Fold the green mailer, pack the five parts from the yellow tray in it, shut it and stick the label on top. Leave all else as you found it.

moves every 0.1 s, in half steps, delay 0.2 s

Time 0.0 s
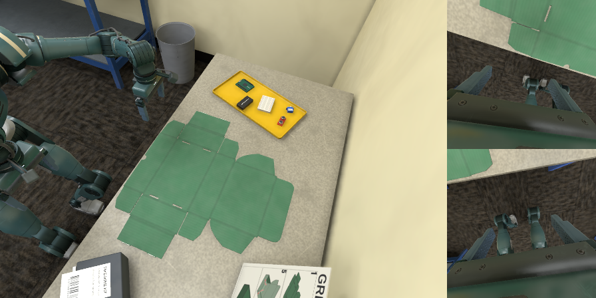C555 R386661329501600499469500405110e361639265 L445674413499600500469500405110e403649467

hold
R500496500 L500496500
R500484500e500484500 L500484500e500484500
R500468500e500468500 L500466500e500466500
R500454500e500454500 L500452500e502456499
R500448500e501452502 L500450500e503456497
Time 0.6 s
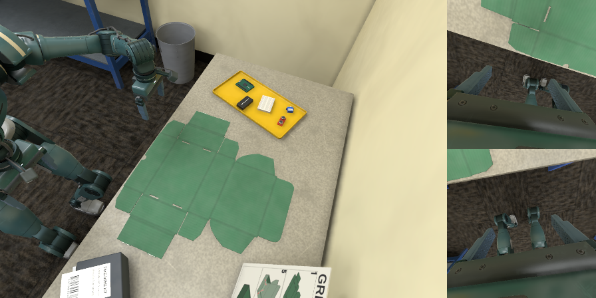C555 R386657329501600499469500405110e361635265 L445670413499600500469500405110e403645466

R500452500e501456502 L500454500e502458499
R500456500e501458502 L500458500e500458500
R500462500e500460500 L500462500e500460500
R500460500e500460500 L500460500e500460500
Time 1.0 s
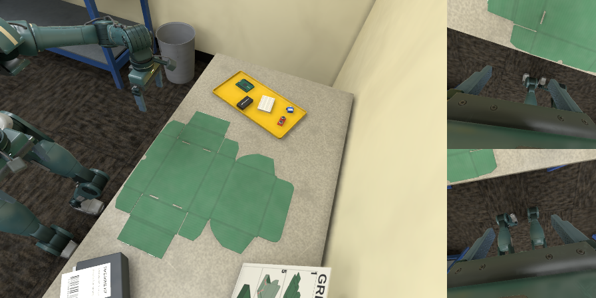C555 R386647329501600499469500405110e362626265 L445660413500600500469500405110e404636466

R500464500e500462500 L500462500e500462500
R500464500e500462500 L500462500e500462500
R500468500e499466498 L500468500e498464501
R500478500e497472500 L500480500e497470503
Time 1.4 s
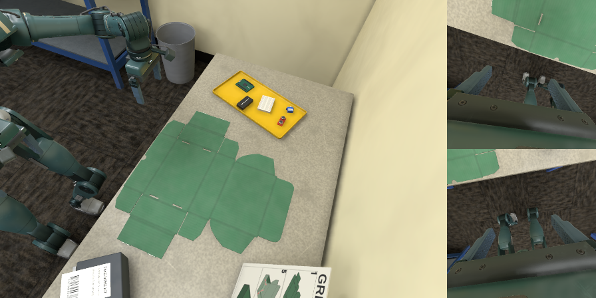C555 R386639329501600499469500405110e362617265 L445651413499600500469500405110e404628466

hold
R500500500 L500500500
hold
hold
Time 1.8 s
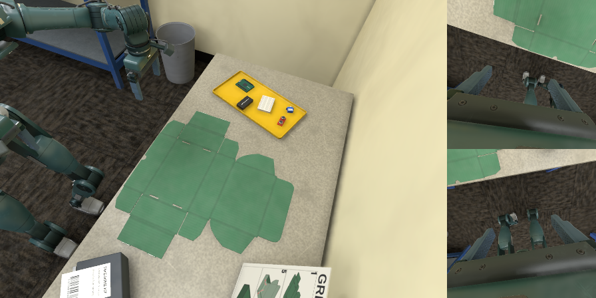C555 R386636329501600499469500405110e361614265 L445649413499600500469500405110e403624467

hold
B501501500
B502504499
B505510498
B509516498
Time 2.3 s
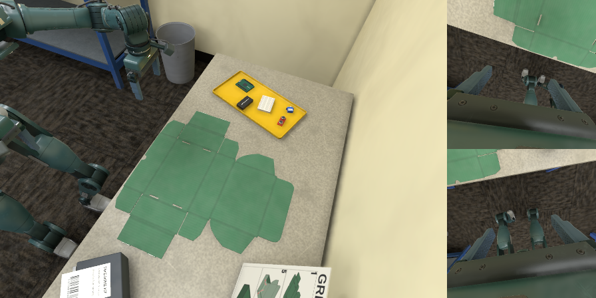C555 R386636329501600499469500405110e362614265 L445649413499600500469500405110e404624467

B512520497
B514525496
B516529496
B518532496
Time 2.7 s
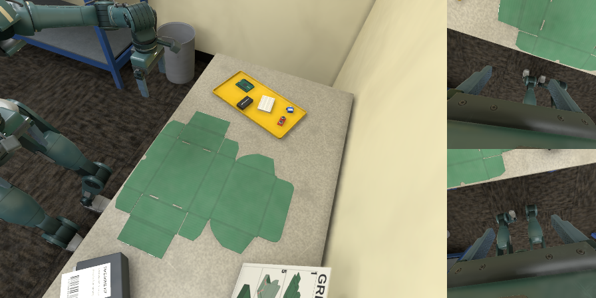C555 R390636333501600499468500405110e366614269 L451649417500600500469500405110e409624470

B520534495
B521536494
B521537494
B521537494
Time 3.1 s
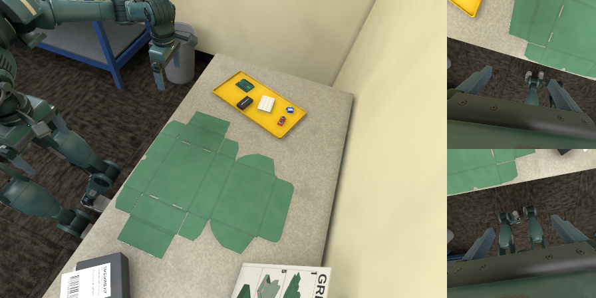C555 R403636343501600499467500406110e379614281 L464649426499600500467500406110e426624482

B521536495
B520534495
B518532495
B516529496
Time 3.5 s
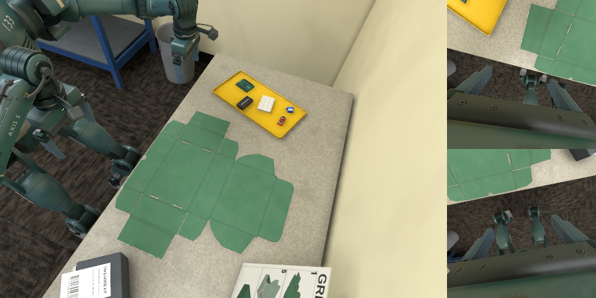C555 R414636353501600499465500406110e388614289 L477649435499600500466500406110e437624489

B514525496
B512521497
B509516497
B506510498
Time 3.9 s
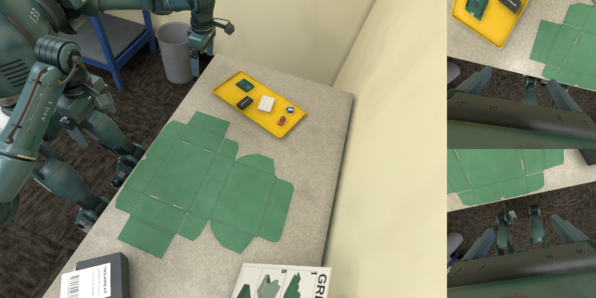C555 R426636362501600499464500407110e399614300 L490649443499600500464500407110e451624499

B503505499
hold
hold
R511512485499500498492e487492485 L504508489499500498492e503494497
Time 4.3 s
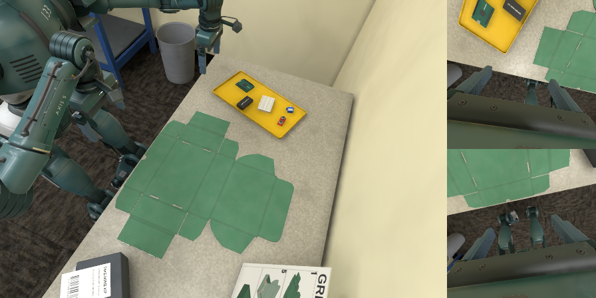C555 R429636364501600499464500407110e401614301 L493649445499600500464500407110e454624501

R525524465499500496479e472484471 L509516474499500496479e506488495
R537534449499500496500e459474462 L512524463498500494500e511486488
R543540440498500494482e456466462 L514528456498500494477e512486484
R547544435498502494500e457466466 L516530451498500494500e513494478
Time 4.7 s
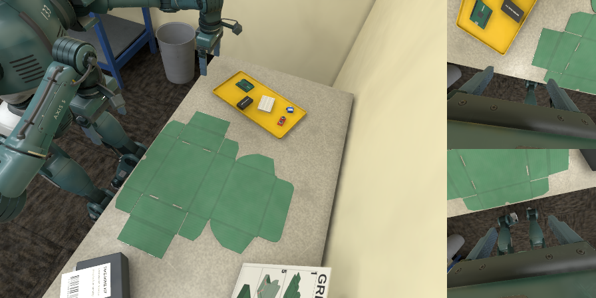C555 R432640359502600499464500407091e396611297 L494651441501600500464500407095e455622499

R548544434498502491484e463486476 L516530451496500493482
R548544434498500491500e473508481 L516530451496500493500e504510486
R547544435498500494483e478518487 L516532451496502493483e509516468
R547544435498500494500 L517530450498502491500
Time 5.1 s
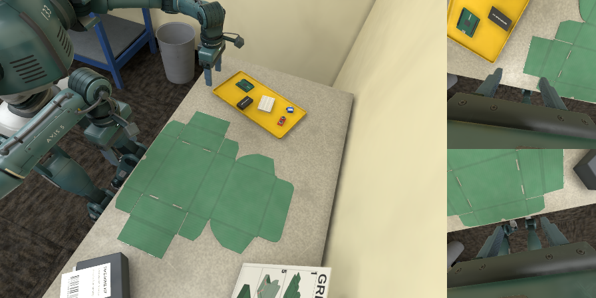C555 R443649346507600497463500407065e389608291 L498658431506600498464500407064e458622494

R548546434498500491483 L515532450496500493484
R548546434498500491500 L516532451496500493500
R547544435496500493483 L516530451496500493484
R547544435496502493500 L516530451496500493500
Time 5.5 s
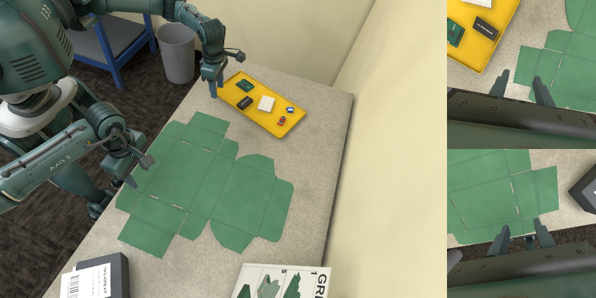C555 R453659331512599495463500407039e385612289 L501664421511599495463500407039e460626486

R547546435496502493483 L516530451496500493483
R546550438498500494500 L520536456499500493500
R545554442498500494491 L522544462498500494490
R541562450e512520511 L527556471
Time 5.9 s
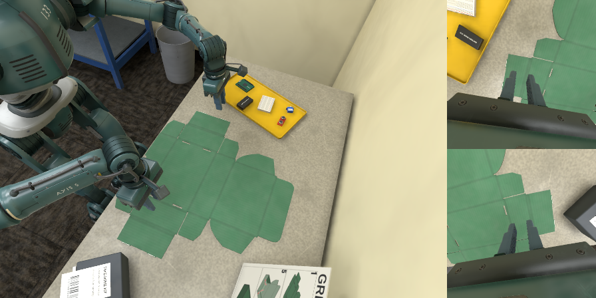C555 R462667319516599493463500407017e385615289 L504670412516599493463499407017e461629480

R538568459499500496495e519524515 L532562479499500496495
R532566469e517526517 L532560488
R523554480e513522515 L527552495
R511532491e508512509 L516530500
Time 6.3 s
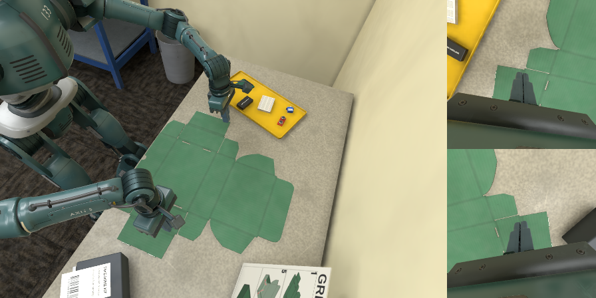C555 R472682307519598492463500407000e389621293 L511683405519598493463500407000e461634471

R504510499 L506510500
hold
hold
hold
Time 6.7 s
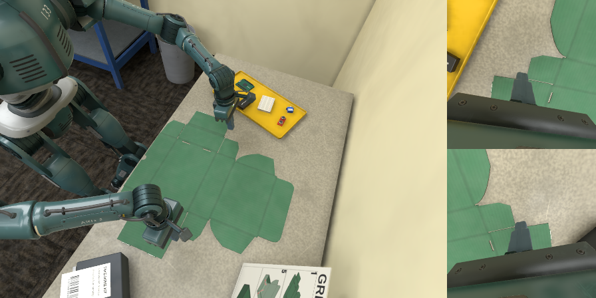C555 R474687305519598492463500407000e390623294 L514689405519598493463500407000e461635470

hold
R506524498 L504524499
R512548495 L509550498
R510552496 L510554496
R506538498 L507540496
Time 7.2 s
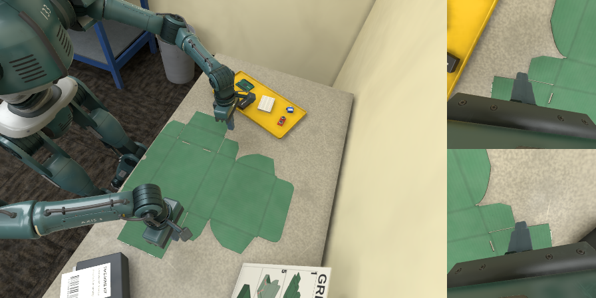C555 R474689305519598492463500407000e390623295 L514690405520598493463500407000e460635469

R503528500 L503530497
R504522499 L502526499
R502512499 L503514500
R502510499
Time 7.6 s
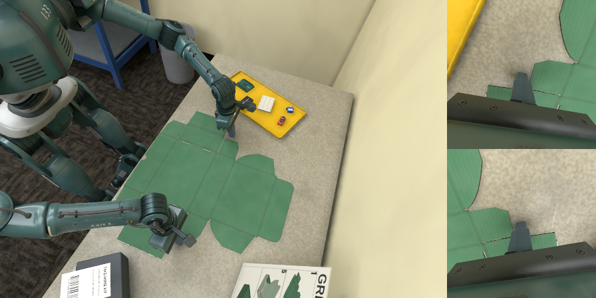C555 R476698304519598492463500407000e393628298 L516700404519598493463500407000e459639466

hold
hold
R505506506 L499508493
R508502512 L497502487
R509500519 L494500478498502501500
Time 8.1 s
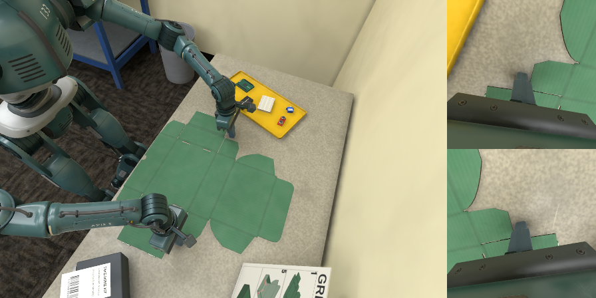C555 R476698304520598492463500407000e393628298 L516700404520598492463500407000e459639466

R509500522 L493500480
R505500512 L495500486
hold
R505492509506500498500 L496492490496500501500
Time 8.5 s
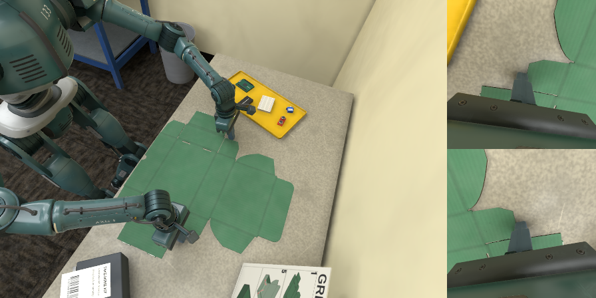C555 R477698307519598492463499407000e394628299 L515700402519598493463500407000e459639464

R505484509509500495500 L496484490491500502500
R505474512 L495474488491502502500
R505468514 L494468487e508486506
R507464517e505480496 L493462483e508482501
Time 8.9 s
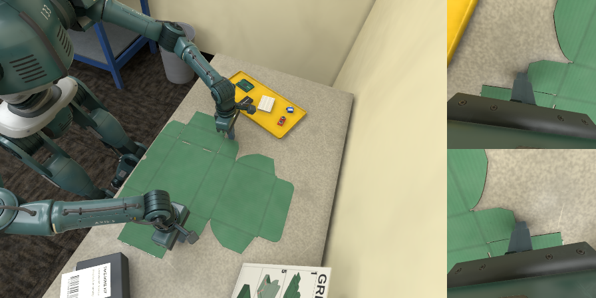C555 R478696307520598494462502407000e393627298 L515698402518598491463498407000e459638465

R509462519 L491462481
R507474517 L493476483
hold
R502500506503500500500 L496500493
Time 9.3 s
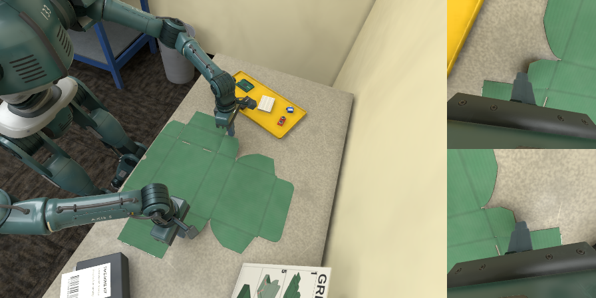C555 R478689309521598494462502407000e394624297 L514691399518598490463497407000e461635465

hold
hold
R497522497504500499500 L500522503496500501500
R494540487506500498500 L505540512494500502500
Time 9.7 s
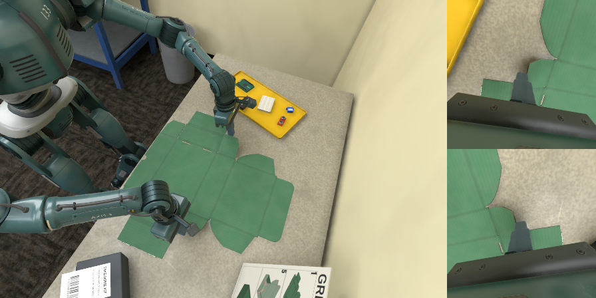C555 R479688309520598495462503407000e394624297 L514691399518598490463497407000e461635465

R491538481510498496500 L509536519488500505500
R491520478516500494500 L509518519484500506500
R493514483513500494500 L506514519487500506500
R496522493507500496500 L501520507493500504500
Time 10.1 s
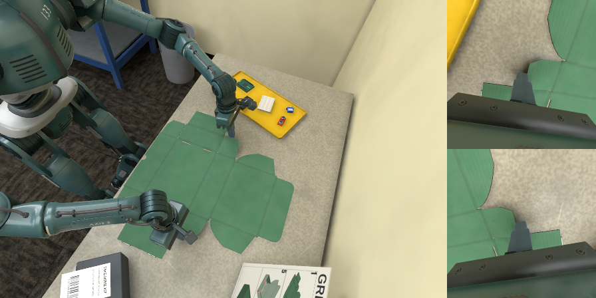C555 R477695306522598500463509407000e390627296 L515697402516597484463491408000e459638469

R504518507 L498518491
R507504517 L493506483
R507484517504500499500 L493484483496500501500
R505470512506500498500 L494470487493500504500
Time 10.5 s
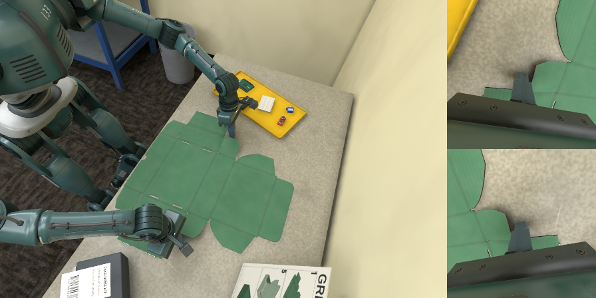C555 R477698306524597505463514408000e390629296 L515700402514597480463486408000e458640469

R506462513506500498500 L495462486493500504500
R509462519506500498500 L491462481
R512462526 L489462475
R513466533 L487466467498500501500
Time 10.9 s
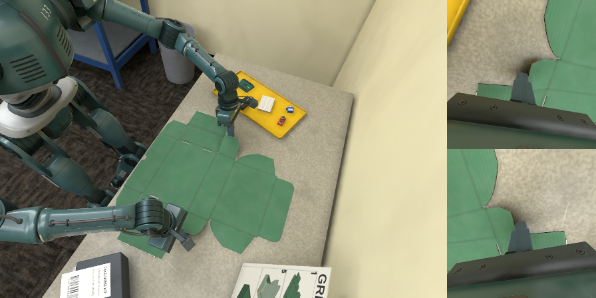C555 R478692309526596509463518409000e390627295 L514694399512596476464482409000e459638469

R516472539e518484508 L484470461
R517480544503500500500 L481480458497502503500
R518488545 L482490455e504492475
R518498545503500500500 L482498455497500500500
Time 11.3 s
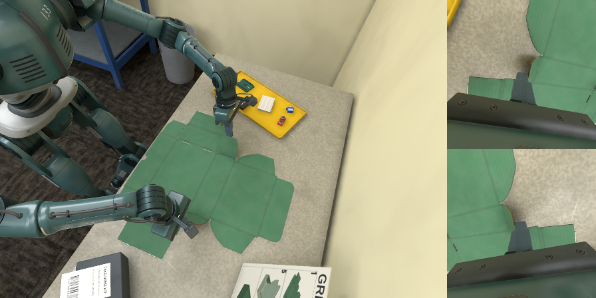C555 R481685316526596510463519409000e393625297 L511687392512596475464481409000e460637465

R518508545 L482506455
R519516542 L483514456500500500500
R517524541 L484524458
R516530539 L484530461
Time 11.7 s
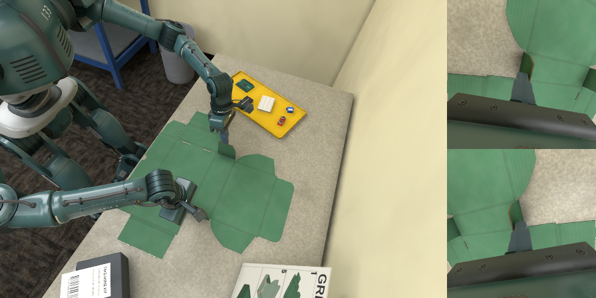C555 R485685326526596511464521409000e398626301 L507687382511596473464479409000e460637458

R513536533 L487536467
R510538526 L490538474
R507534517 L493534483
R505528512 L496526490
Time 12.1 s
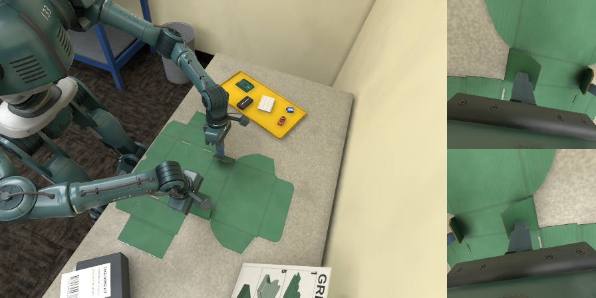C555 R488691334526596511464521409000e402629307 L504693375511596473464479409000e458639452

R501516504 L498514494
R500502500 L500502500
R496478493e498482489 L502480509
R495458486 L506460516
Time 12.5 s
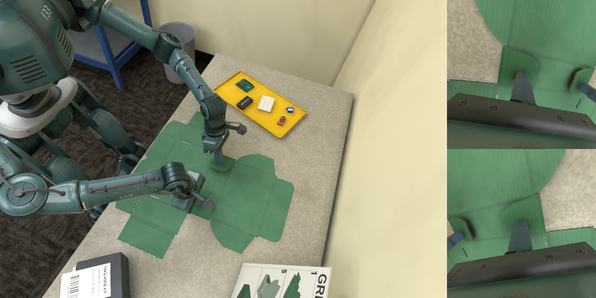C555 R489696336526596511464521409000e403631309 L503698373511596474464479409000e457640450

R491450478 L509450522
R489452475 L510452523
R492452475 L511452525
R493450480 L509450522
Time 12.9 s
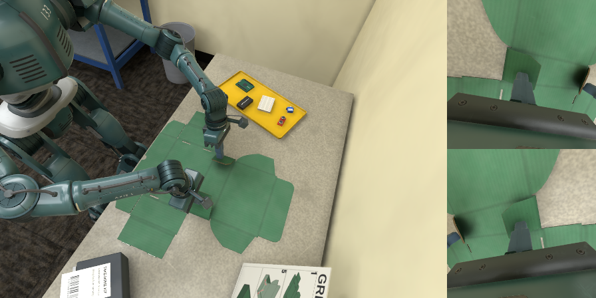C555 R488689333526596511464521409000e401627305 L504691376511596474463479409000e459638453

R495448486 L505448514
R493448498500504500511 L501450504500504500510
R468464528499526508500 L486468493497526500508
R442482559499548520522e502482496 L470488484494550500514e503492503
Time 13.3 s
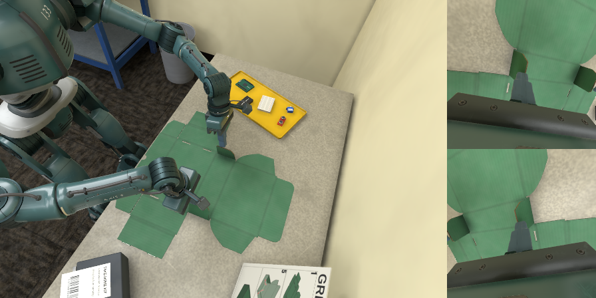C555 R486678329526596511464521409000e399623301 L506680380511596473464479409000e461634458

R427490575497558524500 L462498478493562501500
R426490576497562524515 L462498478493564501510
R427496572499562523500 L462500478492564499500
R432498568500562518515 L463502479492564497507
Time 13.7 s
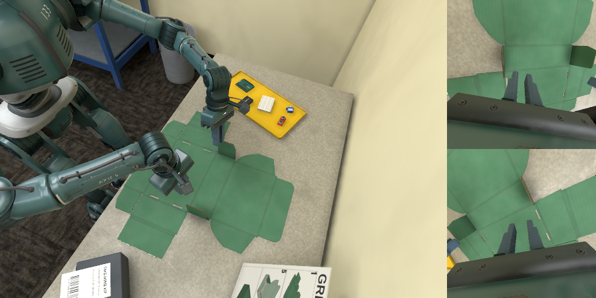C555 R476672338519598504437515424023e399619300 L501676377502595468438476425014e462632458

R437504558502562514500 L466506479493562492500
R443508547502564509516e500512503 L470508478494560487500
R448514538503566503500e496512498 L473512478493560483500
R452518534503566500515 L477514480493560480506
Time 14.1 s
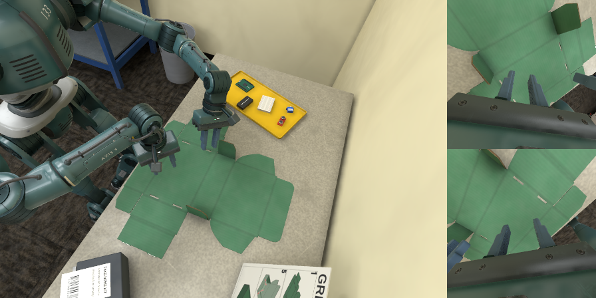C555 R461672352506600498409505460046e401621303 L493676372489593465411475463027e461633455

R454520532503562500500 L477516480491560478500
R455524531503560500514 L479522482491556478500
R459536526503552500500 L481534485493548483500
R463550522503540500509 L485546486495540486500e493510492
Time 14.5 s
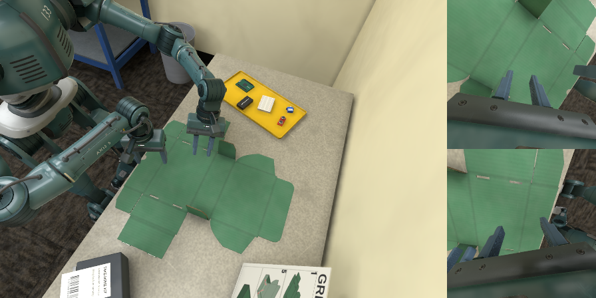C555 R450676360505600498400505506070e400625303 L488679368486593465401488507033e460634452

R472556517501524502500 L492552491496526490500
R481552512500512500500 L496546495498512494500
R490532506 L499530498499504498500
hold
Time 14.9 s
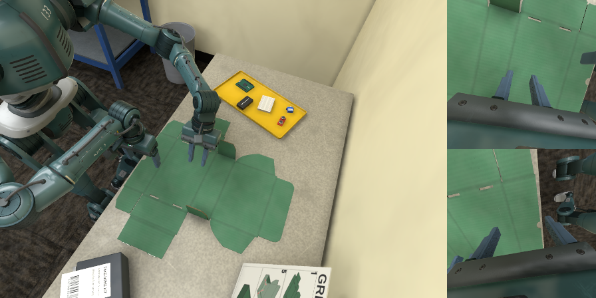C555 R442687365504600498407505536088e397633304 L485689365486593466407499536033e458638450

R502500499500500500500
R502500499
R500500500
hold
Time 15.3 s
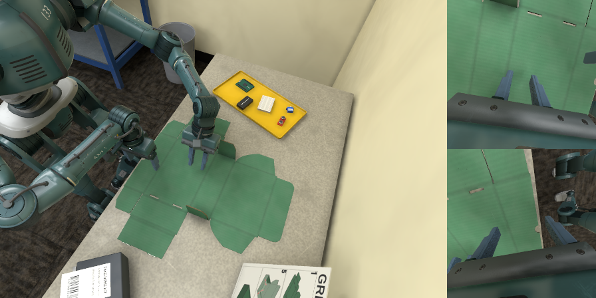C555 R442689365505600498407505537088e396634304 L485691365486593465407500537033e458639450

R501508502 L500510500
R503522503 L500526500
R503532503 L500536500
R501532504e500508506 L502536499
R503528503 L500532500
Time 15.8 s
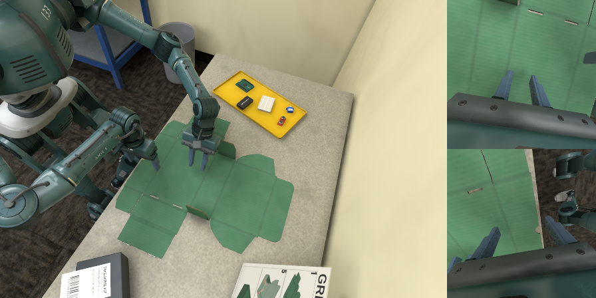C555 R442691366505600498407505537088e396635304 L485694365486593465407500537033e458640450

R501522502 L500528500
R504514499 L498524501
R513506494
R522502491 L493524504
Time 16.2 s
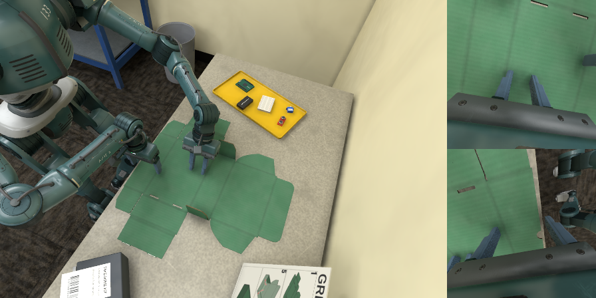C555 R442697366505600498407505537088e396637305 L485699365486593465407500537033e456641449

R522500491 L485524508
R517500493 L483524507
hold
R504496499 L487524506
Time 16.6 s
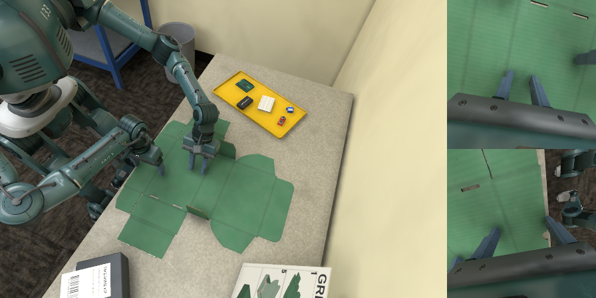C555 R446698365505600498407505537088e397637306 L484699365487592464407501537032e456642450

R503490500
R503480500
R503474497 L493524504
R507470496
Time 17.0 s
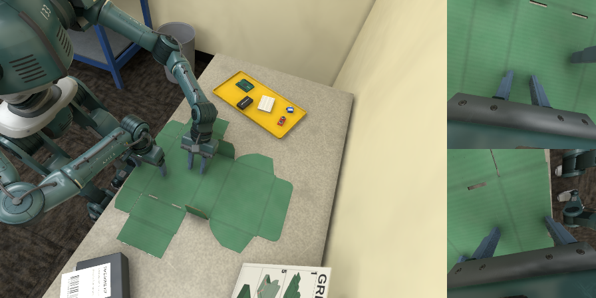C555 R447697365505600498407505537088e398636306 L483699365487592464407501537032e456642451

R513466494
R513470497 L493524504
R506486498
R502498499
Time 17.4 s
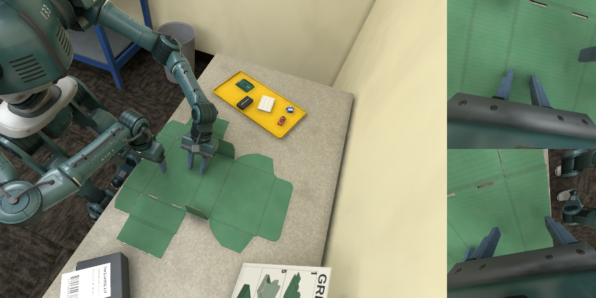C555 R448690364505600498407505537088e398634306 L483699365487592464407501537033e456642450

hold
hold
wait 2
R504502499
hold
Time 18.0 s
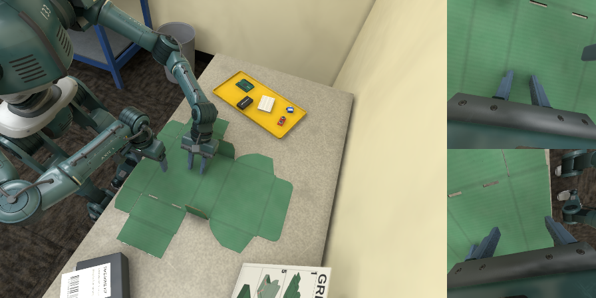C555 R449689364505600498407505537088e399633306 L483699365486592464407501537033e456642450

hold
hold
R480500507e496496493 L501508502
R464500513 L509494498
R472500511 L510490496
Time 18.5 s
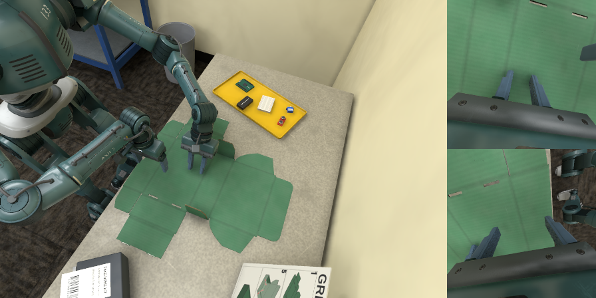C555 R449689364505600498407505537088e399633306 L483699365486592464407501537033e456642450

R490500504
hold
hold
L496500501
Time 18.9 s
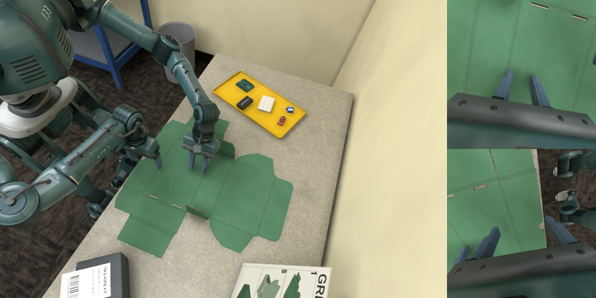C555 R444689366505600498407505537088e398633304 L485698365486593465407500537033e457641449

R497504500 L494500502
R491518502
R486534505 L497504500
R490544504 L499518498
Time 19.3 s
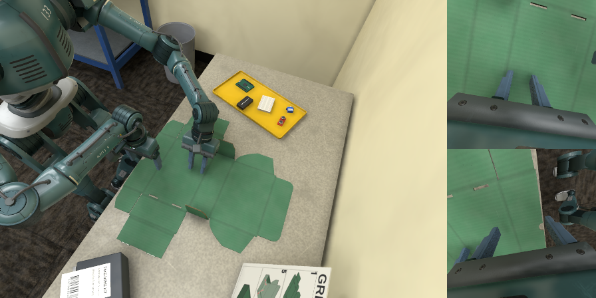C555 R443689366505600498407505537088e398633304 L484698365486593465407500537033e457641450

R497544500 L500530500
R506528498 L498524501
R516512494 L494524502
R525502492 L487524506
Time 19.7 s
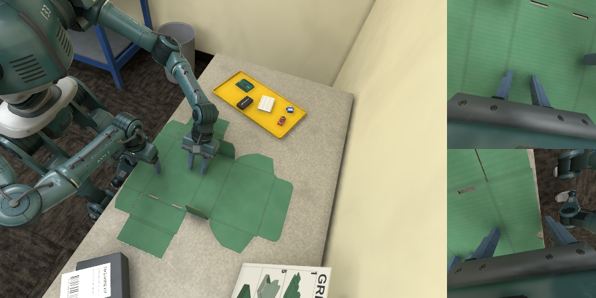C555 R442698366505600498407505537088e396638305 L484699365486593465407500537034e456642449

R525500492 L480524510
R522498489 L478524509
R519496491
R515490492
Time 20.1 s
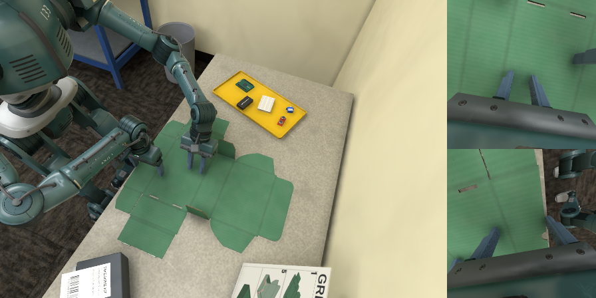C555 R444699365503600498407503537089e397638306 L483699366487592464407501537032e456643451

R516482494
R510476496
R506472498e506480495 L493524504
R509466495
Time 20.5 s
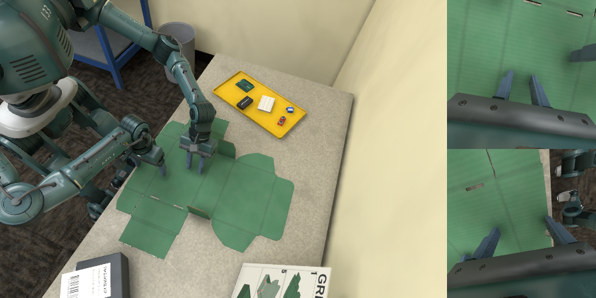C555 R447696364504600498407505537088e397637306 L482699366487592464407501537032e456643451

R512466495
R509478498
R504492499
hold
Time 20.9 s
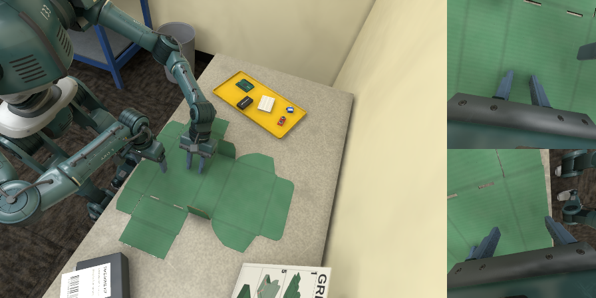C555 R448689364505600498407505537088e399632305 L482699366487592464407501537033e456643451

hold
R494502505499500496500 L494520502501498502500
R486502512496498490500 L494514505501496502500
R477504520492498485500e487530503 L492514512
R474504522493498483500e475566517 L490512519
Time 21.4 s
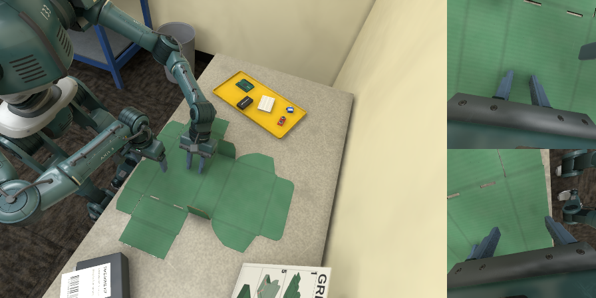C555 R447689364507600497407507537088e398633305 L482699366487592464407500536033e456643452

R473504524493500480500e463588527 L488512526
R473504524491500481500e461586532 L490514528
R473504524491500481500e467572535 L490514528
R473504524491500481500e470560532 L490514528
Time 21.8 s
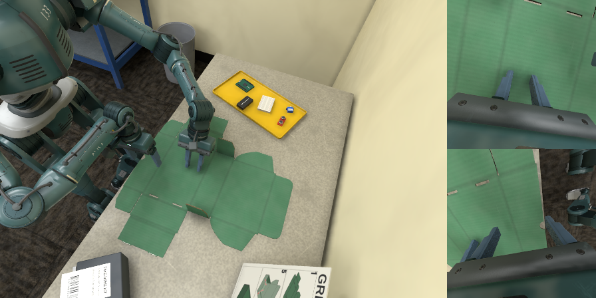C555 R443689369519598493409520535088e393644308 L481699368487592464406500535033e456644455

R476502521493500483500e476544527 L490514525
R482502516494500487500e480532520 L493514522
R491502508e489518512
R497502503499498498500 L498514510
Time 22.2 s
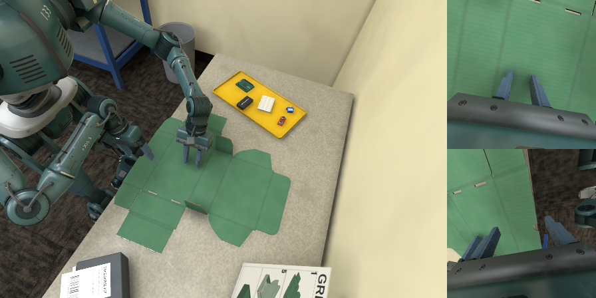C555 R437690374532594488412534534088e387657314 L479699372487592463406500535033e456645460

hold
R500500500500500500500
R503502500
R509512495 L500514506
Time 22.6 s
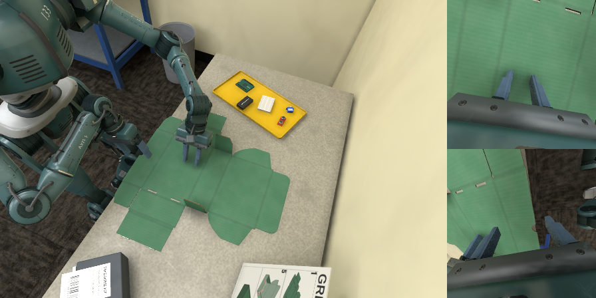C555 R436690375535593487413538533088e385659316 L479699373487592463406500535033e456645461

R514524488e483510499 L498516504
R514530485e474520504 L500518503
R514530485e471524509 L498520501
R515530487e474524512 L498522501
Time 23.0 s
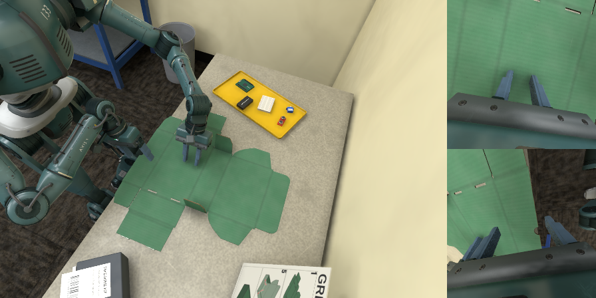C555 R438694373535593487413537533088e383661316 L479699373487592464406500535033e456645461

R516528491 L500524500
R517512493 L497524500
R519496494
R514482495
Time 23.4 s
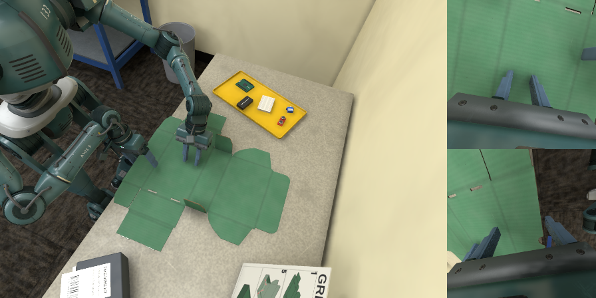C555 R440698371535593487413537533088e379665317 L479699373486592464406500535033e456645461

R510476496 L496524501
R513470497502502506500
R514468495506502513500
R514468495507500517500 L493524501
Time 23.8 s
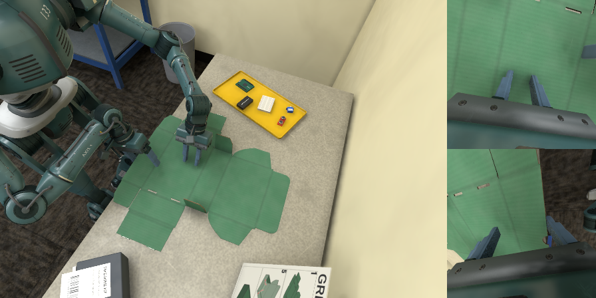C555 R442694370533594487412535533089e382663318 L479699373487592464406500535033e456645461

R514474495507500517500
R511482498506500510500
hold
hold
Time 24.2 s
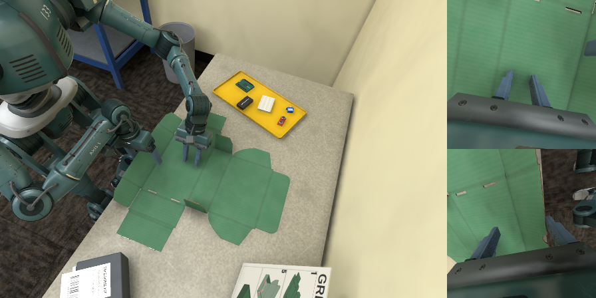C555 R444689370521597492409523534088e386661319 L479699373487592464406500535033e456645461

hold
R509484495507500499488
R516472491513498497476
R523468487516496491500
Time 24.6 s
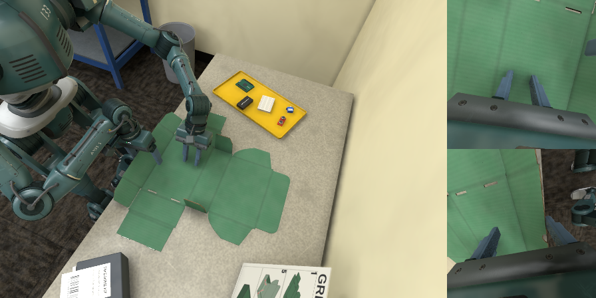C555 R444688370521598494409522534087e386661319 L479699373487592464406500535033e456645461

R531474486518496484476
R539484481518494481500e478492469
R548492479518494479490
R551502476518494481500
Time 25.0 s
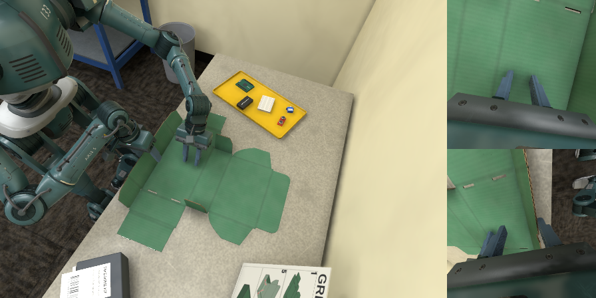C555 R450682368529595508409525534055e383660315 L479699373487592464406501535033e456645461

R548514479518496490500 L494524502
R548522479517496498500
R544526480517496507500
R542532481514498509500
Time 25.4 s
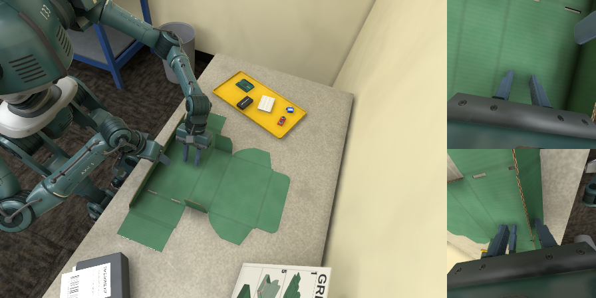C555 R458683364536591520410528534050e380660312 L479699373487592464406501535033e456645461

R538536483508500509500
R532544485505500506500
R498502501500500500500 L503502497500500500500
hold
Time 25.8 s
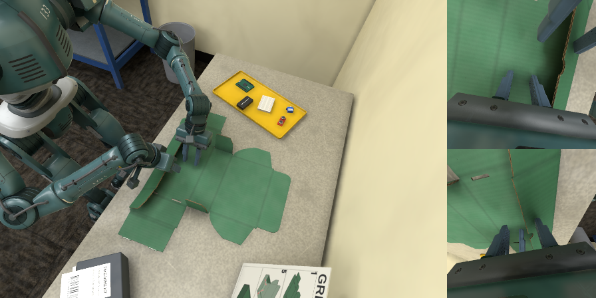C555 R465688362528591529408518534051e383659314 L478699373487592464406500535033e456645461

hold
hold
hold
R506498495 L500512500500498500500
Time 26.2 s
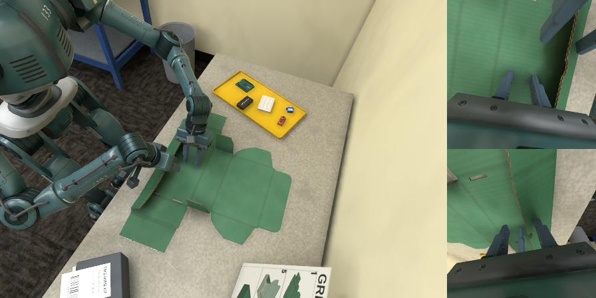C555 R464687362529591529408518534050e383660314 L479699373487592464406500535033e456645461

R512494492498498501500 L500518500503496500500
R518500490 L500520500
R519512491 L498520501
R517520493
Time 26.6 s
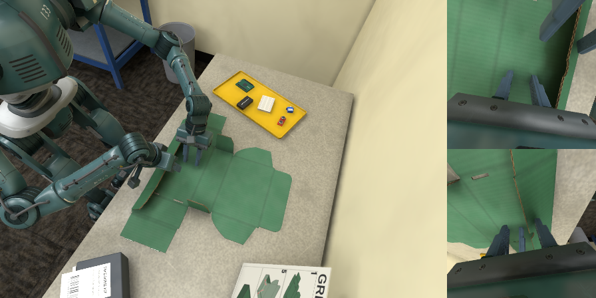C555 R465686361528592529407517533051e384659314 L479699373487593464406500534033e456645460

R516522491
R516524491
R515526492
R513524494
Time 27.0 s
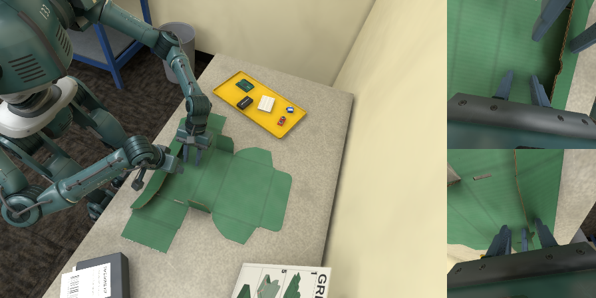C555 R467688361527592530407516533051e386658315 L479699373488593464406501533033e456645460

hold
hold
hold
hold
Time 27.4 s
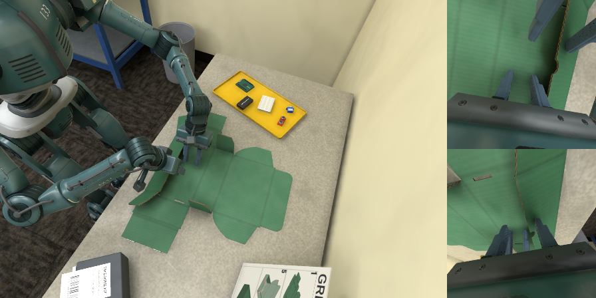C555 R468689360527592530407516533051e386658315 L479699373488593464406500533033e456645460

hold
hold
hold
hold
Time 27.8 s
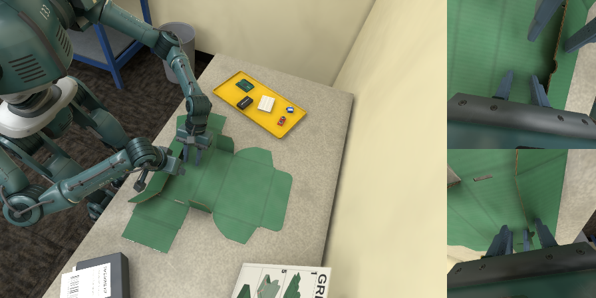C555 R468689360527592529407517533051e386658315 L479699373488593464406500533033e456645460

hold
hold
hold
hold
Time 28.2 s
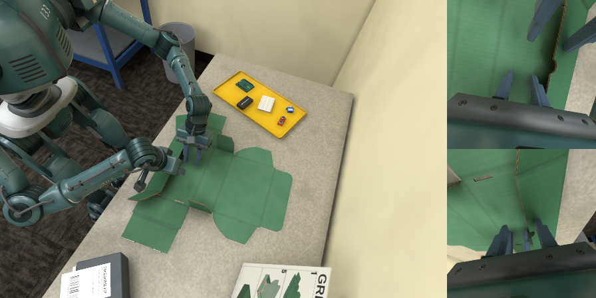C555 R468689360527592529407517533051e386658315 L479699373488593464406500533033e456645460

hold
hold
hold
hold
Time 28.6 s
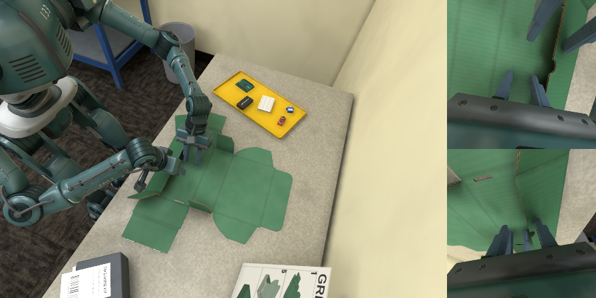C555 R468689360527592529407517533051e386658315 L479699373488593464406500533033e456645460

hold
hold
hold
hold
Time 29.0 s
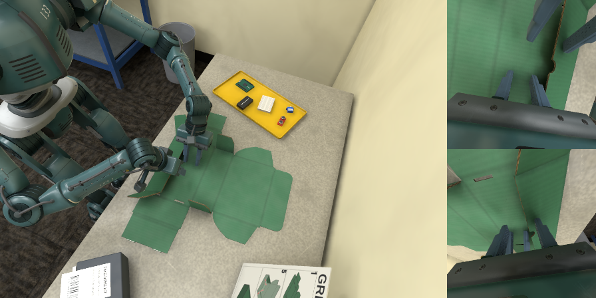C555 R468689360527592529407517533051e386659315 L479699373488593464406500533033e456645460

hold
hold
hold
R509516495499500498500
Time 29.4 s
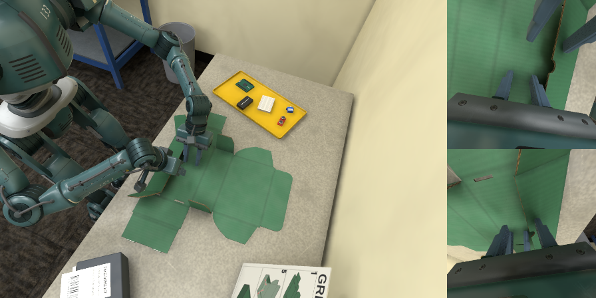C555 R468689360527592529407517533050e386659315 L479699373488593464406500533033e456645460

R513520491499498498500
R513522491499498498500
R513524491
R512524492
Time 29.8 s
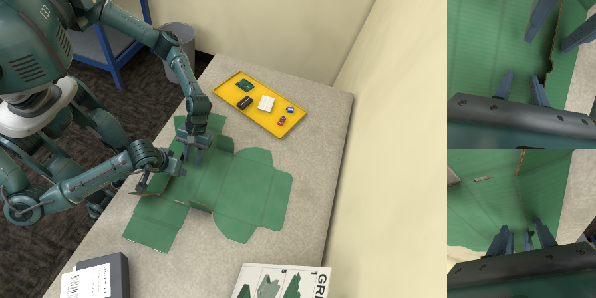C555 R469690360527592530407517532051e386658315 L479699373488593464406500533033e456645460

R509522492
hold
hold
hold
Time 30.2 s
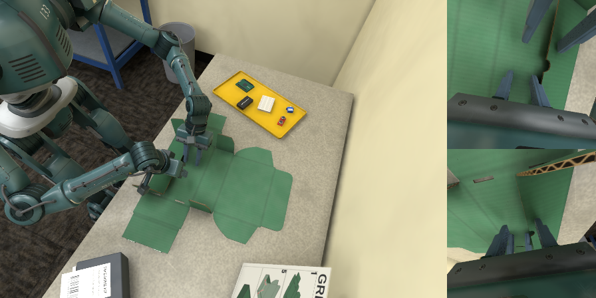C555 R470692360526592530407516532051e387659316 L479699373488593464406500533033e456645460

hold
R499504496
R489492499 L498518501501500502500
R480482504496500498500
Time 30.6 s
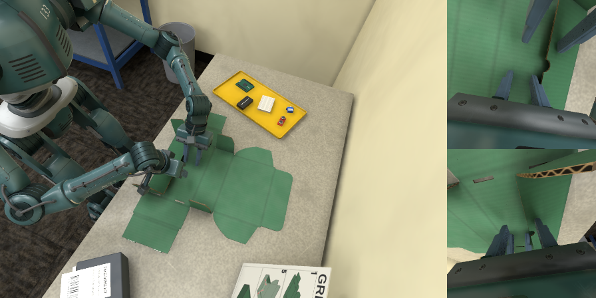C555 R470691360526592530407516532051e387659316 L479699373488593464406500533033e456645460

R474476507494500500500
R473476508491500502500 L500516500500498500500
R471476509490502504500
R470480511490502504500e502492493
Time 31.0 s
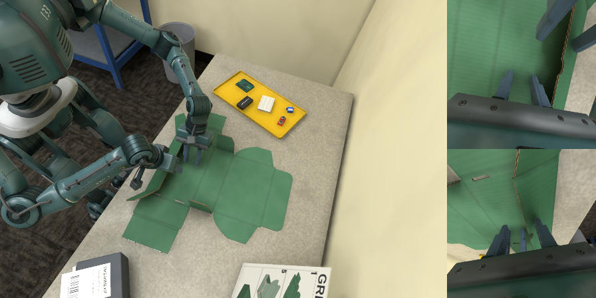C555 R465687361527592527407518532050e385659314 L479699373487592464406500533033e456645460

R470484511490502504500e502492493
R467490511490502504500 L500514500502498499500
R465492512490502504500 L498508501502496499500
R474488504493500504500 L494478508503492500500
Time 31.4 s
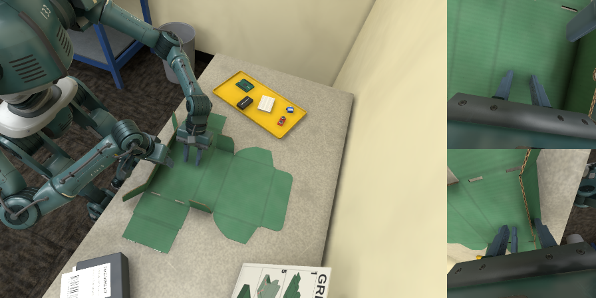C555 R457682364525595519407518532050e385657313 L479699373488592464405500532033e456645460

R485482498494498502500 L487444519506486500506
R489478494494498502500 L482424534510472499500
R489478491493500504500 L473432551514460498500
R488480486491500505500 L462446566520448498500
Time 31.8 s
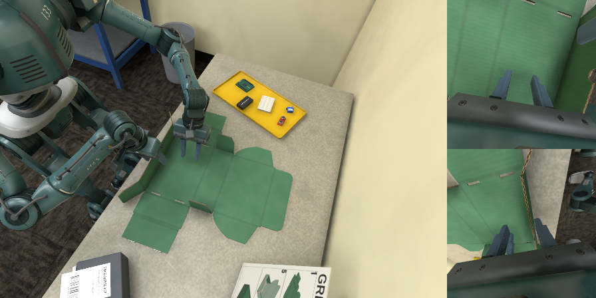C555 R453679363523596514407518531050e386656312 L477689377492594467402499521039e458642465

R487484485491498505500 L455452577523440499505
R484486482490498506500 L452454579523436499500
R483488480487498506494 L455456579523434499500
R483490478485498508500e511474482 L466462570517432498500
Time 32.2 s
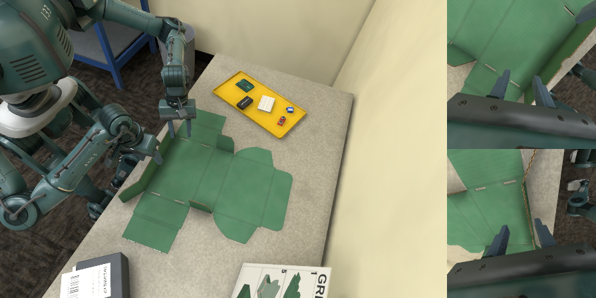C555 R451675361520598509406517529050e387654311 L469679390503598479401500485044e458639473

R482492476485498508500e510464472 L478470557511428498500e506478519
R479494473484500509500e506460471 L496480541503424497500e509470519
R478496472484500509500e502462472 L512486526497422497500e509466516
R476500470485498508500e499462472 L525494516490418495500e505480512
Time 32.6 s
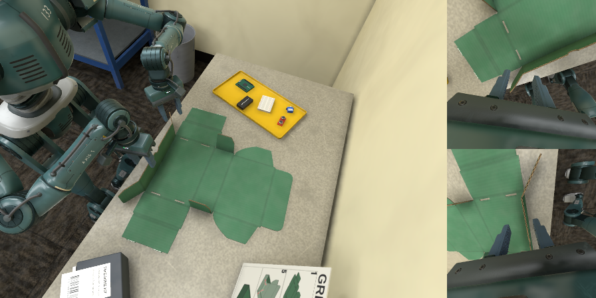C555 R446673355514599496405515526044e389647306 L463671404514599494426506433044e459635480

R475502471487498506500e496464471 L531496508486416493500
R476502473488498505500e495466473 L532498506486416493500e498502501
R476502473490498506500e493466474 L529500509488416492500e503492500
R476504473491498505500e490466474 L516504512488416492500e504490502
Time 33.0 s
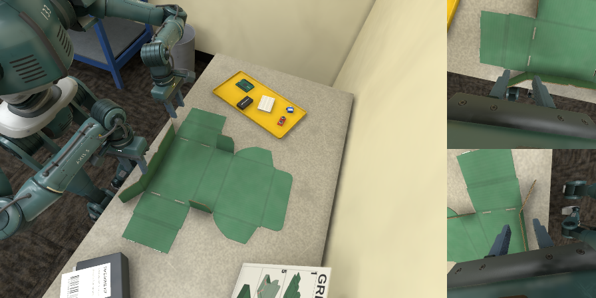C555 R441673349510599486404513524044e388640300 L469670407521598496478501402044e459633481

R475506474493500504500e486470475 L500508518488414495500e504486505
R475506477494500502500e482482479 L480514526489416499500e504484507
R475506477494500502500e480492483 L465520530490416501500e504482510
R476508479 L454524532491414502500e498500510
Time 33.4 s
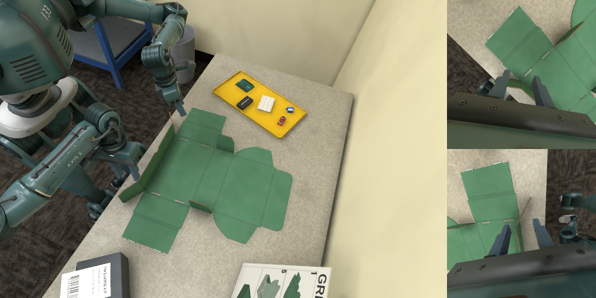C555 R436674343507598481403512522044e385634295 L469672410525597503539493408044e460630482

R476510479 L450526534493414504500e491520511
R479510482 L454524530493428504500e487528509
R482506486 L466518522494446502500e488524511
R492504494 L481510512496468501500
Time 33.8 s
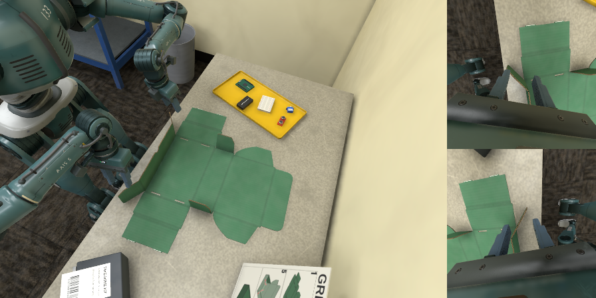C555 R431676339507598479403511522044e381633293 L460676416520597511581490442044e460631484

hold
hold
R500500500
hold
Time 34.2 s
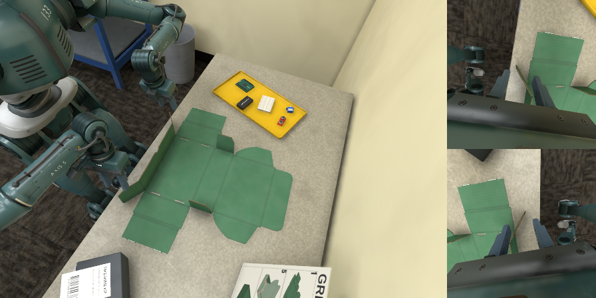C555 R430676338507598479403511522044e379633291 L457678419517598512591489459044e458634485

hold
hold
R497498500
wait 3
R506524500501498504500 L496522498503500503500
R508546501504498507493 L493546495504500507493
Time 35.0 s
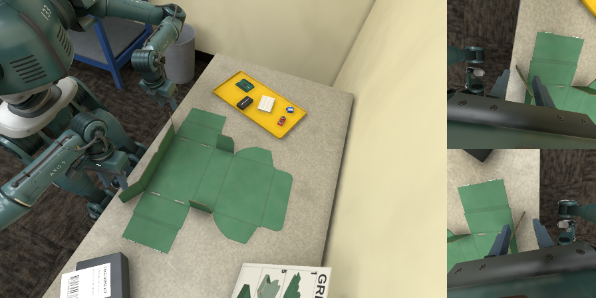C555 R429676338507598479403511522044e378633291 L457678419517598512590489459044e458634485

R508554501 L499554496
R506548498501500502483 L503548497501502502486
R502536499 L502536499
R503522500500500500490 L504524499499500498489
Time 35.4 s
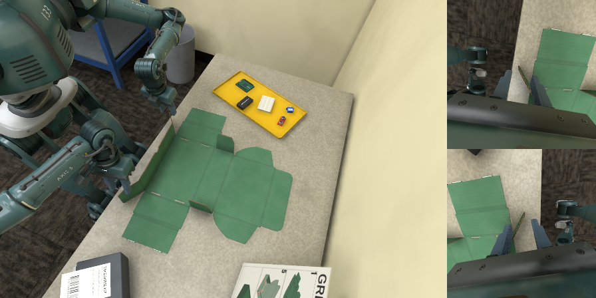C555 R431685338503598481403507522033e378637292 L456687418514598514591493459033e456638484

R513510494 L514510498
R523504490500498500491 L524504497500502500490
R528498483 L533498498
R526498485500496500494 L531498496500502500494
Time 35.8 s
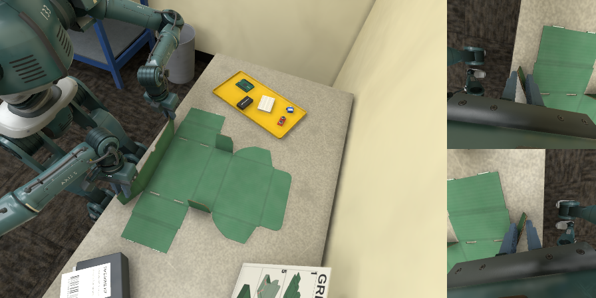C555 R433689337503598481403507522015e378638293 L458691418514598514591493458014e456639484

R528498483500498500495 L533498498500502500495e507486499
R524500482 L531500499
R515500484500500500500 L524500503
R505500488498496501500 L511500506502502499500
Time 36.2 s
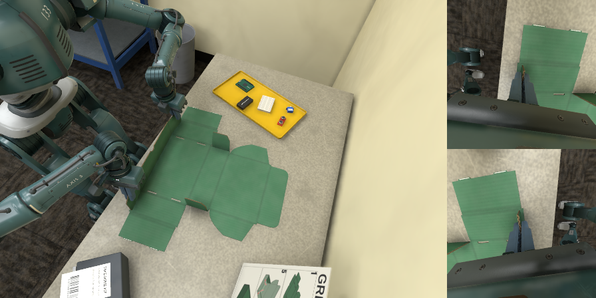C555 R439688334504598481402507520003e381637294 L465690417514598514590493457003e457637483

R506500489498484501500e500486494 L511500504502516499500
R514500488496468501500 L518498500504532499500
R523498490494452502500 L523498493506550498500
R529498493494440502500 L526498488506562498500
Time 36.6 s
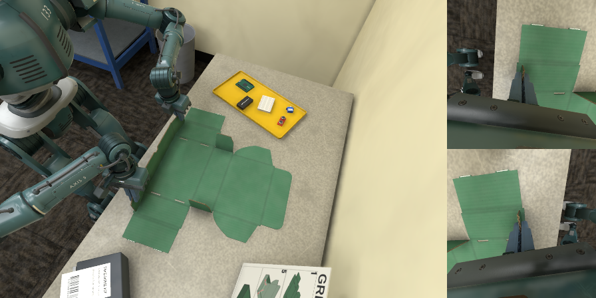C555 R441688333505598482401507511003e381635294 L468690415515598512586493450002e458635483

R533498501494432502500 L526498485506568498500
R534498508494430502500 L525498483506568498500
R532498515494430500500 L521498482506570495500e508478501
R527498519493432498500 L516496478505570493500
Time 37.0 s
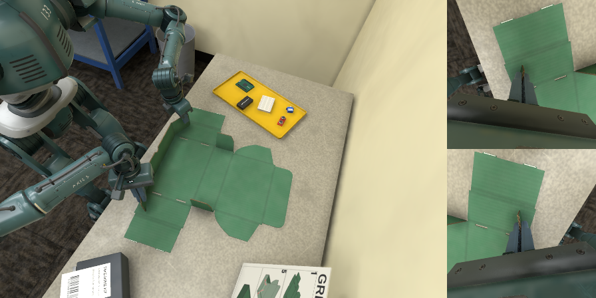C555 R448688334512598482406506468003e384633294 L473690412520598507556495418002e459633482

R525496523493430498500e514482501 L510496478506570492500
R524496530492430497500e514480501 L506496476506570492500
R521496532492430497500 L502496475505572490500
R516496536492430497500 L496496474505570490500
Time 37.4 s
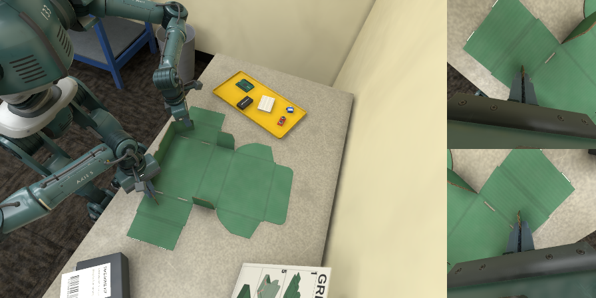C555 R453687338520597485428504431003e386631295 L475689407525597501516496401003e460630481

R512496538490430498500 L490498474506570492500
R509496540489432496500 L486498475508570491500
R506498540489432496500 L483498478508568491500e506482498
R502498541490432498500 L479500479508566491500
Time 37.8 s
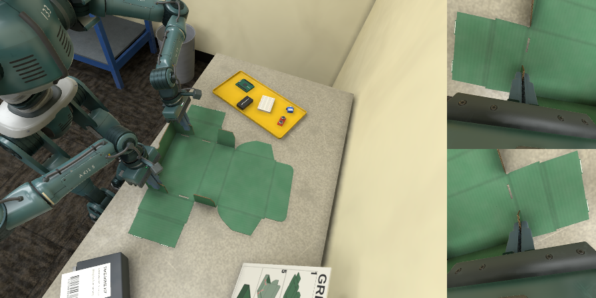C555 R457687345529595491471499404003e389629295 L475689402529595490466501406002e461627481

R497500542489434499500 L477500480509566492500
R493502541487434498500e512486505 L474502483511566491500
R489500539487434498500e511484504 L471502485509566489500
R483502539486434499500e511486504 L467504487511566491500
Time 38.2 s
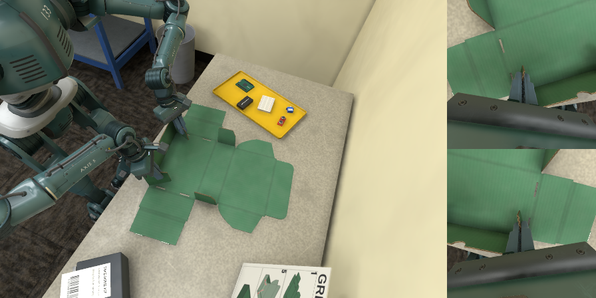C555 R457687353533594498520491403003e391627296 L470688398528594482425509434002e462624481

R481504536487434501500e511486504 L465506491512566492500
R480504531489436502500e510482502 L466506492513564494500
R480504526490444504500e508488503 L471506494512554495500
R483504523493456504500e508490503 L475506493507544496500
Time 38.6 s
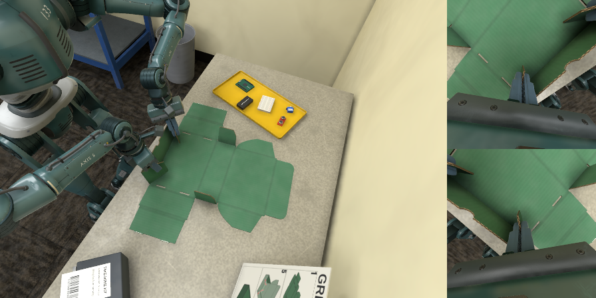C555 R454687360533594504563481425003e393624297 L464689396524594477404519479002e463621481

R490504516497474503490e505496503 L481506493504528499490
R498502513503490500500 L488504492500512503500
R508500503508514501500 L501502492494486505500
R517498495513536499500 L513500491488464508500
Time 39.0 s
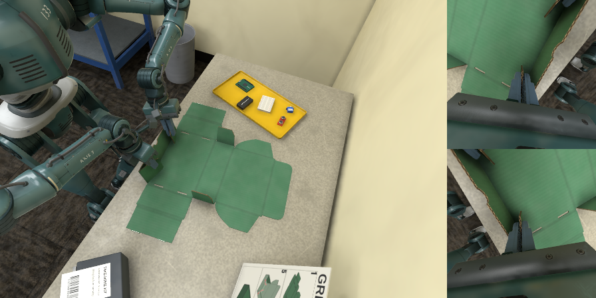C555 R450688363530595506582477447004e394621297 L461689396521595477403523507004e464619479

R525498489516552500500 L524498494487450509500
R524496485515558502500 L528496499489444509500
R521498479515560502500 L532498503491440511500e498508501
R519498476514562504500 L531498508491440511500e498506501
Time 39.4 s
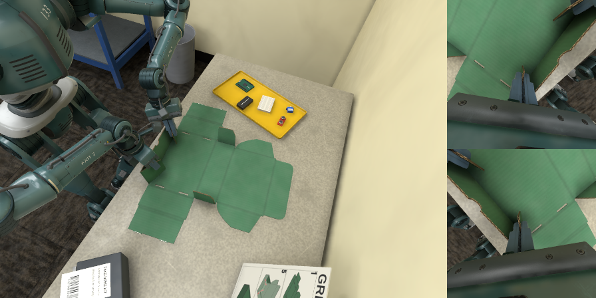C555 R453687361531595505568481429002e393623297 L463689395522595477403518484002e463621480

R516498473514562504500 L529500512492438509500e497510503
R513500470512562505500 L529500515492436509500e497510503
R509502471510562505500 L526502517492438509500
R505502469510562505500 L524502519495438510500
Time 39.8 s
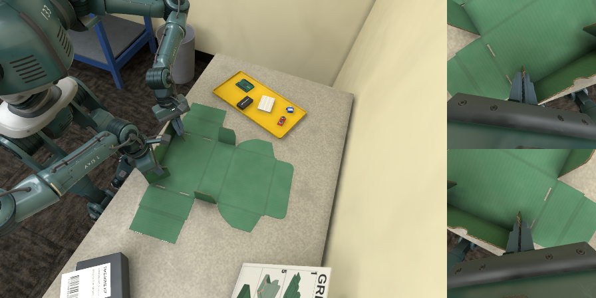C555 R457687355530595500527492404002e393626297 L470689398524596482421508439002e462623481

R500502470508562506500e497504500 L521502521497438508500
R498504470507558505500e497502500 L517504522497442508500
R498502483504536505500 L510502515498464504500
R499502493501514502500
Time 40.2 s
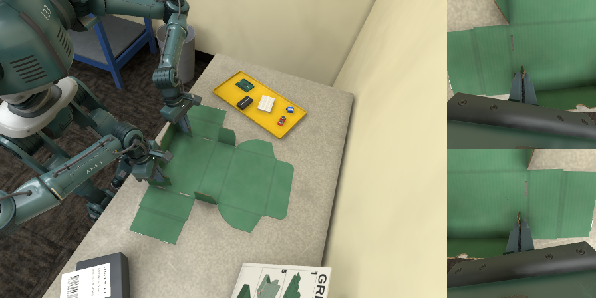C555 R458687349525597494482499402002e392628297 L475689402523597490455502411002e462625482

L501500502500498500500
hold
hold
hold
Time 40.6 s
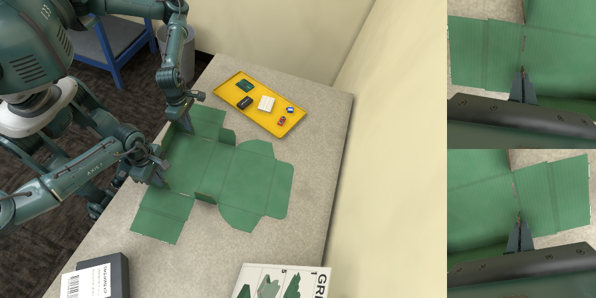C555 R458687347523597493472500404002e392628297 L476689404523597492465500406002e462625482

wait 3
R500502500500500500510 L500500500500500500510
R500502500500500500509 L500500500500500500509
hold
R500500500
R500500500500500500511 L500500500500500500511
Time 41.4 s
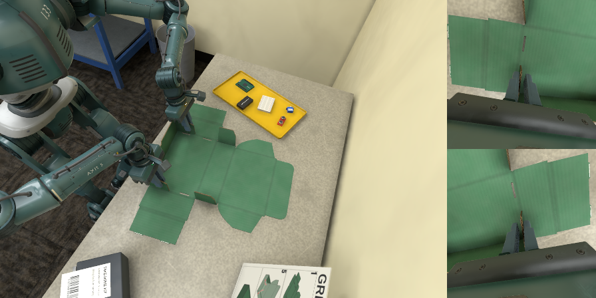C555 R458688347523597493472500404011e392628297 L476689404523597492465500406011e462626482

hold
hold
hold
R499482498500500500513 L498482501500500500513
R497450500 L497450503
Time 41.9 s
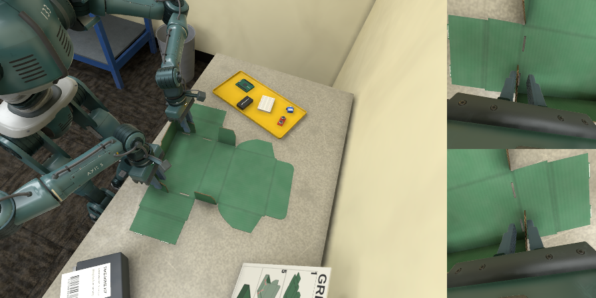C555 R458688347523597493472500404022e392628297 L476689404523597492465500406022e462626482

R498432494501500502518 L501432507501500502518
R498436483503500503500 L510438515501500504500
R502454466504500507518 L521454524502498509518
R506468452506502510500 L535470536502498511500
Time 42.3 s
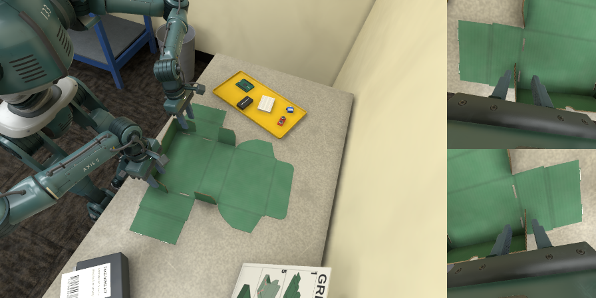C555 R458677346523597493472500404048e391623295 L476679405522597492465500406048e462621484

R508482440508504512518 L543482542502498514518
R508490434508502515500 L549490547502498517500e494482527
R508500434508502515518e488488489 L548498546500498516518
R505512437508502512500 L544512547501498513500
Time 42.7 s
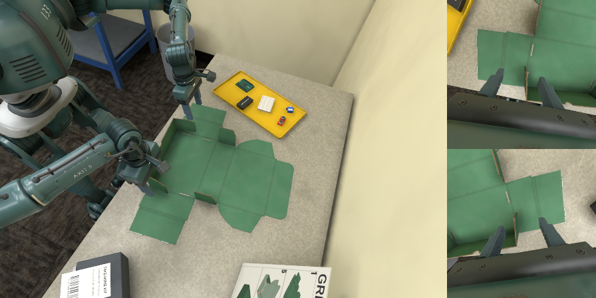C555 R459672337516599497470502405071e389621293 L482673411515599493466499406071e461618488

R502534445505502509518 L534534542501498510518
R497558457502502506500 L526558536502498506500
R495572467500500503513 L518572529503498503513
R494570476500500500500 L511570522
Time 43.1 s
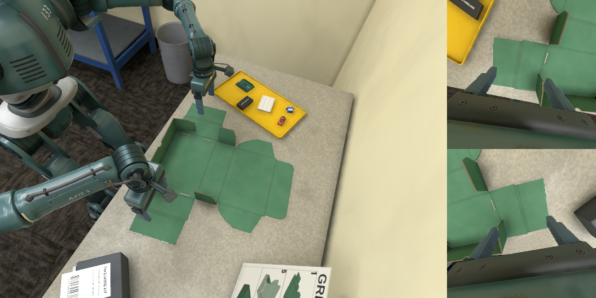C555 R460676323507600502469504405102e386621291 L492678422504600494468496405102e459618493

R495550486 L505550514500500500500
R498524494 L500524506
hold
hold
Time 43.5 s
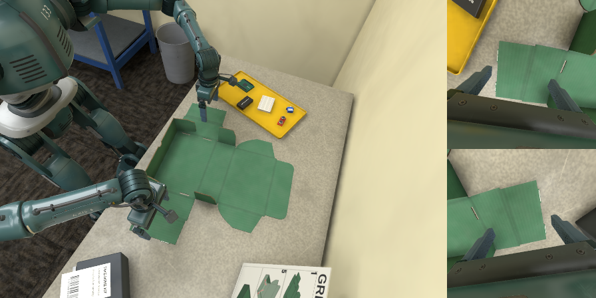C555 R459688319506600503469505405110e384625291 L494689426503600495468496405110e458622494

L502498499
hold
hold
R500498500 L500500500
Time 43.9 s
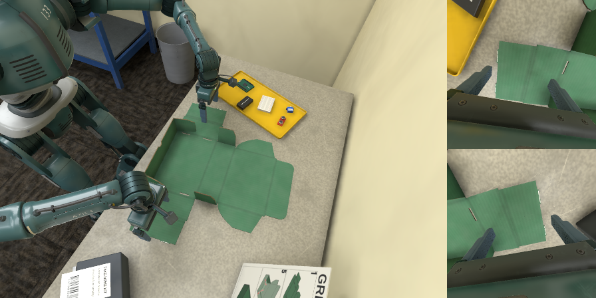C555 R459689318506600503468504405110e384626291 L494690426503600495468496405110e458623494

hold
hold
hold
R507520499500498500500 L498520507500498500500
R514540498500496500500 L498540513500496500500
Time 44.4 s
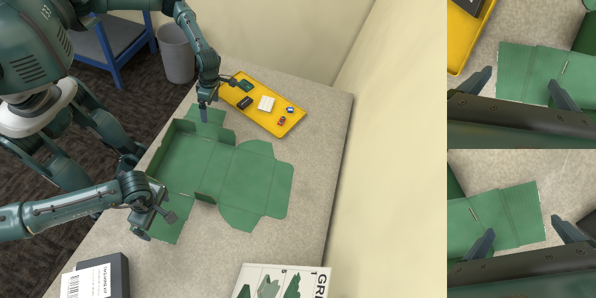C555 R459688318506600503468504405110e384626291 L494690426503600495468496405110e458623494

R513544499500494500500 L498544513500494500500
R508534501500496500500 L497534508
R503526500 L498526504
R503518500 L498520501
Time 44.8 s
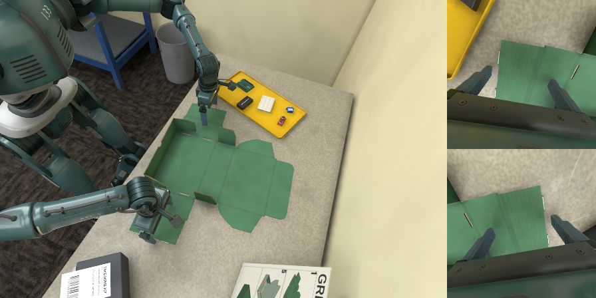C555 R461695318506600503471504404110e386628293 L494697428504600495471496404110e457625495

R502510499 L500510500
R500504500 L499506498
R502504509 L496506490498500501500
R505504517e510496505 L494506481
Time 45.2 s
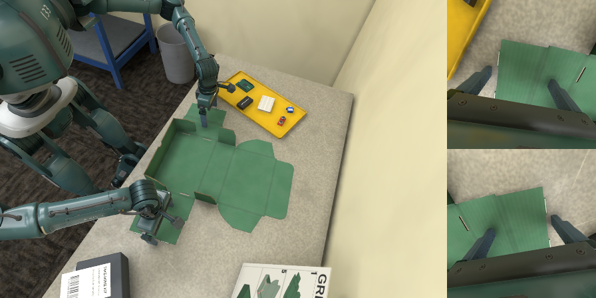C555 R462698318506600502471504404110e387630295 L493700428504600496471497404110e457627494

R507504523 L492506475
R507504523 L492504475
L493504483
R503500516
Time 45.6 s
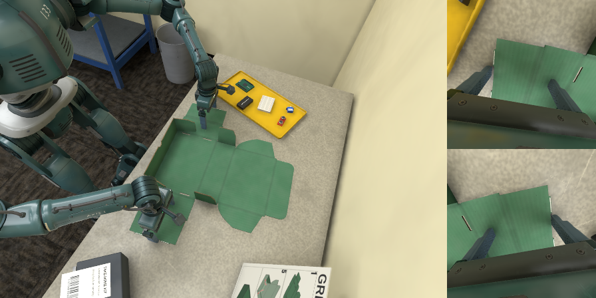C555 R462698320506600501471502404110e389630296 L493700426504600497471498404110e458627492

R503494516 L494498484
R503486516 L494488484
R506472519 L493476483
R507464520 L491464481e507482496
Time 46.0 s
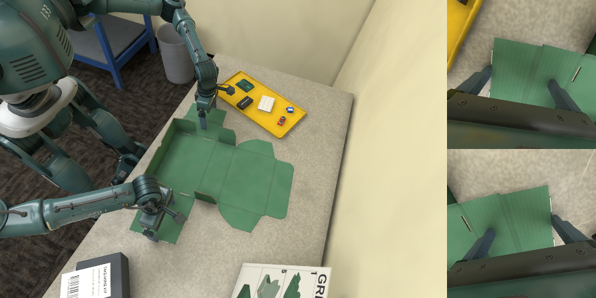C555 R462698321505600500471502404110e389630296 L493700426504600497472498404110e458627492

R508460525 L492460475
R509460529 L491458471
R512460535 L488460465
R512464538 L488464462
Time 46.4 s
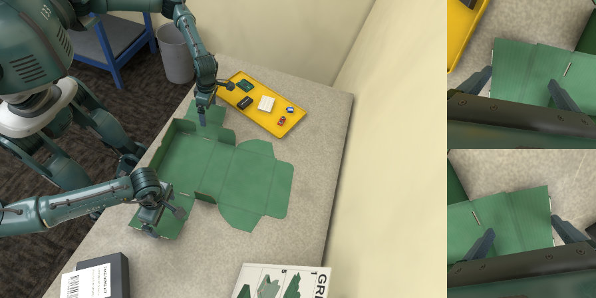C555 R463691322505600500471502404110e389627295 L492693425504600497472498404110e458624492

R509480529 L491480471
R505496514
R502502509
hold
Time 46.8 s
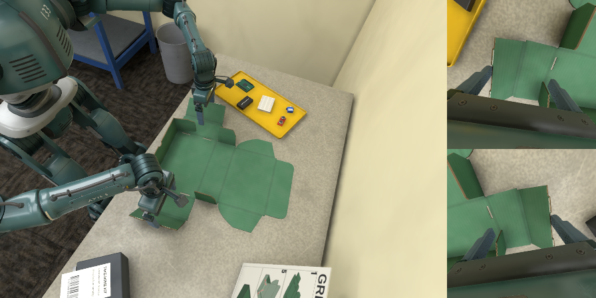C555 R464684326505600500471502404110e392625296 L491686420504600497472498404110e460622490

hold
R498522494 L501520504
R493540480506498498500 L505538517
R493550480 L506548519494500502500
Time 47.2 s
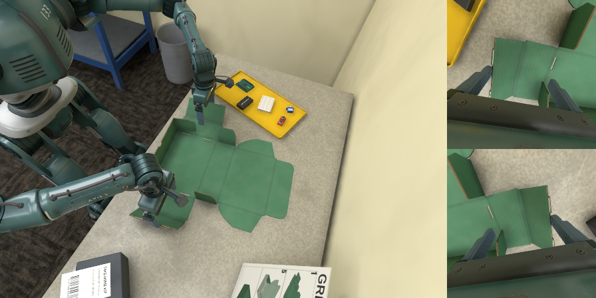C555 R464685326506600501471502404110e391625296 L491687421504600497471498404110e460622491

R497544487507500499500 L503544513491500502500
R497526487511500498500 L503526513487500503500
R495508483516500494500 L505510517483502505500
R494510484514500495500 L506508516486500505500
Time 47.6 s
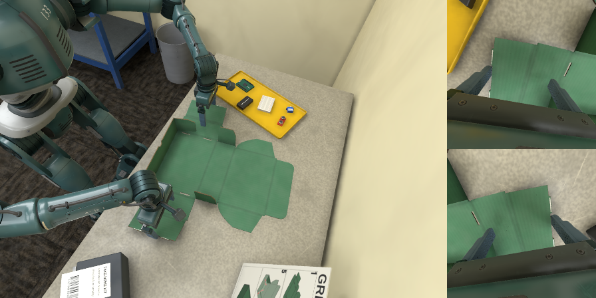C555 R463693321506600503472505404110e389628295 L492695426504600494472495404110e458625493

R496518493509500498500 L501518507
R502514509e501500502 L496516490496500501500
R506502516502500499500 L494504481
R506478519506500498500 L496478480494500502500
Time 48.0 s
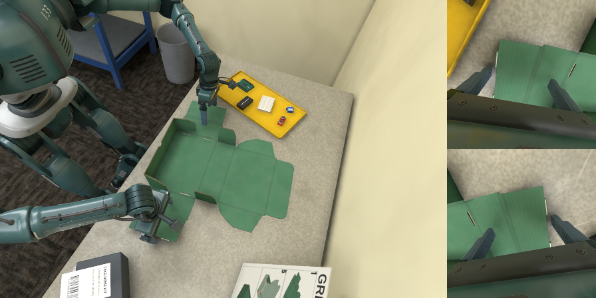C555 R462696319508599512472513405110e385630293 L493698427501599486472487405110e455626497

R505460514511500498500 L497460484490500504500
R506450519513500497500 L494450481489500502500
R508452525510500496500 L490452477490500504500e504482502
R511456533510500496500 L489454467488500505500e506484498
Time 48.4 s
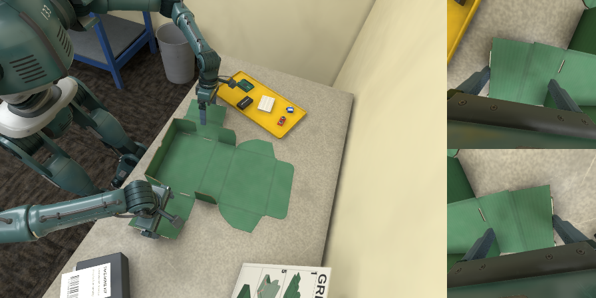C555 R463689323510598518472520406110e385628292 L492691424500598480472481406110e455625498

R513458539513500497500 L487458461487502503500e506488495
R513466545 L486466457490502504500
R515476548 L486476454
R515488551 L485488449500500500500
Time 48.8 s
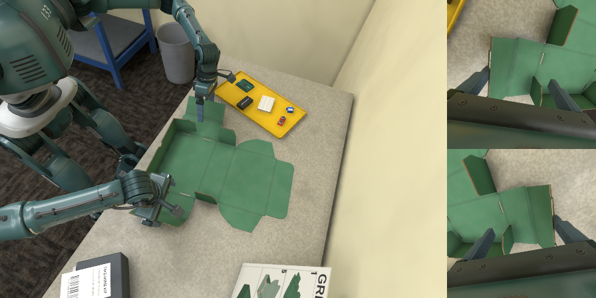C555 R465680330512596524473527408110e387626293 L490682416497596473472474408110e457622497

R515496551498500501500 L485496449503500497500
R509500535 L489500467
R503500513 L495500488
R498496489497500500500 L502496511503500500500
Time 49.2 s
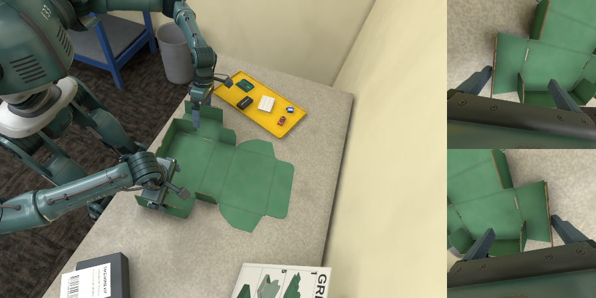C555 R468679339511597523473525407110e391626296 L487681408498597475472475407110e459622491

R493490474493500501500 L507490526507500499500
R492482470489500502500 L509482529510500496500
R492474475487500503500 L508474525512500495500
R499470487483500505500e517470504 L505474512514500495500
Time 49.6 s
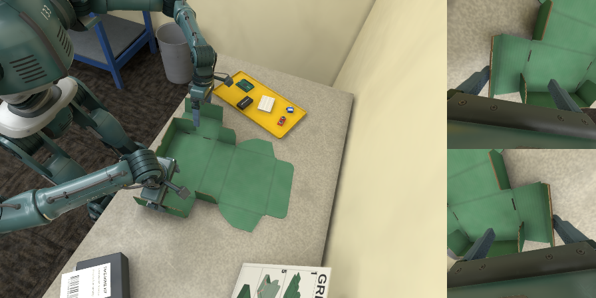C555 R467677336511598519472521406110e391625296 L488679411498598478472479406110e460622491

R509468498480500504488 L500478497514500495500
R518476505481500503500 L498482483513500494500
R524484506486500499480 L496486474512500492492
R531492502490500495500 L494490468509500492500
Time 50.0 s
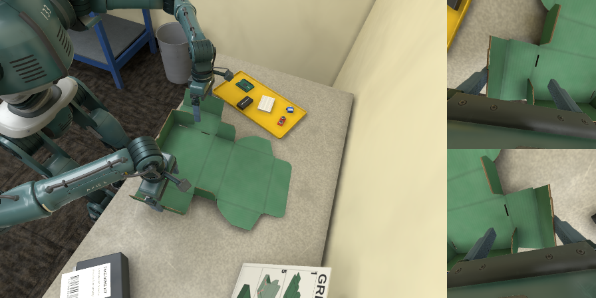C555 R468671334508600505472507404098e396619297 L488674412503599489471490405110e462618488

R534496499495500494483 L492494464506500492488
R537498502496500493500 L493496456503500492500
R538498501496500493483 L493498450501500492493
R538500501496500493500 L491500447499500490500
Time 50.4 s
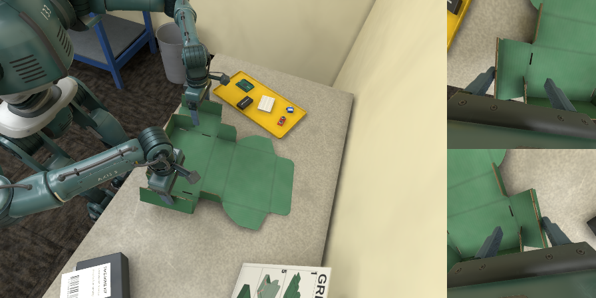C555 R474669334511599500472503404073e399618300 L487672405508600494471496404095e463617482

R537500500496500493484 L489502445499500490492e507496454
R537500500498500491500 L491502444499500490500e506494452
R535498501498500491483 L491504444498500491493
R537500500496500493500 L491506447498500491500
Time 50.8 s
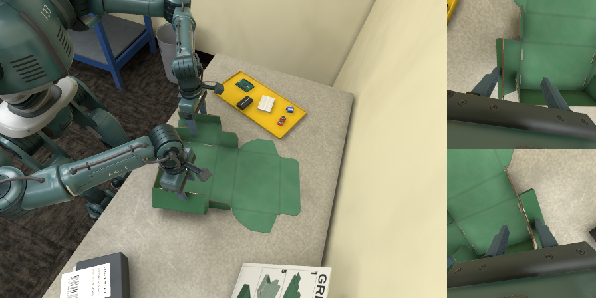C555 R482669334516599497472502404048e403617304 L486672394515599494471499404080e465617472

R538500501496500493483 L492510451498500491493
R538500501496502493500 L493516458499500493500
R537500500495502491484 L494524463499500493500
R537502500498500491500 L495530470
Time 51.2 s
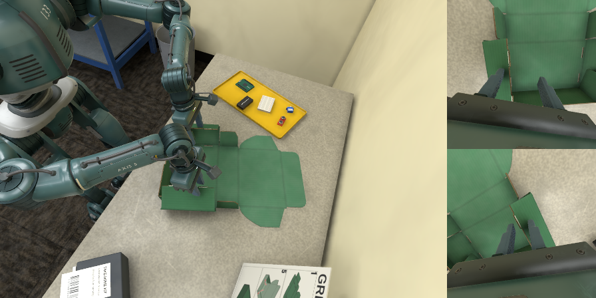C555 R491669334522597494472501404023e408617310 L484674382522597494471500404066e466618460

R537506500498500491492 L496538477497500497500
R541516498498500494490 L498546486
R541528496498500494500 L498550491
R540536491 L498560501
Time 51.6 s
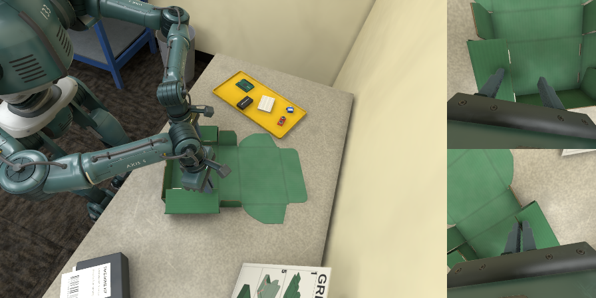C555 R499669334527596492472500404000e412617315 L483680376525596492471500404066e465621455

R535538491 L498568510e496524501
R521524497 L499564517
hold
L502544514
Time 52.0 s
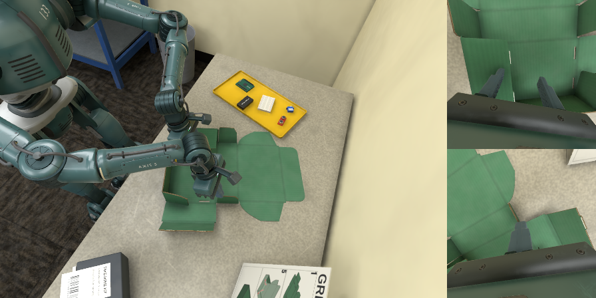C555 R505676333529595492472500404000e415620323 L483684375527596493470502405065e464622452

hold
hold
hold
R507504499
R510506499
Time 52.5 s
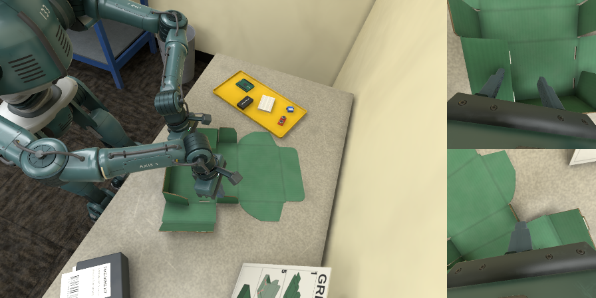C555 R505675332529595491472500404000e415620323 L483684375527596494470502405065e464622452

hold
hold
hold
hold
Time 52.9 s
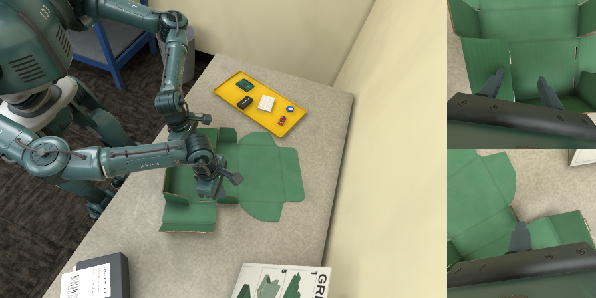C555 R506676332529595491472500404000e416620324 L483684375527596494470502405065e464622452

hold
hold
hold
hold
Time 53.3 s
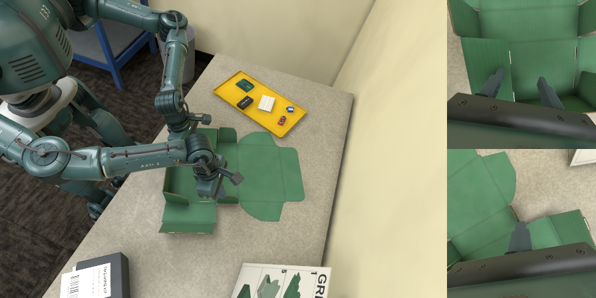C555 R506676332529595491472500404000e416620324 L483684375527596494470502405065e464622452

hold
hold
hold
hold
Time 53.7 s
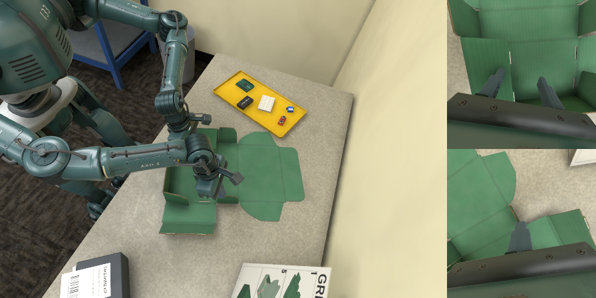C555 R506676332529595491472500404000e416620324 L483684375527596494470502405065e464622452

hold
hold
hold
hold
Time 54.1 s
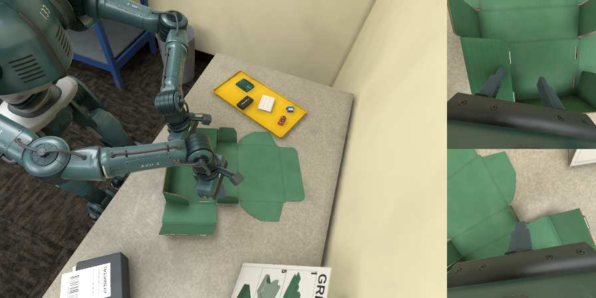C555 R506676332529595491472500404000e416620324 L483685375527596494470502404065e464622452

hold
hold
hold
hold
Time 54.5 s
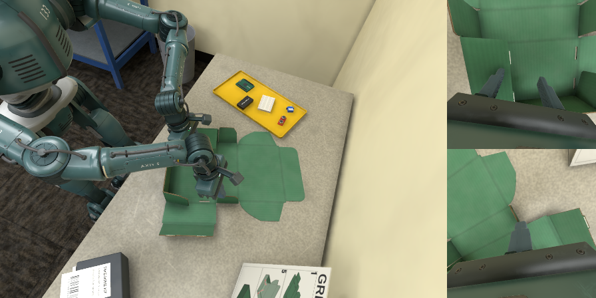C555 R506676332529595491472500404000e416620324 L483685375527596494470502404065e464622452

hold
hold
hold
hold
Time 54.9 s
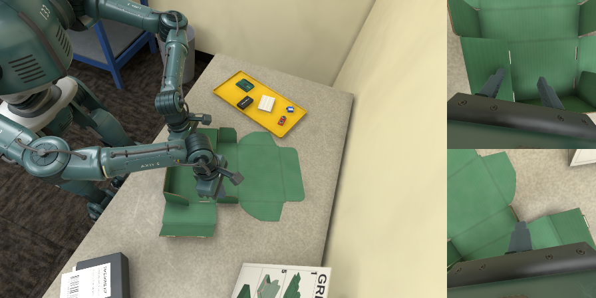C555 R506676332529595491472500404000e416620324 L483685375527596494470502404065e464622452

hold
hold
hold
L500516506
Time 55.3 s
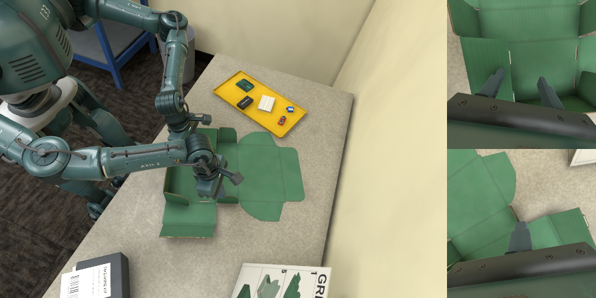C555 R506676332529595491472500404000e416620324 L483685375527596494470502404065e464622452

L497494500
L498468494495496504500
L497444497496492501500
L498432501497486500500
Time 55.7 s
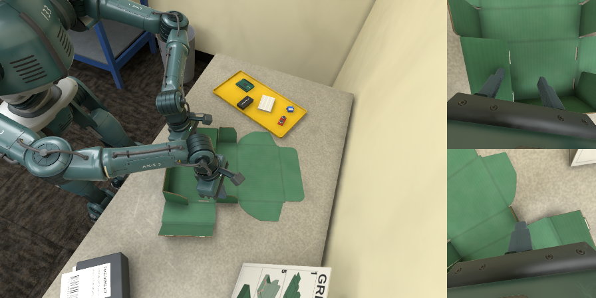C555 R507676333529595491472500404000e416620324 L482682375525597494472501404066e464622452

L501432502498482501500
L501444502498482501500
L501460502500484500500
L500480500
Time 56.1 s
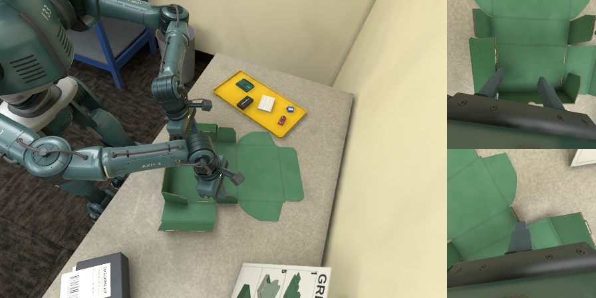C555 R506676332529595491472500404000e416620324 L482670375525597495481500402066e465617452

L502494499500496500500
Le500494497
hold
hold
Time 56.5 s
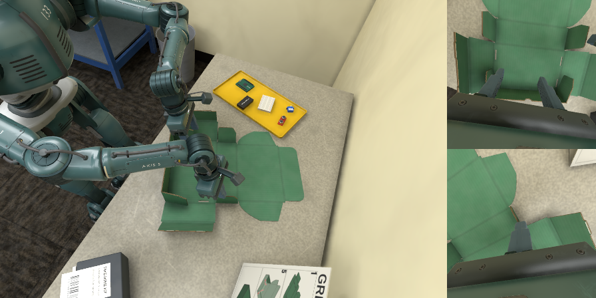C555 R506676332529595491472500404000e416620324 L482666375525597497487500401066e465615451

hold
hold
R500498500 L506512498500496500508
R500496500 L513524494500492500521
R500494500 L520534490500490500500
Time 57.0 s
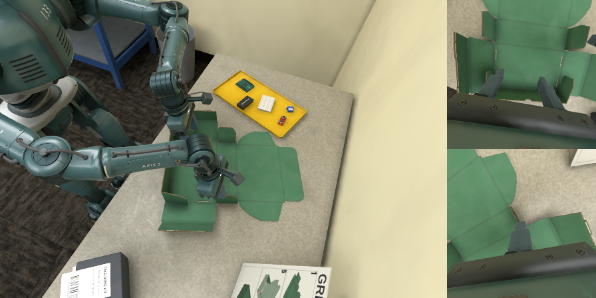C555 R506676332529595491472500404000e416620324 L483666375526597497487500401066e465614451

R500494500 L525540486500488500525
R500492500 L526544488500486500500
R500492500 L526546488500486500517
R500492500 L523548487500488500500
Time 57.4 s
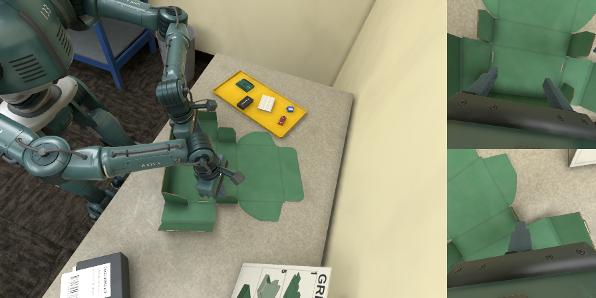C555 R506675332529595491472500404000e416619324 L486672373525597499495500400093e464617447

R500494500 L520554490499490498500
R500494500 L513566494499494498500
R500492500 L504578499e489532488
R500492500 L500574500e491528489
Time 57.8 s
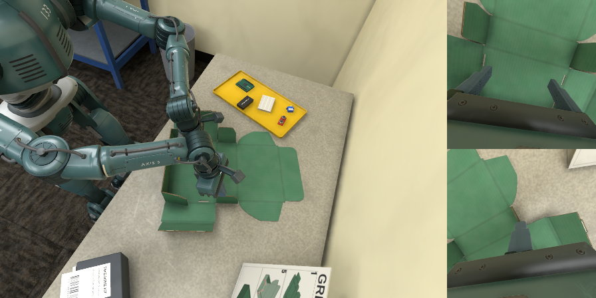C555 R506673332529595491472500404000e416618323 L492685370526597502505500400110e461624442

R500492500 L500558500
R500492500 L499542498
R502492499 L499528498
R500496497e496490495 L496520501500504500500
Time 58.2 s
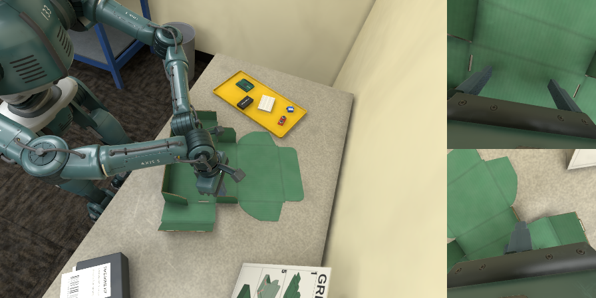C555 R506672332529595491472500404000e416618323 L492698370526597502505501400110e460629440

R498502494500502500500 L492520499501510502500
R495504491 L484520500501518502500
R493504492500502500500 L480520502500522503500
R493502492500504500500 L476520503500524503500
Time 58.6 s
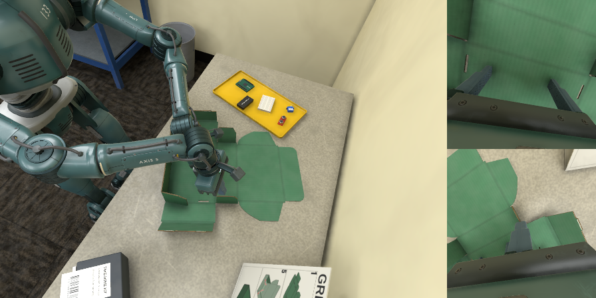C555 R506670332530595491471500404000e416616322 L492699370527596501503500400110e459629440

R492502491 L476520503501526504500
R493502492500502500500 L476520503501524504500
R493502492500502500500 L477520501501524504500
R493502492500504500500 L476520503503526503500
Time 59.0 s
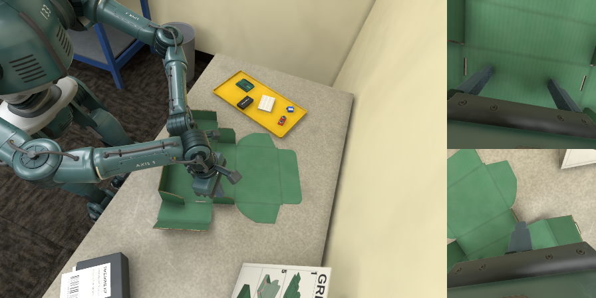C555 R504671330529595490469500405000e414617319 L488699370527596496485500401110e460630444

R494504490 L476520503503526503500
R492502491501502502500 L476520503503526503500
R493502492501504502500 L476520503503524503500
R495502491 L477520504503522503500
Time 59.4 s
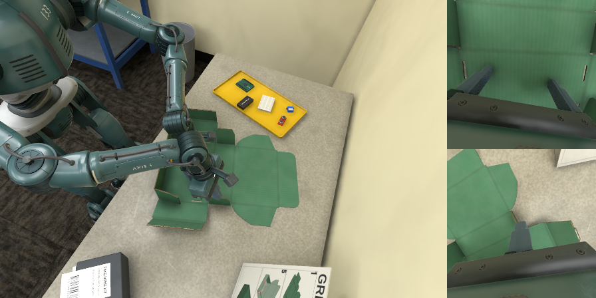C555 R502671329529595490467500406000e413617317 L486699370526596492472500404110e461630446

R496502493 L479520503503518503500
L484520503503512503500
hold
hold
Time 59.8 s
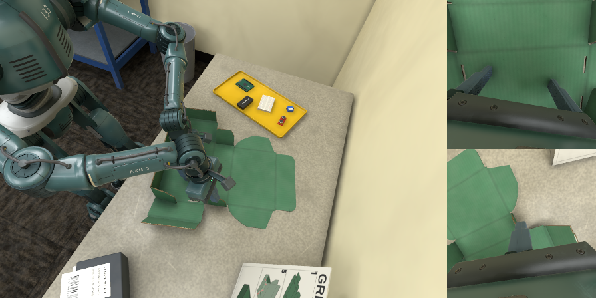C555 R501671327529595490465500406000e412617315 L482699370525596489459500409110e461630448

hold
hold
R500500500
R497500500
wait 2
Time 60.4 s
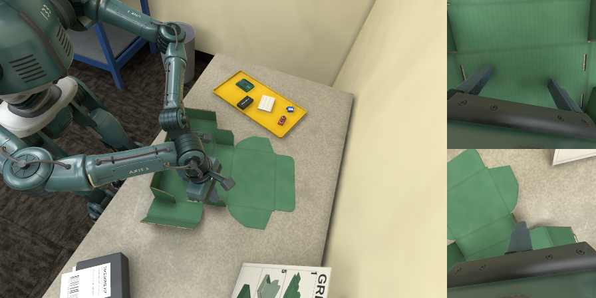C555 R501671327529595490466500406000e411617315 L482699370525596488458500409110e461630448

hold
R515510502497494497500
R532518509498486491500 L491520502
R547526514498478489500 L494522502
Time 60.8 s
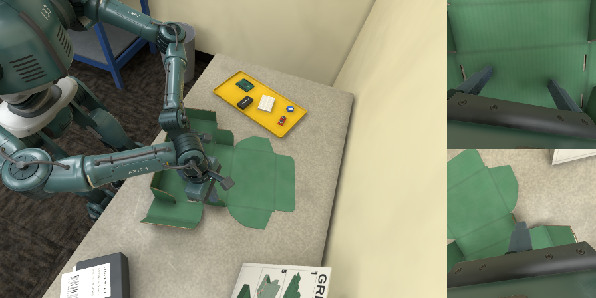C555 R500671327529595490466500406000e411617314 L482699370525596488458500409110e461630448

R552532513497476487500 Le499502496
R547542514497478487500
R536550511496484490500
R520556504499490496500 L494524502
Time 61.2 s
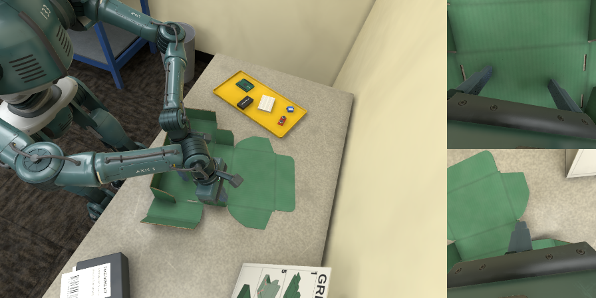C555 R510676330538592493481500402000e415621323 L482699370525596489458500409110e462629448

R506558500500496497500 L496524501
R494540500
R490516501
R487502501 L496524501503504503500
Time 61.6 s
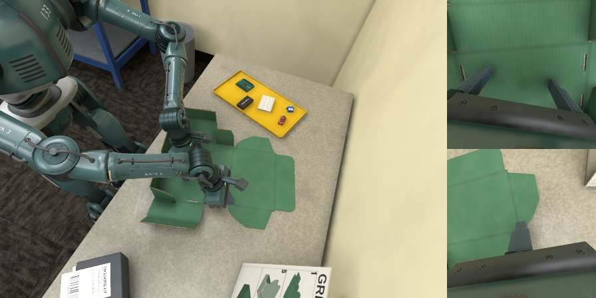C555 R513686331542591494487500401000e416626328 L482699370525596489458500409110e462629448

R486502502
R484500500501500504500 L496524501
R483496502502500509500
R480488502502500511500
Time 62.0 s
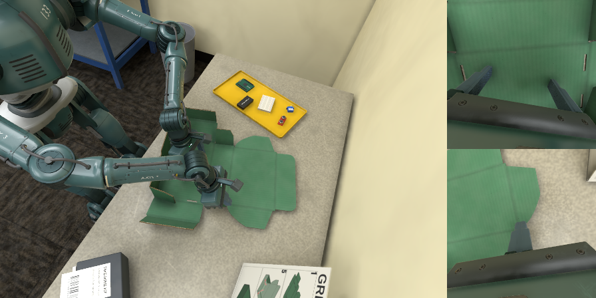C555 R511687332543590494487500401000e414627323 L482699370524596489458500409110e462629448

R474482504501500513500e495480483
R471478504502500511500
R470478502502500509500
R467482502
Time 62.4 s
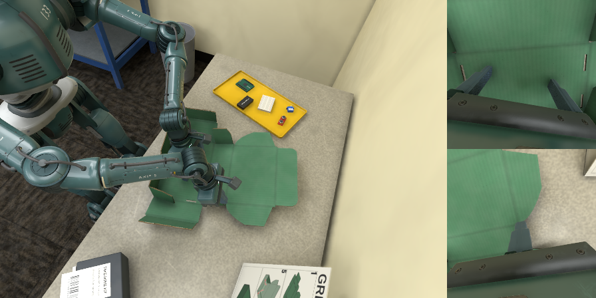C555 R507684332538592495487500401000e413625320 L482699370524596489457500410110e462629448

R463490503
R461494505
R461498505
R463504503
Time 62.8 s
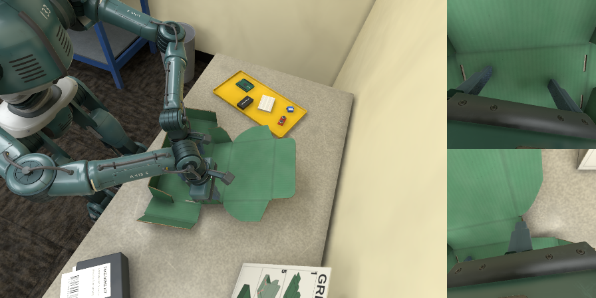C555 R500678333536593495487500401000e408622312 L482699369524597489456500410110e461629448

R463508503
R461514505
R461516505
R463522503
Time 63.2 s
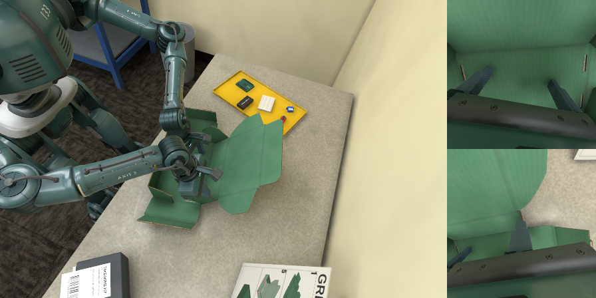C555 R494677334536593495487500401000e405622307 L482699369524596489456500410110e461629448

R464526502
R469528501
R476528500e488502489 L500520503501498502487
L502496506503494503500
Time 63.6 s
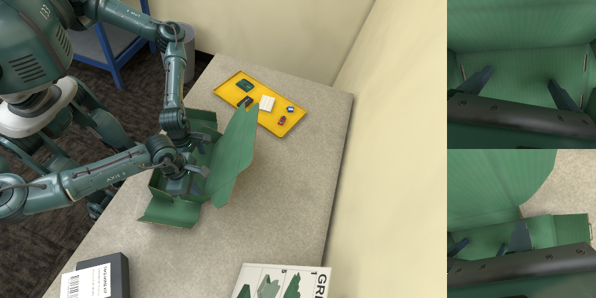C555 R487678335536593496487500401000e400623303 L482699369524596488456500410110e461629448

L504470510503488503474
L507442508501486502500
R499518498500502503500 L507434508500488503480
L508438509500488503500
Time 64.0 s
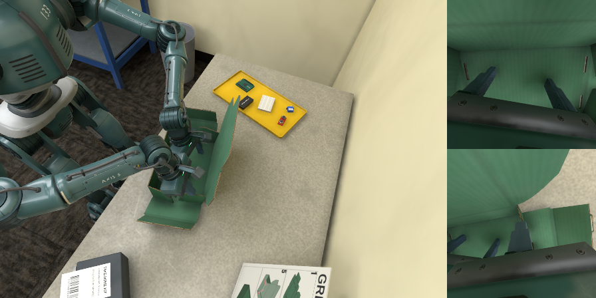C555 R484679335535594496487500401000e399623301 L482695371523597491461500408087e463626449

L508444512503488503483
L509452516503488503500e508470509
L510462520502488506483
L512476529501488507500
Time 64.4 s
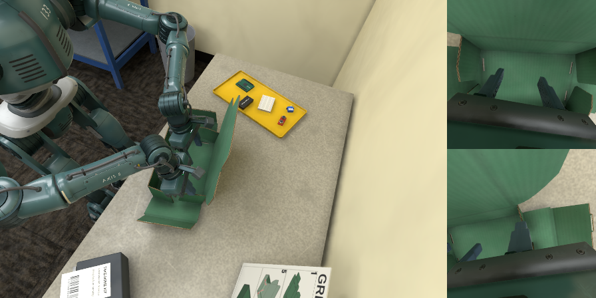C555 R484679335535594495487500401000e399622301 L483683373522597493468500405062e464622450

L512486532501488507483
L513492536504488507500
L513494539504488507483
L514496546501490507500
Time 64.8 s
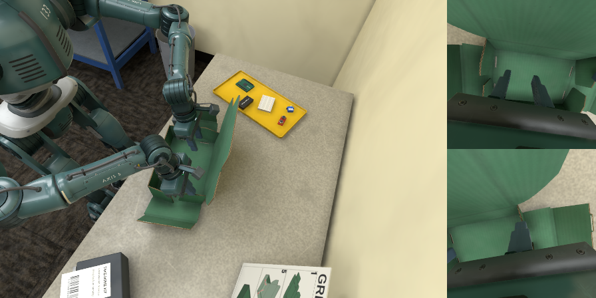C555 R484679335535594495487500401000e399622301 L485677378519598495477500403037e465618455

L514500555501492504500
L514502555501494504500
L511504546
L508504527e500494524
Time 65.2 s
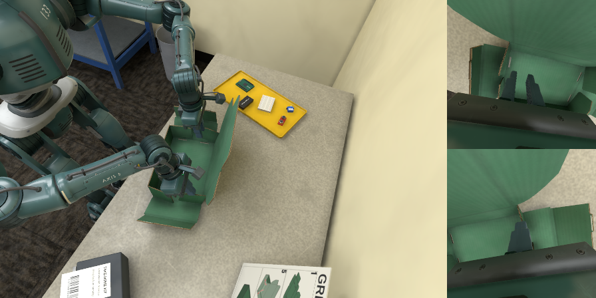C555 R484679335535594495487500401000e399622301 L488675388515599498485500401020e466618463

hold
L502502499
hold
hold
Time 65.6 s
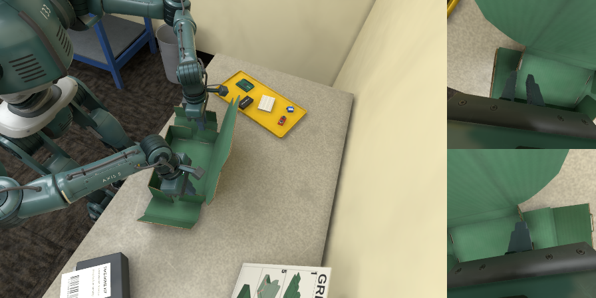C555 R484679335535594495487500401000e399622301 L489675395514599498486500401020e465617469

hold
hold
L504504499
hold
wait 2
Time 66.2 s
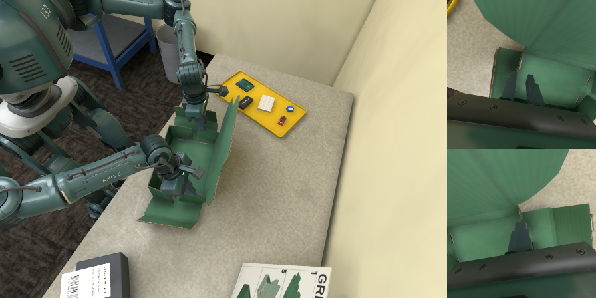C555 R484679335535594495487500401000e399622301 L489676395514599498486500401020e465617468

R500522497 L492512509500502500497
R500524497 L487522519500504500500
R500526497 L495534515500504500500
R500528497 L504540505
R500530497 L509544498
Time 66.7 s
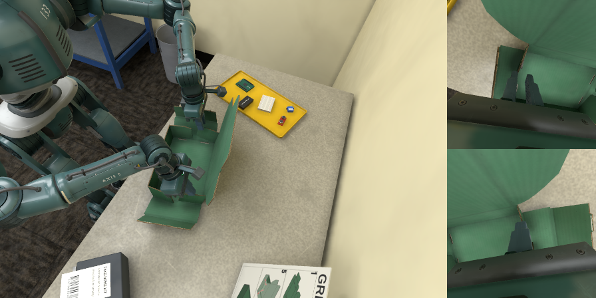C555 R484679335535594495487500401000e399623301 L487679398514599498484500401017e465619471

R500532497 L507542496
L505526496
L504512499
hold
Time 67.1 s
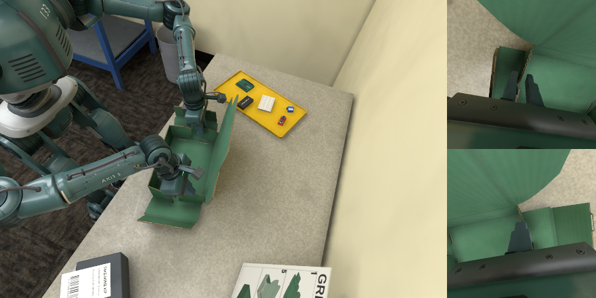C555 R484679335535594495487500401000e399623301 L488686398514599498484500401017e464622471

L504502499501500502483
hold
L503502497
hold
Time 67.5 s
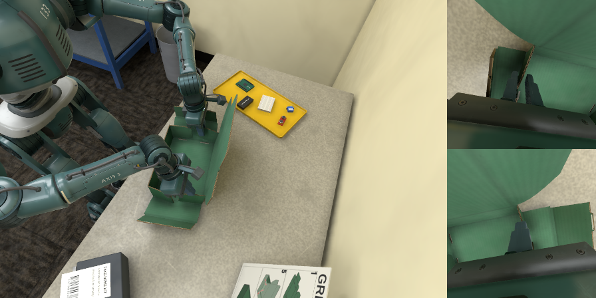C555 R484679335535594495487500401000e399623301 L488687398514599498483501401007e464623470

hold
R500524497 L505508503
R500518497 L505512503
R502512496 L504516502
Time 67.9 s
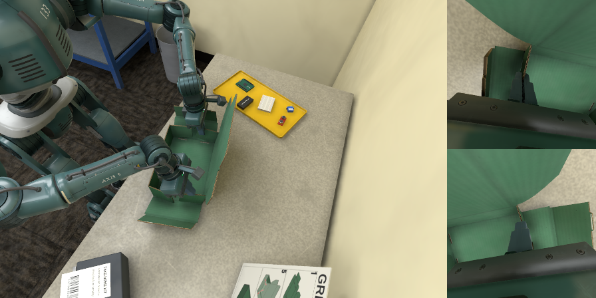C555 R484679335535594495487500401000e399623301 L488687397514599498482500402002e464623470

R499502493 L504520502
R489478478506504498500
R477452459511506491500
R468442440517506485500
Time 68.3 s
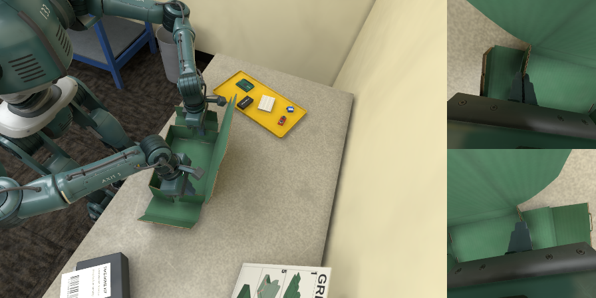C555 R484679335534594495487500401000e399623301 L489688397515599497483500401002e464623470

R462452424521504482500
R463470415521502482500
R467484411518502484500e409492457
R474506416512502489500
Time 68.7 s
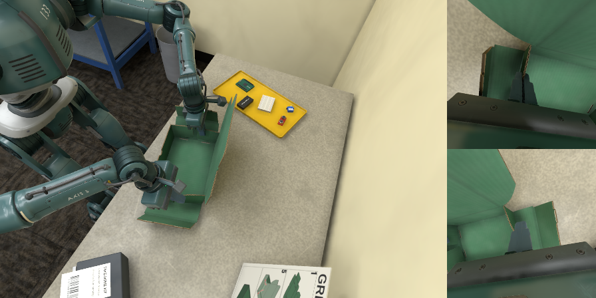C555 R477669323543590505484513402000e384620290 L489688396515599498483500401002e464623470

R482526428508500493500
R492556451503500497500
R497574476
R502576499
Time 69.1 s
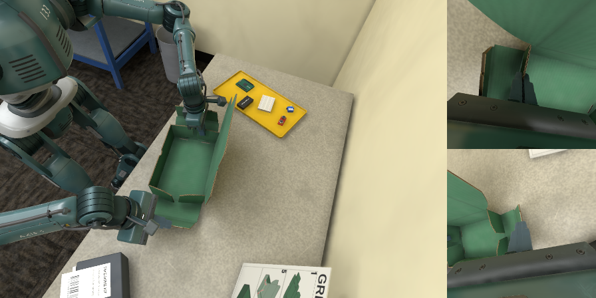C555 R470670304552585513485524404000e367622283 L489688396515599498483500401002e464624470

R504566510
R504540510
R501514504
hold
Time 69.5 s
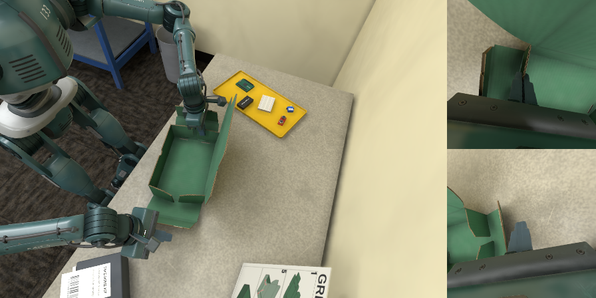C555 R470683304551585513485524404000e368626285 L489688396515599498483500401002e464623470

hold
R503508503 L497522505
R504514507 L492526507
R503518513500502500500 L490528506
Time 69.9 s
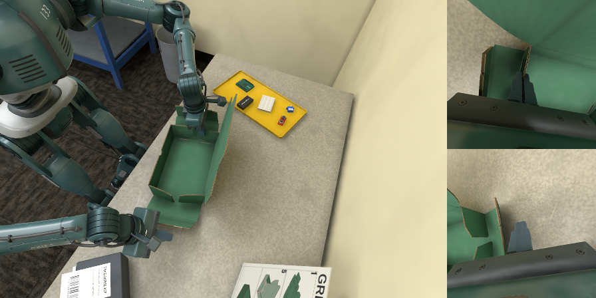C555 R470685305552585513485524404000e368627285 L489688396515599498483500401002e464623470

R503518513 L485530508
R502518511 L484530509
R502516509 L484528509
R502508506 L487524506
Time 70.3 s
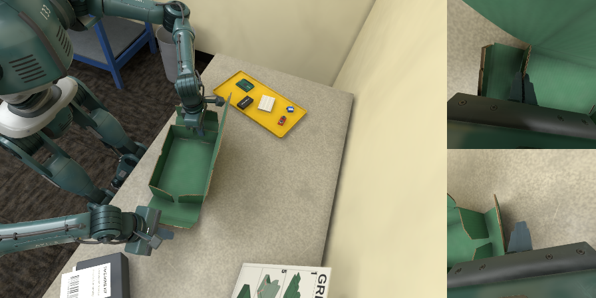C555 R471688307552585513484524404000e369628285 L488689397517599497483500401002e464624471

L490522506
hold
R500502500
hold
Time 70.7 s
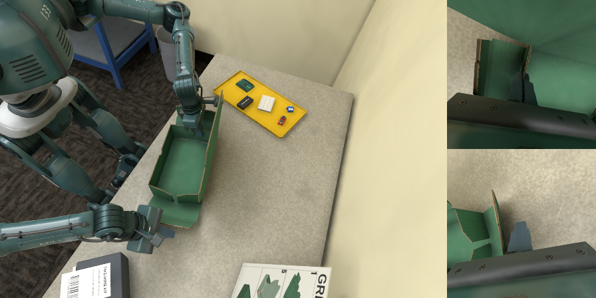C555 R471690308552585513484524404000e369629286 L487690397517598497483500401002e464625471

hold
R503500519503500500500
R507500539508500501500
R510496550513500499500e512502505
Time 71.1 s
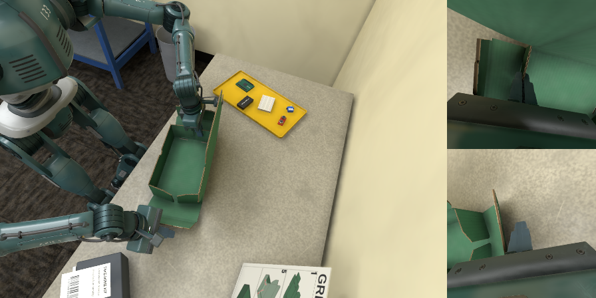C555 R471690308552585513484524404000e369629286 L487690397517599497483500401002e464625471

R510492550516500500510
R507482539516500500507
R508472533513498499518
R508470527504498499500
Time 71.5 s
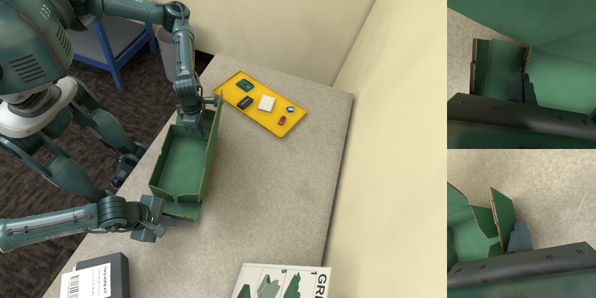C555 R472688317552583520483533407003e371629287 L486690397516599498484501401002e464625471

R507474523496498501521
R506474519490500501500
R506472519490500501514
R507470523490500501500
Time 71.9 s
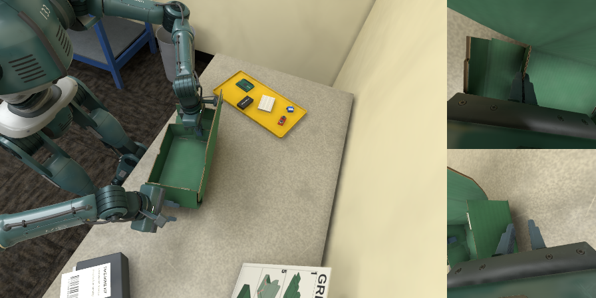C555 R473681322552583521484534407030e372628287 L486690398517599498484501401002e464625471

R509476529490500501513
R509484535
R509490537497500500513
R509496540
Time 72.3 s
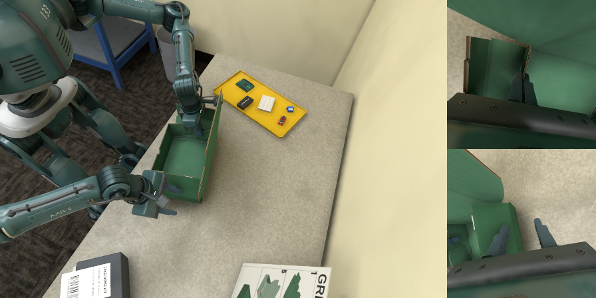C555 R474675327552584515484527405051e376626287 L486690398517599498484500401002e464625471

R509502540500500500511e523500511
R508510536
R507516529498500501494
R506524524494500502500
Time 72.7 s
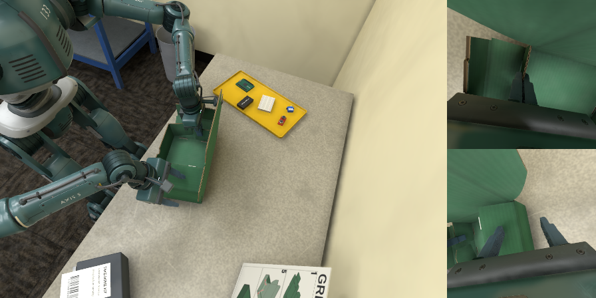C555 R475675336552584514484526405071e382626290 L486690398517599498484501401002e464625471

R504530520490500501485
R503532516487500501500
R502532511484500503500
R502532509484500503500
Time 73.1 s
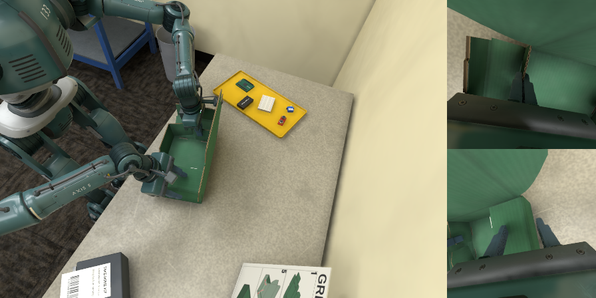C555 R476680341552585509484520403053e385629293 L486690398517599498484501401002e464625471

R502528506487500503500
R503520500491500502500
R502510499
hold
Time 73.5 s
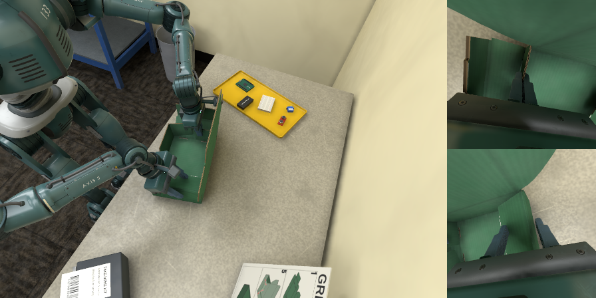C555 R476684342551586501484511402054e389630296 L486690398517599498484501401002e464625471

hold
R502502499
R502508499496500501496
R500520497489500502500
R499528496483500505491
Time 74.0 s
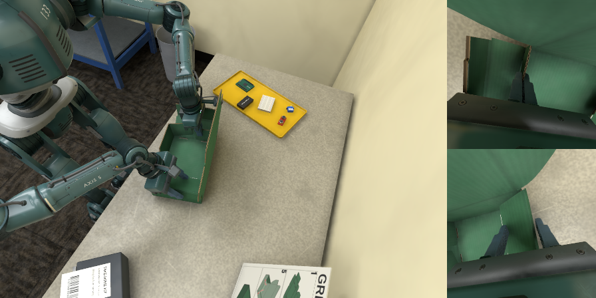C555 R476685342551586500483510402054e389630296 L486690398517599498484501401002e464625471

R499530493483502505500
R499526493483500505491
R499522490484500503500
R499518490490500501491
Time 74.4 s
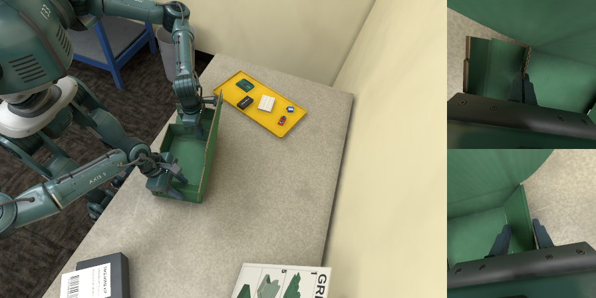C555 R476690342549587490483499401039e392632299 L486690398517599498484501401002e464625471

R499520490500500500500e499500498
R499522496508500501490
R499522496510502499490
R499522496508502501491
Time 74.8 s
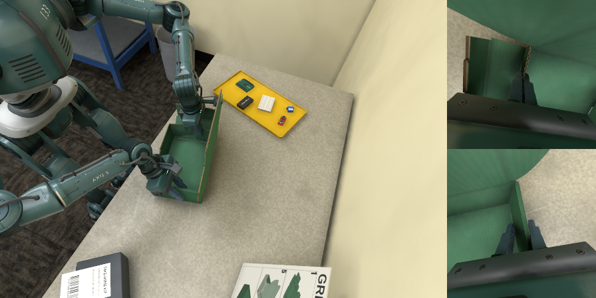C555 R476691340549586487484494401027e392632299 L486690398517599498484501401002e464625471

R498520491
R499520493500500503493
R499516493498500501493
R500514497500500503495
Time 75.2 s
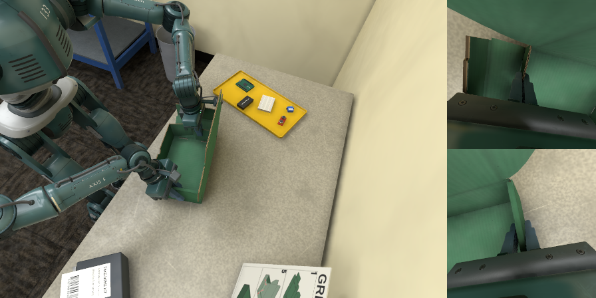C555 R475693339550586492483500401012e389632297 L486690398517599498484501401002e464625471

R500514497500500503495
R500518497
R500524497501502502500
R500532497
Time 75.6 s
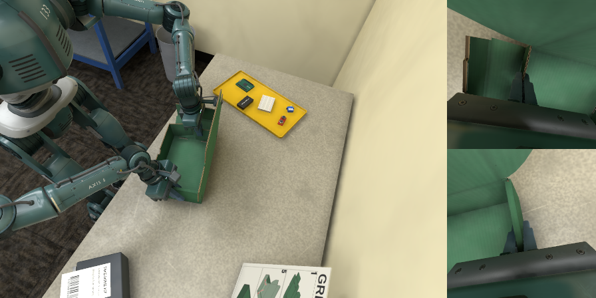C555 R475693338550586491484499401009e389633297 L486690398517599498484501401002e464625471

R500540497
R500542497
R500544497
hold
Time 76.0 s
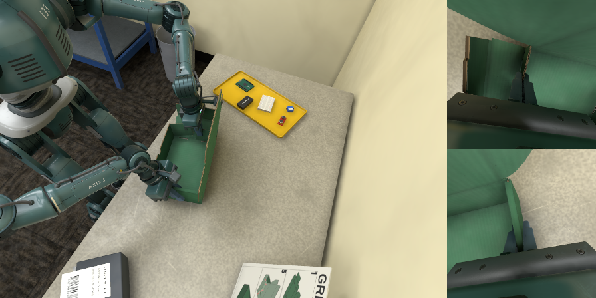C555 R475694338550586491483499401009e389633298 L486690398517599498484501401002e464625471

hold
hold
R500542497501500502509
hold
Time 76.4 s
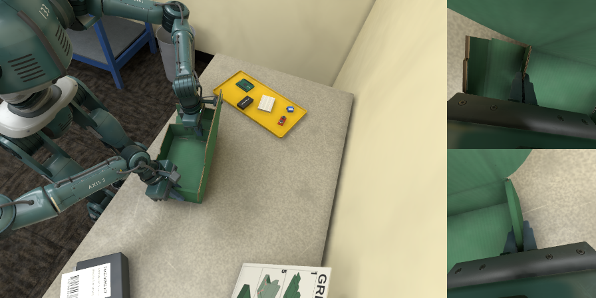C555 R475694338550586491483500401009e389633298 L486690398517599498484501401002e464625471

R502530499501500502509
hold
hold
hold
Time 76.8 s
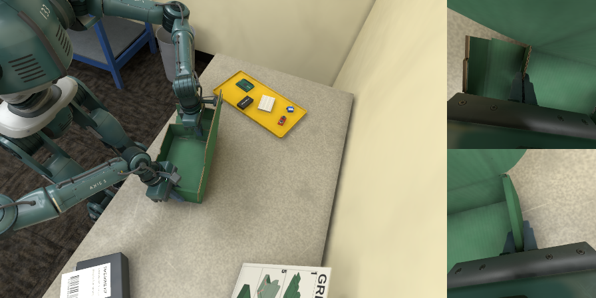C555 R475696339549587491484499401010e390634298 L486690398517599498484501401002e464625471

hold
hold
hold
R503532497
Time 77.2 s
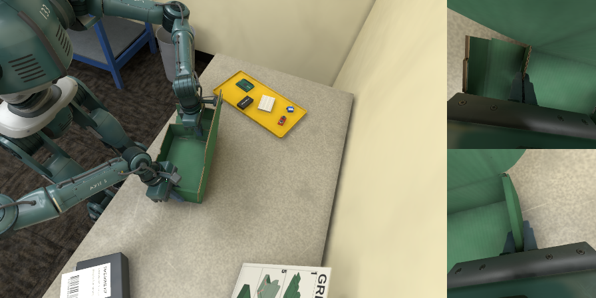C555 R475696339549587491483499401010e390634298 L486690398517599498484501401002e464625471

R503536497
R503538497
R503536497502500499509
hold
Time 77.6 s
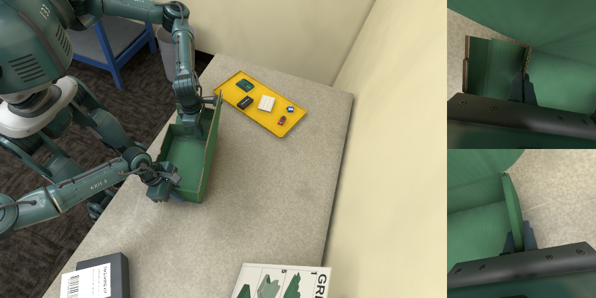C555 R475696339548587491483499401010e390634298 L486690398517599498484501401002e464625471

R503534497500500497500
hold
hold
hold
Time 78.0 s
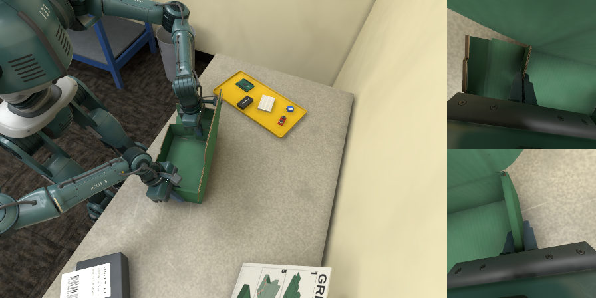C555 R475696339548587491483499401010e390634298 L486690398517599498484501401002e464625471

hold
R503528497500500497507 L496514501501500507510
R503524497 L497510500501500507523
R503518497 L500504500501500507500e502496499
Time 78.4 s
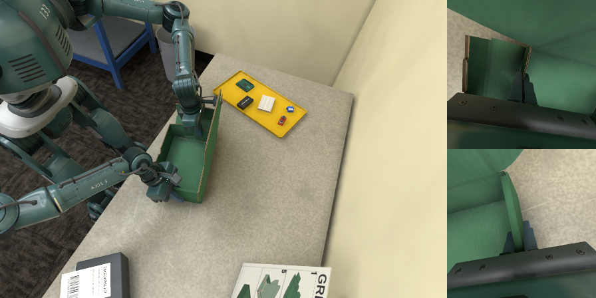C555 R475696339548587491483499401010e390634298 L486690398517598498484501401002e464625471

R505514496 L502484496e503488500
R505512496 L502448496e505474503
L500414497e508456503
L500396500
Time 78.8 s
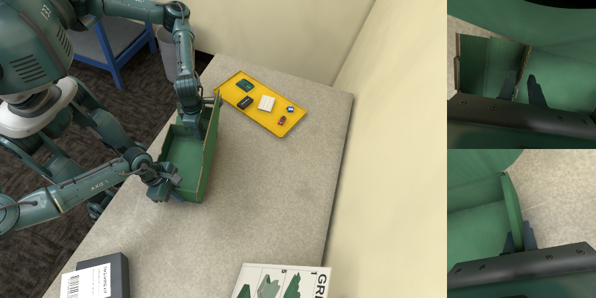C555 R475696339547588492483500401010e390634298 L486689398514599498484501401025e464624471

L499398508500500500507
L504420529493500492500
L508448549483498483510
L515480572472496474500
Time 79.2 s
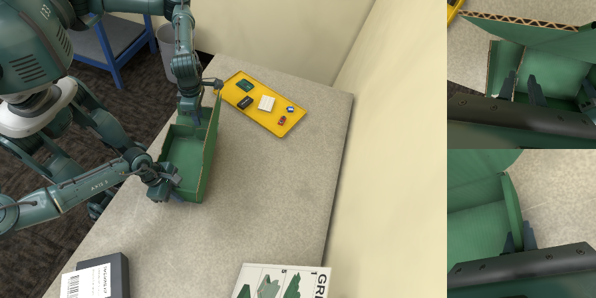C555 R475696338547588492483500401010e390634298 L485669398514599498483500401030e465614473

L519502585467496468507
L516520582468496470500
L511534565472496474503
L506550534484498485500e460512557
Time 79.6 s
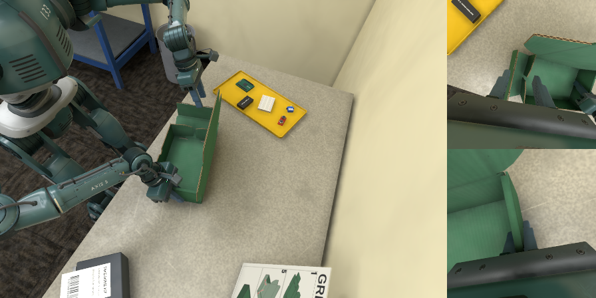C555 R475696338547588492483500401010e390634298 L488662412532593481484485402047e459614496

L502558509495500494500
L503540497
hold
hold
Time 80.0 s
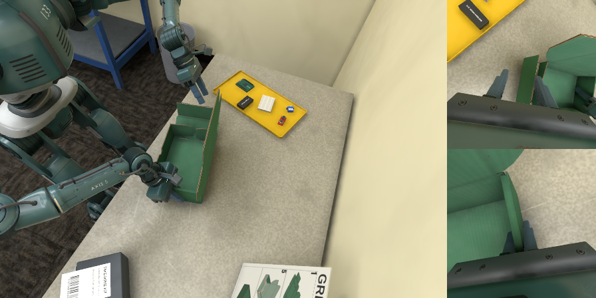C555 R475696338547588492483500401010e390634298 L489671421544584470483475405050e450617510

hold
L501490502
L504478507
L509476522
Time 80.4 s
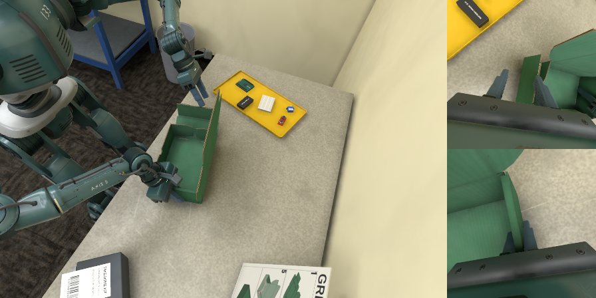C555 R475696338547588492483500401010e390634298 L489672421544585470483475405050e449618510

L509488535500500500495
L508512530
L504538520
L501552502498500501500
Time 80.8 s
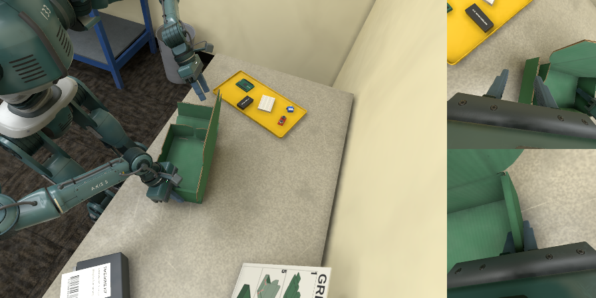C555 R475696338547588492483500401010e390634298 L490668426544584470483475405045e446616515

L500552484497500503500
L498536470
L494518463
L493506458
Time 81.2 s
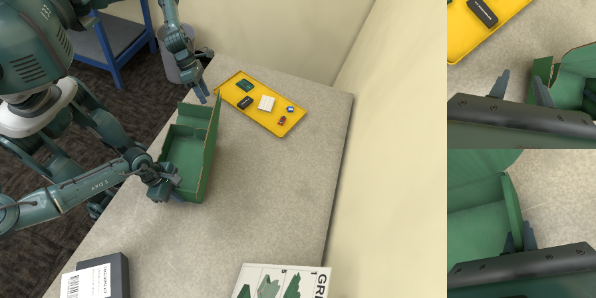C555 R475696338547588492483500401010e390634298 L490678426543584468484473405045e447620513

L493502458e523506469
L494496460
L494490460500500500505
L494488460502500499500
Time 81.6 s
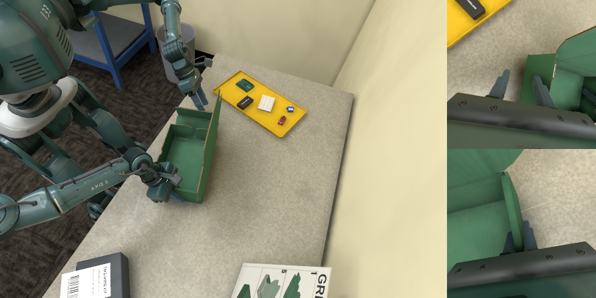C555 R475696338547588492483500401010e390634298 L489679417543584468484473405045e452621506

L494490460
L494492460503502500500
L494496457503500500513
L494500457
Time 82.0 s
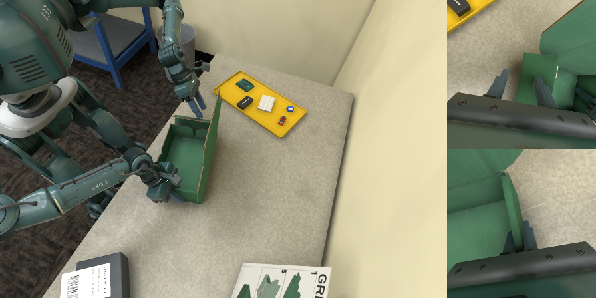C555 R475696338547588492483500401010e390634298 L487677409544584469483474405050e456623499

L493504458500500500512
L494510466
L496518471502500499493
L499524477506500498500
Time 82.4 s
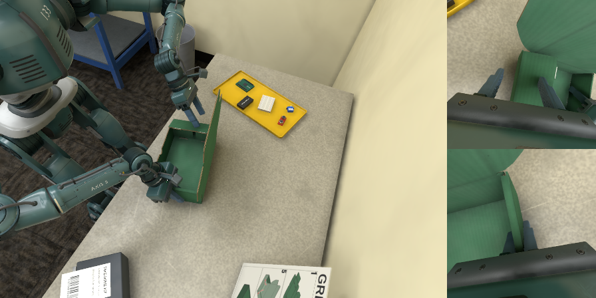C555 R475696338547588492483500401010e390634298 L486677400544585470483475405071e459625490

L500528482510500499484e509504465
L498530483513500497500
L498530486514500495500
L499530490516500497500
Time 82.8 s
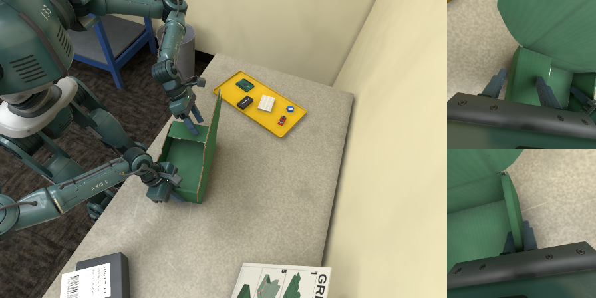C555 R475696338547588492483500401010e390634298 L485681396545585473483478404055e460627485

L500524494514500498500
L500516497
hold
hold
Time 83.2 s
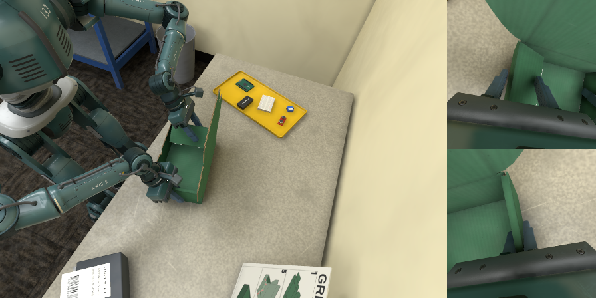C555 R475696338547588492483500401010e390634298 L485686394548586483483490402053e462629477

hold
L503514500507500499496
L505524503516500497489
L505530506520500496500
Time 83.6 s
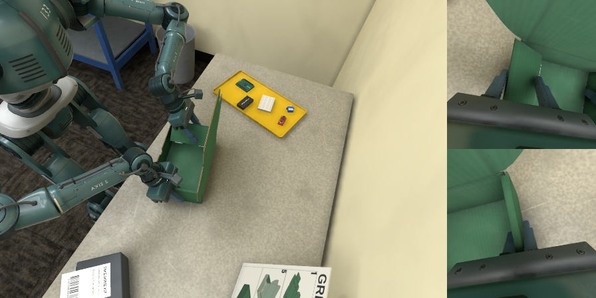C555 R475696338547588492483500401010e390634298 L485687394548586483483490402053e462629476

L504526507519502497492
L504524510517500498500
L502520509514500498491
L502518506506500500500
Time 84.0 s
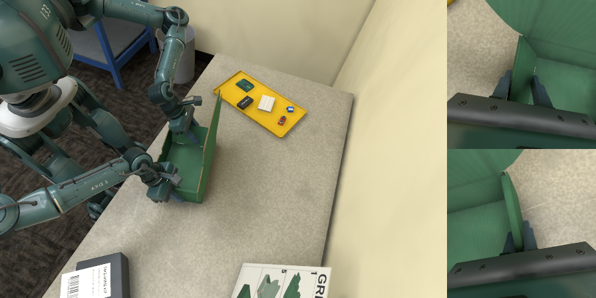C555 R475696338547588492483500401010e390634298 L485692395550586493482502402035e462630472

L501516504494500502490
L501520504491500502490
L503518503491500502490
L504520507
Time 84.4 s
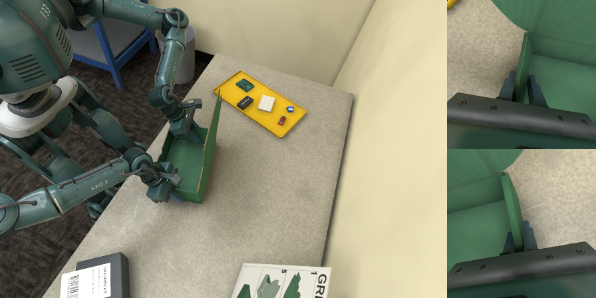C555 R475696338547588492483500401010e390634298 L485694397550586495482505402022e462631472

L502520509498500501493e499500508
L502516509501500502493
L501514504503500503495
hold
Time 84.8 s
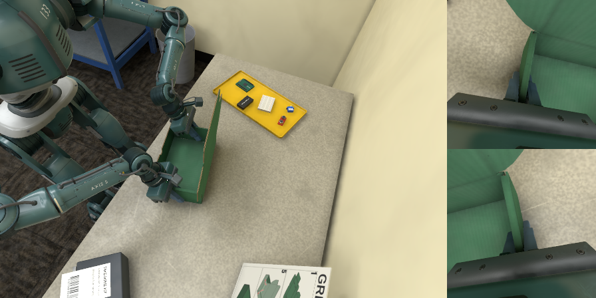C555 R475696338547588492483500401010e390634298 L486695398550586491483500402009e461631475

L501516504
L501522504500502503500
L501528504
L501530504
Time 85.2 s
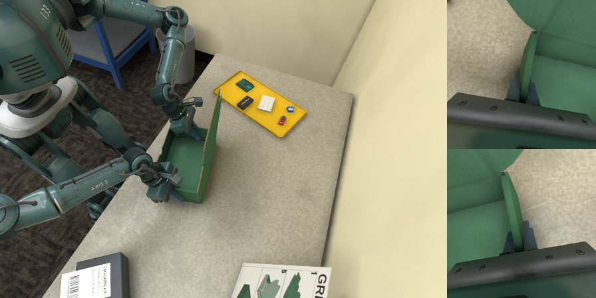C555 R475696338547588492483500401010e390634298 L486695398550586492483501401008e461631475

hold
hold
R503516497499500496509 L501538504500502503509
R505520496 L501544504
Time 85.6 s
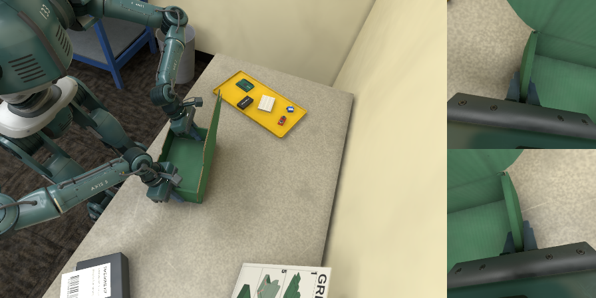C555 R475696338547588492483500401010e390634298 L486695398550586492483501401008e461631475

L503542503500502503509
L503540503500502500500
L505536503500502497509
L505536503
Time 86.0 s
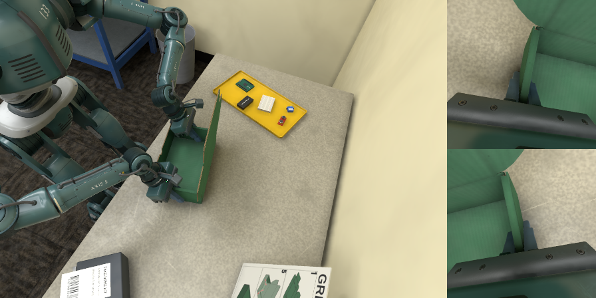C555 R475696338547588492483500401010e390634298 L485698398548587492483500401010e461632475

hold
hold
hold
R505514496499502496490 L505526503
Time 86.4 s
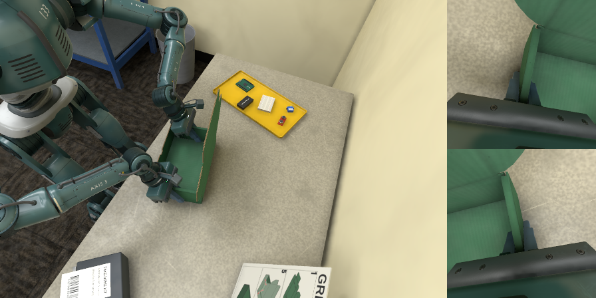C555 R475696338548588492483500401010e390634298 L485698398547588492483500401010e461632475

R505508496499502496510 L505518503500502494510
R505502496499500496509 L505510503500502494509
R505496496499500496518 L505502503500500494514
R505492496 L505494503
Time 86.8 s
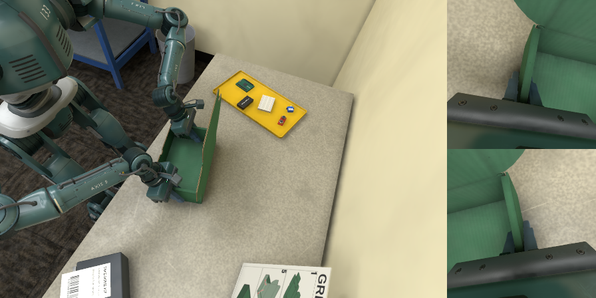C555 R475696338548587492483500401015e390634298 L485698398547588492482500402018e461632475

R503488497 L504490502
R503488500 L503490500497502497500
R501494502
hold
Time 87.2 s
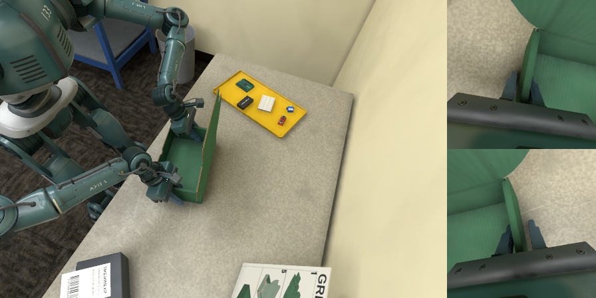C555 R476694338549587491483499401028e389633297 L485696398548587492482501402023e461632475

L502500499499500498500
hold
L500502500
hold
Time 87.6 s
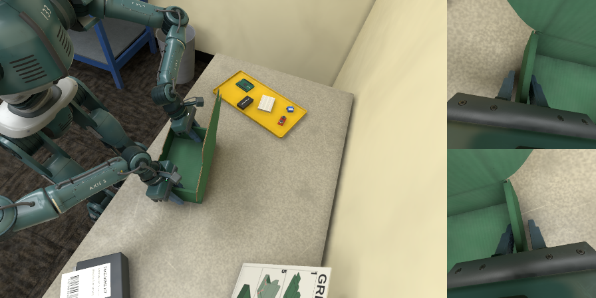C555 R476694338549587491483500401028e389633297 L486696398549587491482500402027e461631476

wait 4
L498500501
hold
hold
hold
R500454500e503474492 L500454500e508474503
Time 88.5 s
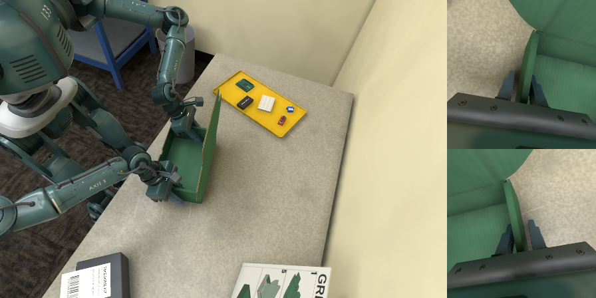C555 R476694338549587491483500401028e389633297 L486696398549587491482500402027e461631476

R500406500e504452483 L498408501e514452507
R494388502e503446482 L493390504
R480410507 L478408509
R452438521 L451438520
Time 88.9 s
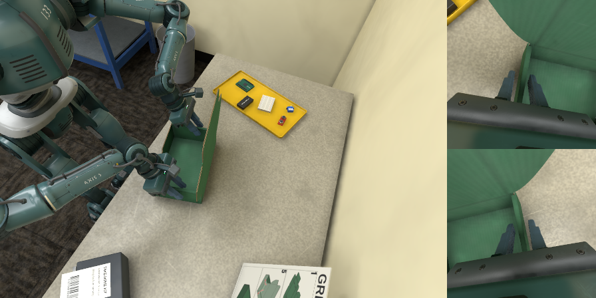C555 R475679338549587491483500401028e390625295 L485681399549587491482500402027e463624478

R419470532 L420472533
R400492540 L400492540e495504518
R394500543 L394500543e495508510
R391502543 L392502544e494516500
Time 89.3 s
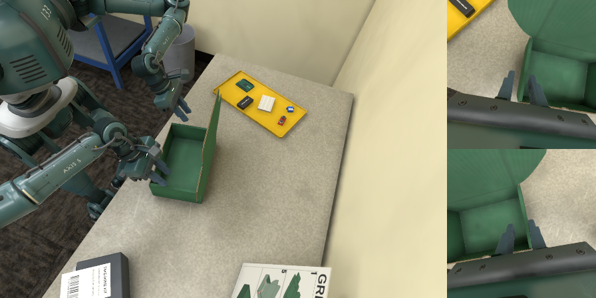C555 R460670344549587491483500401028e384623291 L470672405549587491482500402027e463622482

R398502539 L398504542e496522493
R435502526 L435502526
R477502510 L477502510
hold
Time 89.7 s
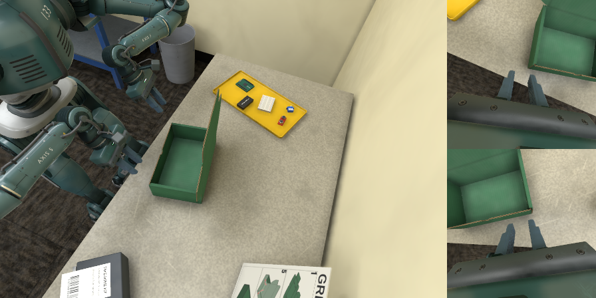C555 R440670352550586491483500401028e380625288 L450672412549586491482500402027e462625481

hold
hold
B505504500
B513511500
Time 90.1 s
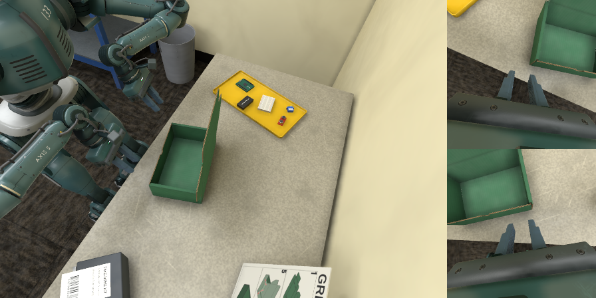C555 R440670352549587491483500401028e380625289 L450672413549587491482500402027e462625481

B523520500
B530527500
B535531500
B536531500
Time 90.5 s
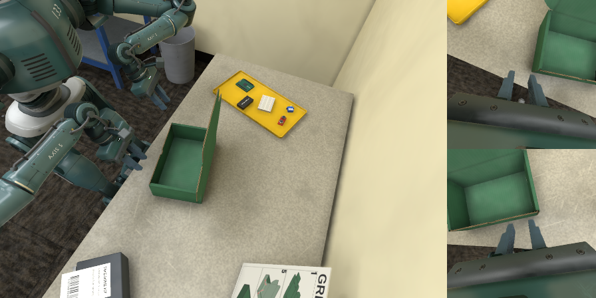C555 R451670356549587491483500401028e390625292 L461672416549587491482500402027e473625485

B535530499
B532528499
B526523500
B517515500
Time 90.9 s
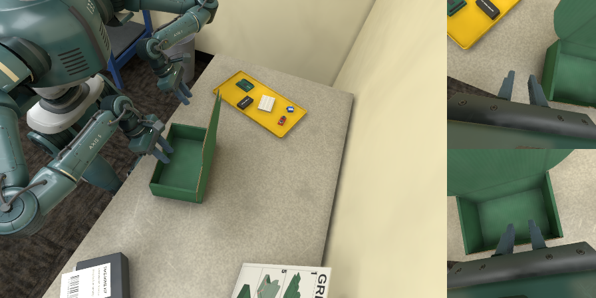C555 R469670362549587491483500401028e409625299 L479672423549587491482500402027e491625491

B508507500
hold
hold
hold
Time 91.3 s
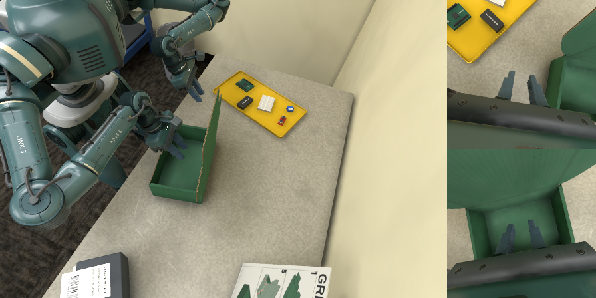C555 R475670364549587491483500401028e415625301 L486672425549587491482500402027e497625494

hold
hold
R483490454500500506500 L537506512495478507507
R466478407502500511507 L575514525492458512514
R458472385503500513500 L593518533490446516500
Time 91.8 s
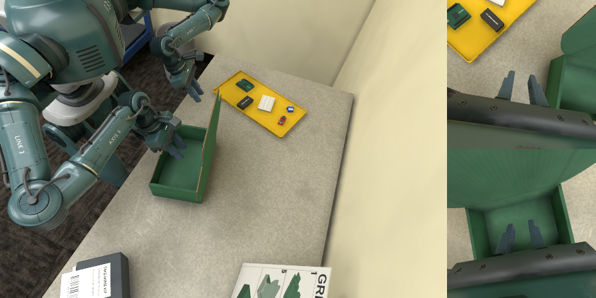C555 R475670364549587492483500401028e411623299 L486672425549587491483500401027e497625495

R459474387503500513500 L594518532490444516508
R459474387502500514500 L597516532490444516500e491492529
R460474388502500514504 L597516532490444516507e495492518
R459474387502500514500 L598516533489442518500e496496511
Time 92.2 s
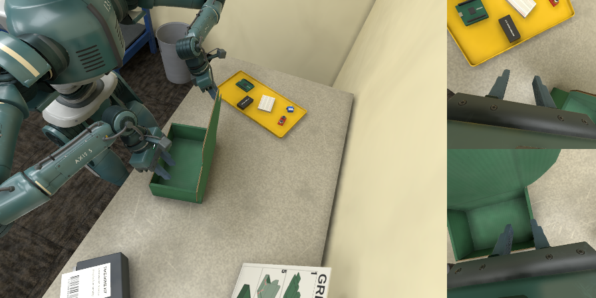C555 R467665342541591493483500401035e391616292 L503675431541591502518494402049e494625503

R459474387502500514500 L597518532489442518507
R460474388502498514500 L597518529490444516500
R461476395501498513500 L596518527490444516508
R476486436499500508500 L595516526490444516500
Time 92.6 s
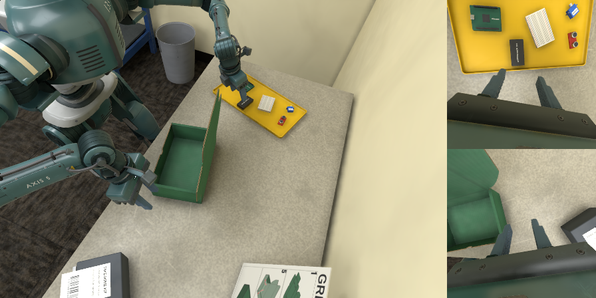C555 R458659315531595495483500401039e368608292 L527679439524597510563493422063e494624504

R492494475 L595516529489444515504
R500500497 L582514524492452512500
R501502502500500500500 L563510517495464510500
L534504508497480505500
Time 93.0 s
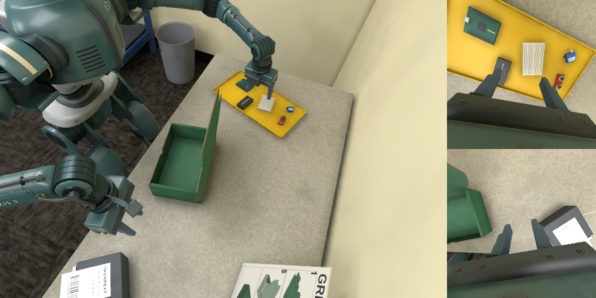C555 R453656304526597496483500401039e365607293 L544683444509599510587497451075e495625499

L513500502
hold
R500500500
hold
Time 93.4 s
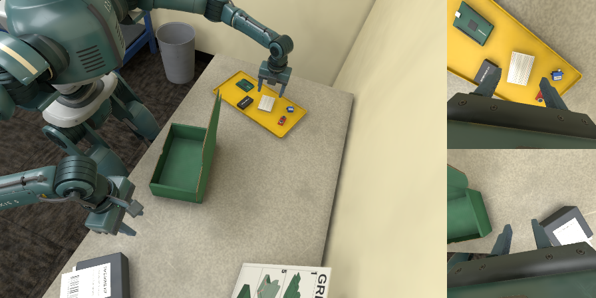C555 R454656304526597496483500401039e365607293 L553684447502600508594501467075e497626493

hold
R499498498
hold
hold
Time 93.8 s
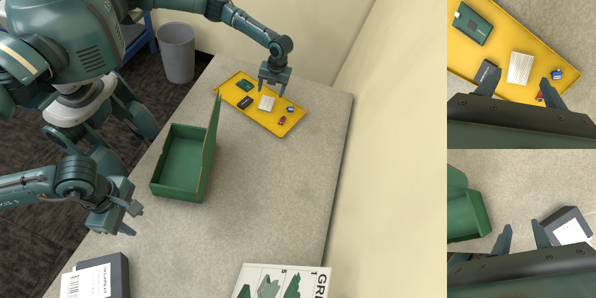C555 R454656304526597496483500401039e365607293 L553684447503600508594500466075e497626493

hold
L497524500500498500508
L493548498
L493558498e495518497
L496550498
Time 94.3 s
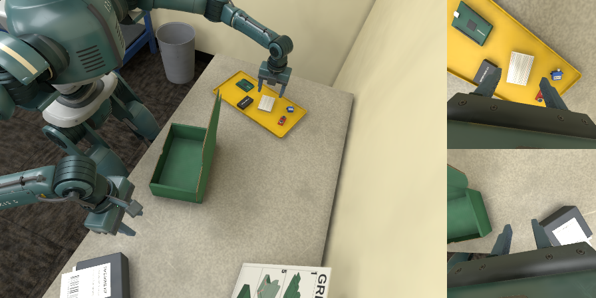C555 R453656304526597496483500401039e365607293 L552687447502600508594500467080e497628493

L499542498
L500532500
L500518500
hold
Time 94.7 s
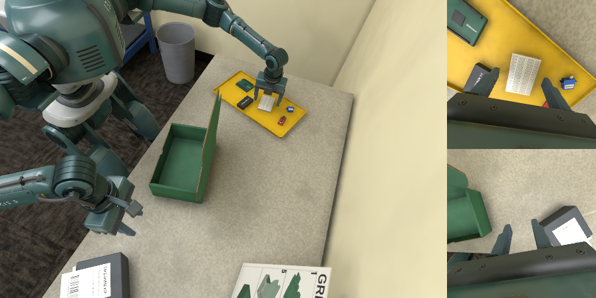C555 R453656304526597496483500401039e365607293 L551697446502600508594500467083e496630492

hold
L500500500500500500494
hold
L500500500500500500494
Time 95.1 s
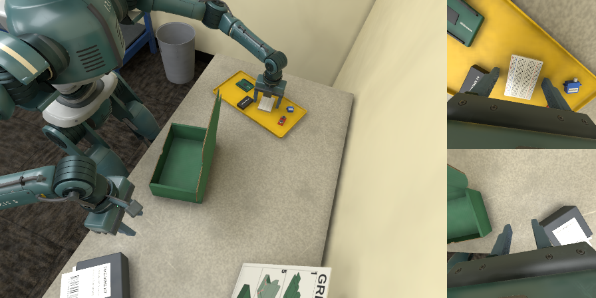C555 R453656304526597496483500401039e365607293 L551699446503600508594500467083e496631491

L500500500500500500494
L500500500500500500494
L500500500500500500494
L500500500500500500494
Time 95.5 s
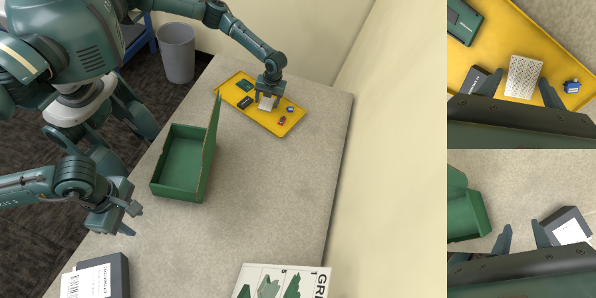C555 R453656304526597496483500401039e365607293 L551699446503600508594500467071e496631491

L500500500500500500494
L500500500500500500494
L500500500500500500494
L500500500500500500494
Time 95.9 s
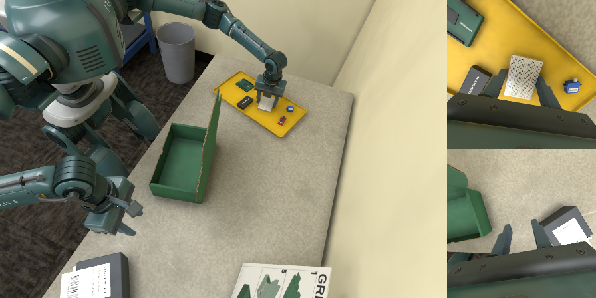C555 R453656304526597496483500401039e365607293 L551699446503600508594500467059e496631491

L500500500500500500494
hold
L500500500500500500494
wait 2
L496474498
L486450496500504500500
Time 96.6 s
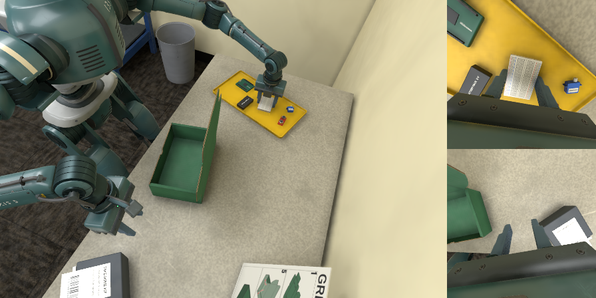C555 R453656304526597496483500401039e365607293 L551699446503600508594500467053e496631491

L459440493499514498500
L428446488500522500500
L403456484501530502500e488484550
L386466480501536502500e487486546
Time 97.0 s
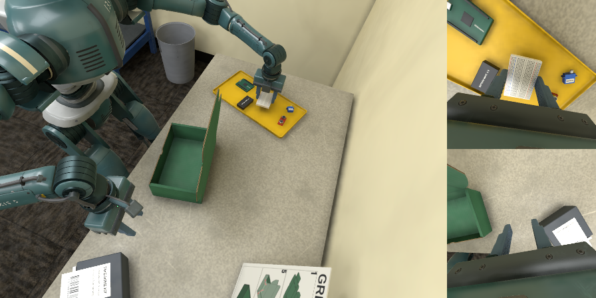C555 R454656304526597496483500401039e365607293 L545689445504600508592499460053e495628499

L377470478501538502500e486492539
L375472476501538502500e490496525
L377472478501538502500e493496517
L377472478500538503500e497500505
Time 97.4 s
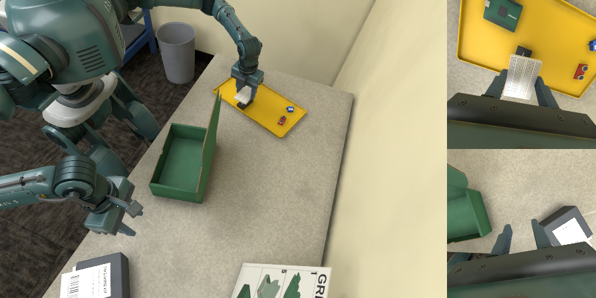C555 R453656304526597496483500401039e365607293 L525682441506600507581499441053e493626506

L378472477500538503500e503500495
L380472475501538502500
L398476462501540502500
L419482444501542502500
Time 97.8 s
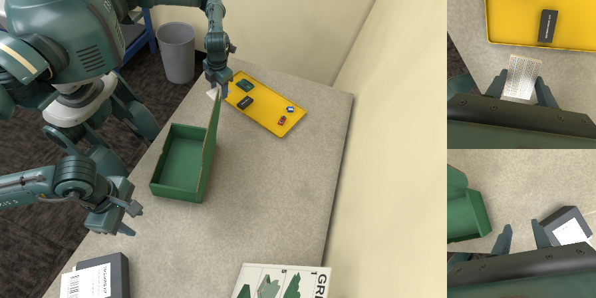C555 R453656304526597496483500401039e365607293 L499676436507600505561499421053e492626508

L454492415501542502500
L484498391500544500500
L504502377500546500500
L511504373500546500500e510490387
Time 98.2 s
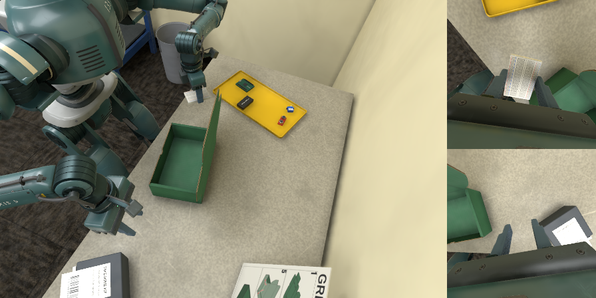C555 R453656304526597495483500401039e365607293 L482672421508600503531501405053e498628487

L512506375497546500500
L513508382497542500500
L510522403499534498500
L509538431499524498500
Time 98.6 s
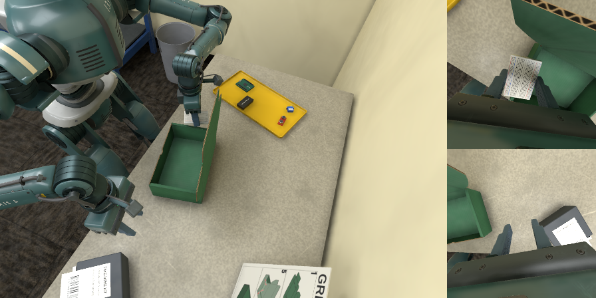C555 R453656304526597495483500401039e365607293 L484673395508600500498500400053e498626464

L505560463497514500500
L504572486
L502576499
L501570502e491526502
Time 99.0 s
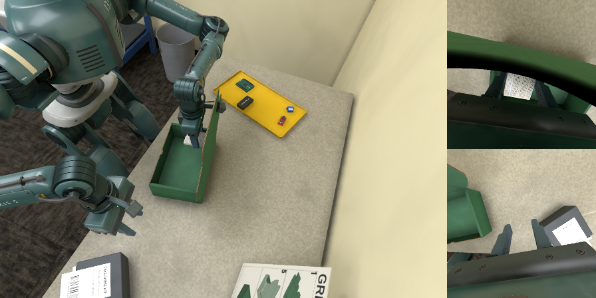C555 R453656304526597496483500401039e365607293 L485683382508600499483500402053e495631456

L501562502
L502546499
L500524500
L500508500500500500511
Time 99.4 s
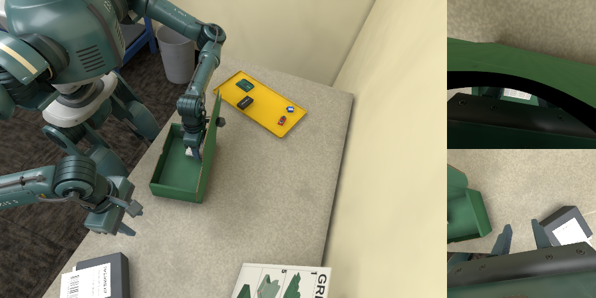C555 R453656304526597496483500401039e365607293 L486697382508600498483500402053e493636456

hold
hold
hold
hold
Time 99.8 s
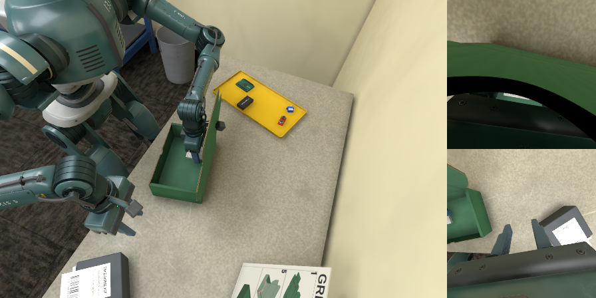C555 R453656304526597496483500401039e365607293 L486699382509600498483500401064e493636456

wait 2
L498452501
L498404504
L500392516500498500500
L501408531500494500500e520456523
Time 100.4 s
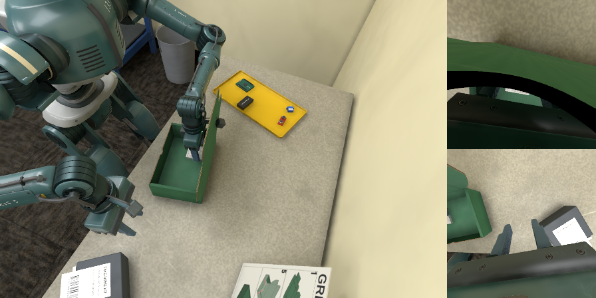C555 R454656304526597496483500401039e365607293 L486692382509600498483500401064e494635457

L501432555500488500500
L501456579502482499500
L499476602501478502500
L500490615501476502500
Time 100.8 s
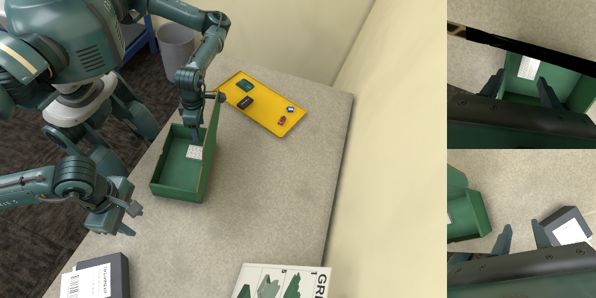C555 R453656304526597496483500401039e365607293 L486675391509600498489499401064e498626462

L507498619501474502500
L514502616500472500504e487492615
L528506611501470502500
L546512604501470502509
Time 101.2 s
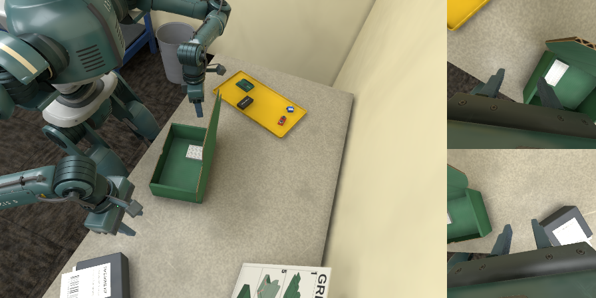C555 R453656304526597496483500401039e365607293 L486672415509600500507499400064e498626484

R500500500 L563518596501470502500
L575520591500470500506
L581522589500470500500
L581522589500470500505
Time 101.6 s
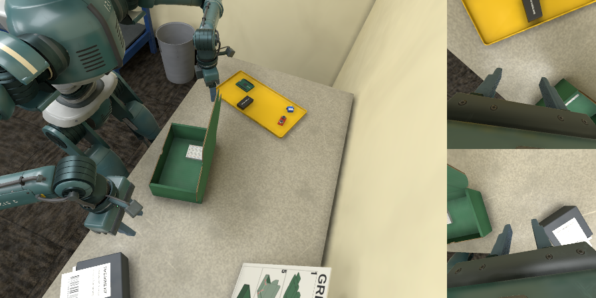C555 R453656304526596496483500401039e365607293 L497675437508600502529500404078e492624508

L581522589500470500500
L581522589502468499509e470482545
L582522587502468499500e477482534
L580520584500470500500
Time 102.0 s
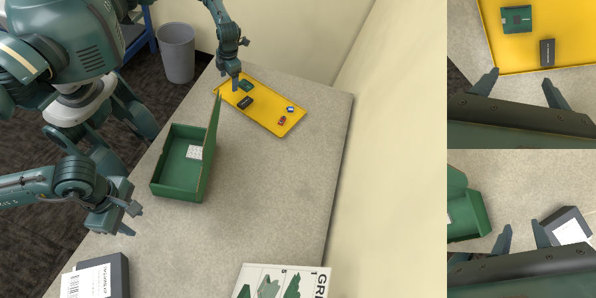C555 R453656304526597496483500401039e365607293 L516680458507600504552500415093e483621524

L568518574500476500500
L553514557500480500500
L529508530
L509502511502496499500
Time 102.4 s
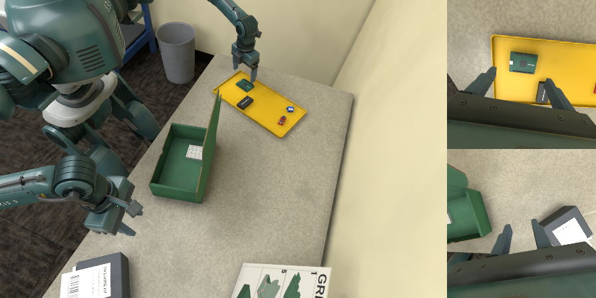C555 R453656304526597496483500401039e365607293 L530684474506600505567500426093e480619528

hold
hold
hold
hold
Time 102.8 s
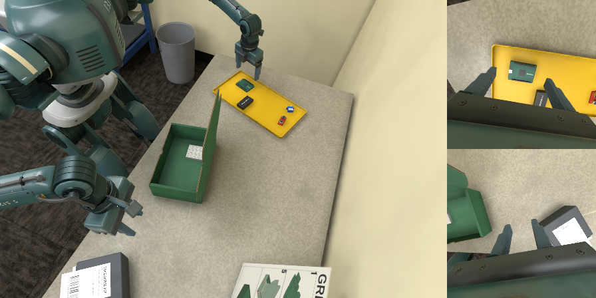C555 R453656304526597496483500401039e365607293 L532684475507600506569500427093e480619528

L499500498
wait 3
L498524494500496500500
L495546488500492500500
L496558490500492500500
L499554496
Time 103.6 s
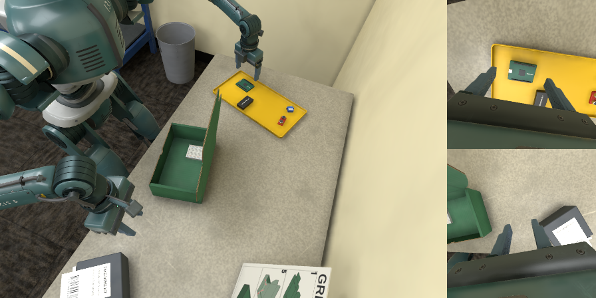C555 R453656304526597496483500401039e365607293 L531687474506600506570500428093e480621527

L500544497
L500534500
L500518500
hold
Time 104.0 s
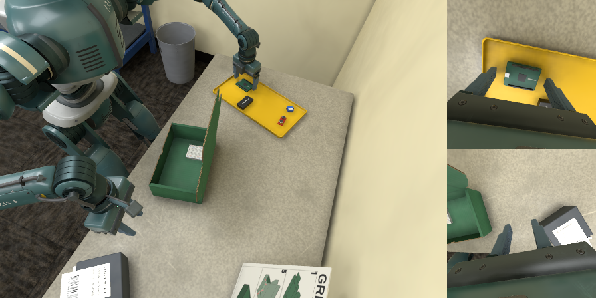C555 R453656304526597496483500401039e365607293 L531697473506600507572500430093e481624525

hold
L500502500500500500494
hold
hold
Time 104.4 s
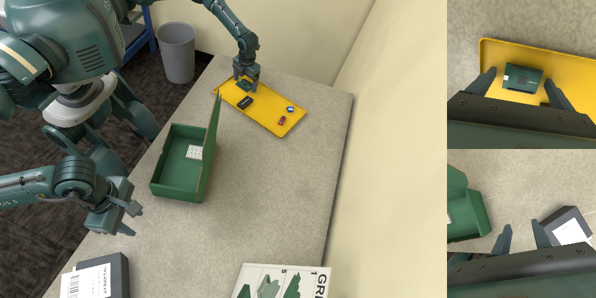C555 R453656304526597496483500401039e365607293 L531699473506600507572500430093e481625525

L502502499499500498494
hold
L500502500499500498494
hold
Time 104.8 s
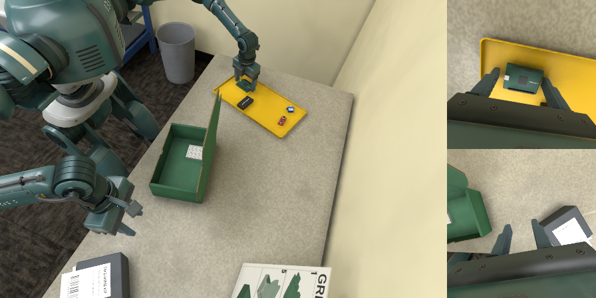C555 R453656304526597496483500401039e365607293 L531699473506600507572500430082e481625525

L502502499500500500494
hold
L502502499499500498494
hold
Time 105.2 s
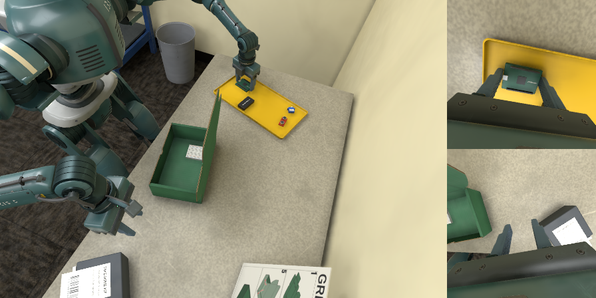C555 R453656304526597496483500401039e365607293 L531699473506600507572501430070e481625525

hold
L500502500500500500494
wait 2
L497476497
L489450488500504500500
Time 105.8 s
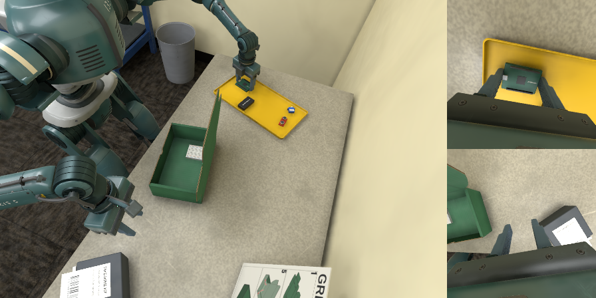C555 R453656304526597496483500401039e365607293 L531699473506600507572500430067e481625525

L470434465500510500500
L444440443500516500500e507480499
L427450423500524500500
L416462411500528500500
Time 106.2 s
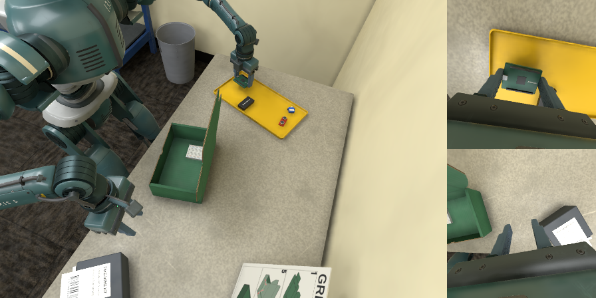C555 R453656304526597496483500401039e365607293 L526689468507600506568500427067e481623526

L412466407501528502500
L411466405500528503500
L411466405498528501500
L410466404500528500500e543510419
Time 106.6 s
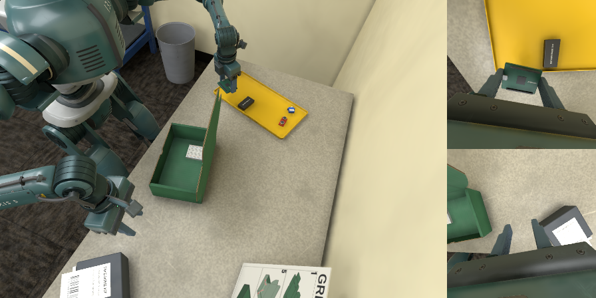C555 R453656304526597496483500401039e365607293 L509680449508600505553500415067e485622520

L417468403500528500500e543508404
L424472399500528500500e540508388
L445484389500528500500e532508376
L465494379500528500500
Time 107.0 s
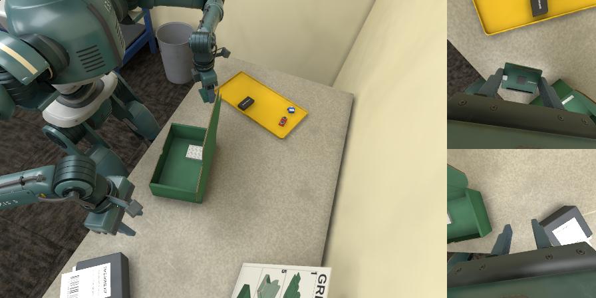C555 R453656304526597495483500401039e365607293 L490673428509600503534500406067e494625503

L480498371498528501500
L486502366498528501500
L490504365500528500500
L493504365499528498500
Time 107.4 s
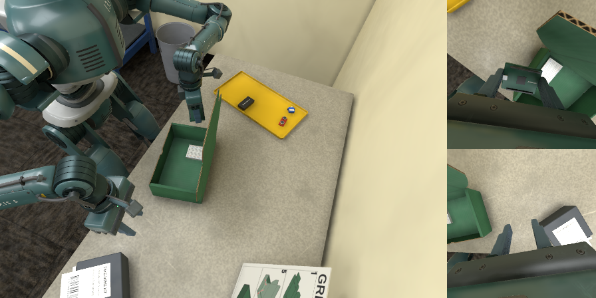C555 R453656304526597495483500401039e365607293 L483672398508600501511500401067e499627469

L492504363497528500500e471482382
L491506369497526500500
L494516391499522498500
L495534416499516498500
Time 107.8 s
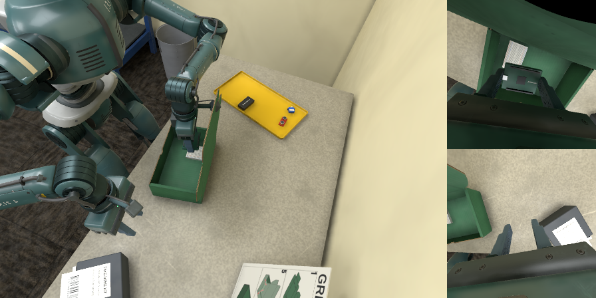C555 R453656304526597495483500401039e365607293 L481673373508600500493501400067e495625449

L499556450497510500500
L504574480
L506582498
L503580500
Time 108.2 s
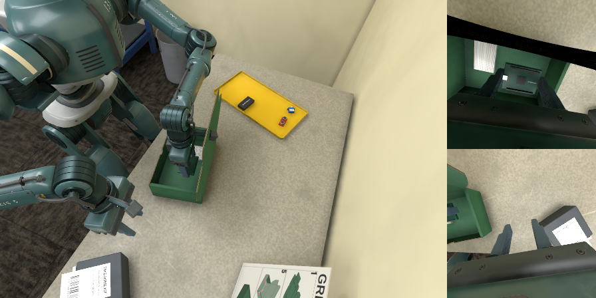C555 R453656304526597496483500401039e365607293 L480684358509600499483500402067e485627433

L502564499
L503548500e492516499
L501526502e498504501
L501510502500500500511
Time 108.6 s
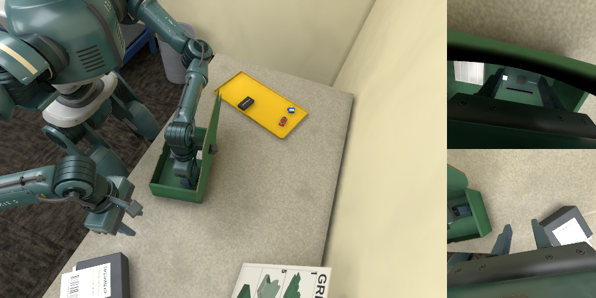C555 R453656304526597496483500401039e365607293 L480698358509600498483500402067e483634432

hold
hold
hold
hold
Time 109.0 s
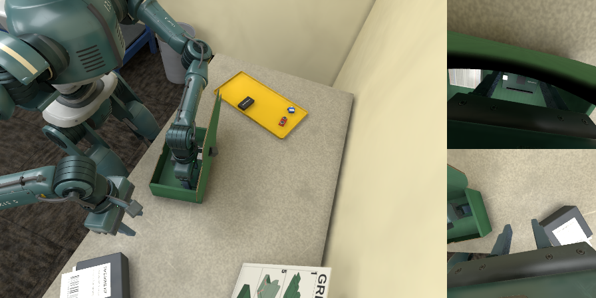C555 R453656304526597496483500401039e365607293 L481699358509600498483500402078e483634432

L500500500
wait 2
L498450501
L498400504
L500386516500496500500
L502406536500490500500
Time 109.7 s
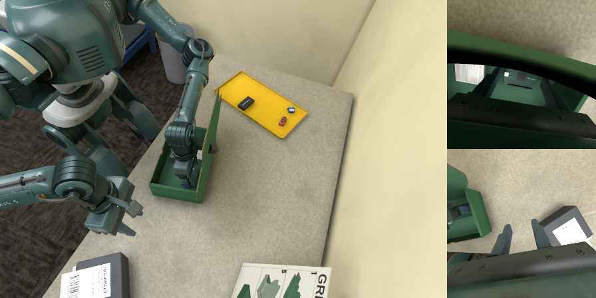C555 R453656304526597496483500401039e365607293 L480692358509600498483500401078e483632433

L504436563500484500500e539474554
L507458587501478502500
L510478611501470502500
L509492625501466502500
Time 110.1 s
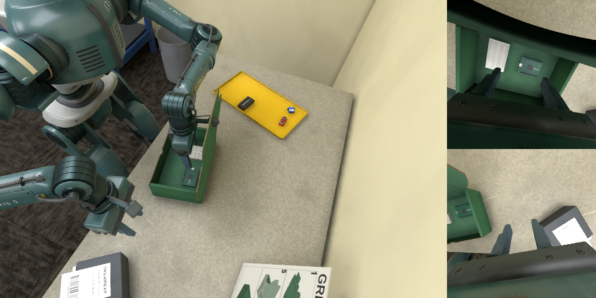C555 R453656304526597496483500401039e365607293 L481674370509600499494499400078e493624443

L509498631501466502500
L510498630501466502500e519506619
L510500630501464502500e516482624
L513500627501464502500e506474622
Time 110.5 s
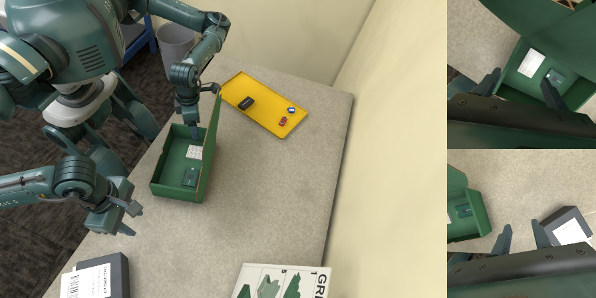C555 R453656304526597496483500401039e365607293 L483672394509600500515499401078e498627461

L528504619501466502500e494482620
L544510605501468502495
L567518588501468502500
L585524572501470502494
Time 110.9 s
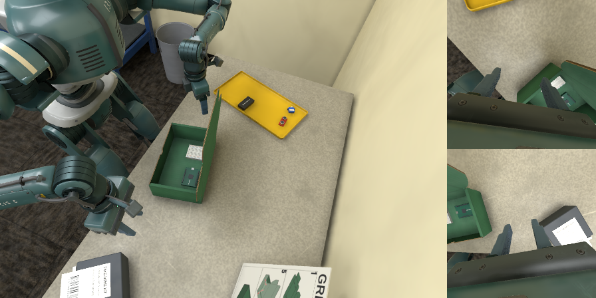C555 R453656304526597496483500401039e365607293 L489673422508600503542499409075e498623493

L600528562500472500500
L607530555502474499494
L610530552502472499500
L606528551500472500500e493494517
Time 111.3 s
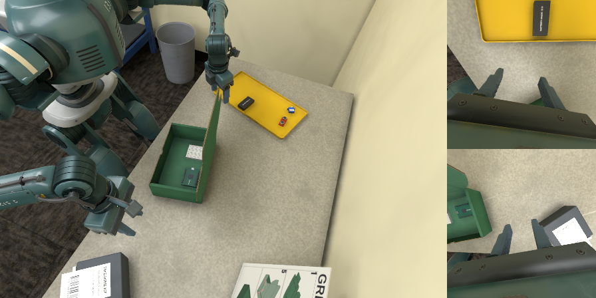C555 R453656304526597496483500401039e365607293 L506677434507600504558500419064e494623505

L591526545500478500500
L571520536500484500500
L540510518500490497500
L514502507500496497500
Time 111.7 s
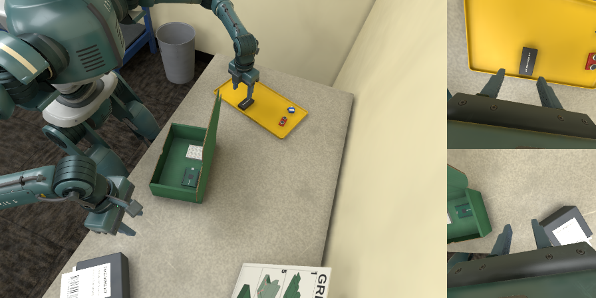C555 R453656304526597496483500401039e365607293 L528684446505600506573501431063e492622509

L500500500
hold
hold
hold
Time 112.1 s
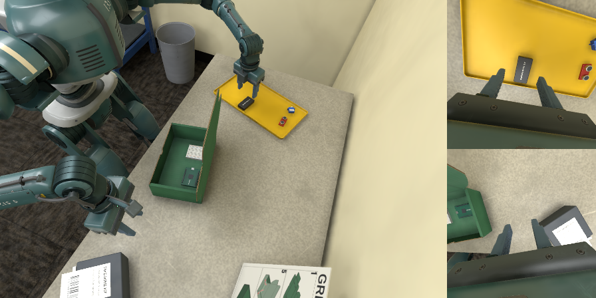C555 R453656304526597496483500401039e365607293 L530684446506600506574500433063e492623509

L503524497
L506550498
L504560499500498500500
L503552500
L500542500
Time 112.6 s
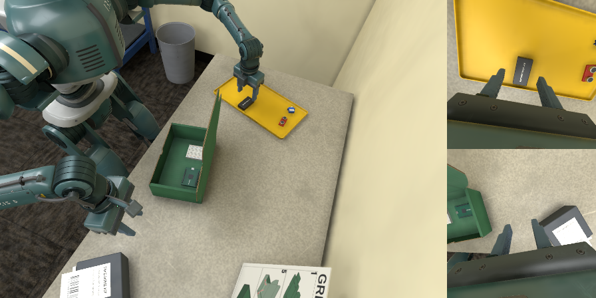C555 R453656304526597496483500401039e365607293 L531691446506600507574500433063e492626507

L500534500
L500518500
L500506500
L500502500500500500494
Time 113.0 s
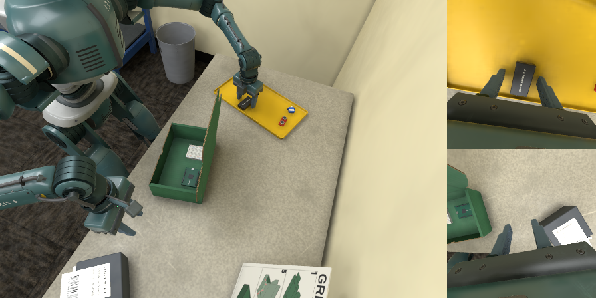C555 R453656304526597496483500401039e365607293 L531699446506600507574500433063e491629506

hold
L502502499500500500494
hold
L502502499499500498494
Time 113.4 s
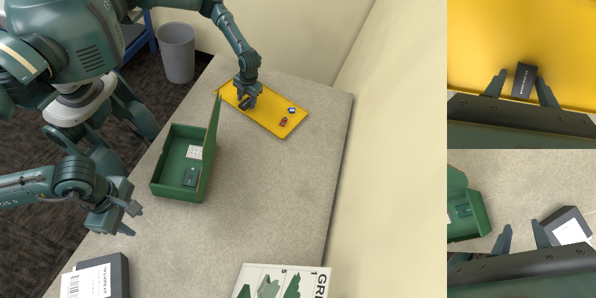C555 R453656304526597496483500401039e365607293 L531699446506600507574500433053e492629506

hold
L500502500500500500494
hold
L500502500500500500494
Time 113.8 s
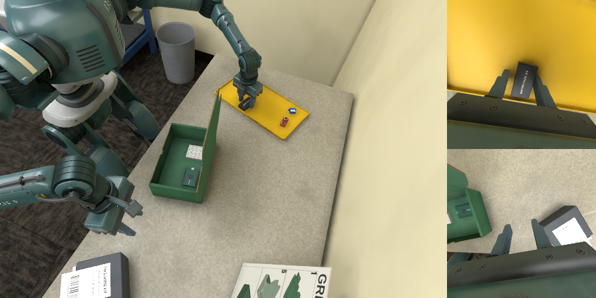C555 R453656304526597496483500401039e365607293 L531699446506600507574500433043e492629506

hold
L500502500499500498494
hold
hold
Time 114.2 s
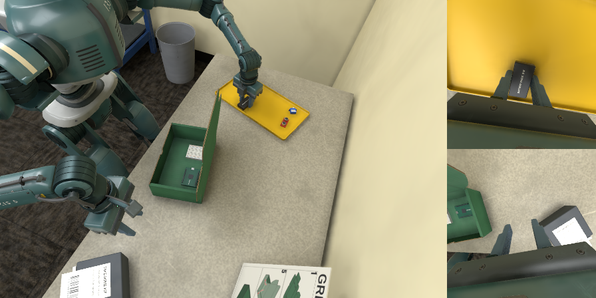C555 R453656304526597496483500401039e365607293 L531699446506600507574500433035e491629506

hold
L497476497500502500500
L489450494500508500500e504476510
L466434485500520500500e503470513
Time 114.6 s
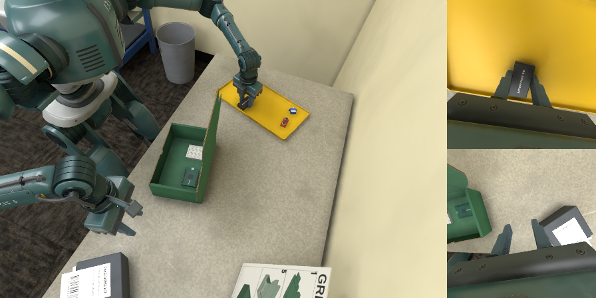C555 R453656304526597496483500401039e365607293 L530698446506600506574500433035e491628506

L439436473500536500500e502474511
L417444461500550500500
L401454454501558502500
L395460451501560502500
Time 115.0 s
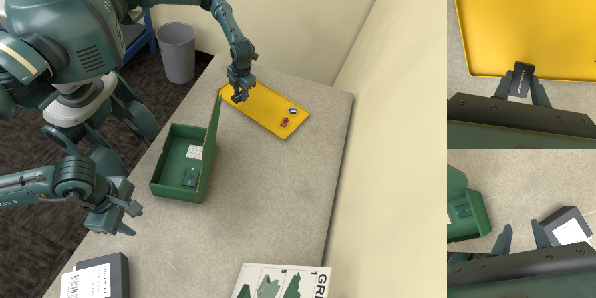C555 R453656304526597496483500401039e365607293 L521686442508600505560499420035e492624509

L394462449501562502500
L396462448501564502500
L403464447500562500500
L416472438500562500500e523494432
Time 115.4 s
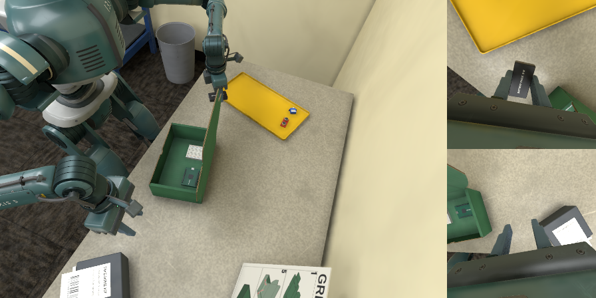C555 R453656304526597496483500401039e365607293 L497676429509600501513500401035e495622503

L435482429501562502500e524490418
L454492418501562502500
L466500410500562500500
L470502409500562500500
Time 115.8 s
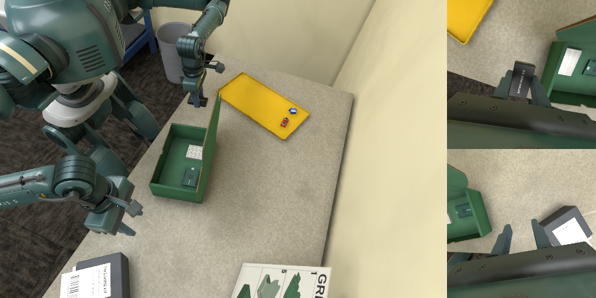C555 R453656304526597495483500401039e365607293 L483672417508600498473500404035e498621492

L473502409500562500500
L475502408499562498500
L472502408499562498500
L472502408500562500500
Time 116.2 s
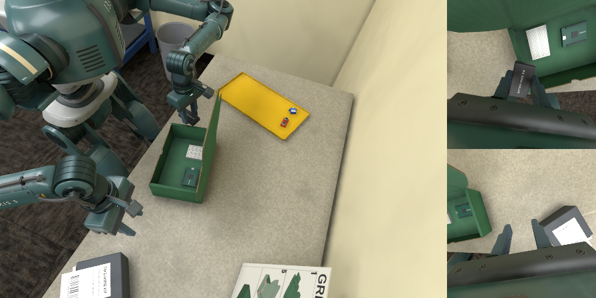C555 R453656304526597495483500401039e365607293 L477672395506600494429500430035e500621467

L472502408500562500500
L472502408500562500500e477488419
L470502409497562500500e473486420
L473502412497560500500
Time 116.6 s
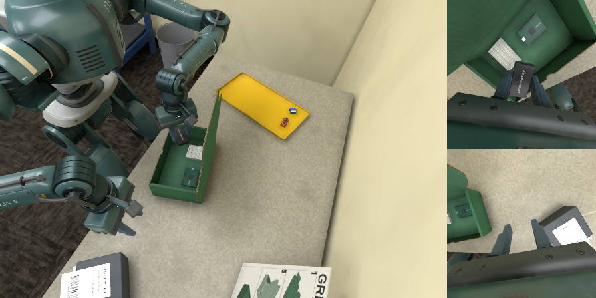C555 R453656304526597495483500401039e365607293 L471673375503600492405500470035e496620448

L474508416500558500500
L479522433500546500500
L486538454499532498500
L494558476499516498500
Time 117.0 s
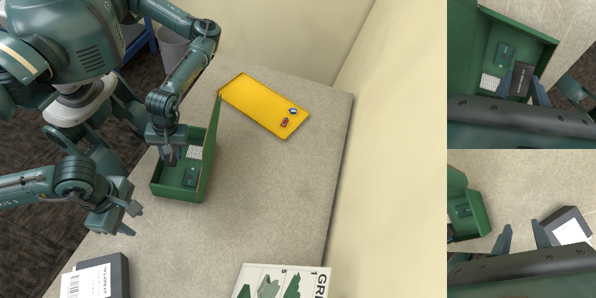C555 R453656304526597496483500401039e365607293 L465675357499600492400500510035e488619433

L499572493
L502576499498500501500
L500572500
L500560500
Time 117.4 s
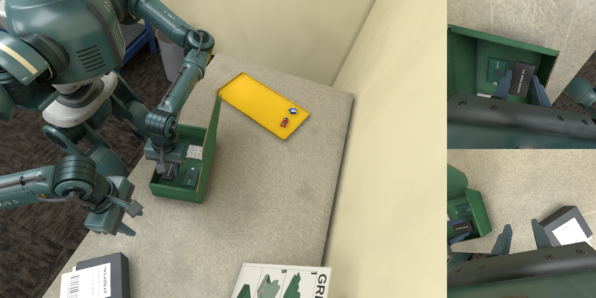C555 R453656304526597496483500401039e365607293 L464687354499600492401500517035e485624431

L500544500
L500524500
L500508500500500500511
hold
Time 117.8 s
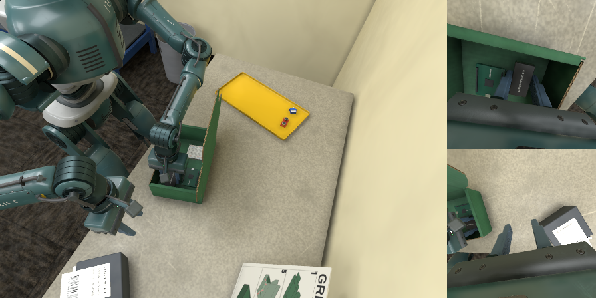C555 R453656304526597496483500401039e365607293 L464699354498600491401500517035e483631431

hold
hold
hold
hold
L500448500e513468499
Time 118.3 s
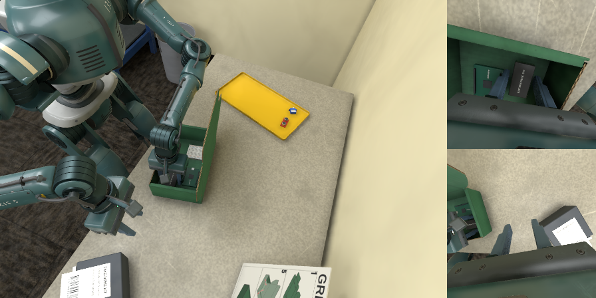C555 R453656304526597496483500401039e365607293 L464699354498600491401500517046e482632431

L501400504e524442503
L505388514499494498500
L508408533499488498500
L516434558499478498500
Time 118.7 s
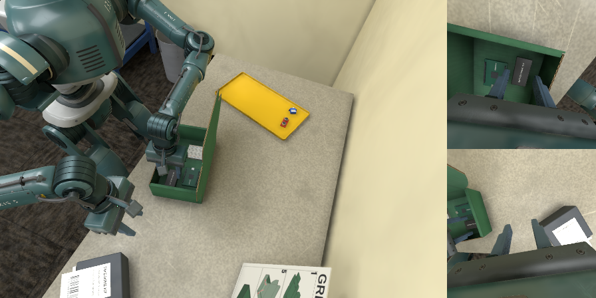C555 R453656304526596496483500401039e365607293 L465683356499600491401501516046e486623432

L526458581496468498500
L533478601494458500500
L535492616494452500500
L535498621495450497500e533500620
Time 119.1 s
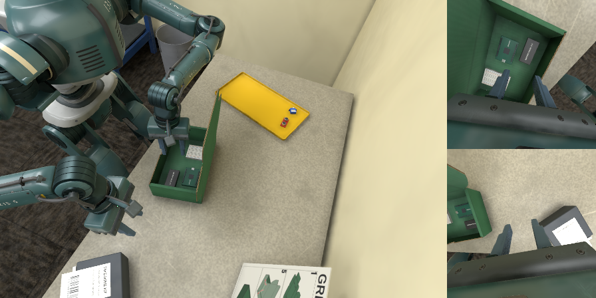C555 R453656304526597496483500401039e365607293 L470673371503599487400502493046e495619448

L536500623495452497500
L538500621496452498500
L539500623496450498500
L542500615495452497500
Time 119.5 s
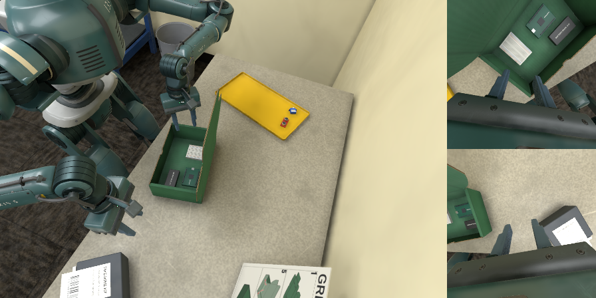C555 R453656304526597496483500401039e365607293 L477672397510598485409503459046e501620474

L550502605495456497500
L566506584496462498500e475490605
L583508558497470500507
L600512529497478500500
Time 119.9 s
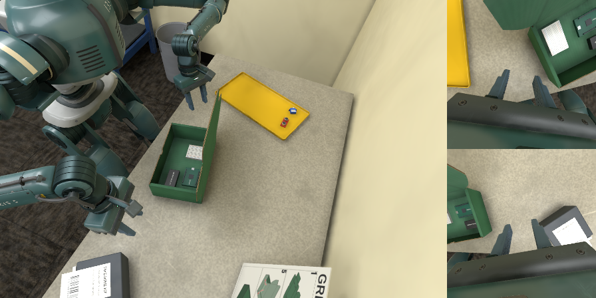C555 R453656304526596496483500401039e365607293 L488672419517597485427502432046e497619500

L614516509499484498506
L625518499499486498500
L626518495499486498505
L625518494499488498500e512498471
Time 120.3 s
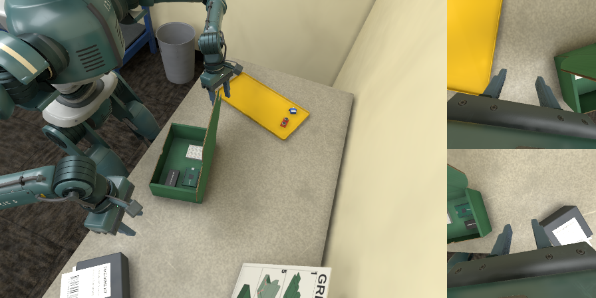C555 R453656304526597496483500401039e365607293 L511675423519597486437501422057e495619505

L625518494499488498504
L626518495499488498500
L624518495497488497507
L624518492497488497500
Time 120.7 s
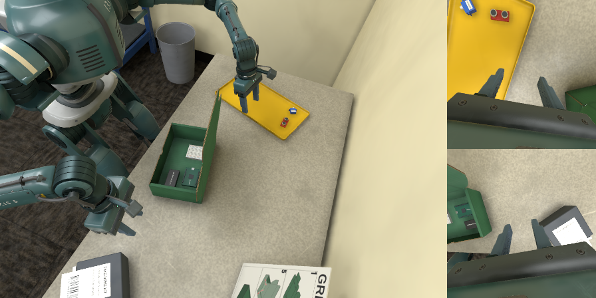C555 R453656304526597495483500401039e365607293 L538679423520597487445501417066e497620498

L622518494497488497500
L605514493499488498500
L580512494499492498500
L546504494500496497500
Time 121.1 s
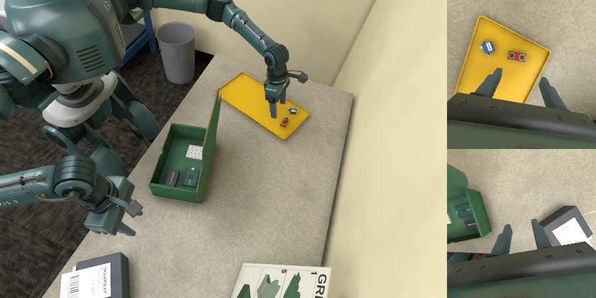C555 R453656304526597495483500401039e365607293 L561683422522597488452500412073e499621487

L516502497
hold
hold
hold
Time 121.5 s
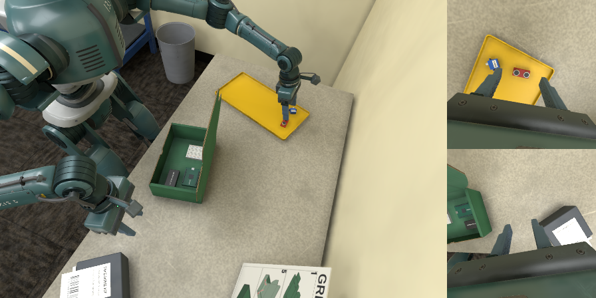C555 R453656304526597496483500401039e365607293 L569684422523597488454500411073e500622477

hold
L500522500
L500546497
L500556497e495520483
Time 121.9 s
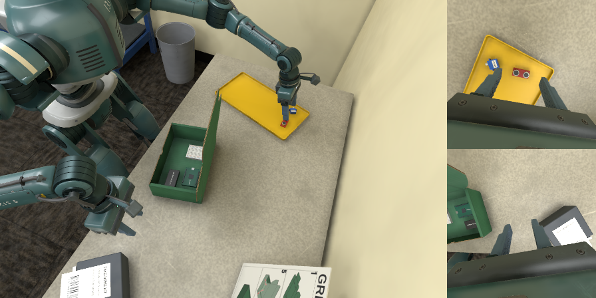C555 R453656304526597496483500401039e365607293 L569685422523597488454500411073e500622476

L500550497e495516486
L500542500
L499534498
L502518499
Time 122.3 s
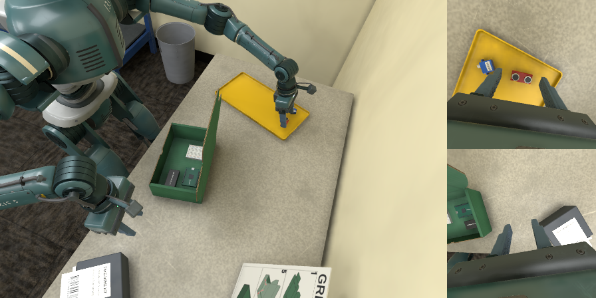C555 R453656304526597496483500401039e365607293 L569695421523597488454500411073e499626474

hold
L500500500
L500500500500498500494
hold
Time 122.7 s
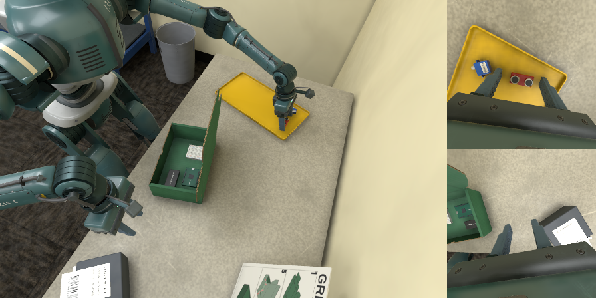C555 R453656304526597496483500401039e365607293 L569699421523597488454500411073e498628472

hold
L500500500500500500494
hold
L500500500500500500494
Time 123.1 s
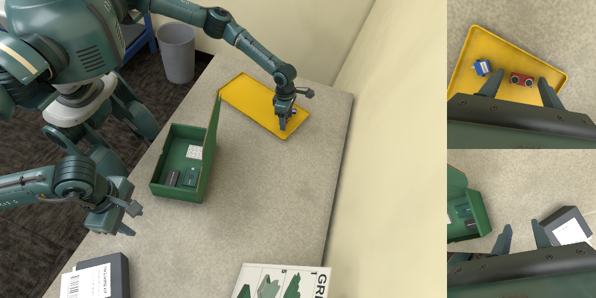C555 R453656304526597496483500401039e365607293 L569699421523597489455500411063e498628472

hold
L500500500500500500494
hold
L500500500500500500494
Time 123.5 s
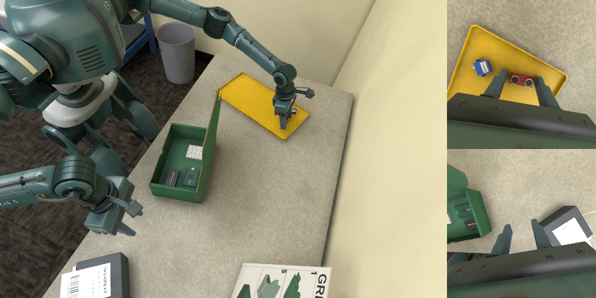C555 R453656304526597496483500401039e365607293 L569699421523597489455500411051e498628472

hold
L500500500500500500494
hold
hold
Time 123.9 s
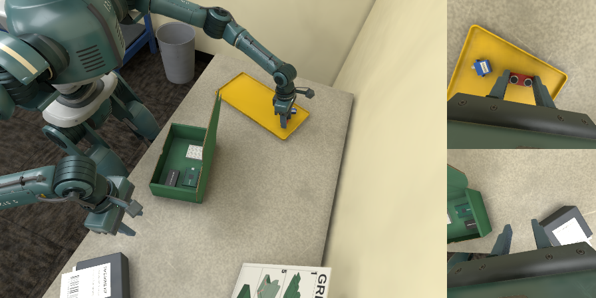C555 R453656304526597496483500401039e365607293 L569699421523597489455500411044e498628472

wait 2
L494474500
L484450500
L456440504
L425446505498498501500
L396460506498496501500e496480583
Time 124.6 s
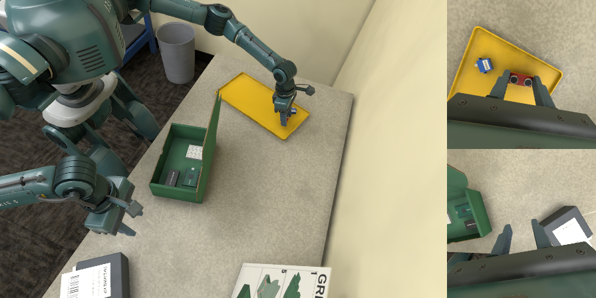C555 R453656304526597496483500401039e365607293 L567692421524597489455500411044e499625479

L379470505500496500500e489482579
L371476504501496502500e487488564
L371476504500494503500e488492547
L372476506500494503500e489494539
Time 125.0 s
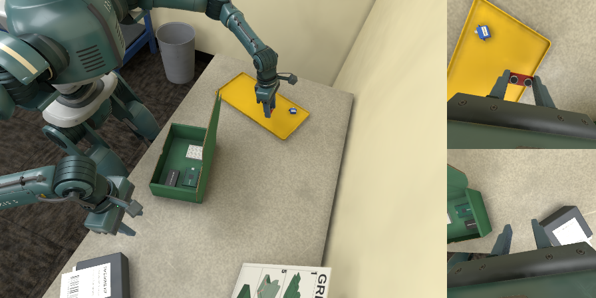C555 R453656304526597496483500401039e365607293 L548684422525596489457500410044e498622493

L372474506e491494529
L372476506501496502500e495494518
L374476505501494502500
L372476503500494503500
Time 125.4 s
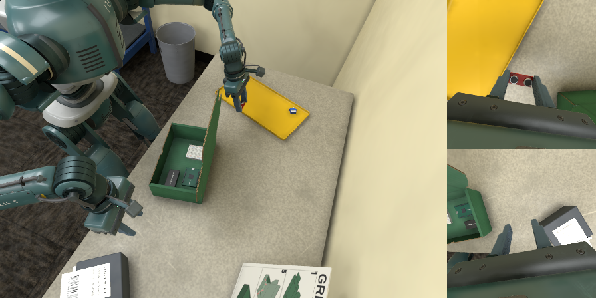C555 R453656304526597496483500401039e365607293 L520679423525596489460500408044e496620502

L376478495500494503500
L393484472501492502500
L414490442501490502500
L436498409501488502500e521516370
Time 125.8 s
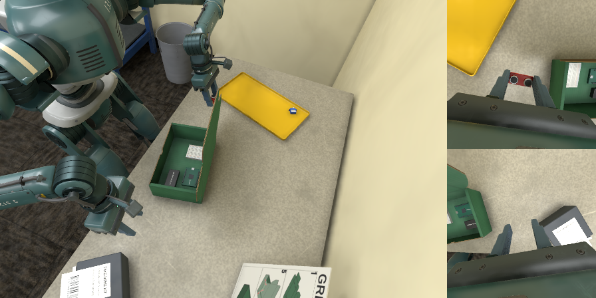C555 R453656304526597496483500401039e365607293 L491673422525596490464500407044e497621497

L450504389500486500500e509514353
L457506378500484500500e495516352
L461508383497484500500e480516366
L468520403497488500500e474516395
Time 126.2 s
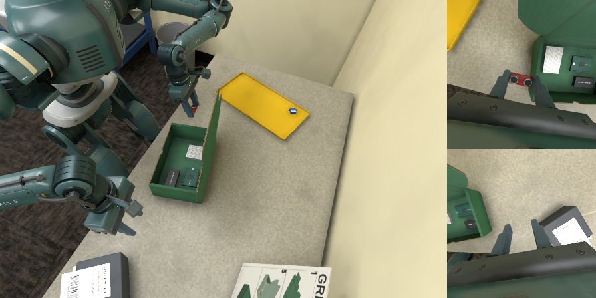C555 R453656304526597495483500401039e365607293 L478672402525597494474501404044e499625468

L476538430497492500500
L487558461
L497574484500498500500
L502578499
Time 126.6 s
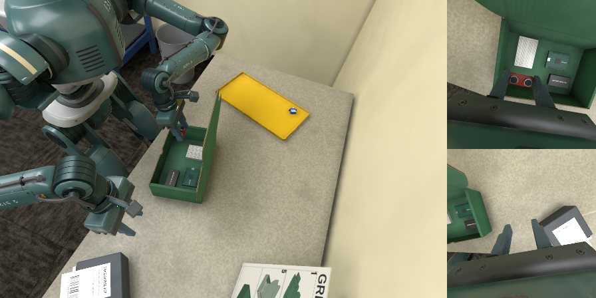C555 R453656304526597495483500401039e365607293 L472678384526597495482500402044e494629451

L500574500
L500560500
L500546500e495514504
L500526500
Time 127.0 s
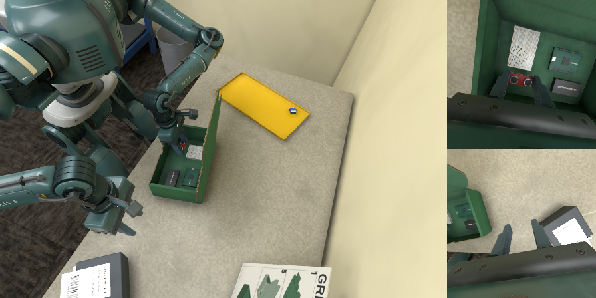C555 R453656304526597496483500401039e365607293 L472694383526597496483501402044e491637452

L500508500498500501511
L500500500
L501500502500500500500
hold
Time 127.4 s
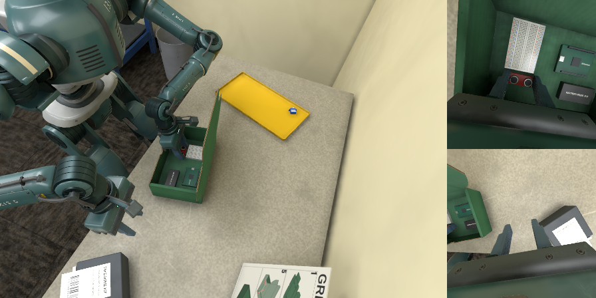C555 R453656304526597496483500401039e365607293 L472699383525597495483500402048e491638452

hold
hold
L500448500
L501396504
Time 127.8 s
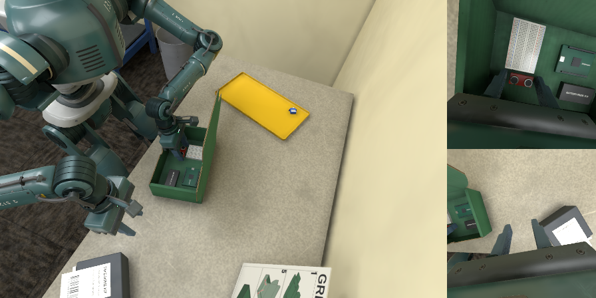C555 R453656304526597496483500401039e365607293 L472699383526597495483500402055e491637452

L505386517e524448509
L510408539502498499500e525452526
L521436567500494497500e530450556
L531462593500492497500e531450584
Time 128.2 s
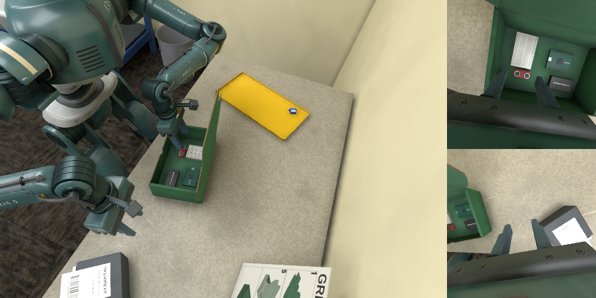C555 R453656304526597496483500401039e365607293 L473680386526596495483500402055e494631453

L538480610500492497500e523466608
L543490619500492497500e512480628
L552498611500492497500e499488632
L566502596502492499500e488484623
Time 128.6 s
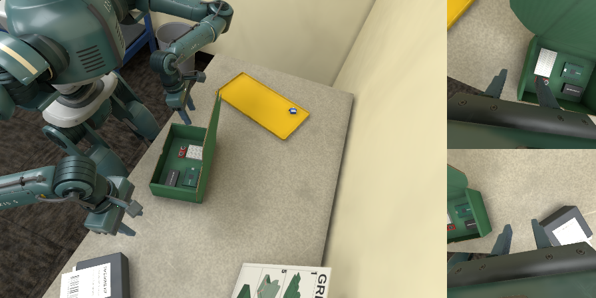C555 R453656304526596496483500401039e365607293 L481672409529596496489499401055e500620477

L589508571503492497500
L608512547500494497494
L621514529500494497500
L628516521500494497497
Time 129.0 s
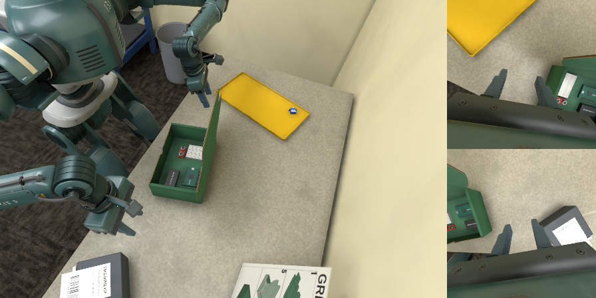C555 R453656304526596496483500401039e365607293 L495673424530595498493500400055e498618495

L632516517e496490514
L632516514500496497496
L632516514500496497500
L632518514500496497500
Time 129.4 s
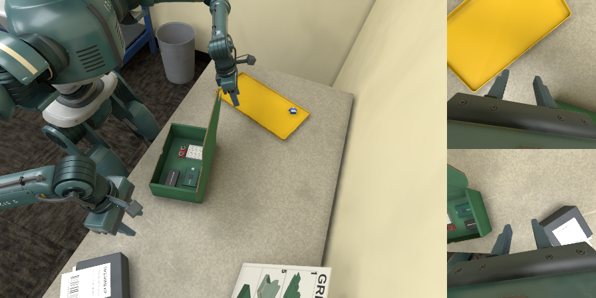C555 R453656304526597496483500401039e365607293 L526677429532595499497500400044e496616503

L632516514500496497500
L631516513499496496496
L630516511497496497500e515506441
L628516512499496498500e516504425
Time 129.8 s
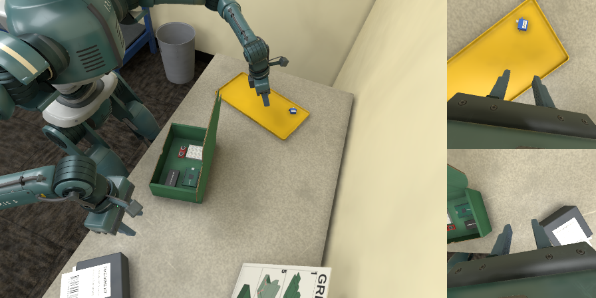C555 R453656304526597495483500401039e365607293 L554681433533594500500500400040e498618496

L610512510500496497500e511502424
L585510505
L548504500
L517502498
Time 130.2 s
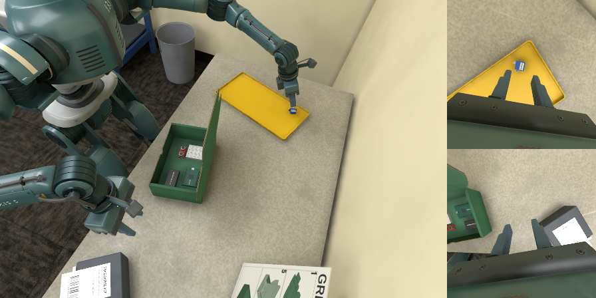C555 R453656304526597496483500401039e365607293 L575684436533594501503500400040e500619484

hold
hold
hold
hold
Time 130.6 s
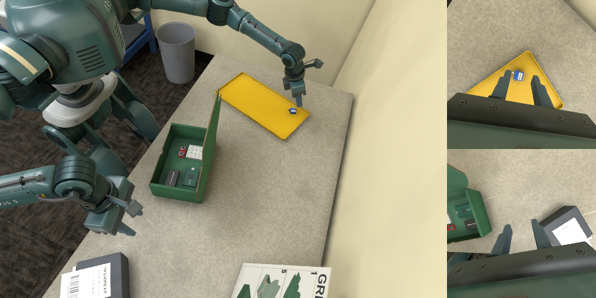C555 R453656304526597496483500401039e365607293 L579684436534594501503500400040e501619478

L500522506500502500505
L502542511
L502552511500502500500
L501548504
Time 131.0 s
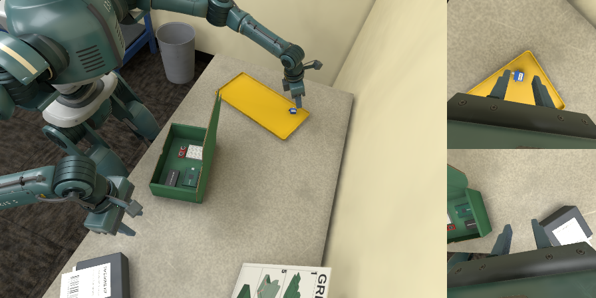C555 R453656304526597496483500401039e365607293 L580688437534594501502500400045e500622478

L500544503500502500500
L500534500
L500520500
L500506500
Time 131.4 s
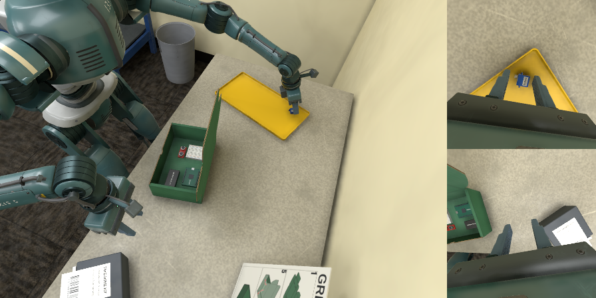C555 R453656304526597496483500401039e365607293 L580697438534594500501500400045e499625476

hold
L500502500500500500494
hold
hold
L500502500500500500494
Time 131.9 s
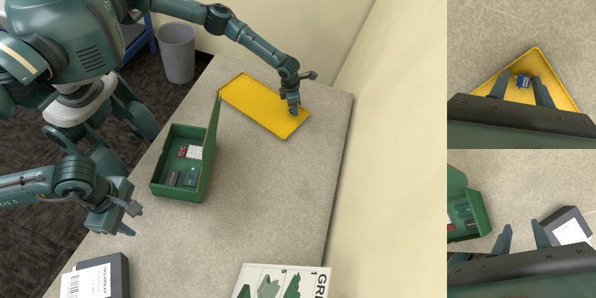C555 R453656304526597496483500401039e365607293 L580698438534594501501500400039e499627475

hold
L500500500500500500494
hold
hold
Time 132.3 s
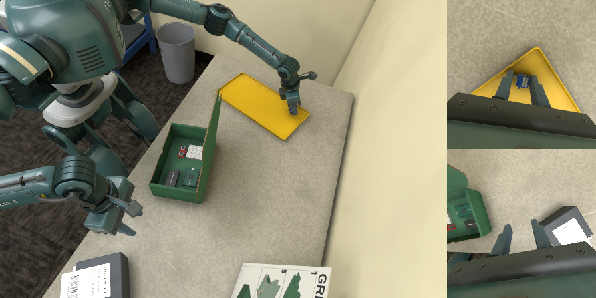C555 R453656304526597496483500401039e365607293 L580698438534594501501500400031e499627475

L500500500500500500494
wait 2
L494476500
L482452497
L455444494
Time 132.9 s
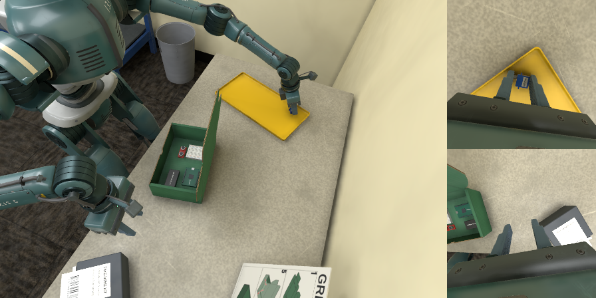C555 R453656304526597496483500401039e365607293 L579698438534594501501500400030e499627475

L425452491500502500500e498470579
L400462487e492474579
L383474485498504501500e487482573
L376480484e488486556
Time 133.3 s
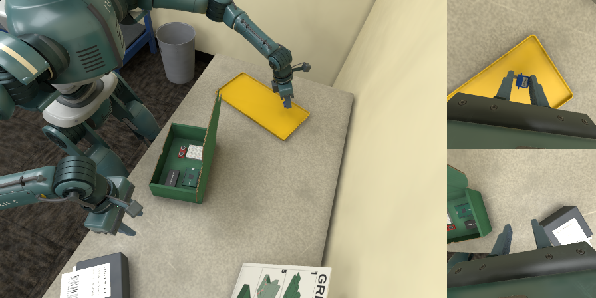C555 R453656304526597496483500401039e365607293 L565686436535594500500500400030e499620492

L376480484500502503500
L376478484501502502500
L375478482501504502500
L375480482
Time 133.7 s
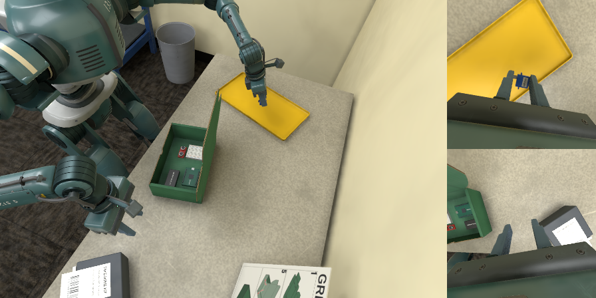C555 R453656304526597496483500401039e365607293 L542682432535594499498500400030e496618501

L375480482500502503500
L375480482500504503500e504498489
L377480481e509500476
L378480479501504502500e512504463
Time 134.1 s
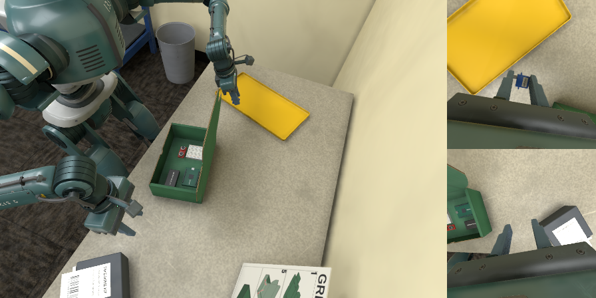C555 R453656304526597496483500401039e365607293 L513676428535594498495499400030e495618504

L381482474e518508447
L399486455501504502500e520512416
L419492430500504500500e519514388
L442498404500506500500
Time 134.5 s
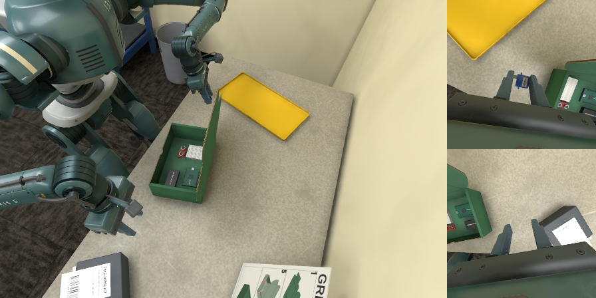C555 R453656304526597496483500401039e365607293 L491673423535594497493500400030e498619497

L459502387500508500500
L467504377500508503500
L470504378498506501500e480502377
L471504379497506500500
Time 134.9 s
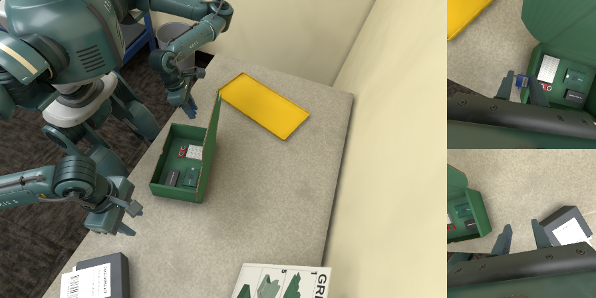C555 R453656304526597495483500401039e365607293 L480672402534594496489500401030e500622471

L471506382499508498500
L475520402
L483536427498506501500
L493554458
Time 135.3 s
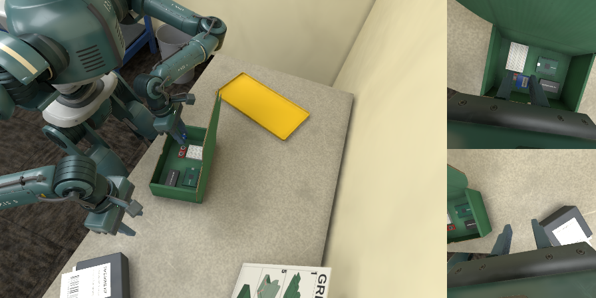C555 R453656304526597495483500401039e365607293 L473674375534594495484501401030e492623442

L498570483
L502576496e490530501
L502572499e490528501
L500560500e491526502
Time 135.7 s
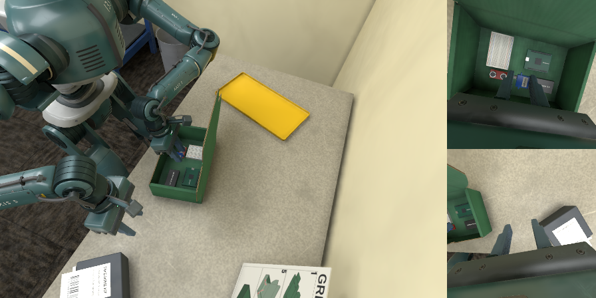C555 R453656304526597496483500401039e365607293 L472686370533594494482500402030e489628438

L500548500e491524502
L501526502e496512501
L500510500500500500510
L501500502499500498507
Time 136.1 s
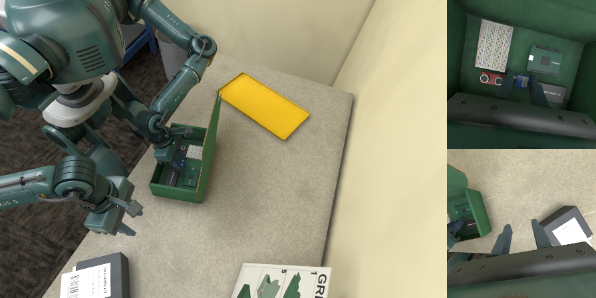C555 R453656304526597496483500401039e365607293 L472698370533594494482500402030e487634439

hold
L500500500500500500500
hold
L500500500
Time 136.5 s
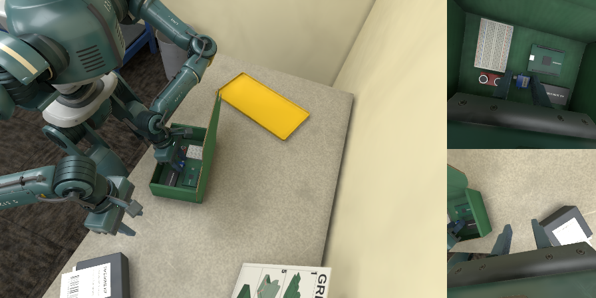C555 R453656304526597496483500401039e365607293 L472698370534594493482499402037e487634439

hold
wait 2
L500464500
L500428500
L500410500
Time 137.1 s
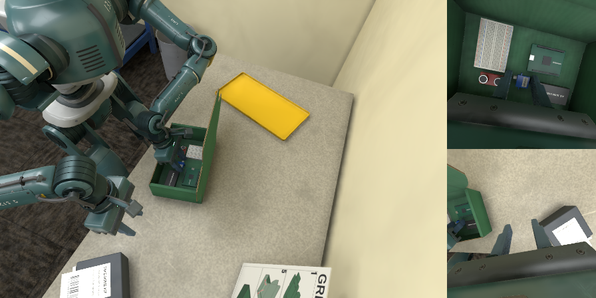C555 R453656304526597496483500401039e365607293 L472696370534594494482500402037e487633439

L498414501e512458495
L498420501e510456494
L500428500e508460493
L500456500
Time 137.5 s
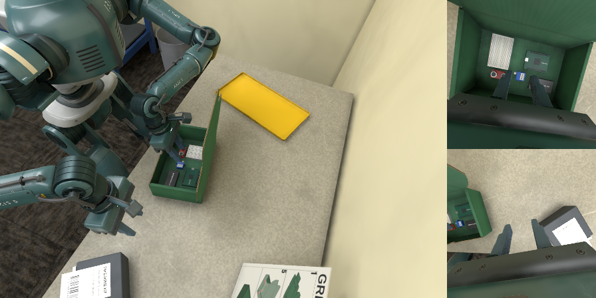C555 R453656304526597496483500401039e365607293 L472677370534594493482499402037e490624438

L500484500
hold
hold
B499499500
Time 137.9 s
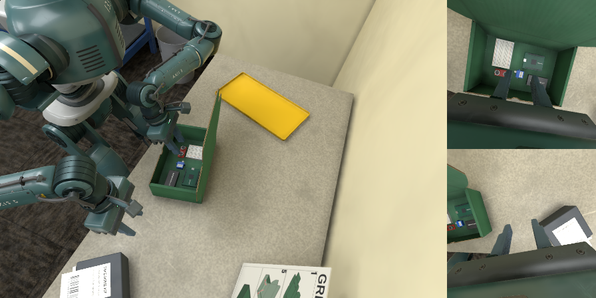C555 R453656304526597496483500401039e365607293 L472671370534594493482499402037e491621438

B496496502
B491491505
B484484508
B478477510
B473471513
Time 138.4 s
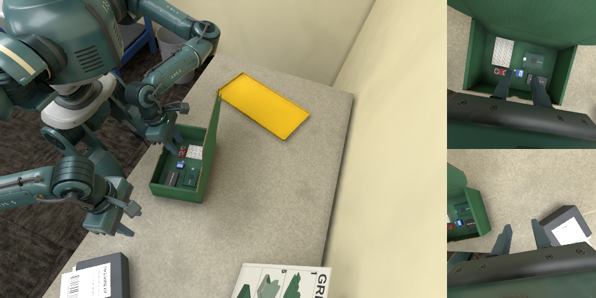C555 R452656303526597496484500401039e363607292 L470671369534594494483499401037e488621438

B470468515
B468466517
B467465517
B467465516
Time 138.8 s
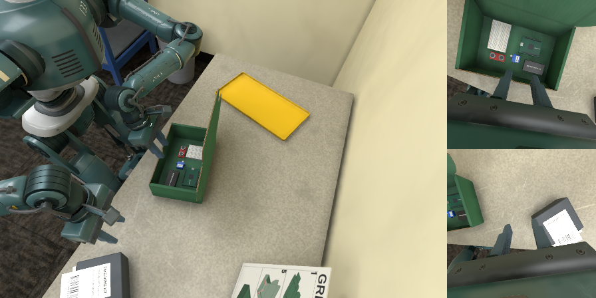C555 R441656298526597497488500401039e351607282 L456672365534594495487499401037e469621433

B469467515
B473471514
B477476512
B482481509
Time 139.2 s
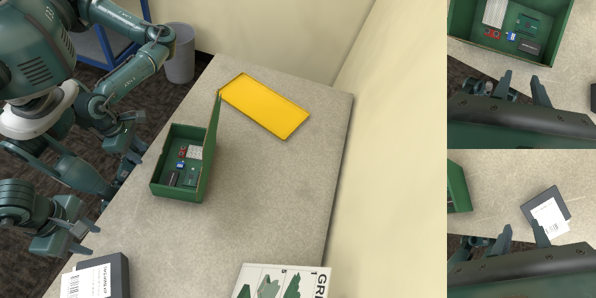C555 R430656293526596498492500400039e343607274 L442671360534594497491500400037e455621430

B489488506
B495495503
hold
hold
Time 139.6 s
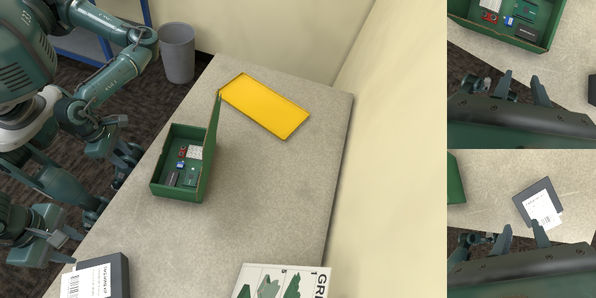C555 R423656289526596499495500400039e336607268 L433671356534594498494500400037e444621426

hold
hold
hold
R506494516503476497500 L505468512499526498500
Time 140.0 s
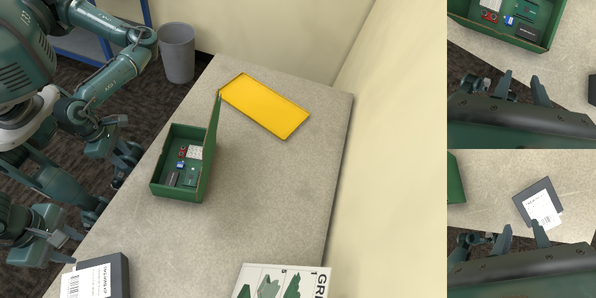C555 R423656289526597499495500400039e336607268 L434671357534594498494500400037e444621427

R509488532506452492500 L507436523497552497500
R510486539508442491500 L509422529497564497500
R509486537508442491500 L509422529499564498500
R509488537509442492500 L508422527499564498500
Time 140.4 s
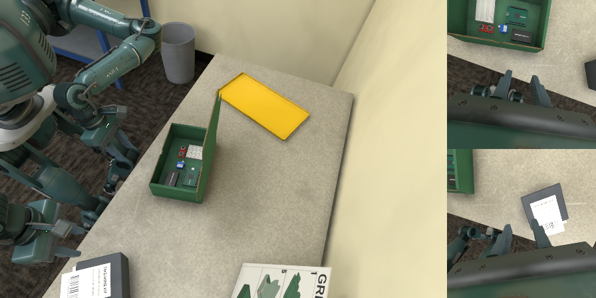C555 R425654294529595510523503403039e336607268 L435661361533593486465498406037e448615436

R510486539509442492500 L508422527499564496500
R510486539508442491500 L507424529499564496500e510462569
R512486538508442491500 L508422530497564497500
R526484536506448492500 L515426529499560498500
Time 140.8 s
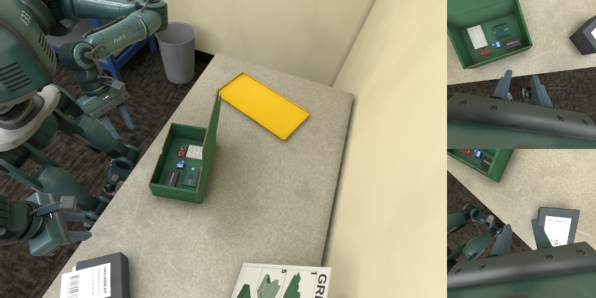C555 R427652301527593526557506418039e338608267 L436646366526592472430498429037e450609447

R549482531506454492500 L528432526499558498500
R578480528506462495500e593510506 L560446519499552498500
R600478526505470496500e615504516 L590460517499544498500
R613476526505474496500 L611470514500538497500
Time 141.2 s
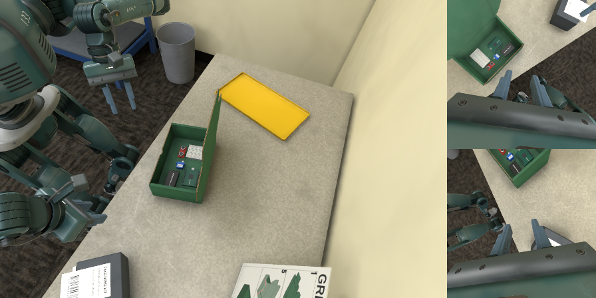C555 R434648309521590539583505445039e348610267 L441630372513591461406498466037e451604461

R615478524505474496500 L620474512500534497500
R616476523503474495500 L623472509497534497500
R615478524503476495500 L621474511497534497500
R609484521503478495500 L616480510500530497500
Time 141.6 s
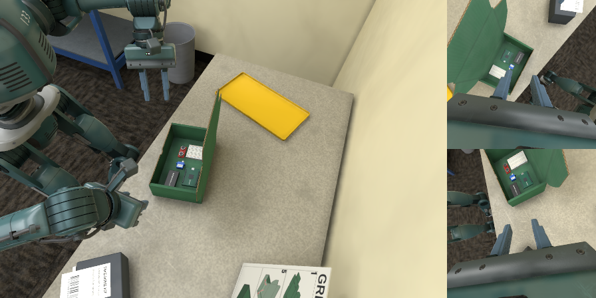C555 R461642315513588546594504466039e381611276 L468623375501591458400499496037e450603464

R601492515502482496500 L607488507500526497500
R586504507500488497500 L592500502500520497500
R569514500500494497500 L574512496500512497500
R544514499 L546512494
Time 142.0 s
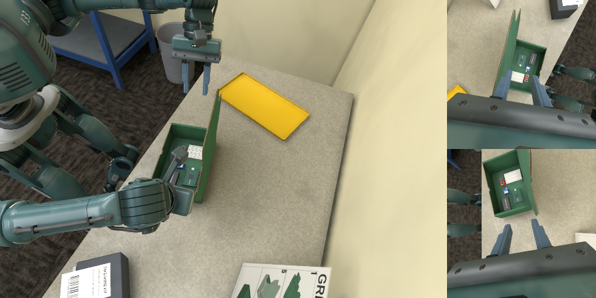C555 R482640319508587549598502480039e403607294 L491621377493590457401500515037e451600454

R519508497499500498500 L519506497
hold
L499500498500500497500
hold
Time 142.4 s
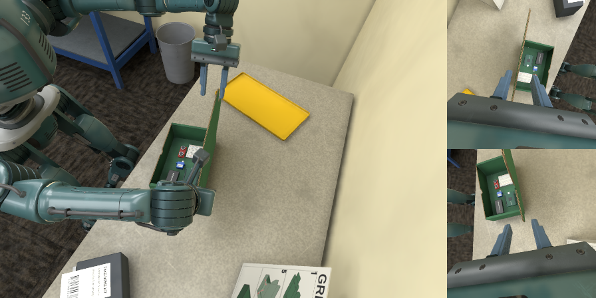C555 R487642319508586550598501482039e409606302 L497622377493590457402500517037e450598448

hold
hold
L501500502
L503500500
hold
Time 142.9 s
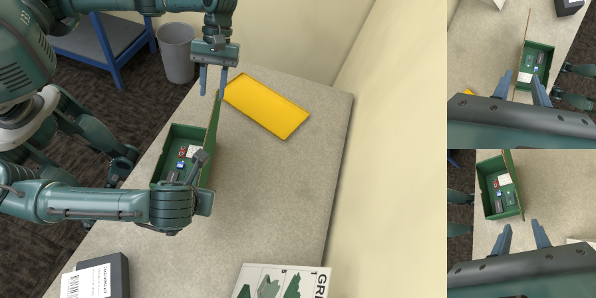C555 R487642318508587549598501481039e409606302 L497622376494590458402501518037e450599449

hold
hold
R503522513500500500489 L503520500500500503491
R508546527500502500479 L506540498501500504481
R511558533 L509552498501500504500
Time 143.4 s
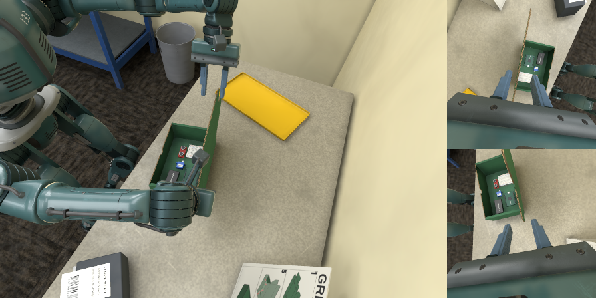C555 R487642319509587549598501481039e409607302 L497622377494590457402501518035e450599448

R509552529499502498472e498522501 L506548498501500504478e499516498
R506530519 L503530500
hold
hold
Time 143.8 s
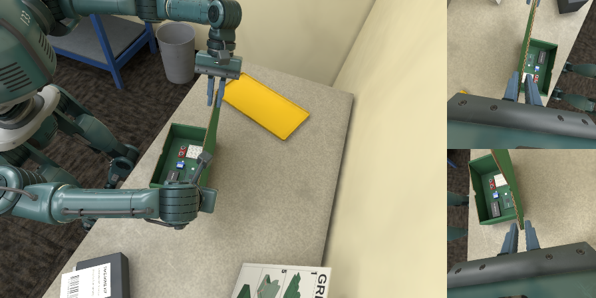C555 R489653325509587549598501480006e409612302 L498633376490590458402497517005e451603448

L500502500500500497500
L496502501497500484500
L490502501495500470500
L484506503491500457500
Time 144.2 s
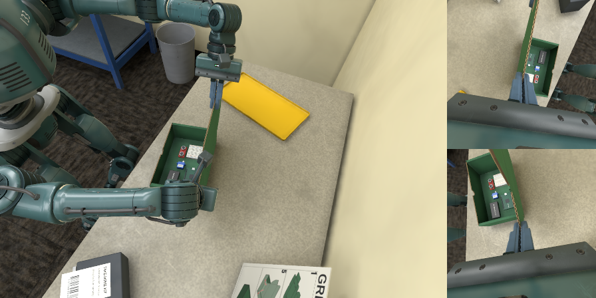C555 R489653325509587549598501480002e409612302 L498633376492590458401499517002e451603448

L481508503491502447500
L480510504489502443500
R500502500501500502500 L481512503490502440500
L483516505488500438500
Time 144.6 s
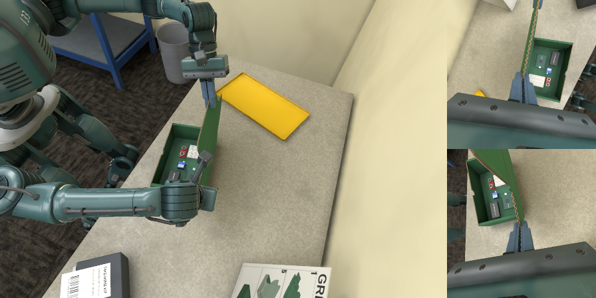C555 R489653325510587549598500480002e409612302 L495633377523585453407534515002e450609468

L484518503490500440500
L487520503490502440500
L489520502488502441500
L491522502488500441500
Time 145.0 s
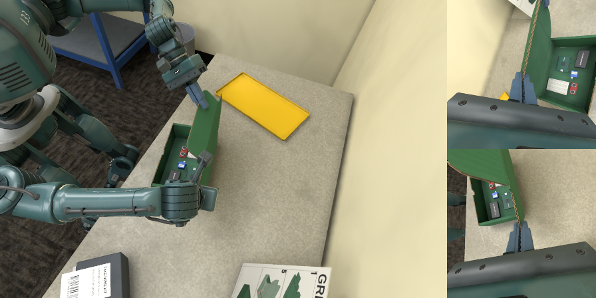C555 R490653325510587549598500481002e409612302 L491635377554566448428568512002e447615478

L493522501488500441500
L497522500488500441500e472570511
L500522500488500441500
L500518500490498450500
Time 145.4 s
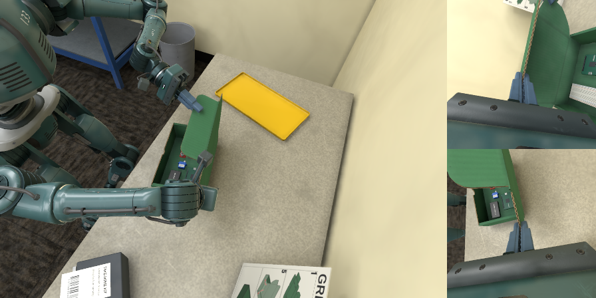C555 R490653325510587549598500480002e409612302 L488640378576532444465594505002e442628483

L500514500493498461511
L503502500498498489500
L503494500502500517523
L500490500505500530500
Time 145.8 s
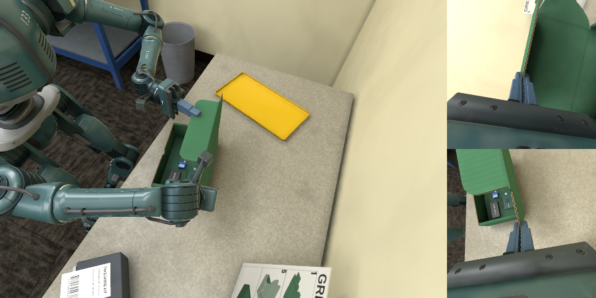C555 R490653325510587549598500480002e409612302 L488644378582498442502600499003e436641484

L498492501506500532517
L496490501505500530500
L493488501505500530516
L489482502506500532500
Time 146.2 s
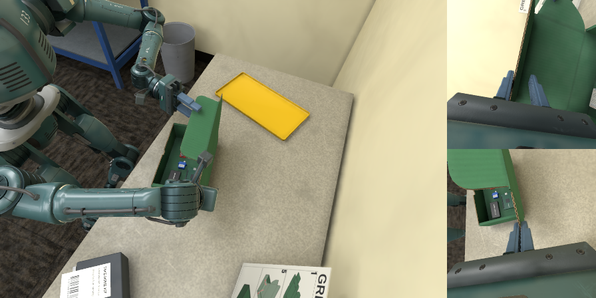C555 R490653325510587549598500480002e409612302 L488641378581515443483599502038e440634484

L483476505508500533508
L472468511507498539500e518440503
L468462521504496544500
L479472540501490552500
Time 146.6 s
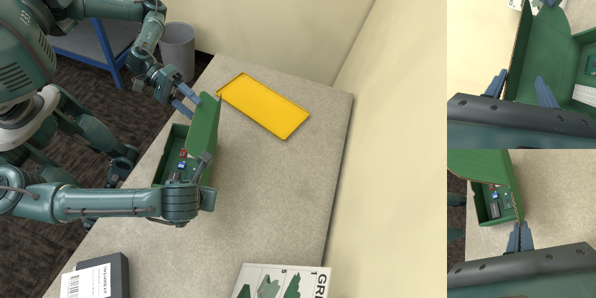C555 R490653325510587549598500480002e409612302 L485638379576533444464593505055e442628484

L496488559496482559500
L510498571492476563500
L512502574489476563500
L514504576490476562500
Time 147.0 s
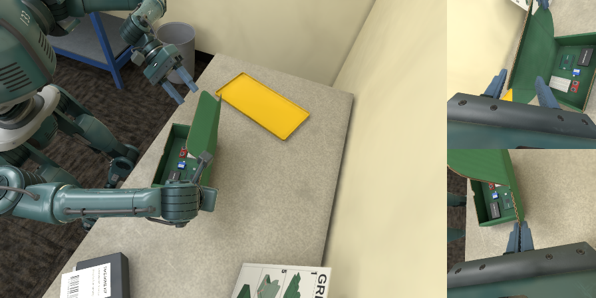C555 R490653325510587549598500480002e409612302 L481632387563559449432574501055e443617487

L512502577492474563500
L511502576492474563500
L514502570492478560495
L528512550496498546500
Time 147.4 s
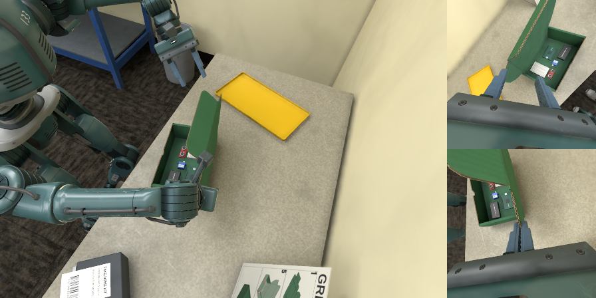C555 R490653325510587549598500480002e409612302 L484632405536581453407530479055e439614496

L545526527497520530492
L565540504500542516500
L577546491501556504496
L570542486500554500500
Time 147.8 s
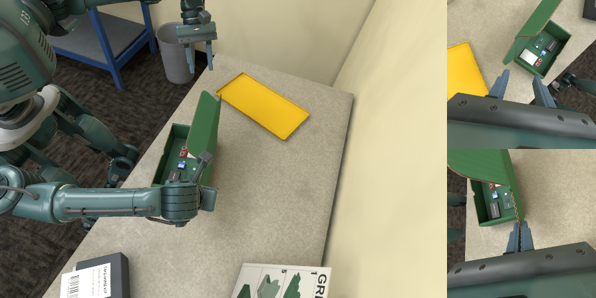C555 R490653325510587549598500480002e409612302 L491635415509586450402500482043e441615492

L555534489500542497500
L532520494500526497500
L511510498
hold
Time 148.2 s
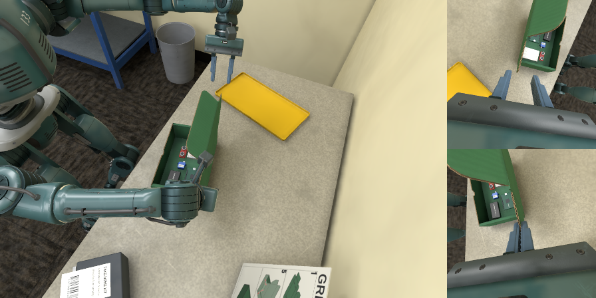C555 R490653325510587549598500480002e409612302 L504643413491586449401498516039e447615478

hold
L497522487502496499489
L490546474500494497479e495520510
L488558468500494497500
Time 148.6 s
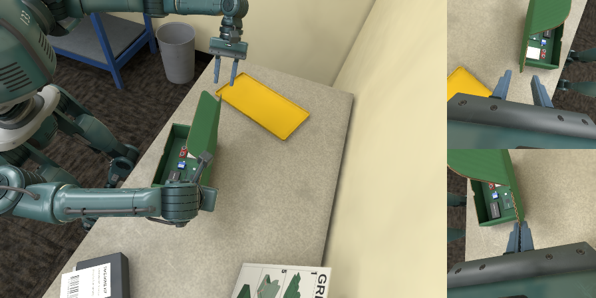C555 R490653325510587549598500480002e409612302 L505644412489586450402499520039e448615476

L489552472500496497474
L493532483
L498512494
hold
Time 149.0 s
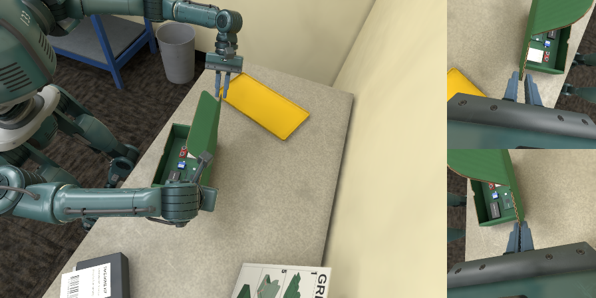C555 R490653325510587549598500480002e409612302 L503654407492586450401501516009e447619476

R500502500501502502500 L500502497500496500500
R496502501500514500500 L496502498500484500500
R489500502500530497500 L487504498499470498500
R481500506499546498500 L479504497499452498500
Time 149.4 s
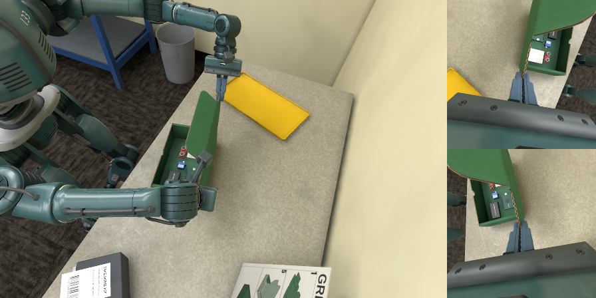C555 R489653325510587549598500479002e407613300 L502656406493586450401500513002e446620478

R478500511500558500500 L475504496497440500500
R476500515501566502500e440498444 L473504494498434501500
R478500517501568502500 L475504490498432501500
R480500520500566503500 L475504487498432501500
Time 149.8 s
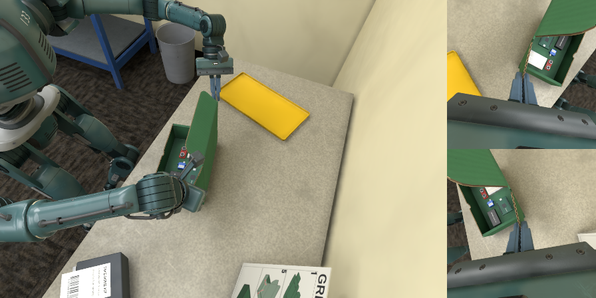C555 R486653326526586543587498451002e398615289 L499656406510586450401501483002e443622486

R483500523501566504500 L477504486498432501500
R486500523501566504500 L480504483500434503500
R490502525501566504500 L483504480500434503500e516496467
R493502525501566504500 L484504479498432501500
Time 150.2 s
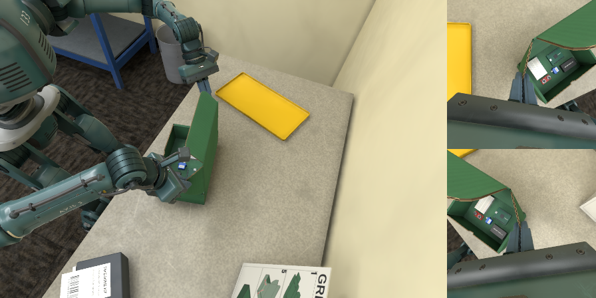C555 R481653331546585524549498413002e390613282 L493656403535586462425501433002e442623488

R496502525503568503500 L489504478498432501500
R498502525503568503500 L492504475498432501500
R500502524501564502500 L493504480497434500500
R490508516501542489500 L488510489495454488500
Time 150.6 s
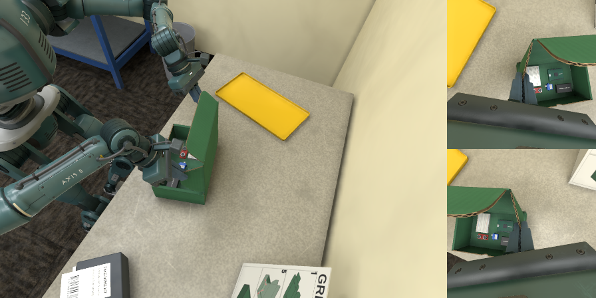C555 R480654336552585504508499400002e393612285 L489656398547586479459500409002e445623480

R477516507497518476500e487510488 L479518500494478476500
R469522501495502467500 L471524509494494466500e487524525
R466526498494498463500 L469528514493500461500e484524533
R466528498493498461500 L472530514491502460500
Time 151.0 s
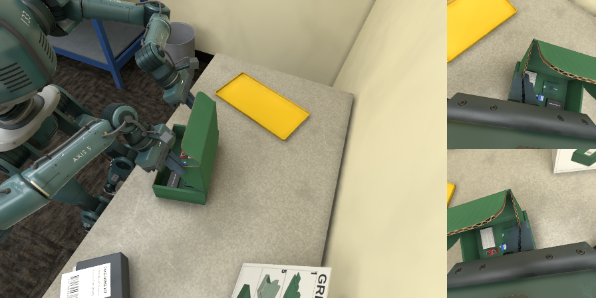C555 R477656340562577487478500402002e395614287 L485658395562578493489499401002e446627473

R469530498493498461500 L474532512494502460500
R476528497494498468500 L478528511495500467500
R482522497494498476500 L482524510495500473500
R489514496498500486500 L491514508
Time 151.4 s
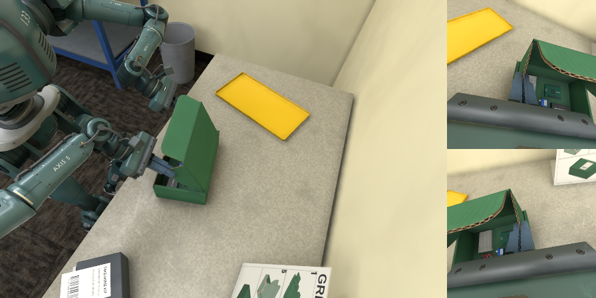C555 R470661341582556486483501402002e388623283 L479663396581557487485499401002e442633478

R496506495
L501502504497496500500
hold
hold
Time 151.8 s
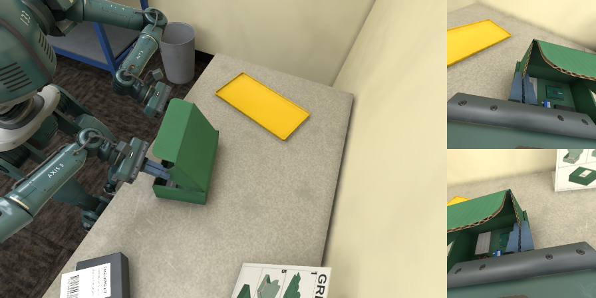C555 R468663341587548486484500401002e386625282 L477665397586549485484500401002e441635479

R500502494501502502520
hold
hold
hold
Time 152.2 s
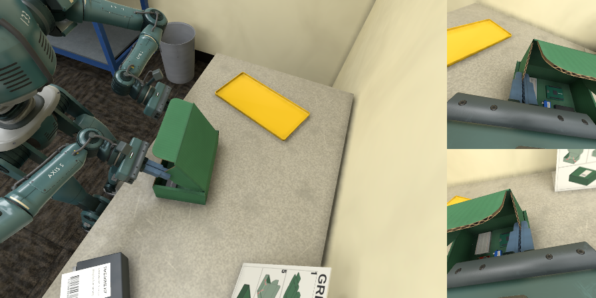C555 R469663341587548486484500401003e386625282 L477666397586549486484499401002e441636478

L501502502
hold
R496498501
R471486504
R452474503500498500505
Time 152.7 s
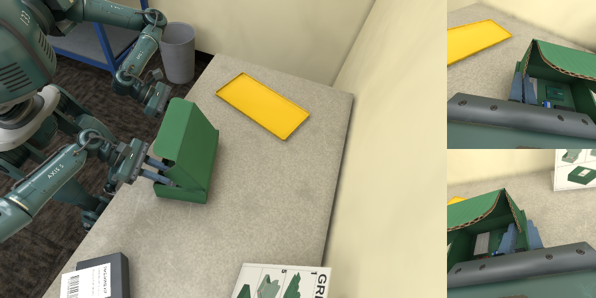C555 R469663340586548486483501401022e386625282 L477666397586549486485499401002e441636479

R453476480
R470486454500500500508
R480494435e436474463
R489494433503504500500e440472468
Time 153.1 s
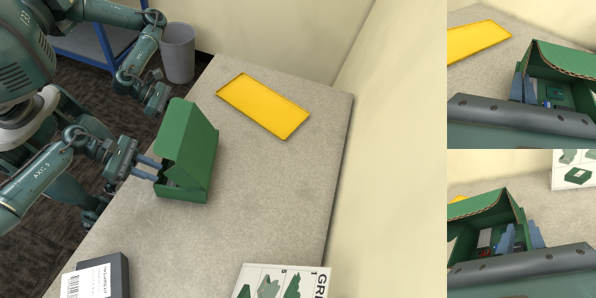C555 R461660339587548487484501401027e381624279 L477666397586549486485499401002e441636479

R507474451517520507500 L501502502499500498500
R525452470534540515500 L500504500
R532440485541548520500 L500506500497500497500
R532440491544552520504 L500506500499500496500
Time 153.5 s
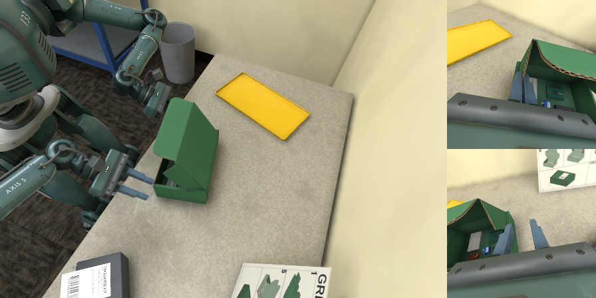C555 R459657326585551484478506403034e371619273 L477666397587548486485499401002e441636479

R527446503544552520500 L500506500499500496500
R523450520544550520513e567476537 L500506500497498497500
R517458541544550520500e572474546 L498506501497498497500
R512466559544550520516 L498506501497500497500
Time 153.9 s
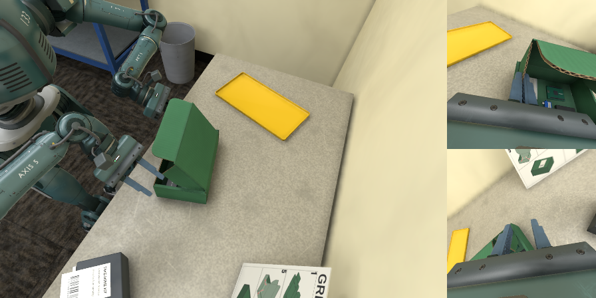C555 R465644324568569474442528423038e383614278 L477666397588546486485499401002e441637479

R510472571541550520500 L498506501499500496500
R511474579540548518507
R513482590536542516500e561474566 L500504500497500497500
R518490602530536513500e556472570 L498506501497500497500
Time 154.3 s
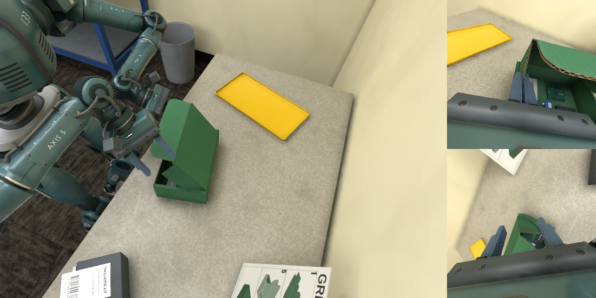C555 R468635338545587479413537466066e402610293 L476667398589542486485499401002e440638478

R521500612525530510500e557486583 L498506501497500497500
R523508621522524510500e552502590 L498506501497498497500
R523514621521522508500e547504592 L498504501497498497500
R520518610517520507500 L498504501500500497500
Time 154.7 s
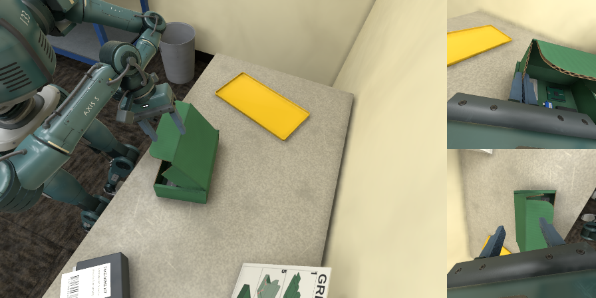C555 R472634360532594488405532497066e414606310 L476668398591540486485499401002e440639478

R512526583512514505500 L500504500500500497500
R505530551510508502500 L500504500
R503522521
hold
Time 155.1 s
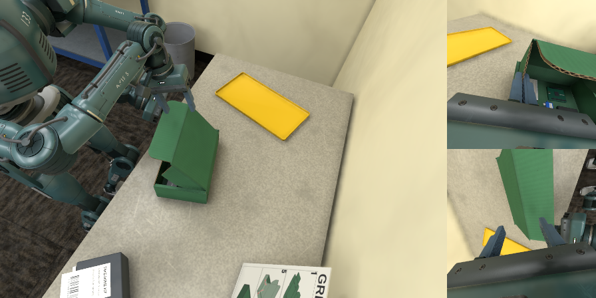C555 R475638380526596494404526512066e419607323 L475669398592538486485499401002e440640478

R501502502
hold
hold
hold
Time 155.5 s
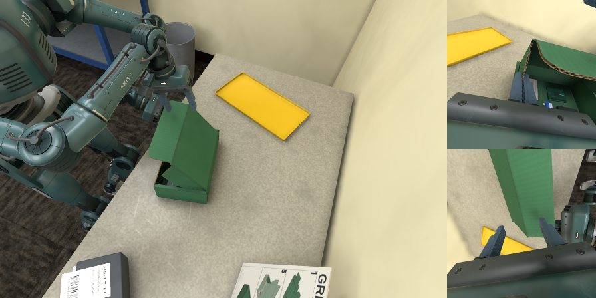C555 R475640383526596496405526514066e419609325 L475669398592537486486499401002e440640478

hold
R503502500
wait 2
R500500500
hold
R500508500
R500524503500498500500 L498504501499498498500
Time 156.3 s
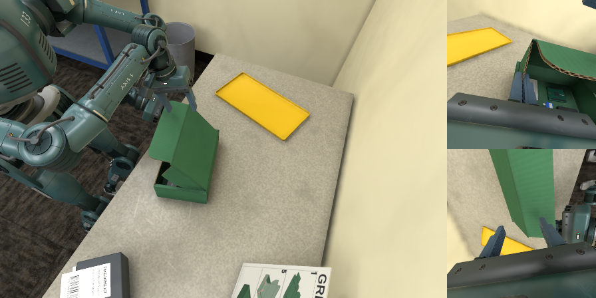C555 R475641383526596496405526514066e419609325 L475669398592537486486499401002e440640478

R498536504 L498504501497498497500
R494538502 L498504501
R494538502 L500504500499498498500e502496496
R496540501 L500504500499498498500
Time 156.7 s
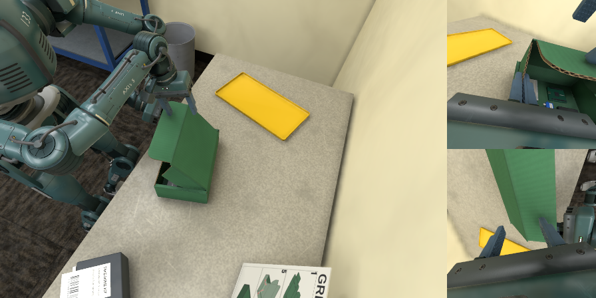C555 R475646383526596497404526513066e419612324 L475669398592536487486499401002e439641478

R500532500 L500504500499498498521
R500520500
L500500500498500501500
hold
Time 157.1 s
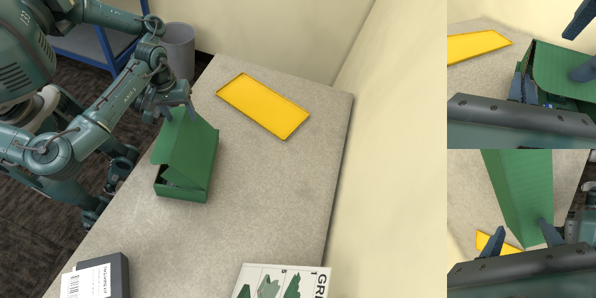C555 R474652383526597497404526513066e418616324 L475670398593534488487499401013e439641477

R500502500
hold
L484494509
L453482523
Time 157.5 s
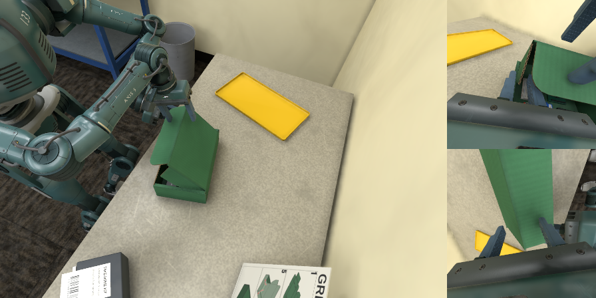C555 R474653383526597497404526513066e418616324 L475670398593534487487498401023e439641477

L450480546500502503507
L483490571498502504500e481474575
L527502570493506517500e477450595
L561508545488512535500e476434593
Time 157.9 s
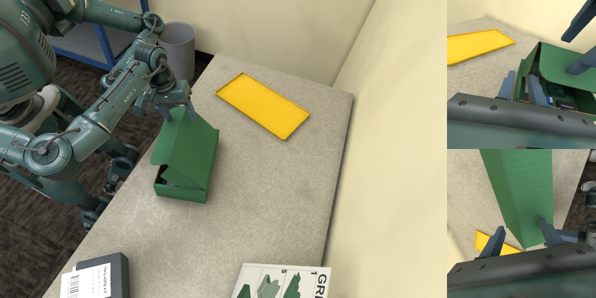C555 R474653383526597497404526513066e418616324 L468667407592536486486497401030e437639486

L579508523484518549503e475428581
L588508513479522555500e481428560
L583506504479522555500
L574502496478520551500
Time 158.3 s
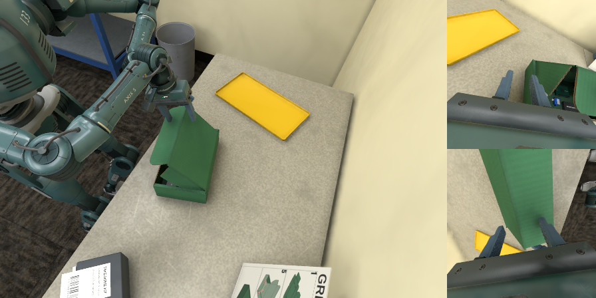C555 R474653383526597497404526513066e418616324 L483669414575560471478481404033e432625503

L562502488480518547500
L560504474481516546500e529492464
L554504455481518548500e538520440
L547506445480520550500e542532423
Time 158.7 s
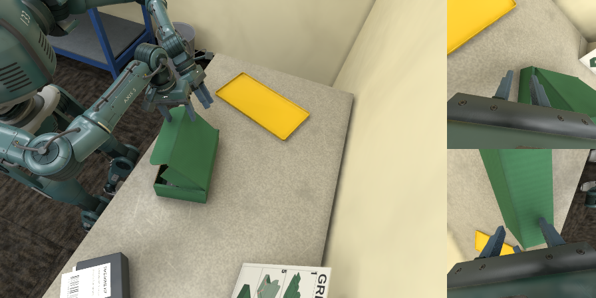C555 R474653383526597497404526513066e418616324 L497669412545576453477459412033e435618501

L540504446481520548500e541528411
L539504447483518544500
L531514444485514537500
L524526442487512530500
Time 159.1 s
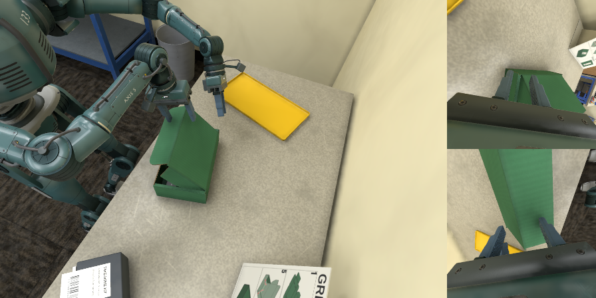C555 R474653383526597497404526513066e418616324 L506670402514578439483442421033e442623488

L507548438492508521500
L492570430
L482578434
L480568443
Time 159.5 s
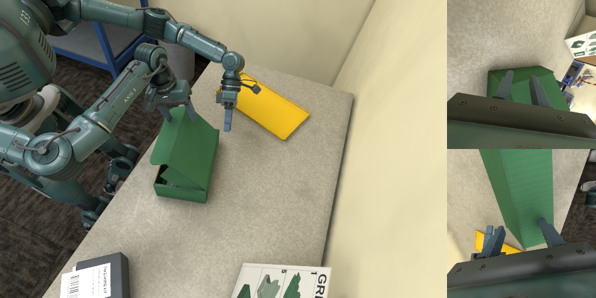C555 R474653383526597497404526513066e418616324 L509678389494573432489432427033e448627464

L480546465
L481522485
L487506498
hold
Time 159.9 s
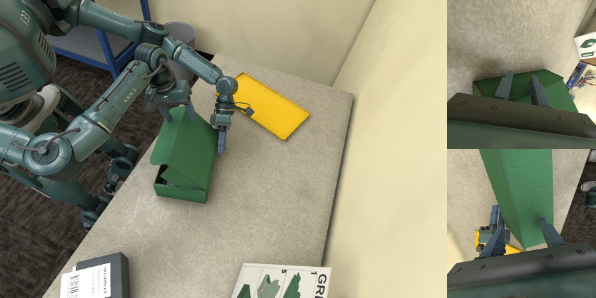C555 R474653383526597497404526513066e418616324 L504690378494574433489433427033e446634454

hold
R500510500
R500518500
R500528503500502500500
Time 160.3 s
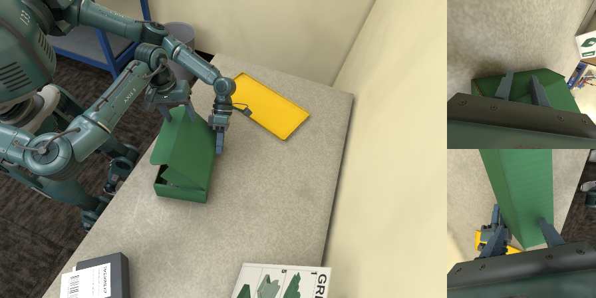C555 R474653383526597497404526513066e418616324 L503690378494574433489433427033e446634456

R500532503
R500534503
R501534502
R504534502
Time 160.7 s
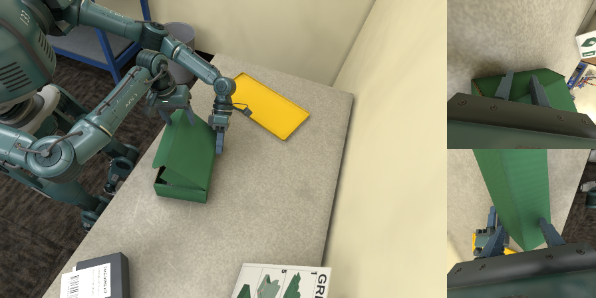C555 R473658384525597496404525513067e418619324 L503690378494574433489433427033e446634456

R506532500
R504534502
R503534500500502497500e499508498
R502532499e497508497
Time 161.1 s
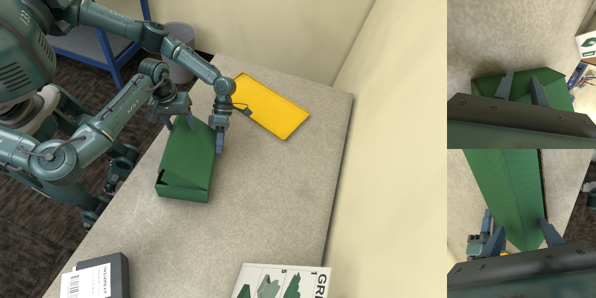C555 R473665384525597497404525513067e417623324 L503690379494574433489433427033e446634456

R499532498
R497530500
R494526500
R497516500
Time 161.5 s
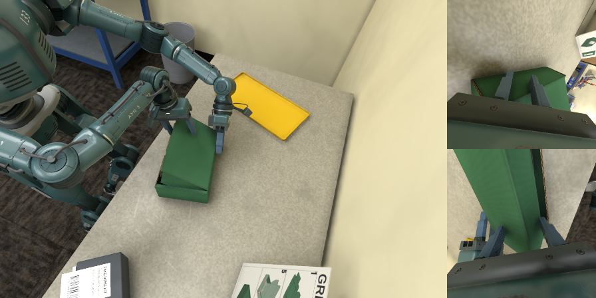C555 R473671384526596496405527514067e416625323 L503690378494574433489433427033e445634456

hold
hold
hold
R494514500501498504503
R487520501501496507519
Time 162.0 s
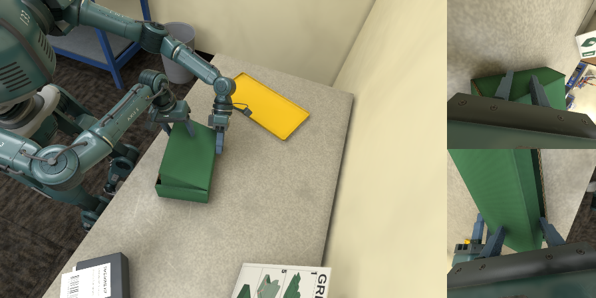C555 R472672384527596496405527514067e416626323 L503690378494574433489433427033e446634456

R482518500502496514500
R479512500503498521500
R480518502504500523500
R483530502502500520500
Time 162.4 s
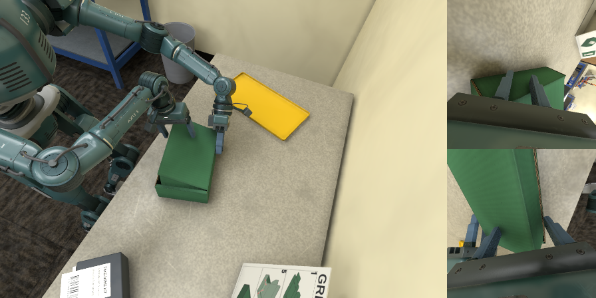C555 R470675384523597497403523512086e416627323 L503690378494574433489433427033e446634456

R489536502501500513500
R493534501501500507500
R496524501501500504500
hold
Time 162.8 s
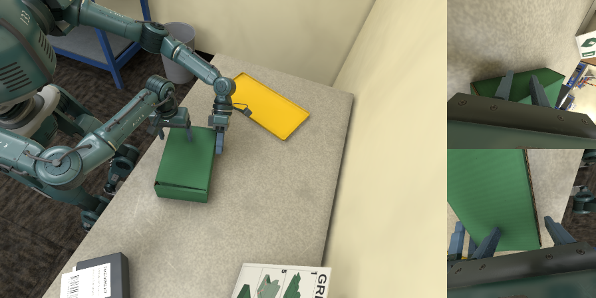C555 R467679384511599498401511512086e415629325 L503690378495574433489433427033e445634456

hold
R498460494 L514470522500500500497
R494420481500498497493e506460473 L527440543e512466529
R489418454502496487500 L525422555e514456543
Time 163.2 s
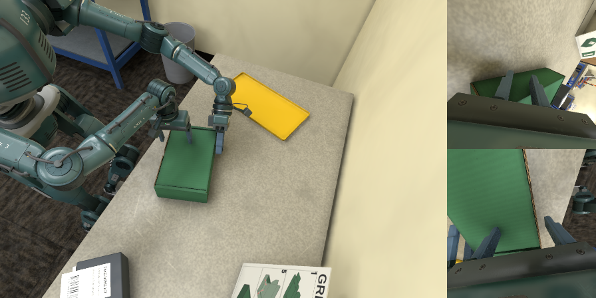C555 R467682384510599499401510512086e415631325 L503690378495574433489433427033e445634456

R479448425501492480490 L514424555500504500500
R477474398502490475500 L501436550502514493500
R473486385500488470492 L489452545502524485500
R469492380502488469500 L479472540504538475500
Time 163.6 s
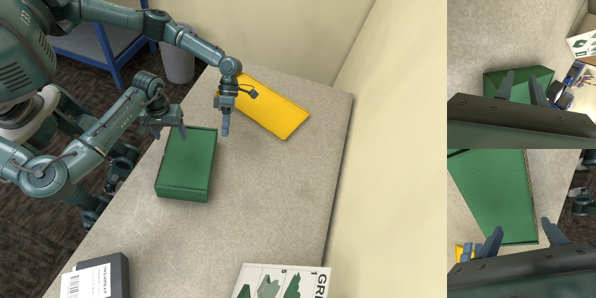C555 R464668375518598500402518509072e412625313 L508676389494574433489433427030e448627465

R469494380502488469493e390494387 L471484534505548466500
R471494382500490470500 L467490529506552465500
R468492382499490469493 L465494530506554465500
R462492384500488470500 L467494532506554465500
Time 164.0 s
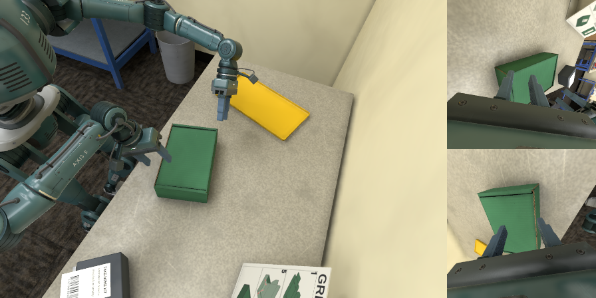C555 R459665350540592504408540501056e392625287 L504668397491577437459440432030e447624473

R455496388502490472500 L467494532505554463500
R442500394500492476500 L468492531505554463500e491488535
R430502402500492479500 L467492529506554465500e489482536
R422504409501492483500 L468492531506554465500e488488535
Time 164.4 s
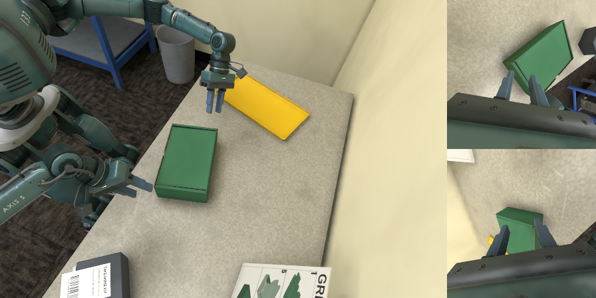C555 R451664326558581509419559495049e362622271 L497667404489583445422459454030e445623481

R418506410501494483500 L468494531506554465500e485496534
R416504411501494483500 L468494531506554465500e484494536
R419504417502492485500 L471492528506550468500e484488536
R438504432501494489500 L483496517503530479500e490492522
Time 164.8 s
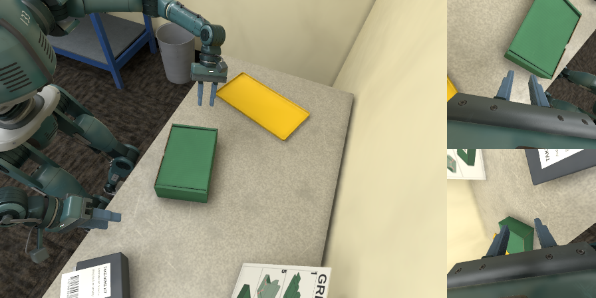C555 R432665303570570514430571491049e323603270 L489665411492588454401488493030e441620491

R458502449499496490500e458468521 L495498507502510493500
R466502458499498493500e461492519 L500502500500502500500
R465500457501498492500e450514522
R459502456501496492500e442532527
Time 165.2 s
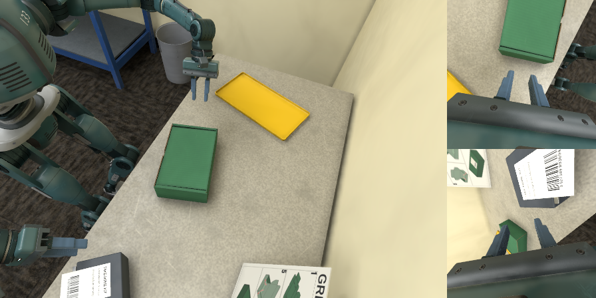C555 R421666291574565517436576489049e313594274 L486664414495590457401500512030e440619494

R452502452501496489500e437544534
R447504446501496489500e434554540
R450512446501494489500e449558536 Le500500500
R458526449501494489500
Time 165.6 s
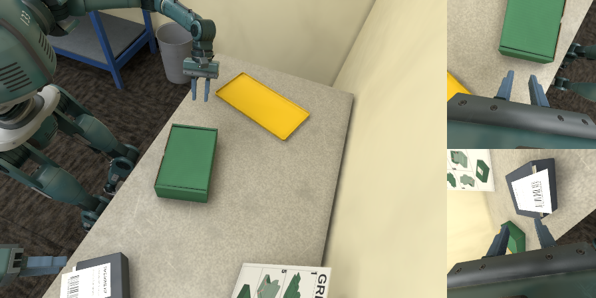C555 R410666279579559518442581488049e298603283 L486664414495590457401500512030e440619494

R474542459501496492500
R498554480500498494500
R512548495
R510524499
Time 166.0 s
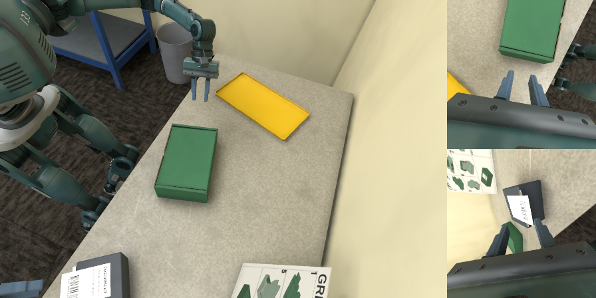C555 R403672270582554521448584487049e294612286 L486664414495590457401500512030e440619494

R503506500
hold
hold
R515504502
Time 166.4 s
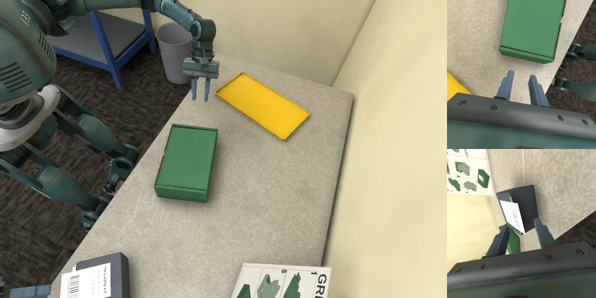C555 R405678269582553521449585487049e297615284 L486664414495590457401500512030e440619494

R531508505
R534506505
R527502506
R524498506
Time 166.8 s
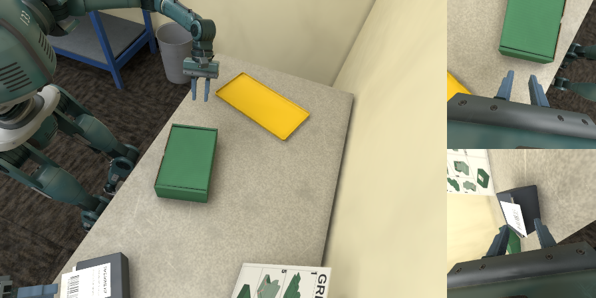C555 R410679270582553521449585487049e301616281 L486664414495590457401500512030e440619494

R525494507
hold
R504498502
hold
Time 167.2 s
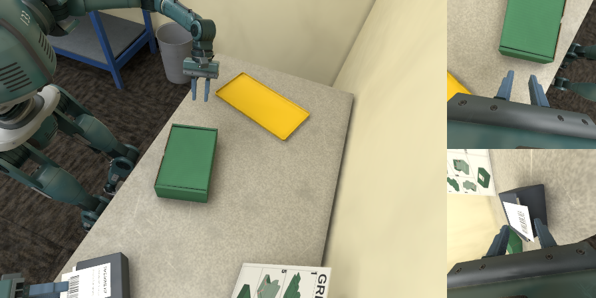C555 R414678272582553521449585487049e304615279 L486664414495590457401500512030e440619494

R500500500500500500460
R500500500500500500460
R500500500500500500460
R500500500500500500461
hold
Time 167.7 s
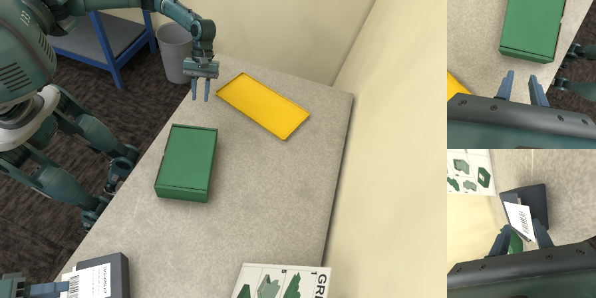C555 R414678272582553521449585487034e304615279 L486664414495590457401500512030e440619494

hold
hold
hold
hold
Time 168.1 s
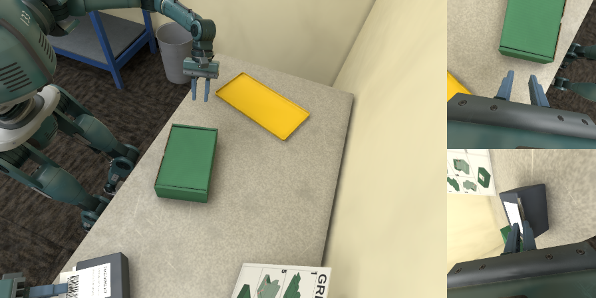C555 R414678272582553521449585487000e304615279 L486664414495590457401500512030e440619494

hold
R500494500
R503484500
R503474500
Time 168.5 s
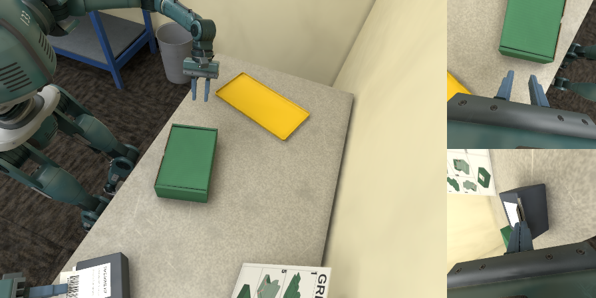C555 R414678272582553521449585487000e304614279 L486664414495590457401500512030e440619494

R506468500
R507464502
R508460503
R511454504
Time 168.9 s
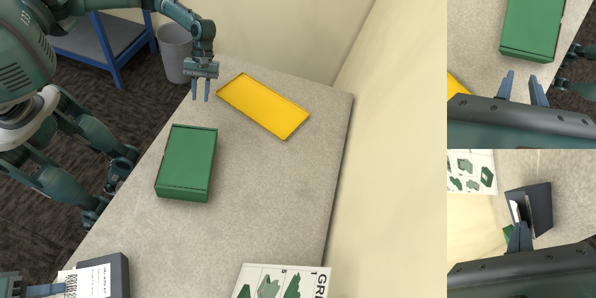C555 R415672272582553521449585487000e303611279 L486664414495590457401500512030e440619494

R513448502
R512440505
R515436508
R531446520500502500500
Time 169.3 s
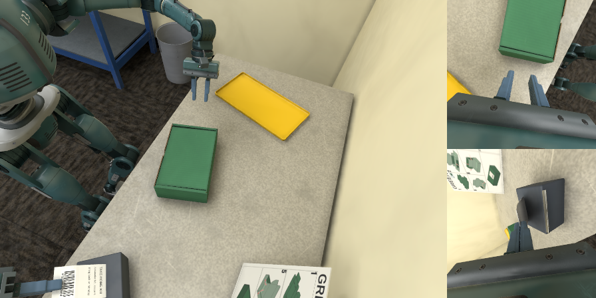C555 R417664272582553521449585487000e303608279 L486664414495590457401500512030e440619494

R552462534500504500500
R571480547500506500500
R582492553500506500500
R580496558500506500500
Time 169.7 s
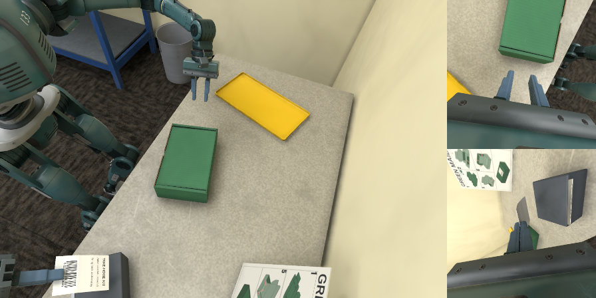C555 R425652278583553519448585488000e309603276 L486664414495590457401500512030e440619494

R573498556500508500500
R566498559500508500500
R559500568502508499500
R555502574502510499500
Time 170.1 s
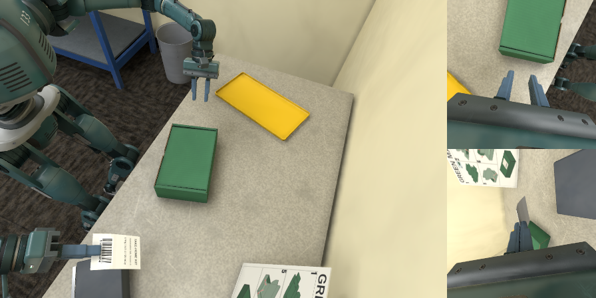C555 R440651289583553516448585490000e321604271 L486664414495590457401500512030e440619494

R554504583500512500500
R555502587499512498500
R557502591500512497500
R556504594502512499500
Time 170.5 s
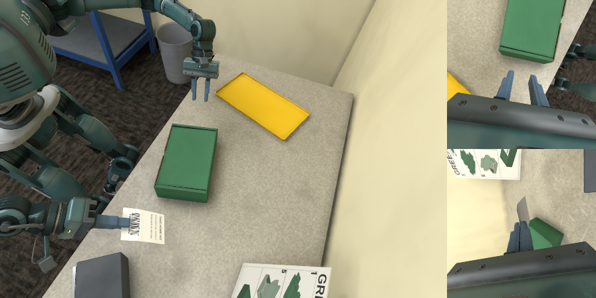C555 R452652305584553511447585493000e338611268 L486664414495590457401500512030e440619494

R555506593500510500500e619540526
R555506593500510500500
R555504593500510500500
R552506593500510500500e605564568
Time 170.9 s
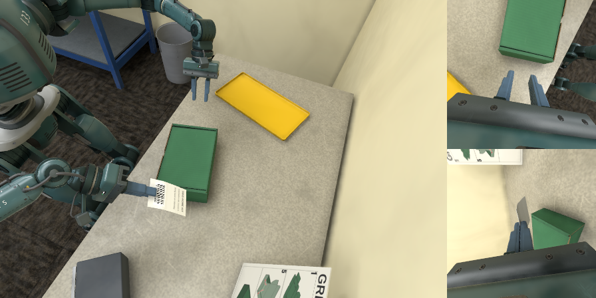C555 R466652327585553504448585497000e369622273 L486664414495590457401500512030e440619494

R542508593500510500500e590582581
R526512597500510500500e575592594
R506512598500510500500e556594603
R494512596500510500500e538590607 L500498500
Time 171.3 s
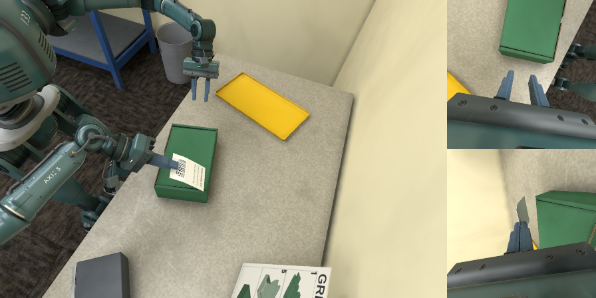C555 R475653345585553498447585501000e385633284 L486664414495590457401500512030e440619494

R489512581500508500500e522576598
R491510559500506500500e514546570
R492506531500504500500
hold
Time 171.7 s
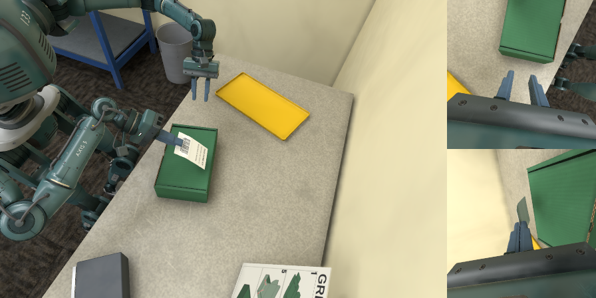C555 R475656366585553492447585505000e394653309 L486664414495590457401500512030e440619494

R500500500
hold
R501502502 L502500496
R501508502 L502502485
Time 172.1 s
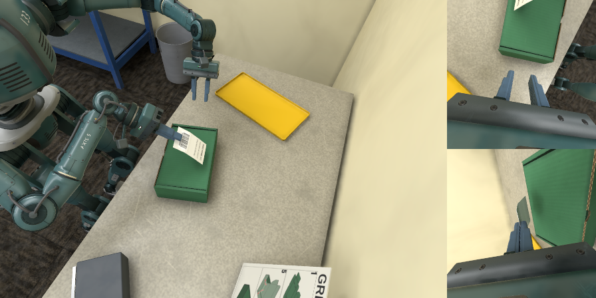C555 R474656369584553491448585506000e395654310 L486664414495590457401500512030e440619494

R503516503 L506504471
R502524506 L508508458
R501528507e488522513 L510510451
R498526507e482526516 L509510450
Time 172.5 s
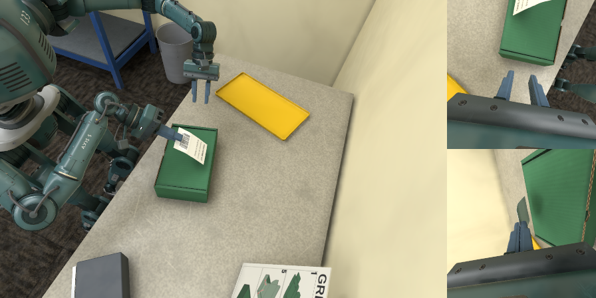C555 R474658369585553491448585506000e394654311 L486664411495590457401500512030e441619491

R494524505e481524512 L505510448
R491524502 L501512446
R490524501 L496514447
R487522501 L493514447
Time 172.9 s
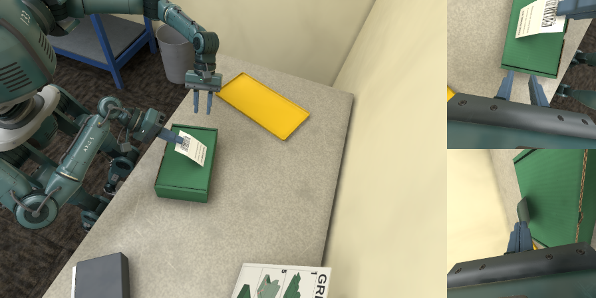C555 R474663371585553491448585506000e391659313 L488667400494590457401500512030e445621482

R486522502 L493514447
R487526501 L493514447
R490526501e478518506 L493514447
R492528499e477522510 L492514448
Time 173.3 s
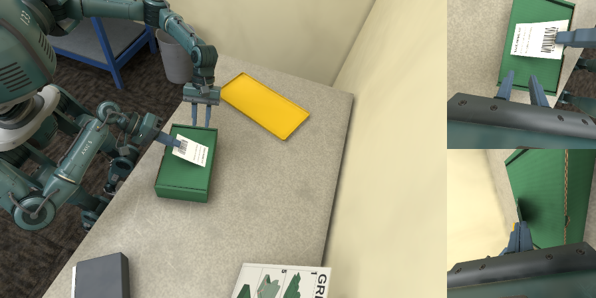C555 R471669371585553491448585506000e387662313 L487670387495590457401500512030e448623471

R493526501e478520509 L495512451
R496524501 L494510457
R496516501 L497512466
R498508501 L495524473
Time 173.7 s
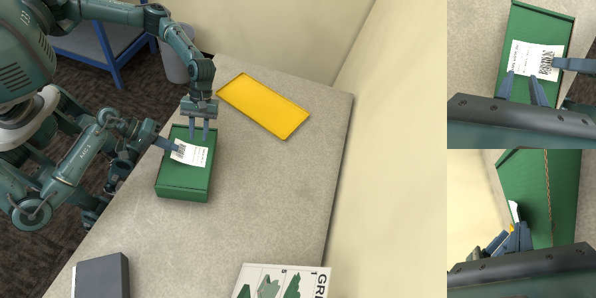C555 R469675371584553491448585506000e383666314 L486673377494590457401500512030e449624462

L494534481
L496532490
R500500500 L499524496
L499520498
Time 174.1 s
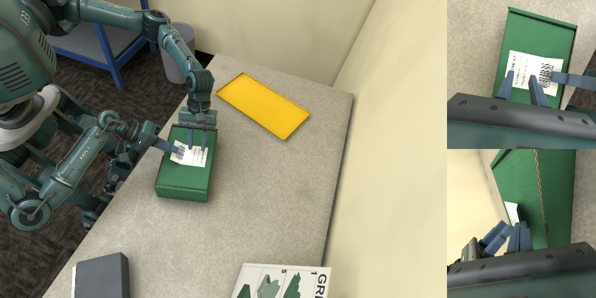C555 R469676371585553491448585506000e382667315 L485677372495590457401500512030e448626458

R500500500500500500513 L500518500
Le500498500
hold
hold
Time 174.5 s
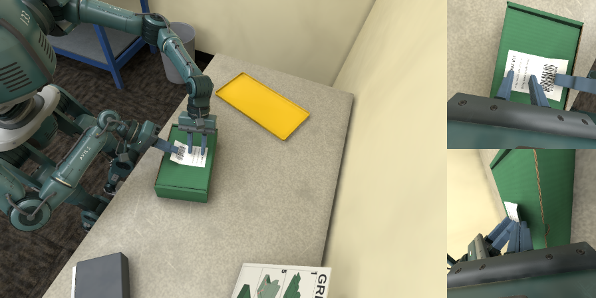C555 R469676371585553491448585506004e382666314 L484681371495590457401500512029e448627458

R496500501
R487500501
R480500502
R476500503
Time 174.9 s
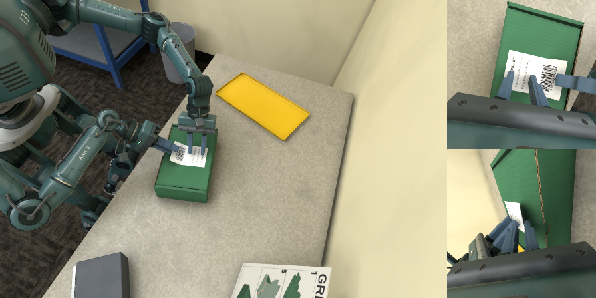C555 R469676371585552491448585506013e382666315 L484681371495590457401501512029e448627458

R473494494498500501500
R464482465497498505500e483490462
R459470438496494511500e477476435 L498506501
R463466418496490520500e478462421 L491490502
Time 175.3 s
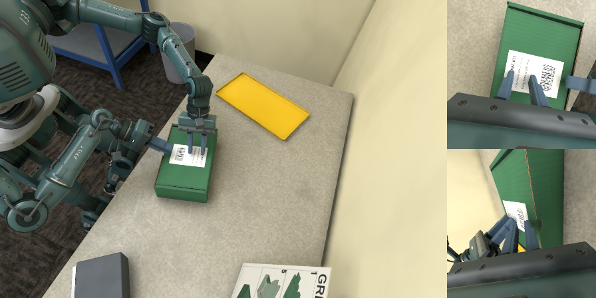C555 R463675370584553491447585505013e378667311 L484681371495590457401501512029e448627458

R470468412493486525500e481450421 L480476504
R476468409491484529500e482440422 L463476506
R483470408490484531511e485434428 L450490507
R493474407491484532500e488434438 L447500507
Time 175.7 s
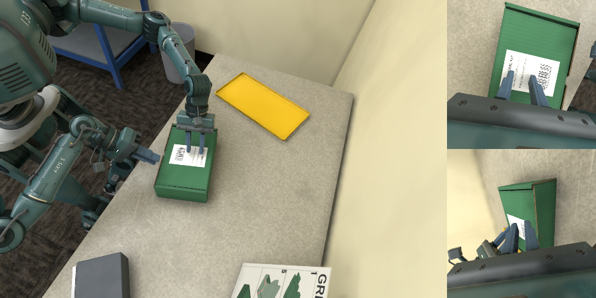C555 R455668353576565495435576497013e374657294 L482678371495590457401500512030e448626461

R504474408491484532520e495438451 L454502506
R513474409491484532500e503440460 L471510504
R516474409491484532515 L489520502
R517474410491484532500 L497526500
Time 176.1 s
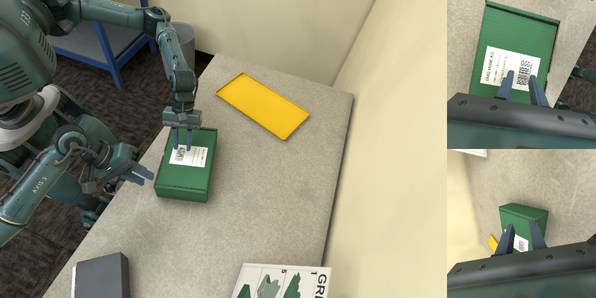C555 R454663336562579497422561485033e372647285 L472677373495590457401500512030e448626465

R515476415492486531511 L499522498
R513480427493488525500 L497512500
R511486445493490519500
R506494473
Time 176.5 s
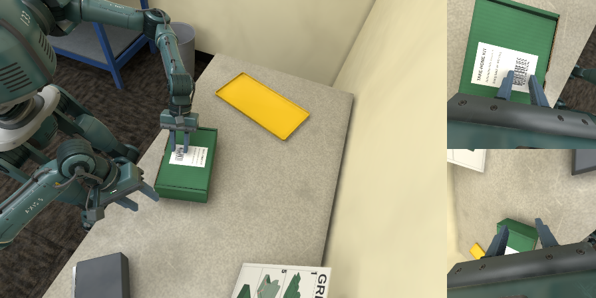C555 R458658317542591497413540472056e375636280 L471681373495590457401500512030e447628466

R502498493
R500500500500500500500
hold
hold
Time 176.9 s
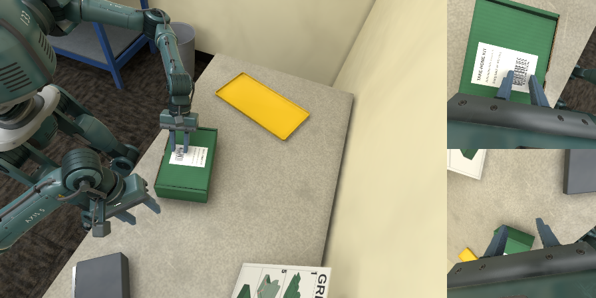C555 R459656309534594496411531467056e377633280 L471681373496590457401501512030e447628466

L498474507503498500500
L499440520504496499504
L504430541506490495500
L504450565510484494504
L504468587513480491500e490464567
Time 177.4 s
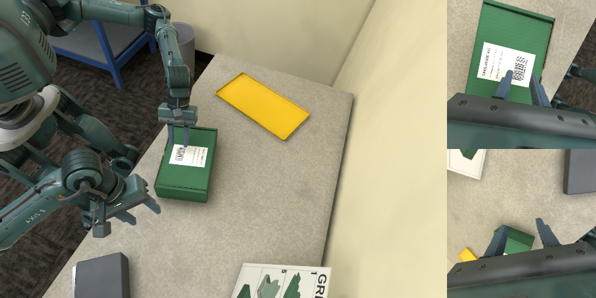C555 R459656309534594496411531467056e377633280 L470673376498591458400502510034e447626468

L505476597515476487505
L505480602517476485500
L505482602516476488505
L506482604515476487500
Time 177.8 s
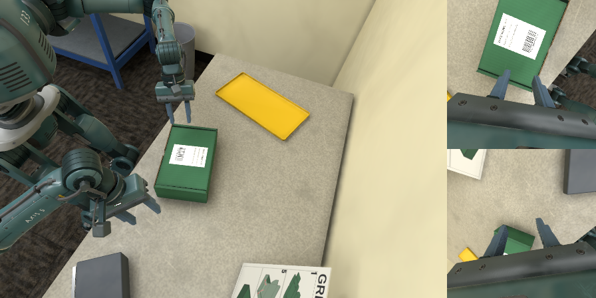C555 R459656309534594497411531467056e377633280 L471666394511594468401510494043e446618481

L506480604515476487507
L505480602516476488500
L505480600516476488500
L504482587514478488500e466482549
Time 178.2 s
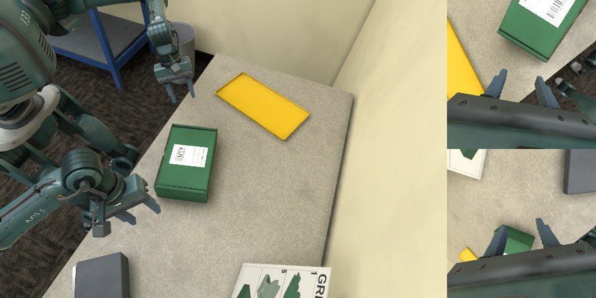C555 R459656309534594497411531467056e377633280 L472661419526595484405522477055e437613499

L503486567511484491500e474482534
L500494537507492496500
hold
hold
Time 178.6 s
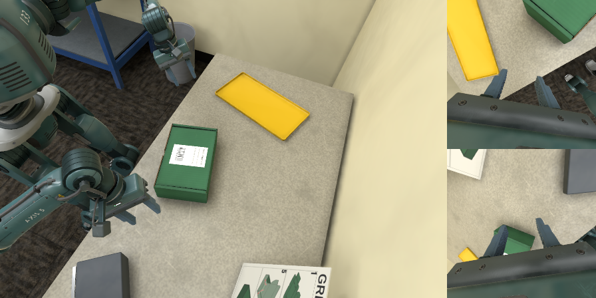C555 R459656309534594496411531467056e377633280 L473658433534594494410530468055e432610506

hold
hold
hold
hold
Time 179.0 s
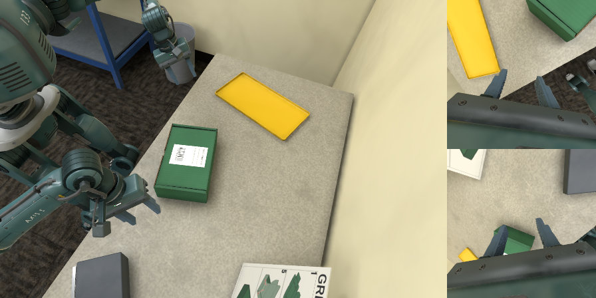C555 R459656309534594496411531467056e377633280 L473658433534594495410530468055e431610507

hold
hold
hold
hold
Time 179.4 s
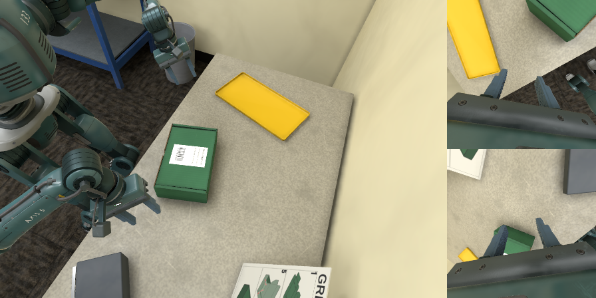C555 R459656309534594496411531467056e377633280 L473658433534594495410530468055e431610507

hold
hold
hold
hold
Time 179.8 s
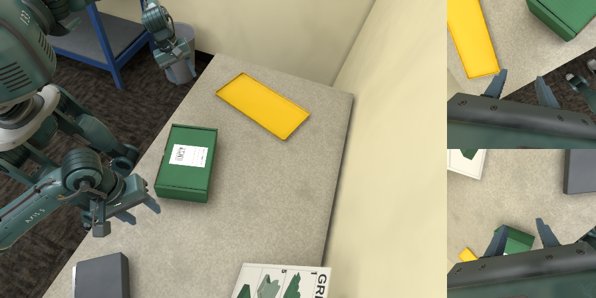C555 R459656309534594496411531467056e377633280 L473658433534594495410530468055e431610507

done
